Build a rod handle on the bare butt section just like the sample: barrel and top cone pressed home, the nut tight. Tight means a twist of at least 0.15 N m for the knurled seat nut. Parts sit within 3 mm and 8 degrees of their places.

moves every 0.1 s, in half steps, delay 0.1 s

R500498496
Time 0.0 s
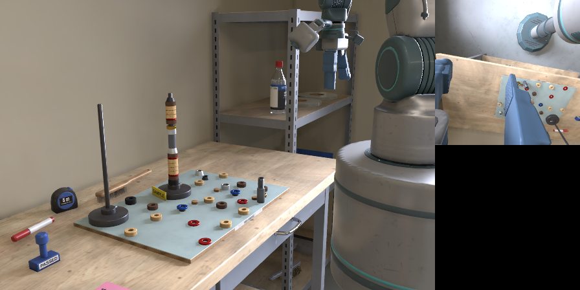C514 R582542579500600499437499422090e590422502

R500494496
R501482496e500486502
R502466498e500468502
R502452498e500456502
R500444496e500454498
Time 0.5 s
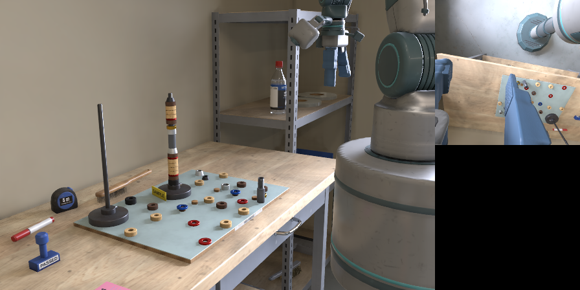C514 R582538579500600499437499422090e590419501

R500444496e500454498
R500450496e500456502
R500456496e499458504
R500454498e500458502
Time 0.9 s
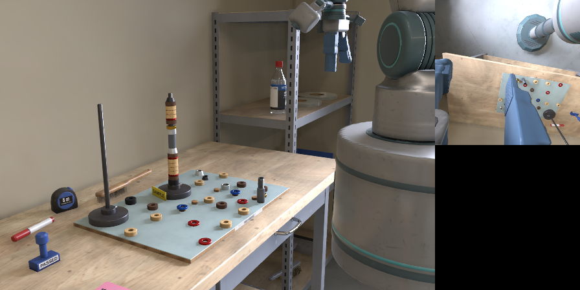C514 R582528579500600499437499422090e591409501

R501454496e500458502
R501454496e500458502
R501456496e499458504
R500456496e499458504
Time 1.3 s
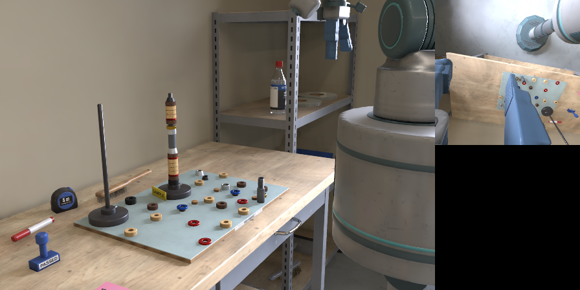C514 R582519579500600499437499422090e591401501

R500462496e499458508
R500476496e499470510
hold
hold
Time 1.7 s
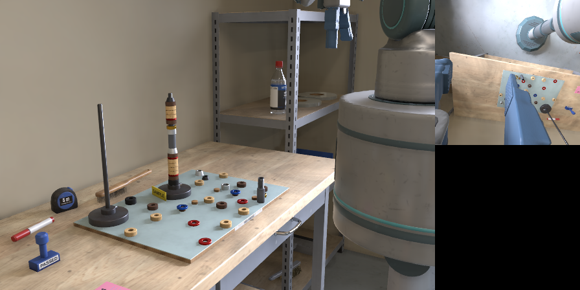C514 R582512579500600499437499422090e590392502

hold
hold
hold
R479510493506494499460
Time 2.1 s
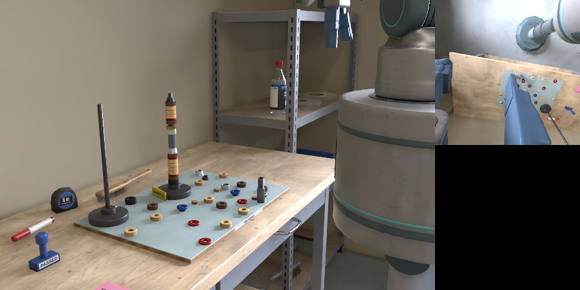C514 R582512579500600499437499422090e590392502

R454528490510486497460
R425544483514480496460
R409550481518476498460
R401550478520474500482
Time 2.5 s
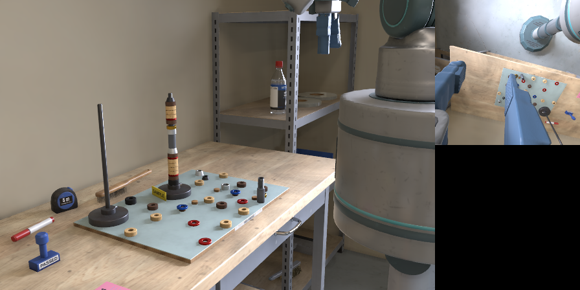C514 R574517578502600504444505418061e587392502

R398548476521474503500
R396546477519474508500
R396544475517476510500
R394540473515476510500
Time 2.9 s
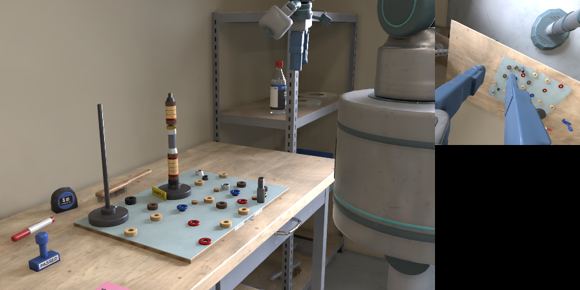C514 R553528574499598518459516410043e578394503

R392538471514478512500
R390536471512480517500
R390536471510482517500
R390536471510482519500
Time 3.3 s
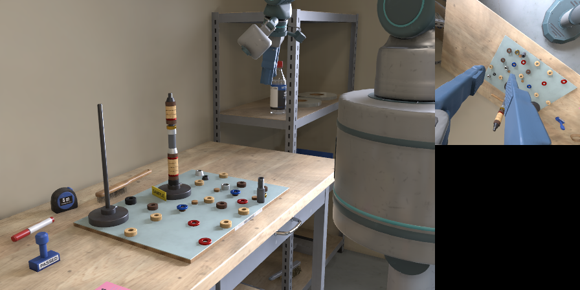C514 R531537569489596527472523407043e569397505

R387536470508484519500
R387538470504486520500
R387538470504488520500
R387542470502490520500
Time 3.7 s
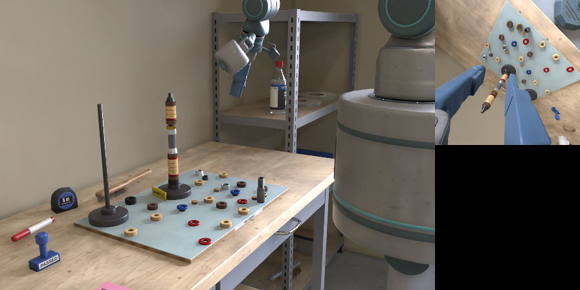C514 R509544564475592530480525405043e557403508

R389544469500492520500
R390544475499494522500
R393546479499494522500
R395550483497496521500
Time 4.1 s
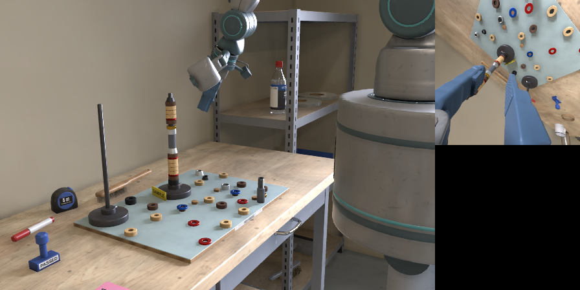C514 R486553560461588529482524405043e544412511

R398552487494498519500
R400554492494500519500
R403558496494502519500
R405564500492504519500
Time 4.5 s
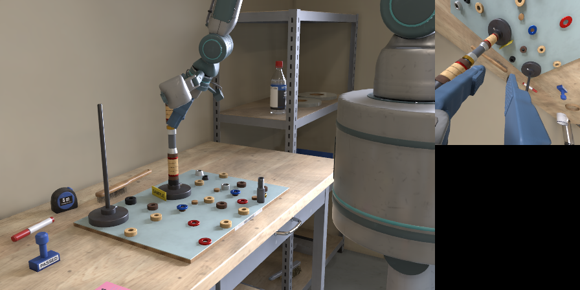C514 R464564557450583526480518404043e530425514

R408568505492506519500
R415574511492508519500
R419578514492508517500
R426582519492510517500
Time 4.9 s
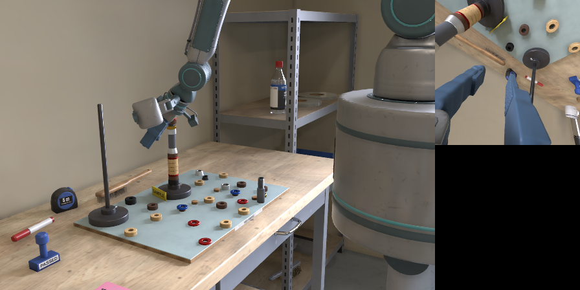C514 R445579558442578523475510404043e519443517

R432584523490512517500
R443590525490514517500
R451590528492514515500
R472582520495510511500
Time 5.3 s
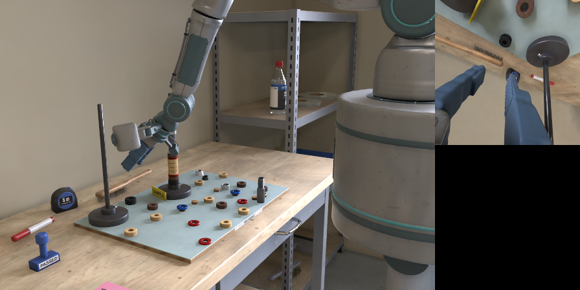C514 R430597562436573523467500406043e512466520

R489564511
R500534504
R504510503
hold
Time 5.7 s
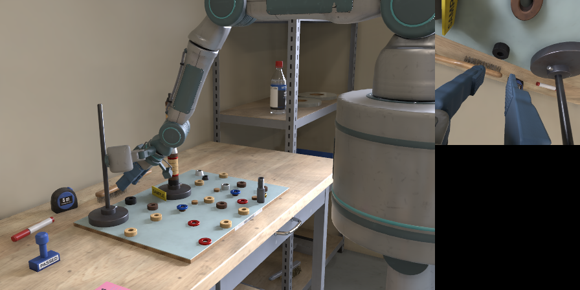C514 R426611564434571524463496407043e510483521

hold
hold
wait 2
R504494498
hold
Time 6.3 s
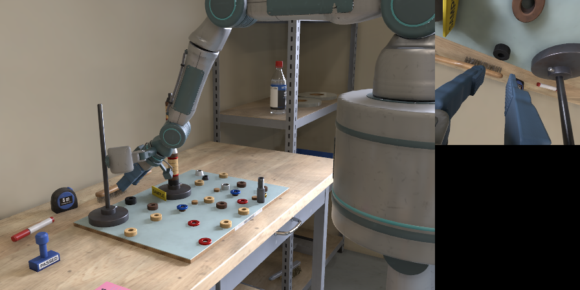C514 R426611565433571524463497407043e510483521

hold
hold
R506518503
R511538509
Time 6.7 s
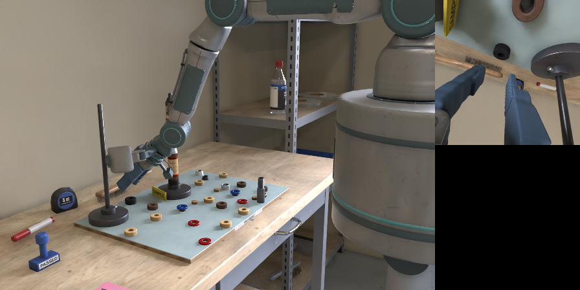C514 R426611565433570524463497407043e510482521

R511550507
R504542503500500500500
R502528500
R502514500
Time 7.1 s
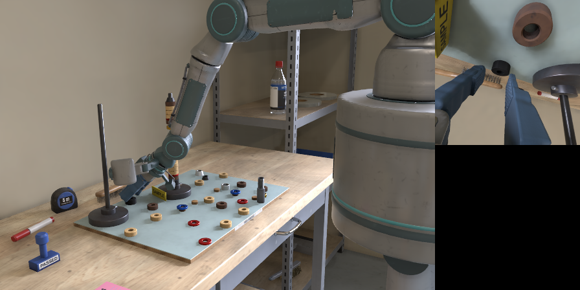C514 R427621566434571524463497407043e511491522

R504504498
R504500498
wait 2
R502496502500500500481
hold
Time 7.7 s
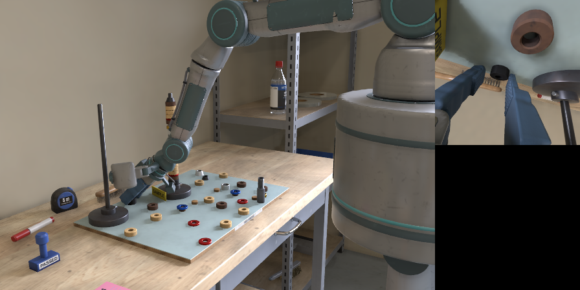C514 R428622566434571524463497407043e511494522

R504496501
hold
hold
R502494498
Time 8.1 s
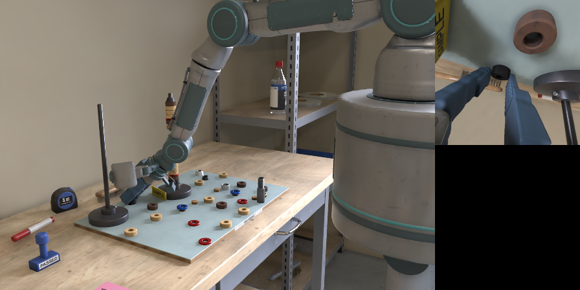C514 R428622566434571524463497407032e511494523

R502474498
R504448498
R505416491500496500500
R508400483500490500500
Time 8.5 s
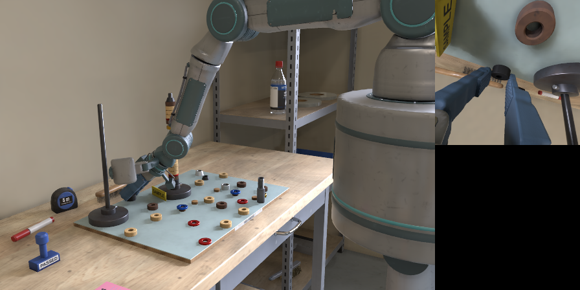C514 R428618566434571524463497407032e511489523

R511390474500484500500
R514392468500480500500
R514392468500478498500
R513392472498480498500
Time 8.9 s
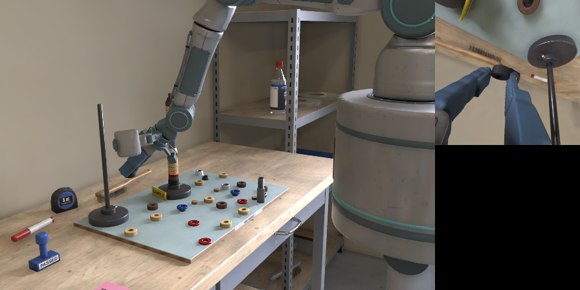C514 R429597562431570518472497404032e513468522

R509390479498484498500
R508390483498486500500
R504390485500488500500
R500390486500488500500
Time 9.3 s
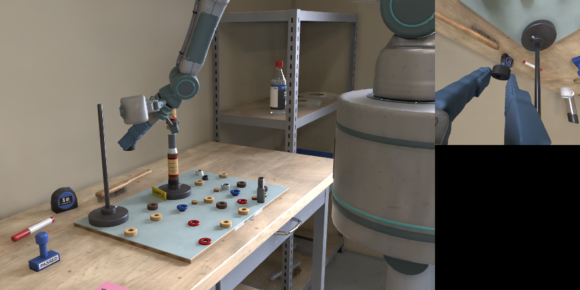C514 R431575558430571510483497402032e518448520

R491390477500488498500
R484394468500486498500
R476400457500484500500
R471408447498484500500
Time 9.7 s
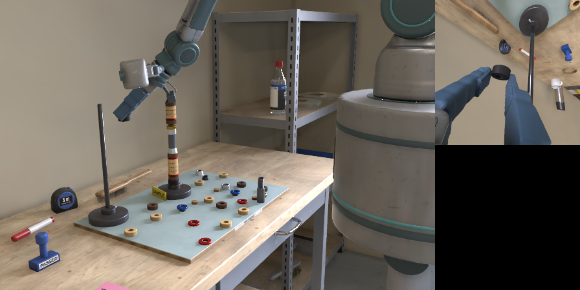C514 R429553554430571504491497400032e524433515

R468422435498484500500
R467440430500486500500
R472470433500490500500
R479492448
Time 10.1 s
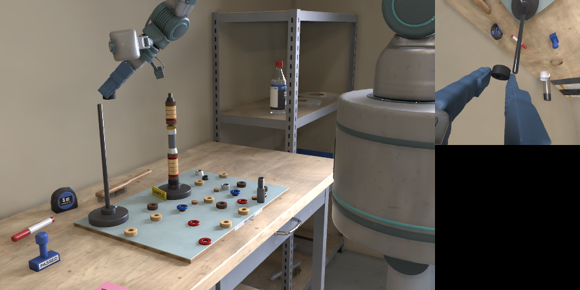C514 R422538542430571496502497400032e526425507

R492504471
hold
hold
hold
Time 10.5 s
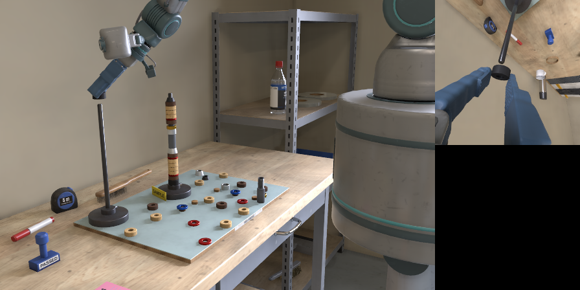C514 R419537535430571495504497400032e525424504

hold
hold
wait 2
R500508504
R499518506
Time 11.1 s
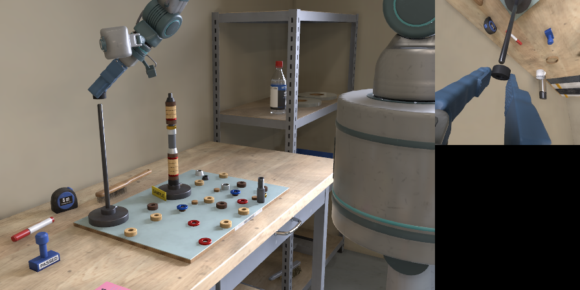C514 R419537535430571495504497400032e525424504

R499522506
R500520502
R504526500
R504538500
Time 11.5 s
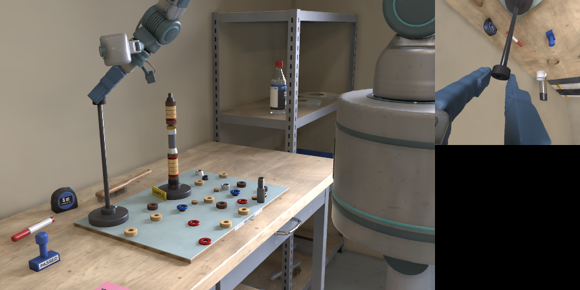C514 R418542536430571495504496400032e523427506

R500570500
R500590500
R504602500
R504602500500500502500
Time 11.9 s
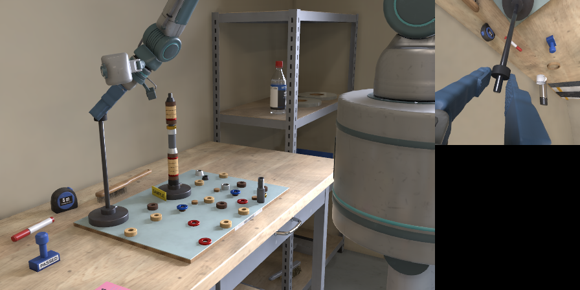C514 R418554536430571495504496400032e518436508

R504604500
R502604500
R502604500
R502604500
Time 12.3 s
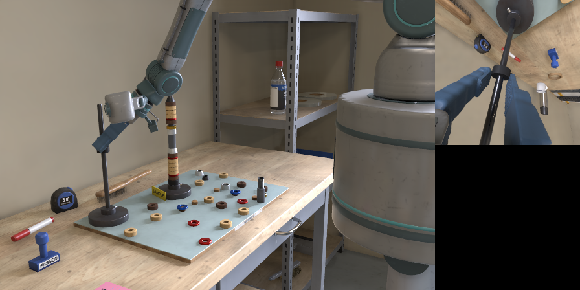C514 R419576536430571494504496400032e512451512

R502604500
R500604502
R502600502
R504594500
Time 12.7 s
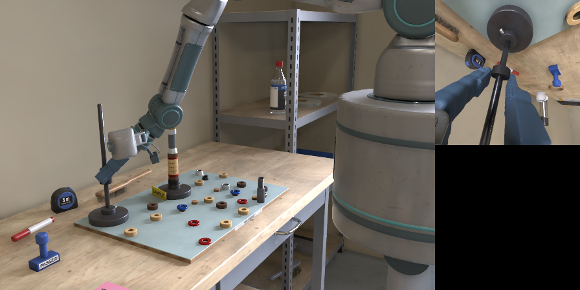C514 R419598536430571494504496400032e507470515

R502568500
R504540500
R504512500
hold
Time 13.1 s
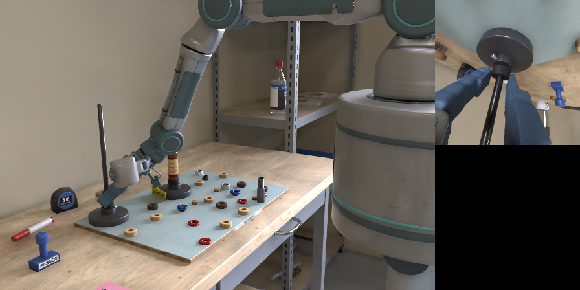C514 R419613536430571495504496400032e506484515

hold
R502498500500500500514
R502498500500500500509
hold
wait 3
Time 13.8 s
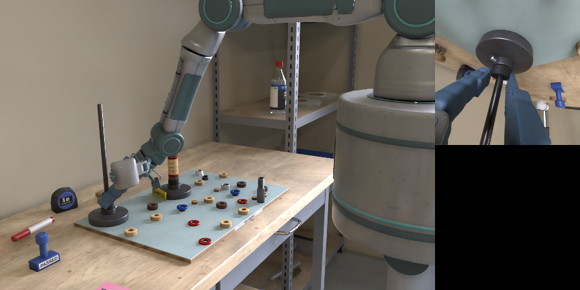C514 R419614536429571494504496400032e506485515

hold
hold
R512490501
R526480499
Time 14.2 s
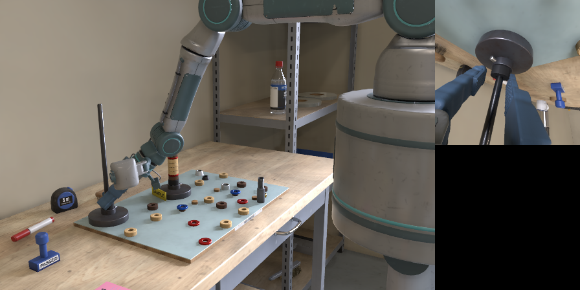C514 R419614536430571494504496400041e506485515

R544466501
R561456506500502500500
R575462523500504500500
R583480548498506500500
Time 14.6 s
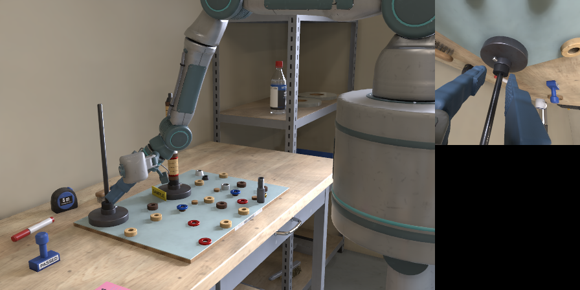C514 R426609536429571495503497400041e508477517

R583502566498508500500
R580522575498510500500
R562536561498508498500
R539544536
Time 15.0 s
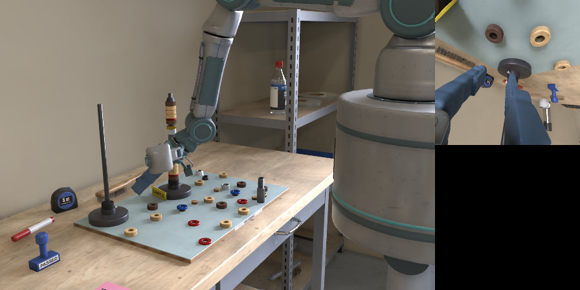C514 R442608548429570499498496400041e515473528

R516534514500502500500
R506518501
hold
R502496498
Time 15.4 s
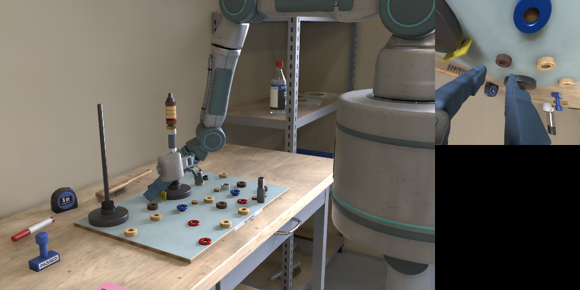C514 R447616553429571499496495400041e518480532

hold
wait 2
R500498498
hold
hold
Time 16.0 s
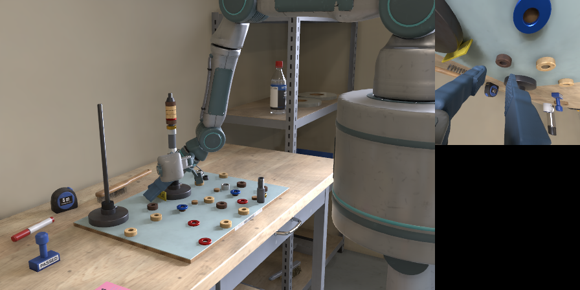C514 R447616553429571500496495400041e518480532

R502496498
hold
R502498498
R500506496
R500514496
R500522498
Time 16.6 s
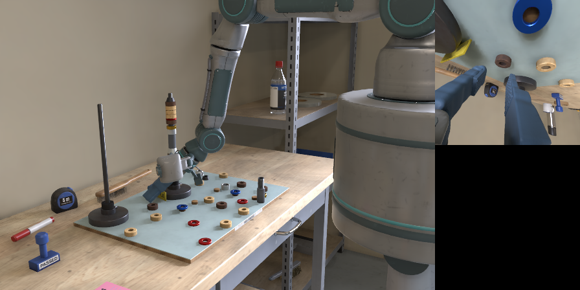C514 R447617553429571499496495400041e518480532

R502526498
R504522498
R502514498
R502506500
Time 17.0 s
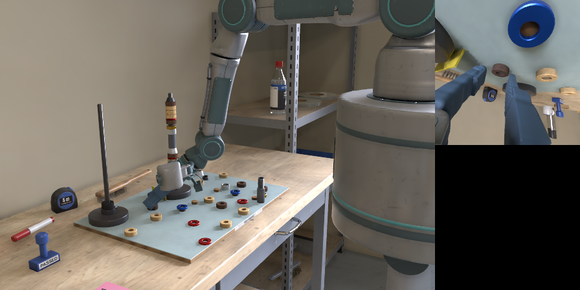C514 R447622553429571499496495400041e518486532

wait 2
R502496498
R502496498500500500482
R502496500
R502496502
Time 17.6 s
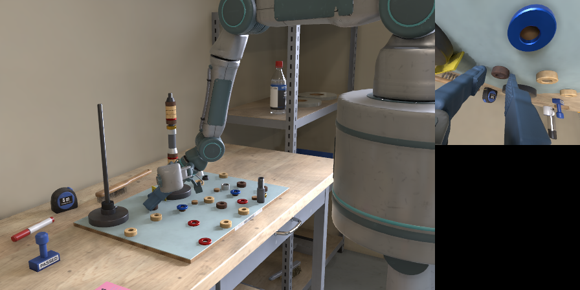C514 R447622553429571499496495400041e518487532

hold
R502498500
hold
R502494498
R502474498
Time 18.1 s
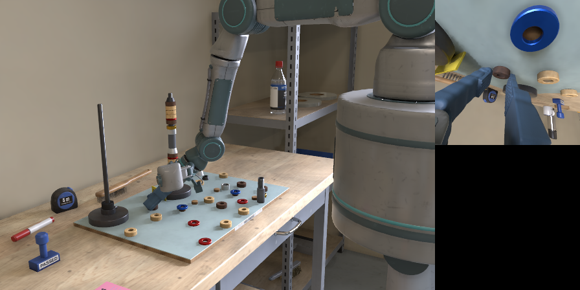C514 R447622554429571499496495400030e518487532

R500448498
R496418497
R491400493
R486392488500498500500
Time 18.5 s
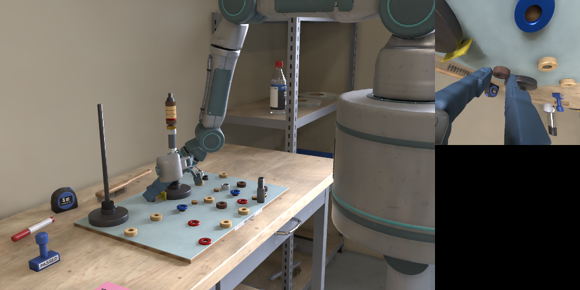C514 R447613554429571500495495400030e518478531

R484392482500496500500
R483392478500494500500
R485392476498494500500
R489392475498494500500
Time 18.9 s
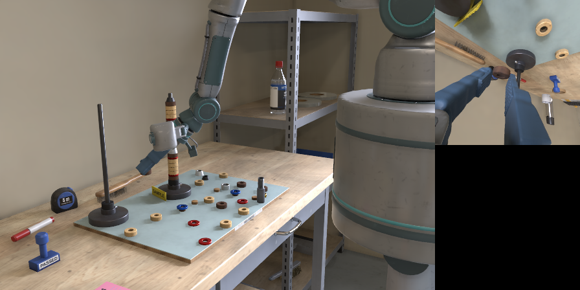C514 R443592551429571499497496400030e519458527

R489392475500494500500
R487392475500494500500
R481392476500494500500
R477394477
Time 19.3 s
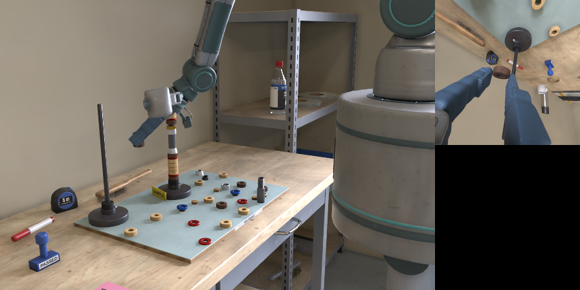C514 R440570546429571496501495400030e523440520

R471396479500496500500
R463400480
R455404481
R443418479
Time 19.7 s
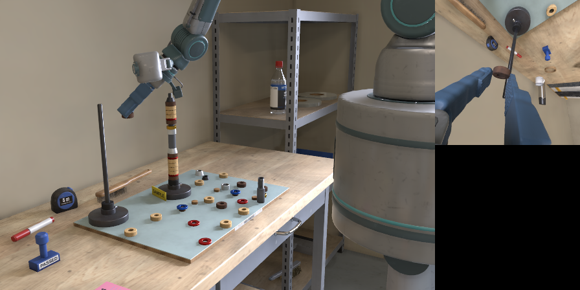C514 R435552543430571494503495400030e527427512

R439436477
R442466475
R455492477
R476504485
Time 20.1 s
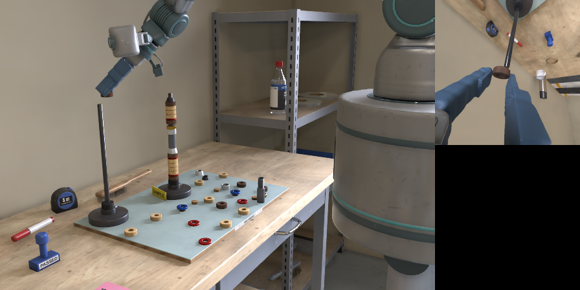C514 R422536538430571494504495400030e526424506

hold
hold
hold
hold
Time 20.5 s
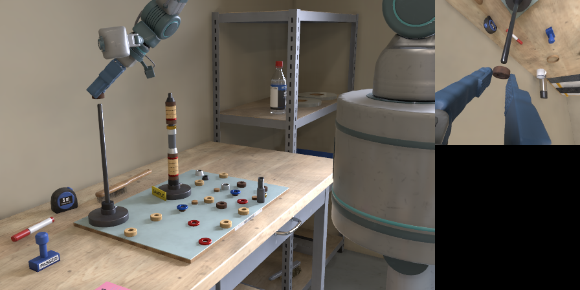C514 R418537536430571494503495400030e524425505

hold
hold
R504498500
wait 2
R504510500498502500500
R504520500
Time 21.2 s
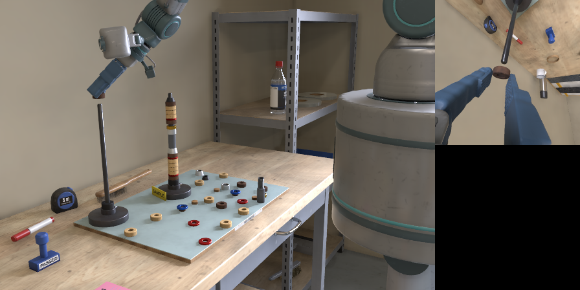C514 R418537536429571494503495400030e524425505

R504524500498500500500
R504522500
R504536500
R504556500
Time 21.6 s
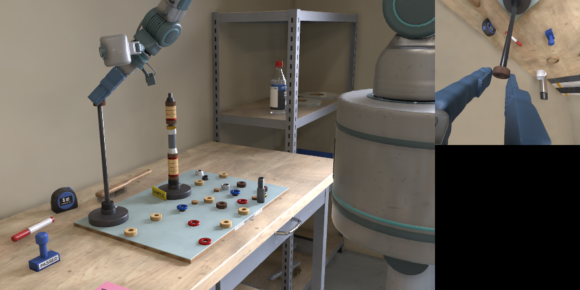C514 R418543536430571494503494400030e523428506

R502584500
R502600500
R504610500
R504612500
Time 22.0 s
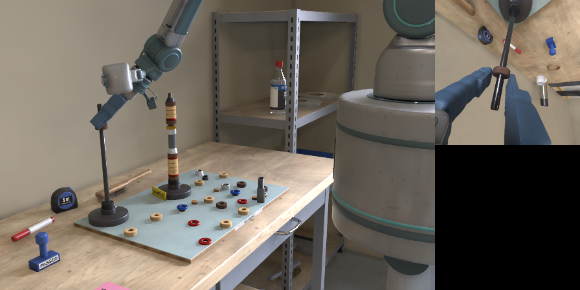C514 R419561536430571493503494400030e517438510

R502610500
R504610500
R504610500
R502610500
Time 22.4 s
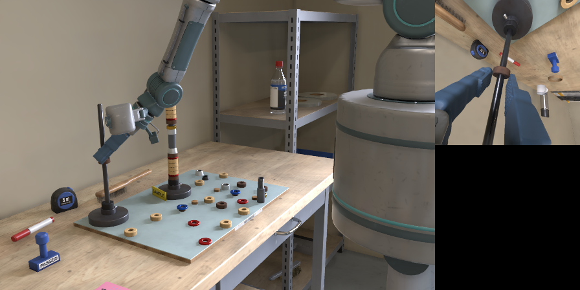C514 R419584536430571493503494400030e511456513

R502606502
R504598500
R504572500
R504544501
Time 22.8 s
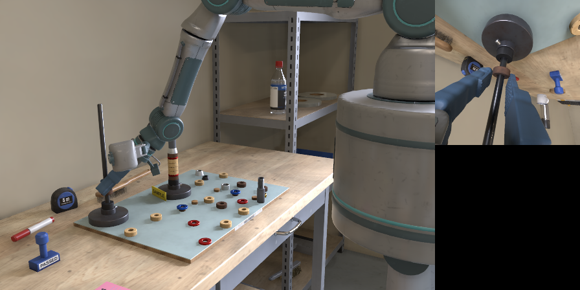C514 R419606536430571493504493400030e507476516

R504516500
hold
hold
hold
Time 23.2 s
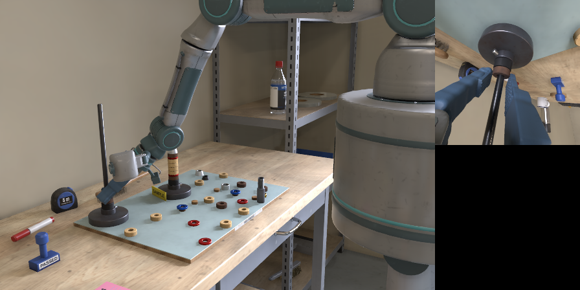C514 R419610536430571493503494400030e506482516

R504498500500500500515
R504498500500500500510
hold
hold
R510490501
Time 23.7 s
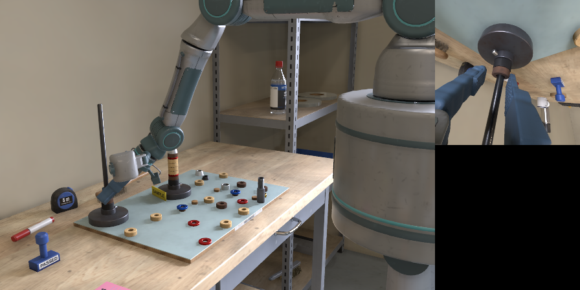C514 R419610536430571493503494400040e506482516

R524480499
R542468497500502500500
R562458494
R575462485502508498500
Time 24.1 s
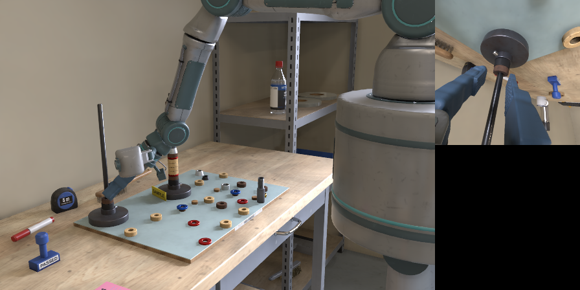C514 R424606536430571494502494400040e507477517

R585478473501518496500
R590496459501526492500
R593506454501530490500
R595510450501532490500
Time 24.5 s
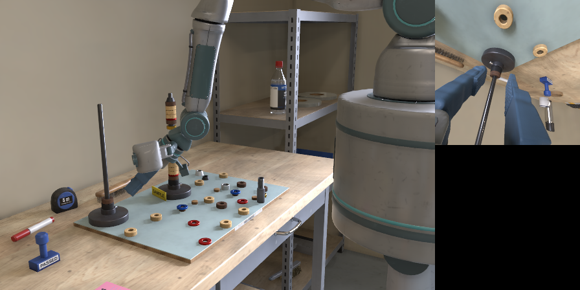C514 R441603530432573504489495401040e509464515

R599512449501534490500
R601512449501534490500
R602512449499534490500
R602514447499534490500
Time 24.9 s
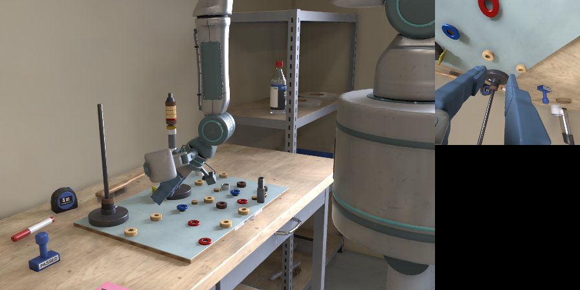C514 R461605520440578519465497406040e505460506

R600514447499534488500
R599520449499534488500
R593528452497532490500
R574538463497526494500
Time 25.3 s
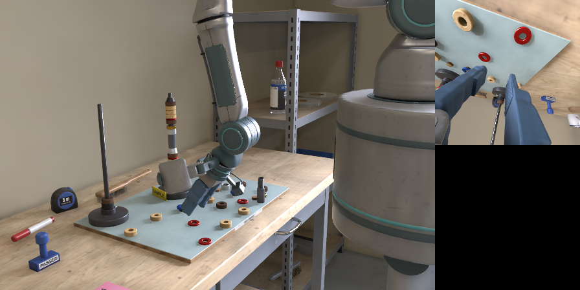C514 R481609510453582531444499417040e501460494

R545542476500516496500
R521534491
R508518497500502498500
R504502500
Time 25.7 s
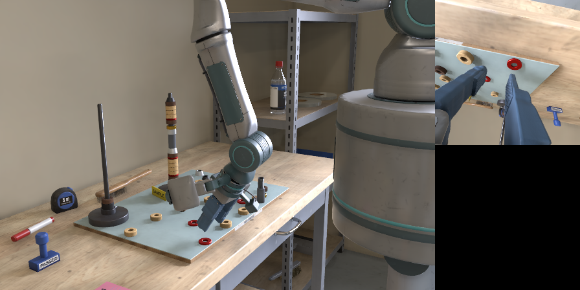C514 R489616505458584535436500423040e497469487

hold
hold
R502514498500500500472
R502528498
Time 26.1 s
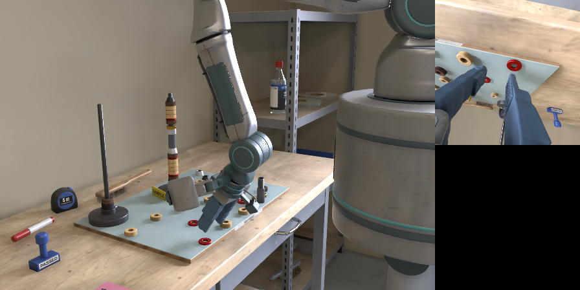C514 R489617505458584535436500423040e497469486

R504528498
R502516500
R502512500
R502510500
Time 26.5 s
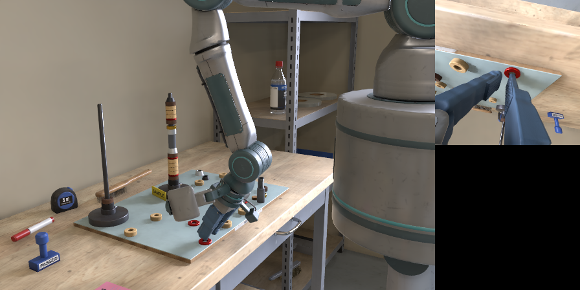C514 R489622505459584535436501423012e496475486

hold
hold
hold
R506500501500512502500
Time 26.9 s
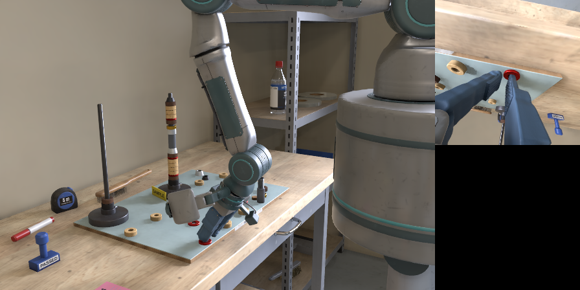C514 R489623505459584535436501423012e495476486

R508500501500526502500
R510500499500534500500
R510500499498538498500
R510500501498538500500
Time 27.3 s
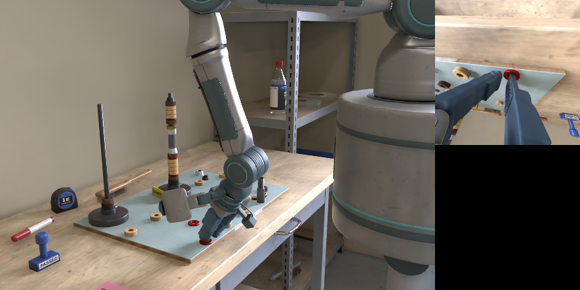C514 R490623505465584542423500436012e495476481

R512500499500538500500
R512500499500538500500
R512500497500540500500
R512500497500540500500
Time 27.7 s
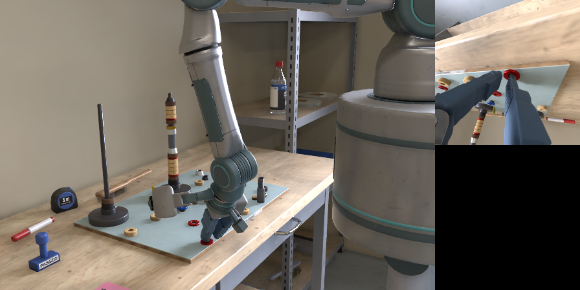C514 R491623505478584550409500459012e494475474

R512500497500538500500
R512500497498538500500
R512500497498538500500
R510500499500538502500
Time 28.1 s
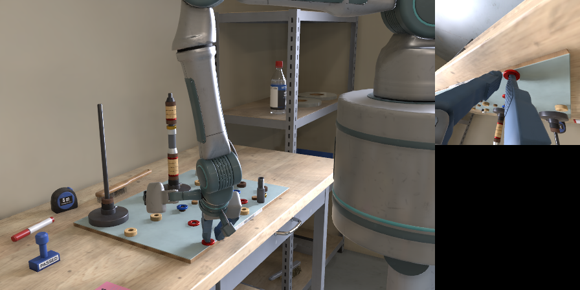C514 R493623504493584554401500486012e494474469

R510500497500538502500
R510500497500536500500
R509498495498530500500
R508488497500518500500
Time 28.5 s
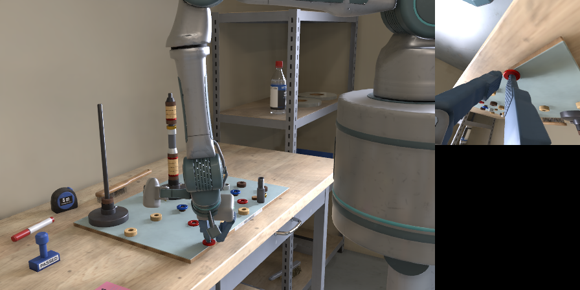C514 R494623504507584554401500512012e494474468

R506480499
R504482501
hold
hold
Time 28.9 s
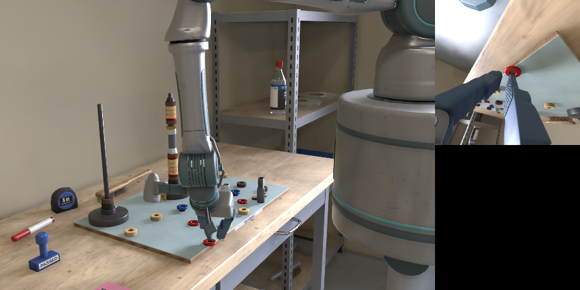C514 R495621503510584554401500517012e494471468

hold
hold
R502496500500500500530
hold
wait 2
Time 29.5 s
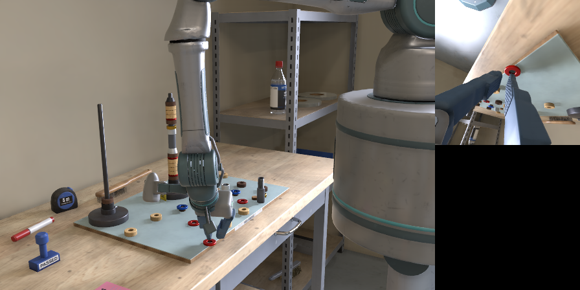C514 R495621503510584554401500517014e494471468

hold
hold
R502498502500500502500
R496498502509500507500
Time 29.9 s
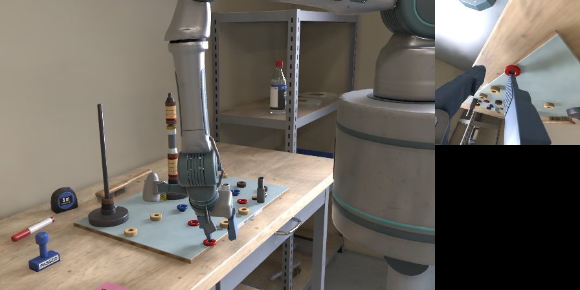C514 R495621503510584554401500517042e494471468

R490498503518500514500
R484498500523502519500
R484498502525502521500
R486500502525502519500
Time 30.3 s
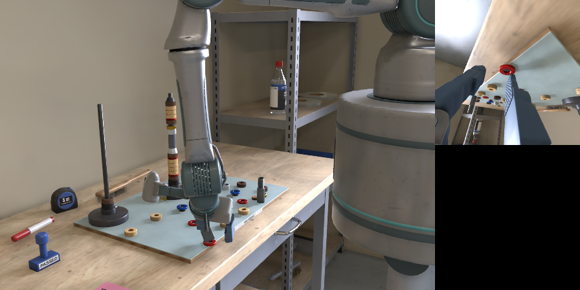C514 R492621504502577563402488517042e493475463

R490504503520502516500
R494508503513502510500
R500510502
hold
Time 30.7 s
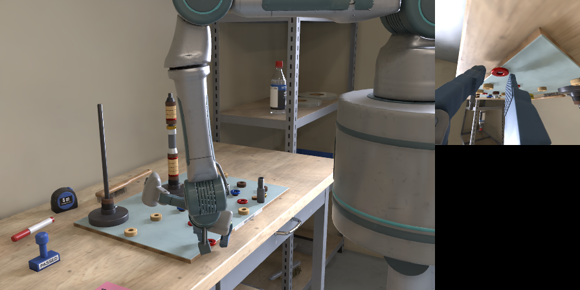C514 R490622504496569573404477517042e493482457

R502500500
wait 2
R504500501498500500483
R506500501
hold
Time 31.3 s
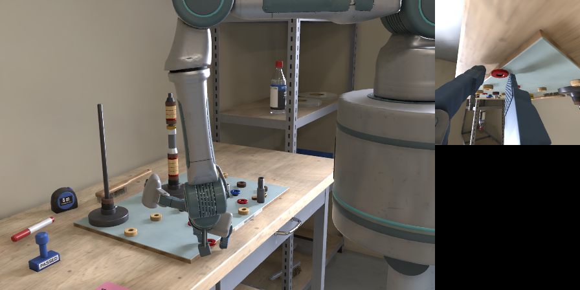C514 R489623504496569573404477516042e493483457

hold
R506500501
R506496501
R502482504500500498495
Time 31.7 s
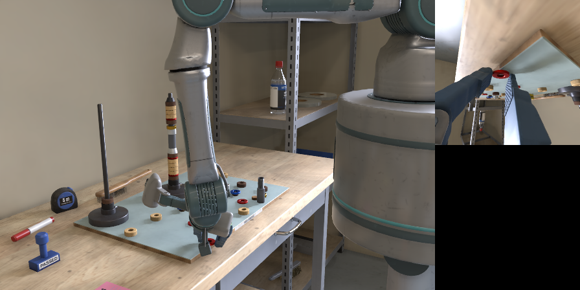C514 R490623504496569572404477517030e493483457

R495464507
R474444517
R455430530500498500500
R442420535502492500500
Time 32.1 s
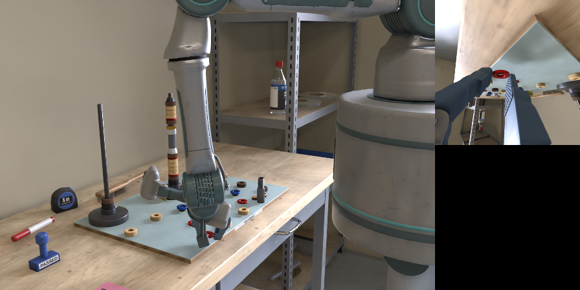C514 R488617506496569572404478516030e493477459

R440416536502486502500
R438414534502484502500
R437412532500482502500
R437412532500480500500
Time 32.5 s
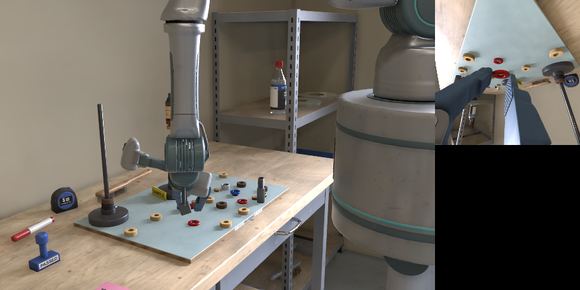C514 R475601513490569572403478508030e496462466

R439414532500480500500
R439414532500480500500
R439414530500480502500
R439412530500480502500
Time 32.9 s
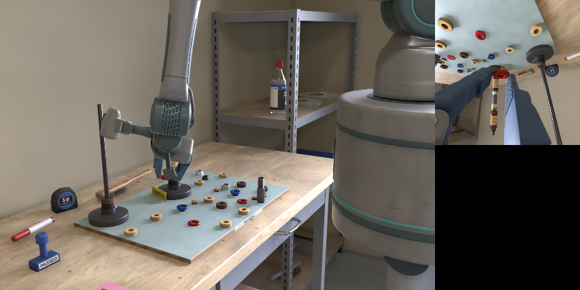C514 R461583519481569570403478495030e501447472

R439414530500480502500
R439412532500480502500
R439412532500480502500
R439412532500480500500
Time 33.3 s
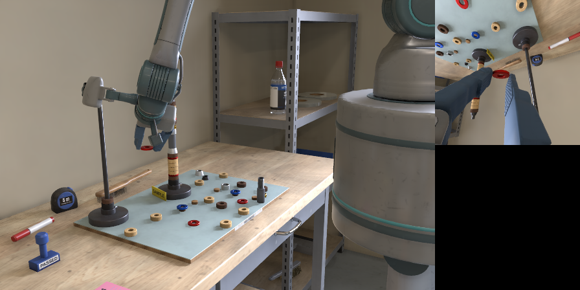C514 R448566525471569566404478481030e508435477

R439414530500480500500
R439416530500480500500
R437418532500480502500
R432424537500482502500
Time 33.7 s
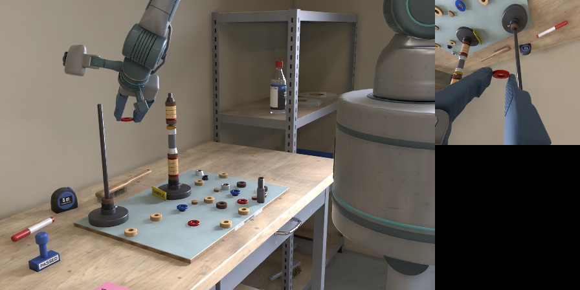C514 R435549532462569561408478467030e514426481

R428438537500484502500
R437464532500488500500
R453490526
R476500515500496502500
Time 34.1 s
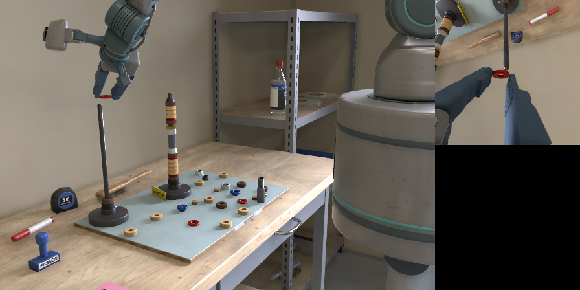C514 R420537539455569557412478458030e516425485

hold
hold
hold
hold
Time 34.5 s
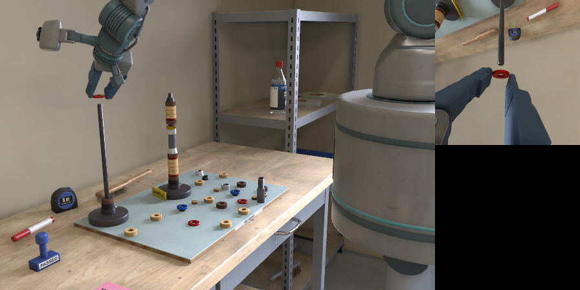C514 R416538541454569556413477456030e515427486

hold
R504512498
R505522495502500498500
R506526497
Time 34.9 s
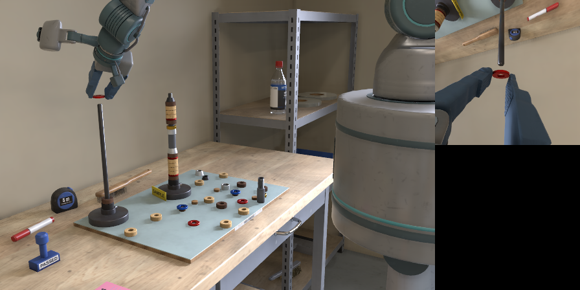C514 R417539541454569556413477456030e514428486

R504522500
R504528500
R504542500
R504570500
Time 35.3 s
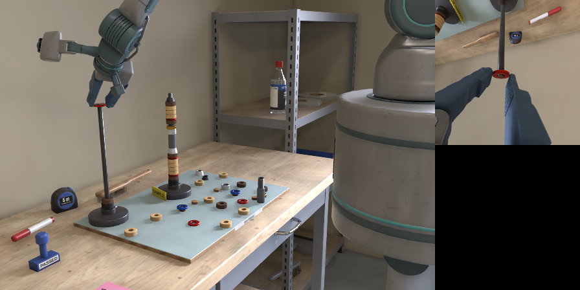C514 R417544540455569556413479456030e512432486

R504592500
R504608500
R504610500
R504608500
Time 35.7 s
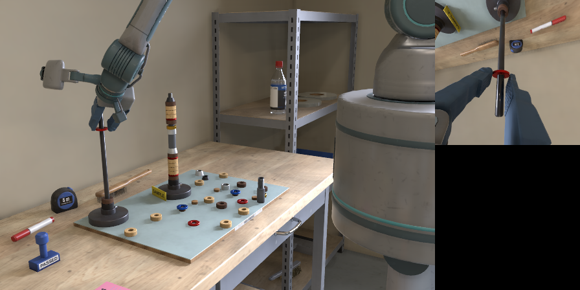C514 R417562540455569556413479456030e505443488

R504608500
R504608500
R504608500
R504604500
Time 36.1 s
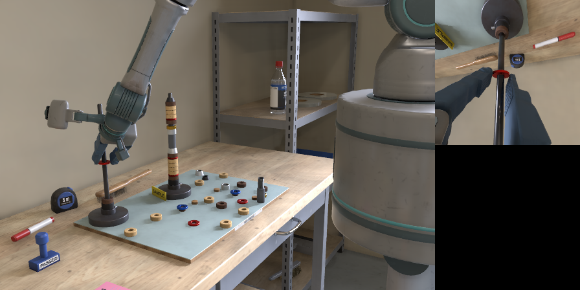C514 R417586540455569556413479456030e499462490

R504596500
R504570500
R504540500
R504514500
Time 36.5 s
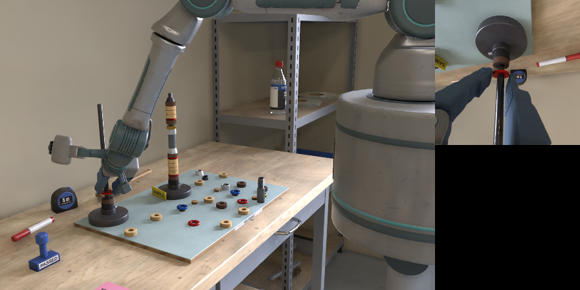C514 R417605540455569557413479456030e496480490

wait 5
R504496501
hold
hold
R504496500500500500514
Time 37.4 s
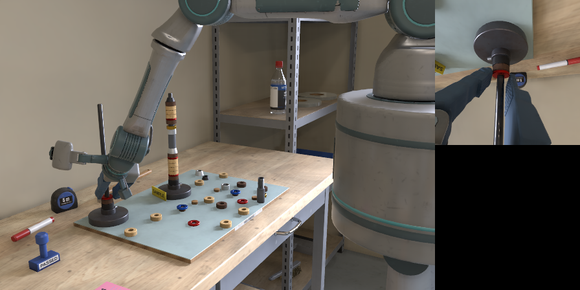C514 R417608540455569556413479456030e496482490

R504496500500500500511
hold
hold
R507492493
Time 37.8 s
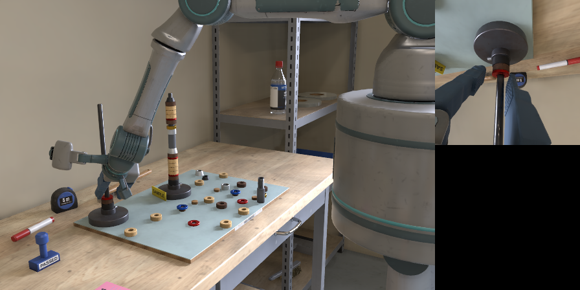C514 R417608540455569556413479456041e496482490

R512482480
R518468464
R528460448
R543472438501500496500
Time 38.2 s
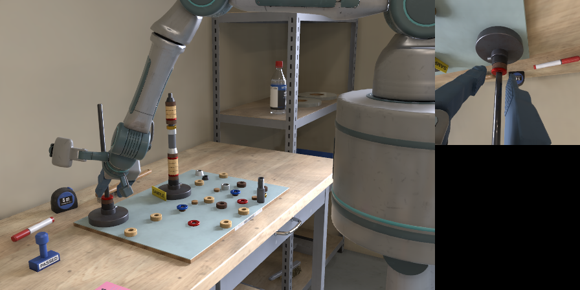C514 R419604535455569556413479456041e496477488

R560496430506500487500
R570526429508502483500
R568548433510502481500
R556560449508500485500
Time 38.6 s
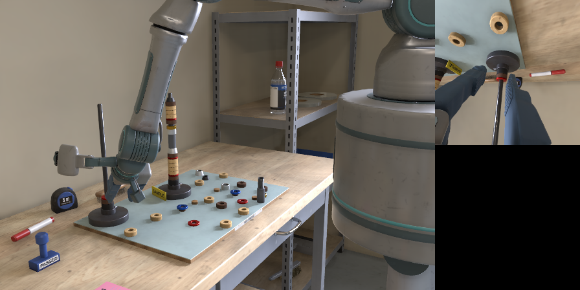C514 R429603523459570559412486455041e495471479

R536558469505500491500
R519540488501500496500
R508518499
hold
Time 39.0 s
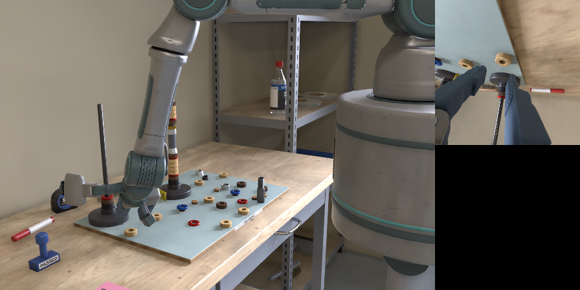C514 R437615515465570562411495455041e493479472

hold
R504496500
R504502500
R502510500
R502520500
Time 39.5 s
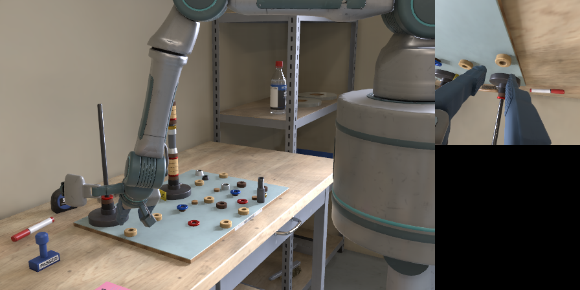C514 R437616515465571561411495455041e493480473

R502524500
R504524500
R504518500
R502510500
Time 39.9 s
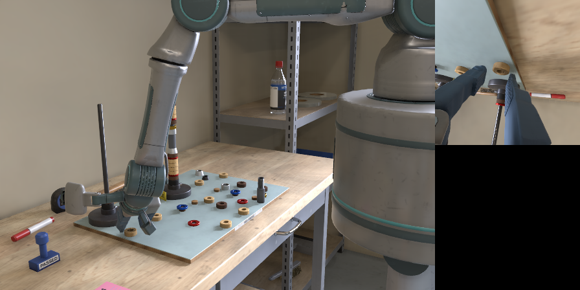C514 R437621515465571561411495455041e493485472

hold
hold
hold
R504496503500500500482
hold
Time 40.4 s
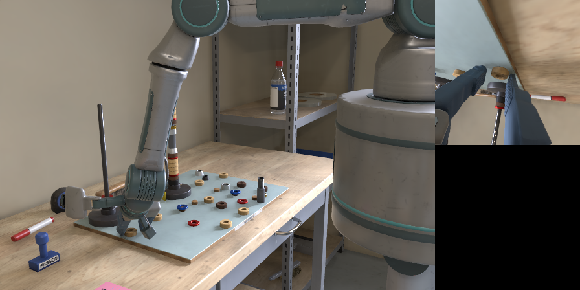C514 R437622515465571561411495455041e493487472

R504496503
hold
hold
R504494501
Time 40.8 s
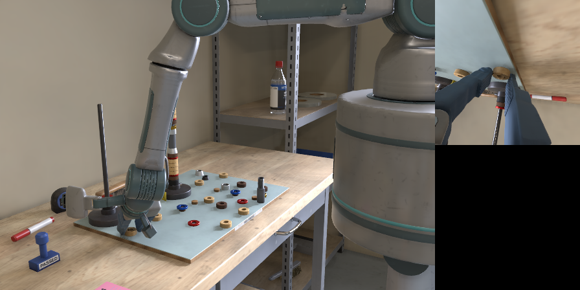C514 R437622516465571562411495455030e493487473

R507480505
R509462511
R519442526
R527426539
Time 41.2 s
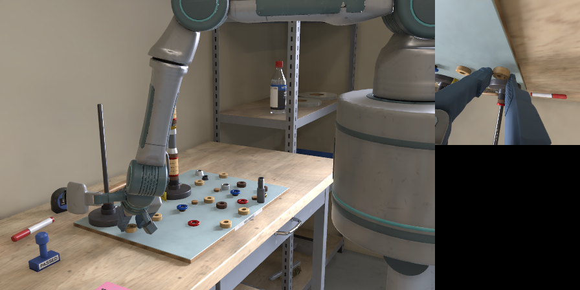C514 R438619517465571561411495455030e493483474

R519408536500498500500
R507394523
R495386511500498500500
R491384507500496500500
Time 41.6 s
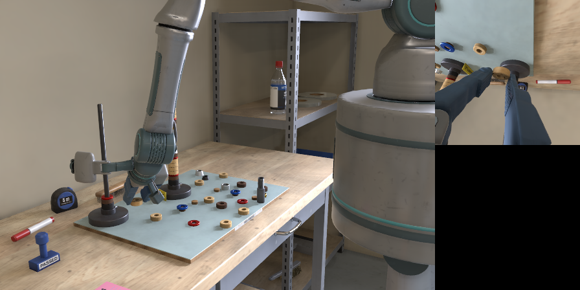C514 R440602523463571561412494453030e496466479

R489384507500494500500
R489384509502492500500
R488386514500490500500
R484388520500490500500
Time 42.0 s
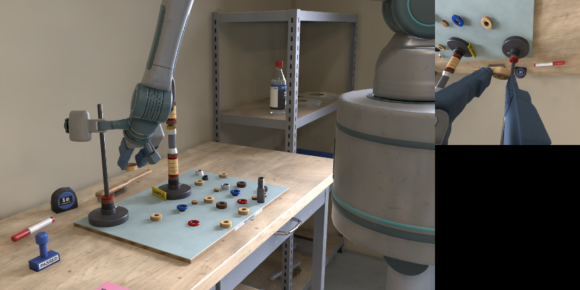C514 R438578524461571559414494449030e503446479

R477390523500492500500
R469392524500492498500
R461394523500494500500
R457398526500494500500
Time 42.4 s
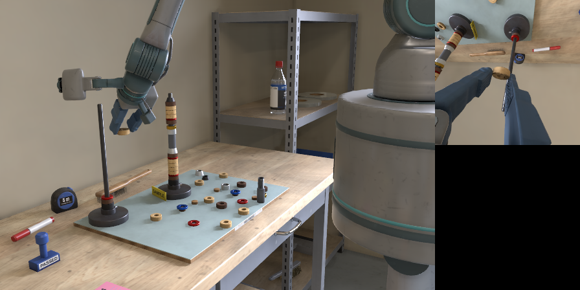C514 R432556529457571556418495444030e512430481

R451408530
R448424537500496500500
R453458540
R464488537
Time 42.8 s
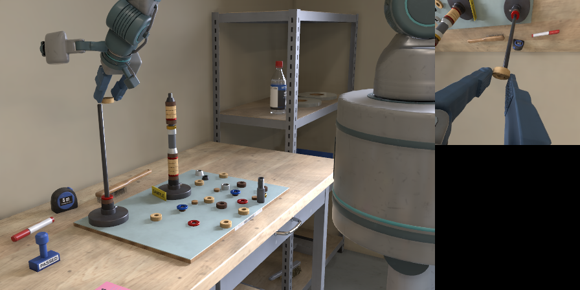C514 R422538535456571555419495441030e517424483

R483502522
R497500508
hold
hold
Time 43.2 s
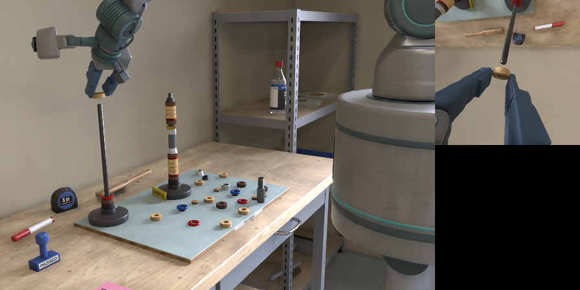C514 R416537540455571554420495441030e515427486

hold
hold
hold
R504498501
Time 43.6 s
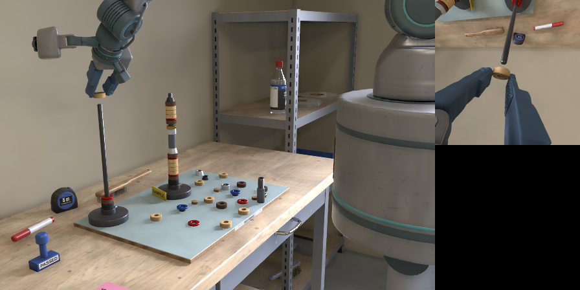C514 R417537540455571555420495441030e515427486

hold
hold
R504510500498500502500
R504522500
R504526501
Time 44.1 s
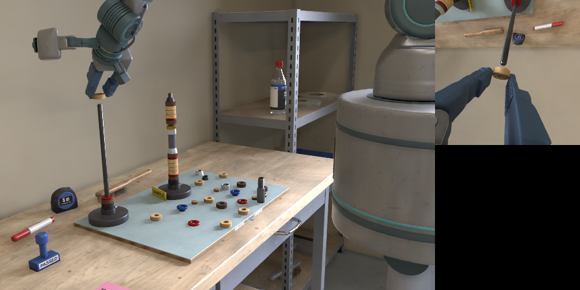C514 R417539540455571554420494441030e515428486

R504522501500500502500
R504528500
R506542499
R504570500
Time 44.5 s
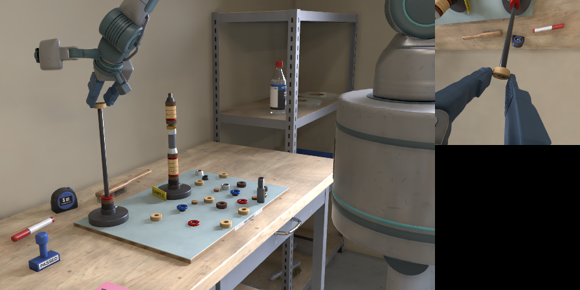C514 R417545540454571554420493441030e512431487

R504594500
R504606500
R504606500
R504604500500498502500
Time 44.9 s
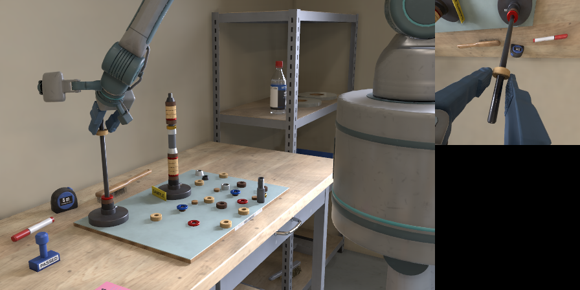C514 R417565540455571554420494441030e506443488

R504606500
R504606501
R504606500
R504602500
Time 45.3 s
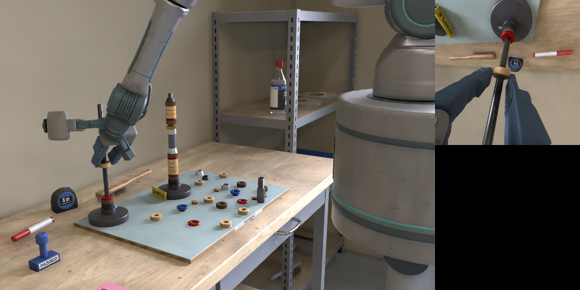C514 R417587540454571554420493441030e500460490

R504594500
R504568500
R504540500
R504514500
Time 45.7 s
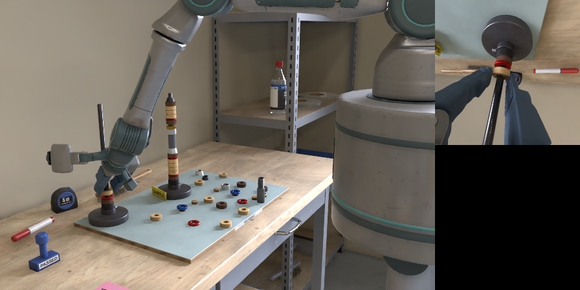C514 R417605540454570554420493440030e497477491

hold
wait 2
R504500501500500500514
R504500501500500500510
hold
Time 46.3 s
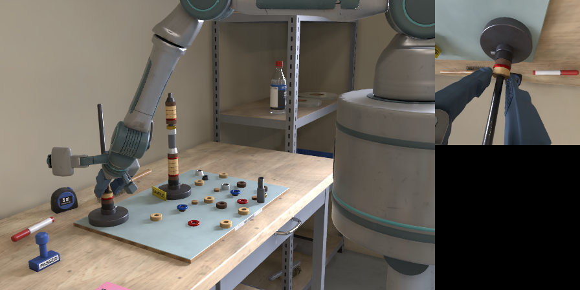C514 R417606540454570554420493440030e496479491

R504498501
hold
hold
R507490495
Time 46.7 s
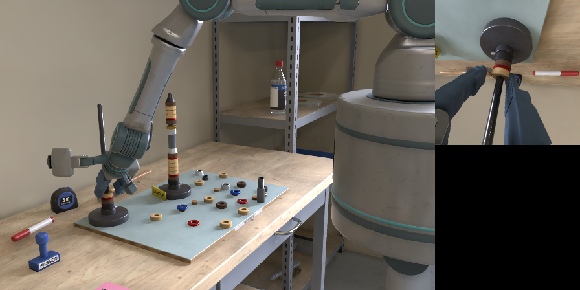C514 R417606540454570554420493440040e496479491

R514482484
R523472471
R530462462
R546468466
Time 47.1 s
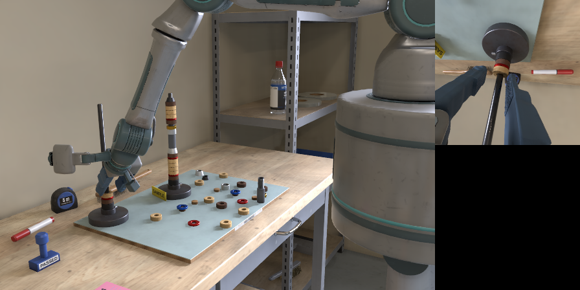C514 R420603536454570554420493440040e496475489

R566486484
R585510504500500498500
R593526519
R594540525
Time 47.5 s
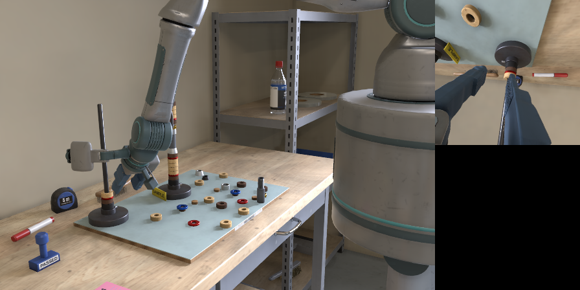C514 R433601533454571554420494440040e498467489

R590550525502500498500
R571554519
R544550511
R521536503500500500500
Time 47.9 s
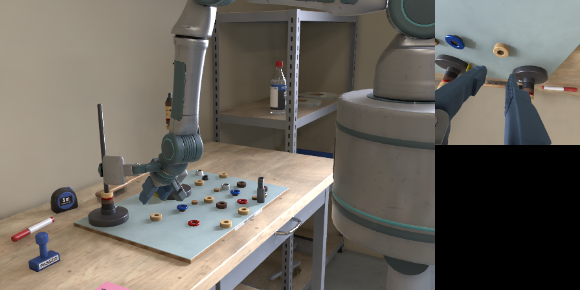C514 R449612538454571554420495440040e499472495

R508516501
hold
hold
hold
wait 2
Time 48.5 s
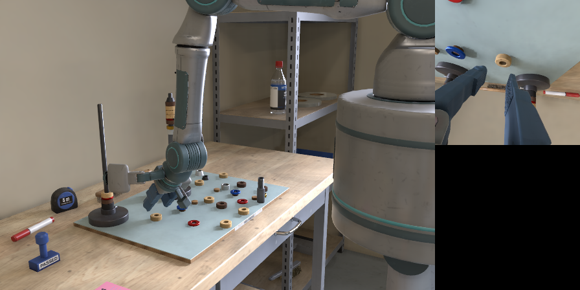C514 R450616538454571554420495440040e498476496

R502496500
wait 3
R502506500
R502516500
R504524498
R502526500
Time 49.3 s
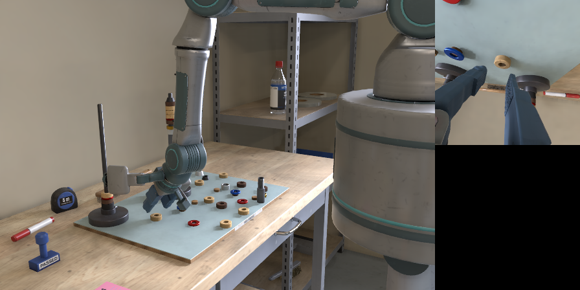C514 R450617538455571554420495440040e498478496

R502522500
R504514500
hold
R504500500
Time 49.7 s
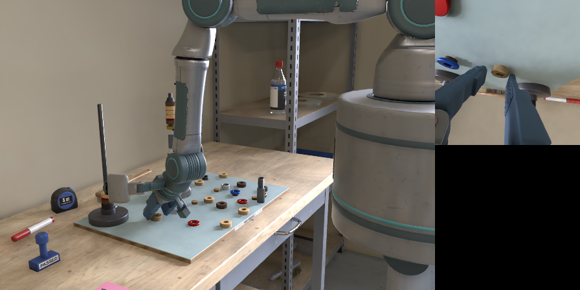C514 R450622538455571554420495440040e498483496

hold
hold
R504496501500500500483
R504496503
hold
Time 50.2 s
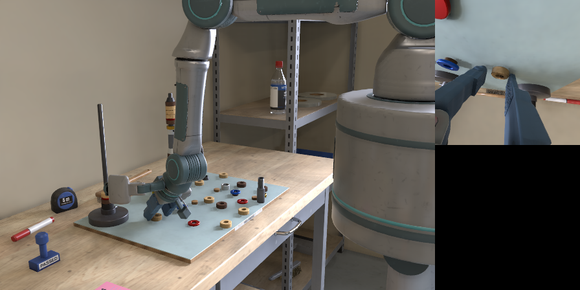C514 R450622538455571554420495440040e498483496

R504498501
hold
R504494500
R504472500500500500493
R502446500500498500500
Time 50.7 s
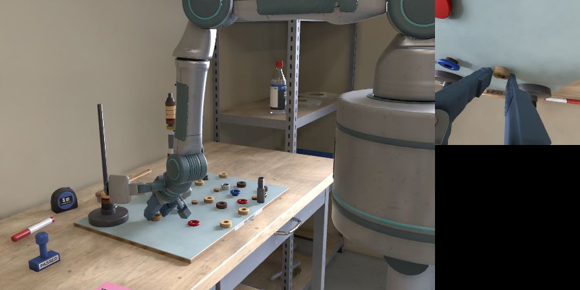C514 R450622538454571554420495440030e498483497

R496420500500494500504
R490404501500488500500
R482394502
R480390502
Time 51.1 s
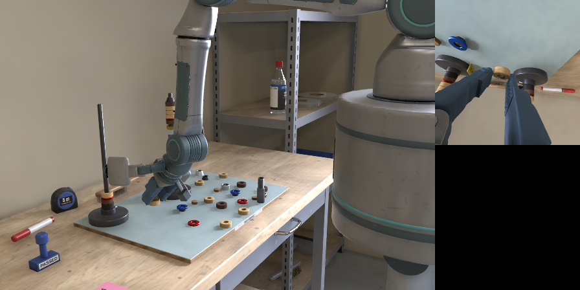C514 R449608538452571552423495436030e500469497

R480390500500506500500
R480388500500510500500
R482388502500512500500
R482388502500512500500
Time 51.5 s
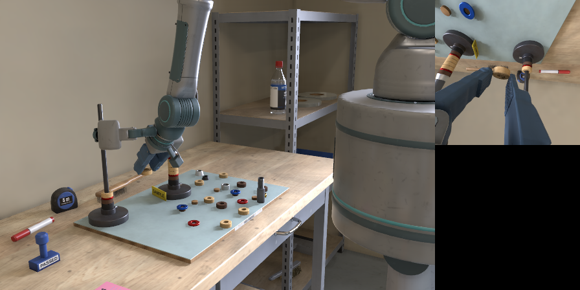C514 R445586538453571553422495437030e504450494

R482390502500512500500
R480390502500512500500
R478390503500512500500
R474390503500508500500
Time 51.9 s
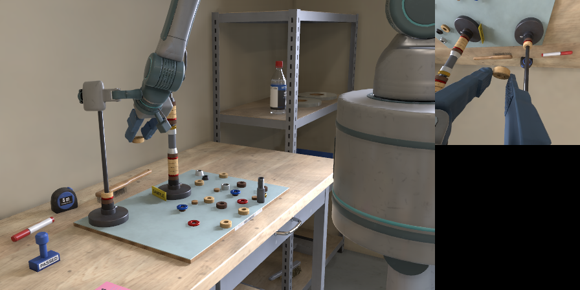C514 R440564539457571556417495444030e511434489

R466394502
R456402503500498500500
R438420504500492500500
R426444505500486500500
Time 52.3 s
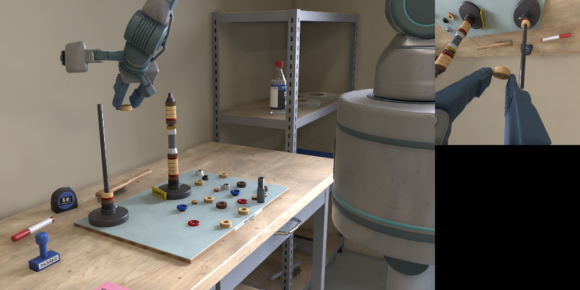C514 R432543539459571558416495447030e518423485

R430476505500488500500
R446500503500492502500
R470506502
hold
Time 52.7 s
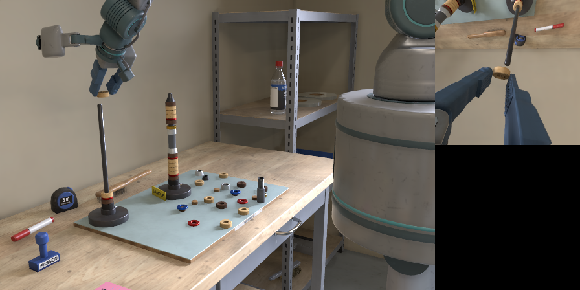C514 R418537540456571554420495441030e516426486

hold
hold
hold
hold
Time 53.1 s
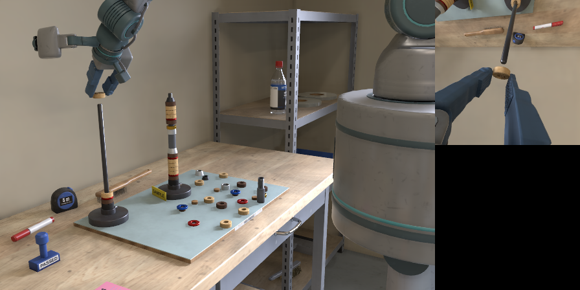C514 R417537540454571554420494440030e515427486

hold
R504498500
hold
hold
R506508501
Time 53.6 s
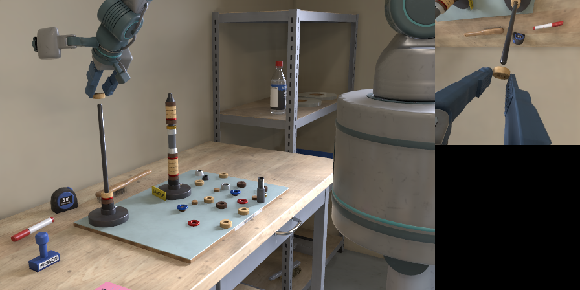C514 R416537540455571554420494440030e515427486

R506520499
R506524499
R504520500
R504526501
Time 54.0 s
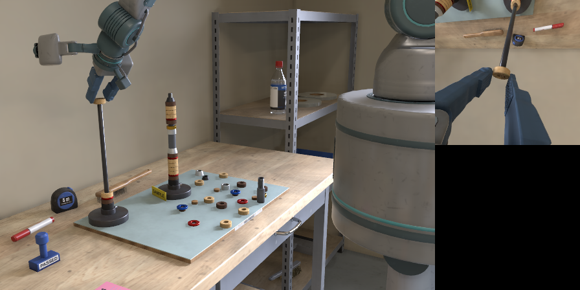C514 R417541540455571554420495440030e514429486

R504540501
R504566501
R504588500500500502500
R504600500
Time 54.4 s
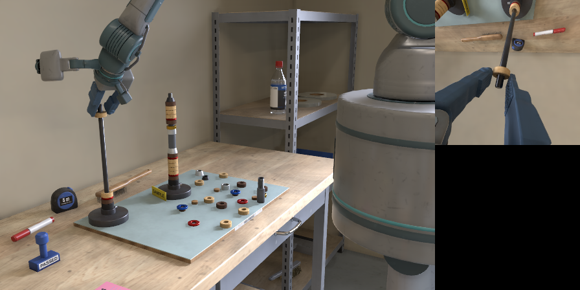C514 R417552540455571554420495440030e510435487

R504602500
R504602500
R504602500
R504602500
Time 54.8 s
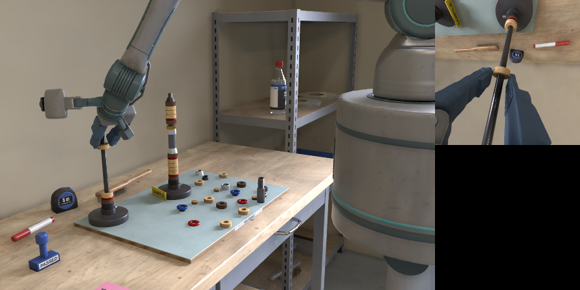C514 R417574540455571554420494441030e503450489

R504602500
R504598500
R504588500
R504562500
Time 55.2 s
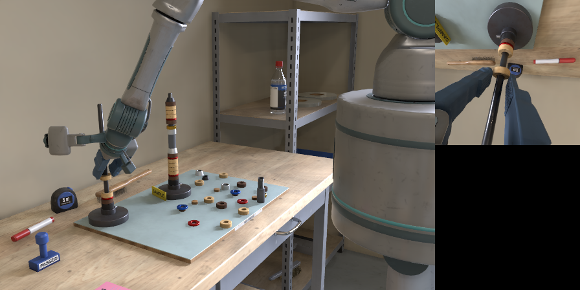C514 R417595540455571555420494441030e498467490

R506538499
R504514500
hold
hold
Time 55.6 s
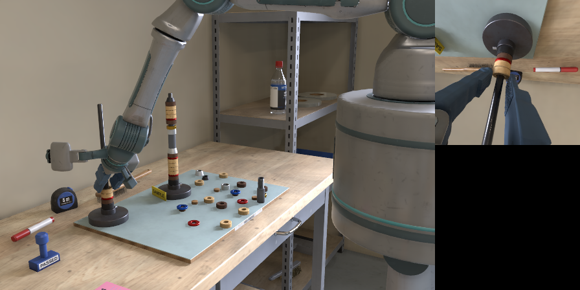C514 R417602540454570555420494440030e497476491

R504500501498500500514
R504500501498500500511
hold
hold
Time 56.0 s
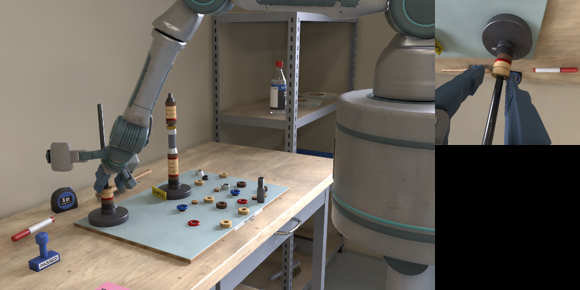C514 R417603540454571554420494440044e497476491

R506494497
R511486489
R517476476
R530464464
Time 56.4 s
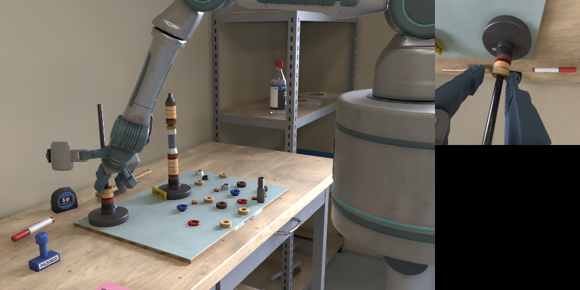C514 R418602538454571554420494440042e497475490

R543460458
R566472464
R586488475
R601504485
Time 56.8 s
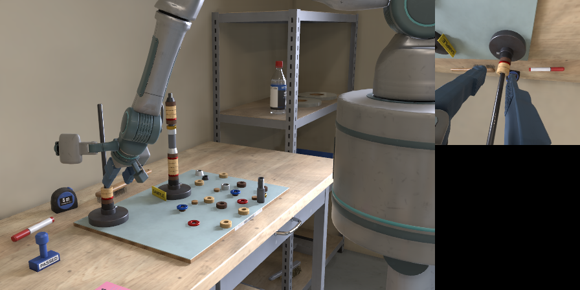C514 R428596531454571554420494440041e498465486

R608514491
R610518494
R610520494
R608518495
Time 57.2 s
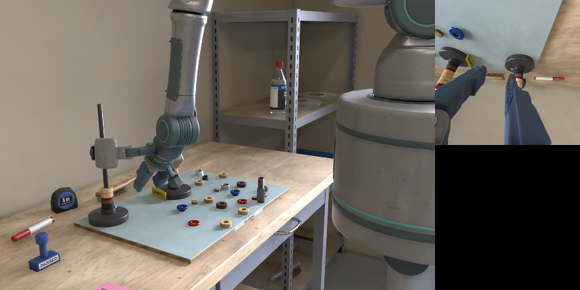C514 R449599529454571554420493440041e499460488

R608518493
R608518495502502498500
R610520494
R610522494
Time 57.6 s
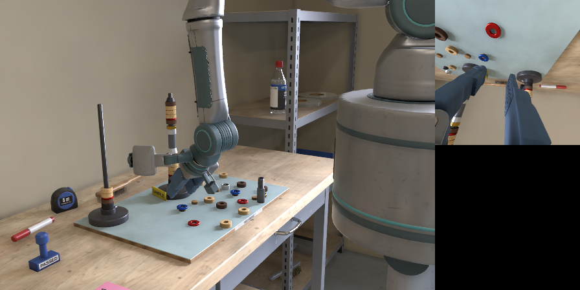C514 R471603527455571554420494441041e500461491

R608522495
R604530495
R594538494
R566544496
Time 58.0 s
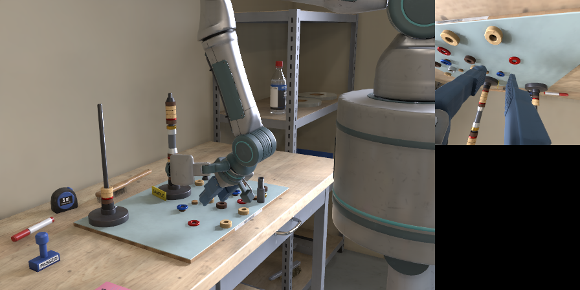C514 R492608526455571554420495441041e500469497

R534540498
R512526501
hold
hold
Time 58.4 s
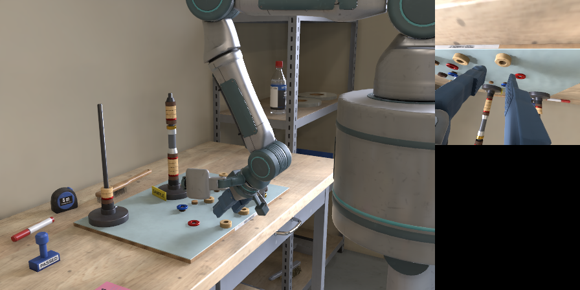C514 R498615525455571555420495441041e499480500

hold
hold
R504506498
R504516498
R504524498
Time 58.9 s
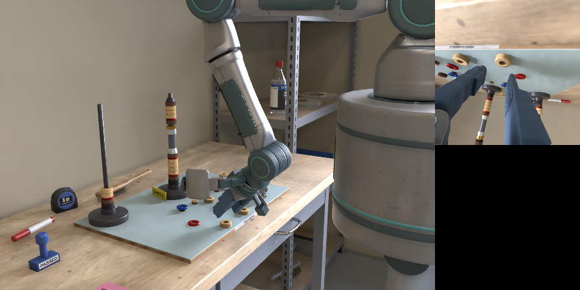C514 R498616525455571555419495441041e499480500

R502526500
R502522500
R502514500
R502506500
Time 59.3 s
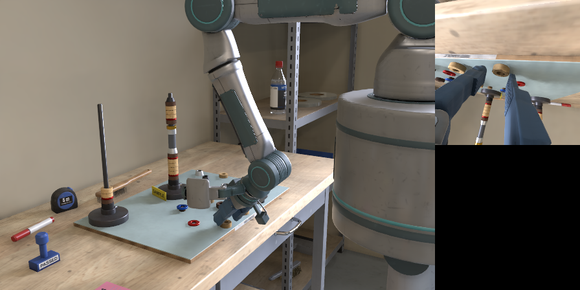C514 R499621525455571555419495441041e499486500

hold
hold
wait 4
R502496500
hold
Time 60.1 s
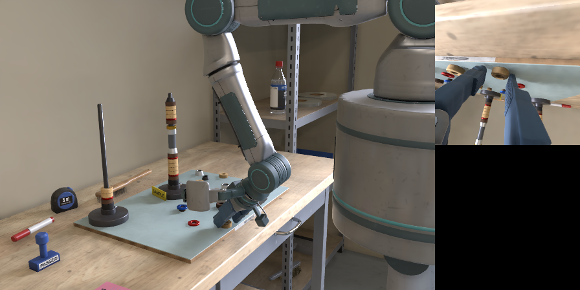C514 R498622525455571555419495441041e499487500

hold
hold
R504498501500500500482
R504498503
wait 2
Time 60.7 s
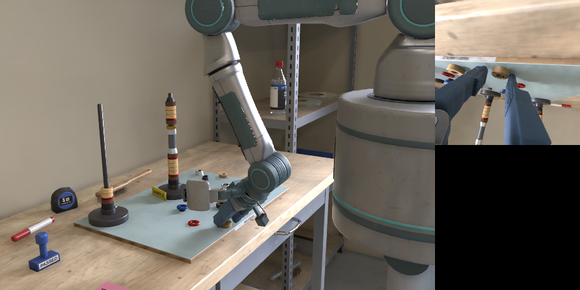C514 R499622525455571555419495441031e499486500

hold
R502496500
R498480502
R493462507
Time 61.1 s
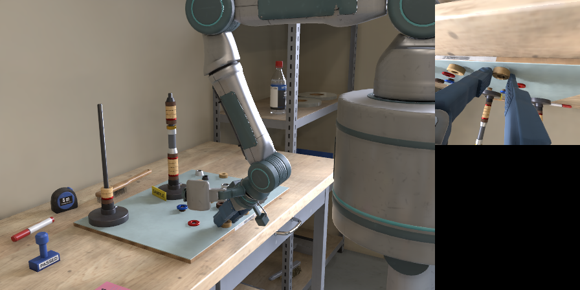C514 R499622526455571555419495441030e499486500

R472442518
R453430526
R437420526
R432416519
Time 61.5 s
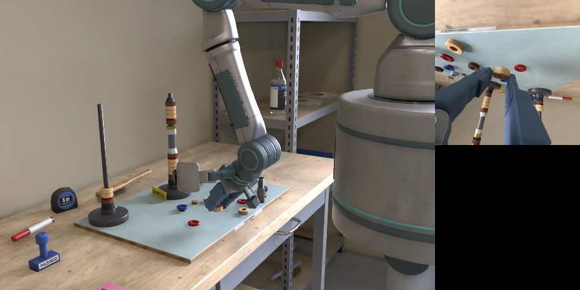C514 R491610529455571555419495441030e500474501

R429412513
R431412509
R431414509
R431414509
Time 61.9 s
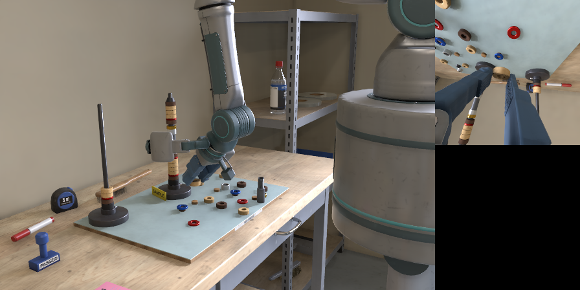C514 R476593532456571555419495441030e504454497

R431414509
R431412511
R431414511
R431414509
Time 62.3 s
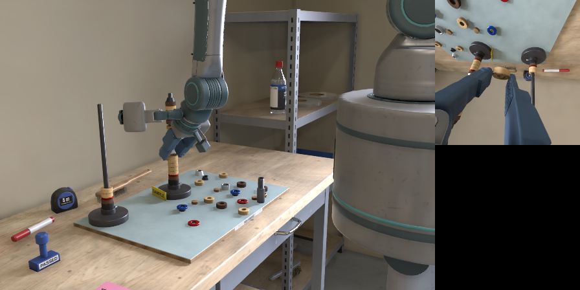C514 R462576534456571555419495441030e509438492

R431414509
R431414509
R431414509
R431414509
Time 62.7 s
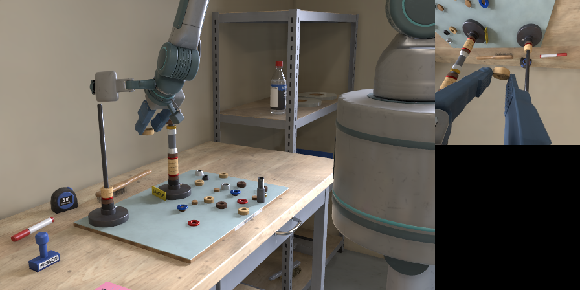C514 R446559536456571555419495441030e515428488

R431414511
R427418511500498502500
R423428512
R421440510
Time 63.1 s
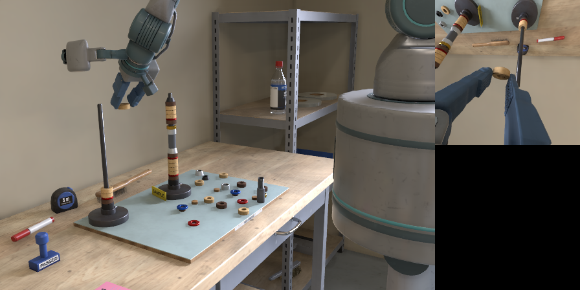C514 R431543538455571554420495441030e519423486

R431466511
R447488509
R472500505
hold
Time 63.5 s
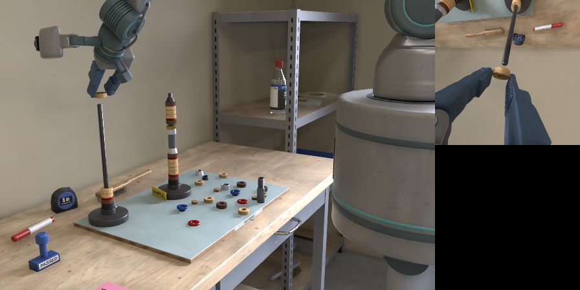C514 R417537539455571554420494440030e516426486

hold
hold
hold
hold
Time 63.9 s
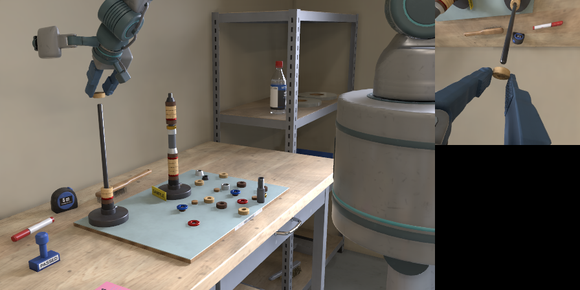C514 R417537539454570554420494440030e515427486

R504498501
R504498503
hold
hold
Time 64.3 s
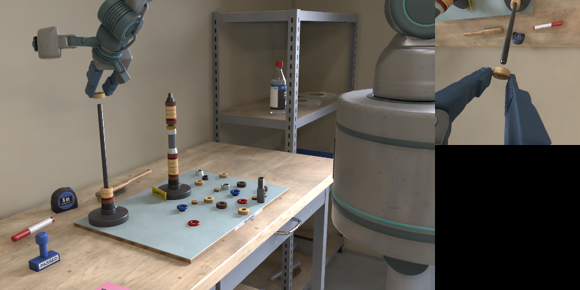C514 R416537540454571554420494440030e515427486

hold
R506510499
R506522497498500502500
R506526499
R504524500
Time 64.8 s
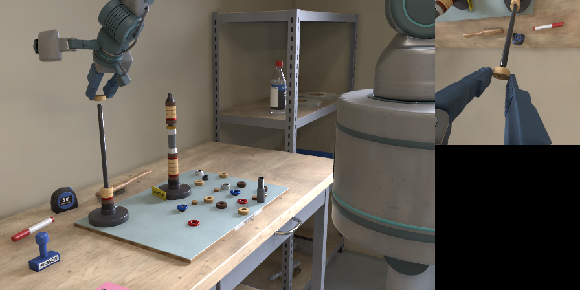C514 R417540540454571554420494440030e514428486

R504536500
R504556500
R504582501
R504602501
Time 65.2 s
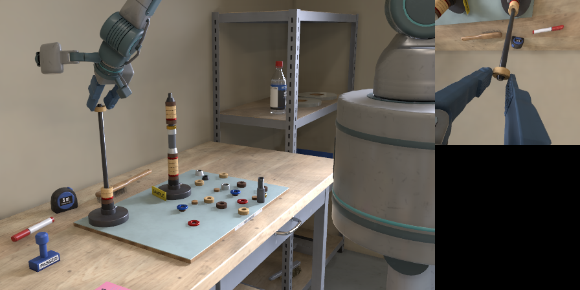C514 R417548540454571554420493440030e511433487

R504612500
R504612500
R504610500500500502500
R504610500
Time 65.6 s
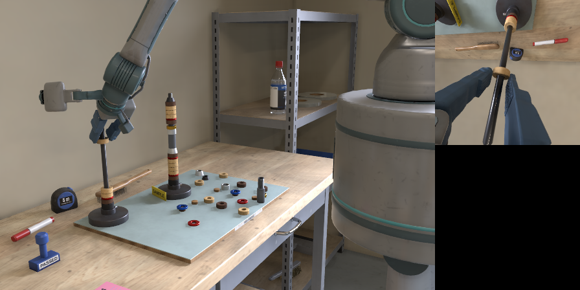C514 R417571540455571554420494441030e503449489

R506608499
R504602500
R504574500
R504546500
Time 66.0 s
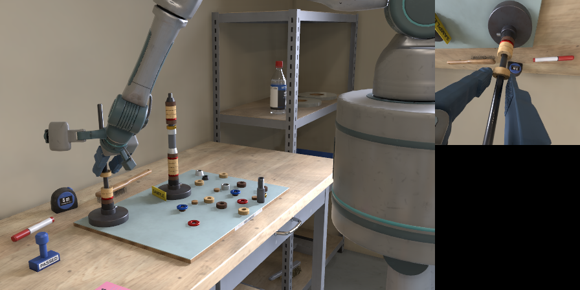C514 R417593540454571554420493441030e498467491

R504516500
hold
hold
R504500501500500500514
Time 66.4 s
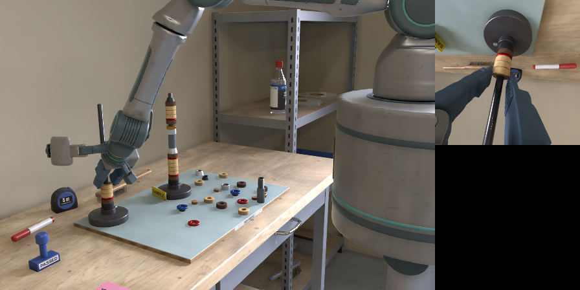C514 R417599540454570554420493440030e497473491

R504500501500500500507
R504498500
hold
R506494499
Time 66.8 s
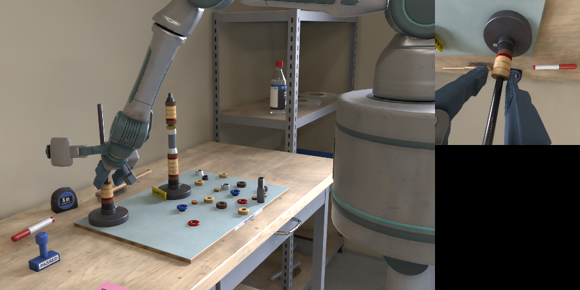C514 R417600540454571554420493440037e497473491

R511486489
R517476478
R530462464
R542456463
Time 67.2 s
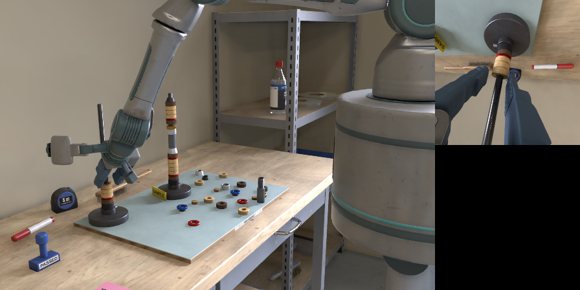C514 R418598537454571554420493440037e497470490

R564462478500496500500
R583474504500494500500
R598488526500494500500
R602496540500496498500
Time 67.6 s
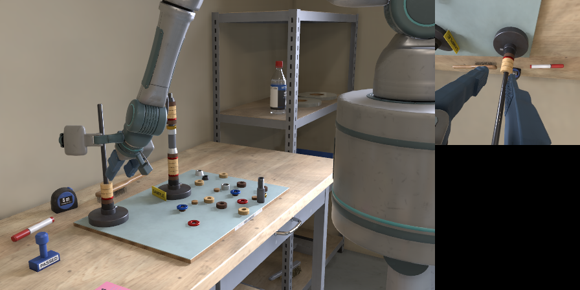C514 R430591533452570553422493438037e500458489

R601502548500496498500
R597504554
R594512559
R589514566
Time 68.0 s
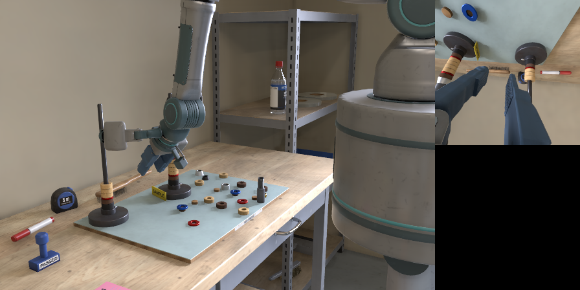C514 R450591542451571551424493436037e505453499

R583518570502504500500
R578522575502506500500
R572528580500506498500
R565526585
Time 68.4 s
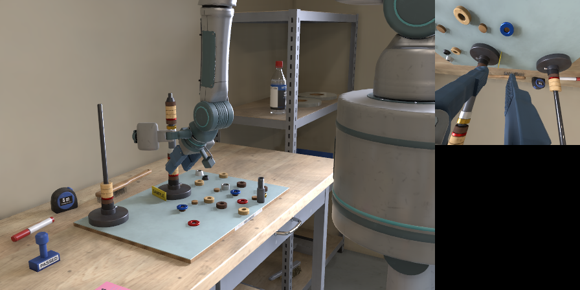C514 R466595556452570552422494437037e511455514

R556526590
R546526595
R532524599502496500500
R521520600502492500500
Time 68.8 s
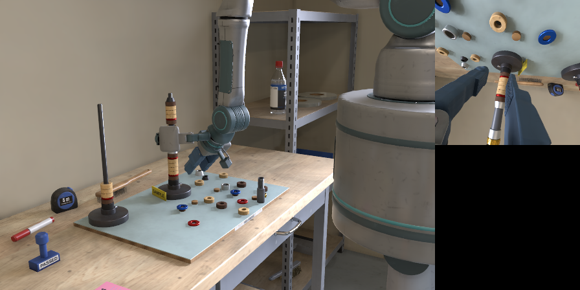C514 R478601574453571553422494438037e520461529

R509518602502488500500
R500518601500486500500
R494524596500484500500
R490532584500484500500
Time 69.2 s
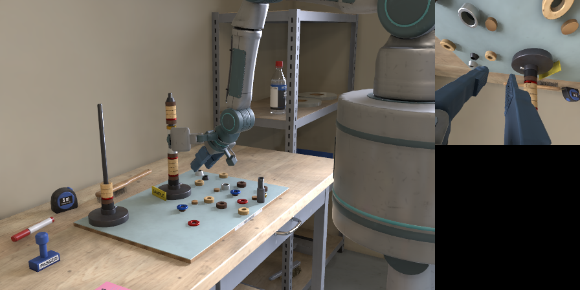C514 R480606595449571549427494432037e530469542

R493540553500488500500
R497540525
R498524502
R500506496502500500500
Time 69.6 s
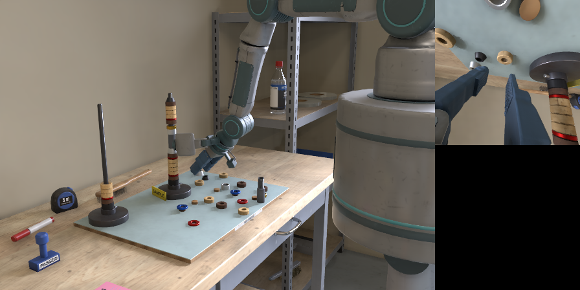C514 R478614608445571544433494426037e536481548

R500496496
hold
hold
hold
R497496494
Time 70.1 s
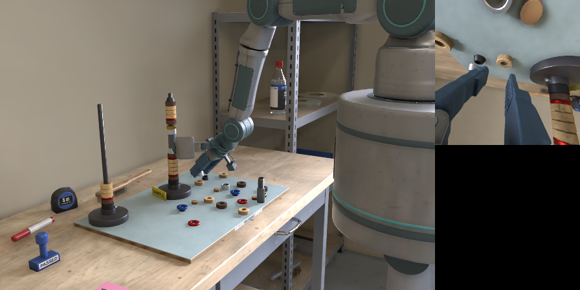C514 R478616608445571545433495426037e536482548

R497496492
hold
hold
hold
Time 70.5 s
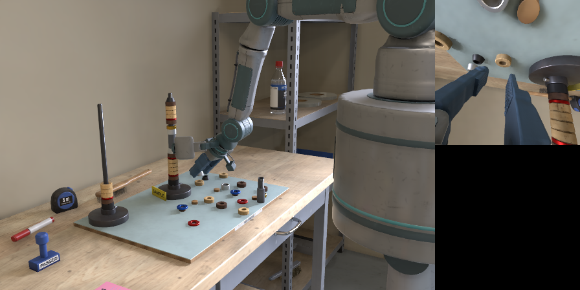C514 R478616608445571545433495426037e535482548

R500504496
R500514496
R500524496
R500526496
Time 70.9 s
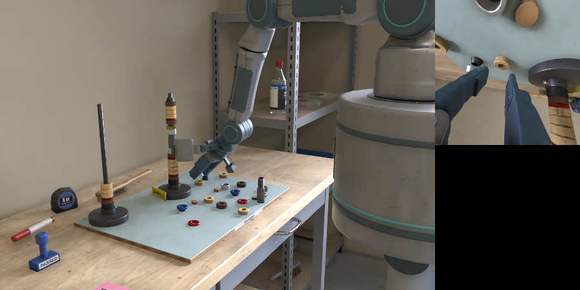C514 R478618607445571545433495426037e535483548

R500522496
R501514496
R502504498
R502500498
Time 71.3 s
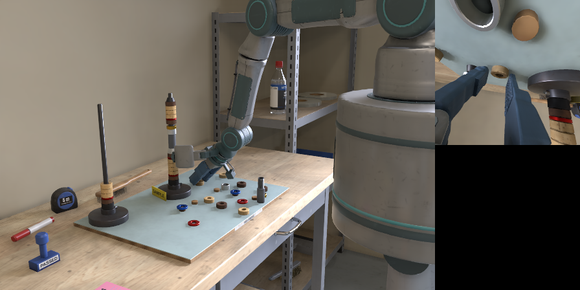C514 R477622607445571545433495426037e535488548

hold
hold
R502496498500500500486
R504496500
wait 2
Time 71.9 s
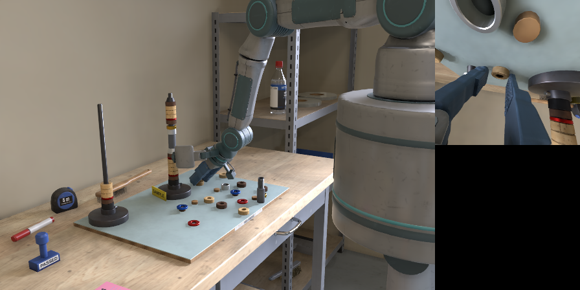C514 R478623608445571545433495426035e535489548

hold
R500494496
R500472496500500500493
R501444494500502500500
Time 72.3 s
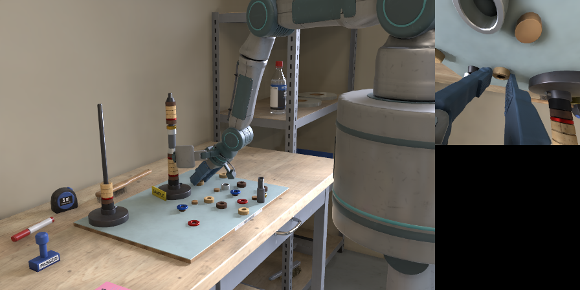C514 R478623608445571545433495426030e535489548

R503418477500508500500
R504406455500516500500
R506408435500524500500
R506416421500530500500
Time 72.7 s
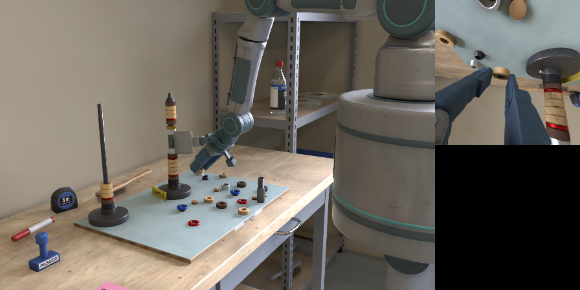C514 R479608604447570548429494430030e533473545

R506424415500532500500
R502424415500532498500
R496424416500532498500
R484424417500532500500
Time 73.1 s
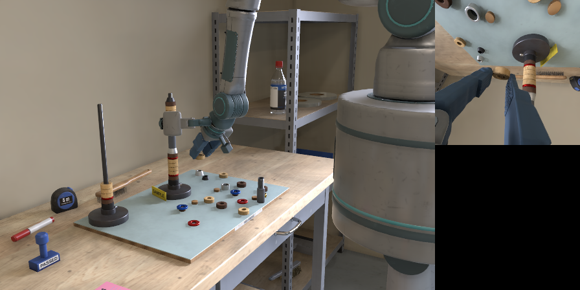C514 R480592588459571558416494447030e525455532

R468426421502528500500
R453428427502524498500
R436430437500518498500
R425434447
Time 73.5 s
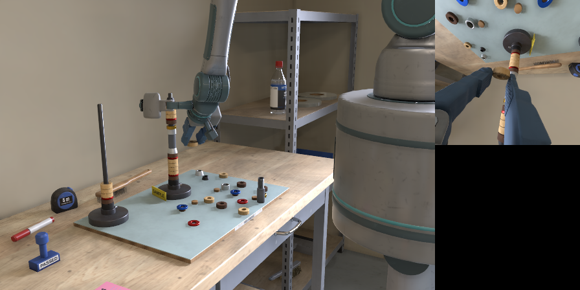C514 R474577573471570565407495464030e518441514

R420432454
R420430456500494502500
R420428458500488502500
R420430458500484500500
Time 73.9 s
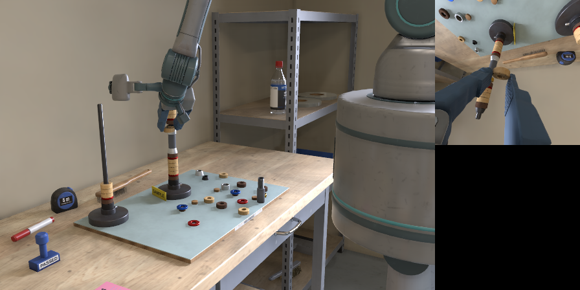C514 R457564562473570566406495467030e516434501

R420428460500482500500
R420426460498480500500
R420426460498478502500
R420428460498478502500
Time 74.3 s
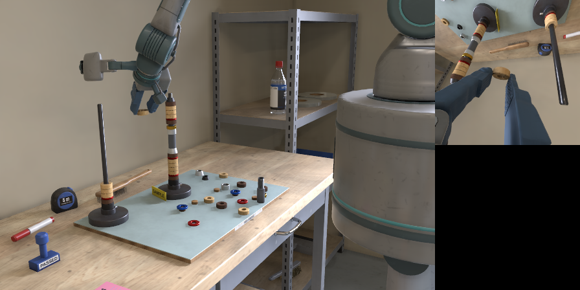C514 R440550554466571562410496456030e517428493

R420436454500478500500
R419448452500480500500
R434474452500486502500
R455496461500492502500
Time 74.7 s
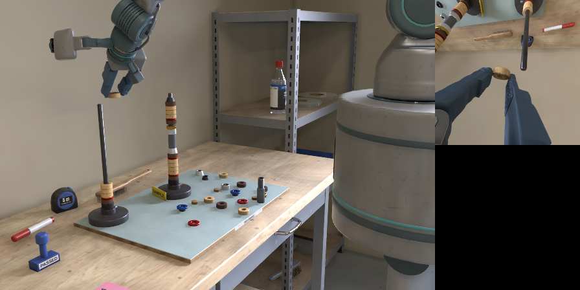C514 R423537545457571556418495443030e517425488

R479504476
hold
hold
hold
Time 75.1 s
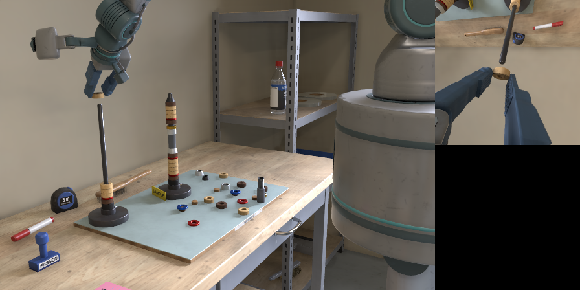C514 R416537539455571555420495440030e515427485

R504498500
hold
R504498501
R506498503
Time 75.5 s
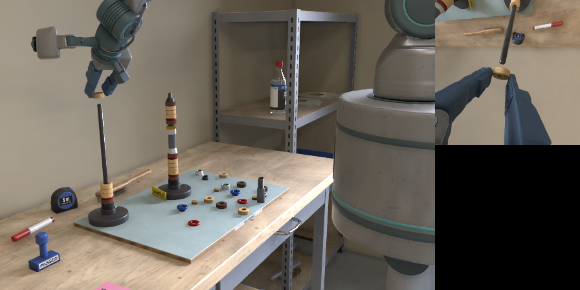C514 R416537539455571555420495440030e515427485

hold
hold
hold
R506508499
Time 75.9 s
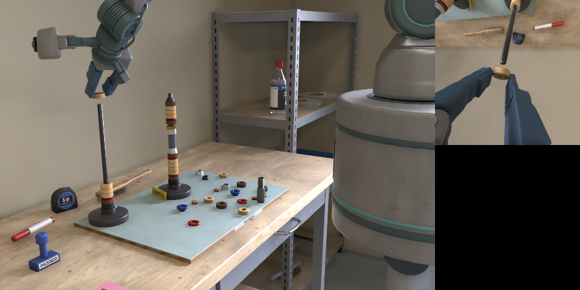C514 R416537539455571554420495440030e515427486

R506520499498500502500
R506524499
R504524501
R506534499
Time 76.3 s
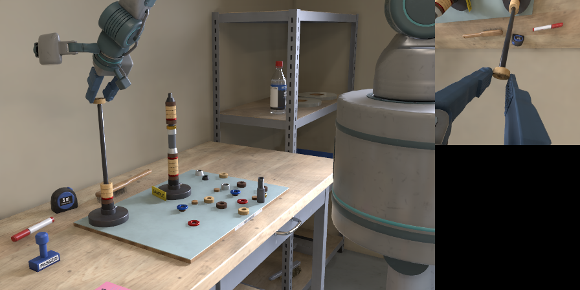C514 R417541539454571554420494440030e514429486

R504548500
R504574500
R504596500
R504610500
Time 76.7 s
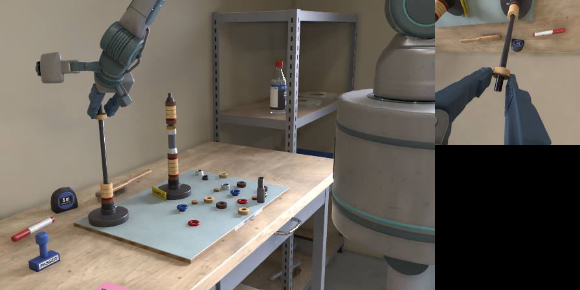C514 R417554540454571554420494440030e510435487

R504610500
R504608498
R506606499
R504604500
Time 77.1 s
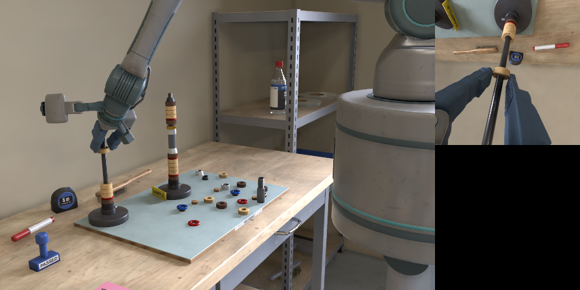C514 R417577540455571554420494441030e502452489

R504598500
R504570500
R504542500
R504516500
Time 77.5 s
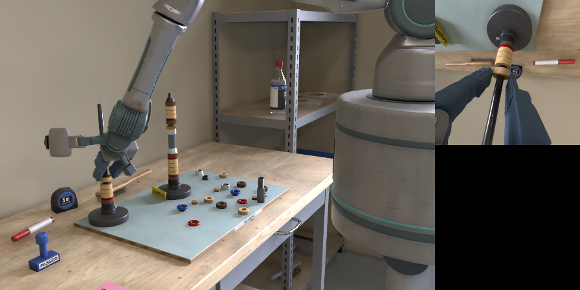C514 R417595540455571554420494441030e498468490

hold
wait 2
R504498500500500500514
R504498500500500500510
hold
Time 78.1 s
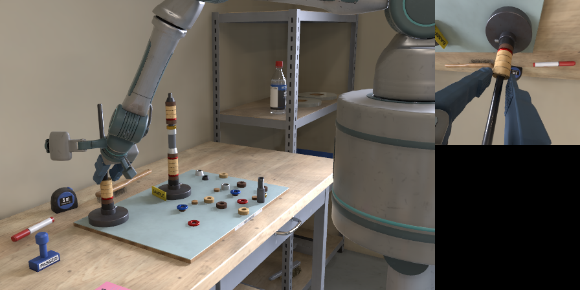C514 R417596539454571554420494440030e497470490

hold
hold
hold
R509490493
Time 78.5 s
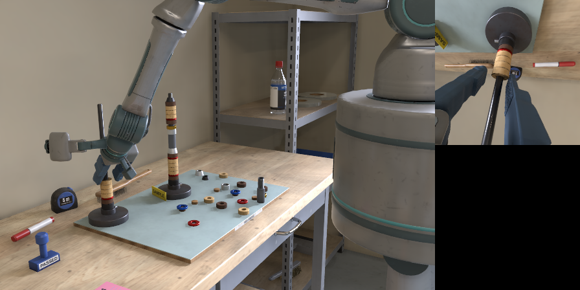C514 R417597539454571554420494440040e497470490

R516478480
R526468467
R539460459500502500500
R564474464498510498500
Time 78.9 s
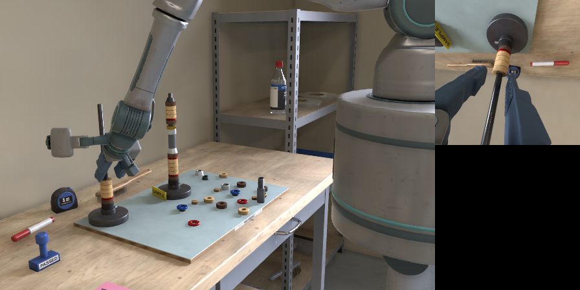C514 R420592535454571554420494440040e498466488

R590496477495522495500
R610522492493530493500
R615534500491534491500
R620540505491536491500
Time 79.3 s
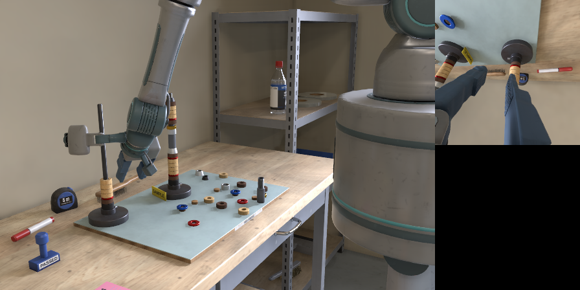C514 R438593530465574558412494453040e499458485

R620540505491536491500
R622540505491536491500
R621540503489536493500
R617546504489536493500
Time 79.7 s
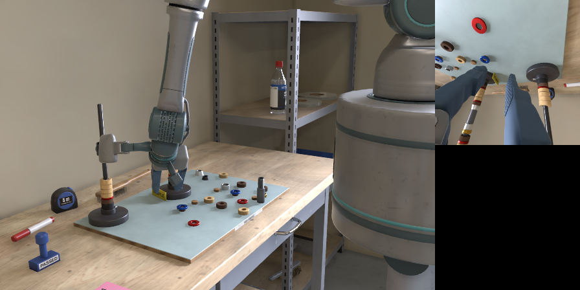C514 R462601531484579559403497477040e499458486

R611552504489534493500
R589556503491526495500
R557556501496516497500
R528542501498508498500
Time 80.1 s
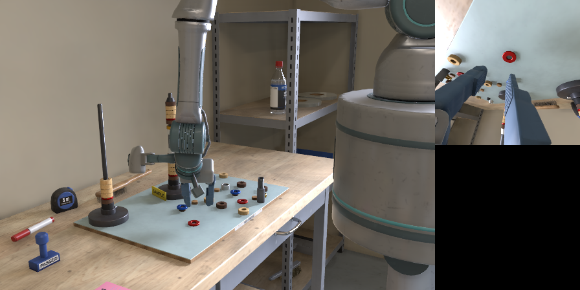C514 R481612532498584555400499498040e499463491

R512520501
hold
hold
hold
R502498500
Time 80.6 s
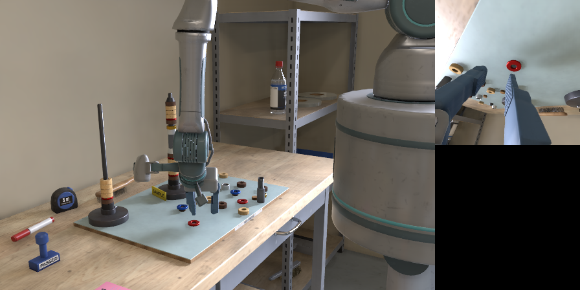C514 R483616532500584554400500500040e498468492

R502506500500500500472
R502522500
R502530500
R502524502
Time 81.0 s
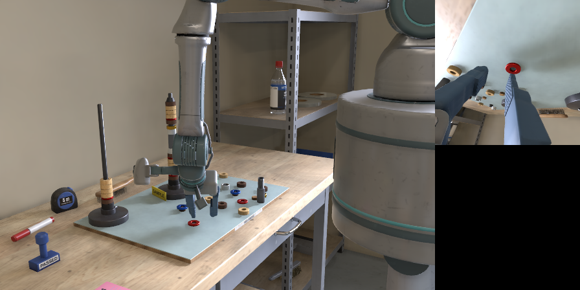C514 R483620532500584554400500500030e498470492

R502514502
R504510500
R504508500
hold
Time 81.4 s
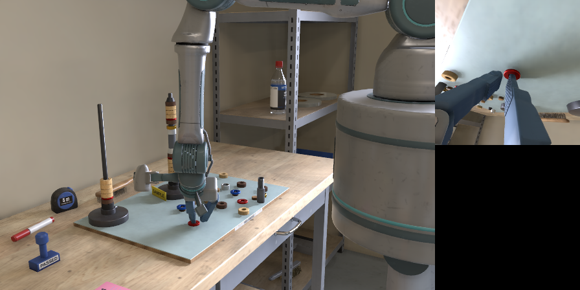C514 R483623532500584555400500500012e497474492

hold
R517500490500504500500
R532500480500506500500
R545500472500508500500
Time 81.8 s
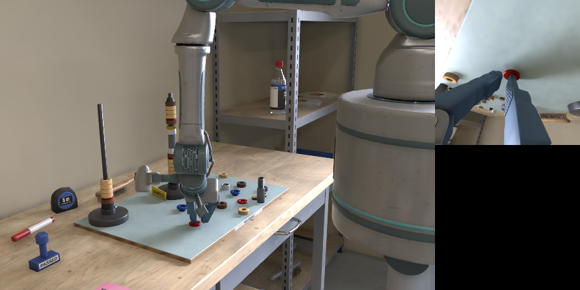C514 R485623531501584555400500502012e497475491

R551500472500510500500
R551500472498512500500
R549500472498512500500
R549500472500512498500
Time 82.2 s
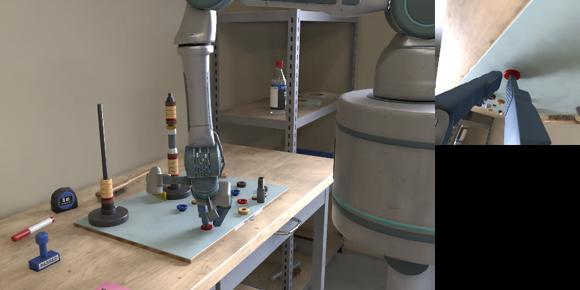C514 R493623525504584554400499509012e496474488

R549500470500510498500
R545500472500508500500
R541498477500508500500
R529490486
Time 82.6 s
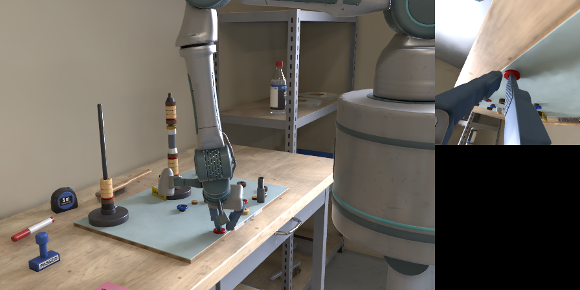C514 R502623519508584554401499515012e495474484

R513482494
R502482500
hold
hold
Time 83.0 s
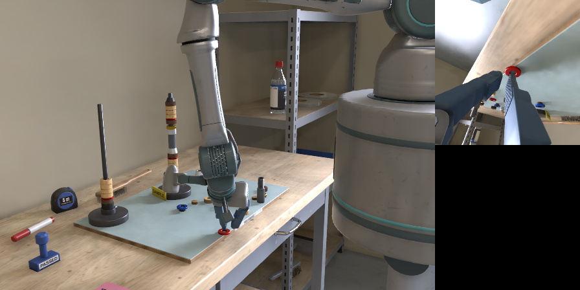C514 R504621518509584554401500517012e496471483

hold
hold
hold
R502496502
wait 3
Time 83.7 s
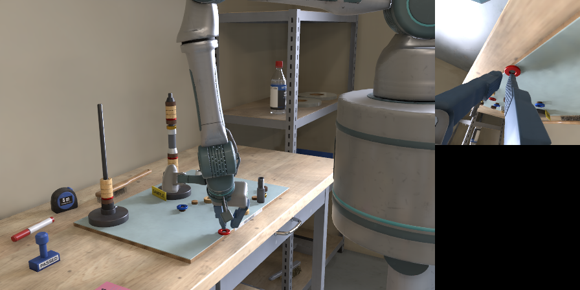C514 R504621518509584554401500517012e496471483

R504498501500502500530
hold
R502498500500500500500
hold
hold
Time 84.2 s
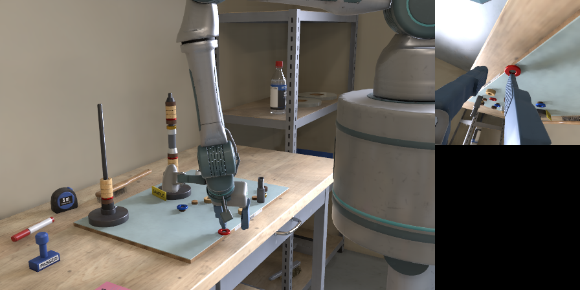C514 R504621518510584554402500518042e496471483

hold
R500498502504500503500
R494498503513500510500
R486498502520500518500
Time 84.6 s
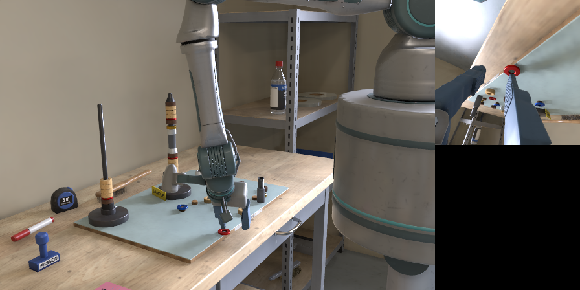C514 R504621518508583555402498517042e495471483

R482498502525502521500
R484498504525502519500
R486502504522504517500
R490506503518502512500
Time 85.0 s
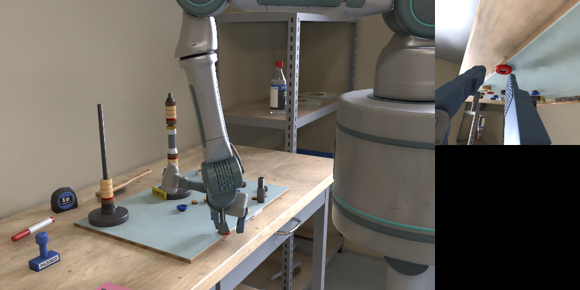C514 R500621519499573568403483517042e494478476

R496508502
R502506502502500502500
hold
R504500500
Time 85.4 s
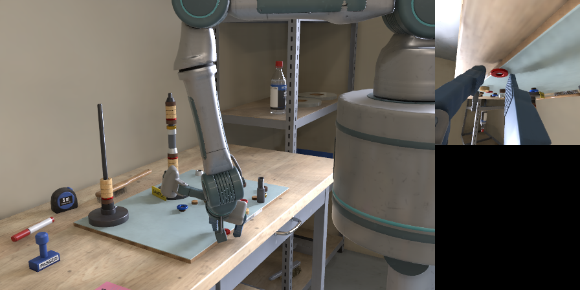C514 R499623519497569572404478517042e493483472

hold
hold
R504498500500500500483
R506498501
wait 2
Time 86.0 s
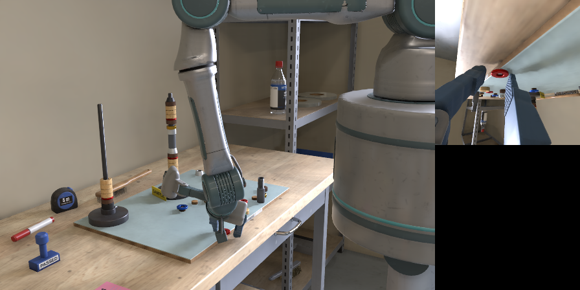C514 R499623519497569572404478517036e493483472

hold
R502496500
R498482502
R493462507
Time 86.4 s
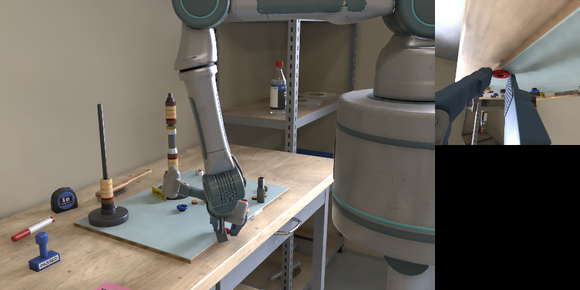C514 R499622519497569572404478517030e493483472

R474442517500498500500
R453428528
R437420530500492500500
R431416527500486502500
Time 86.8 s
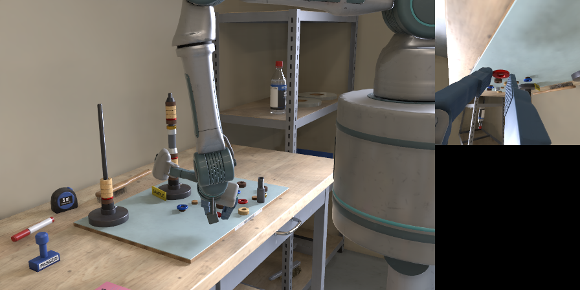C514 R492611523496569572404478516030e494473475

R430414521502482502500
R432414517502482500500
R431414515500482500500
R430414517500480502500
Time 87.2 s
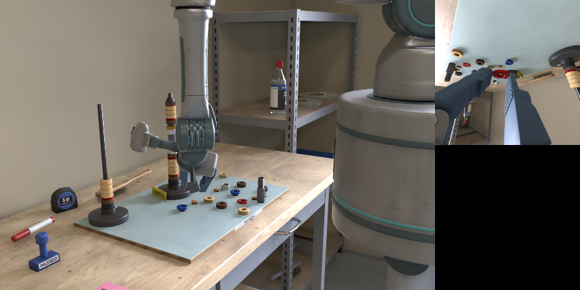C514 R477594527487569571402478503030e498457478

R430414517500480502500
R430414517500480500500
R430414517500480500500
R430414517500480502500
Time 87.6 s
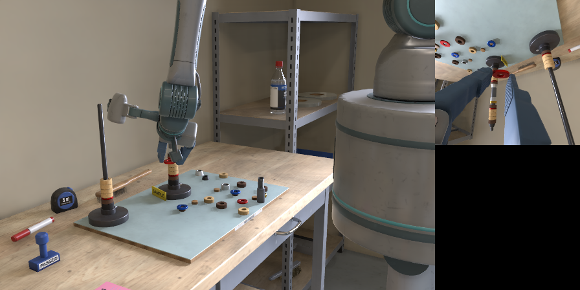C514 R462577530477569569403478490030e504442480

R430414517500480502500
R432412517500480502500
R432412517500480502500
R432414517500480500500
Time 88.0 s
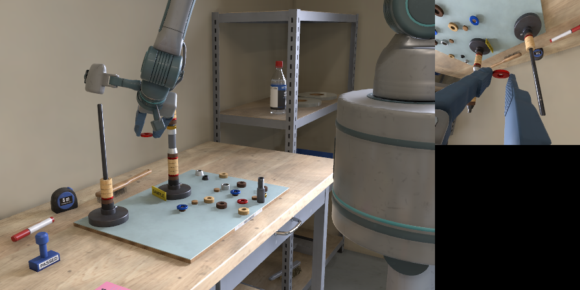C514 R447560534467569565406478476030e511432482

R429414515500480500500
R427418515500480502500
R422426518500480502500
R420438522500482502500
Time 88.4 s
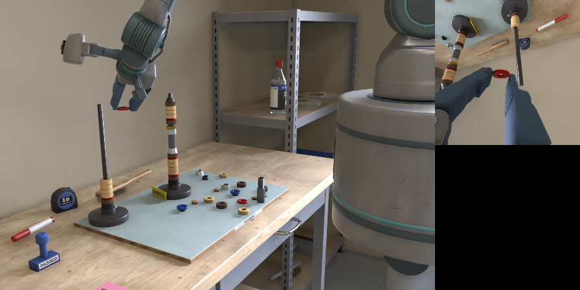C514 R431543537459569560410478463030e516425483

R428464519498488500500
R445490515
R473500507500498502500
R494500503
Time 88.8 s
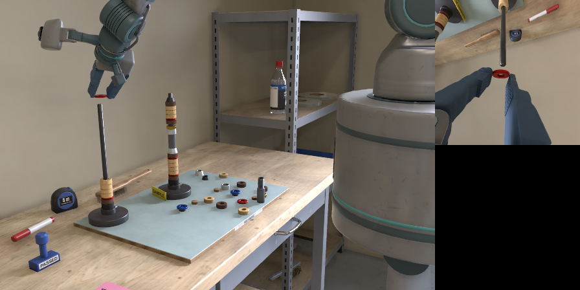C514 R417538541455569556412478457030e515427486

hold
hold
hold
hold
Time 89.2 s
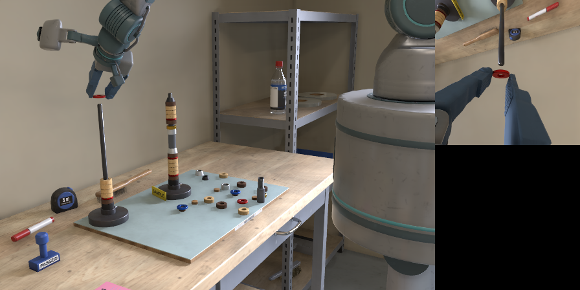C514 R417538541454569556413477457030e515428486

hold
hold
hold
R506510499502500498500
R506522499
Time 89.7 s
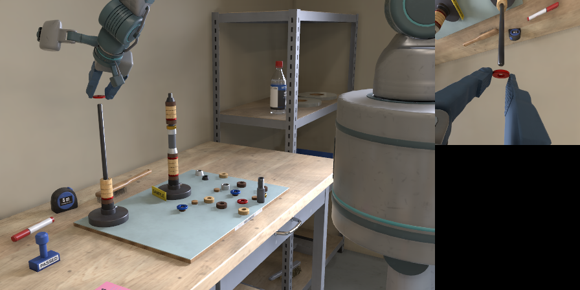C514 R417538541454569556413477457030e515428486

R504526500
R504522500
R504526500500498500500
R504538500
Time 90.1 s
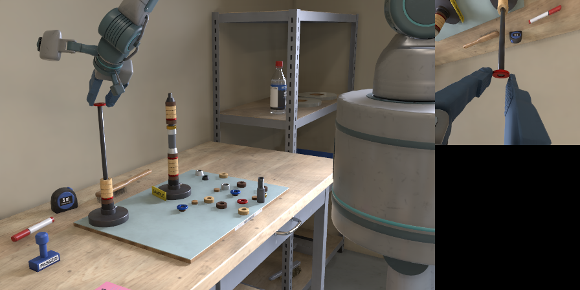C514 R417544540455569557413479457030e512431486

R504566501
R504588501
R504604500
R504604500
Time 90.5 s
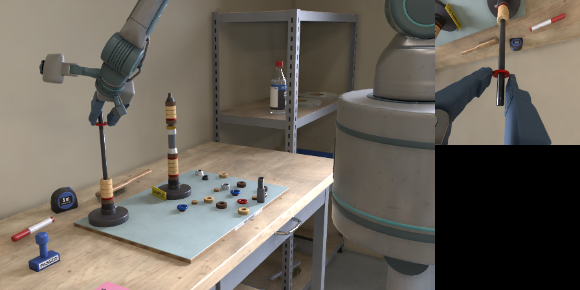C514 R417559541455569556413479456030e508439488

R504604500
R504604500
R504600500
R504590500
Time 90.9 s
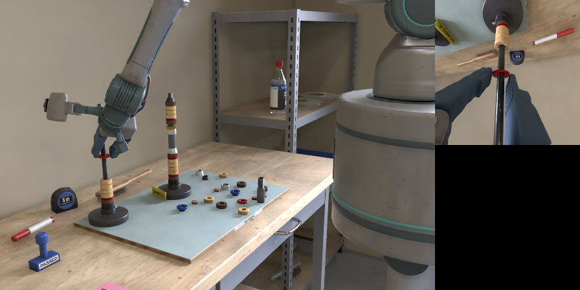C514 R417581541455569556413479456030e501456489

R504566500
R506540499
R506514499
hold
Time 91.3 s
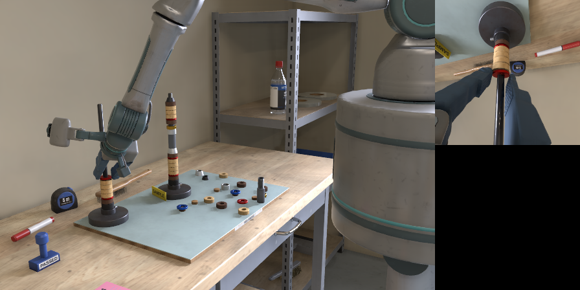C514 R417594540455569557413479456030e498468490

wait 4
R504494500
hold
hold
hold
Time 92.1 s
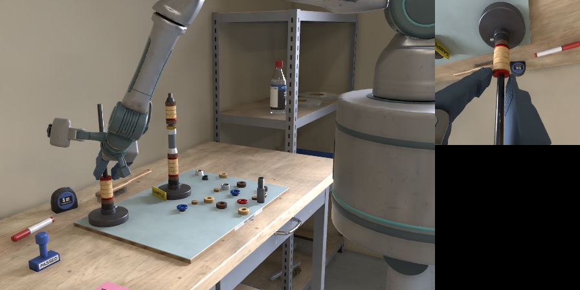C514 R417594540455569556413479456030e498468490

R504498500500500500515
R504496500500500500511
hold
hold
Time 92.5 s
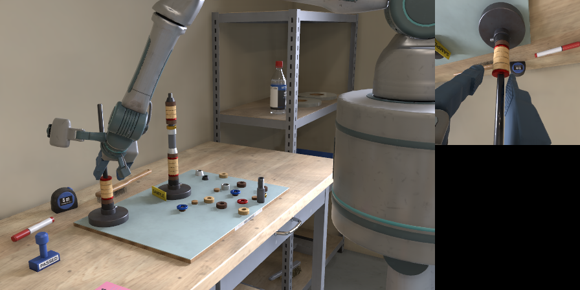C514 R417594540455569556413479456045e498469490

R504496500
R508486487
R515474472
R525462459
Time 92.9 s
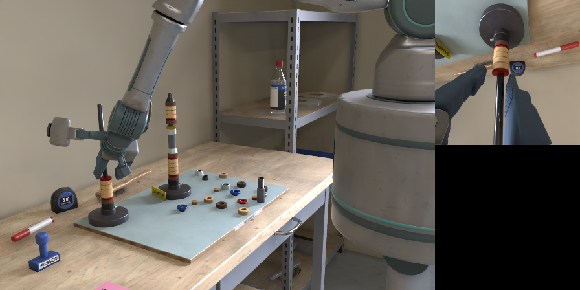C514 R418592539455569556413479456041e498467489

R541460457500498500500
R565474474502492498500
R590494495501486496500
R607512515503484496500
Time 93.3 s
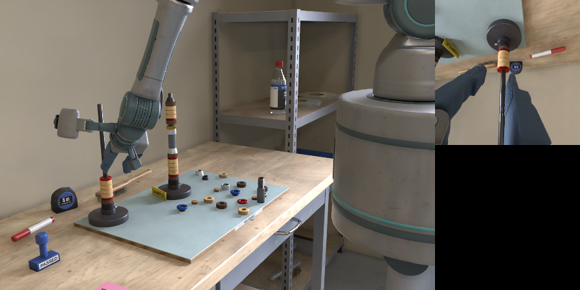C514 R427586532453569555414480452041e500457486

R612518524503486496500
R612526528503490494500
R609530533503494494500
R606536539503502492500
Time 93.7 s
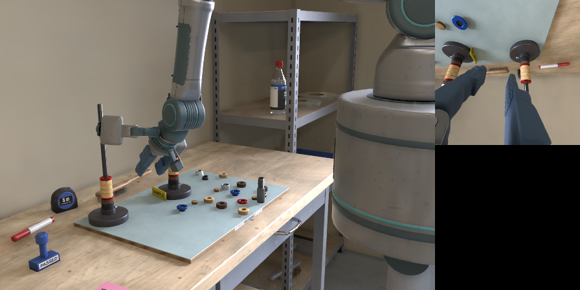C514 R449590536450570552419484444041e503453494

R603540548505508491500
R601540550505510493500
R603538550505510493500
R603534552503508496500
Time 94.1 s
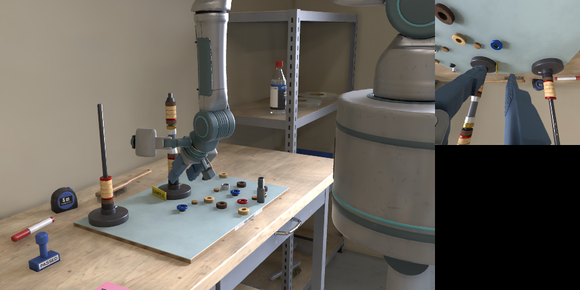C514 R470599546456570556416490447041e505457504

R603534550503506496500
R601540548503504496500
R590546543503504496500
R562550531
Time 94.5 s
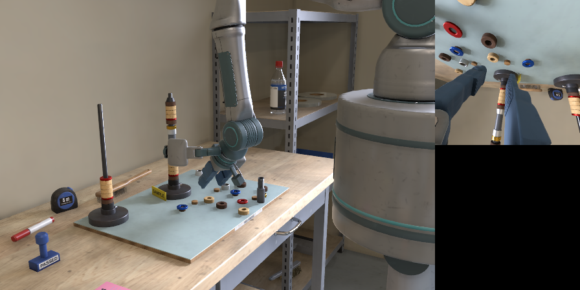C514 R490607556460570559414494450041e511465518

R532548514
R510530503
hold
hold
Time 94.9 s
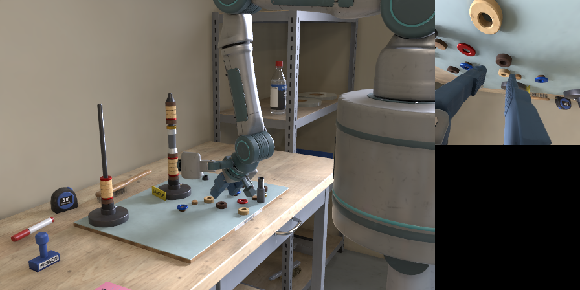C514 R496615559461570560413494450041e514475525

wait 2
R502498500
hold
R500498498
R500498498
hold
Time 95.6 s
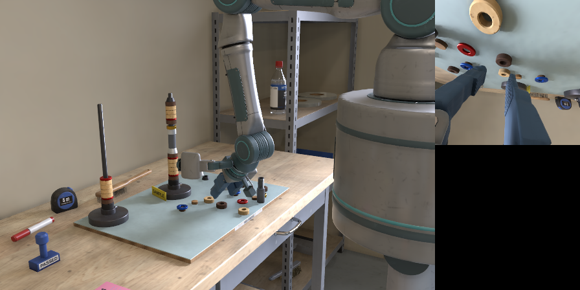C514 R496615559462570560413494451041e513475525

R502498500
hold
R502502500
R502512498
R500520498
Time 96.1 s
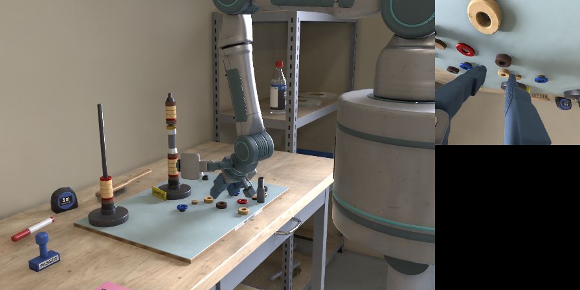C514 R496616559462570560413494451041e513475525

R502526498
R502524500
R502520500
R502510498
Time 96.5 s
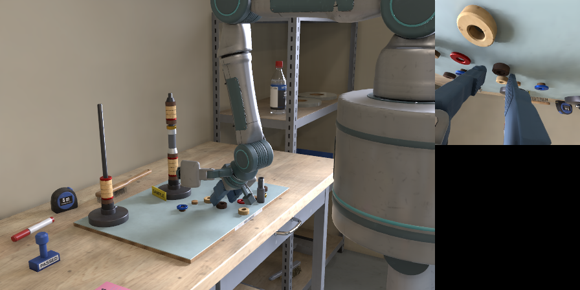C514 R496621559462570560413495451041e513481525

R502502498
hold
hold
R502498500500500500482
R504498501
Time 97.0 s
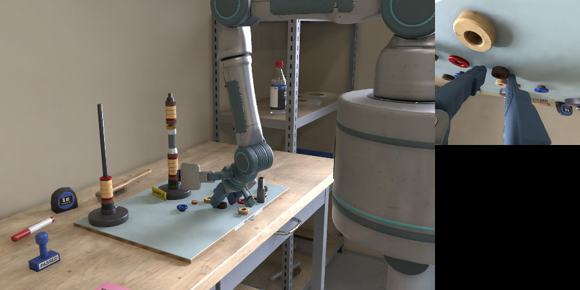C514 R496622559462570560413495451041e513482526

hold
hold
hold
R502494498
R502474498
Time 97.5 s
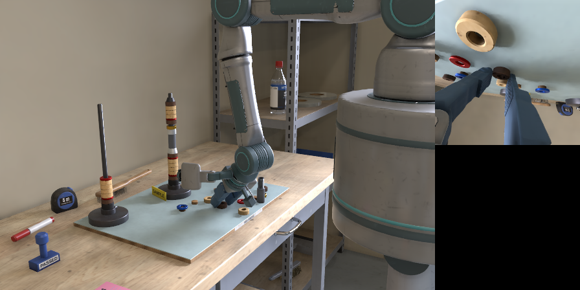C514 R496622559462570560413495451030e513482526

R500448498
R485422494500496500500
R468408486500490500500
R447406478500486500500
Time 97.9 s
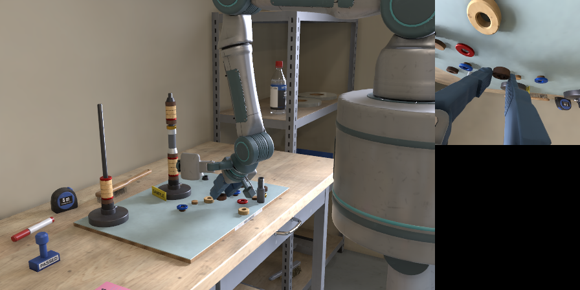C514 R495614558461570559414494450030e513473525

R434414474500484500500
R426418475500488500500
R427420477500492500500
R427420479
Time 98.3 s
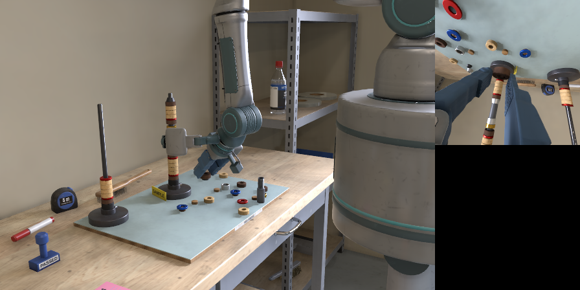C514 R485598555456571556419495442030e513455517

R427420481500502500500
R428418487500510500500
R428418489500516500500
R428418489500518500500
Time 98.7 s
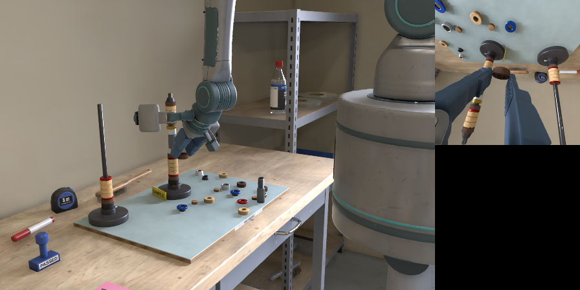C514 R467580551457571556418495443030e513441505

R428418489500516500500
R430418487500510500500
R432418486
R432418486500498502500
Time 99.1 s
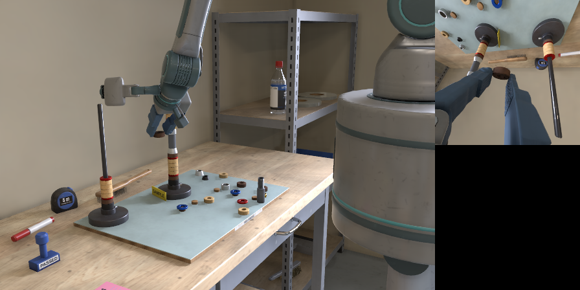C514 R452564548463571560412495452030e514432494

R432416484500494502500
R431416482500488502500
R429418481500486500500
R423430481500484500500
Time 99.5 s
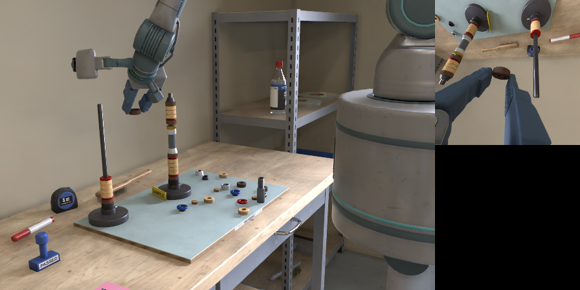C514 R437547545461570559414495449030e517425489

R419444480500486500500
R429472483500490502500
R448494484500494502500
R473502493
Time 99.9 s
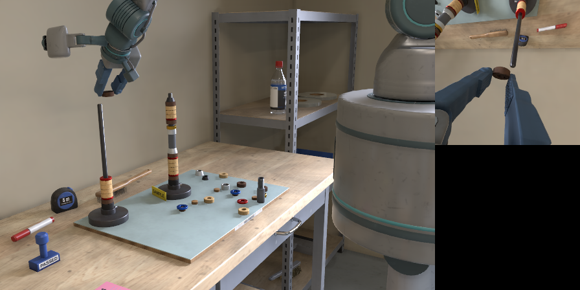C514 R420537541456571555419495441030e517425486

hold
R504496501
hold
hold
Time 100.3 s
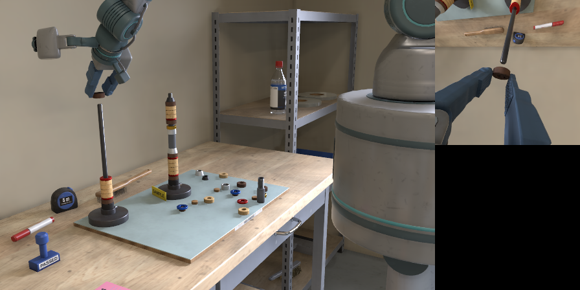C514 R416537540454570555420495440030e515427486

R504498500
hold
hold
R506496501
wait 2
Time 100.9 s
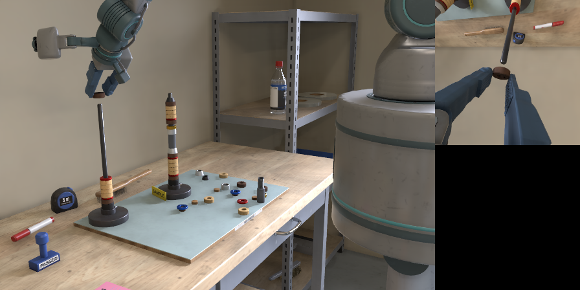C514 R416537540455570555420495440030e515427486

hold
R504510500498500500500
R504520500
R504524501498500502500
R504520501
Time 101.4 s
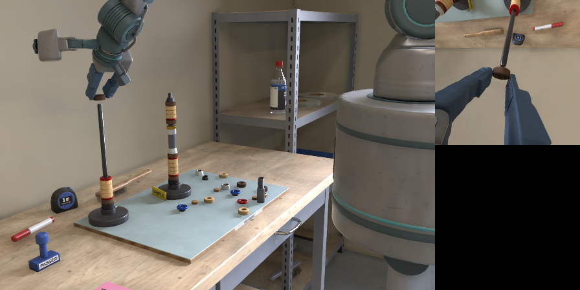C514 R417539540455571554420494440030e514428486

R506528501
R506538499
R504564500
R504588500
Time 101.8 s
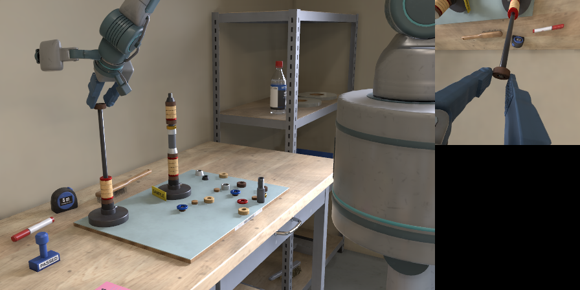C514 R417546540454571554420493440030e512432487

R504602500
R504604500
R504602500
R506602499
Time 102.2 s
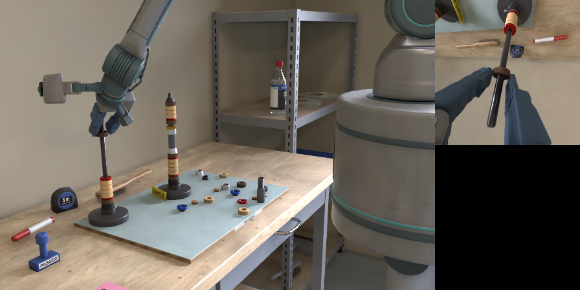C514 R417566540454571554420494441030e505445489

R504598500
R504590500
R506566499
R506538499
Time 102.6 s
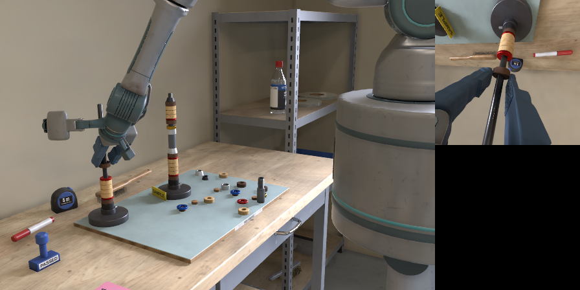C514 R417587540455571554420494441030e499462490

R506514499
R504502500
hold
hold
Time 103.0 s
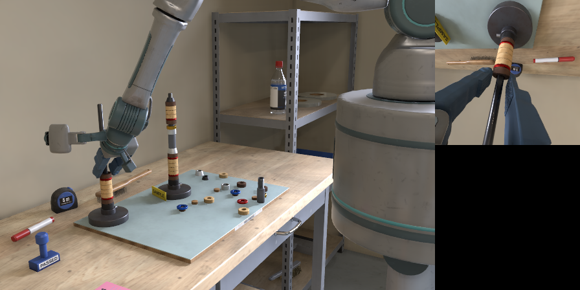C514 R417592540454571554420493441030e498466491

hold
R504498500500500500514
R504498500500500500509
hold
R504496501
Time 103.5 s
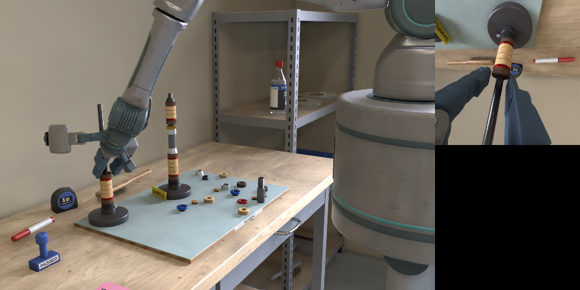C514 R417592540454571554420494440042e498467490

hold
hold
R506494499
R511486489
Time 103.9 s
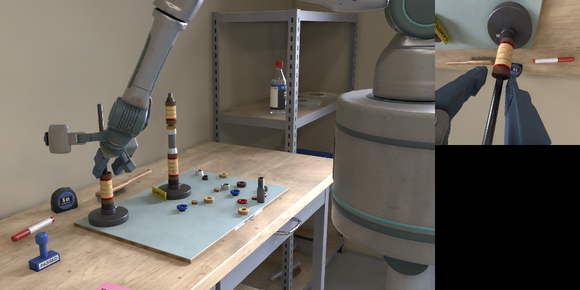C514 R417592540454571554420494440039e498467491

R519474475
R531454460500498502500
R542440448500496500500
R550426449500492500500
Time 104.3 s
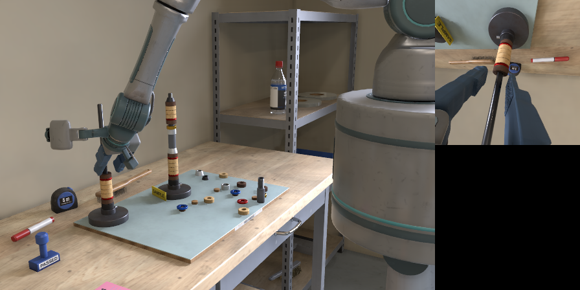C514 R420588535454571554420493440039e499460488

R555418459500490500500
R561412468500486500500
R563410474500484500500
R571412487500482500500
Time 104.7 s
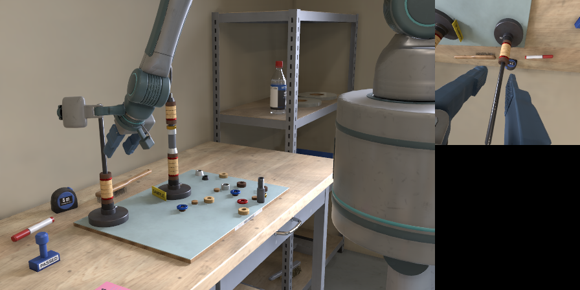C514 R430572526450570550425493434039e506441484

R575416501500482500500
R579428522498484500500
R582440542498486500500
R581458565498490500500
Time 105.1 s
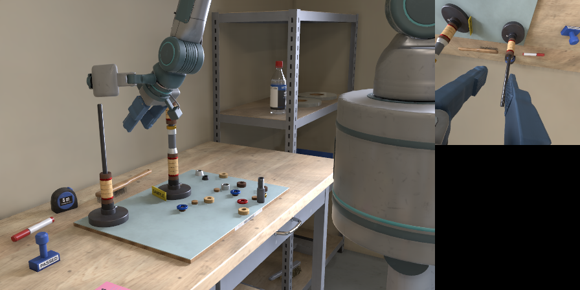C514 R445555525443570543434492425039e519423487

R576474579498492500500
R570490590498494500500
R564502595498496500500
R556510598
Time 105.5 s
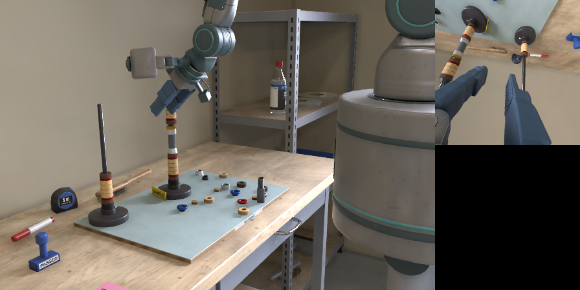C514 R460550540440570538439491421039e530416499

R553516598498500500500
R549522599498502502500
R545526599498502502500
R542530598
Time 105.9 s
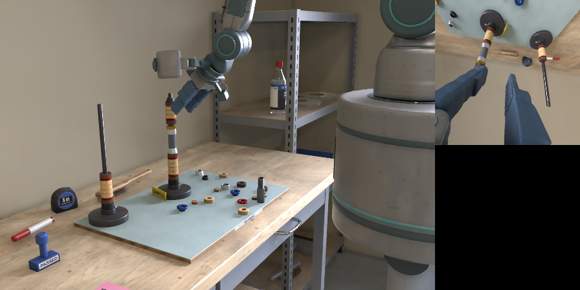C514 R470553561439570536440489421039e537419514

R540530598498502500500
R538534598498504502500
R536536598
R532540597
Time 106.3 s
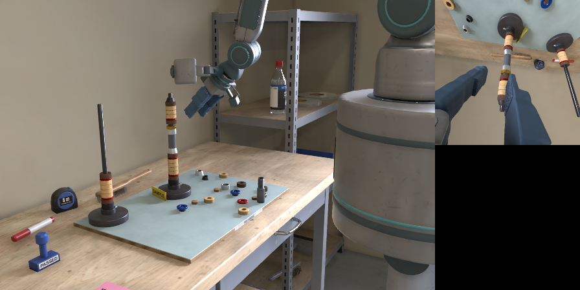C514 R478560581439570536439487422039e542427528

R528542595500502500500
R526546594498502500500
R522550592
R515556589500500502500
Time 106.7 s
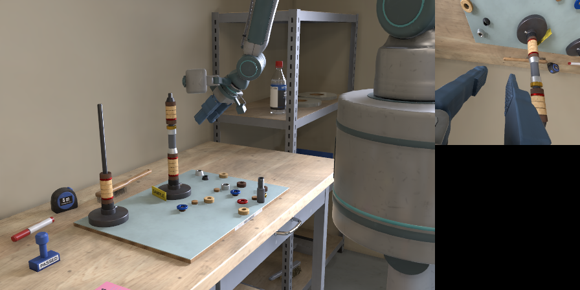C514 R484570601438570536439486422039e547439541

R508562584500500502500
R500568579
R491574572500500500500
R477582561
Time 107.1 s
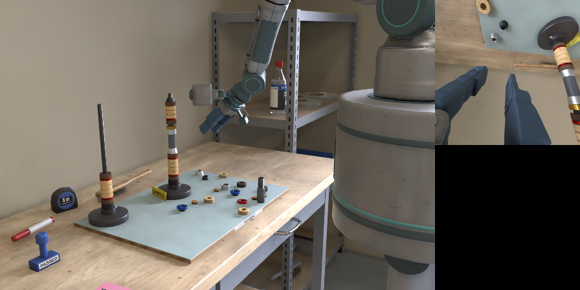C514 R486583620438570535439484422039e550457551

R468588550500498502500
R464592539
R467592528502498500500
R476578517
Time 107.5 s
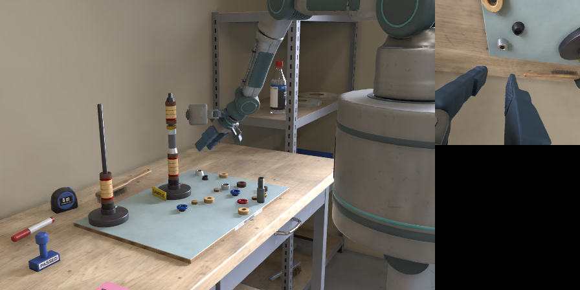C514 R481602632437570533441483421039e549482556

R487560506
R494530499502500502500
R497508494
R497496494
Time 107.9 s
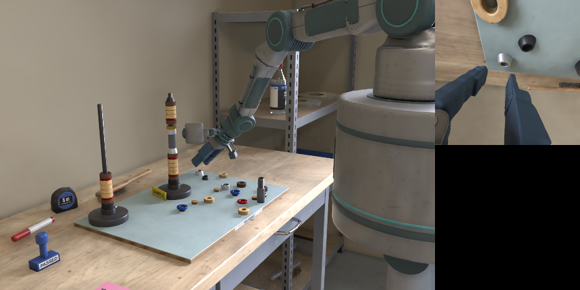C514 R478615635437570533441484421039e548499555

hold
hold
hold
R499494494
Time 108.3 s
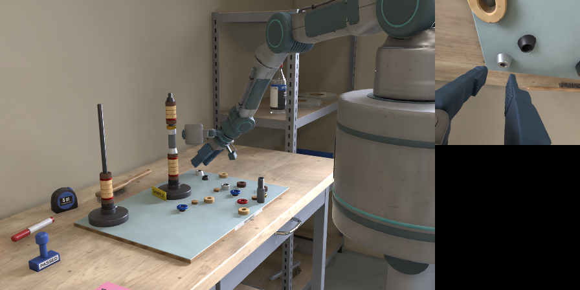C514 R477615635437570533441484421039e548500555

R497494490
hold
hold
hold
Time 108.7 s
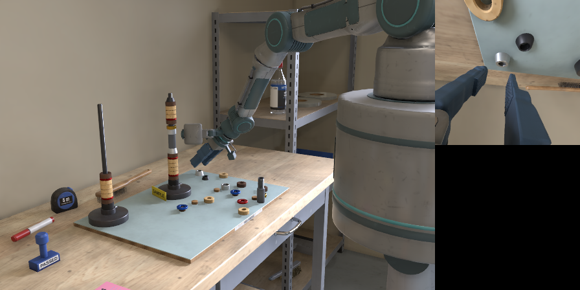C514 R477615634437570533441484421039e548499555

R501500496
R501508494
R501522494
R501530494
R501526494
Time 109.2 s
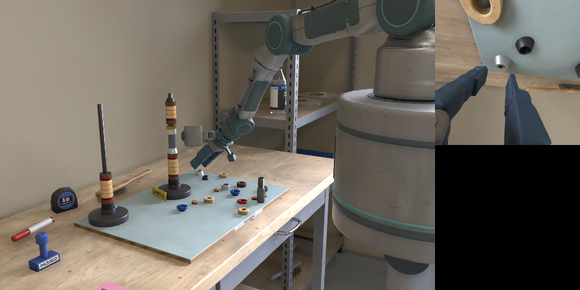C514 R477617634437570533441484421039e548502554

R501514496
hold
hold
hold
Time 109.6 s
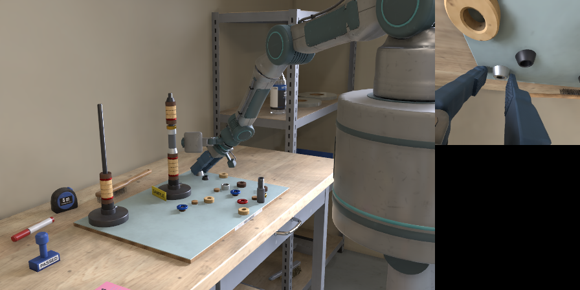C514 R477622634437570533441484421039e548507553

hold
hold
R503496494
hold
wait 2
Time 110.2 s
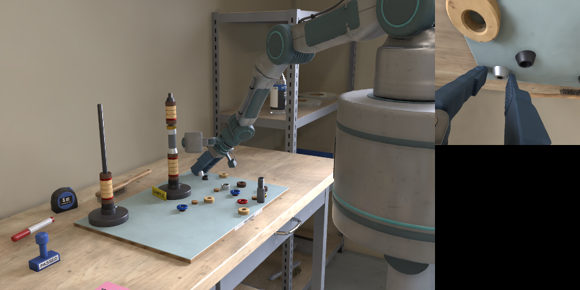C514 R477622634437570533441484421039e548507554

R501496496500500500480
R504496498
hold
hold
hold
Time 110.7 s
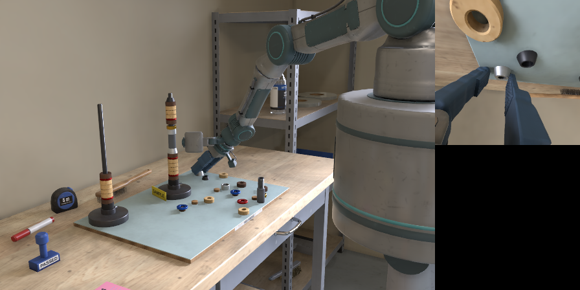C514 R477622634437570533441484421026e549507554

R501492494
R501470494
R501444494
R501412488500494500500
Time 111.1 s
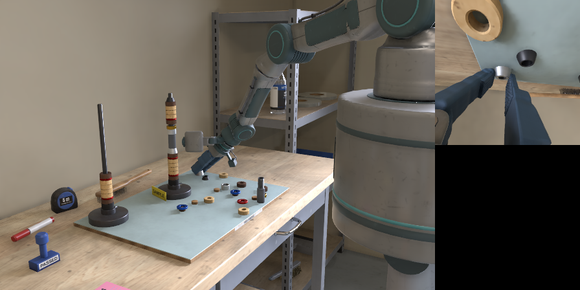C514 R477621634437570533441484421025e548505554

R502396480500488500500
R501384474500482500500
R500386468498480500500
R498388466498478498500
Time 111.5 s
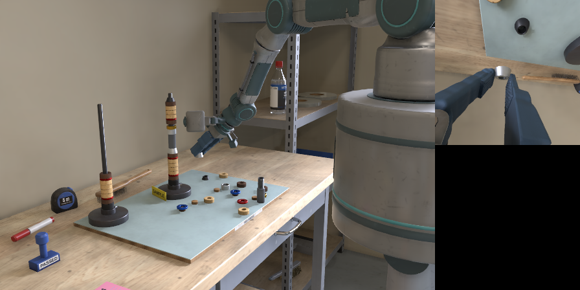C514 R477601632434569530446485417025e548484556

R494388465500476498500
R489388463500478500500
R485390464498480500500
R477392463498484500500
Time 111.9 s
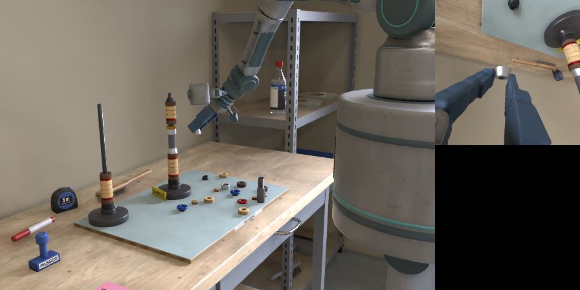C514 R476579626431570520459485410025e550464554

R467394464500488498500
R449404464500496498500
R433418464500506500500
R415442466500516500500
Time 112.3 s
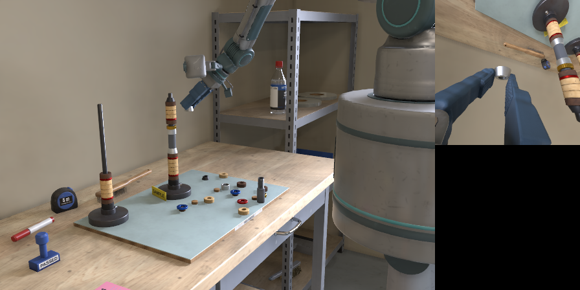C514 R469558619430570514466485407025e549449547

R407462465500524500500
R407474451500520502500
R419474431500510502500
R433474414500500502500
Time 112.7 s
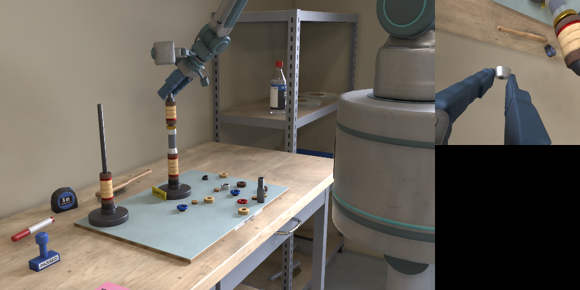C514 R451550612432570523454484413025e539443538

R444472402500492500500
R451472397500486500500
R455472395500484500500
R460474392500480500500
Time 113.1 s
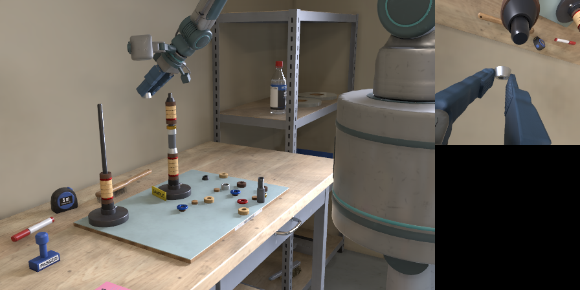C514 R438545594432570521457484411025e533436528

R464472390500478502500
R470472389500476500500
R472472391498474500500
R474472390498474500500
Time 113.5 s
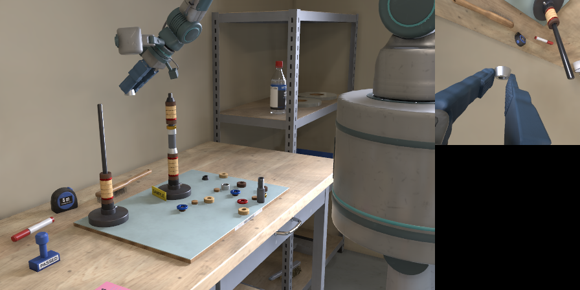C514 R430540572429570511470485406025e530430519

R474476388498474500500
R472480389500476500500
R471490393500478500500
R471502413500484500500
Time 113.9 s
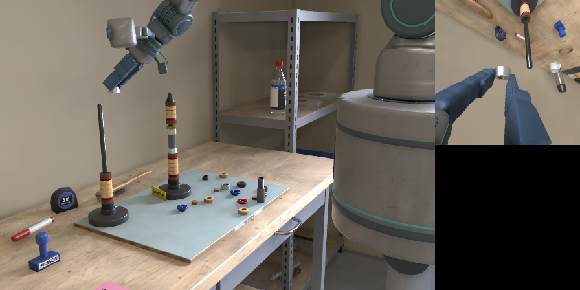C514 R424535550428570498487485402025e528425511

R476510438
R488508469
R499500490
hold
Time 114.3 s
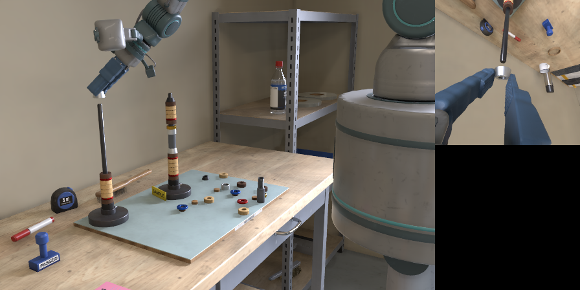C514 R418536537429570494494485401025e525425505

hold
hold
hold
R504498501
R504500503
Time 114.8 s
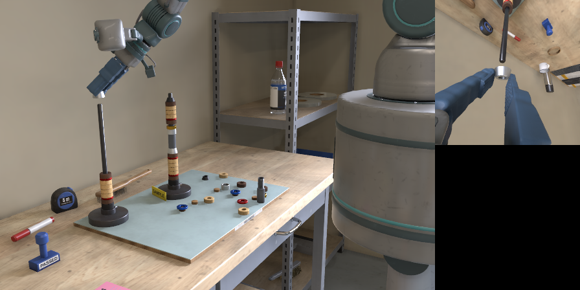C514 R418536536429570493494484401025e525425505

hold
hold
hold
R504510500498500500500
R504522501496500500500
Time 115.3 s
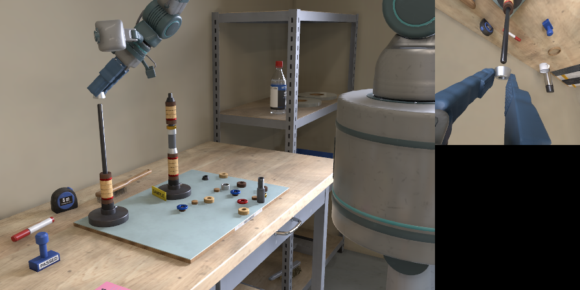C514 R418537537429570493494484401025e525425506

R502526502496500502500
R502524502
R504536500
R504558500500500500500
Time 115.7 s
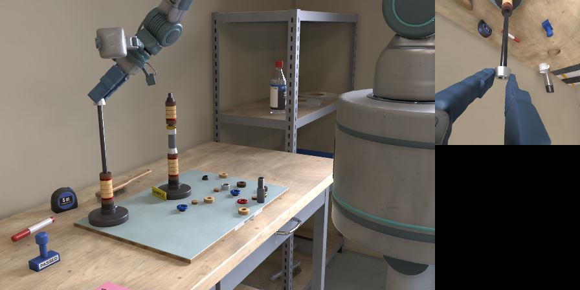C514 R418542537428569492494482402025e523429508

R502586500
R502604500
R504614500
R504616501
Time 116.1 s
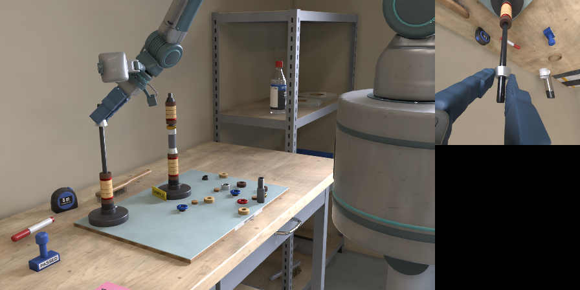C514 R418558537429570491494482402025e517439511

R502612502
R502604500
R504578500
R504548500
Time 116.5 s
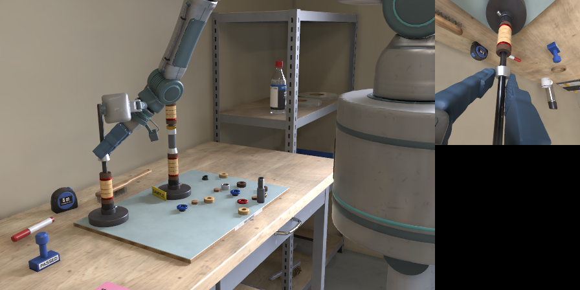C514 R418581537429570491495483402025e511457515

R502520502
R502504502
hold
hold
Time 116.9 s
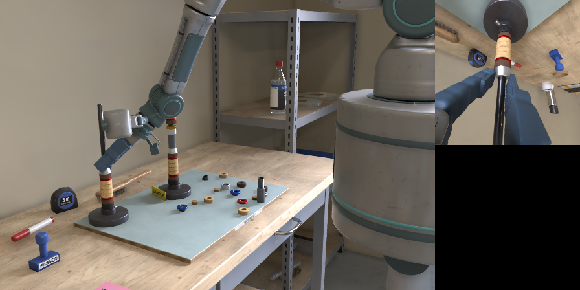C514 R418588537429569492494482402025e510463515

R504498501500500500514
R504498501500500500508
hold
hold
hold
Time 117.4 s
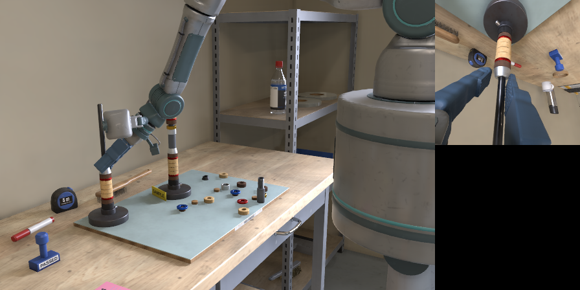C514 R419588537429570492494483402033e510463515

hold
R510490499
R522480497
R542466497
R562458496
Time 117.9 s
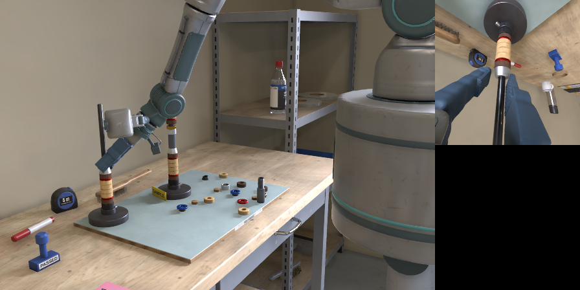C514 R420587537429570492494483402033e510461516

R581462502
R594478510502498500500
R601496522504496500500
R606506527506496499500
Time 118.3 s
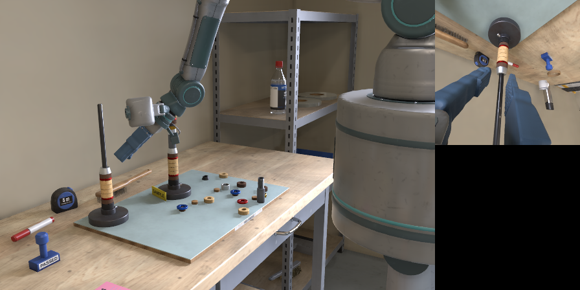C514 R435580538428569492494483402033e516450518

R609510531
R608512529504498500500
R608512529506498499500
R608512529506496499500
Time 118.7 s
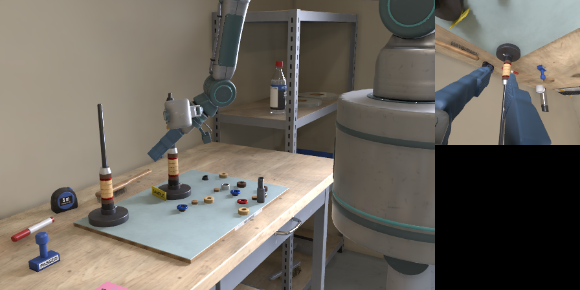C514 R454582543429570493496486401033e525447528

R609512531506496499500
R609514531506498499500
R606514529506498499500
R606512529
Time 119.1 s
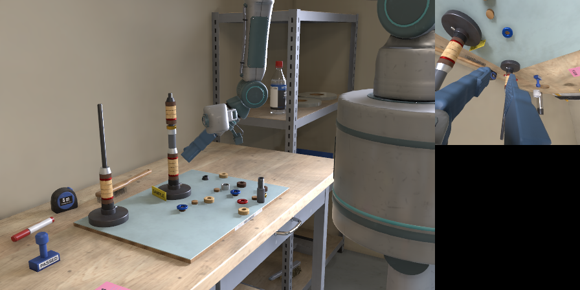C514 R478585550429570495499491400033e537447538

R606512529506498499500
R608512529506498497500
R606514527506498497500
R606514527506498499500
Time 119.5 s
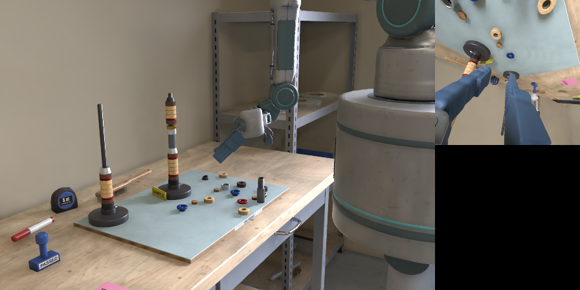C514 R500588557429570496500495400033e552448549

R604522527506498499500
R600528526506498499500
R579536520504498498500
R548542512
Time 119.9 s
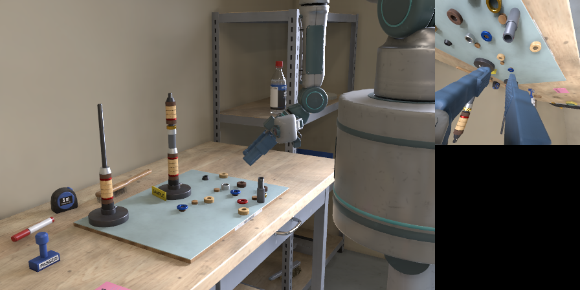C514 R522593563429570498502499400033e570452557

R519534504
R504516498
hold
hold
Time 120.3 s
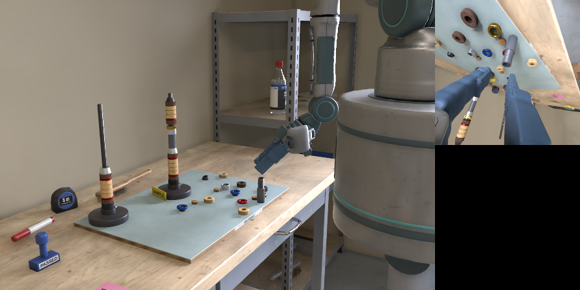C514 R528600564429571498503499400033e575459561

hold
R500498498
hold
R498498496
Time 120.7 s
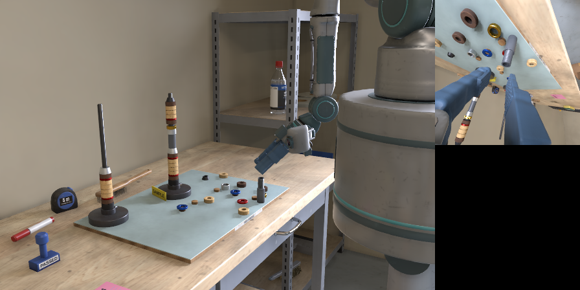C514 R528599564429571498502500400033e575458561

R498498496
hold
hold
hold
R500512496
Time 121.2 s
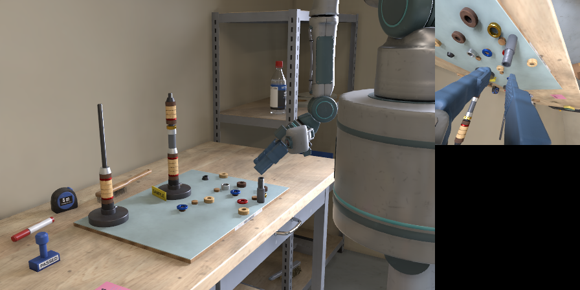C514 R528600564429571498502500400033e574459561

R499526494
R501536494
R501536496
R501538496
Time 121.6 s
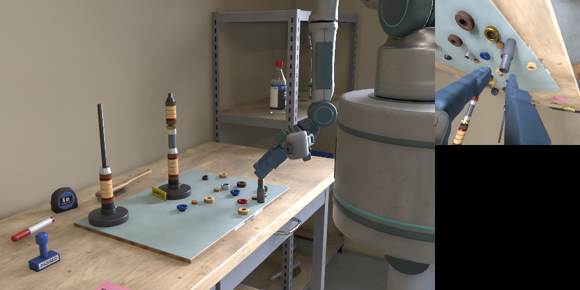C514 R527604564429571498503499400033e574463562

R500540496
R501542496
R502540498
R502528498
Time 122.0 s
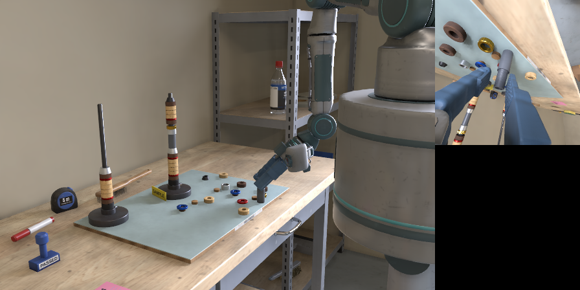C514 R527613564429571498503499400033e574472564

R500516496
R500506498502500500500
hold
hold
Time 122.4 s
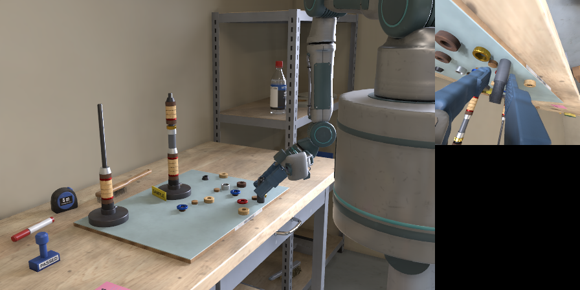C514 R528618564429571498503500400033e573477564

hold
hold
hold
R501496496
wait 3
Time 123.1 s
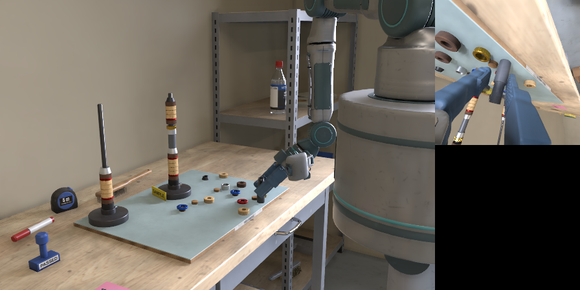C514 R528618564429571498503500400033e574477564

R500498498500500500479
R500498500
hold
hold
hold
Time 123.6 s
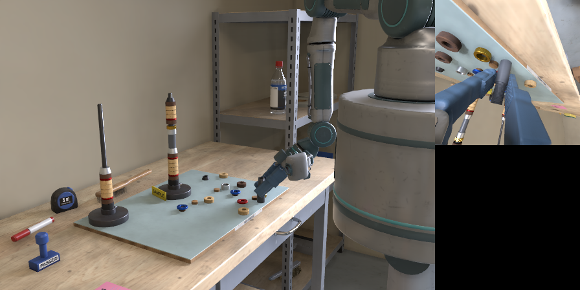C514 R528618564429571498503500400022e574477564

R500494498
R496480500
R490462503
R473446509
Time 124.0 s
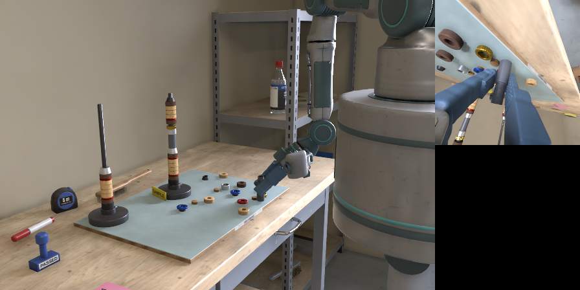C514 R527616564429571498503500400022e574475564

R453436514
R433430508
R423426493500498502500
R417426478
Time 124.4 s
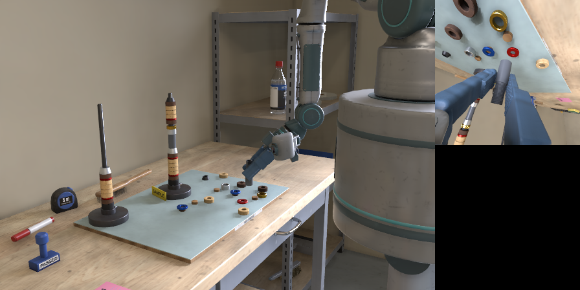C514 R517603567430571498502500400022e567464560

R416426472500496502500
R416428470
R416428470500496502500
R418428470
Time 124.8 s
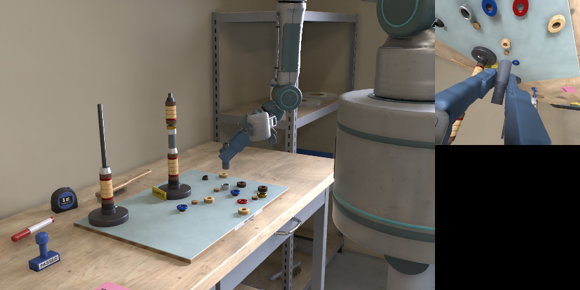C514 R499589562430571497504500400022e554450551

R418428470
R418428470500496500500
R415428468
R415428468
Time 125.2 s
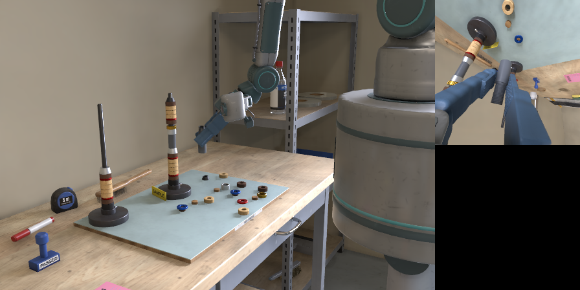C514 R482574557430571496506500400022e544438539

R417428468500498502500
R418428470500496502500
R418428472
R418428470500496500500
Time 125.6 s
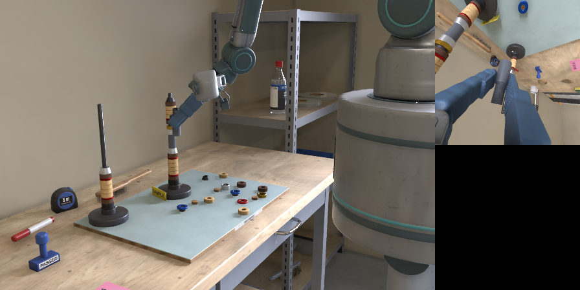C514 R465560551430571495508500400022e538428527

R418428470
R418428470
R418428470500498502500
R418430470500496502500
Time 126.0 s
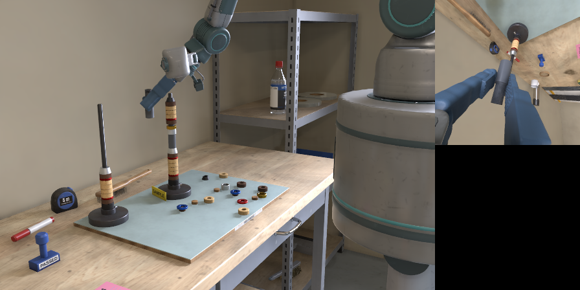C514 R447546545430571494509500400022e535422516

R416434470
R412440471500496502500
R410450471
R424474475
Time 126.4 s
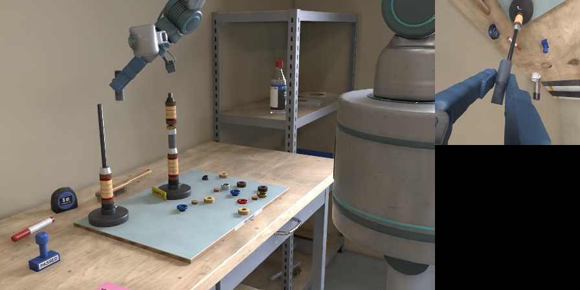C514 R429534540430571492512500401022e532419508

R443494481
R470502490
hold
hold
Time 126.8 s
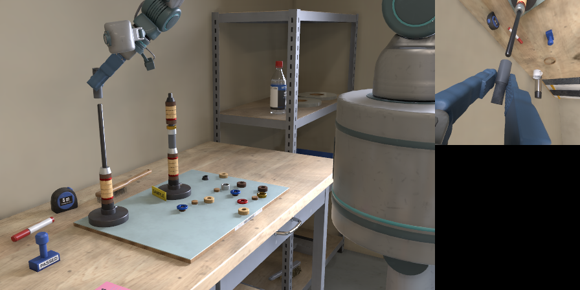C514 R418533537430571492512500401022e526423505

R506496499
R504500500
R502510500498500498500
R502520502496500499500
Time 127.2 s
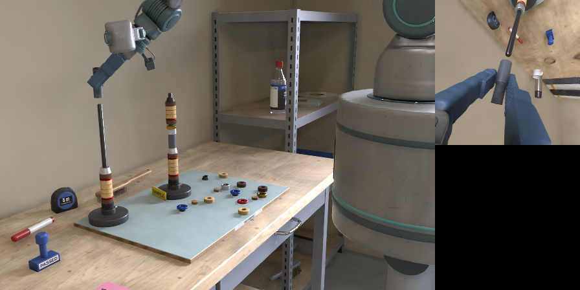C514 R419532537429570492512500401022e526423505

R502524502
R504522501
R504524500
R504536498
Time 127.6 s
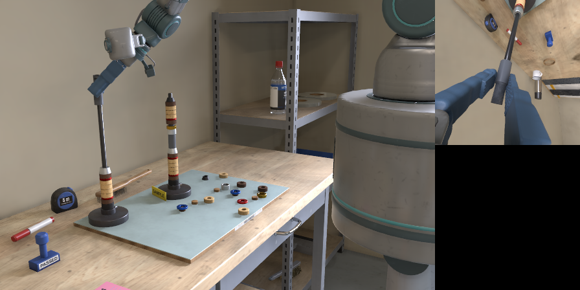C514 R419537537430571491512498401022e524426507

R500548498
R500552500
R502556500
R502556500
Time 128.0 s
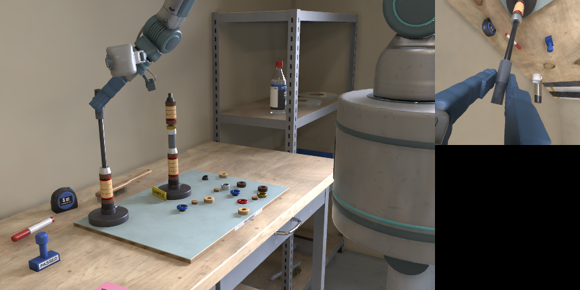C514 R418548537430571491512498401022e521431509

R502556498
R502556498
R502558498
R502556500
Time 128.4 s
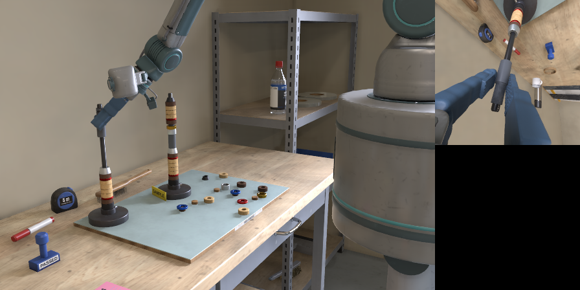C514 R419560537430571491512498401022e517439511

R502556500
R502556498
R502556498
R500554498
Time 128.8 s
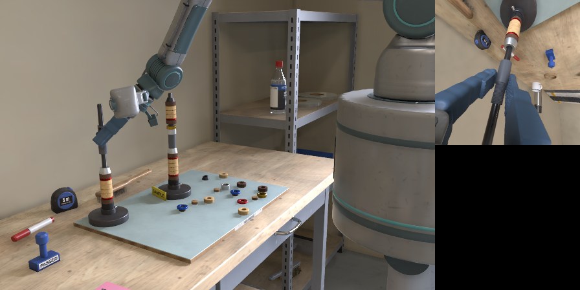C514 R419571537430571491512498401022e514448513

R500552498
R500538498
R500528498
R500522498
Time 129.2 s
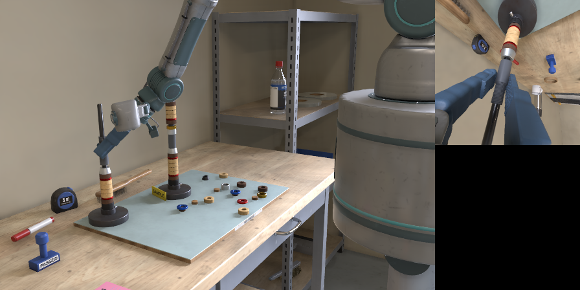C514 R419578537430571491512499401022e512454514

R500516498
R500510498
hold
hold
R500510498
R500512498
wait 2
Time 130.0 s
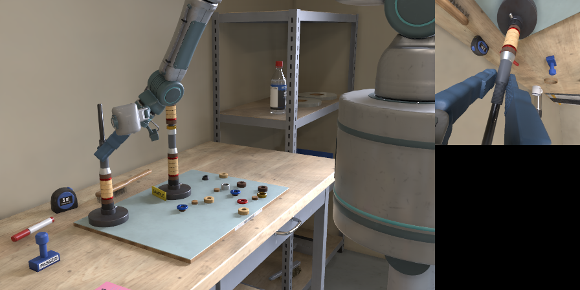C514 R419580537430570491512499401022e511456515

R500504498
R500496498
R500494498
hold
R502494498
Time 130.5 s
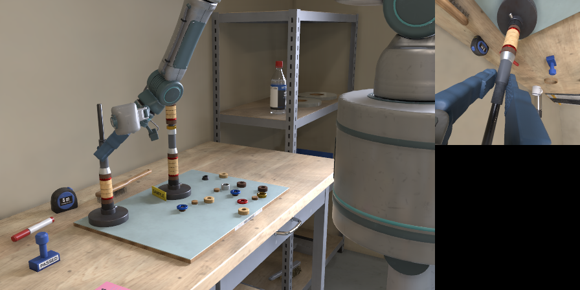C514 R419580537430571491512498401022e511456514

hold
R502494498500500500515
hold
hold
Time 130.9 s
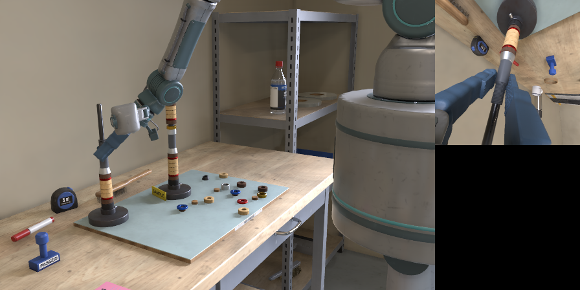C514 R419580537430571491512498401023e511455514

hold
R506494499
R516486500
R532476500
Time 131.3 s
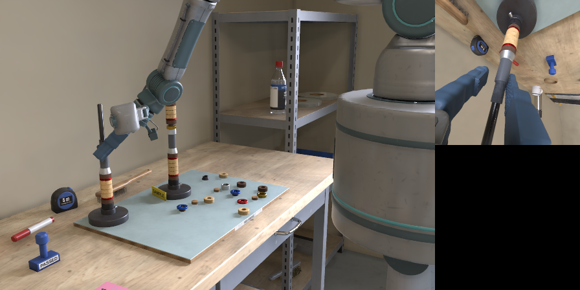C514 R419580537430571491512498401037e511455514

R553464504
R567460508500496500500
R581478520500488500500
R591502533498482500500
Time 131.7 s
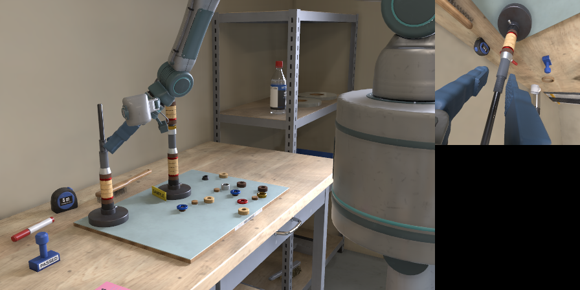C514 R427574537430571490512499401037e516447516

R596526542498478498500
R594534547498478498500
R592538547500480500500
R591536547500482500500
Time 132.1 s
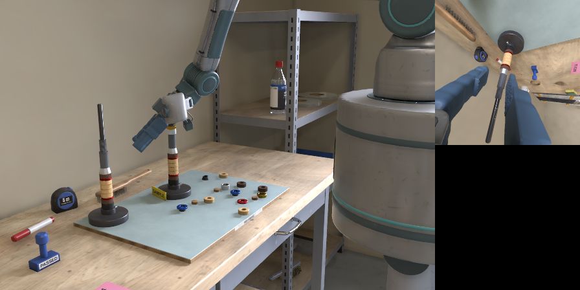C514 R446577545432571480526498403037e524447527

R589538547500486498500
R587538552500492498500
R585542554
R582542556500498500500
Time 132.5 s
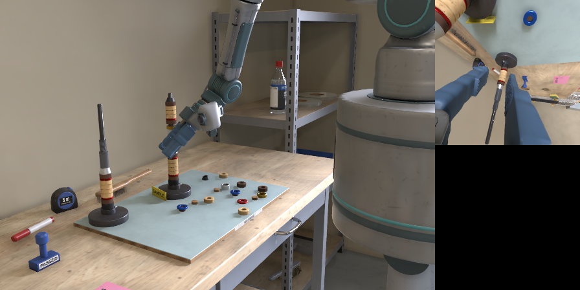C514 R464585556434571473535498407037e533454539

R580542559
R576540561500502498500
R575540565
R571538566
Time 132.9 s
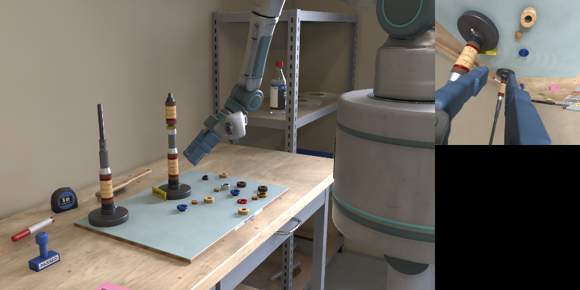C514 R480594568435570472536497407037e544462550

R571540568500504500500
R567540570
R563548569500504498500
R556552562
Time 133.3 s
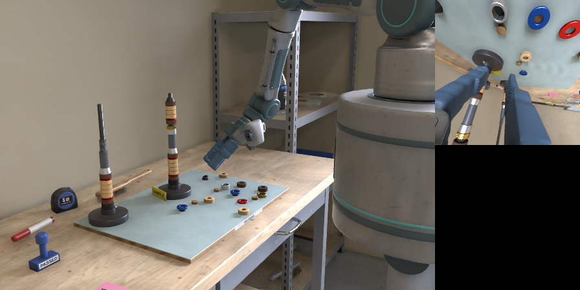C514 R494603583434570473534497406037e555473558

R537554540502504500500
R518548518
R504528501502502500500
hold
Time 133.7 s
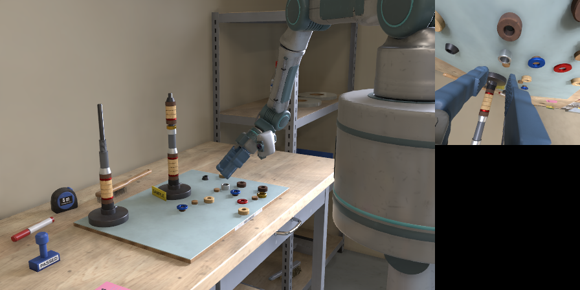C514 R503614592434570474533496406037e562487561

R500496498
hold
hold
R500502496
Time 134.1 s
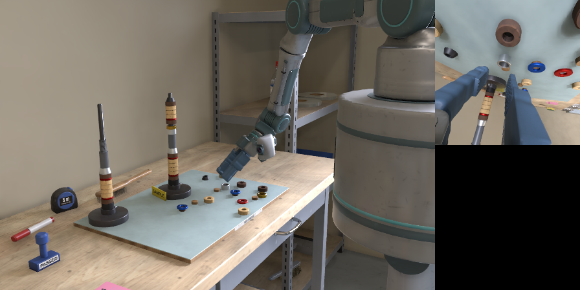C514 R503615593434571475533497406037e562488561

R499510494
R499522494
R500530496
R500528496
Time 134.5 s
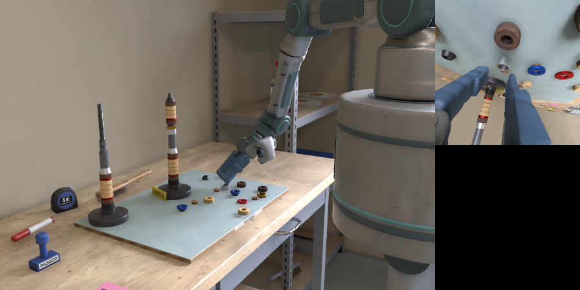C514 R503617592434571475533497406037e562490561

R500516498
R500504498
hold
R501498496
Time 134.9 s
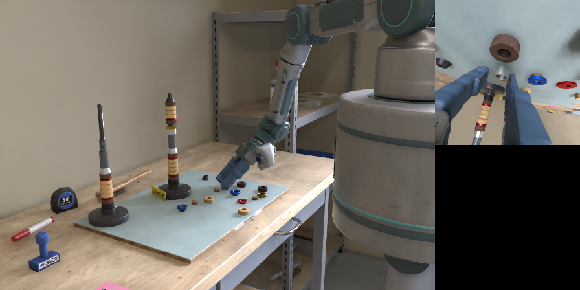C514 R502622592434571474533497406037e562495561

hold
R502498498500500500482
R500498498
R500496500
hold
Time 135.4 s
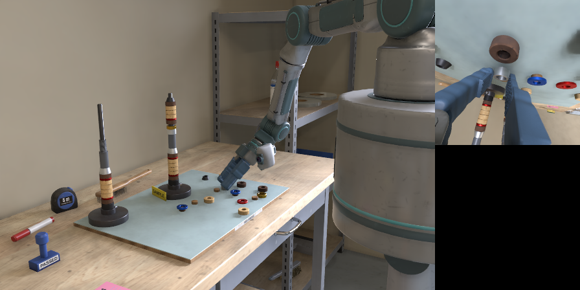C514 R503622593434571474533497406027e562495561

R500496498
R500498496500500500492
R500494496
R500472496
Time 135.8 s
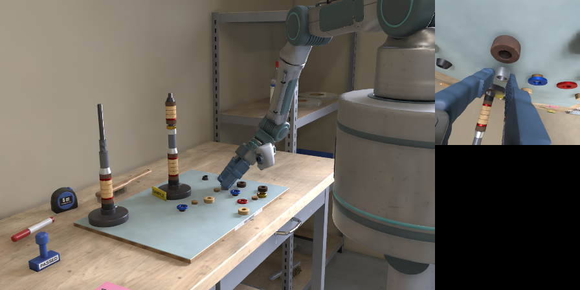C514 R502622593434571474533496406026e562495561

R497444494
R486420484500502500500
R472408467500502500500
R456408453500504500500
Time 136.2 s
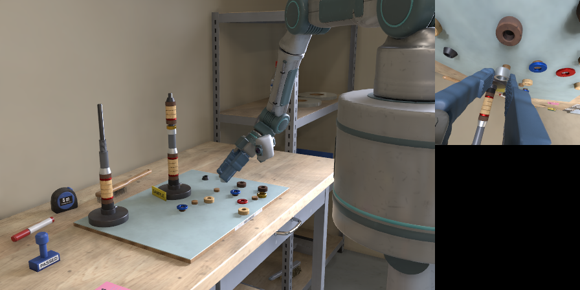C514 R501613592434570475532497405026e561485561

R445414444500504500500
R440420439498504500500
R438422439498504500500
R438424439498506500500
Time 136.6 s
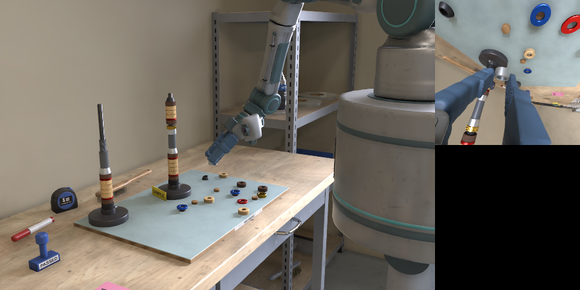C514 R491596582433571478528497404026e553465555

R436426437500508502500
R436426439500508502500
R434426440500508502500
R430428442498510500500
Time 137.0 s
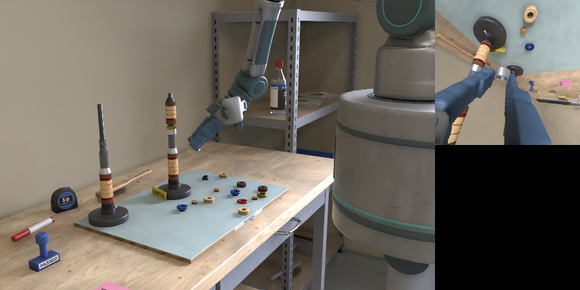C514 R478581570432571482523497403026e545449545

R426430443498512500500
R423432447500512502500
R421432451500512502500
R422432455500512502500
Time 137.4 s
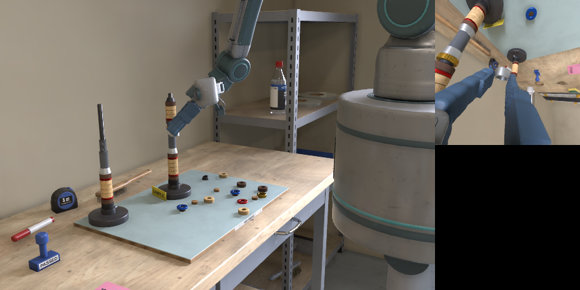C514 R465569560431571486515496401026e537437533

R422428459500510502500
R422426459500506500500
R423424461500504500500
R425426461500504500500
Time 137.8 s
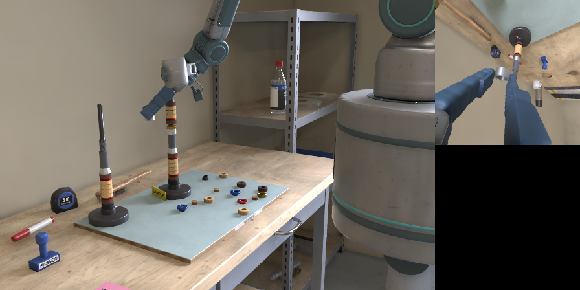C514 R446553551430571492507496400026e532428520

R425426461500504502500
R422434457500504502500
R420448456
R431474460
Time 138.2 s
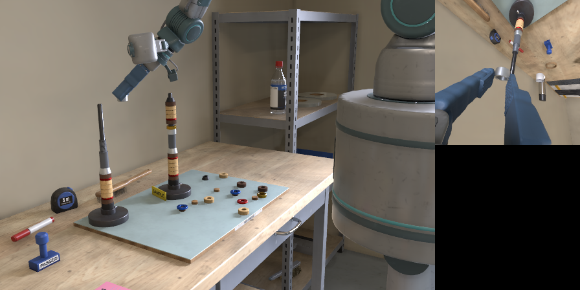C514 R430539543430571495504496400026e529423510

R448496468
R473504481
hold
hold
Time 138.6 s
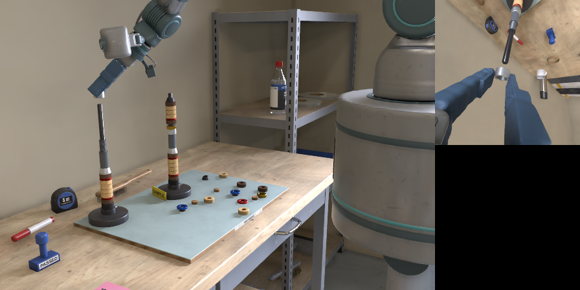C514 R418537536430571495504497400026e524425505

hold
R504496500500502500500
hold
R504504500
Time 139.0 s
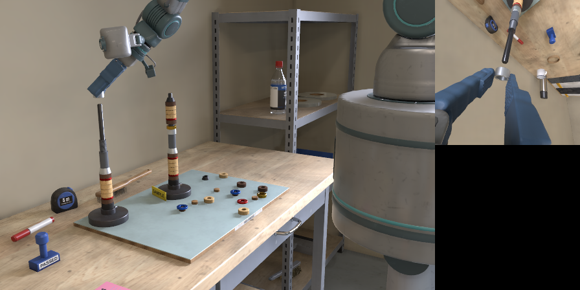C514 R418537536429570495503497400026e525425505

R504516501498500500500
R504522501
R502522502
R504522500
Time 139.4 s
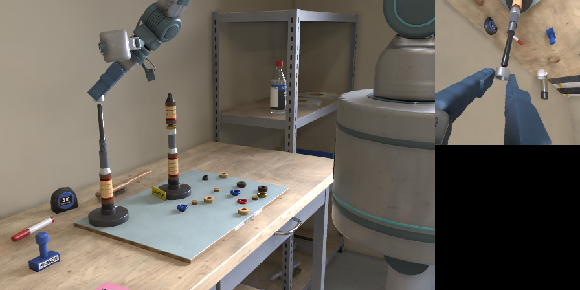C514 R418540537429571495503496400026e523427506

R504526498
R504546498
R504572500
R504588500
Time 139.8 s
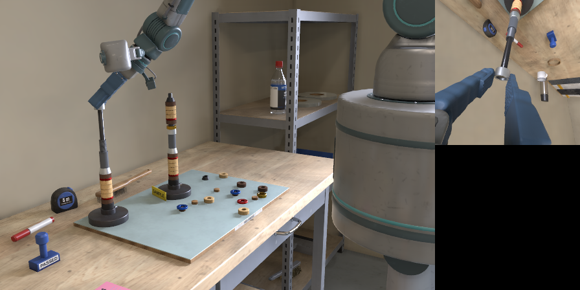C514 R418546537429571495503496400026e521431507

R504584500
R504564500
R504538498
R504526498
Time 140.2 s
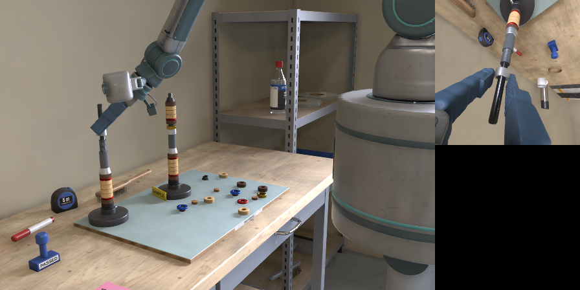C514 R418564537430571495503495400026e515442510

R504530498
R506542499
R506552499
R502528502
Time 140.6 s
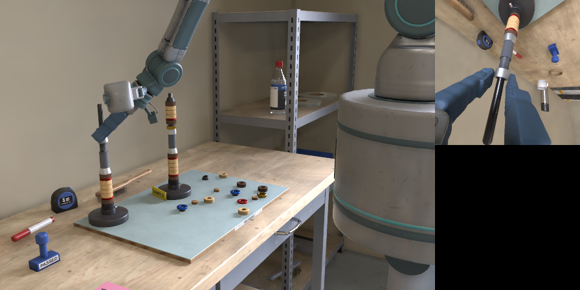C514 R419567536429570495503496400027e513447511

hold
R504498498
hold
hold
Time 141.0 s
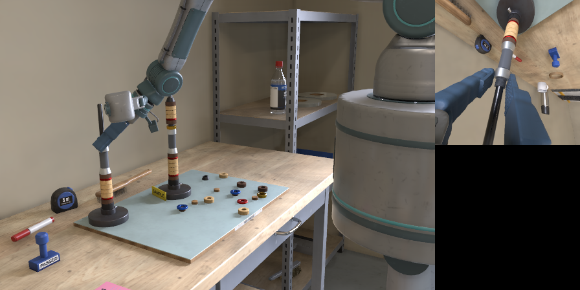C514 R419573537429571495503496400026e513449512

R502498498500500500514
hold
hold
hold
R512490499
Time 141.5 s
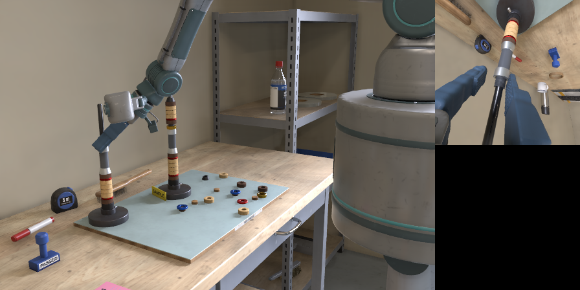C514 R418574536430571495503496400040e512450512

R526478497
R544468499
R561462501500498500500
R578474508500492500500
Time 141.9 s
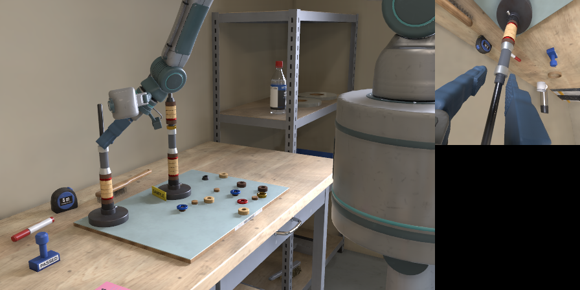C514 R423570536429571495503496400040e515445512

R593496521498484500500
R602520530498480498500
R605536535498476496500
R603542536498474496500
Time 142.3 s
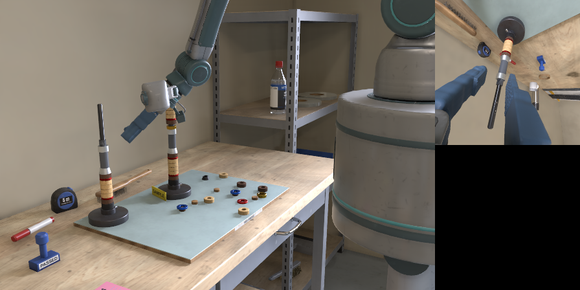C514 R440569540430571489512495401040e522439519

R605544533498474498500
R605540533498476498500
R605542533498476496500
R603540536500474496500
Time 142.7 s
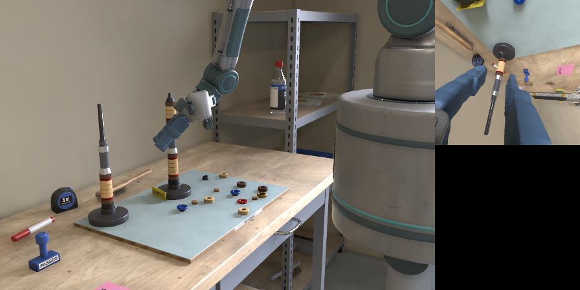C514 R461578547434571475529494405040e531445533

R603542534500474496500
R601542534500476496500
R601542534500476496500
R601542534500474496500
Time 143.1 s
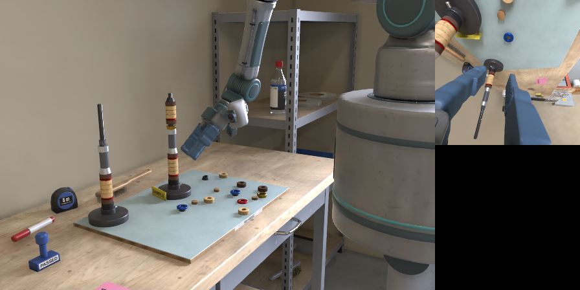C514 R481586554441572464546493411040e542452545

R601540536500474496500
R601540536500476496500
R601540534501476496500
R601542534501474496500
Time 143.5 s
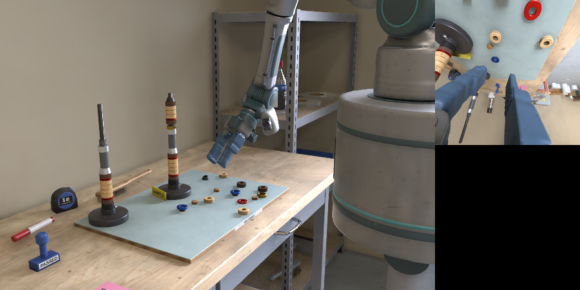C514 R502595562449572453561491421040e553462554

R601542534501474496500
R597546534501476496500
R593552533501478496500
R574556525502482498500
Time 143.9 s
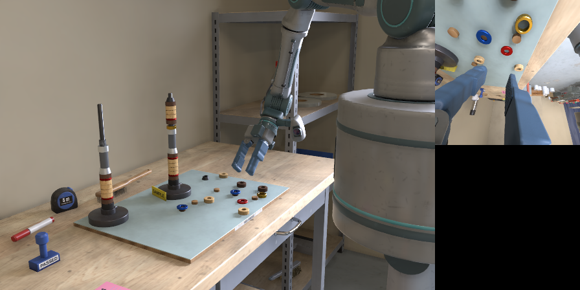C514 R523604570460573445574490433040e563473561

R546556514502488498500
R519542506502494498500
R504520500
hold
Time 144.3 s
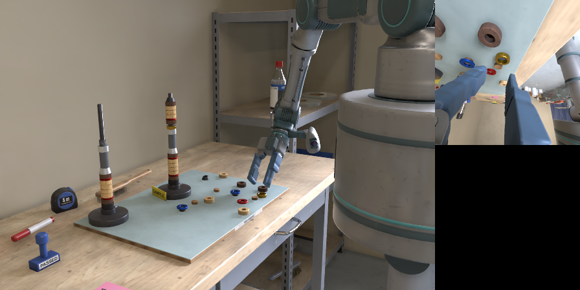C514 R534614574466573441580489440040e568486563

hold
hold
R498508496
R497518494
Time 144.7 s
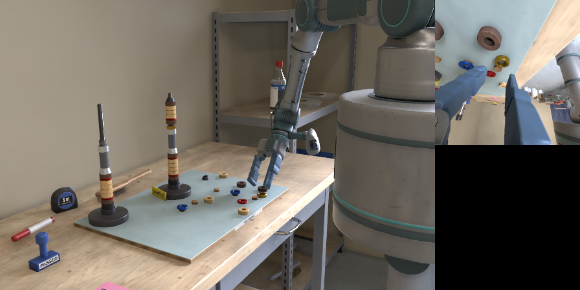C514 R534616574466574441580489440040e568486563

R497526494
R500524498
R501520496
R502512498
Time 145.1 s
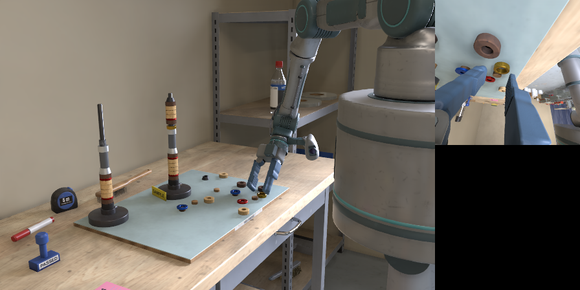C514 R533621573467574441580489441040e568491563

hold
R500500498
hold
hold
R498498498500500500482
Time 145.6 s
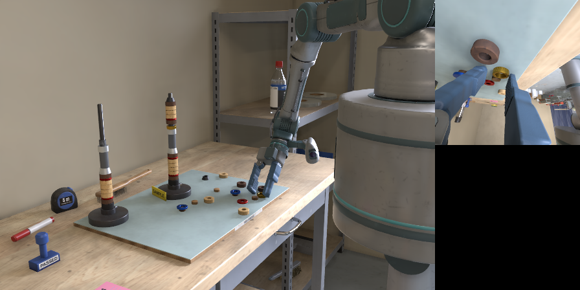C514 R534623574466574442580489441040e568493563

hold
R498498498
hold
R500498498
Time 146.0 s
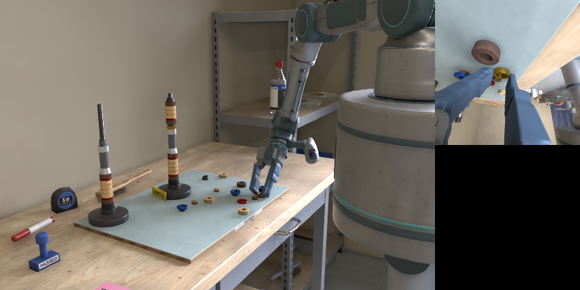C514 R533623574466574441580489441028e568494563

R500494498
R500472498
R496446497
R480422488
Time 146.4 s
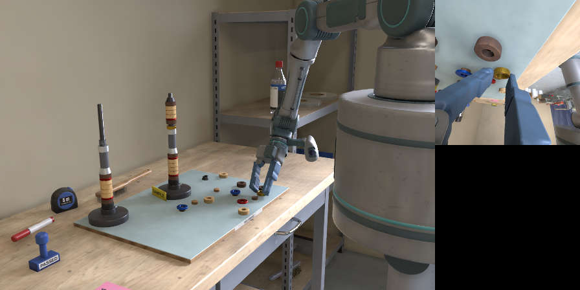C514 R533620574466574442580489440028e568492563

R459412477500496500500
R438412469
R425420465498494500500
R419426462498494500500
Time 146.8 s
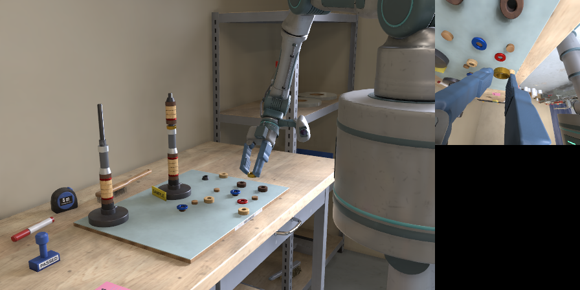C514 R524603570467575442580489442028e562475561

R419428462498494500500
R417430462
R417430462498496502500
R417430462
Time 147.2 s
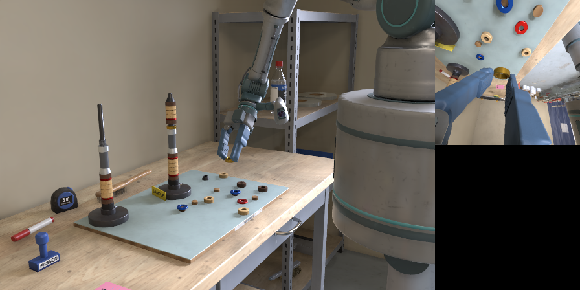C514 R506589563470574440582489444028e551463554

R415430462
R415432464500498500500
R415432464
R415432464
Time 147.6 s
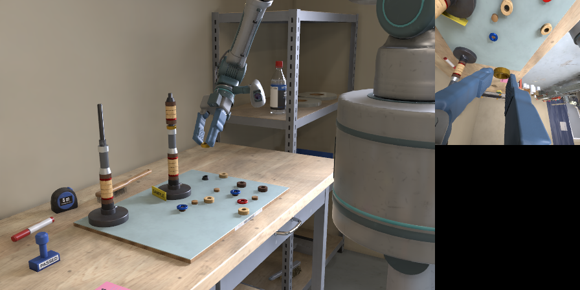C514 R489575556471574440583489446028e542454546

R413432466498502502500
R413434468498506502500
R410434471500508502500
R408436471500512502500
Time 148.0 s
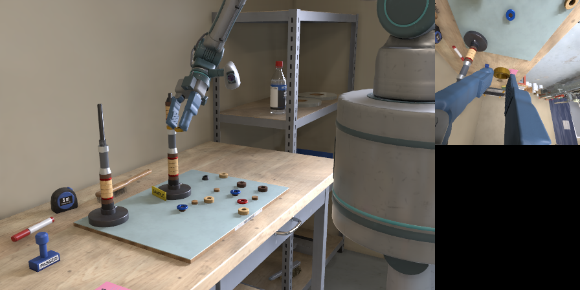C514 R471562550470574440582488444028e535447537

R406436473500514502500
R406438475498512502500
R408436475
R412436473500500502500
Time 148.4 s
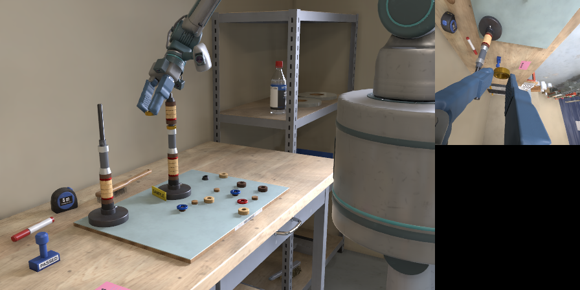C514 R451550545465574443577488438028e529443530

R414436470500494502500
R413442464500488502500
R411454465500486502500
R424480469500490502500
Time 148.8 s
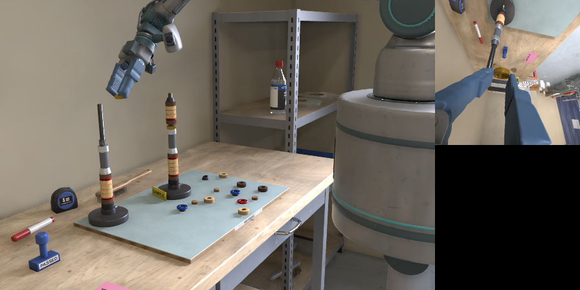C514 R433538539468574441581489443028e522446524

R443500477
R472508485498498502500
hold
hold
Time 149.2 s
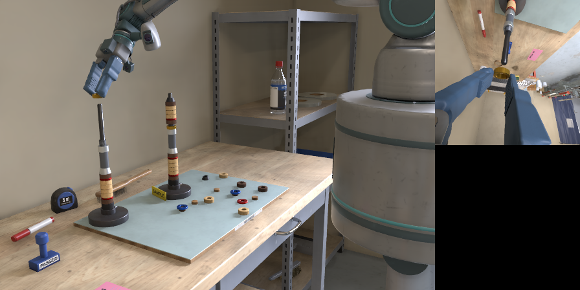C514 R422537535471574439583489446028e515457521

hold
hold
hold
R504498500
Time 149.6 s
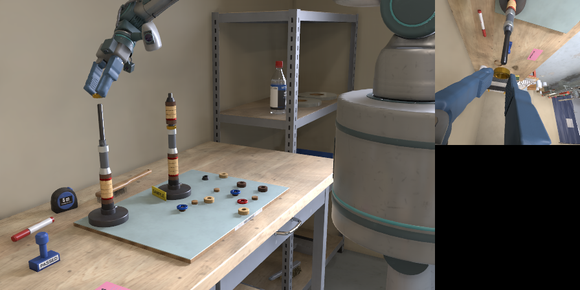C514 R422537535470574439583489446028e515458522

R506498501
hold
hold
hold
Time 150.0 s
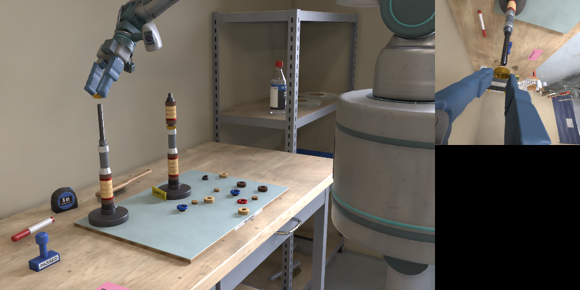C514 R422538536470574439583489446028e515458522

R502510498
R502522498
R504524498
R504520500
R504532500
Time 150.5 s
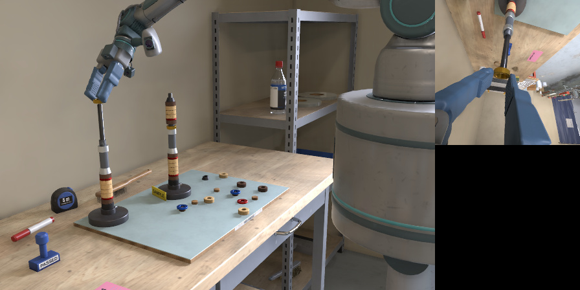C514 R422541536470574439583489446028e515460522

R504552498
R504576498
R504592498
R504584498500502500500
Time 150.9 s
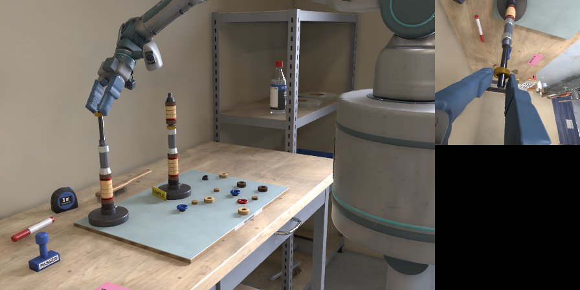C514 R422552536470574439583489446028e513467523

R504560498
R504534498
R504520498
R504514500
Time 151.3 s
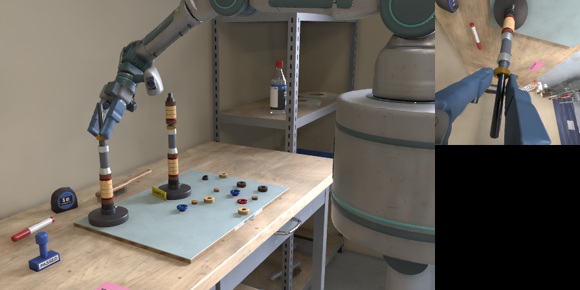C514 R422566535470573439583489445028e512477524

R504520500
hold
R504516498
hold
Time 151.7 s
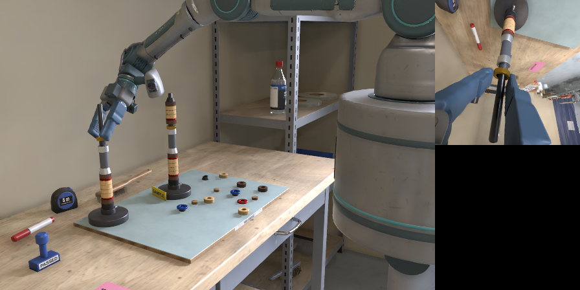C514 R422566536470573439583489445028e512479524

hold
R500510496502516498500
R495504495502534498500
R491502495500556500500
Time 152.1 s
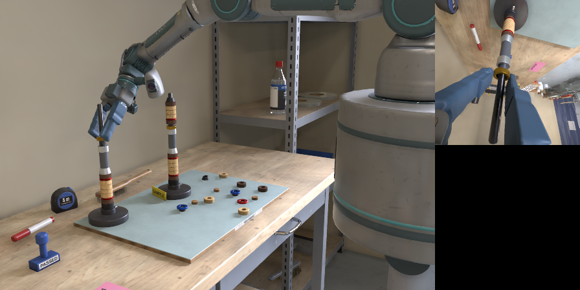C514 R422567536468573440581489443028e512477524

R489502495500568500500
R490498499500576500500
R492494501500578500500
R494494503500572502500
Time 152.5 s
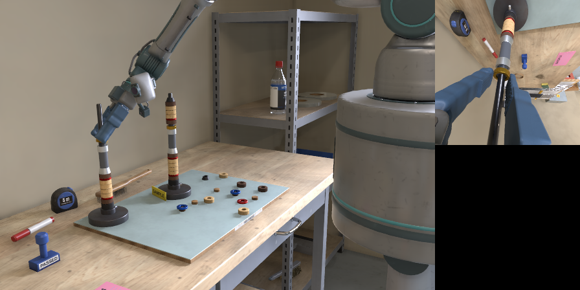C514 R420568536445574460548489413028e515456520

R494494503500562500500
R495496505500552500500
R495496505500546502500
R497496504500542502500
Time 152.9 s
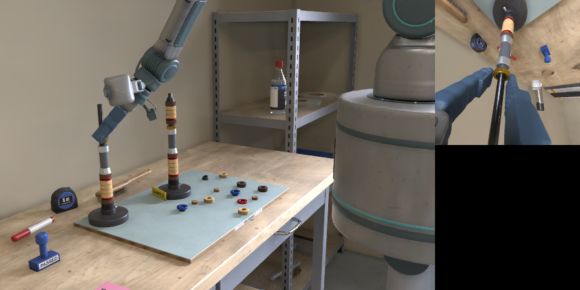C514 R419568536434574486508489401028e514446512

R499496504500538502500
R498498502500532502500
R498498502500528502500
R500498502500526500500
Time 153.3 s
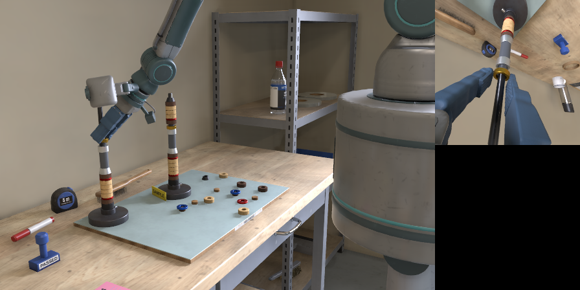C514 R418568537433574508477489403028e513443506

R500498504500526500500
R500498504500524502500
R500500502500522502500
R500500502500520502500
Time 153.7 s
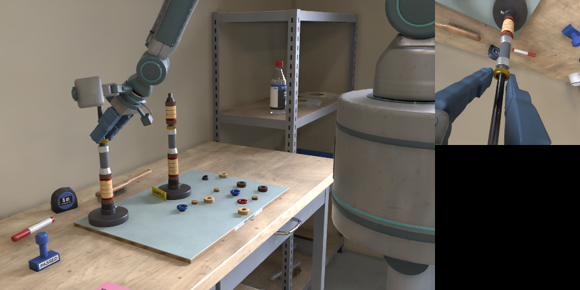C514 R418568538436574519460489409028e511442502

R500500504500520502500
R500500504500520502500
R500502504500520500500
R500502504500520500500
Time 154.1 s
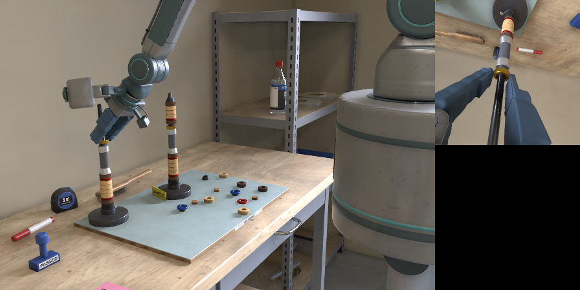C514 R417568538439574528448489416028e509443499

R502502504500522500500
R502502504500522502500
R502500504500524502500
R500500504500526502500
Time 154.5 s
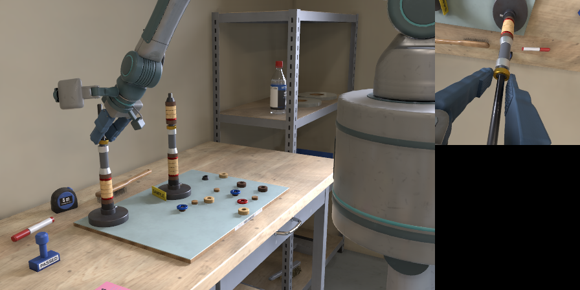C514 R417569539444574537436489424028e508444495

R501500506500528500500
R503500506500532500500
R503500508500536502500
R503500508500542502500
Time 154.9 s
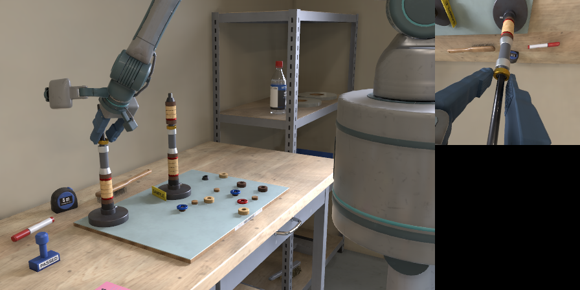C514 R417569540452574547422489438028e505446491

R505498509500548502500
R505498511500556502500
R507498511502564502500
R509498511502572502500
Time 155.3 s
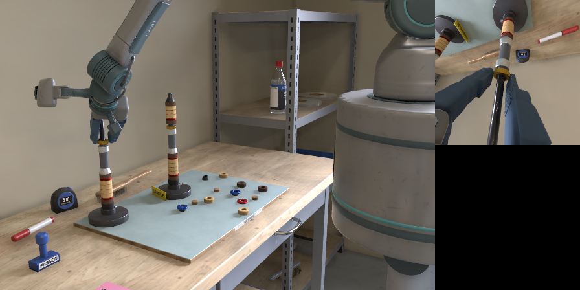C514 R417569541471574560406489468028e501452487

R511498511502576502500
R511498509502566502500
R511498505502550502500
R508498503502528504500
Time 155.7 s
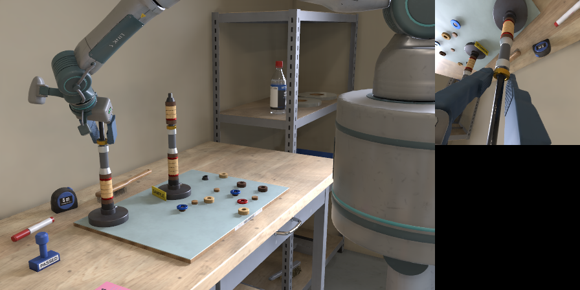C514 R418569543504574567402490516028e496470484

hold
hold
R504500500500500500514
R504500500500502500512
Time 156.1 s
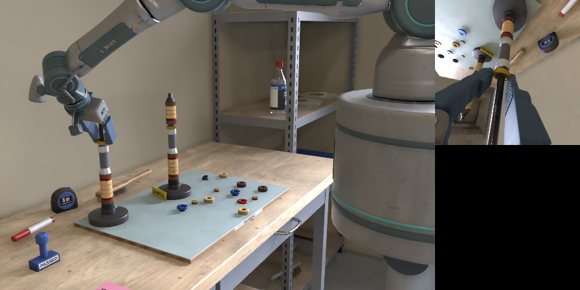C514 R419569543511574567405489528028e495476484

hold
hold
hold
R504494503
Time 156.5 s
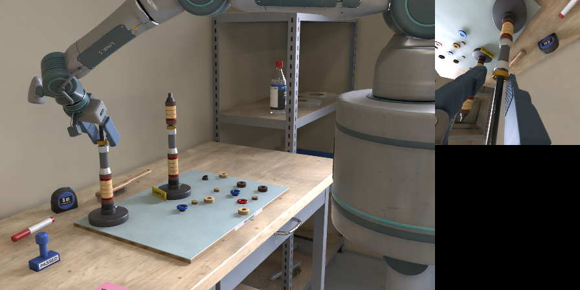C514 R418569543512574566405489529040e495477484

R502494504500496502500
R498498502500482504500
R494500501503464506500
R494498497503446508500
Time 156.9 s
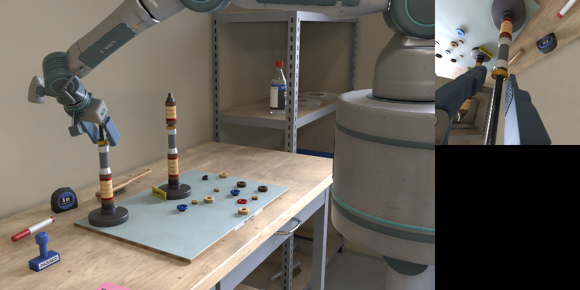C514 R418569544508574567404488524040e495474484

R495496491501436510500
R499494488497436508500
R503498490497442506500
R501496492497450506500
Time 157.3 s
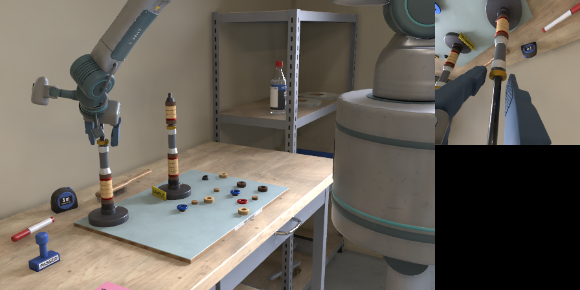C514 R416569542476572565403482483040e500456485

R501498492497456504500
R501496492498460502500
R503496494500462500500
R505498493500466500500
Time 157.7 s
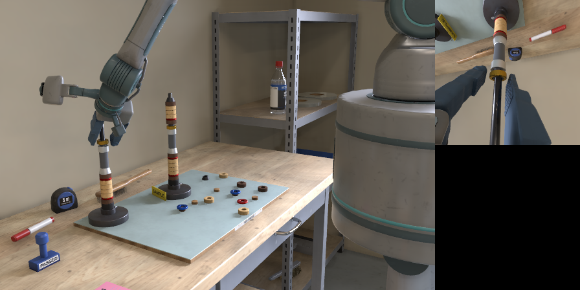C514 R416569540454572552414479453040e504448490

R505496493498470500500
R505496495498472500500
R503496496500472500500
R504498498500474500500
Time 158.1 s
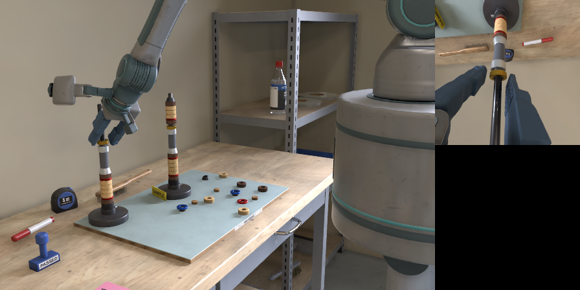C514 R416569539444573540427479435040e507445494

R505498495500476500500
R505496495500478500500
R503496496500478500500
R504496498498476500500
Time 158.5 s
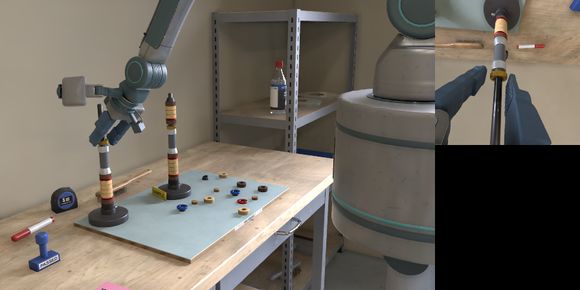C514 R417570538438573530439480423040e508444498

R505496495498476500500
R506496497500476500500
R505496493500474500500
R505498493500472500500
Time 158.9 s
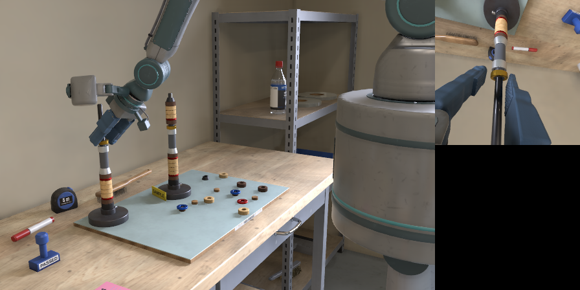C514 R417569537434573519452480415040e510444502

R505498495498472500500
R507498495498470500500
R509496495500466500500
R509498491500462500500
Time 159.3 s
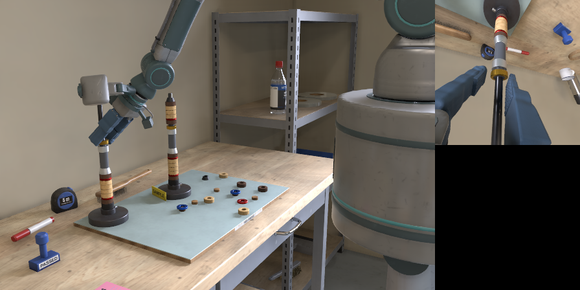C514 R417569537431573506470479407040e512445507

R509498493500458500500
R511500493500454500500
R513496494500448500500
R515496492500440500500
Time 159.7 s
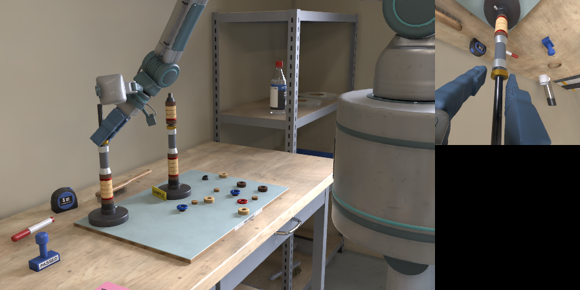C514 R418569536432572489494480402040e514448513

R517498494500430498500
R518498496500422498500
R518498498500420498500
R518500500500432500500
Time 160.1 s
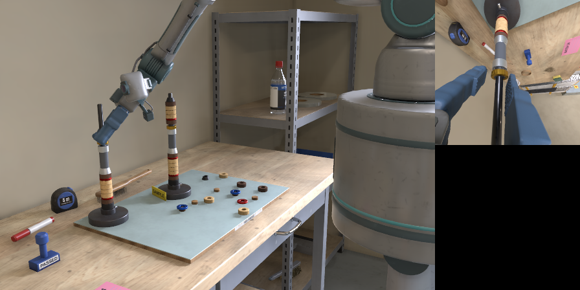C514 R420569534446572457543479412040e514459521

R516500498500448500500
R510498497500470500500
R505496495
hold
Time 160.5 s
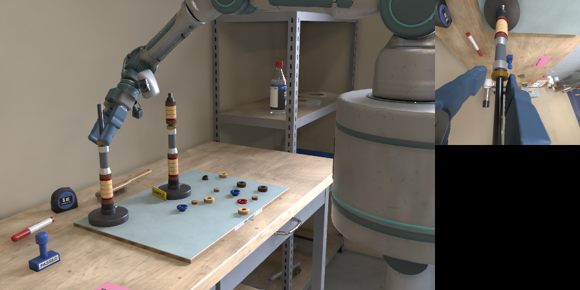C514 R422569535466573440572479434040e512476524

hold
hold
hold
R500498500500500502482
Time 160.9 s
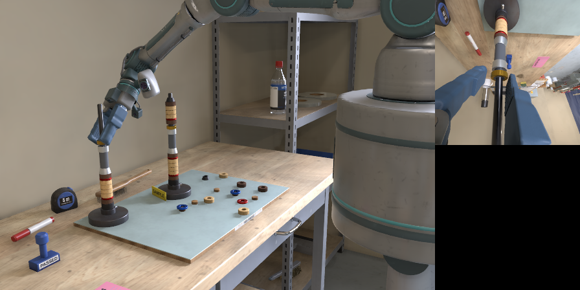C514 R423569535467573440573479435040e512476524

R498498502
hold
hold
R502496500
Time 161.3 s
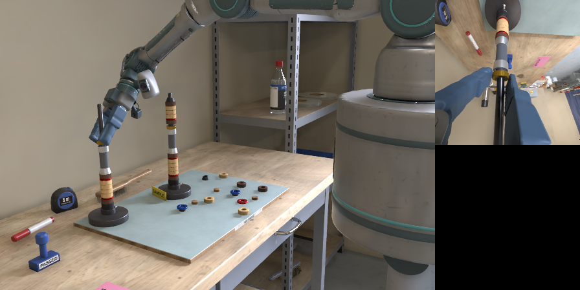C514 R422569535467572439573479435030e512478524

R502496500500504500500
R498496498500518500492
R496496499500538500500
R492496499500560500500
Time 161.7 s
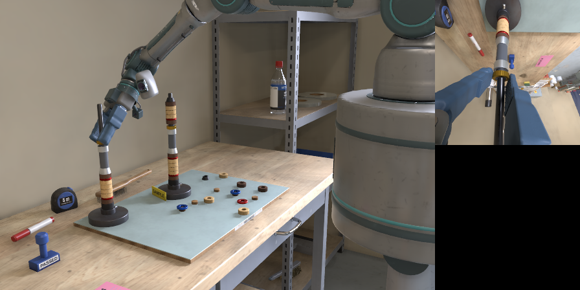C514 R421569535462572442568479429029e512475524

R490496499500574500500
R490496501500576500500
R490496503498572500500
R493496505498564500500
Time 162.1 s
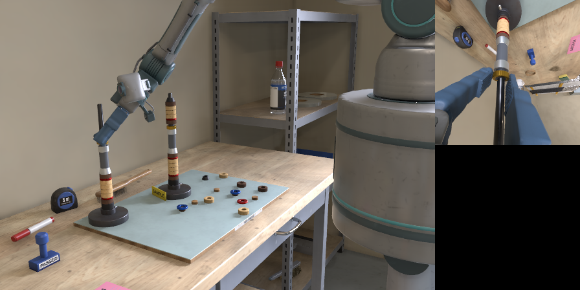C514 R419569536439573469524480405029e514455519

R495496505498556500500
R497496504498550502500
R497496504498544502500
R499496504498538502500
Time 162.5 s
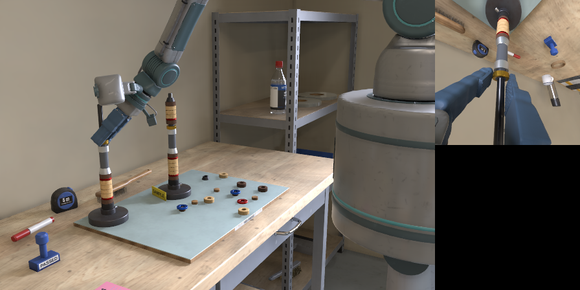C514 R418570537432573495486480403029e514447512

R499496504498534502500
R499496504498532502500
R500496504498530502500
R500496502498528502500
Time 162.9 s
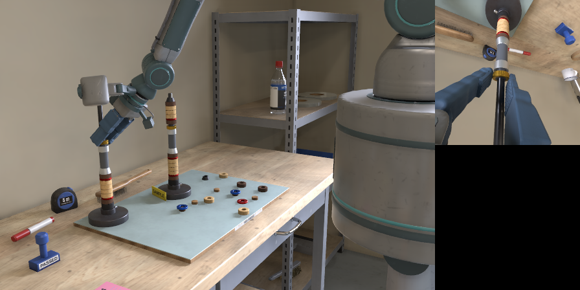C514 R417570538433573511463480409029e512445506

R500496504498526502500
R500496502498524502500
R500496502498524502500
R502496502498524502500
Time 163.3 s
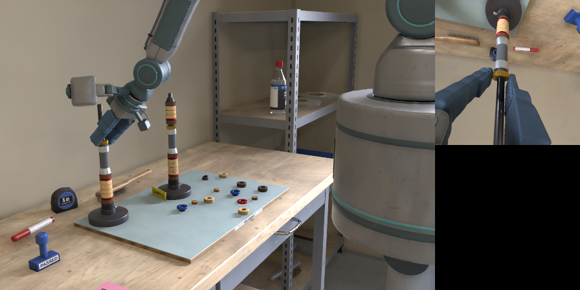C514 R417570538436573523447480417029e510444502

R502496502498524502500
R502496502498522502500
R502496502498524502500
R502496504498524502500
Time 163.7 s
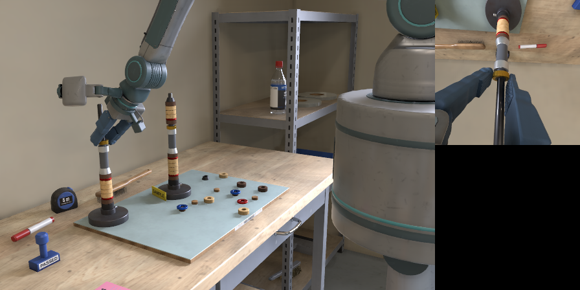C514 R417570539440573534435480427029e508444498

R502496504498526502500
R502496504498528502500
R502496504500530502500
R502496504500532502500
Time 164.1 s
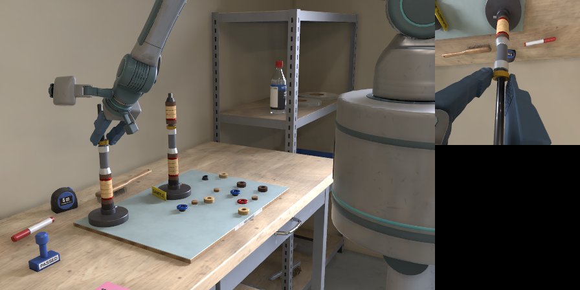C514 R417570540448573544422480441029e506445494

R503496506500536502500
R503496508498542502500
R505496507498546502500
R505496509500554504500
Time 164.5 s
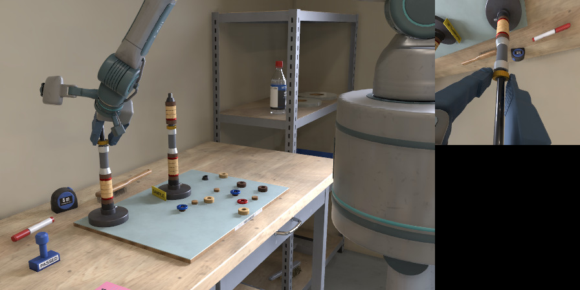C514 R417570541462573556409480464029e503449489

R507496509500562504500
R509496511500572504500
R511496509500576504500
R511496507502568504500
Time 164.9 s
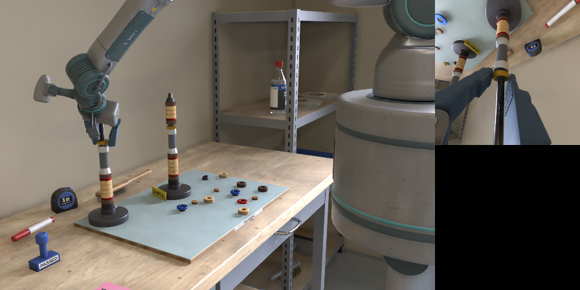C514 R418570543491573568402480508029e498460484

R511498505502552504500
R508498501502528504500
hold
R504498500500502504500
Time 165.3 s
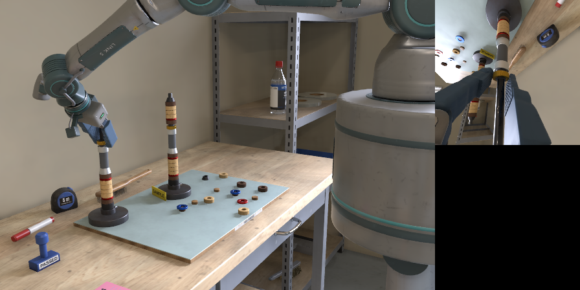C514 R419570544512573567409481537029e495477484

hold
hold
hold
R504498500502502502514
R504498500502502502511
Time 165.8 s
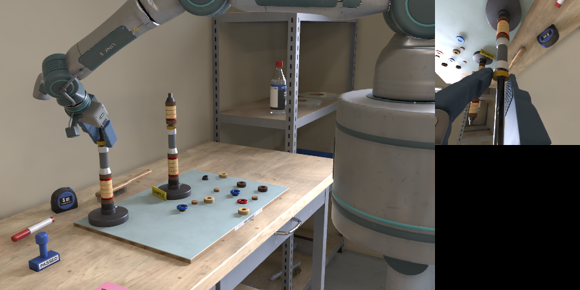C514 R419570544512573567409480537029e495477484

hold
hold
hold
R504496503
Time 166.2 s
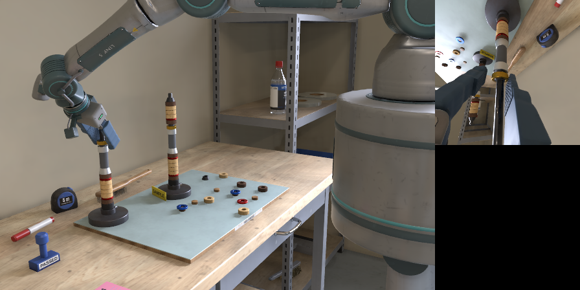C514 R419570543512573568410480538040e495478483

R500494504500496502500
R498494502500482502500
R496494500502464500500
R495496495502442500500
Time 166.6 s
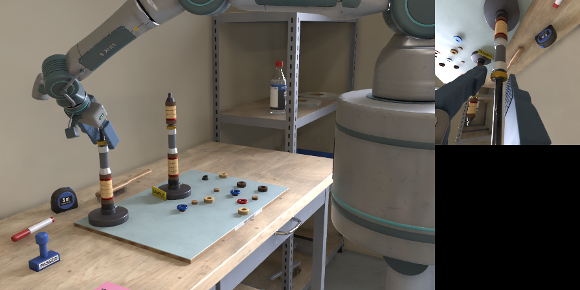C514 R418570544508573568408479533040e495475484

R495496491500428500500
R499494488498426500500
R499496490498430500500
R499498490498440500500
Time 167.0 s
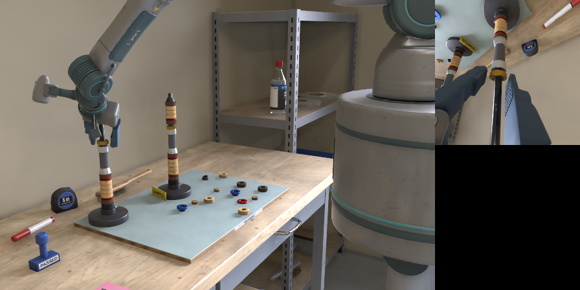C514 R416569542477572566403480489040e499457485

R501498490498448500500
R503496492498456500500
R503496494500462500500
R505498493500466500500
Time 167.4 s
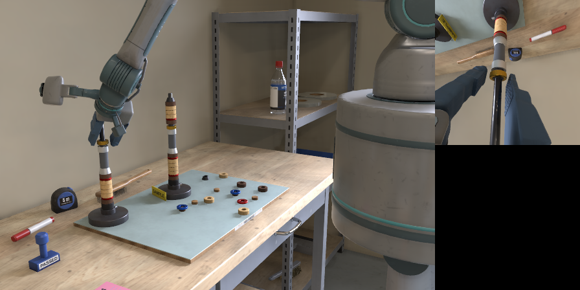C514 R416570540454572552414479453040e504448490

R503498494498470500500
R503496496498472500500
R505496495500474500500
R506498497500474500500
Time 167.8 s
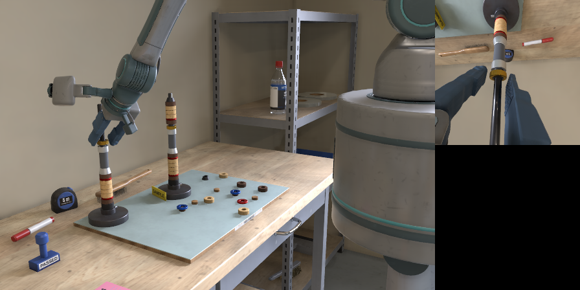C514 R416570539444573540427479435040e506445494

R505498495500476500500
R504496498498476500500
R503496496498476502500
R504496498500476500500
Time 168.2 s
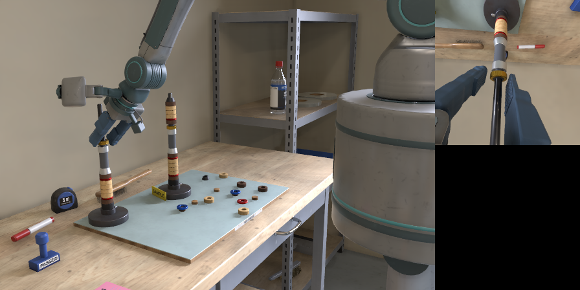C514 R416570538438573530439480424040e508444498

R505496495500476500500
R503494496500476500500
R505496493500476500500
R505498495500474500500
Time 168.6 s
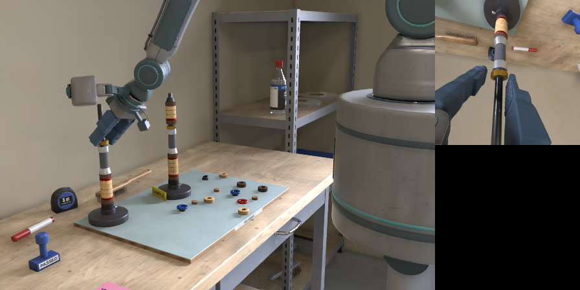C514 R417570537434573519453480414040e510444502

R507498495498472500500
R507498495498468500500
R509498493500466500500
R509498491500462500500
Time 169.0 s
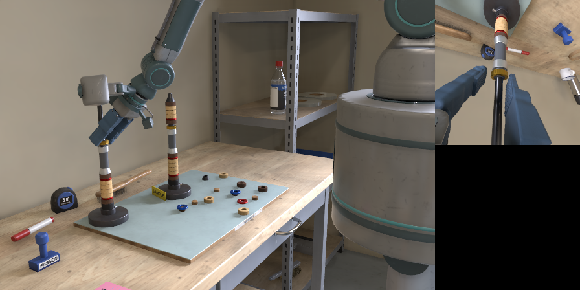C514 R417569537431573506470479407040e512445507

R509498493500458500500
R511498493500454500500
R513498494500448500500
R513496492500440500500
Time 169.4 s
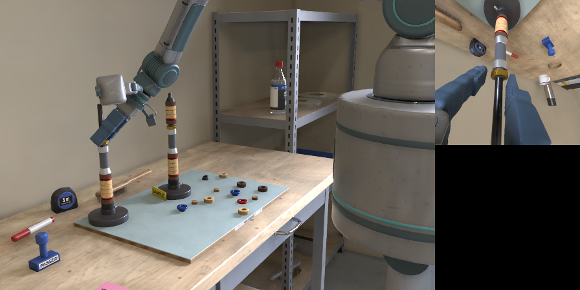C514 R418569536432572487498480402040e514448513

R517498494500430498500
R518498496500422498500
R520498498500420498500
R518500500500432500500
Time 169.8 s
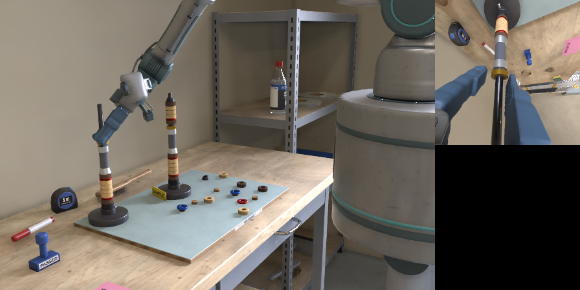C514 R420569534446572457543479412040e514459521

R516498498500448500500
R510498497500470500500
R505496495
hold
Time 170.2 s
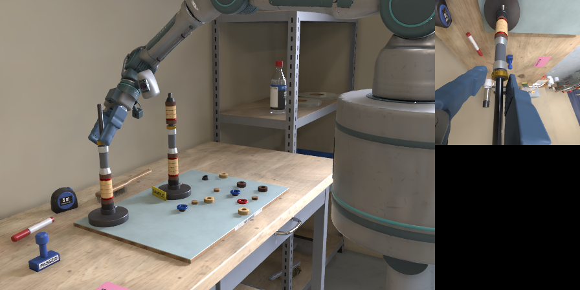C514 R423569535467573440573479435040e512476524

hold
hold
hold
R500498500500500500482
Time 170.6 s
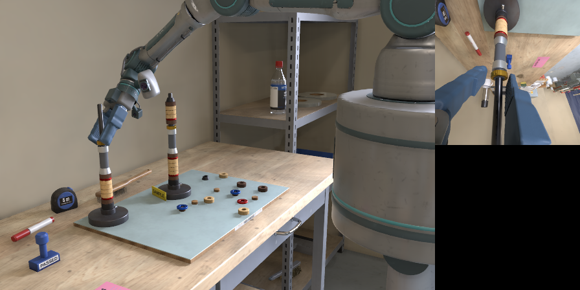C514 R423569535467573440573479435040e512476524

R498498502
hold
hold
R502496500
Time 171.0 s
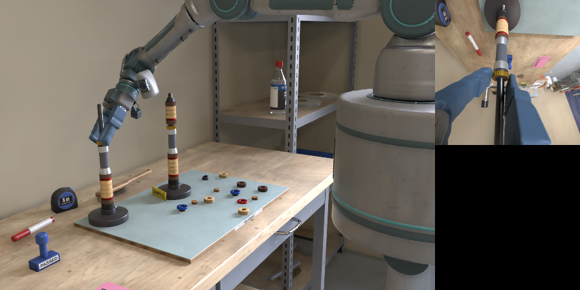C514 R422570535467573439573479435030e512478524

R502496500500504502500
R498496498500518502500
R496496499500538500500
R492496499500558500500
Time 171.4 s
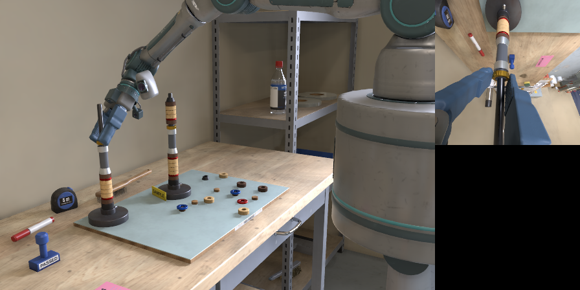C514 R421570535462573443568479429029e512475524

R490496499500574500500
R488496501498578500500
R490496503498574500500
R493496505498564500500
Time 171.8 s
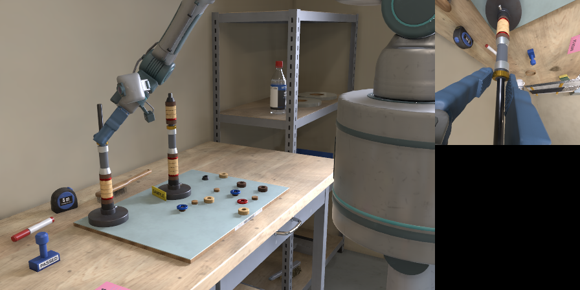C514 R419570536439573469524480405029e514455519

R495496505498556502500
R497496504498548502500
R497496504498544502500
R497496504498538502500
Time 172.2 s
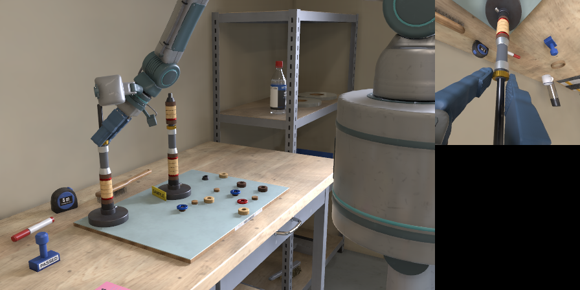C514 R418570537432573495486480403029e513447512

R499496504498534502500
R499496504498532502500
R500496504498530502500
R500496502498528502500
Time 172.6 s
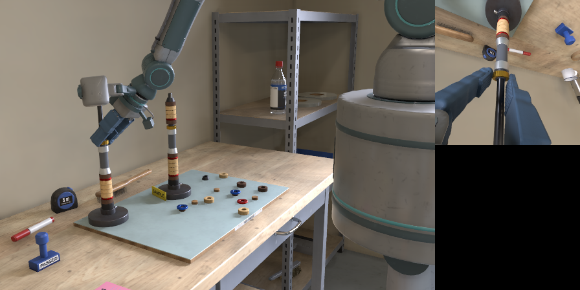C514 R417570538433573511463480409029e512445506

R500496504498526502500
R500496504498524502500
R500496504498524502500
R500496504498524502500
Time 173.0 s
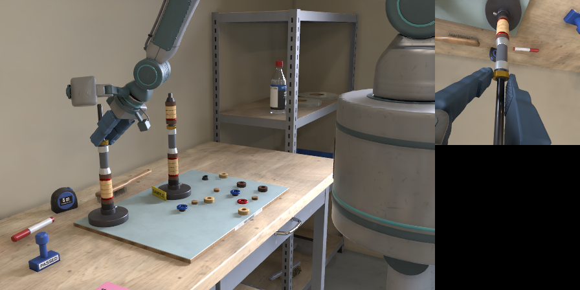C514 R417570538436573523447480417029e510444502

R500496504500524502500
R500496504500524502500
R502496504500524502500
R502496504498524502500
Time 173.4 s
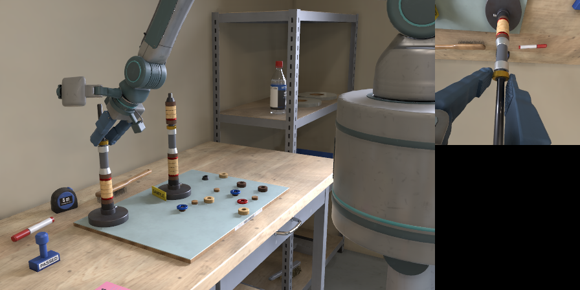C514 R417570539441573534434480427029e508444498

R502496504498526502500
R502496504500528502500
R502496504500530502500
R503496506500532502500
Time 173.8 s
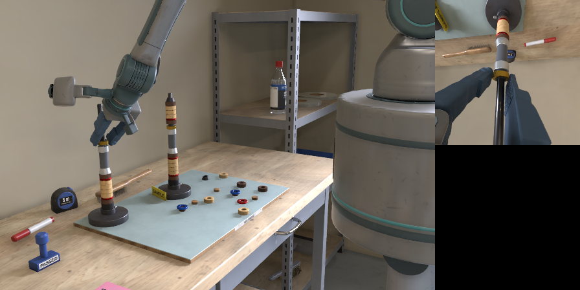C514 R417570540447573543423480439029e506446494

R503496506498536502500
R503496508498540502500
R505496507500546502500
R505496509500554504500
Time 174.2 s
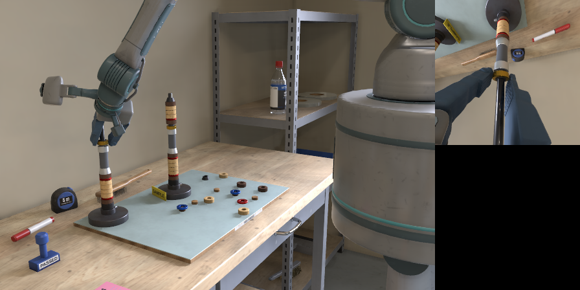C514 R417570541462573556409480464029e503449489

R507496509500562504500
R509496511500572504500
R511496511502576504500
R511496507502568504500
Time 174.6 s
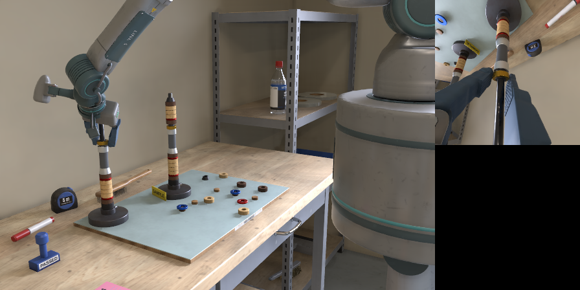C514 R418570543491573567402480508029e498460484

R511496505502552504500
R508498503500528504500
hold
R504498500502502504500
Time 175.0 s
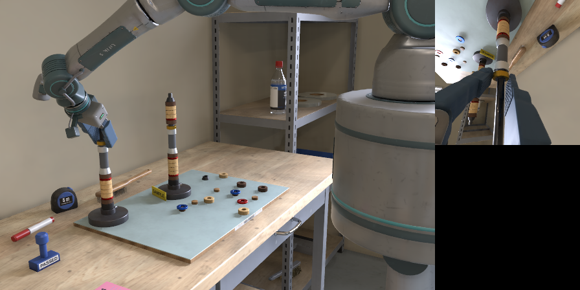C514 R419570544512573567409481537029e495477484

hold
hold
R504498500502500504515
R504498500502500504511
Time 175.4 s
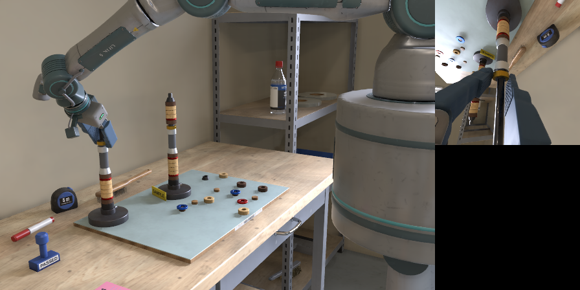C514 R419570544512573567409481537029e495478484

hold
R506496501500502502500
R506496501
hold
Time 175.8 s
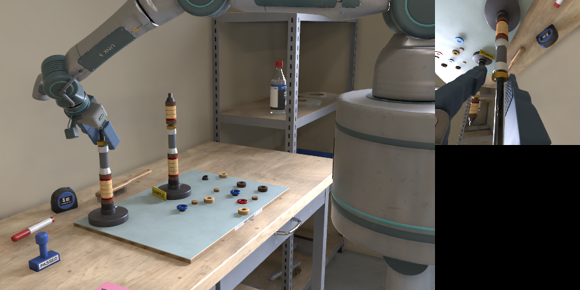C514 R419570543512573567410480538040e495478483

hold
R504496503
R500496504500496500500
R498496502500482500500
R496496499502464500500
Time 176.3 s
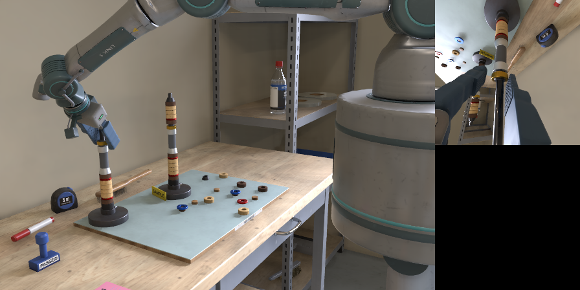C514 R419570544511573568409479537040e495478484

R495492495502442502500
R495494491500428502500
R497494488498426500500
R499498488498430498500
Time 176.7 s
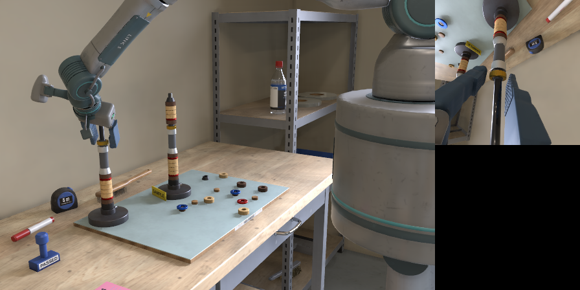C514 R417570543486572568402479502040e498461484

R499498490498440500500
R501498490498448500500
R503498492500456500500
R505496493500462500500
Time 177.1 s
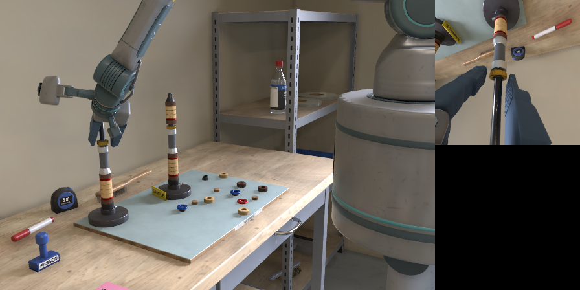C514 R416570540458572555411479460040e503450489

R505498495498466500500
R503496496498470500500
R503496496500472500500
R503496494500474500500
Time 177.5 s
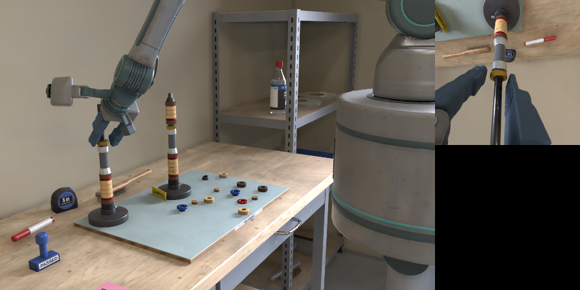C514 R416570539446573543424479439040e506446493

R505498495500474500500
R506498497498476500500
R506498497498476500500
R504496498500476500500
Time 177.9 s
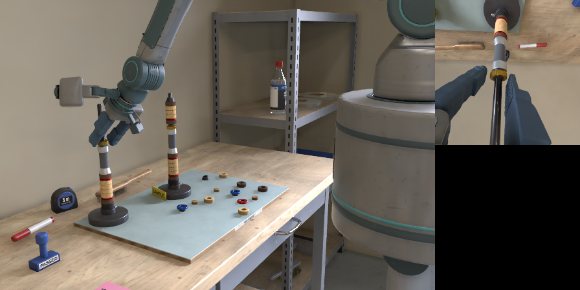C514 R416570538440573532436480426040e508445497

R503496496500476500500
R503496494500476500500
R505496495500476500500
R505496495498474500500
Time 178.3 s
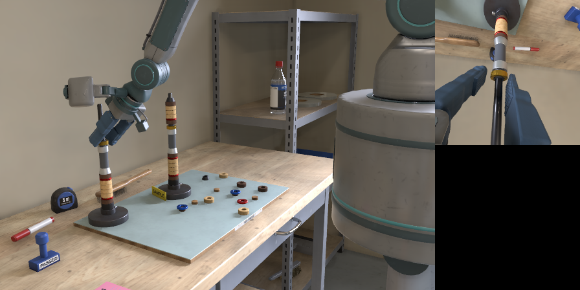C514 R417570538435573522449480417040e510444501

R505496495498474500500
R507496495500472500500
R507498493500468500500
R507498493500466500500
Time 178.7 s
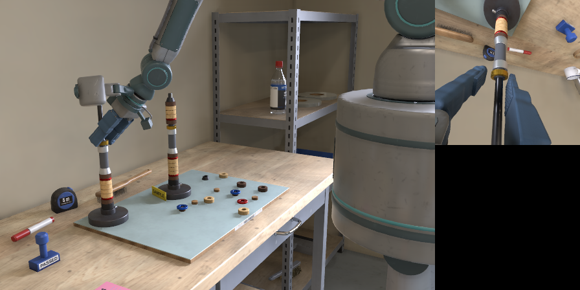C514 R417570537432573510465480409040e511445506

R509498493500462500500
R511498493500460500500
R513498492498454500500
R511498493498448500500
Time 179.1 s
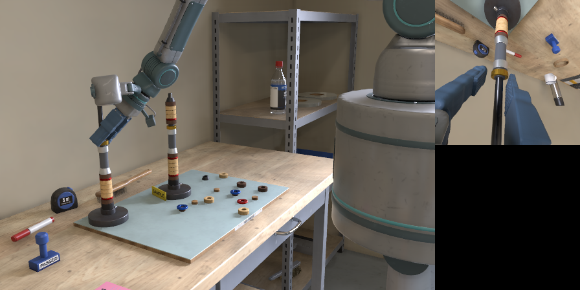C514 R418570536432573492489480403040e513447511

R513498492500438500500
R515498494500430500500
R520498496500424498500
R520498498502420498500
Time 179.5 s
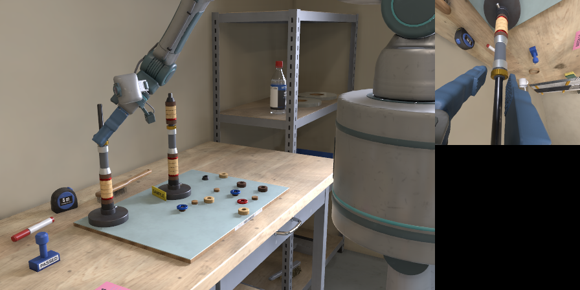C514 R419569535440572465530479407040e514455519

R518498498502430500500
R516498498500448500500
R512498497500472500500
hold
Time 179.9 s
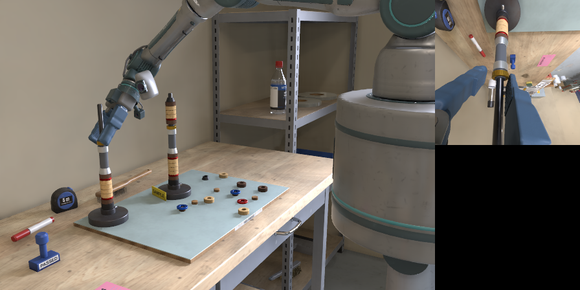C514 R422570535464573441570479432040e513474524

hold
hold
hold
hold
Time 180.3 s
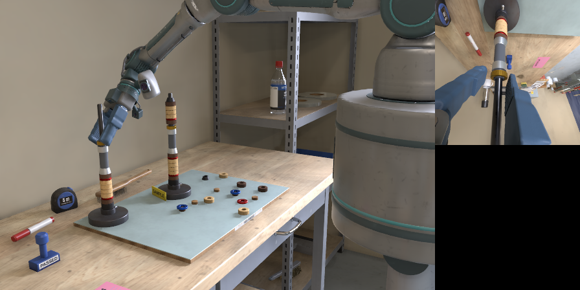C514 R423570535467573440573479435040e512476524

R500498500500500500482
R498498502
hold
hold
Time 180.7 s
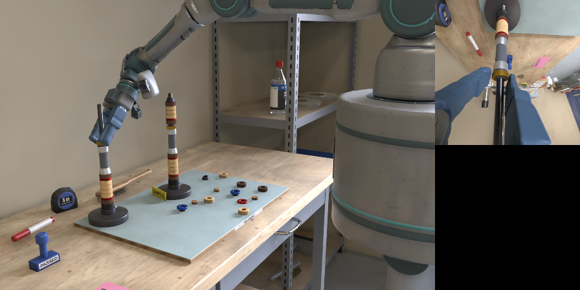C514 R422570535467573440573479435030e512477524

hold
R502496500500502500500
R498496498500518500493
R496496499500538502500
R492496497500560502500
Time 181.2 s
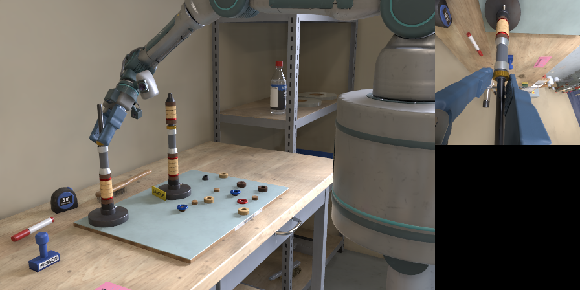C514 R421570535464573441570479432029e512475524

R490496499498572500500
R488496501498576500500
R490496503498572500500
R492496503498564500500
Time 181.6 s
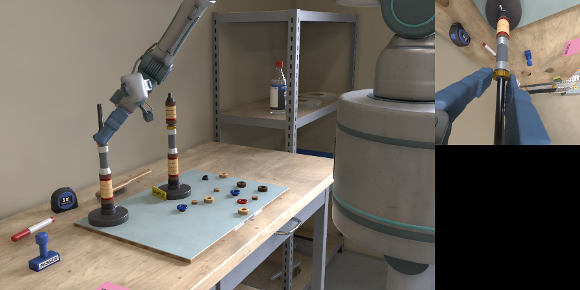C514 R420570535444573461537480409029e514456519

R495496505498556500500
R497496504498550500500
R497496504498544502500
R497496504498538502500
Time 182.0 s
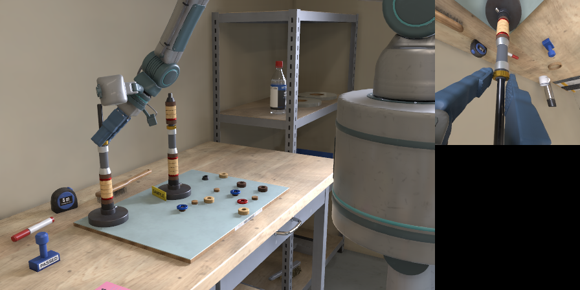C514 R418570537432573492490480403029e513447512

R499496504498534502500
R498496502498532502500
R499496504498530502500
R500496502500528502500
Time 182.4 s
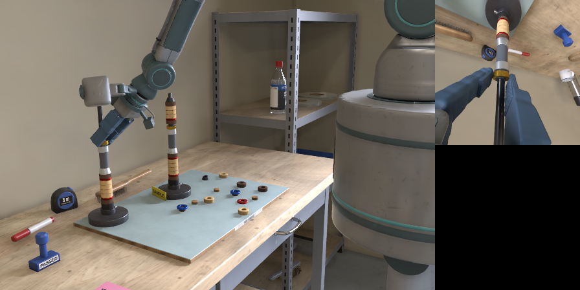C514 R418570538432573510465480408029e512445506

R500496502500526502500
R500496502498524502500
R500496502498522502500
R500496502498522502500
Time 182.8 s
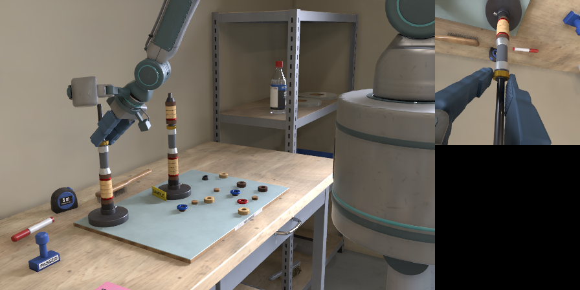C514 R417570538435573522449480417029e510444502

R500496502500524502500
R500496504500524502500
R500496504500524502500
R500496504498524502500
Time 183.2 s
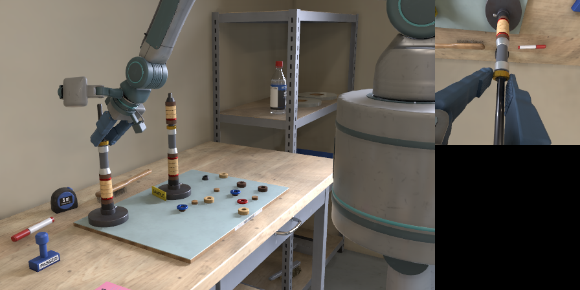C514 R417570539440573533436480426029e508444498

R500496504498526502500
R500496504500528502500
R500496504500530502500
R503496506500532502500
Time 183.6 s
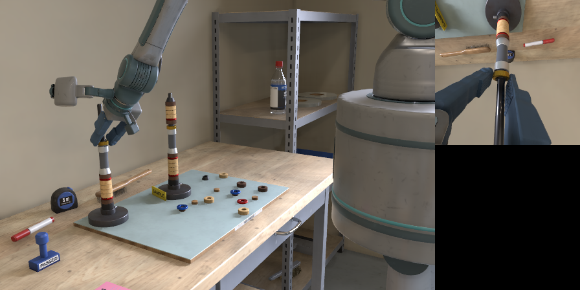C514 R417570540447573543423480439029e506446494

R503496506500536502500
R503496508500542502500
R503496508500546502500
R505496509500554502500
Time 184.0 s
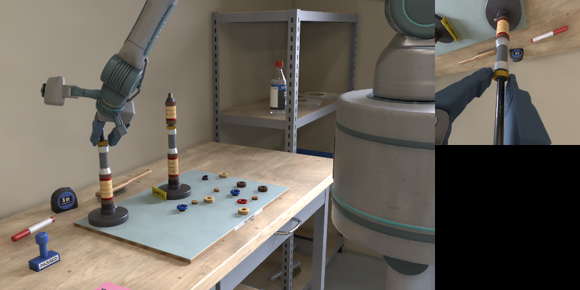C514 R417570541459573555410480460029e503449489

R507496509500562504500
R507496511500572504500
R509496511502576504500
R511498509502566502500
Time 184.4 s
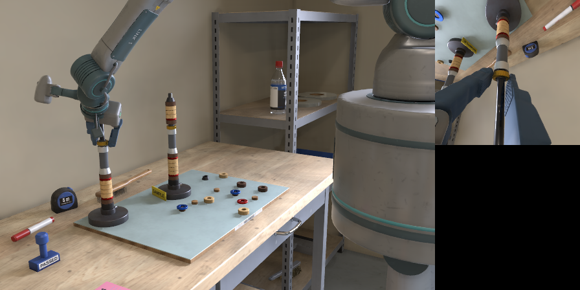C514 R418570543486573567402480502029e498460484

R509498505502550504500
R506498503500530504500
hold
hold
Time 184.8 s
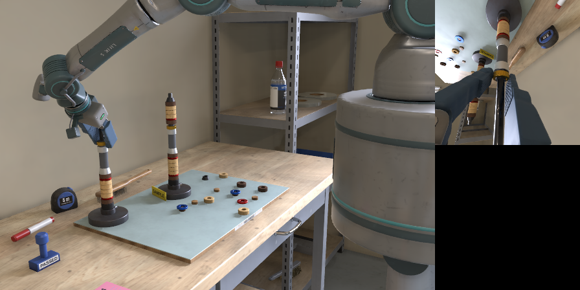C514 R419570544512573567409481537029e495478484

hold
R504498500502500504515
R504498500502500504511
hold
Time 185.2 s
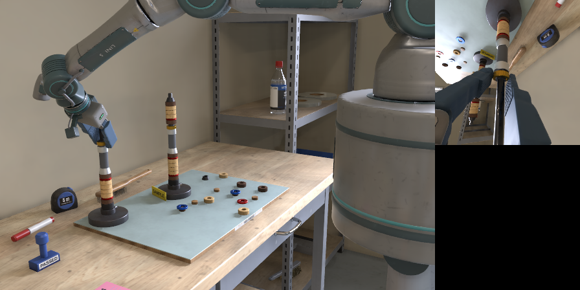C514 R419570544512573567409480538029e495478484

hold
hold
hold
R504494503
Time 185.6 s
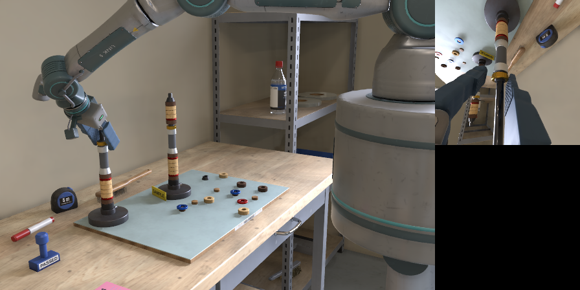C514 R419570543511573568410479537040e495478483

R502494504
R500494504502490500500
R498496502502474500500
R496494499500452500500
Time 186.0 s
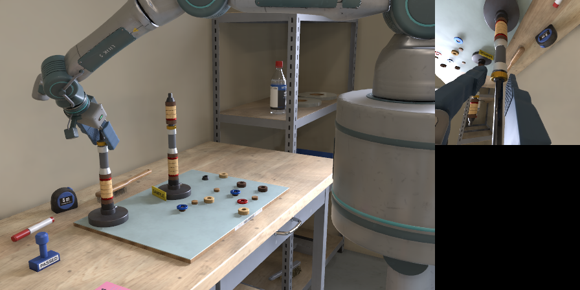C514 R418570544510573568409479536040e495477483

R495494495500434500500
R497494490500426500500
R499496488500428500500
R499498488498436500500
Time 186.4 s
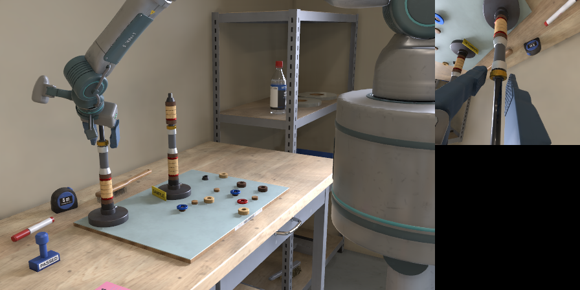C514 R417570543481572567402479495040e499459484

R499498490498444500500
R501498492498454500500
R503496494498460500500
R505496493500464500500
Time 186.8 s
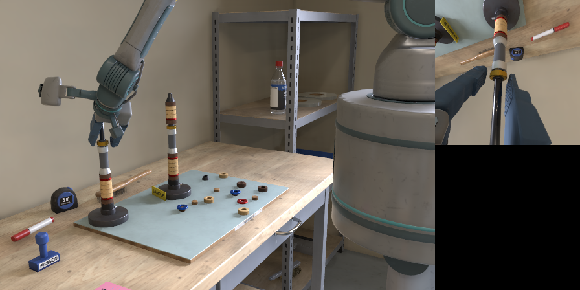C514 R416570540456572554412479456040e503449489

R505498495500466500500
R503498496500470500500
R503496496498472500500
R505496493498474500500
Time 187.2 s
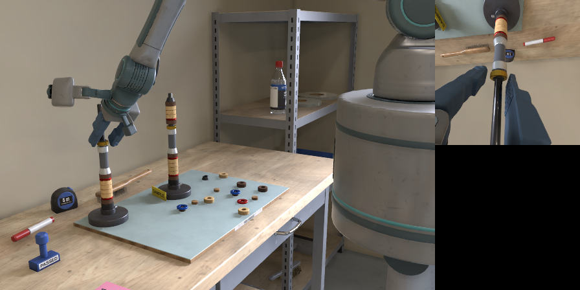C514 R416570539445572542425480437040e506446494

R506496497500476500500
R505498495500476500500
R503498496500476500500
R504496498500476500500
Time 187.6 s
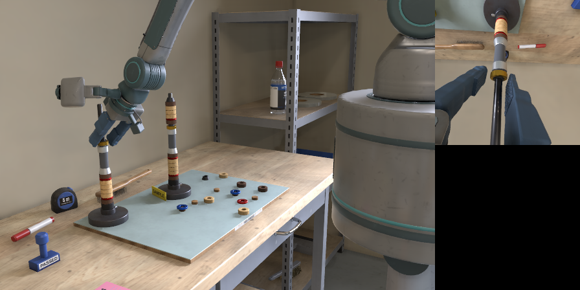C514 R416570538439573531437480425040e508445498

R503496496498476500500
R505496495498476500500
R505496495500476500500
R505496495500474500500
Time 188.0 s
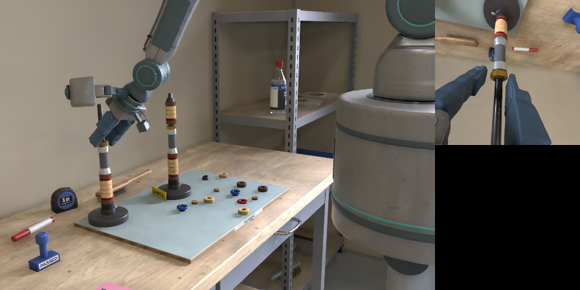C514 R417570537435573522449479417040e510444502

R505496495500472500500
R507498493500470500500
R507498493500468500500
R509498493498464500500
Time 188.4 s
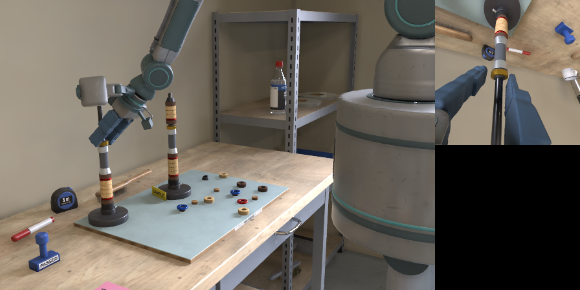C514 R417570537432573508468480408040e512445506

R509498493498462500500
R511498493500456500500
R511496493500450500500
R513496494500444500500
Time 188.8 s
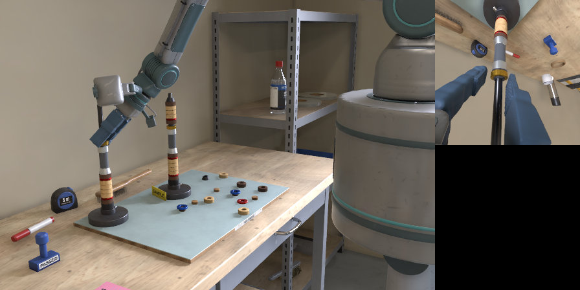C514 R418570536432572489493479402040e513448512

R515498494500436498500
R517498494500426500500
R520500496500420500500
R520500498500424498500
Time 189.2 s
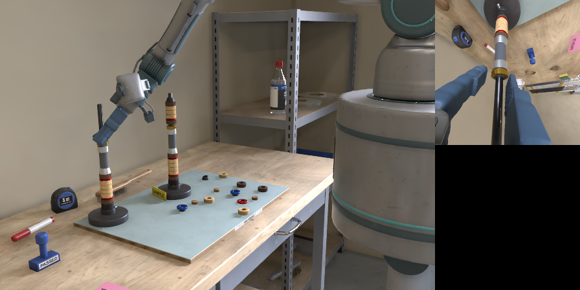C514 R420569534443572461536480409040e514457520

R516498500502438498500
R512498499502460500500
R508498497500482500500
R505496495
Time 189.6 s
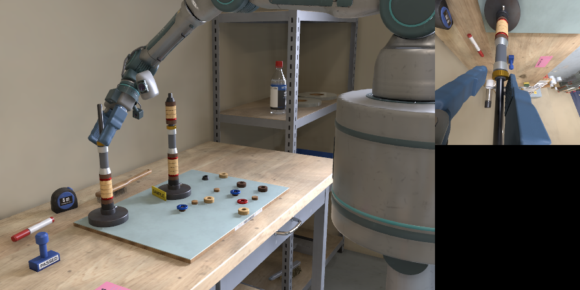C514 R422570535466573441572479433040e512475524

hold
hold
R500498500500500502482
R498498502
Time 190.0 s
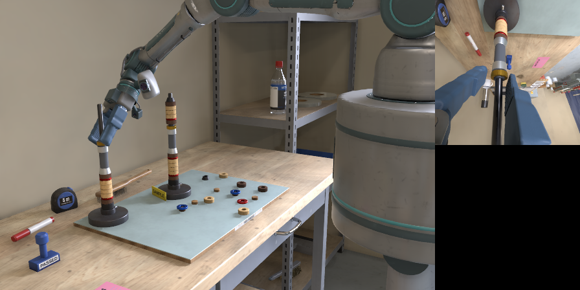C514 R423570535467573440573479435040e512477524

hold
hold
hold
R502496498500504500500
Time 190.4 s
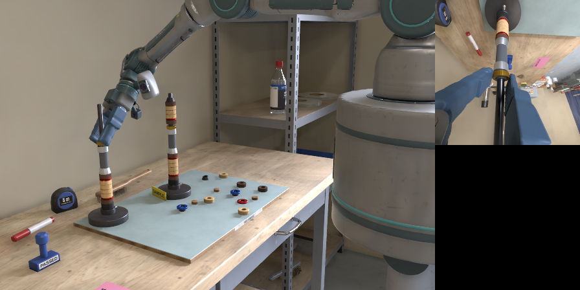C514 R422570535467573440573479435029e512478524

R498496498500518500500
R494496499500538500500
R490496499500560502500
R490496499500574502500
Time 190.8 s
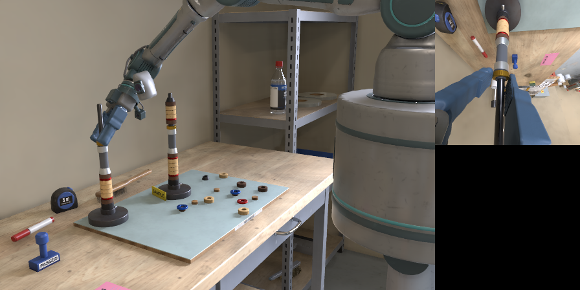C514 R421570535457573447560479423029e513471524

R490496501500576500500
R490496503498572500500
R493496505498564500500
R495496505498556500500
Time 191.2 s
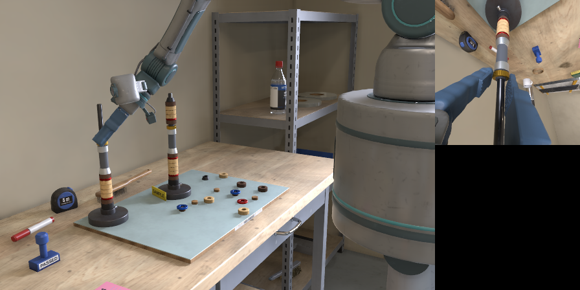C514 R419570536437573473518480404029e514453517

R497496504498548502500
R497496504498542502500
R497496504498538502500
R499498504498536500500
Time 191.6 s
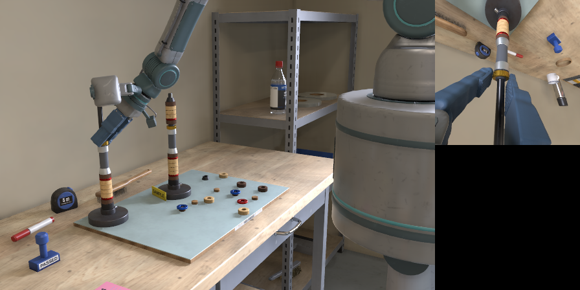C514 R418570537431573499480480404029e513446510

R499498504500532502500
R499498504500530502500
R500498504500528502500
R500498504498526502500
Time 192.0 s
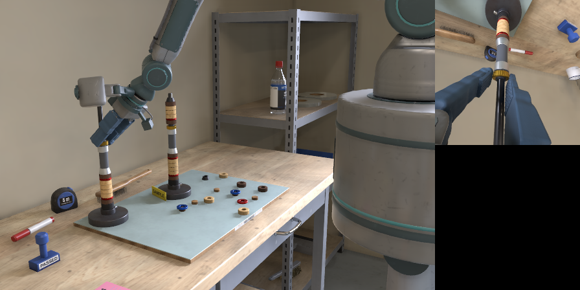C514 R417570538433573515458480411029e511445505

R500498502498524502500
R500498502498524502500
R500498502498524500500
R500498502500524500500
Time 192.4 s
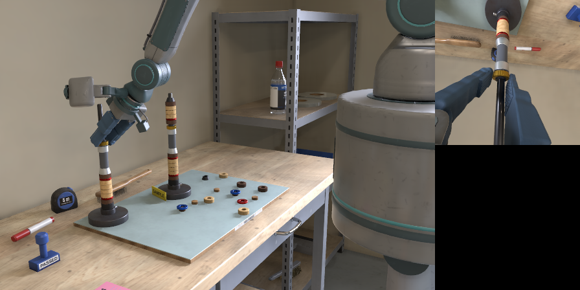C514 R417570538437573526444480420029e509444501

R500498504500524502500
R500498504500524502500
R502498504498524502500
R502498504498526502500
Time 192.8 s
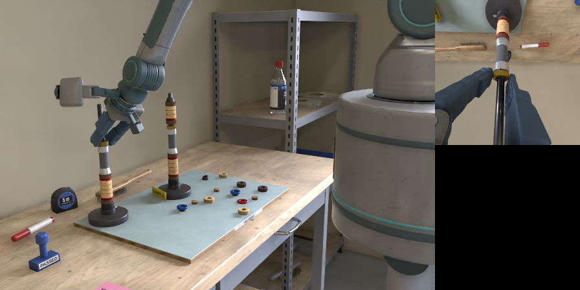C514 R417570539442573537431480430029e507445497

R502498504500528502500
R502498504500530502500
R503496506500532502500
R503498506498536502500
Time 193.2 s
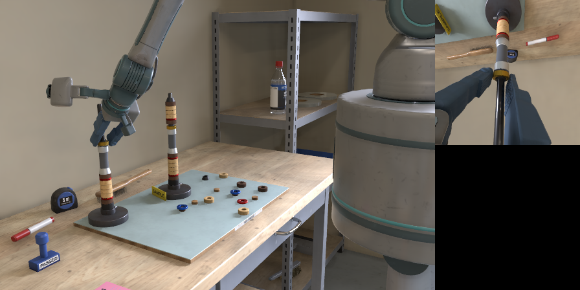C514 R417570540449573546420480443029e505446492

R503498508498542502500
R505498507500546502500
R505496509500554502500
R507496511500562502500
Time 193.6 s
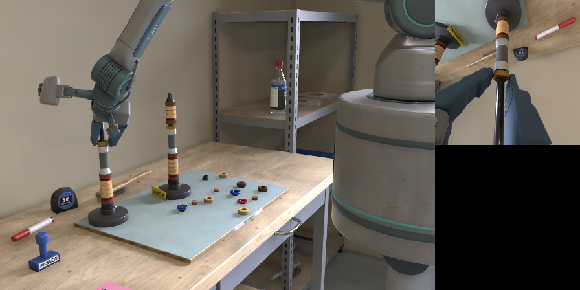C514 R417570541467573560406480472029e502451488

R509498511500572504500
R511498511502576504500
R511498507502566504500
R511498505502550502500
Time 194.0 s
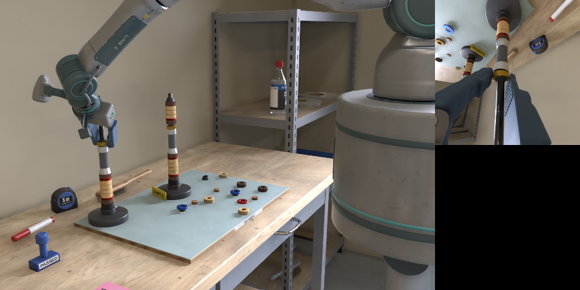C514 R418570543500573568404480521029e497466484

R508498503502528504500
R506498501502512504500
hold
hold
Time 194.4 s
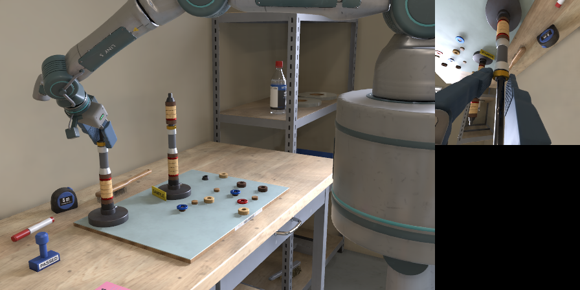C514 R419570544512573567409480537029e495478484

R504498500500502502514
R504498500500502502511
hold
R506498501502500502500
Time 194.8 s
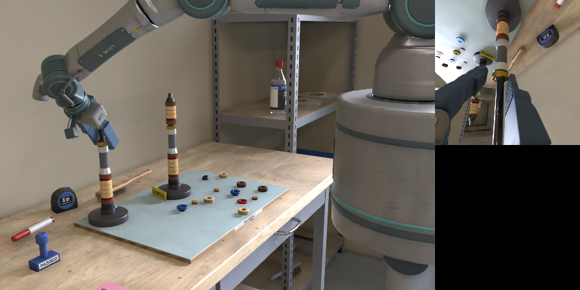C514 R419570543512573567410480538042e495479484

hold
R504496503
R502496504500498502500
R498496502500482502500
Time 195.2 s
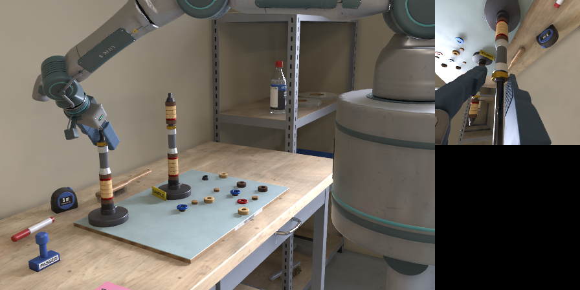C514 R419571544512573568410480538040e495479483

R496494500502462500500
R493492495502442500500
R495494491500428500500
R497494488498426500500
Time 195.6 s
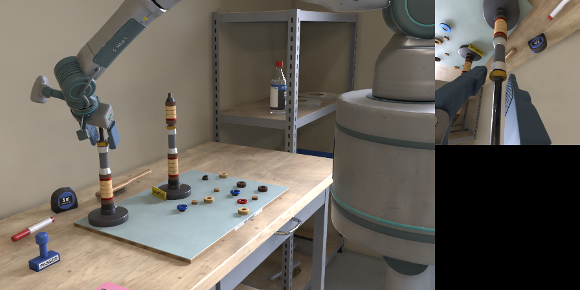C514 R417570543491572569403479508040e496467483

R501496490498432500500
R501498490498442500500
R501498490498450500500
R501498492500456500500
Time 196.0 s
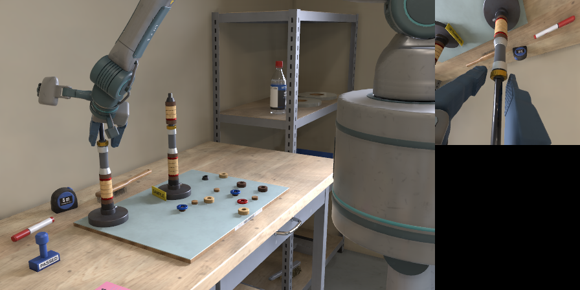C514 R416570541464572559408479468040e502452487

R503498494500460500500
R503496496498466500500
R503496496498470500500
R505496495500472500500
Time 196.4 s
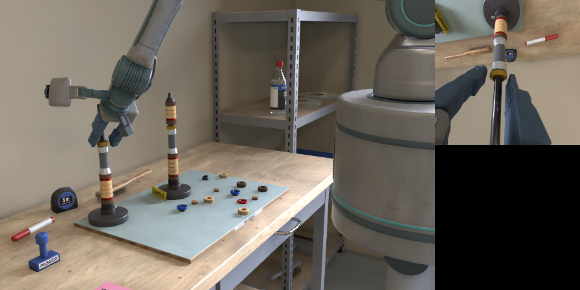C514 R416570539447573544422479441040e505447492

R505498493500472500500
R505496495500474500500
R504496498498476500500
R503498496498476500500
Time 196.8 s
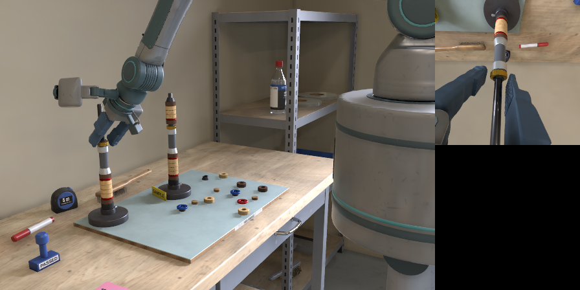C514 R416570538440573534434480427040e507445496

R503498496500476500500
R505496495500476500500
R505494495500476502500
R506496497498476502500
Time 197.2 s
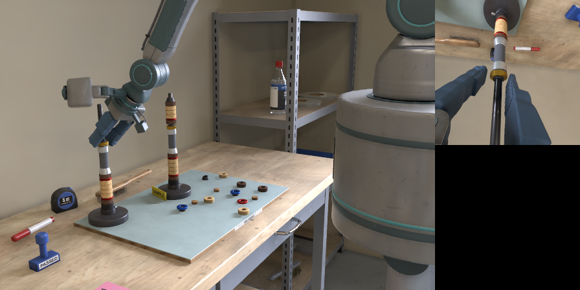C514 R417570537436573524447480418040e509445500

R503498496498474500500
R505498495500474498500
R507498493500472500500
R507496491500468500500
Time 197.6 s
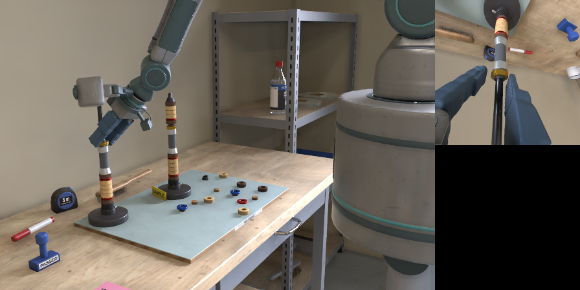C514 R417570537432573512462480410040e511445504

R509498493500466500500
R509498493500462500500
R511498495500458500500
R511496493500454500500
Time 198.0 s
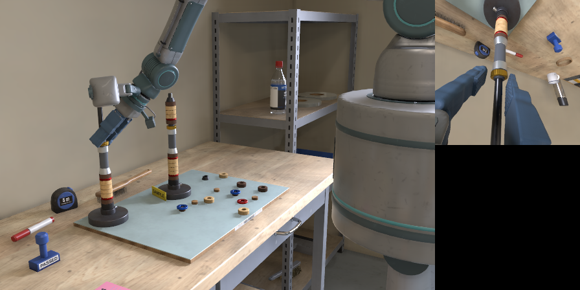C514 R418570536431572495486480403040e513446510

R511496493500448500500
R513498492500440498500
R515498494500432498500
R518498496500422498500
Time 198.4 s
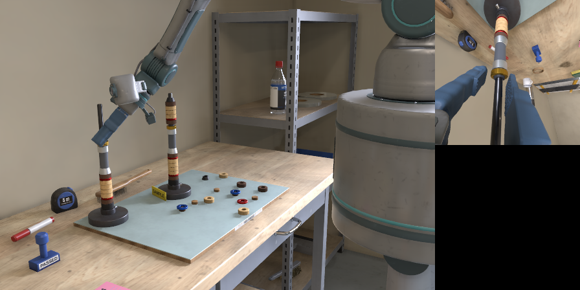C514 R419570535439573469524480405040e514452517

R520500498500420500500
R520500500500430500500
R516498498500448500500
R510496497500472500500
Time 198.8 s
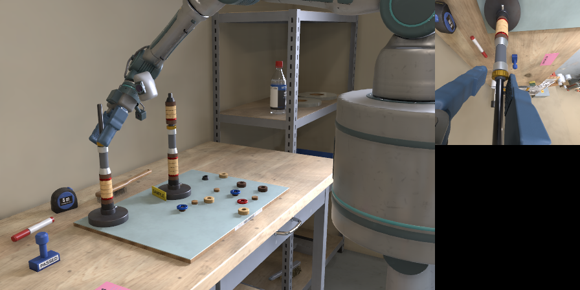C514 R422570535462573443567479429040e513470523

R505496495500490500500
R503496496
hold
R502498500500500500482
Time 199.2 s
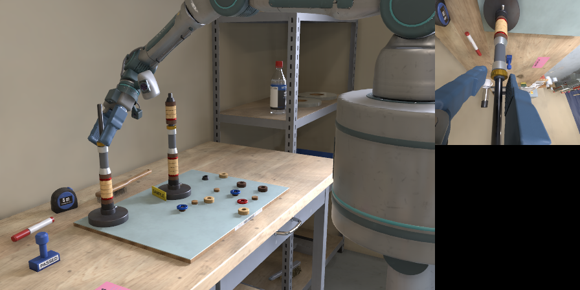C514 R423570534467573440573479435040e512477524

R500498502
R500498502
hold
R502498498
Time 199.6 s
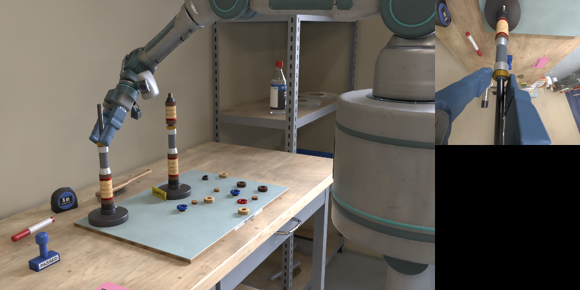C514 R422570535467573440573479435029e512478524

hold
R502498498500504502500
R500498498500518502500
R496498499500538500500
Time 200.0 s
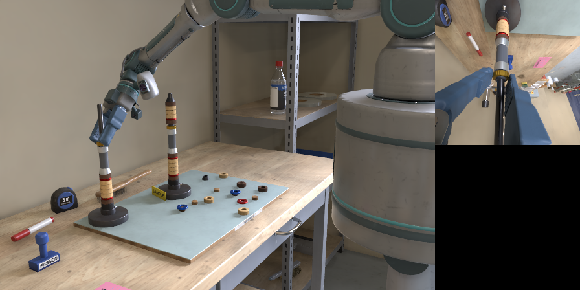C514 R422570535466573440572480434029e512478524

R490498499500558500500
R488496499500574500500
R488496501498576500500
R490498503498572500500
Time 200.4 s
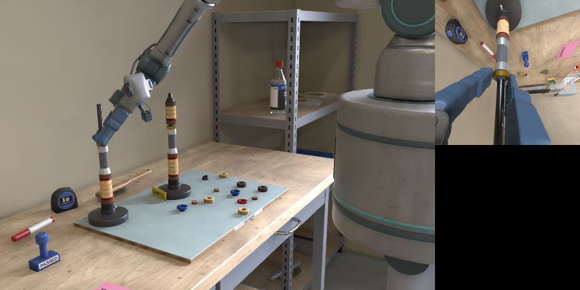C514 R420570535444573461537480409029e514460521

R492496503498564500500
R494498503500556502500
R495496505498548502500
R497496504498542502500
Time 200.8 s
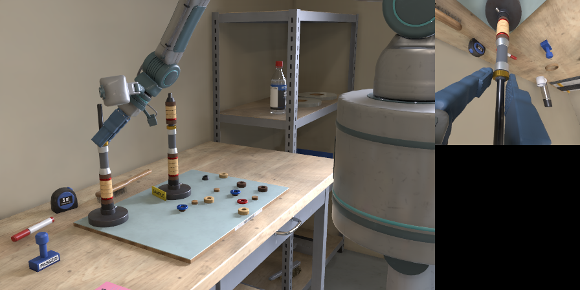C514 R418570536432573489494480402029e514449514

R497498504498538500500
R497498504498536502500
R499498504498532502500
R499498504498530502500
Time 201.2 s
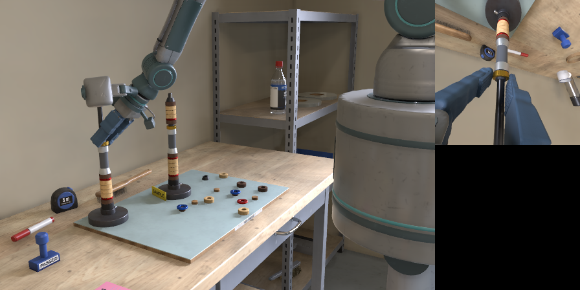C514 R418570537432573508468480407029e512445507

R499498504498526502500
R500498504500526502500
R500498504500524502500
R500498504500524502500
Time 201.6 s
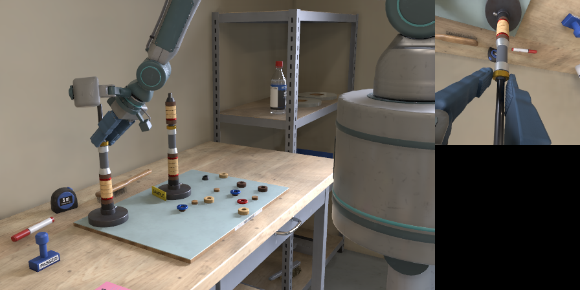C514 R417570538435573521451480415029e510445503

R500498504498524502500
R500498504498524502500
R500498504498524502500
R500498504500524502500
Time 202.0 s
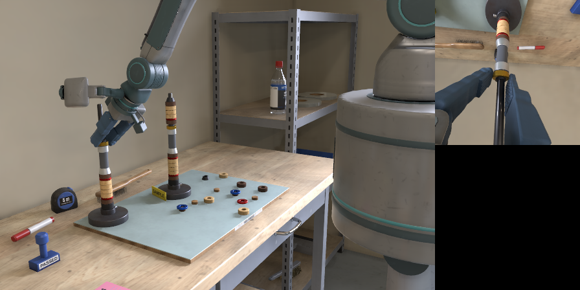C514 R417570539439573531437480425029e508445499

R500498504500524502500
R500498504498526502500
R500498504498528502500
R501498506500530502500
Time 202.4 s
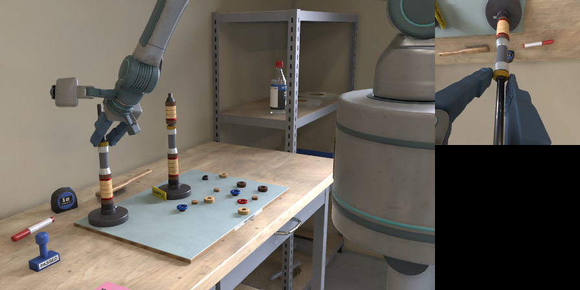C514 R417570539446573542425480437029e506446495

R503498506500532504500
R503498508500536504500
R503498508500540502500
R503498510500546502500
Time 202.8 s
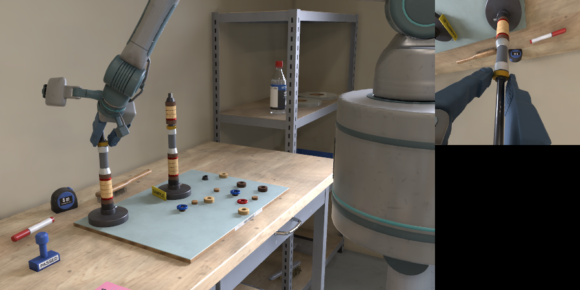C514 R417570541457573554412480457029e504448490

R505498509500554504500
R507498511500562504500
R510498513500570504500
R511498511500576504500
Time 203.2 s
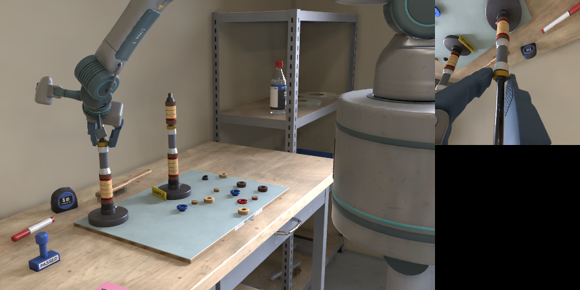C514 R418570542482573566402480495029e500456485

R511498509502568504500
R511498505502552504500
R508498503502528504500
hold
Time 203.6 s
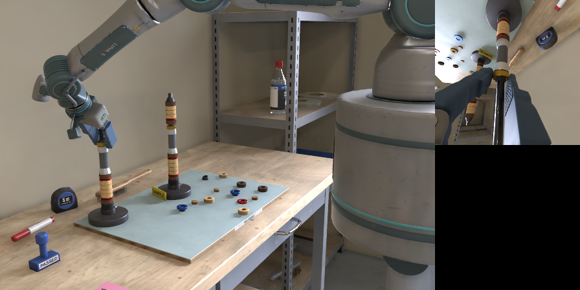C514 R419570544511573567409481536029e495476483

hold
hold
R504498501502502502514
R504498501502502502511
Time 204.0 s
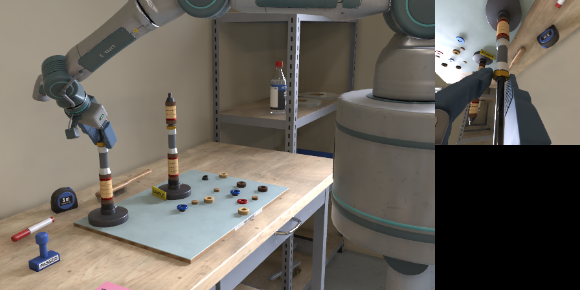C514 R419570544512573567409480537029e495478484

hold
R504498501500500504500
hold
hold
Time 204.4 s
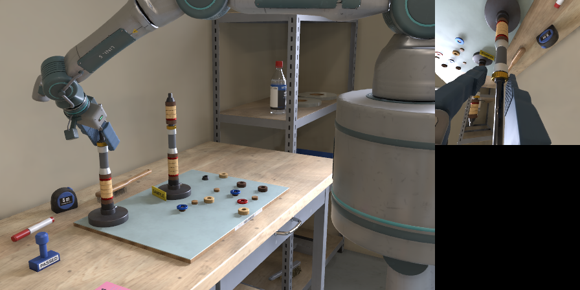C514 R419571543511573567410479538040e495479483

hold
R504496503
R500496502502490500500
R496494500502472500500
R494492497502452500500
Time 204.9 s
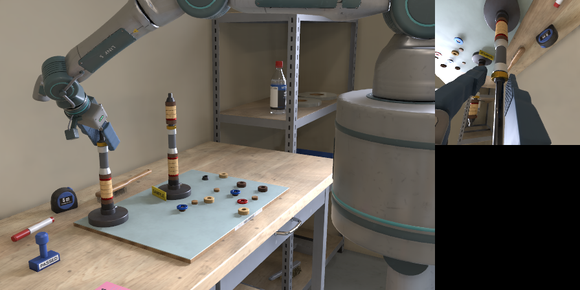C514 R419571544510573568409479536040e495478484

R495494493500434500500
R497496490498426500500
R499496488498428500500
R499498490498436500500
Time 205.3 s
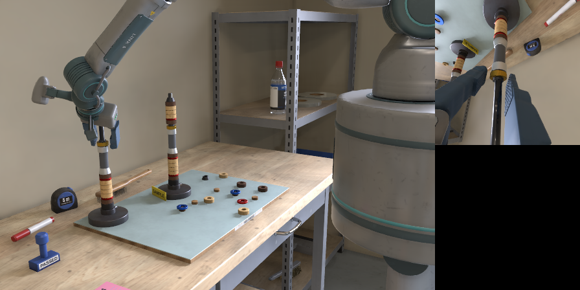C514 R417571543486572568402479501040e499459484

R501498490498446500500
R501498492498454500500
R503496492500460500500
R503496494500464500500
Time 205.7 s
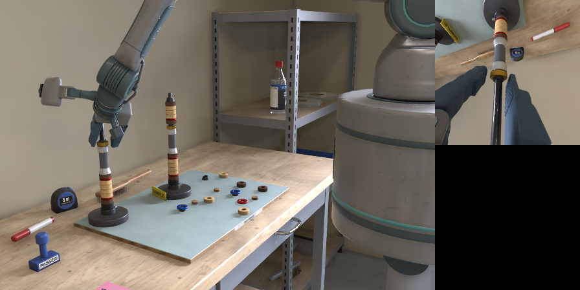C514 R416571540457572554412479457040e503449489

R505496493500466500500
R505498495498470500500
R503496496498472500500
R503496496500474500500
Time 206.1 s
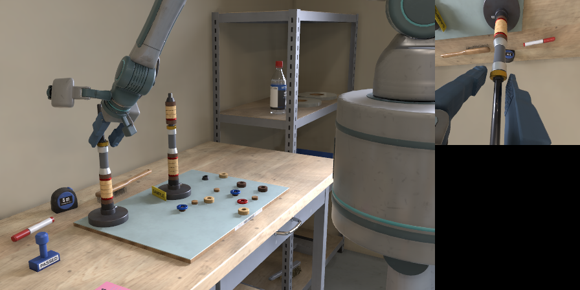C514 R416570539445572542425479437040e506446494

R504496498500476500500
R505498495500476500500
R505498495500476500500
R505496495498476500500
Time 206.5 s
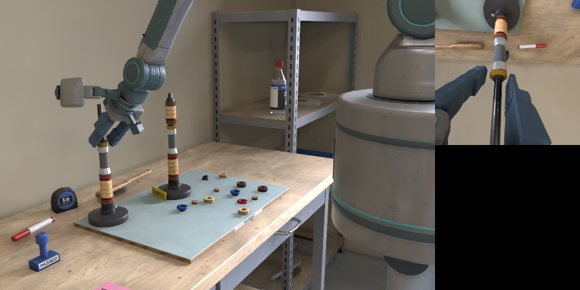C514 R416570538440573533436480426040e508445498

R503496496498476500500
R504496498500476500500
R503498496500474500500
R505496493500474500500
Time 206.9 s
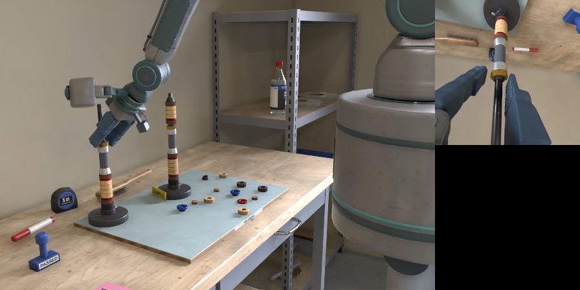C514 R417571537435573521450480416040e510445502

R507496495500472500500
R507496493498470500500
R507498493498468500500
R509500493500464500500
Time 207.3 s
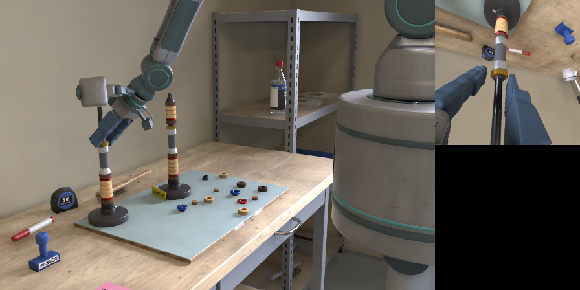C514 R417570537432573508468480408040e511445506

R509498493500460500500
R511498495500456500500
R511496495500452500500
R513498492500444500500
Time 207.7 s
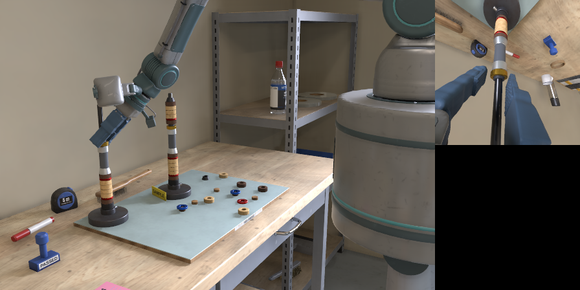C514 R418570536432573492490480403040e513448512

R515498492500436500500
R517498494500426498500
R520498498500420498500
R520500500500424498500
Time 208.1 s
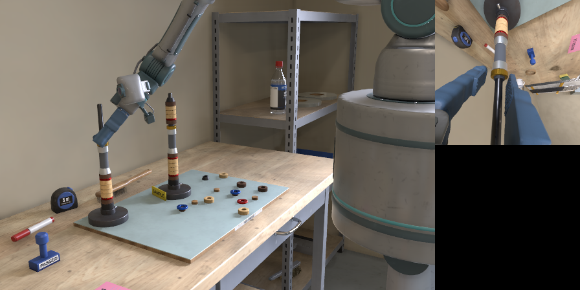C514 R420570534443572461536480409040e514457520

R518500500500438500500
R512498497500460500500
R507496495500482500500
hold
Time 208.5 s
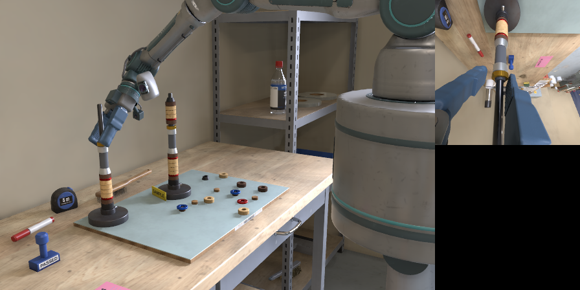C514 R422570535466573440572479433040e512476524

hold
hold
hold
R500498500500500502482
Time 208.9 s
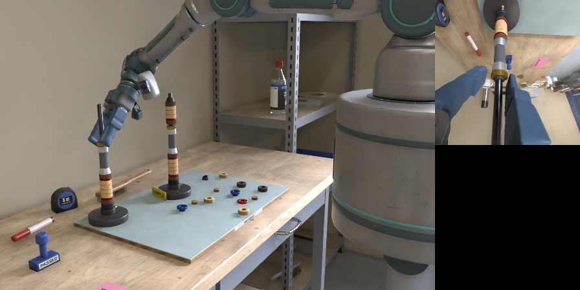C514 R423570534467573440573479435040e512477524

R498496502
R500496502
hold
hold
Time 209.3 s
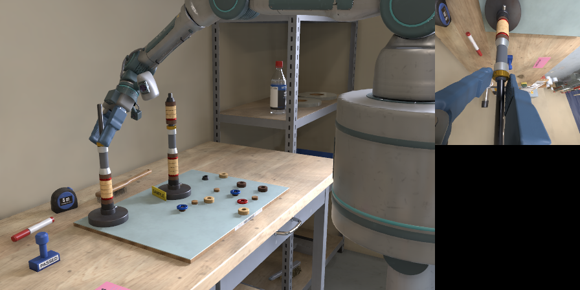C514 R422570535467572440573479435029e512478524

R504496498500504500500
R500496498500518500500
R496496499500536500500
R492496499500558500500
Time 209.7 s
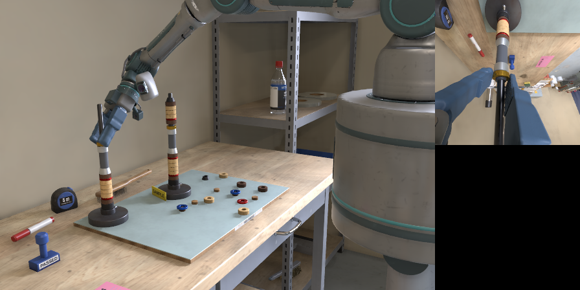C514 R421570535462573443567479429029e512475524

R490496499500574500500
R490496501498578500500
R490496503498572500500
R492496503498564500500
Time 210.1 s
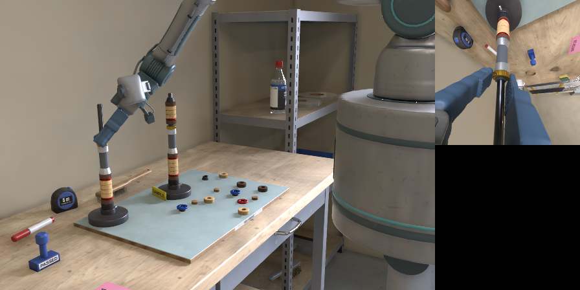C514 R419570536439573469524480405029e514456519

R495496505498556500500
R497496504498548500500
R497496504498542502500
R499496504498538502500
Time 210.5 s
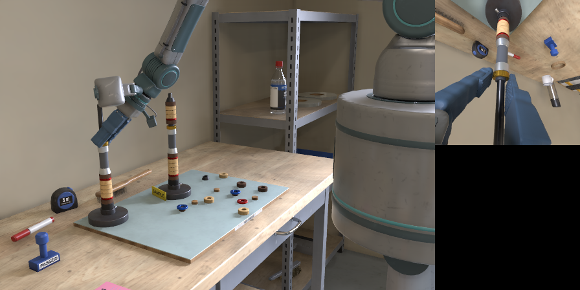C514 R418571537432573495486480403029e513448512

R499496504498534502500
R498496502498532502500
R500496502498530502500
R500496502498528502500
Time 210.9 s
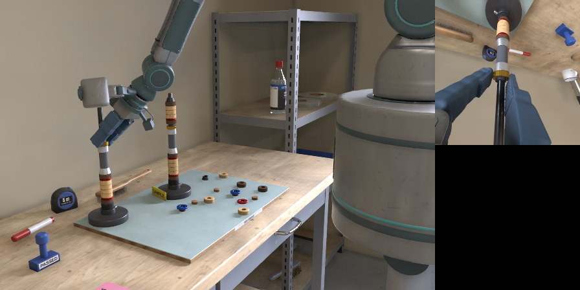C514 R417571538433573512463480409029e511445506

R500496502498526502500
R500496502498524502500
R500496502498524502500
R502496502498524502500
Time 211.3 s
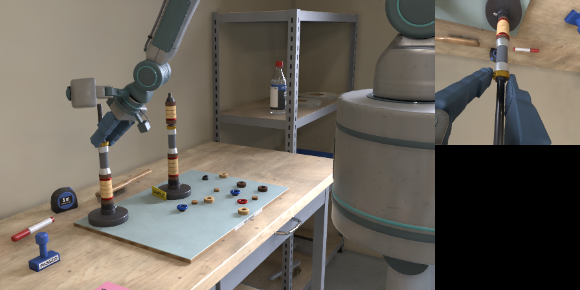C514 R417571538436573524447480417029e510445502

R502496502498524502500
R502496502498524502500
R502496502498524502500
R502496504498524502500
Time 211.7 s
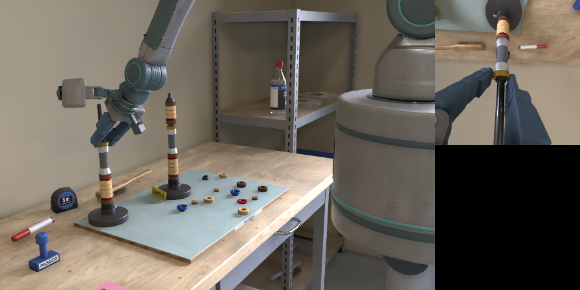C514 R417571539441573534434480427029e508445498

R502496504498526502500
R502496504498528502500
R502496504500530502500
R502496504500532502500
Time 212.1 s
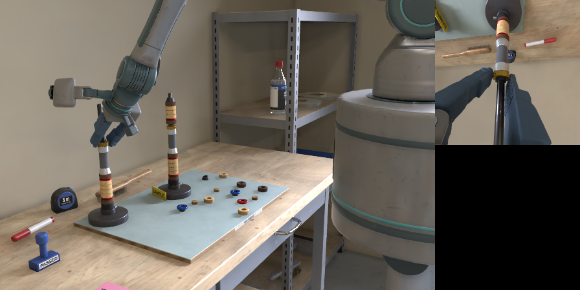C514 R417571540448573544422480441029e506446494

R503496506500536502500
R503496508498542502500
R505496507500546502500
R505496509500554504500
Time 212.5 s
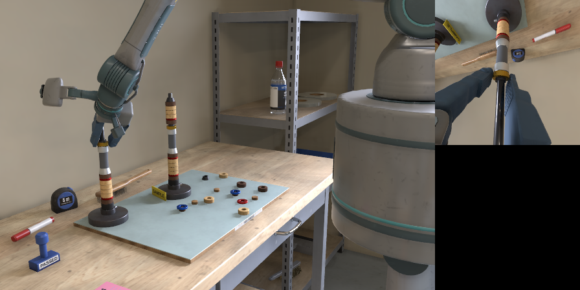C514 R417571541462573557409480464029e503450489

R507496509500562504500
R509496511500572504500
R511496511502576504500
R511498507502568504500
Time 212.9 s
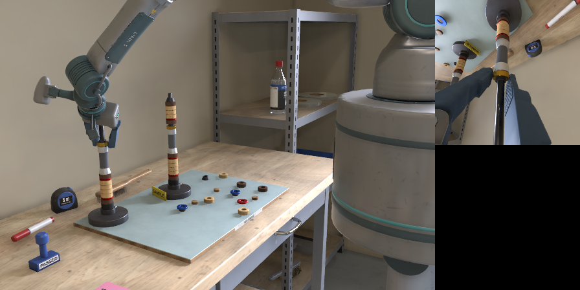C514 R418571543491573568402480508029e498461484

R511498505502552504500
R508498501500528504500
hold
hold
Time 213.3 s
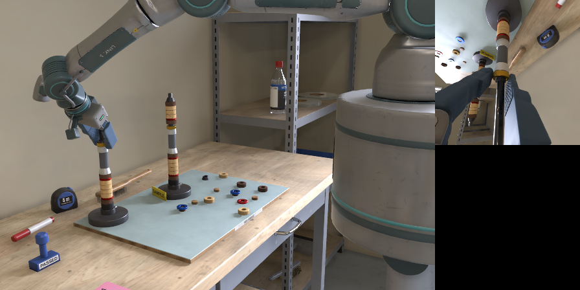C514 R419571544512573567409480537029e495478484

hold
hold
R504498501502502502515
R504498501502502502511
hold
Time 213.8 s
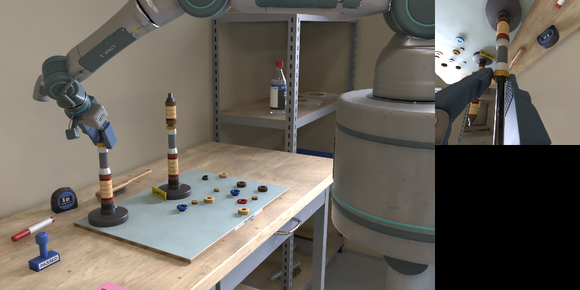C514 R419571544512573567409480537031e495479484

hold
R506496501
R502496504
R500496502500490500500
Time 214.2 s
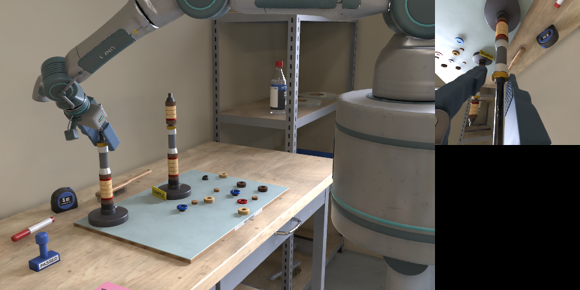C514 R419571543512573568410479538040e495479483

R498496500500472502500
R496492497500452502500
R495492493500434500500
R495494491500426500500
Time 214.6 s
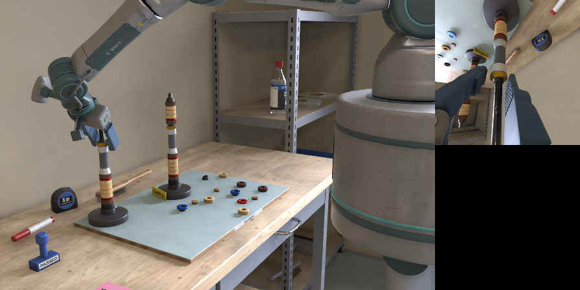C514 R417571543499572569404479521040e496469483

R497496490500428500500
R499498490498438500500
R501498490498446500500
R503498492498452500500
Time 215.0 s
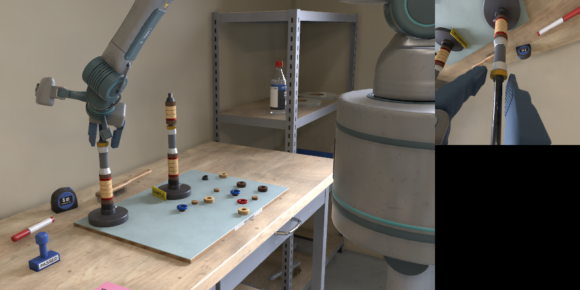C514 R416571541466572561406479473040e501453487

R503496492500458500500
R503496494500464500500
R503498494500468500500
R505498495498470500500
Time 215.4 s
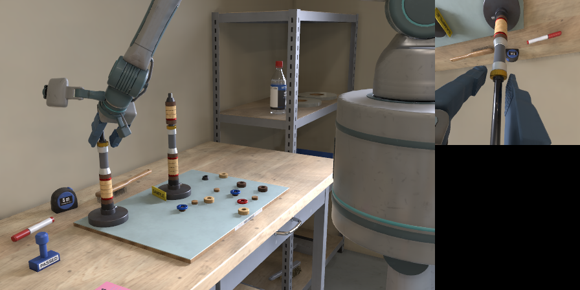C514 R416571539450572548419480445040e504448491

R505496495498472500500
R505496495500474500500
R503496496500476500500
R503498496500476500500
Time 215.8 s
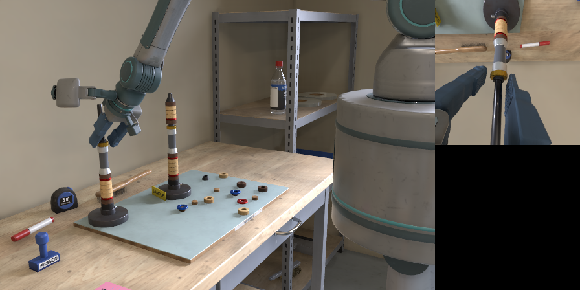C514 R416571538442572537431480430040e507446496

R504496498500476500500
R506496497498476500500
R503496496498476500500
R505498495500476500500
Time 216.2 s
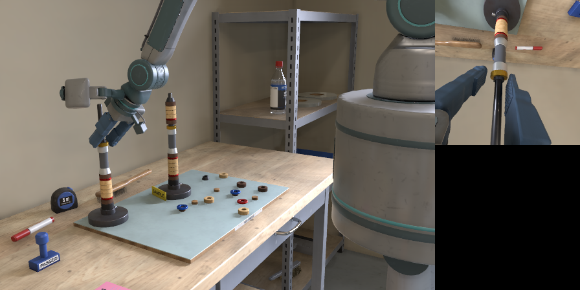C514 R417571538436573526444480420040e509445500

R503496496500474500500
R505496493500474500500
R507496495500472500500
R507498493498470500500
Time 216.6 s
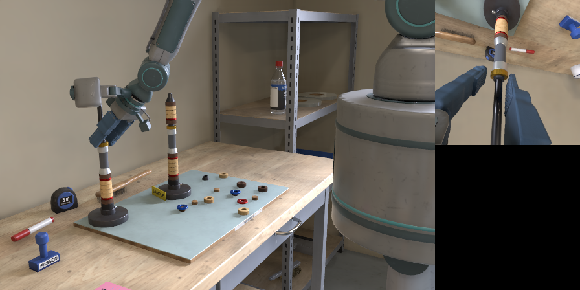C514 R417570537433573515458480411040e510445504

R507498495498468500500
R509500493500464500500
R509498493500460500500
R511496493500456500500
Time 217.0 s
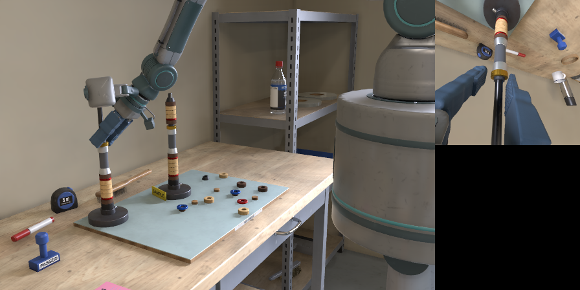C514 R417571536431573499479480404040e512446509

R511496495500452500500
R513498492500444500500
R515498492500436498500
R517498494500426498500
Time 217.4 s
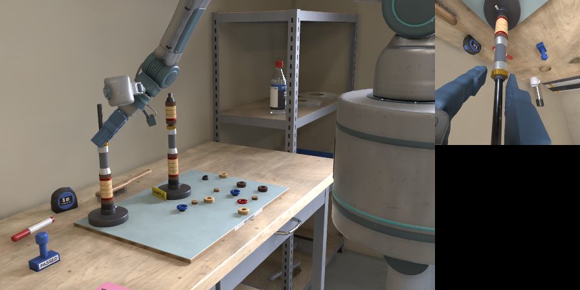C514 R419570535435572477512480403040e514451516

R520498498500420500500
R520500498500424500500
R518498500500438500500
R512498497502460500500
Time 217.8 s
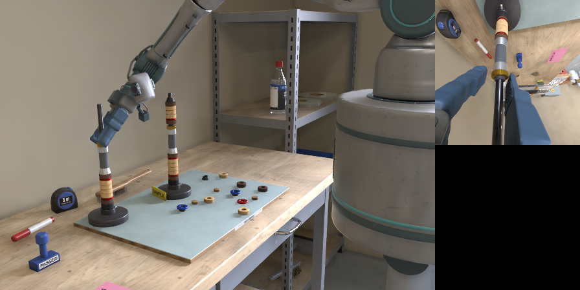C514 R421570535456572447560479423040e513468523

R508498497502482500500
R503496496
hold
hold
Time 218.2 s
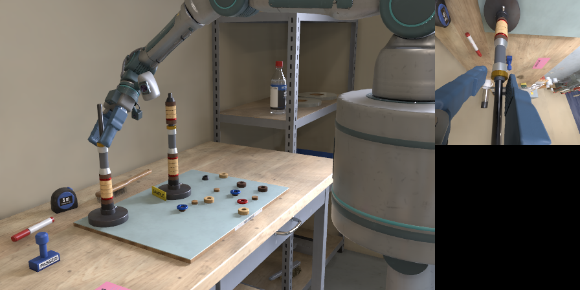C514 R423571535467573440573480435040e512477524

hold
R500498500498500500482
R498496502
R500498502500500500500
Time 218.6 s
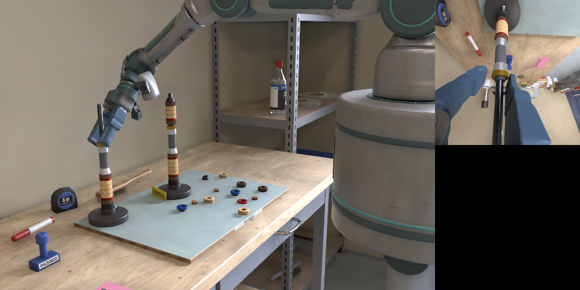C514 R422571535467573440573479435035e512477524

R502496500
hold
R502496498500504500500
R500496498500518502500
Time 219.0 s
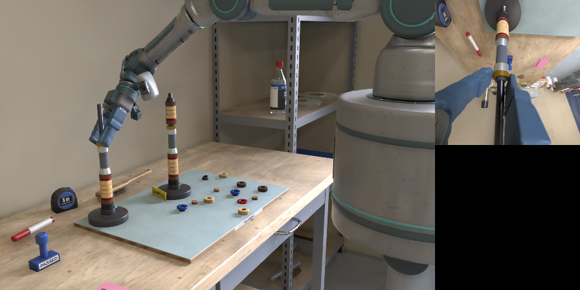C514 R422571535467573440573479435029e512479524

R496496499500536502500
R492496499500558500500
R488496499498574500500
R490496501498578500500
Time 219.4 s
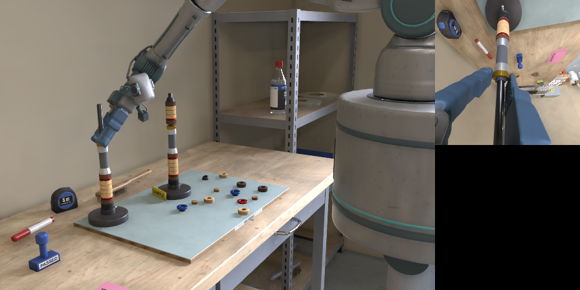C514 R420571535450573453550480416029e513466523

R492496503498572500500
R493496505498564500500
R495496505498556500500
R497496504498548500500
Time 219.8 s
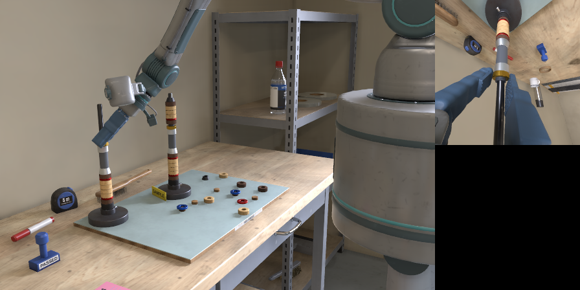C514 R418571536434573483503480402029e514451516

R497496504498544502500
R499496504498538502500
R499496504498534502500
R499496504498532502500
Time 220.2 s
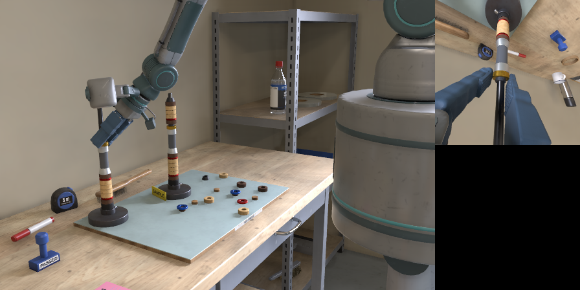C514 R418571537432573504474480406029e512446509

R500496504498530502500
R500496504498528502500
R500496504498526502500
R500496504498526502500
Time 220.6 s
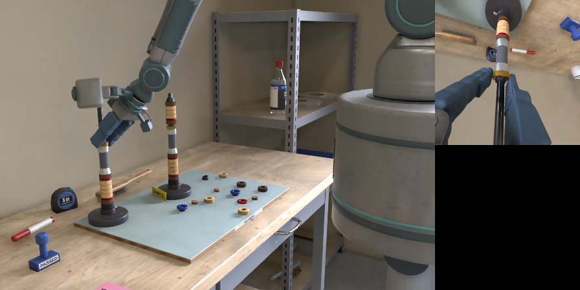C514 R417571538434573518455480413029e510445504

R500496504498524502500
R502496504498524502500
R502496502498524502500
R502496504498524502500
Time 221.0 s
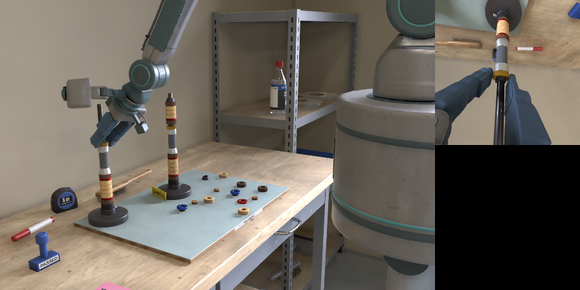C514 R417571539438573528441480422029e509445500

R502496504498524502500
R502496504500526502500
R502496504500528502500
R502496504498528502500
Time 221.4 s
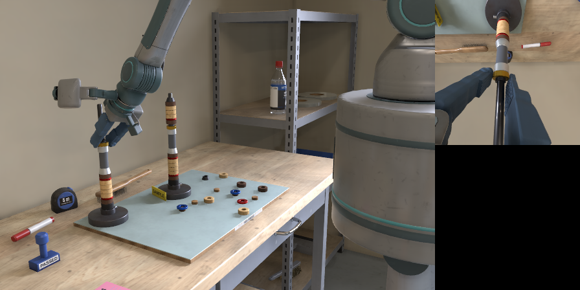C514 R417571539444573539428480434029e507446496

R502496504498530502500
R503496506498532502500
R503496506500536502500
R505496507500540502500
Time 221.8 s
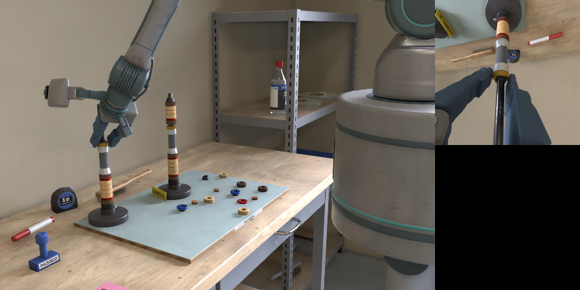C514 R417571540454573550415480451029e504448491

R505496507500546504500
R507496509500554504500
R507496509500562504500
R509496511500572504500
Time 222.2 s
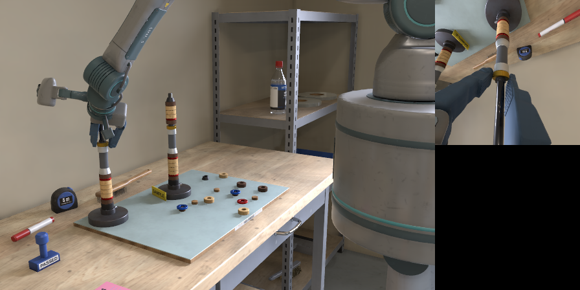C514 R417571542474573563403480483029e501454486

R511496511500576504500
R511498507500566504500
R511498505500550504500
R508498501502528504500
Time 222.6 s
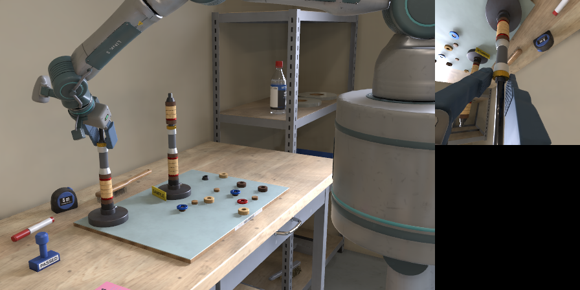C514 R419571544507573568407480530029e496472484

hold
hold
hold
R504498500500500502514
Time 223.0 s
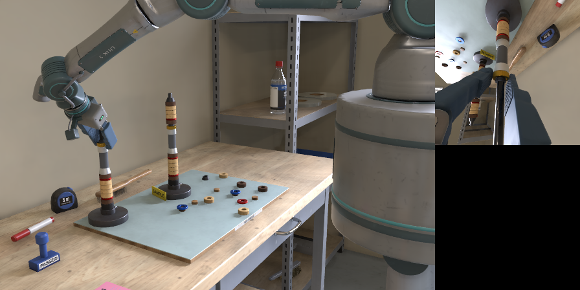C514 R419571544512573568410480538029e495479483

R504498500500500502511
hold
hold
R504498501
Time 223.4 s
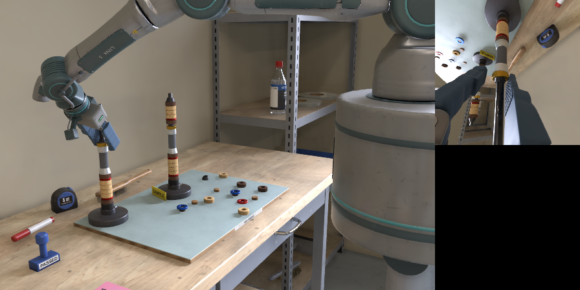C514 R419571544512573568410480538040e495479483

R502498502
R500498502500490502500
R496496500500472502500
R496494499502452500500
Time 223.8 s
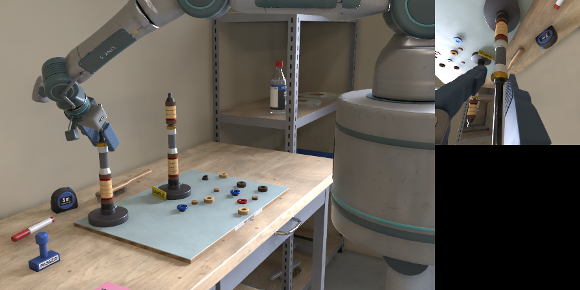C514 R418571544509573568408479534040e495478483

R495494493502434500500
R495494489500426500500
R497494488498428500500
R501498490498436500500
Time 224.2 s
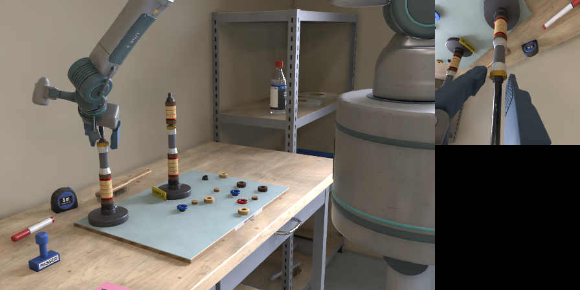C514 R416571542477572566403479489040e498460484

R501500490498446500500
R501498492498454500500
R501496494498458500500
R505496493498462500500
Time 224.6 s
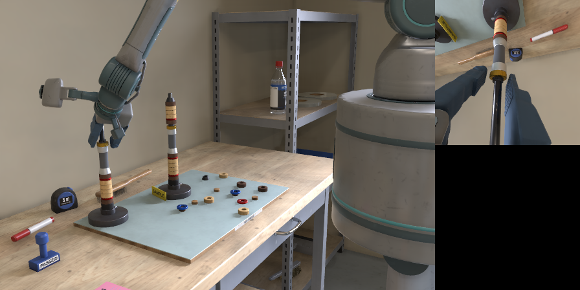C514 R416571540455572552414479454040e503450489

R505496493500468500500
R505496495500470500500
R503496496500472500500
R505498495498474500500
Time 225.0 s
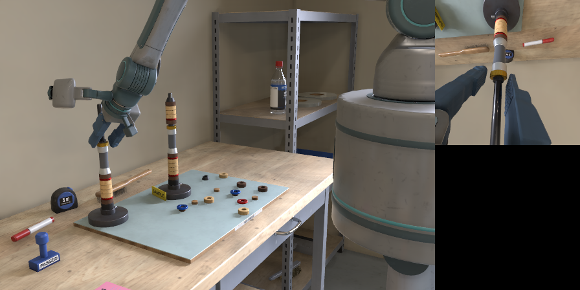C514 R416571539444572541427480435040e506447494

R503498496498476500500
R505498495500476500500
R505496495500476500500
R506496497500476500500
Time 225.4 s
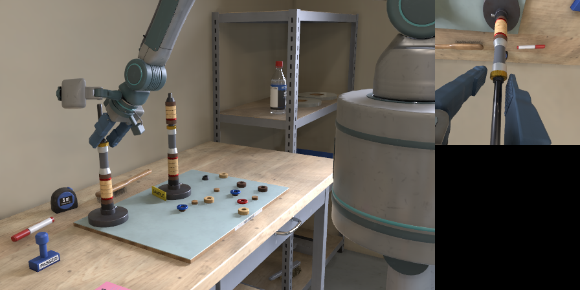C514 R417571538438573530439480424040e508445498

R504496498500476500500
R503496496500476500500
R503496494498474500500
R505496493498472500500
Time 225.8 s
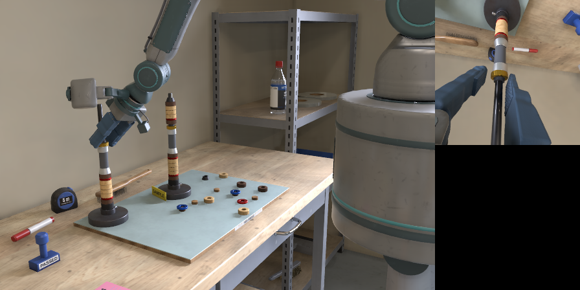C514 R417571537434573520452480414040e509445502

R507498495500472500500
R507498495500470500500
R507498493500468500500
R509498493500464500500
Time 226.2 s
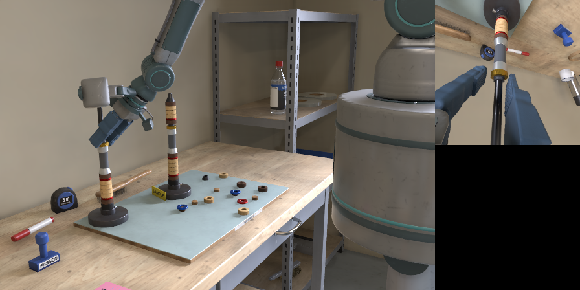C514 R417571537431573506471480407040e511446506

R509498493500460500500
R511496495498456500500
R511498493500452500500
R513498492500444498500
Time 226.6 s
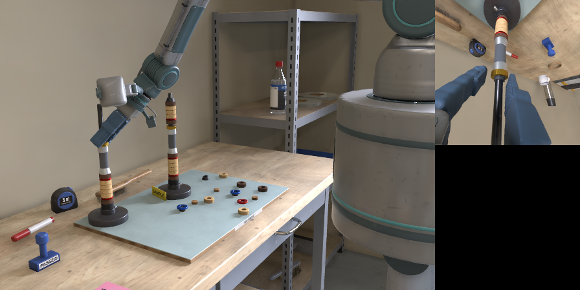C514 R418570536432572486498479402040e513448512

R515498492500436498500
R518498496500428500500
R520498498500420500500
R520498498500424500500
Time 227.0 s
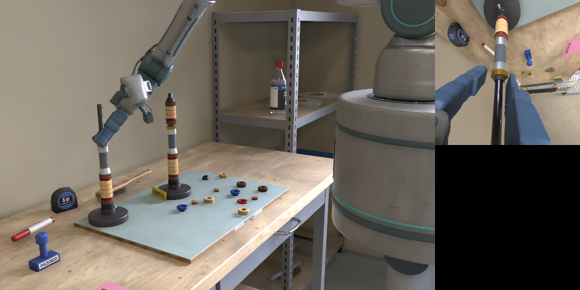C514 R420571534446572457543480412040e514457520

R518498500502438498500
R512498497500460500500
R507496495500482500500
hold
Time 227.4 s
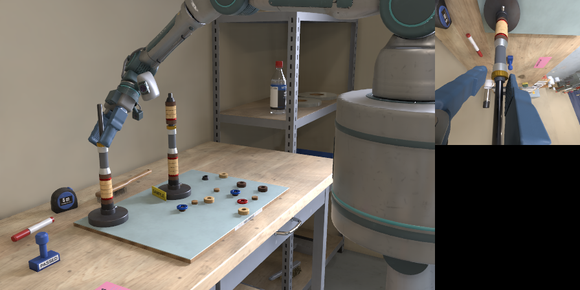C514 R422571535467573440573479434040e512476524

hold
hold
hold
R500498502500500500478
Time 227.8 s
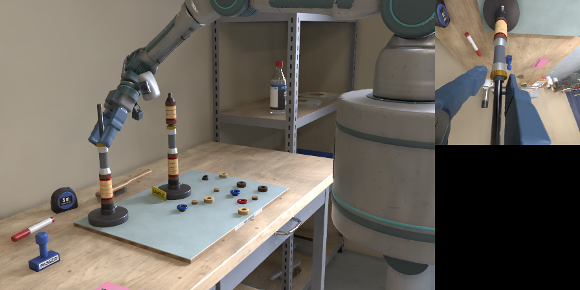C514 R423571534467573440573479435040e512477524

R498498502
hold
R500496500
hold
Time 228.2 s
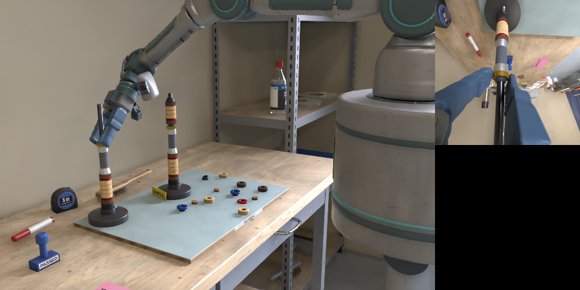C514 R422571535467573440573479435029e512478524

R502496498500502502500
R500496498500516502500
R496498497500536500500
R490498497500558500500
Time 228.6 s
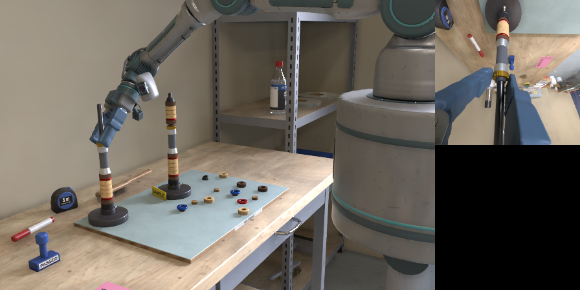C514 R422571535462573443568480430029e512476524

R488500499498572500500
R490502501498574500500
R492504501498570500500
R492504503498564500500
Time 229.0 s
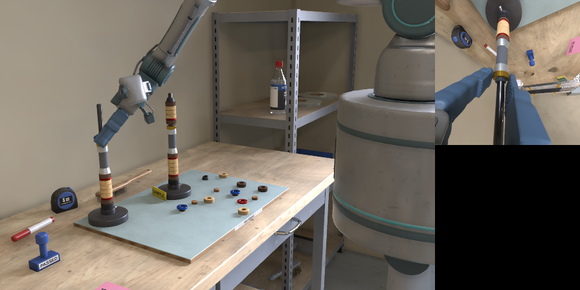C514 R420571536439573467527480406029e514457520

R492504503498556500500
R493504505498548500500
R495504505498544500500
R495504505498540500500
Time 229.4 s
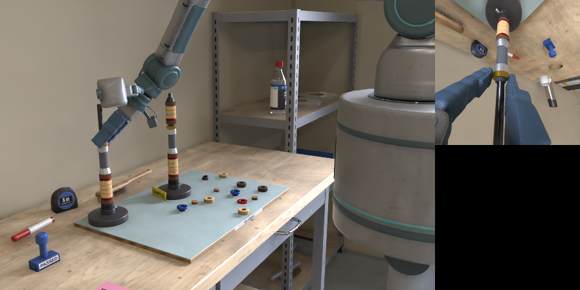C514 R418571536432573490493480402029e513449513

R497504504498536502500
R497504504498532502500
R497504504498530502500
R499504504498528502500
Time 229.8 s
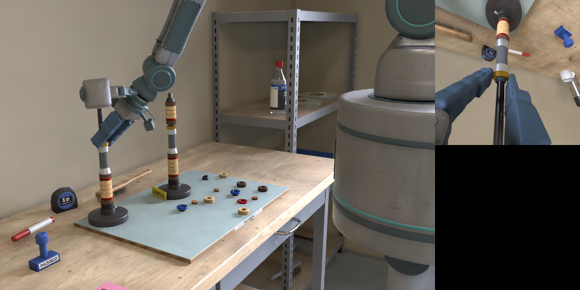C514 R418571537432573510465480408029e511446507

R499504504498526502500
R499504504498526502500
R499504504498524502500
R499504504498524502500
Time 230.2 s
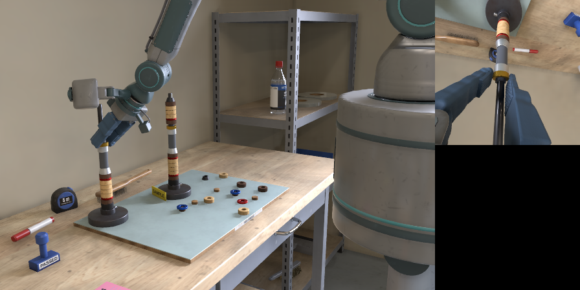C514 R418571538435573521451481415029e510445502

R499504504498524502500
R499504506498524502500
R499504506498524502500
R501504506498524502500
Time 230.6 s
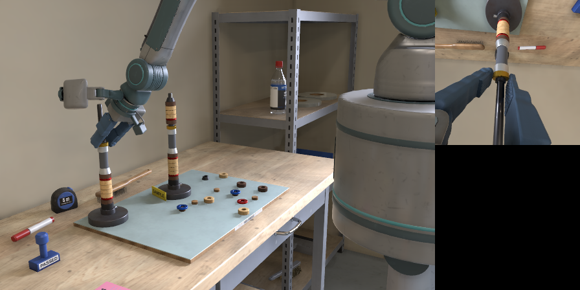C514 R417571539440573533436480426029e508445498

R501504506498524502500
hold
R500504502498506502500
hold
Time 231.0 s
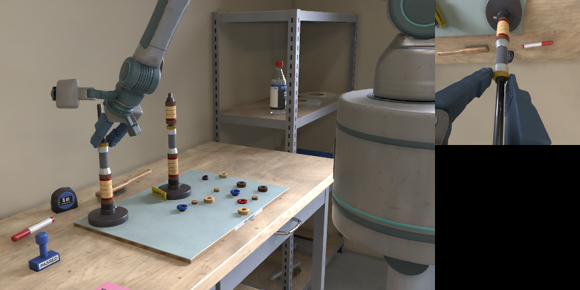C514 R417571539444573540427481434029e506446495

hold
R500502502498502502515
R502498500498502502512
R509488491
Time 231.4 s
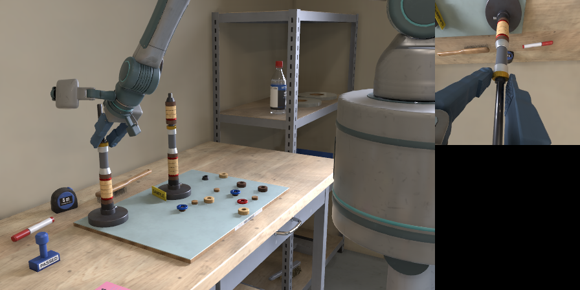C514 R417572539445573540427480435037e506446495

R516470484
R531460470
R546458466
R566476482502498500500
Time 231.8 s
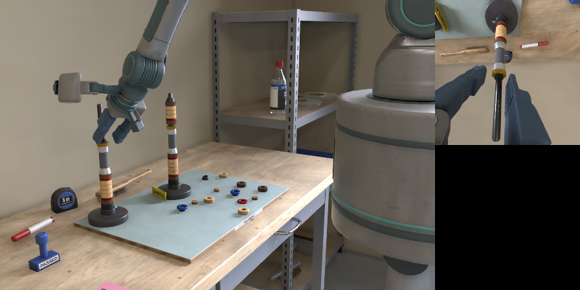C514 R421566534444573540427479435041e508441492

R584500508504498498500
R593522533506500497500
R594530545506502497500
R591536555506504497500
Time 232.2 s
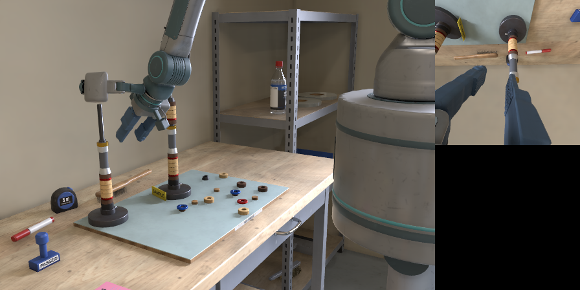C514 R438567536445572542427482434041e512434494

R588538562505504495500
R581540569503506496500
R577540571504506498500
R576542575504506498500
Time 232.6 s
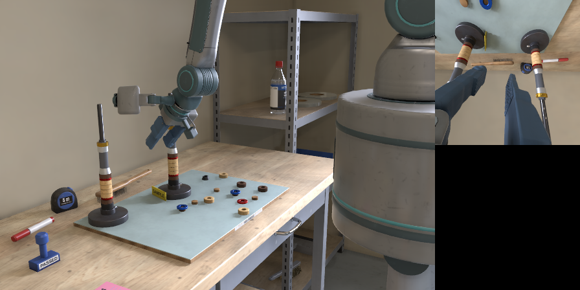C514 R454575549448572545425486436041e515437504

R574540575504506498500
R574540575504506498500
R574540573504506498500
R575540571504504498500
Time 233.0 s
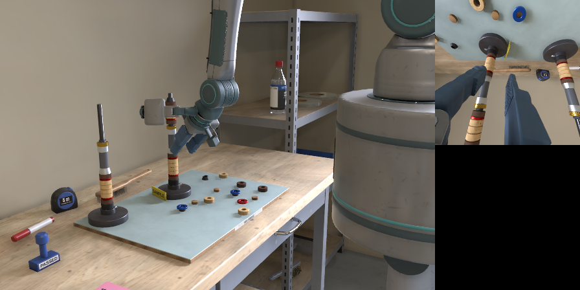C514 R469584564450572549422489438041e519444518

R577540569504502498500
R579540569504502500500
R579540567504502500500
R581540567504500498500
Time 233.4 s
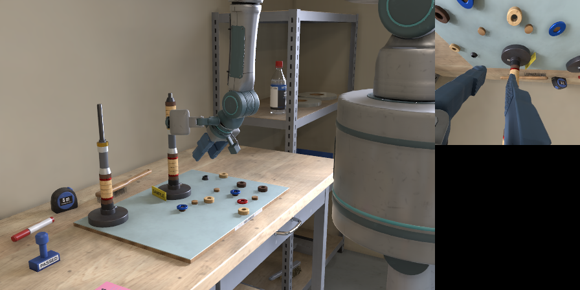C514 R485593579452571551421491439041e526452532

R581538565
R581538565504500498500
R580540563
R576546559504500498500
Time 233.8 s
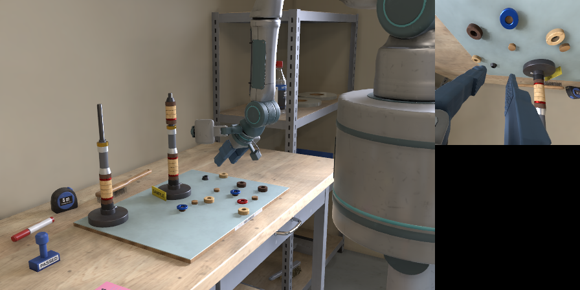C514 R501602593452571552422493438041e538460545

R569554552
R547556535
R524548517
R506526503
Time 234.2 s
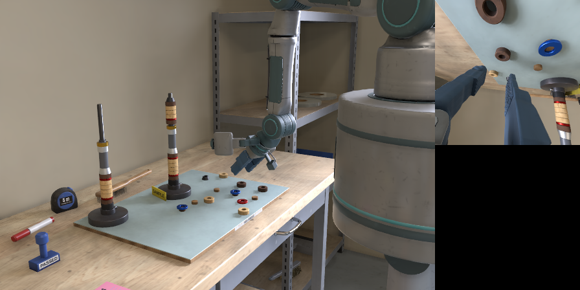C514 R513613602453571553422494438041e549472555

R502508498
R500496498502500500500
hold
hold
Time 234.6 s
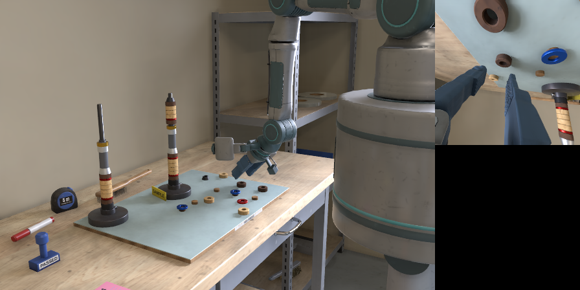C514 R513616603453570553422495438041e550476556

hold
hold
R500496496
R497494494
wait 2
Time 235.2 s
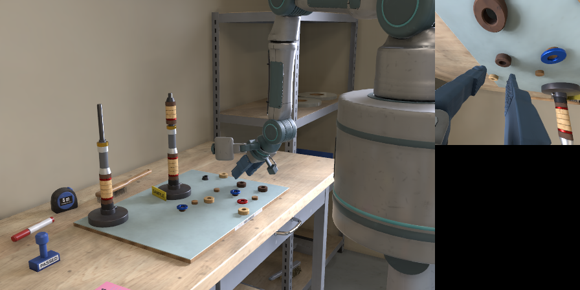C514 R513615602453570553422495438041e549475556

R502498498
hold
R500502498
R500510498
R500520496
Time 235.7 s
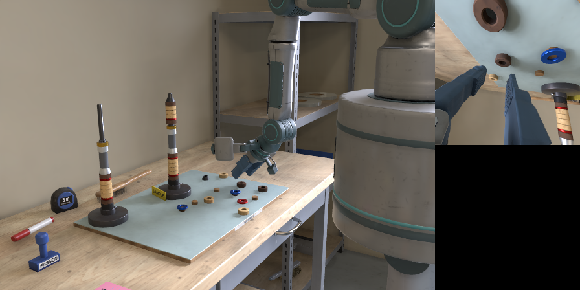C514 R513616602453570553422495438041e549476556

R501526496
R500524498
R500518498
R501508496
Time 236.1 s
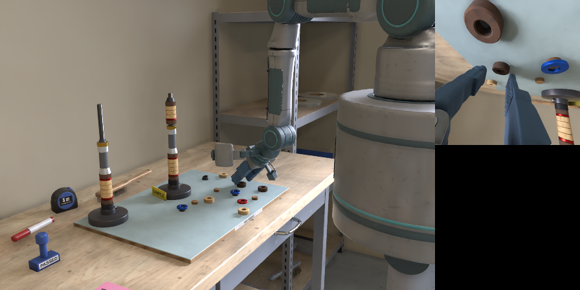C514 R513621602453570553422495438041e549481556

R501502496
hold
hold
R500496498
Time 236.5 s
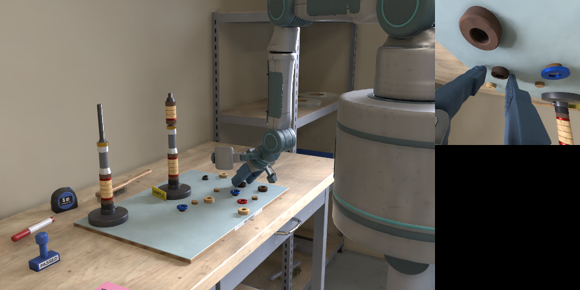C514 R513623602453570553422495438041e549482556

R500496498500500500482
R502496500
hold
hold
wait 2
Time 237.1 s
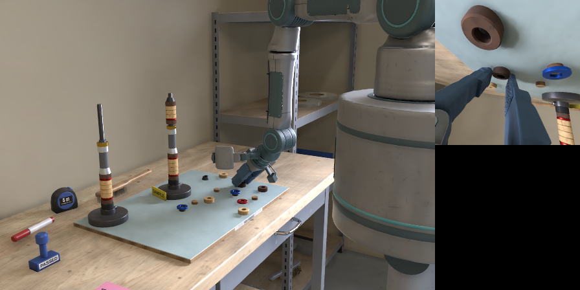C514 R513622603453570553422495438030e549482556

R502484498
R501462496
R491436491
R471418479
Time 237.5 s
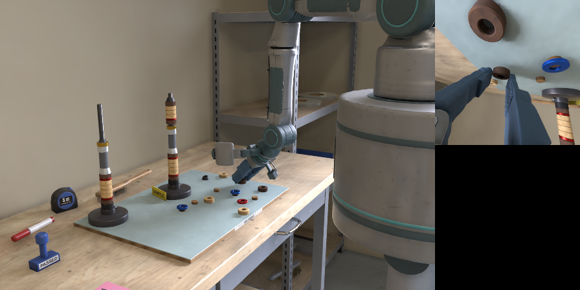C514 R513618603453570553422495438030e550479556

R451412466
R436418456
R429426450
R425430449500500500500
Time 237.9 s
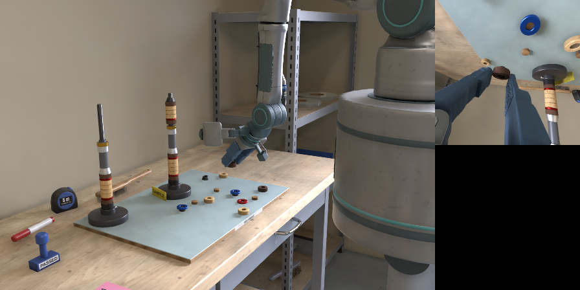C514 R503601596453570553422495438030e543463549

R425432447
R425432447
R425432447500500500500
R423432447
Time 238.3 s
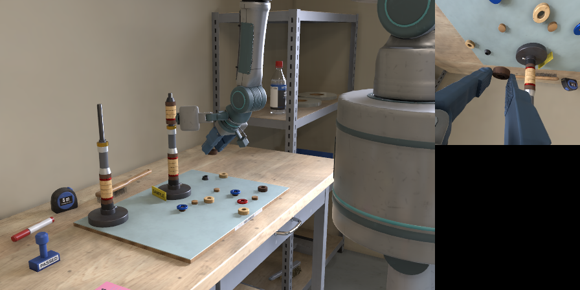C514 R487588586453571553422495438030e532450537

R423432447
R425434447500502500500
R425432449
R425432449
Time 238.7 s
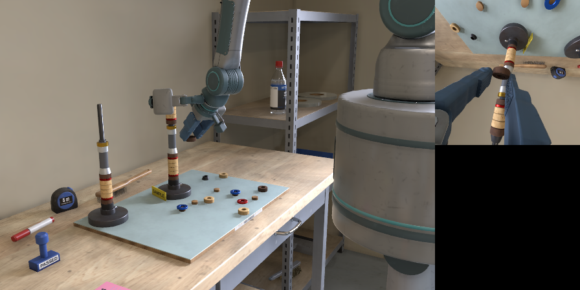C514 R471575575454571554421495439030e526439523

R425432449
R425432449
R425432451
R427432449
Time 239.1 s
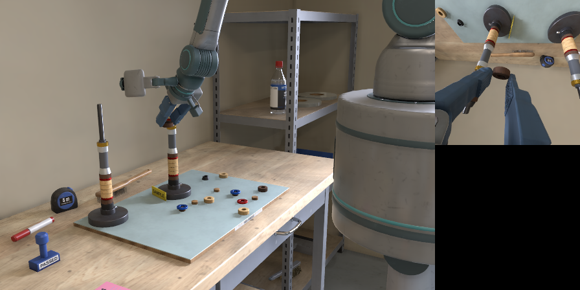C514 R456561565454571554421495439030e522431509

R427432449500500502500
R427432449
R427434451
R425436451
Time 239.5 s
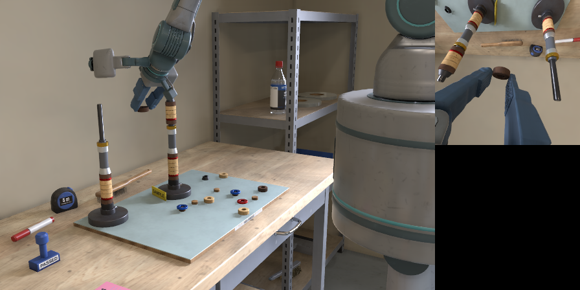C514 R440548555454570554421495439030e521425498

R423442449498502500500
R421450445
R427466449
R442488459
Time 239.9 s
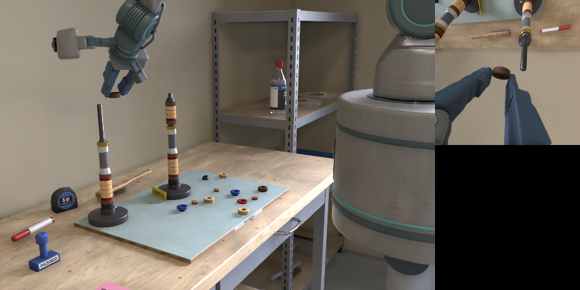C514 R423537544455571554420495440030e519424489

R465500474
R487500490
hold
R506496501
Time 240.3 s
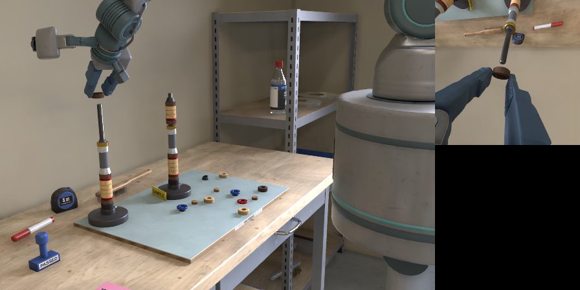C514 R416537539455571554420495440030e515427486

hold
hold
hold
R506498503
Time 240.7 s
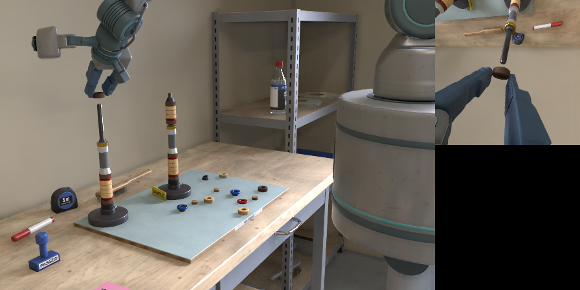C514 R416537539454571554420495440030e515427486

hold
hold
hold
hold
R504508500
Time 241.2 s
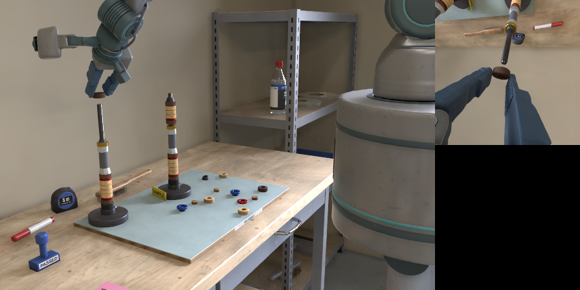C514 R416537540454571554420494440030e515427486

R504518500
R502522500500500502500
R502520500
R504522500
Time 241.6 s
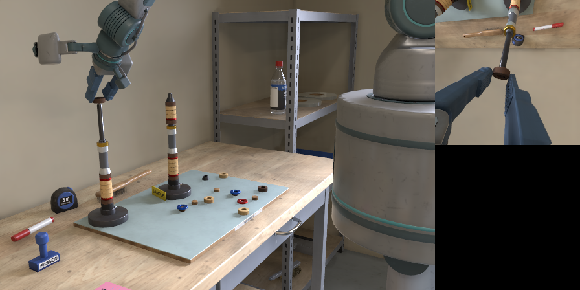C514 R416541540454570554420494440030e514429486

R506528499
R506550499
R504574501
R504586501
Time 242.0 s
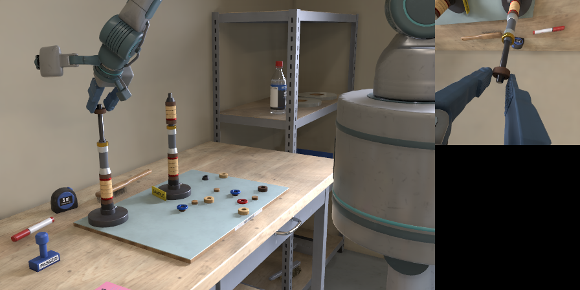C514 R416550540454570554420494440030e511433487

R504580501
R506556499
R506532499
R506512499
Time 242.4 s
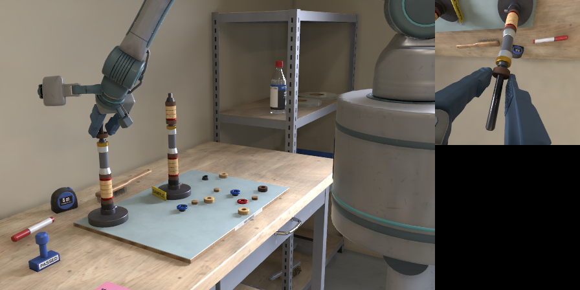C514 R416565540454570554420494440030e505444488

hold
hold
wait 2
R504498500500500500514
R504498500500500500510
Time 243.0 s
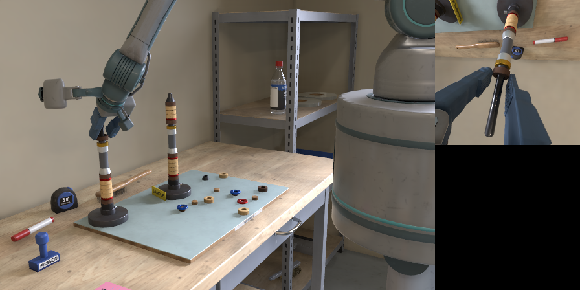C514 R417566540454570554420494440030e505445489

hold
hold
R507492495
R514480482
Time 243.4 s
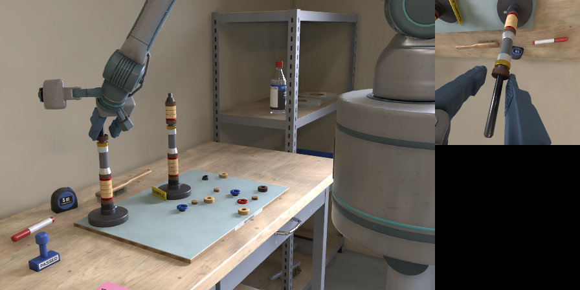C514 R417566539454570554420494440040e505445488

R524468469
R535460459
R554472467498504498500
R577496486498508496500
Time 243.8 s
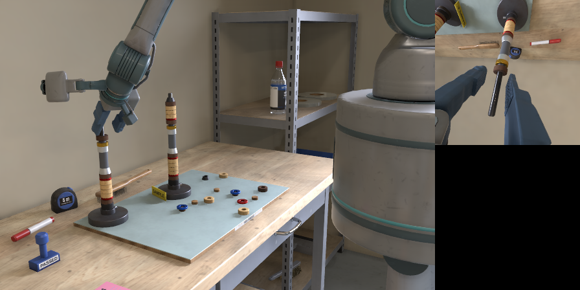C514 R422560533454570554420494440040e507439485

R594522508495512495500
R600538524495514495500
R603544532495518495500
R603548532495520495500
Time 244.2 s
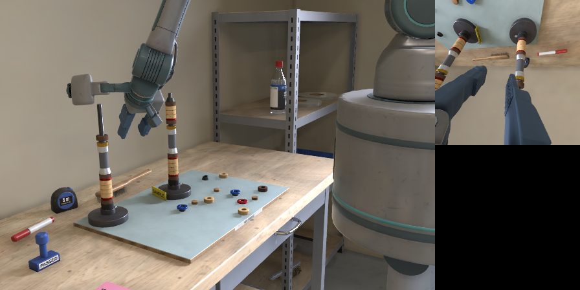C514 R440565535461573556415495447040e510434486

R601550534495524495500
R598552540495528495500
R596552544495532495500
R594552547494534497500
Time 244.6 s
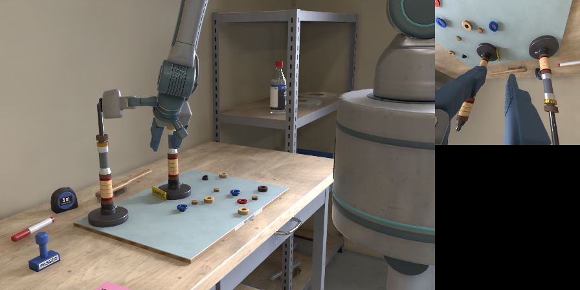C514 R459576542473577559407496463040e510436492

R594552547494536497500
R596552544496536497500
R596552542496536497500
R596552542496536497500
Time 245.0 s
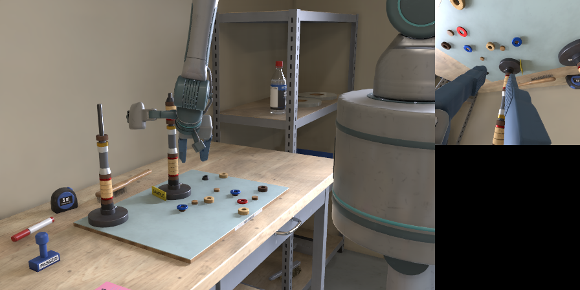C514 R478587551490579560401497487040e510443500

R596550542496536499500
R598550542496536499500
R598548540494534499500
R598548540494534499500
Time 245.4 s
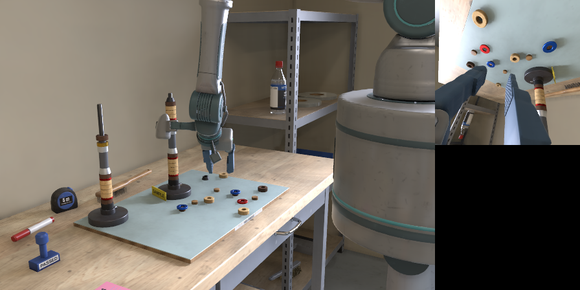C514 R497598560506582557401498513040e511451511

R595552537496534499500
R589558533496532500500
R570560526498524500500
R542558515498514500500
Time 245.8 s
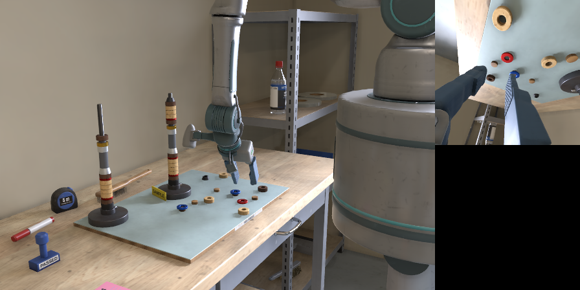C514 R516609568519584551407499536040e515460523

R519542504
R506518499
hold
hold
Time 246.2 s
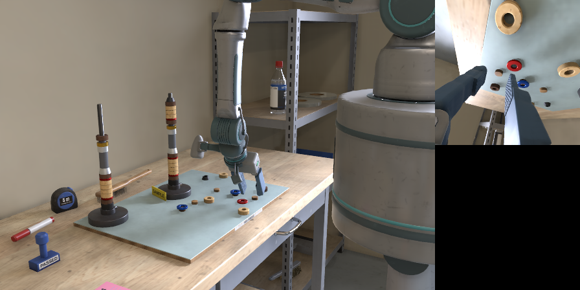C514 R519617569521584550408500539040e517468528

hold
hold
R500498498
hold
R500498498
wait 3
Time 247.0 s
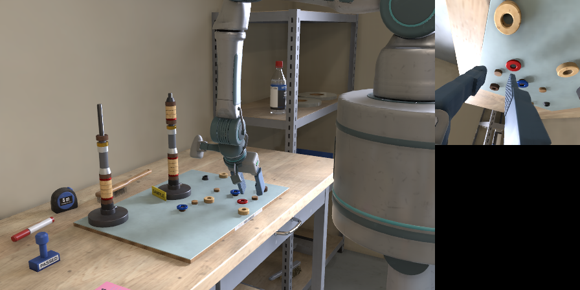C514 R519617569521584550408500539040e516468527

R502512498500500500472
R502528498
R502530498
R502518498
R500510498
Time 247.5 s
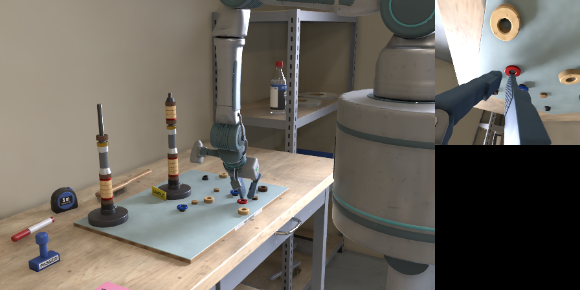C514 R519621569521584550408500539012e516472528

R502510498
R502506498
hold
hold
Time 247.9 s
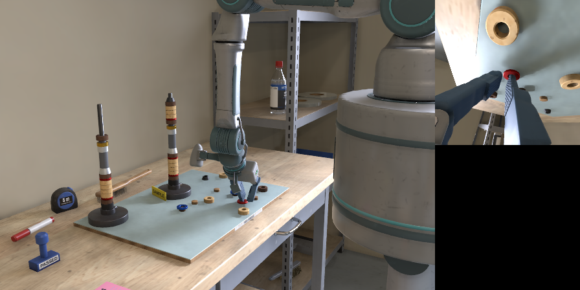C514 R519623569521584550408500539012e515474528

R512500486
R521500477
R532500468
R534500466
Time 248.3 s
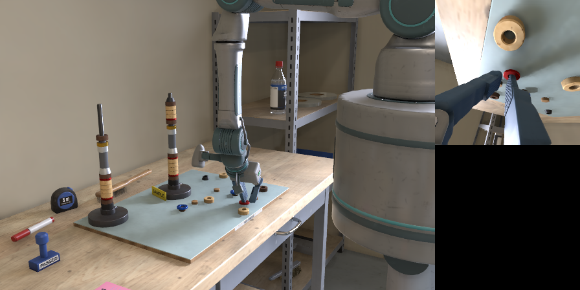C514 R521623566521584550408500539012e515474527

R536500465
R534500466
R530500468
R527498472
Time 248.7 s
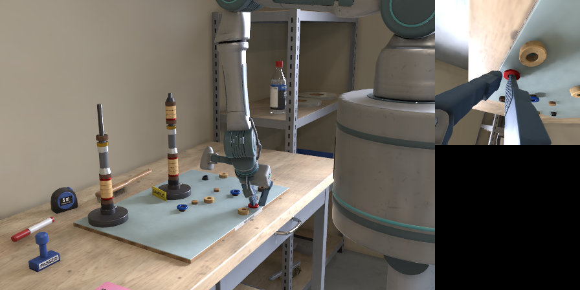C514 R527623560521584550408499539012e514474526

R518490484
R509482493
R502482500
hold
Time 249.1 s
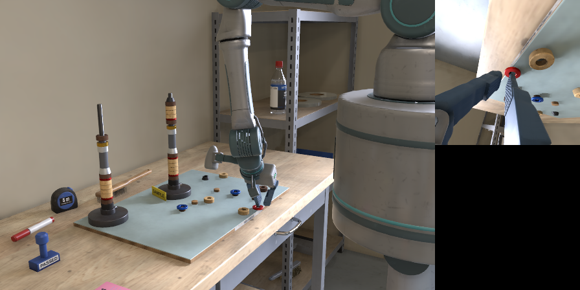C514 R530622557521584550408500539012e514472526

hold
hold
R502498498500500500530
hold
hold
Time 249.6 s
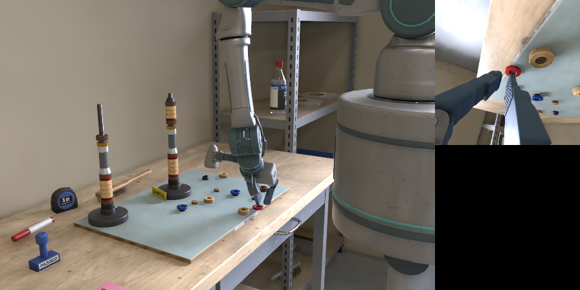C514 R530621557521584550408500539012e514471526

hold
hold
hold
R498498502506502503500
R493498505517502508500
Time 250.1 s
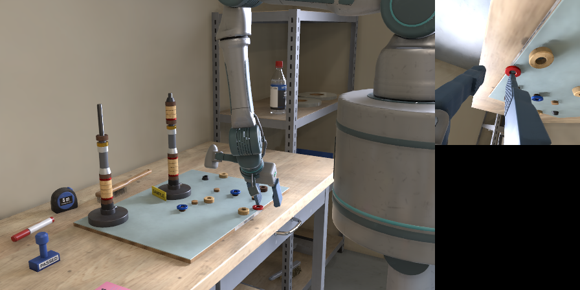C514 R530621557521584550408500539042e514471526

R487498506524500511500
R482498504528502513500
R482498504530502512500
R484502504528502511500
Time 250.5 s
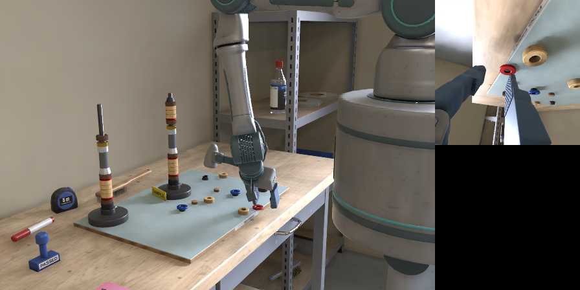C514 R527621558517577561409488539042e511476522

R490506503519502508500
R496510502
R500506502504500501500
R504504500
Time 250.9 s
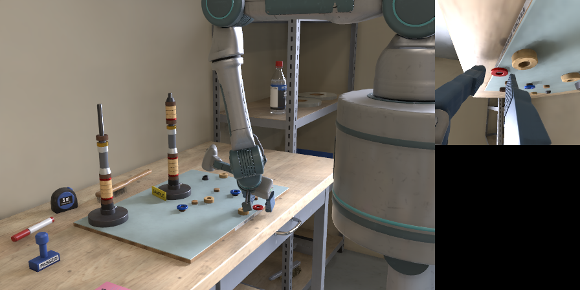C514 R525622559514569571410478539042e508483518

hold
hold
R506500497498500500483
R508500499
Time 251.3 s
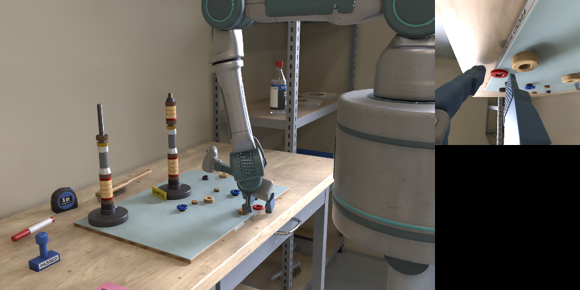C514 R525623559513568572410477538042e507484518

hold
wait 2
R502498500500500500495
R498482502
R491462505
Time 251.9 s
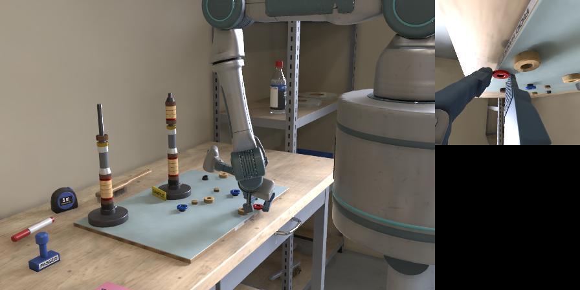C514 R525623559513569571410477538030e508484518

R467438514
R446426521500496500500
R427420511500490500500
R417422496500482500500
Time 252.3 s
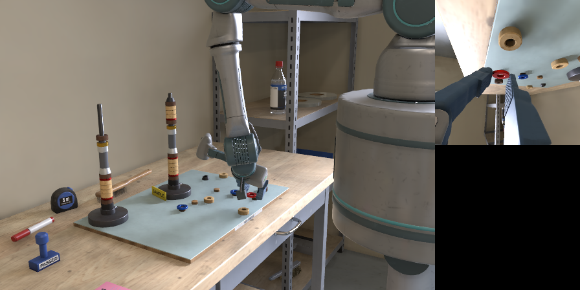C514 R519612562512569571410477537030e508473517

R411422485500478500500
R411422479500476500500
R410422477500474500500
R412424477500474500500
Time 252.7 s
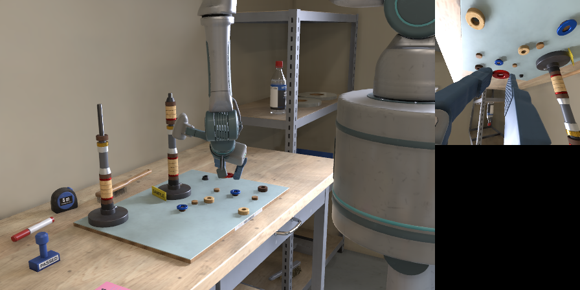C514 R501597560502569572406478524030e508457509

R413424479500474502500
R410424477500472502500
R412424475500472500500
R412424475500472500500
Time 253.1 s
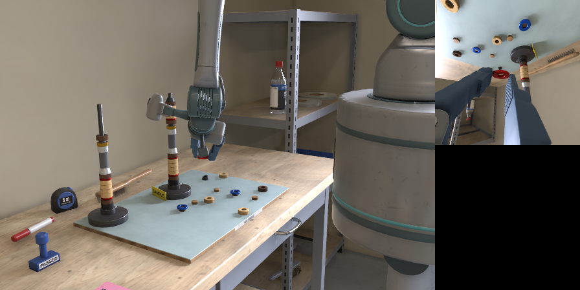C514 R482582555488569572403478506030e509444500

R412424477500474502500
R410424477500474502500
R413424479500476500500
R413422481500476500500
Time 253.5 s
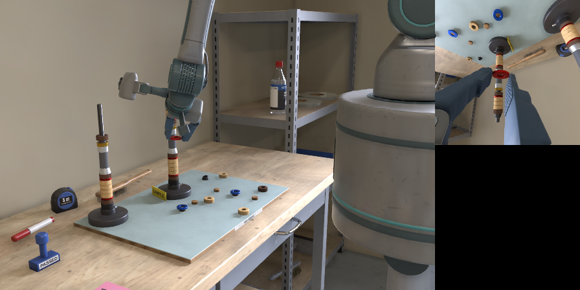C514 R464567550475569568403478487030e513433494

R413422481500476502500
R415422480498478502500
R415424478498478500500
R413424479500478500500
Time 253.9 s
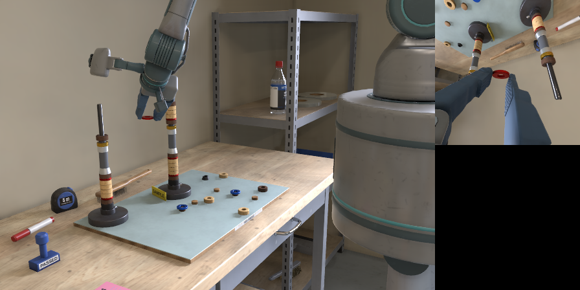C514 R445551546465569563407478472030e517426489

R407432479500480502500
R407444481498482502500
R417470484500486502500
R438494488
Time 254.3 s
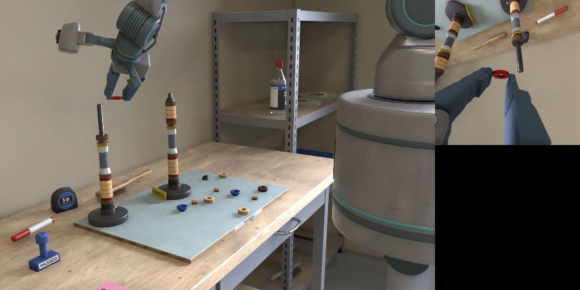C514 R426538542456569558411478459030e518424486

R467504494
hold
hold
hold
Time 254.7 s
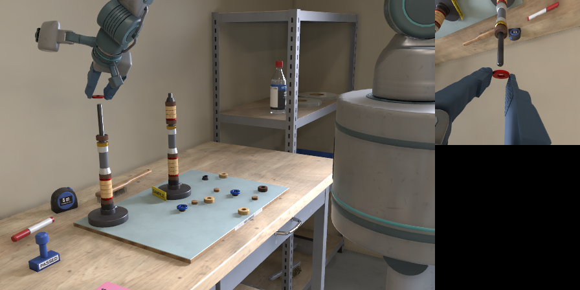C514 R416538540454568557413478456030e514428486

hold
hold
hold
R506498501
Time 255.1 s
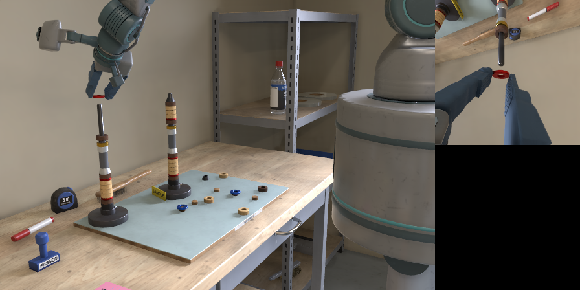C514 R417538540454568557413477456030e514428486

hold
hold
hold
R504510500501500496500
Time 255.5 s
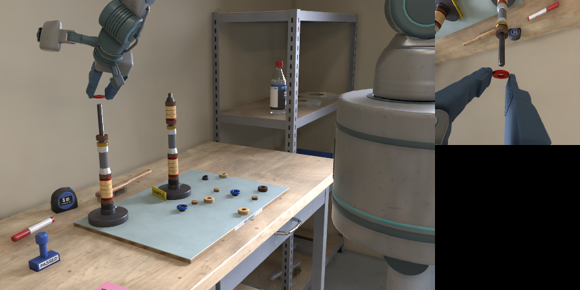C514 R417538541454568557413477456030e514428486

R504522498501500494500
R504526498501500496500
R502524500
R504532500
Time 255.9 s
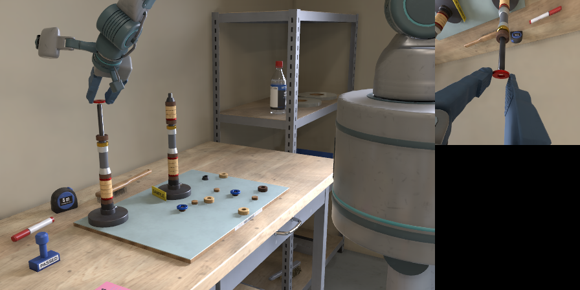C514 R417542540456569557412481456030e513430486

R506546499
R504570501
R504586501
R504574501
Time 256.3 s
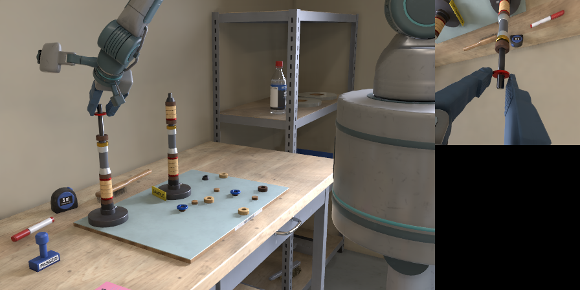C514 R417552540456569557412481456030e509437487

R504544500
R506516499
hold
hold
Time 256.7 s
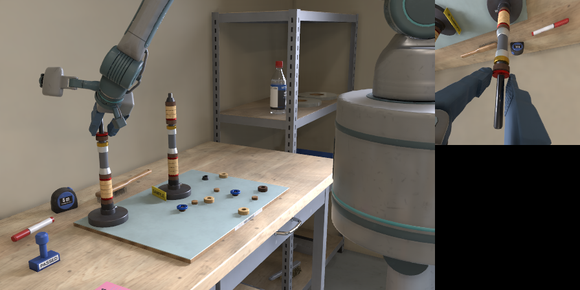C514 R417563540456569557412481456030e505444488

hold
hold
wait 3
R504496500500500500514
R504496500500500500511
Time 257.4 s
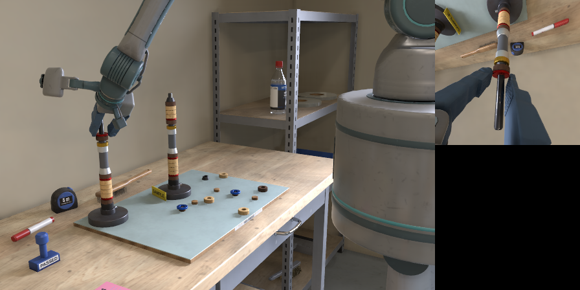C514 R417563540456569557412481456030e505444488

hold
hold
R507490495
R512482482
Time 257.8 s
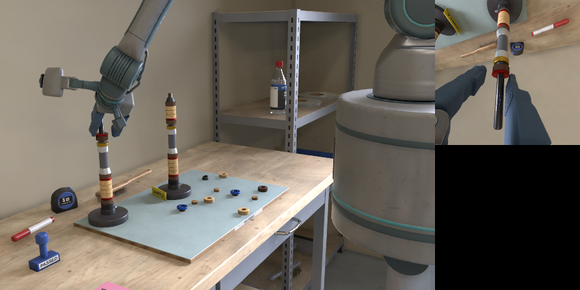C514 R417563540456569557412481456041e505444488

R518470468
R527462456
R543472460500498500500
R563496474502494498500
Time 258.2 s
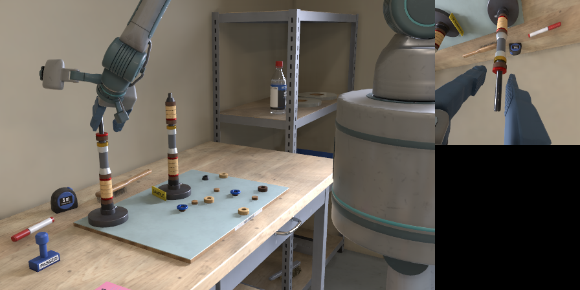C514 R421557533456569557412480456041e507438484

R580522494501492496500
R588542509501490496500
R589554521501488496500
R586560528503486496500
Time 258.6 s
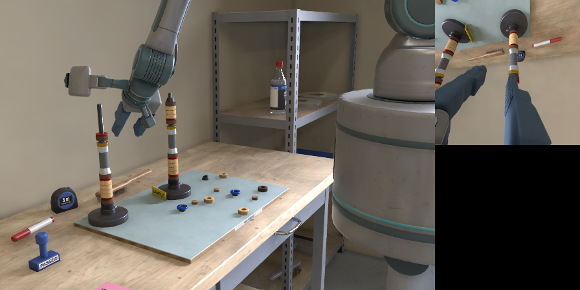C514 R436563532454570555415483450041e510433485

R577566535503486496500
R564572544503484496500
R549574556503482496500
R540572566503480496500
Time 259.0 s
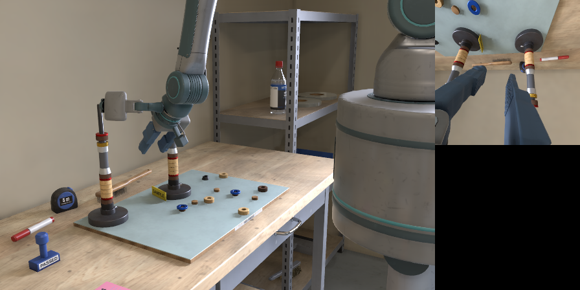C514 R450577540450570551421487440041e510439495

R544568565503476496500
R558562559501472496500
R571556552502470498500
R579554549504468498500
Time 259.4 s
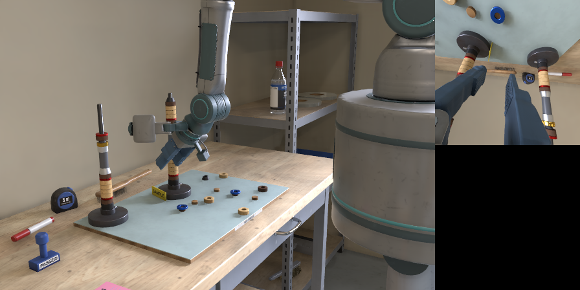C514 R460591553444570543432491427041e512451512

R582552544504466498500
R586548542502466498500
R585548538502468498500
R581554532504470498500
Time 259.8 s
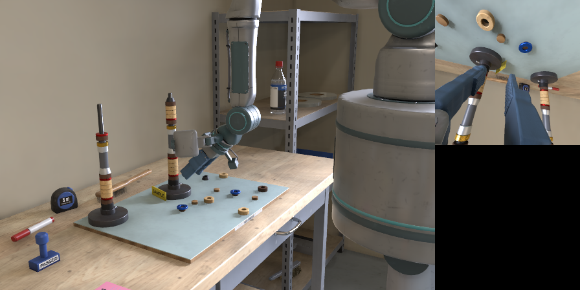C514 R477602562436570530452493413041e523461533

R563558522502476500500
R536556514500486500500
R515540504
R502518498
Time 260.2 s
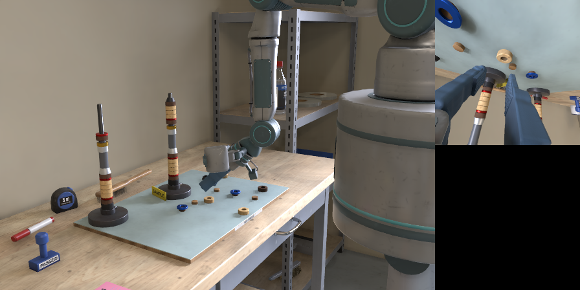C514 R487614567432570521465494407041e535472546

hold
hold
hold
hold
hold
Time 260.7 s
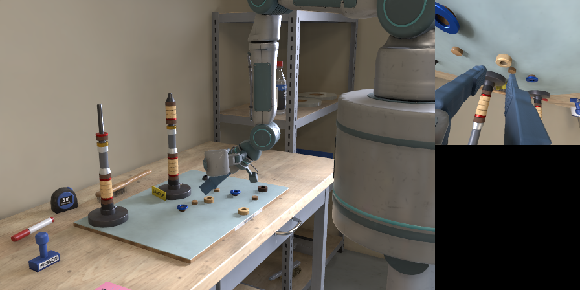C514 R488615567432570521464494407041e535475547

R498498496
R497498494
hold
R500496496
hold
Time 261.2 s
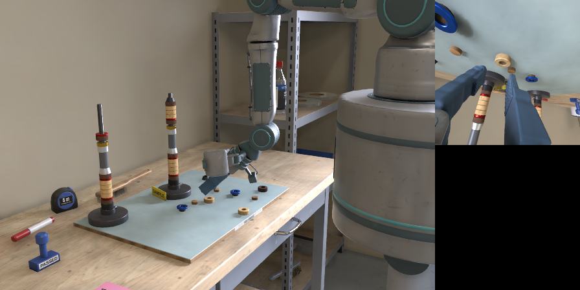C514 R487616566432570521464494407041e535475547

hold
R502504498
R500514498
R500524498
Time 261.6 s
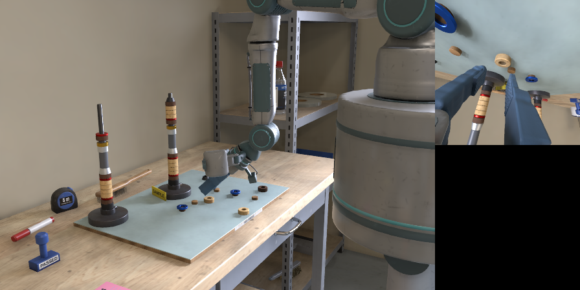C514 R487616566432570521464494407041e535475547

R500526498
R502522498
R502516498
R502508498
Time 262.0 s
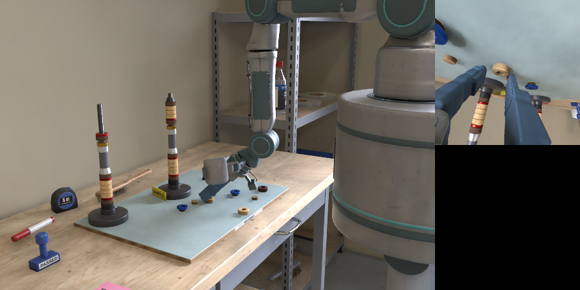C514 R487622566432570521464494407041e535480547

hold
hold
R502496498502500500482
R502496500
hold
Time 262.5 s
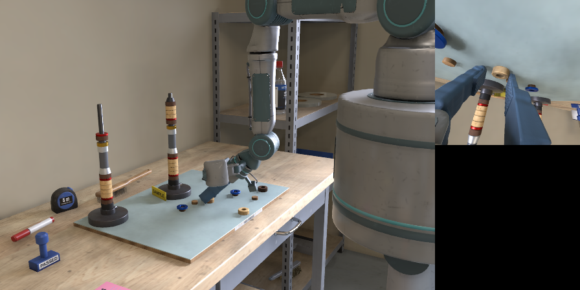C514 R487622566432570522465495407040e535482547

hold
hold
R500494498
R500472498
R498446496500498500500
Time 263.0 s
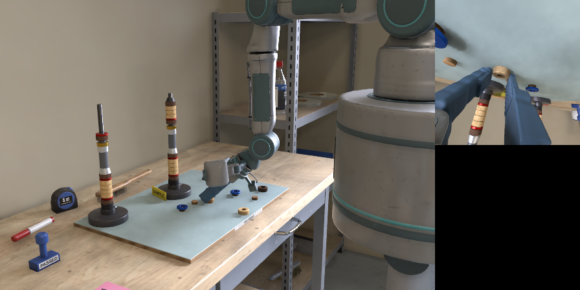C514 R487622567432570522464495407030e535481547

R483418490500496500500
R465404480500492500500
R448400472500490500500
R438404469500488500500
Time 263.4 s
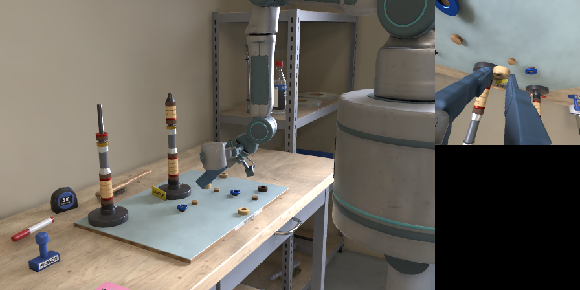C514 R484608565432570520467495406030e534467544

R433408466500488500500
R431410466500486500500
R431410466498486500500
R431410466498486500500
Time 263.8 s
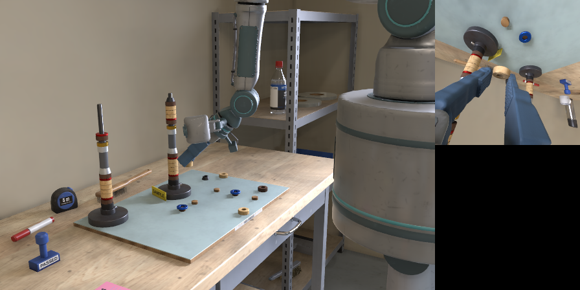C514 R470589559431571515475495403030e530450534

R431410466500488500500
R431412466500488500500
R431412466500486502500
R433410466500486502500
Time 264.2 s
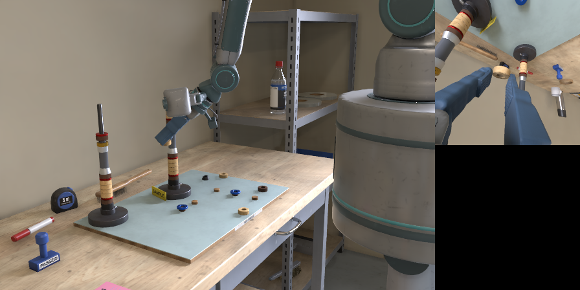C514 R456571553430571508483495402030e528437523

R433410466500486500500
R433410466500486500500
R431412466500488500500
R429416466500488500500
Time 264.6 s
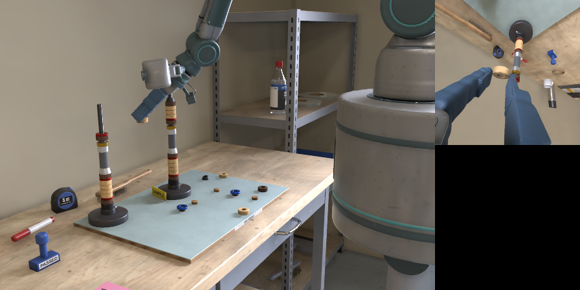C514 R442554546429571502493495400030e529427514

R425422463500488500500
R423434463500488502500
R431462466498492502500
R446488474498496502500
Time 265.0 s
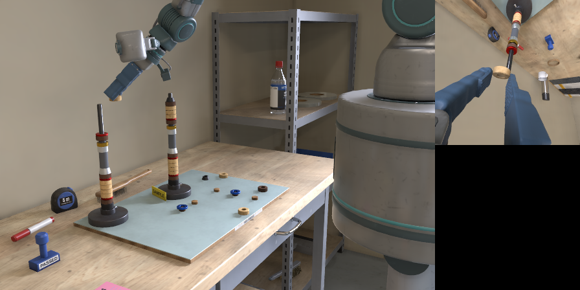C514 R426538539430571496501495400030e528423507

R472500485
hold
hold
hold
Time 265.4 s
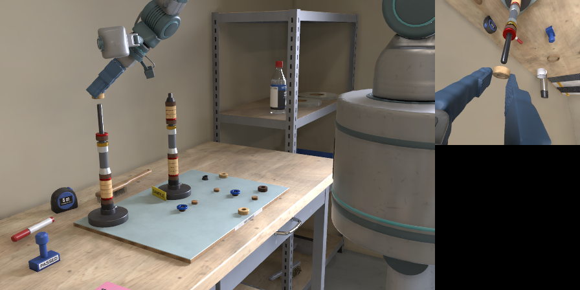C514 R418537536429571494503495400030e524425505

hold
R502498500
R502498502
R504498501
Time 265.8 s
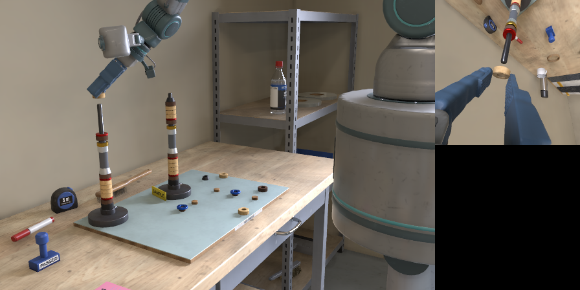C514 R418537536429570494503495400030e524425505

hold
hold
hold
R502510498
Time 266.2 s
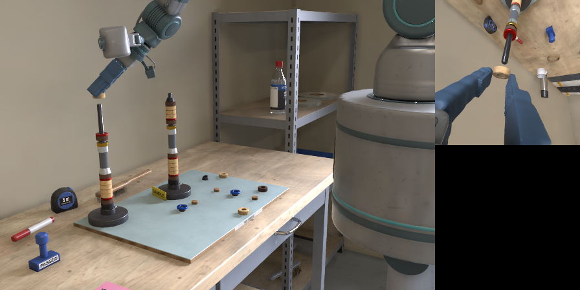C514 R418537536429570494502495400030e524425505

R500520498502500504500
R500524498
R502522500500500502500
R504530500
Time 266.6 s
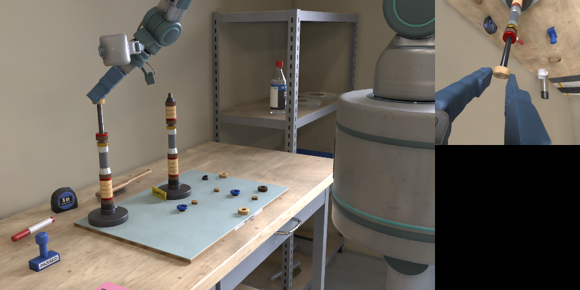C514 R418541536428569495503496400030e523427506

R506548499
R502572502
R502584502
R502570500
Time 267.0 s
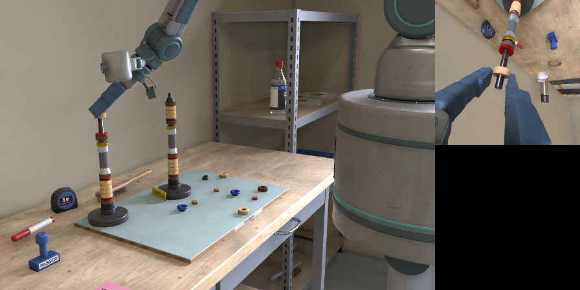C514 R418553536428570495503495400030e519433508

R502542500
R502516500
hold
hold
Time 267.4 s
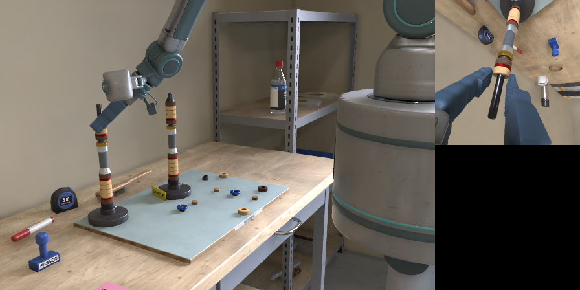C514 R418561536428569495503495400030e516440510

R502500500
R502500500500500500515
R502500500500500500511
hold
R502496502
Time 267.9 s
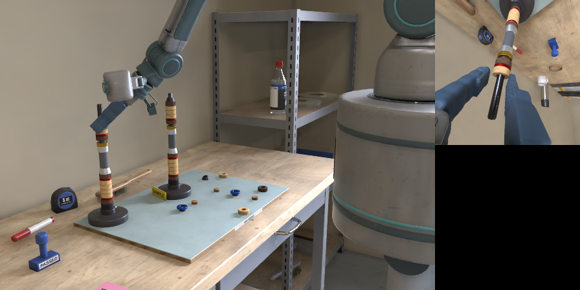C514 R418561536428569495503495400041e516441510

R506492501
R518484500
R534474498
R550464498
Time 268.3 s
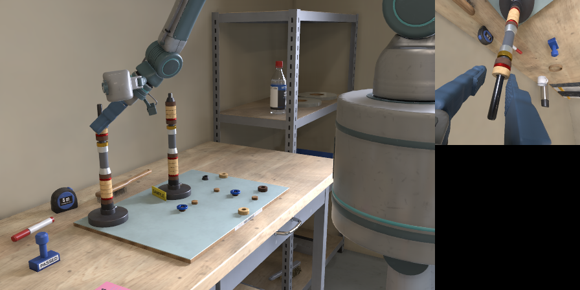C514 R418561536428569495503495400041e516440510

R564464498
R579488502
R589518505
R593544505500498500500
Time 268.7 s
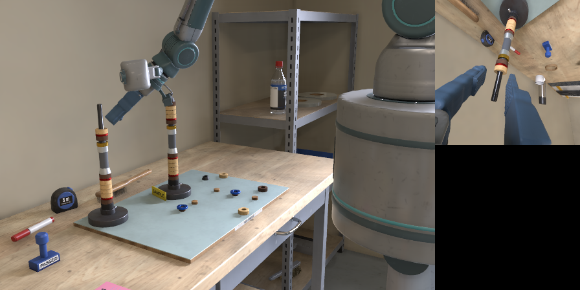C514 R431555536428569495502496400041e523431510

R596554506
R596560506500498498500
R596560506
R593558505
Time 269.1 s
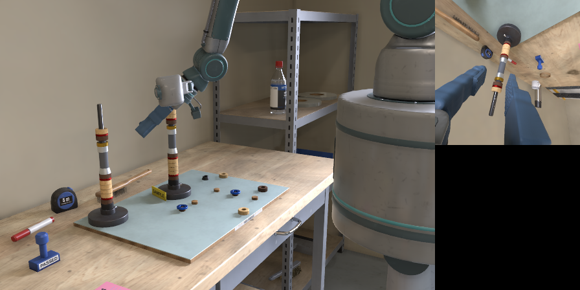C514 R450566537428569494504496400041e526433518

R595560504
R594560507
R594560507500498498500
R594558507
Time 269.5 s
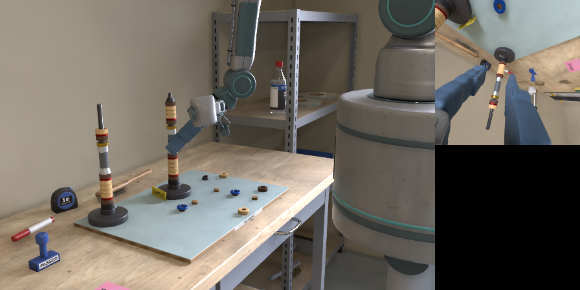C514 R466577538428570494504495400041e530440528

R595560504
R595560504
R593560505
R591560505500498498500
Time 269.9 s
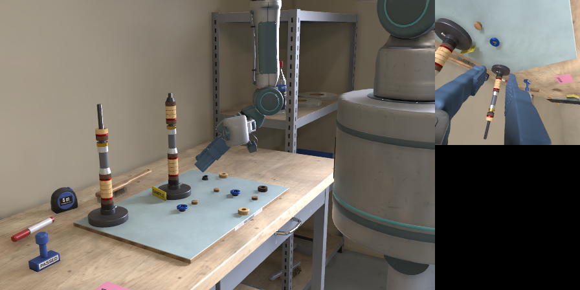C514 R488591540429570493505495400041e537450540

R591562505
R585566506
R577572505
R555568501
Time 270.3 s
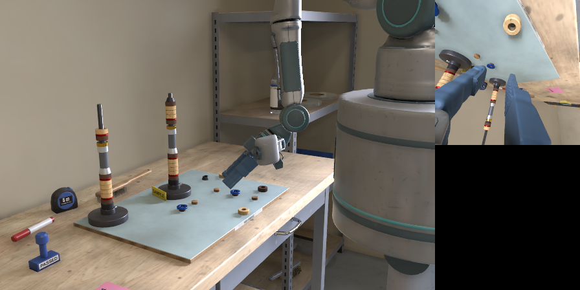C514 R506604541429570492506495400041e549464553

R530554498
R510530497
hold
hold
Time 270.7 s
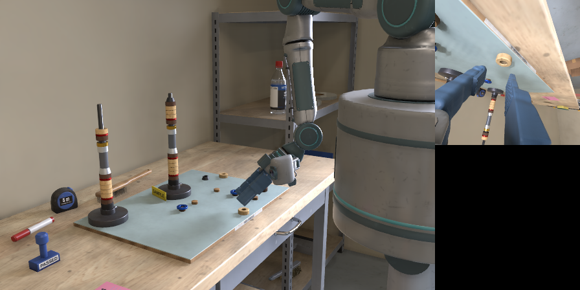C514 R514615542429570492506495400041e555476558

hold
hold
hold
R500498496
hold
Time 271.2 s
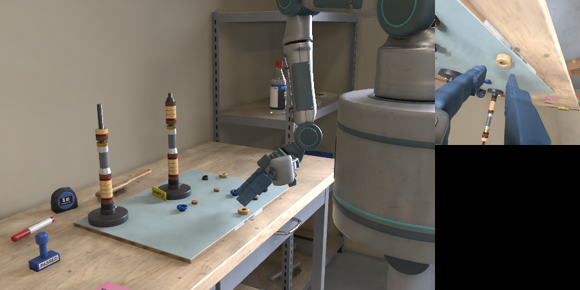C514 R514615542429570492506495400041e555475558

hold
hold
R500506496
R498514496
R498524496
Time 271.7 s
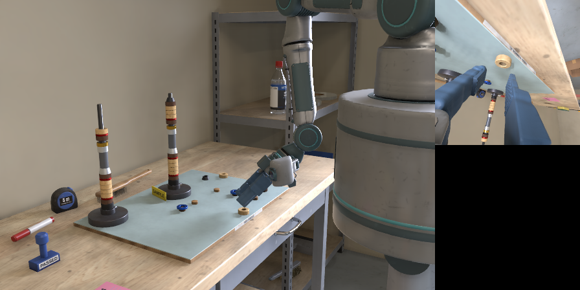C514 R514616542429570492506495400041e554476558

R500526498
R502522498
R501514496
R500506498
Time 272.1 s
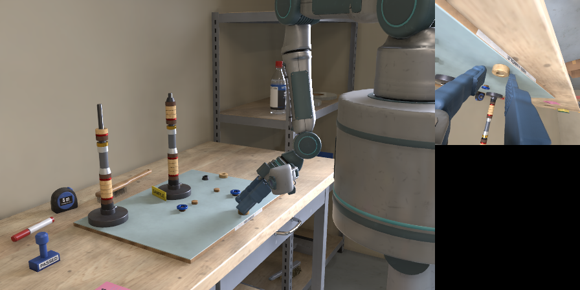C514 R513622541429570492506495400041e554481558

hold
hold
hold
R502498498500500500482
R500498500
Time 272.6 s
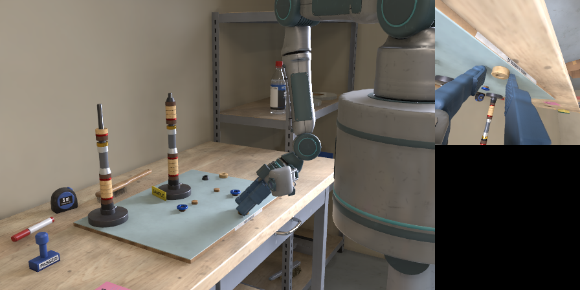C514 R513622542429570492506495400041e554482558

hold
hold
hold
R500494498500500500493
R498480500
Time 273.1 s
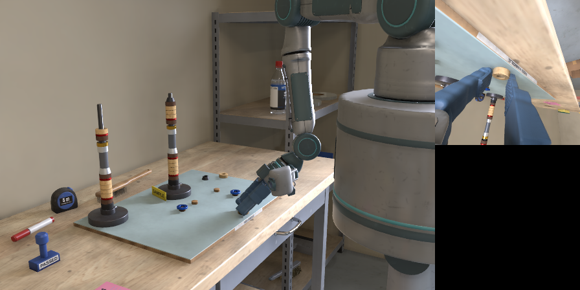C514 R513622542429570492506495400030e554482558

R492462503
R473446511
R452436518
R435428514
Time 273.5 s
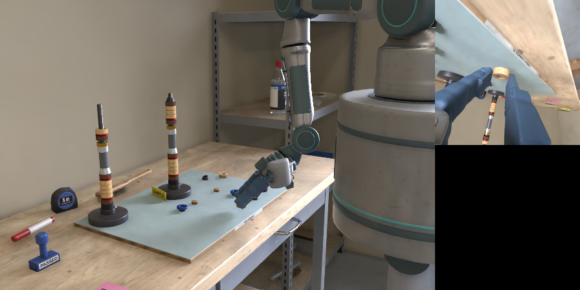C514 R512618543429570492506495400030e553476557

R426422503
R423420493
R422420490
R422420488
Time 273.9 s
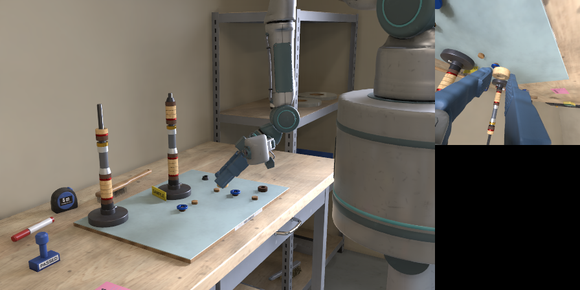C514 R497601545430571492506495400030e543460549

R422422488
R422422486
R422422488500502502500
R422420488
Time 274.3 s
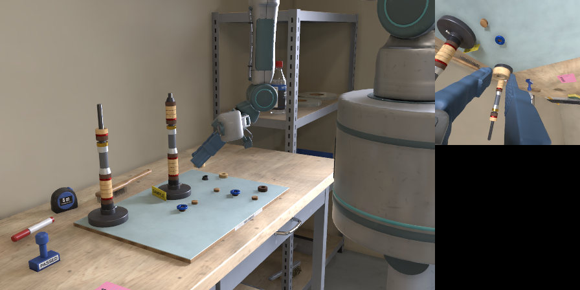C514 R481586543430571492506495400030e535446537

R424420487
R424422487
R424422487
R424422487
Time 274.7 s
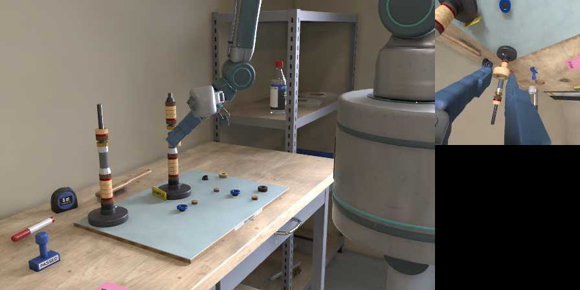C514 R464570541429571493505495400030e532434525

R422420488
R424422487
R424422487500502500500
R424424489
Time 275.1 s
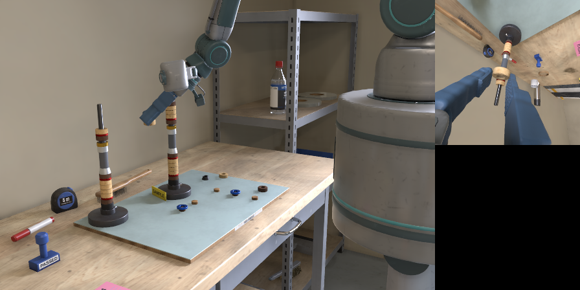C514 R448555539429570493505495400030e531425515

R420426488
R416434488
R414446489
R424470491
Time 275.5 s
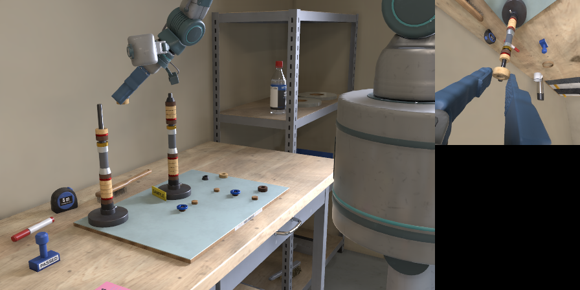C514 R431540537430571494504495400030e529421507

R443490493
R471500497
R494498499
hold
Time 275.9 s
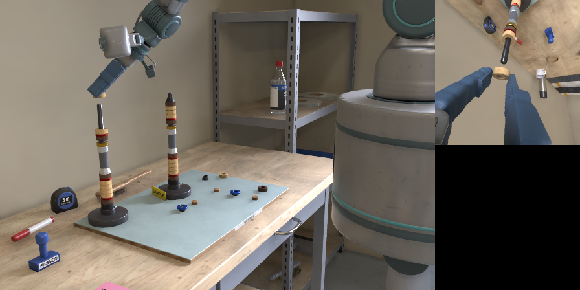C514 R418537536430571494504495400030e524425505

hold
R504498500
hold
hold
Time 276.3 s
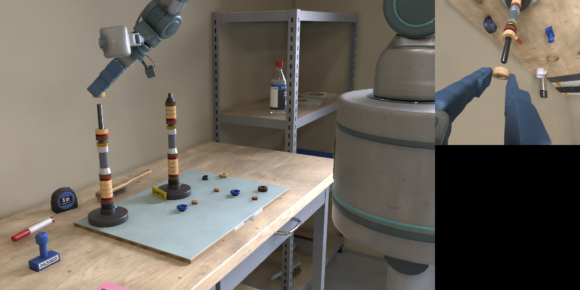C514 R418537536429570494504495400030e524425505

R506498501
R506498501
hold
hold
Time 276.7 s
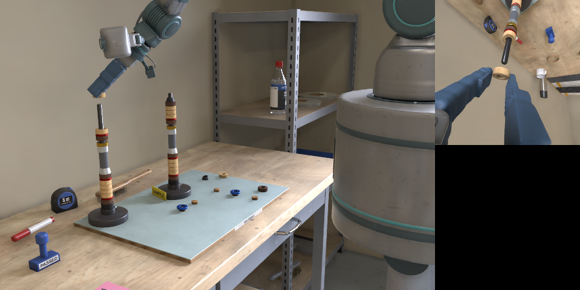C514 R418537536429570494504495400030e525425505

R502510498498502500500
R500522498
R500526498498500500500
R502522500
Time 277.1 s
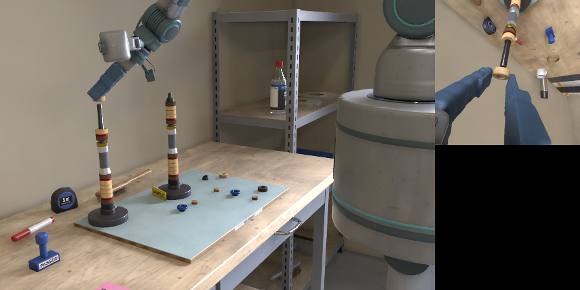C514 R418540536429570494503494400030e523427506

R504522500
R506534499
R502560500
R502572500
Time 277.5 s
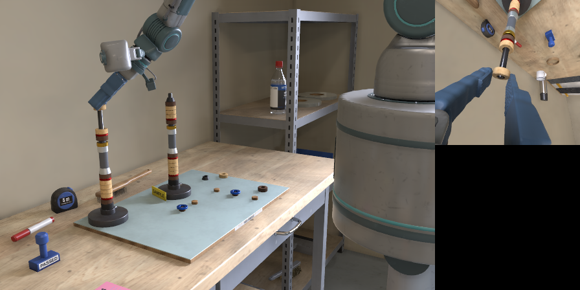C514 R418547536429571493503494400030e521430507

R504560500
R504538500
R504516500
hold
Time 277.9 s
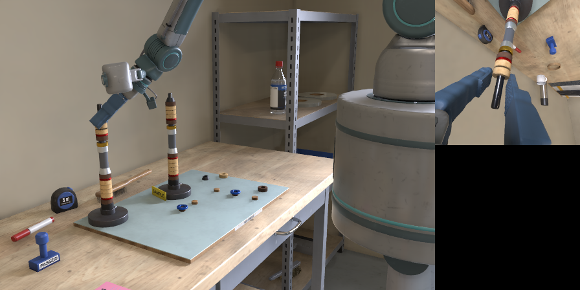C514 R418558536429570493503494400030e517438509

hold
hold
R504500500500500500514
R502500500500500500511
hold
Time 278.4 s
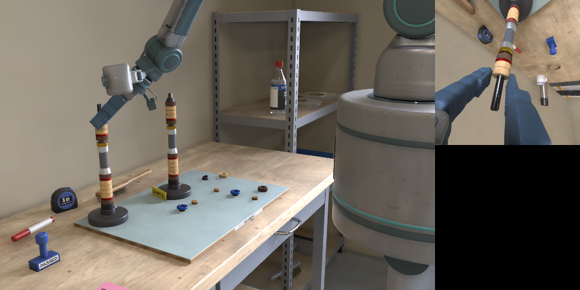C514 R418558536429570493503494400038e517439510

hold
R508494501
R520484500
R536474498
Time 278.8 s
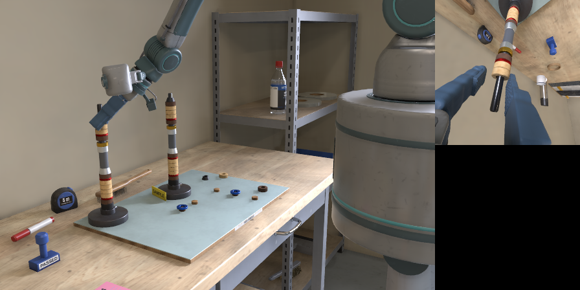C514 R418558536429570493503494400041e517439510

R557462501500502500500
R575462507500504500500
R590478523500512500500
R599504538500520500500
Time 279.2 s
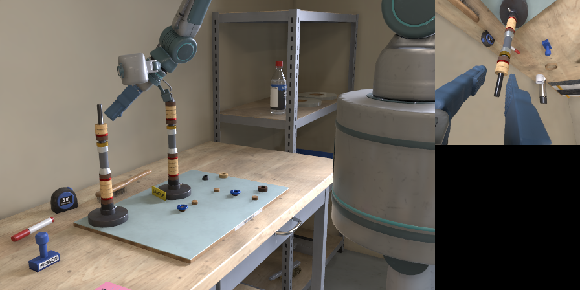C514 R430552537429570495501494400041e523430509

R601526548500524500500
R597534554500526500500
R594538559500526498500
R592540563500526498500
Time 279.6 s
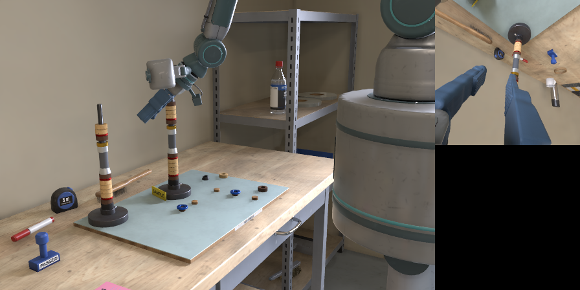C514 R450557547429570507484494402041e530426514

R585542570500524500500
R578546575502522500500
R565550583502520500500
R553554586500518500500
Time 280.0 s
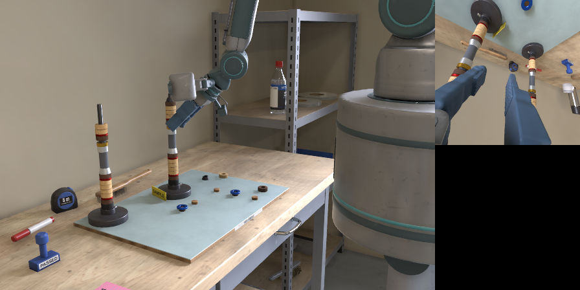C514 R467566562431570519468494405041e534430524

R545556589500512500500
R539556590
R539556588502500498500
R541556586502494498500
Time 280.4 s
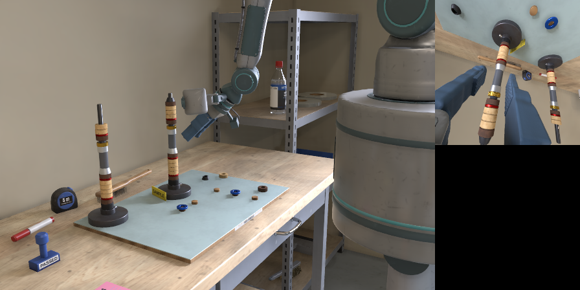C514 R475578580433570523462494408041e539442537

R545556585502488500500
R547556585502484500500
R549554583500482500500
R550552580500480500500
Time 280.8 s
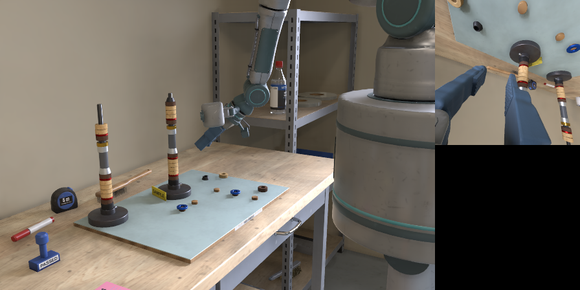C514 R484591598431570517471494404041e547457550

R552552578502476500500
R552554578502474500500
R550560574502474498500
R546566565502478498500
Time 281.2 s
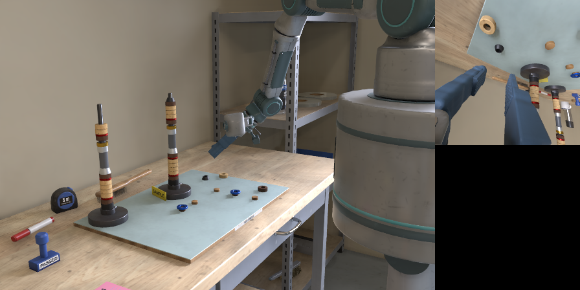C514 R495602616429570504489494401041e558476560

R533564542502484500500
R517554520
R505530505502498500500
hold
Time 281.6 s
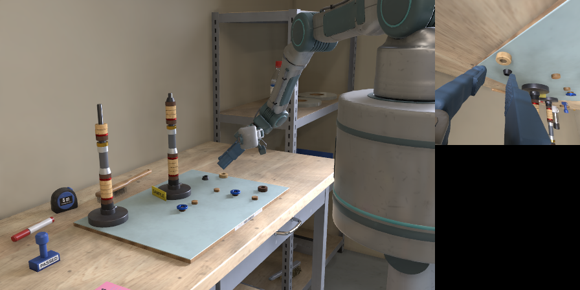C514 R500615624429570496499494400041e565499562

hold
R500498496
R500498496
hold
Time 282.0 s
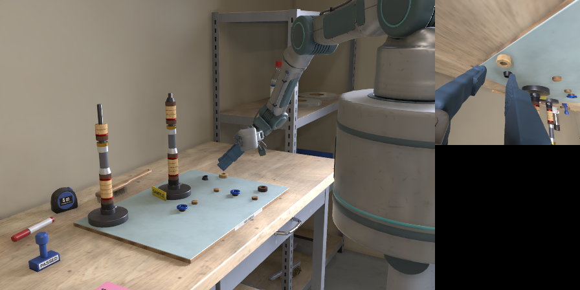C514 R500616624429571497499494400041e566502562

hold
R499494494
R499494492
R499494492
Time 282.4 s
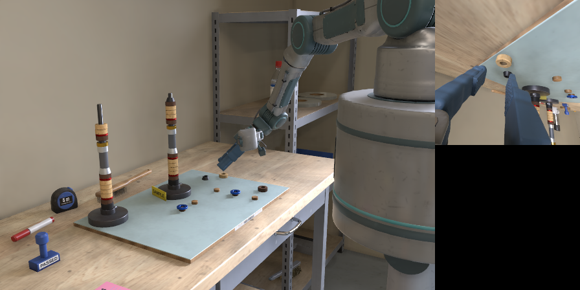C514 R500616624429571497499495400041e565501562

hold
hold
R500496498
R500504496
R500514496
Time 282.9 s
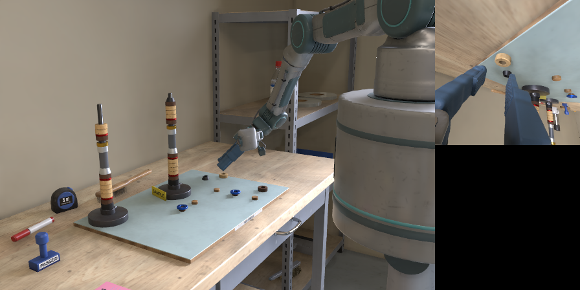C514 R500615624429571497499495400041e565501562

R499524494
R500526496
R501520496
R501512496
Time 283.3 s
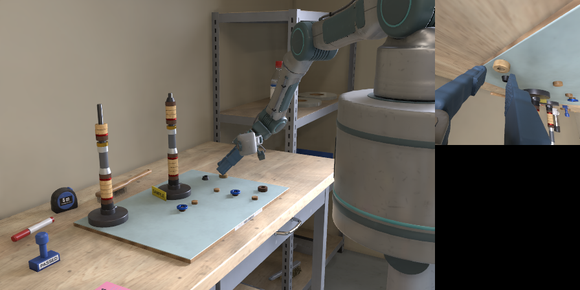C514 R500620623429571497499494400041e565506561

R502504498
hold
hold
hold
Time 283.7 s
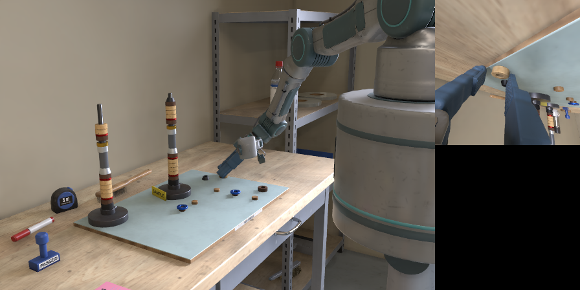C514 R500622624429571497499494400041e566510560

R500496498500500500482
hold
R502496498
hold
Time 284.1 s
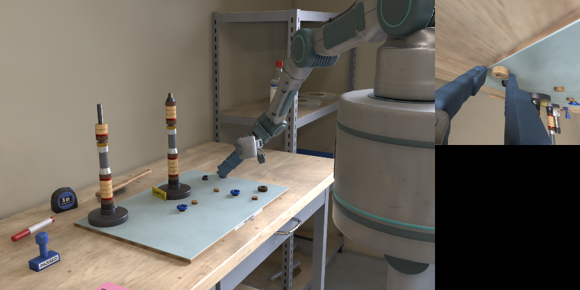C514 R500622624429571497499494400033e566510560

hold
R500492496
R497478492
R494462485
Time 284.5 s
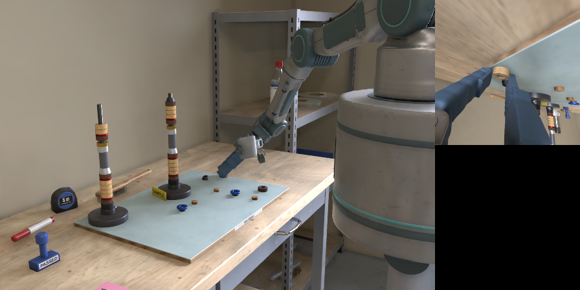C514 R500622624429571497499494400030e566510560

R482442466502502500500
R471430445500504500500
R465426428500508500500
R466428418498512500500
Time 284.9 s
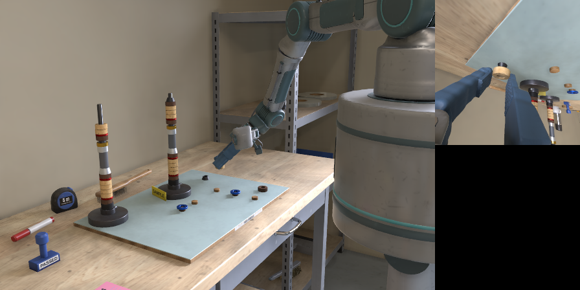C514 R496611617429570500496495400030e562492561

R467432413498514500500
R469432415498516500500
R467434415500518500500
R465434416500518500500
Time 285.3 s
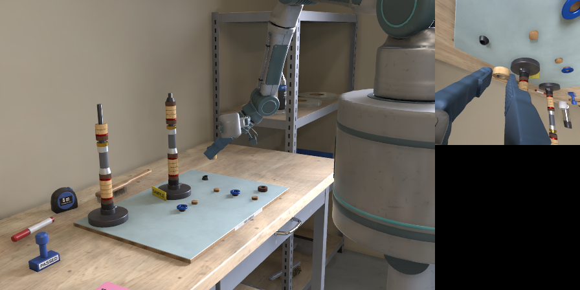C514 R489597600430571508484495401030e554469556

R463434416500516500500
R461434416498514502500
R460434418498514502500
R456436421500514500500
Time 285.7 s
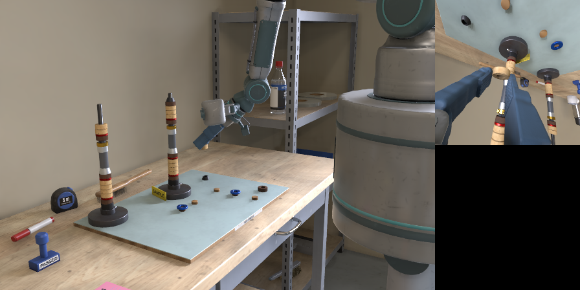C514 R481584584431571516472495404030e545450546

R450436424500510500500
R444438424500508500500
R435440431
R428442438500498500500
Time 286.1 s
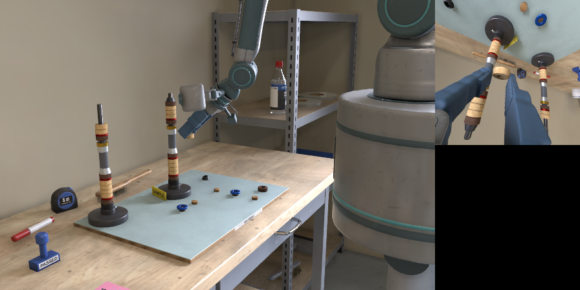C514 R471571569433571522465495407030e537437532

R421442447500490502500
R417442452500486502500
R418440454498482500500
R420436456500480500500
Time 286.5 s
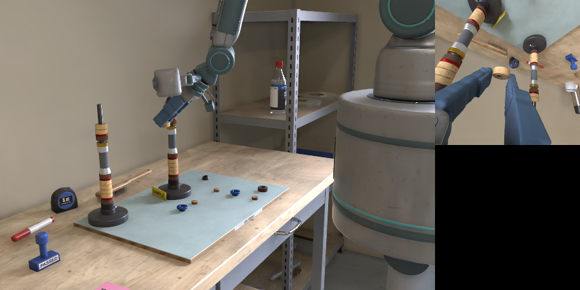C514 R454560558431571518471495405030e531429520

R424432455500478500500
R426430455500476502500
R428430455500476500500
R430430454498476500500
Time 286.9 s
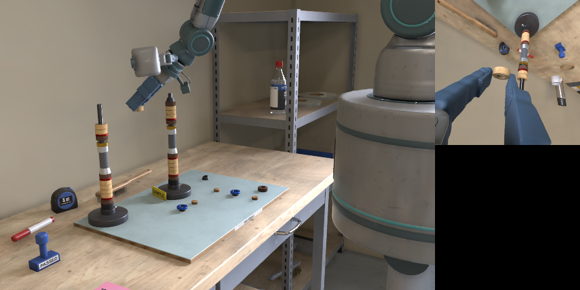C514 R438547550430571507486495401030e530424512

R427438451498476500500
R429452446500478500500
R439478449500486500500
R457498459500494502500
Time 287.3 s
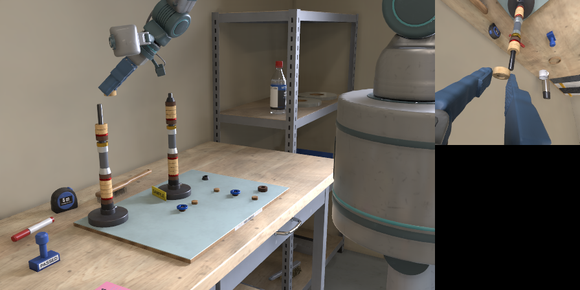C514 R423536540430571496501495400030e527423507

R481504476
R497498490500498502500
hold
hold
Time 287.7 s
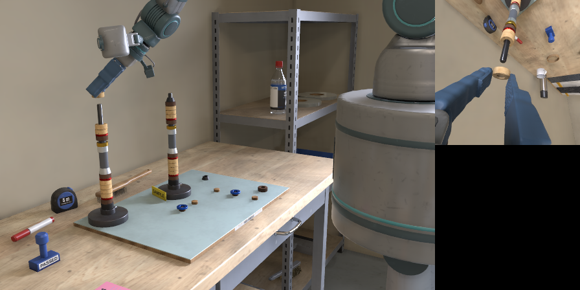C514 R418537535429571494503495400030e524425505

R504498501
hold
R504500501
R506500503
hold
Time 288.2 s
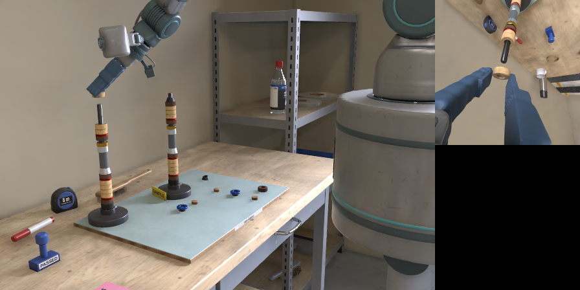C514 R418537536429571494503495400030e524425505

hold
R504498500
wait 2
R502506498498500500500
R500516498
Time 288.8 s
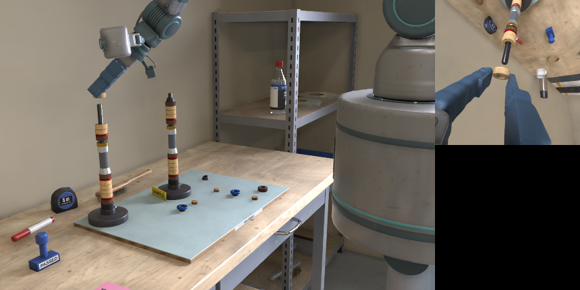C514 R419537536429571494503495400030e525425505

R498522498498500502500
R500522498
R504520500
R506522499
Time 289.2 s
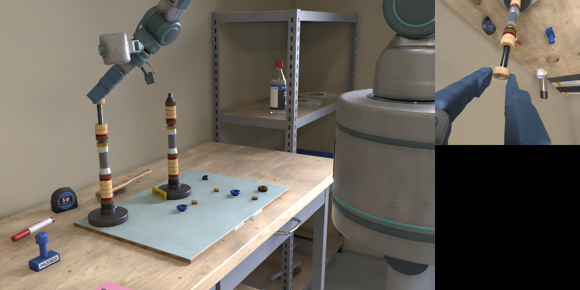C514 R418542536429570493503494400030e523428506

R504542500
R500560500
R502554500
R502536500
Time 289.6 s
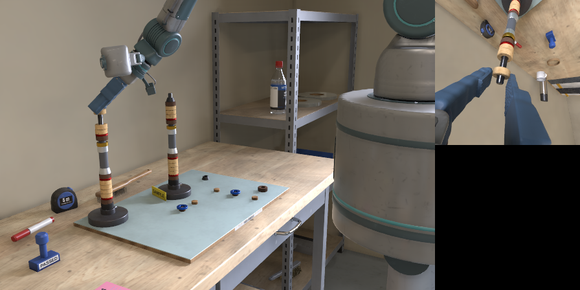C514 R418550536429570493503494400030e520433508

R504516500
hold
hold
R502500500500500500515
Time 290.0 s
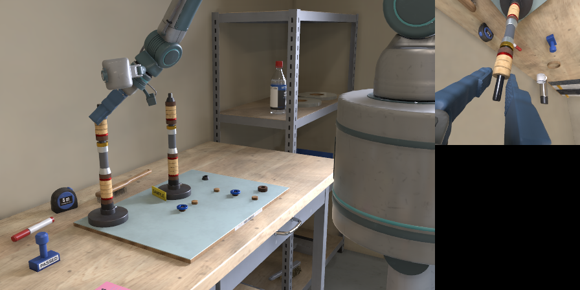C514 R418555536429570493503494400030e518437509

R502500500500500500511
hold
R502498502
R504494501
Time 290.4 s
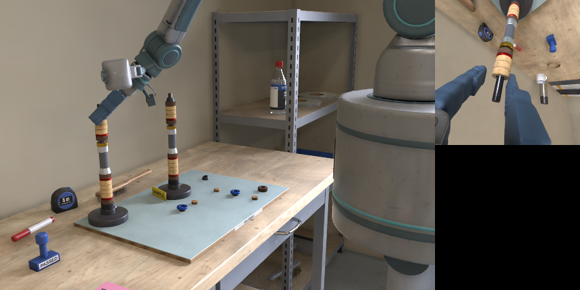C514 R418555536429570493504494400041e518437509

R516486500
R532476498
R550466500
R565462504
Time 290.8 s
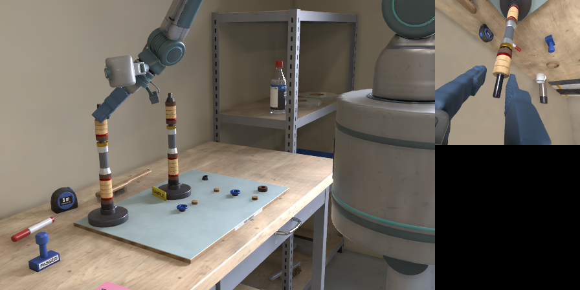C514 R421553536429570493503494400041e519434509

R579482516
R588510529
R594536541
R594546545500502498500
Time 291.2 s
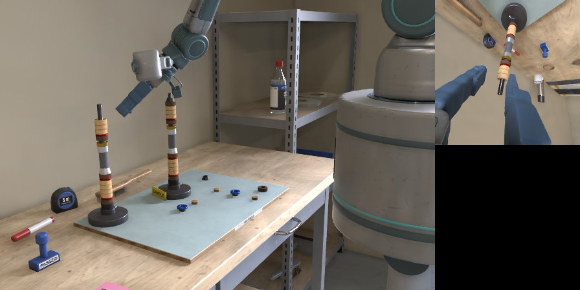C514 R437551540429570493503494400041e527427512

R594552545
R592554543
R592554543
R592552545
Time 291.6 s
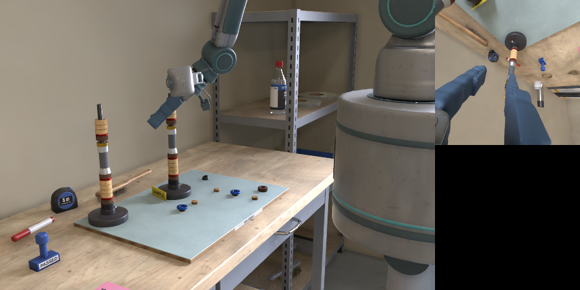C514 R456562549429570494503494400041e532430522

R594554545500502500500
R592552545
R592554543
R592552543
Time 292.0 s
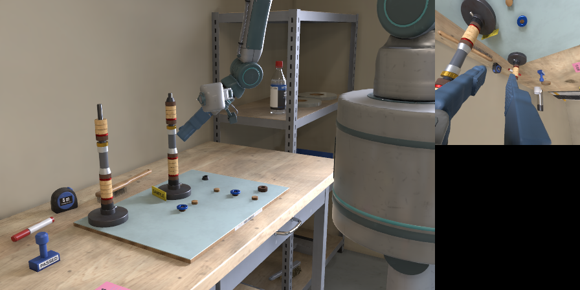C514 R475573559429570494502494400041e540437535

R592552543502502498500
R590552545
R590554543
R590554543
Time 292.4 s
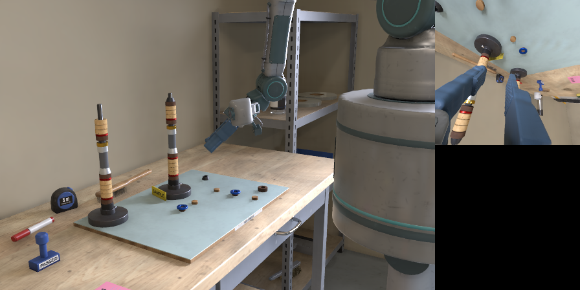C514 R493585568429570495501494400041e550446547

R592552543
R590552543
R590552543502502498500
R590554543
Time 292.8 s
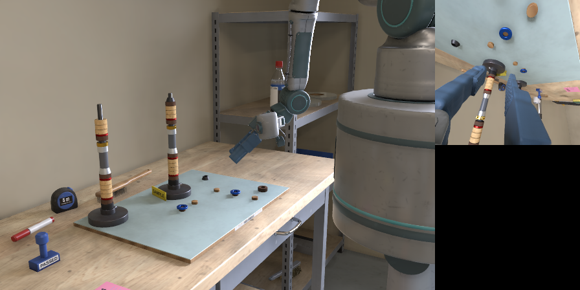C514 R510595577429570495501494400041e563457557

R586558542
R581564536
R560564527
R534558516
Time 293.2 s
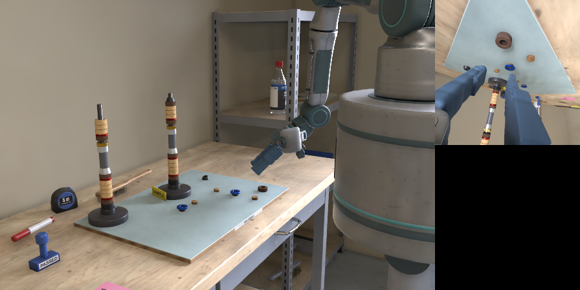C514 R529609586429570495501494400041e577469564

R513536504
hold
R500498498502502500500
hold
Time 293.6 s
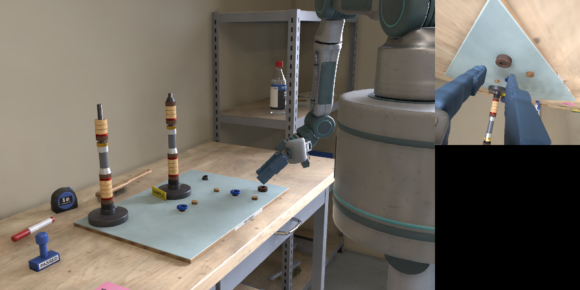C514 R532616588429570495501494400041e581478566

hold
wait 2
R500496496
R497496494
R497496494
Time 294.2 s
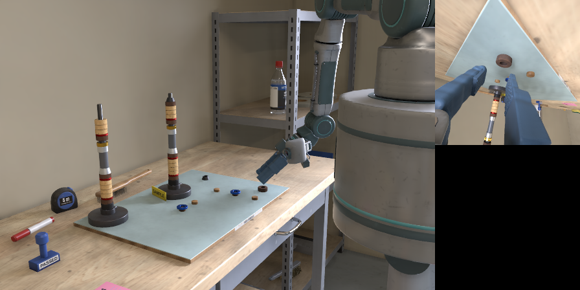C514 R532615588429570496500495400041e581478565

hold
hold
R501506496
R500514496
R500524496
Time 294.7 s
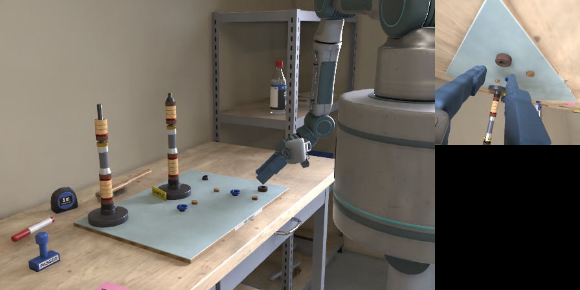C514 R531616588429570496500495400041e581478565

R500526498
R501522496
R502514498
hold
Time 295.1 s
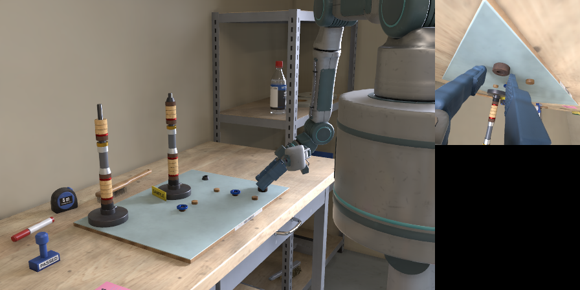C514 R531621587429570496500495400041e581483566

R500500498
hold
hold
R500496498500500500482
R500496500
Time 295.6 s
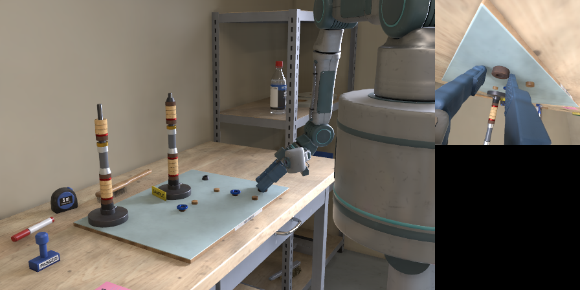C514 R531622587429570496500495400041e580484566

hold
hold
hold
R500494498
R500472498
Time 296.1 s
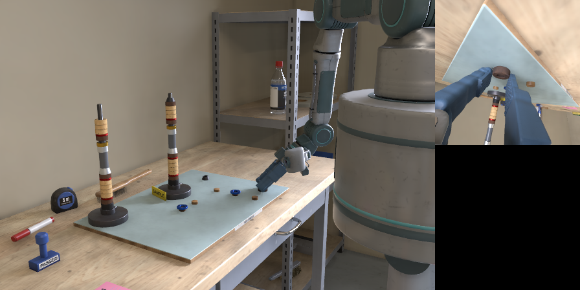C514 R531622588429570496500495400030e580484566

R495446495
R478422485
R454414473
R431416466
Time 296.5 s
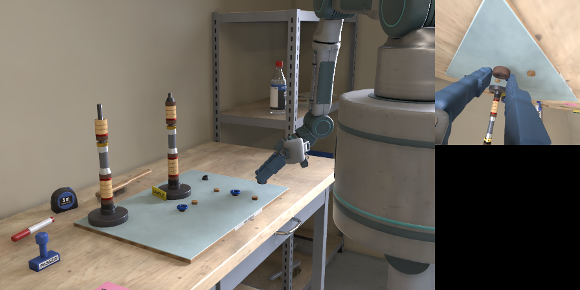C514 R530613587429570497500495400030e579475565

R418422460
R414428456
R414430456
R412432457500498502500
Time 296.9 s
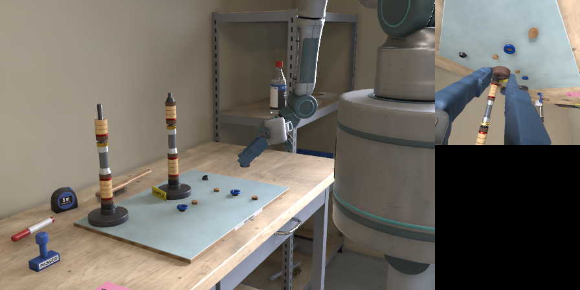C514 R514597580430571497500495400030e567459559

R412434457
R412434455
R412432455
R412432455500498500500
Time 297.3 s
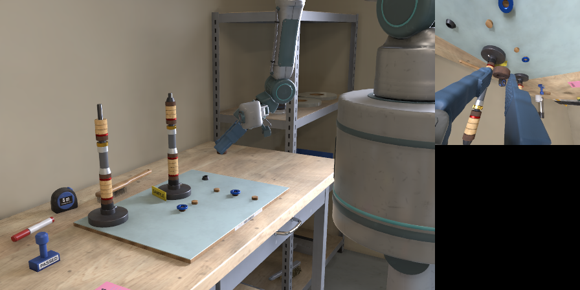C514 R496584572429571496500495400030e554447549

R412434455
R412434457
R412432457498498502500
R412432457
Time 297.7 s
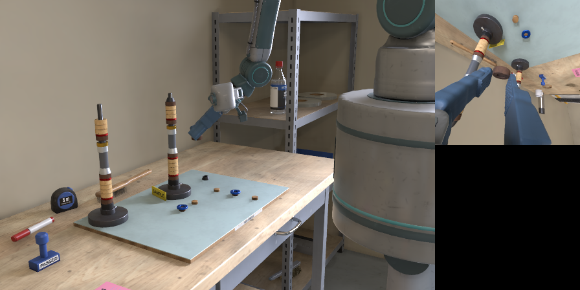C514 R478571563430571496501495400030e544436537

R414432454500498502500
R414432454
R412432457
R412434457500498500500
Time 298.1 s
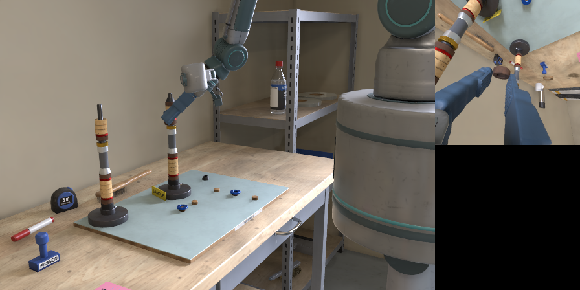C514 R460558555429571495502495400030e537428525

R412434457
R414434456
R412436457
R410444455500498502500
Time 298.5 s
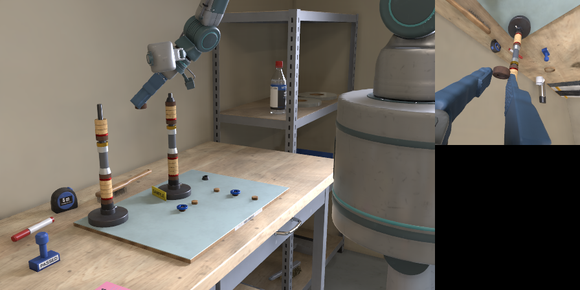C514 R441545546430571495502495400030e532423514

R408454455
R423476461
R442494471
R470502484
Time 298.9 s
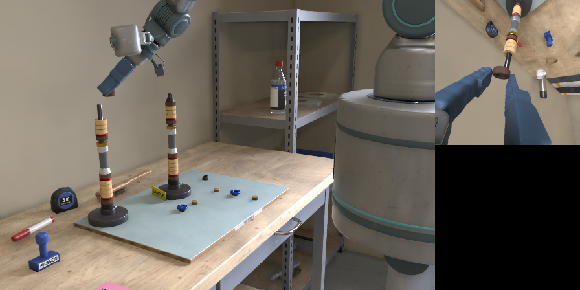C514 R424536539430571494503495400030e527423506

hold
hold
hold
hold
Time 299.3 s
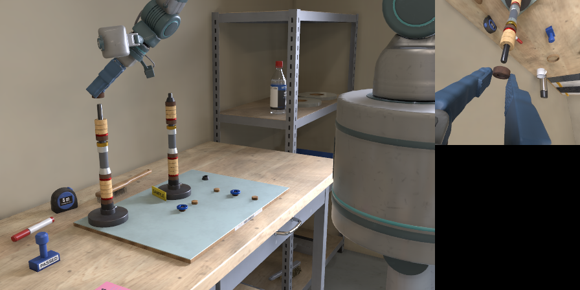C514 R418537536429570494503495400030e524425505

hold
R504500500
R506500501
hold
hold
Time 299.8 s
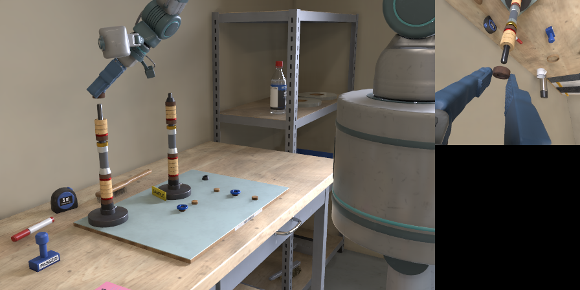C514 R418537536429570494503495400030e524425505

R504496500
hold
R504502500
R502514498
R500522498
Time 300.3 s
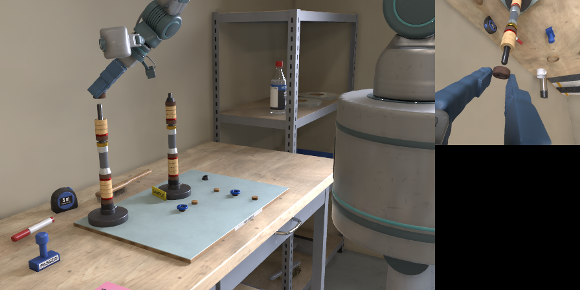C514 R419538536429570494503495400030e524425505

R500522498
R504526500
R506538499
R506548499
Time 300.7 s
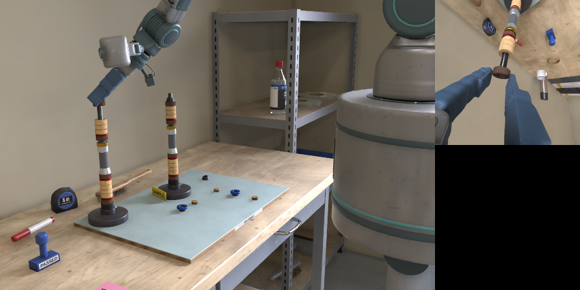C514 R418543536429571494503495400030e522428506

R504544500
R504526500
R504510500
hold
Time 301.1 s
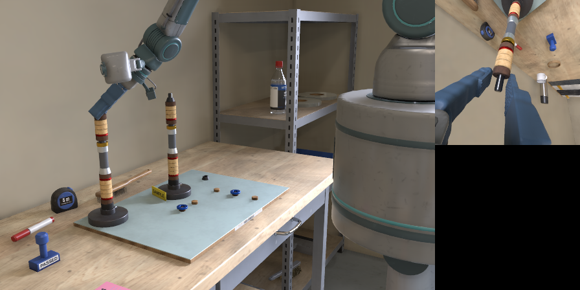C514 R418551536429570494503495400030e519433508

hold
R504498500498500500515
R504498500498500500507
R504498500500500500500
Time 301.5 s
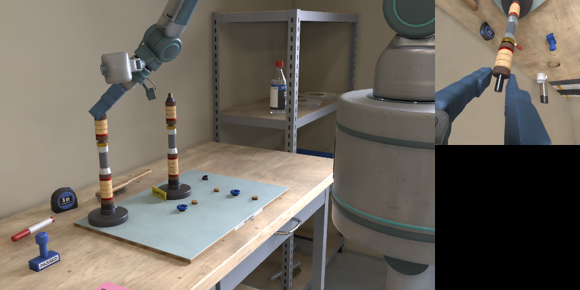C514 R418551536429570494503494400032e519434508

hold
hold
hold
R510492499
R522482497
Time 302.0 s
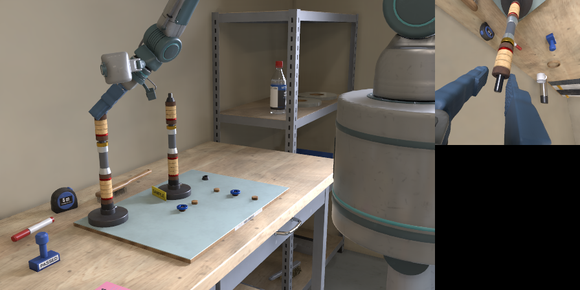C514 R418552536429570494503494400037e519434508

R540470499
R559462501500502500500
R574472509498508500500
R584500526498518500500
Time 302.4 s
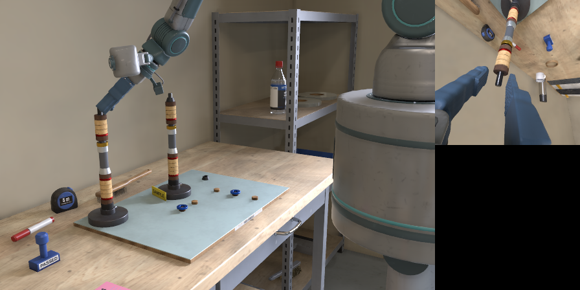C514 R425547536429570494503495400037e524427508

R588530540496524500500
R587550548496528499500
R585556550496528500500
R583558552498528500500
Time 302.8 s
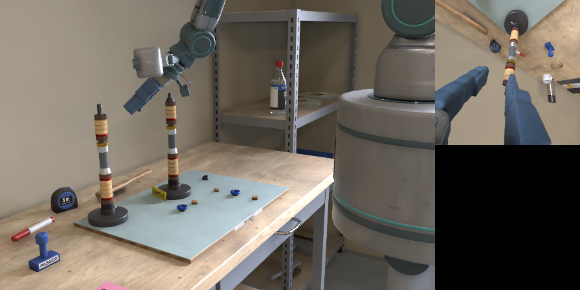C514 R442551543429570503487492401037e529424511

R582558556498524500500
R578560559496520500500
R572560562496514500500
R568560564496510500500
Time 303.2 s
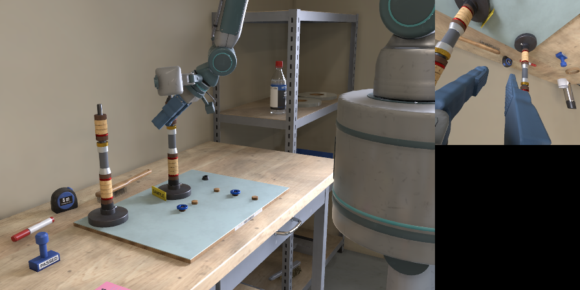C514 R458563554430570514471490405037e531430521

R561560569498504500500
R555562572498496500500
R548562575496490500500
R540562580496486500500
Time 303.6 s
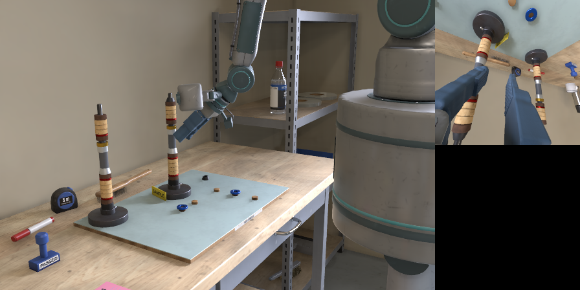C514 R470576568430570514469487406037e536441535

R534558582496486500500
R531556585498488500500
R527554587498492500500
R523554590496496500500
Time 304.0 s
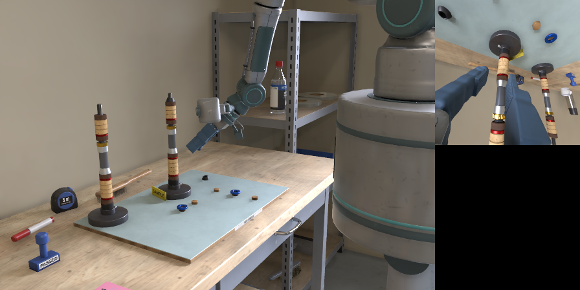C514 R478589586428570504478484404037e545457548

R520550592496502500500
R518546595496506500500
R514548595498510500500
R511554591498510500500
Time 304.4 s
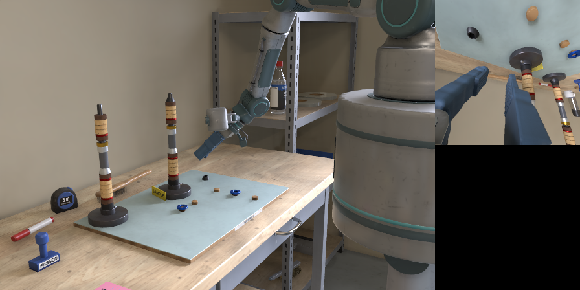C514 R482600605428569501479480404037e551476556

R507556574498510502500
R503554544500508502500
R500542518
R498520502
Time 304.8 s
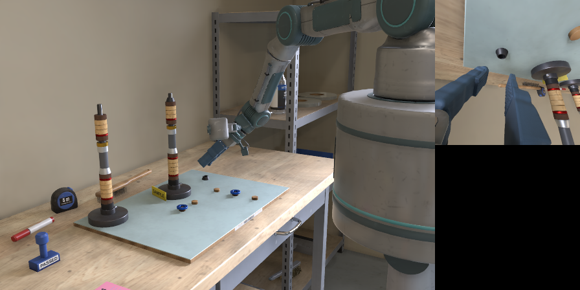C514 R484612621428569503474477406037e556497559

hold
R500494496
hold
hold
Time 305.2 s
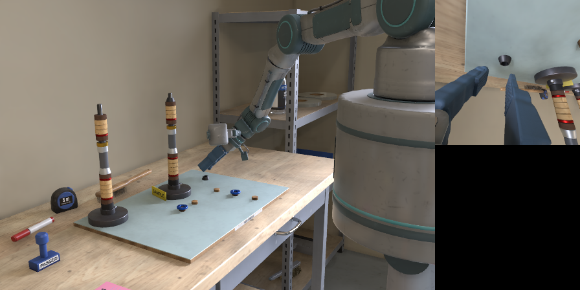C514 R484615622428569505473478406037e556501558

hold
R499496494
R497494492
hold
hold
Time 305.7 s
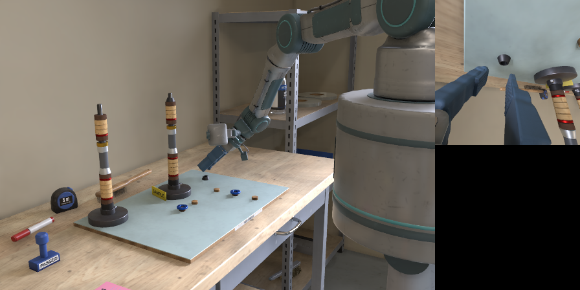C514 R483615621428569505473478406037e555500558

hold
R502506498500500500491
R501516496
R501524494
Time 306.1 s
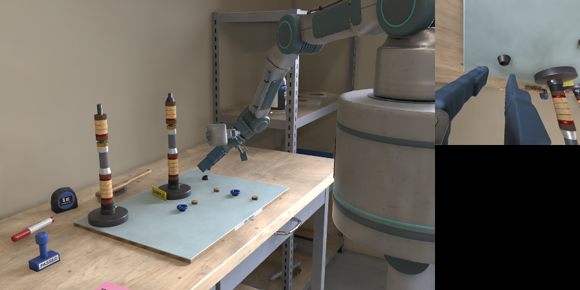C514 R483616621428569505473478406031e555501558

R501524496
R501520496
R501514496
hold
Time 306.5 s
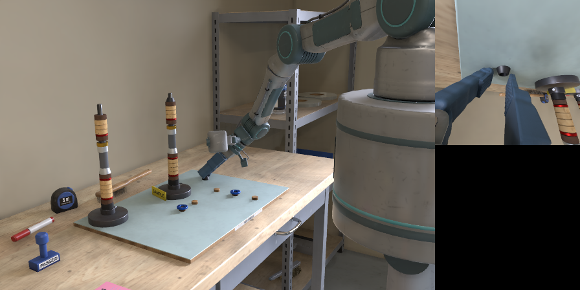C514 R483622621428569504473478406028e556507557

hold
hold
hold
R502498498500500500484
hold
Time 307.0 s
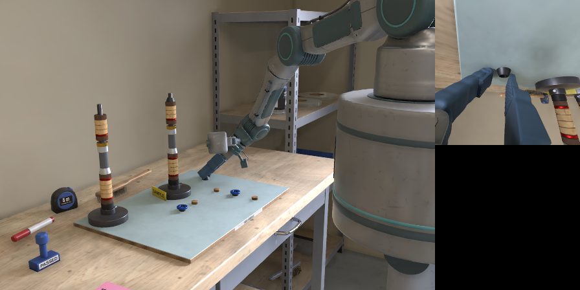C514 R483622621428569505473478406028e556508557

R502498498
hold
hold
R500492496
R500472496
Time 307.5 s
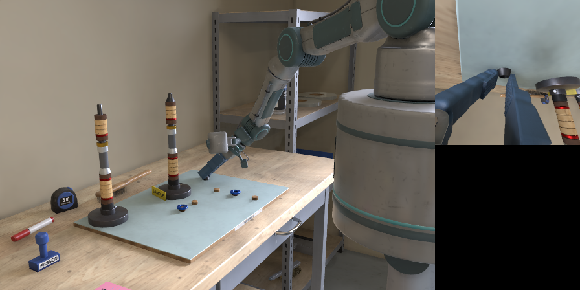C514 R483622622428569505473478406019e556509557

R499446492
R499424472
R495416446500498500500
R492422420500496500500
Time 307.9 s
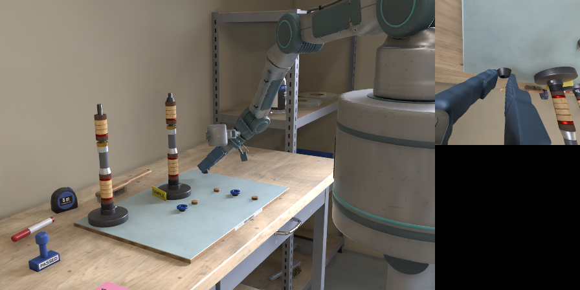C514 R483614620427569505473479406019e555497558

R490432404498494500500
R487440397498494500500
R485442397498494500500
R481444396
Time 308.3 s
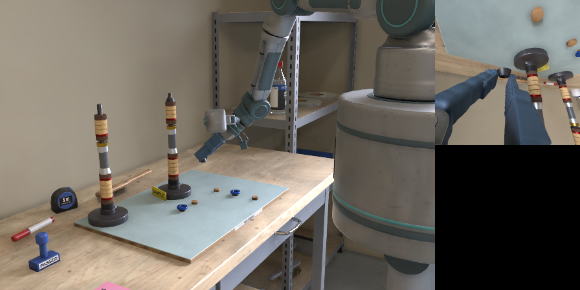C514 R482600603427569504475479406019e550473556

R479442398498496500500
R476438402
R470436407500498500500
R465432412500502500500
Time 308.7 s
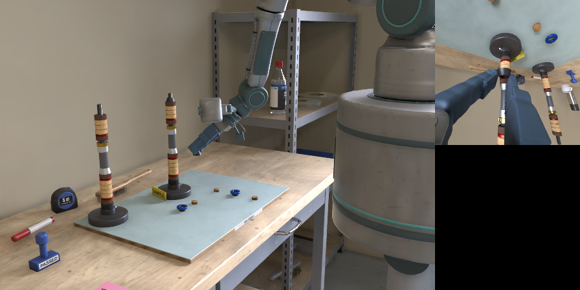C514 R478588583428569503476479405019e545456548

R458430419500506500500
R445424432498510500500
R435424444498512500500
R428422453500510502500
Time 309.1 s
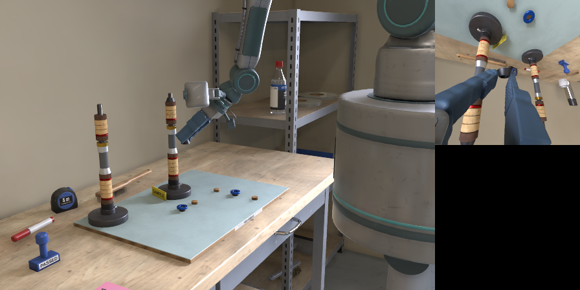C514 R469574568428569506472479406019e538441536

R426424457500504502500
R424426459500498502500
R423426461500494500500
R422426459500490500500
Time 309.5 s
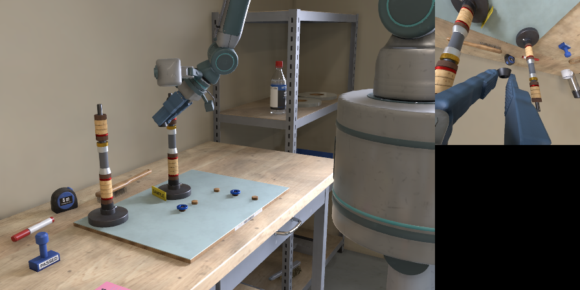C514 R454559559428569509468478408019e533430523

R420426460500488500504
R420428458500484502500
R420432456500482502500
R419440452500482502500
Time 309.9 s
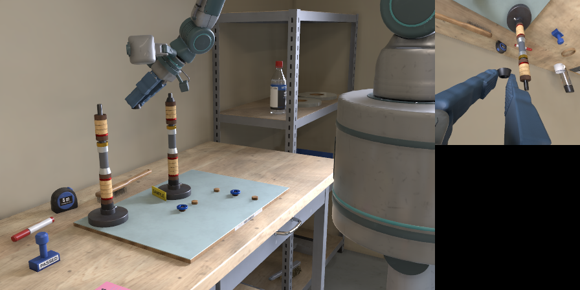C514 R439547552428569504474479406019e531424513

R421454447500486500500
R435478450498490500500
R456498457
R481504474500498502500
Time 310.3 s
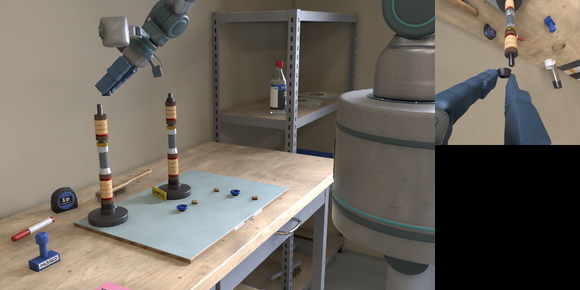C514 R420536541428569496485479403019e526425507

hold
hold
hold
hold
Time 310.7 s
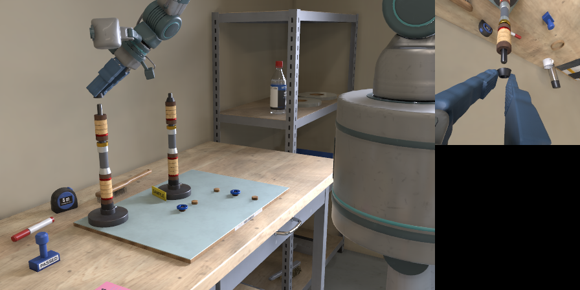C514 R418537538428569495486479403019e524426506

hold
R504498500
R506500501
hold
hold
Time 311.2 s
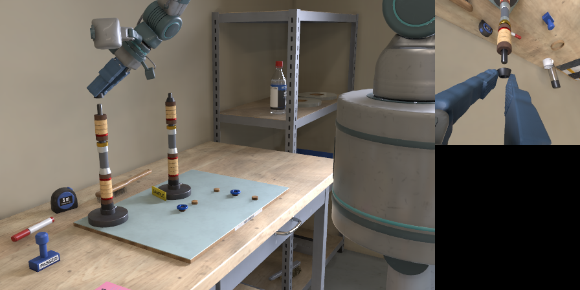C514 R418537538428569495486479403019e524426506

hold
R502508500498500500500
R500520498
R502526500
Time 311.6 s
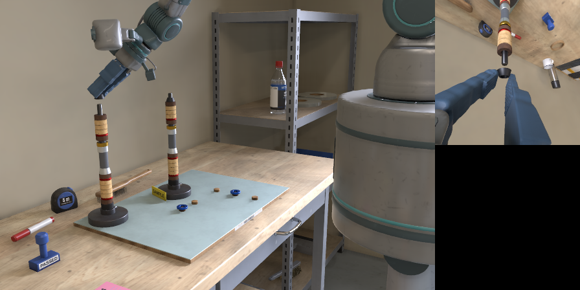C514 R418538538428569494486478403019e524426506

R502520500
R504514500
R504514500
R504516500
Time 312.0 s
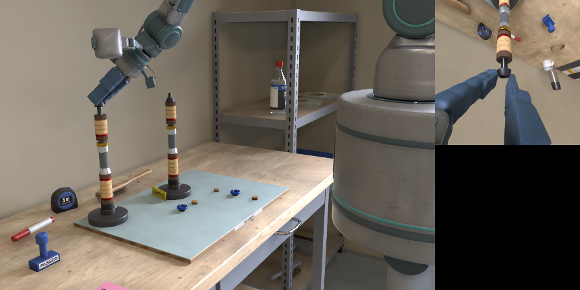C514 R418543538428569494486478404019e522429508

R504514500
R504512500
R504512500
R504514500
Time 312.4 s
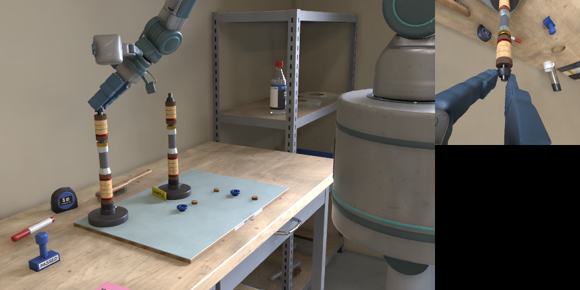C514 R418546538428569494486478404019e521431508

R504512500
R504510500
hold
hold
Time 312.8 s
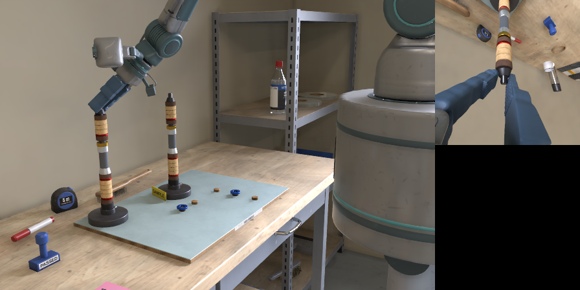C514 R418547538427568494486477404019e520433509

R504502501
R504496501
hold
hold
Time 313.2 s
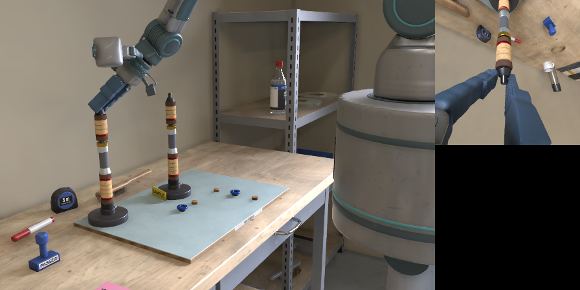C514 R418547538428569494486477404019e521432509

R504496500500500500526
hold
hold
hold
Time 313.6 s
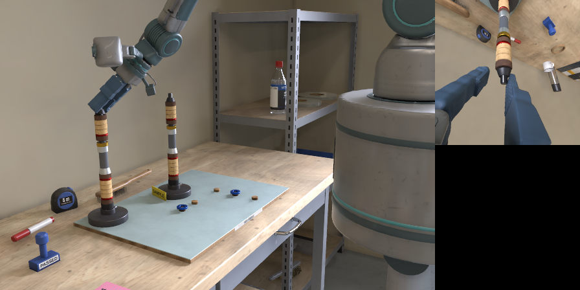C514 R418547538428569494486477404045e521432509

R506494501
R514488498
R526478495
R545464490
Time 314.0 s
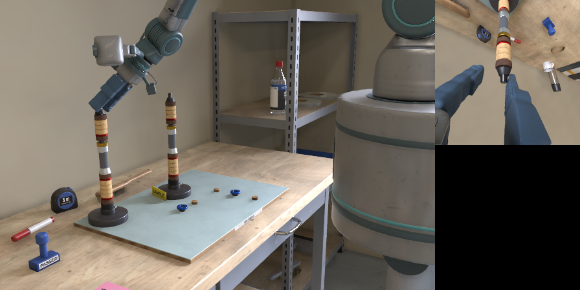C514 R419546538428569494486477404045e521431508

R559452489
R565446488
R563446488
R551454490
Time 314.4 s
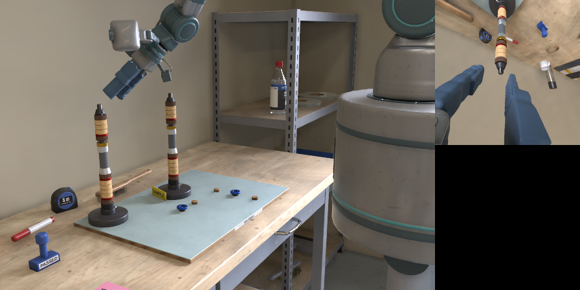C514 R430537536427569495486477404045e529421506

R539464493
R524480495
R510490499
hold
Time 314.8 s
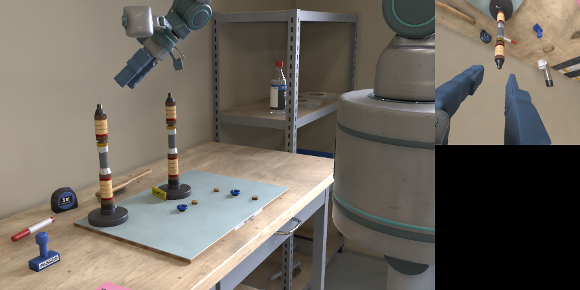C514 R436531535428569494486477404045e535414504

hold
hold
hold
hold
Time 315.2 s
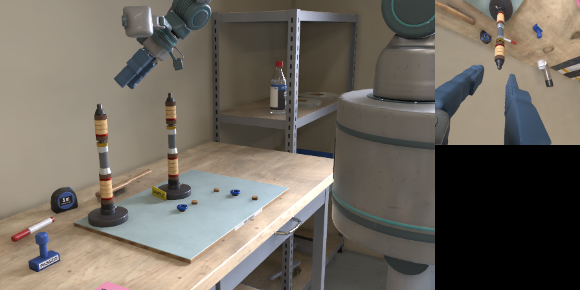C514 R436531535428569494486477404045e536414504

hold
hold
hold
hold
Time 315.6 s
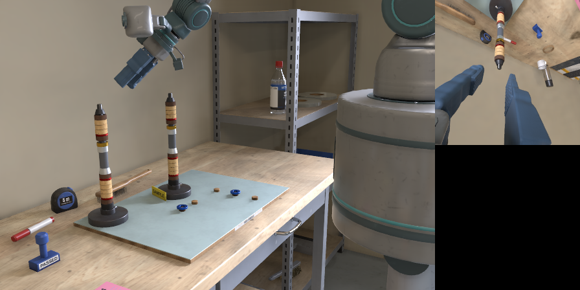C514 R436531535428569494486477404045e536414504

hold
hold
hold
hold
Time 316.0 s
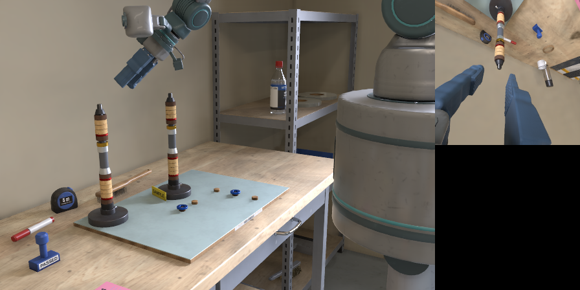C514 R436531535428569494486477404045e536414504

done
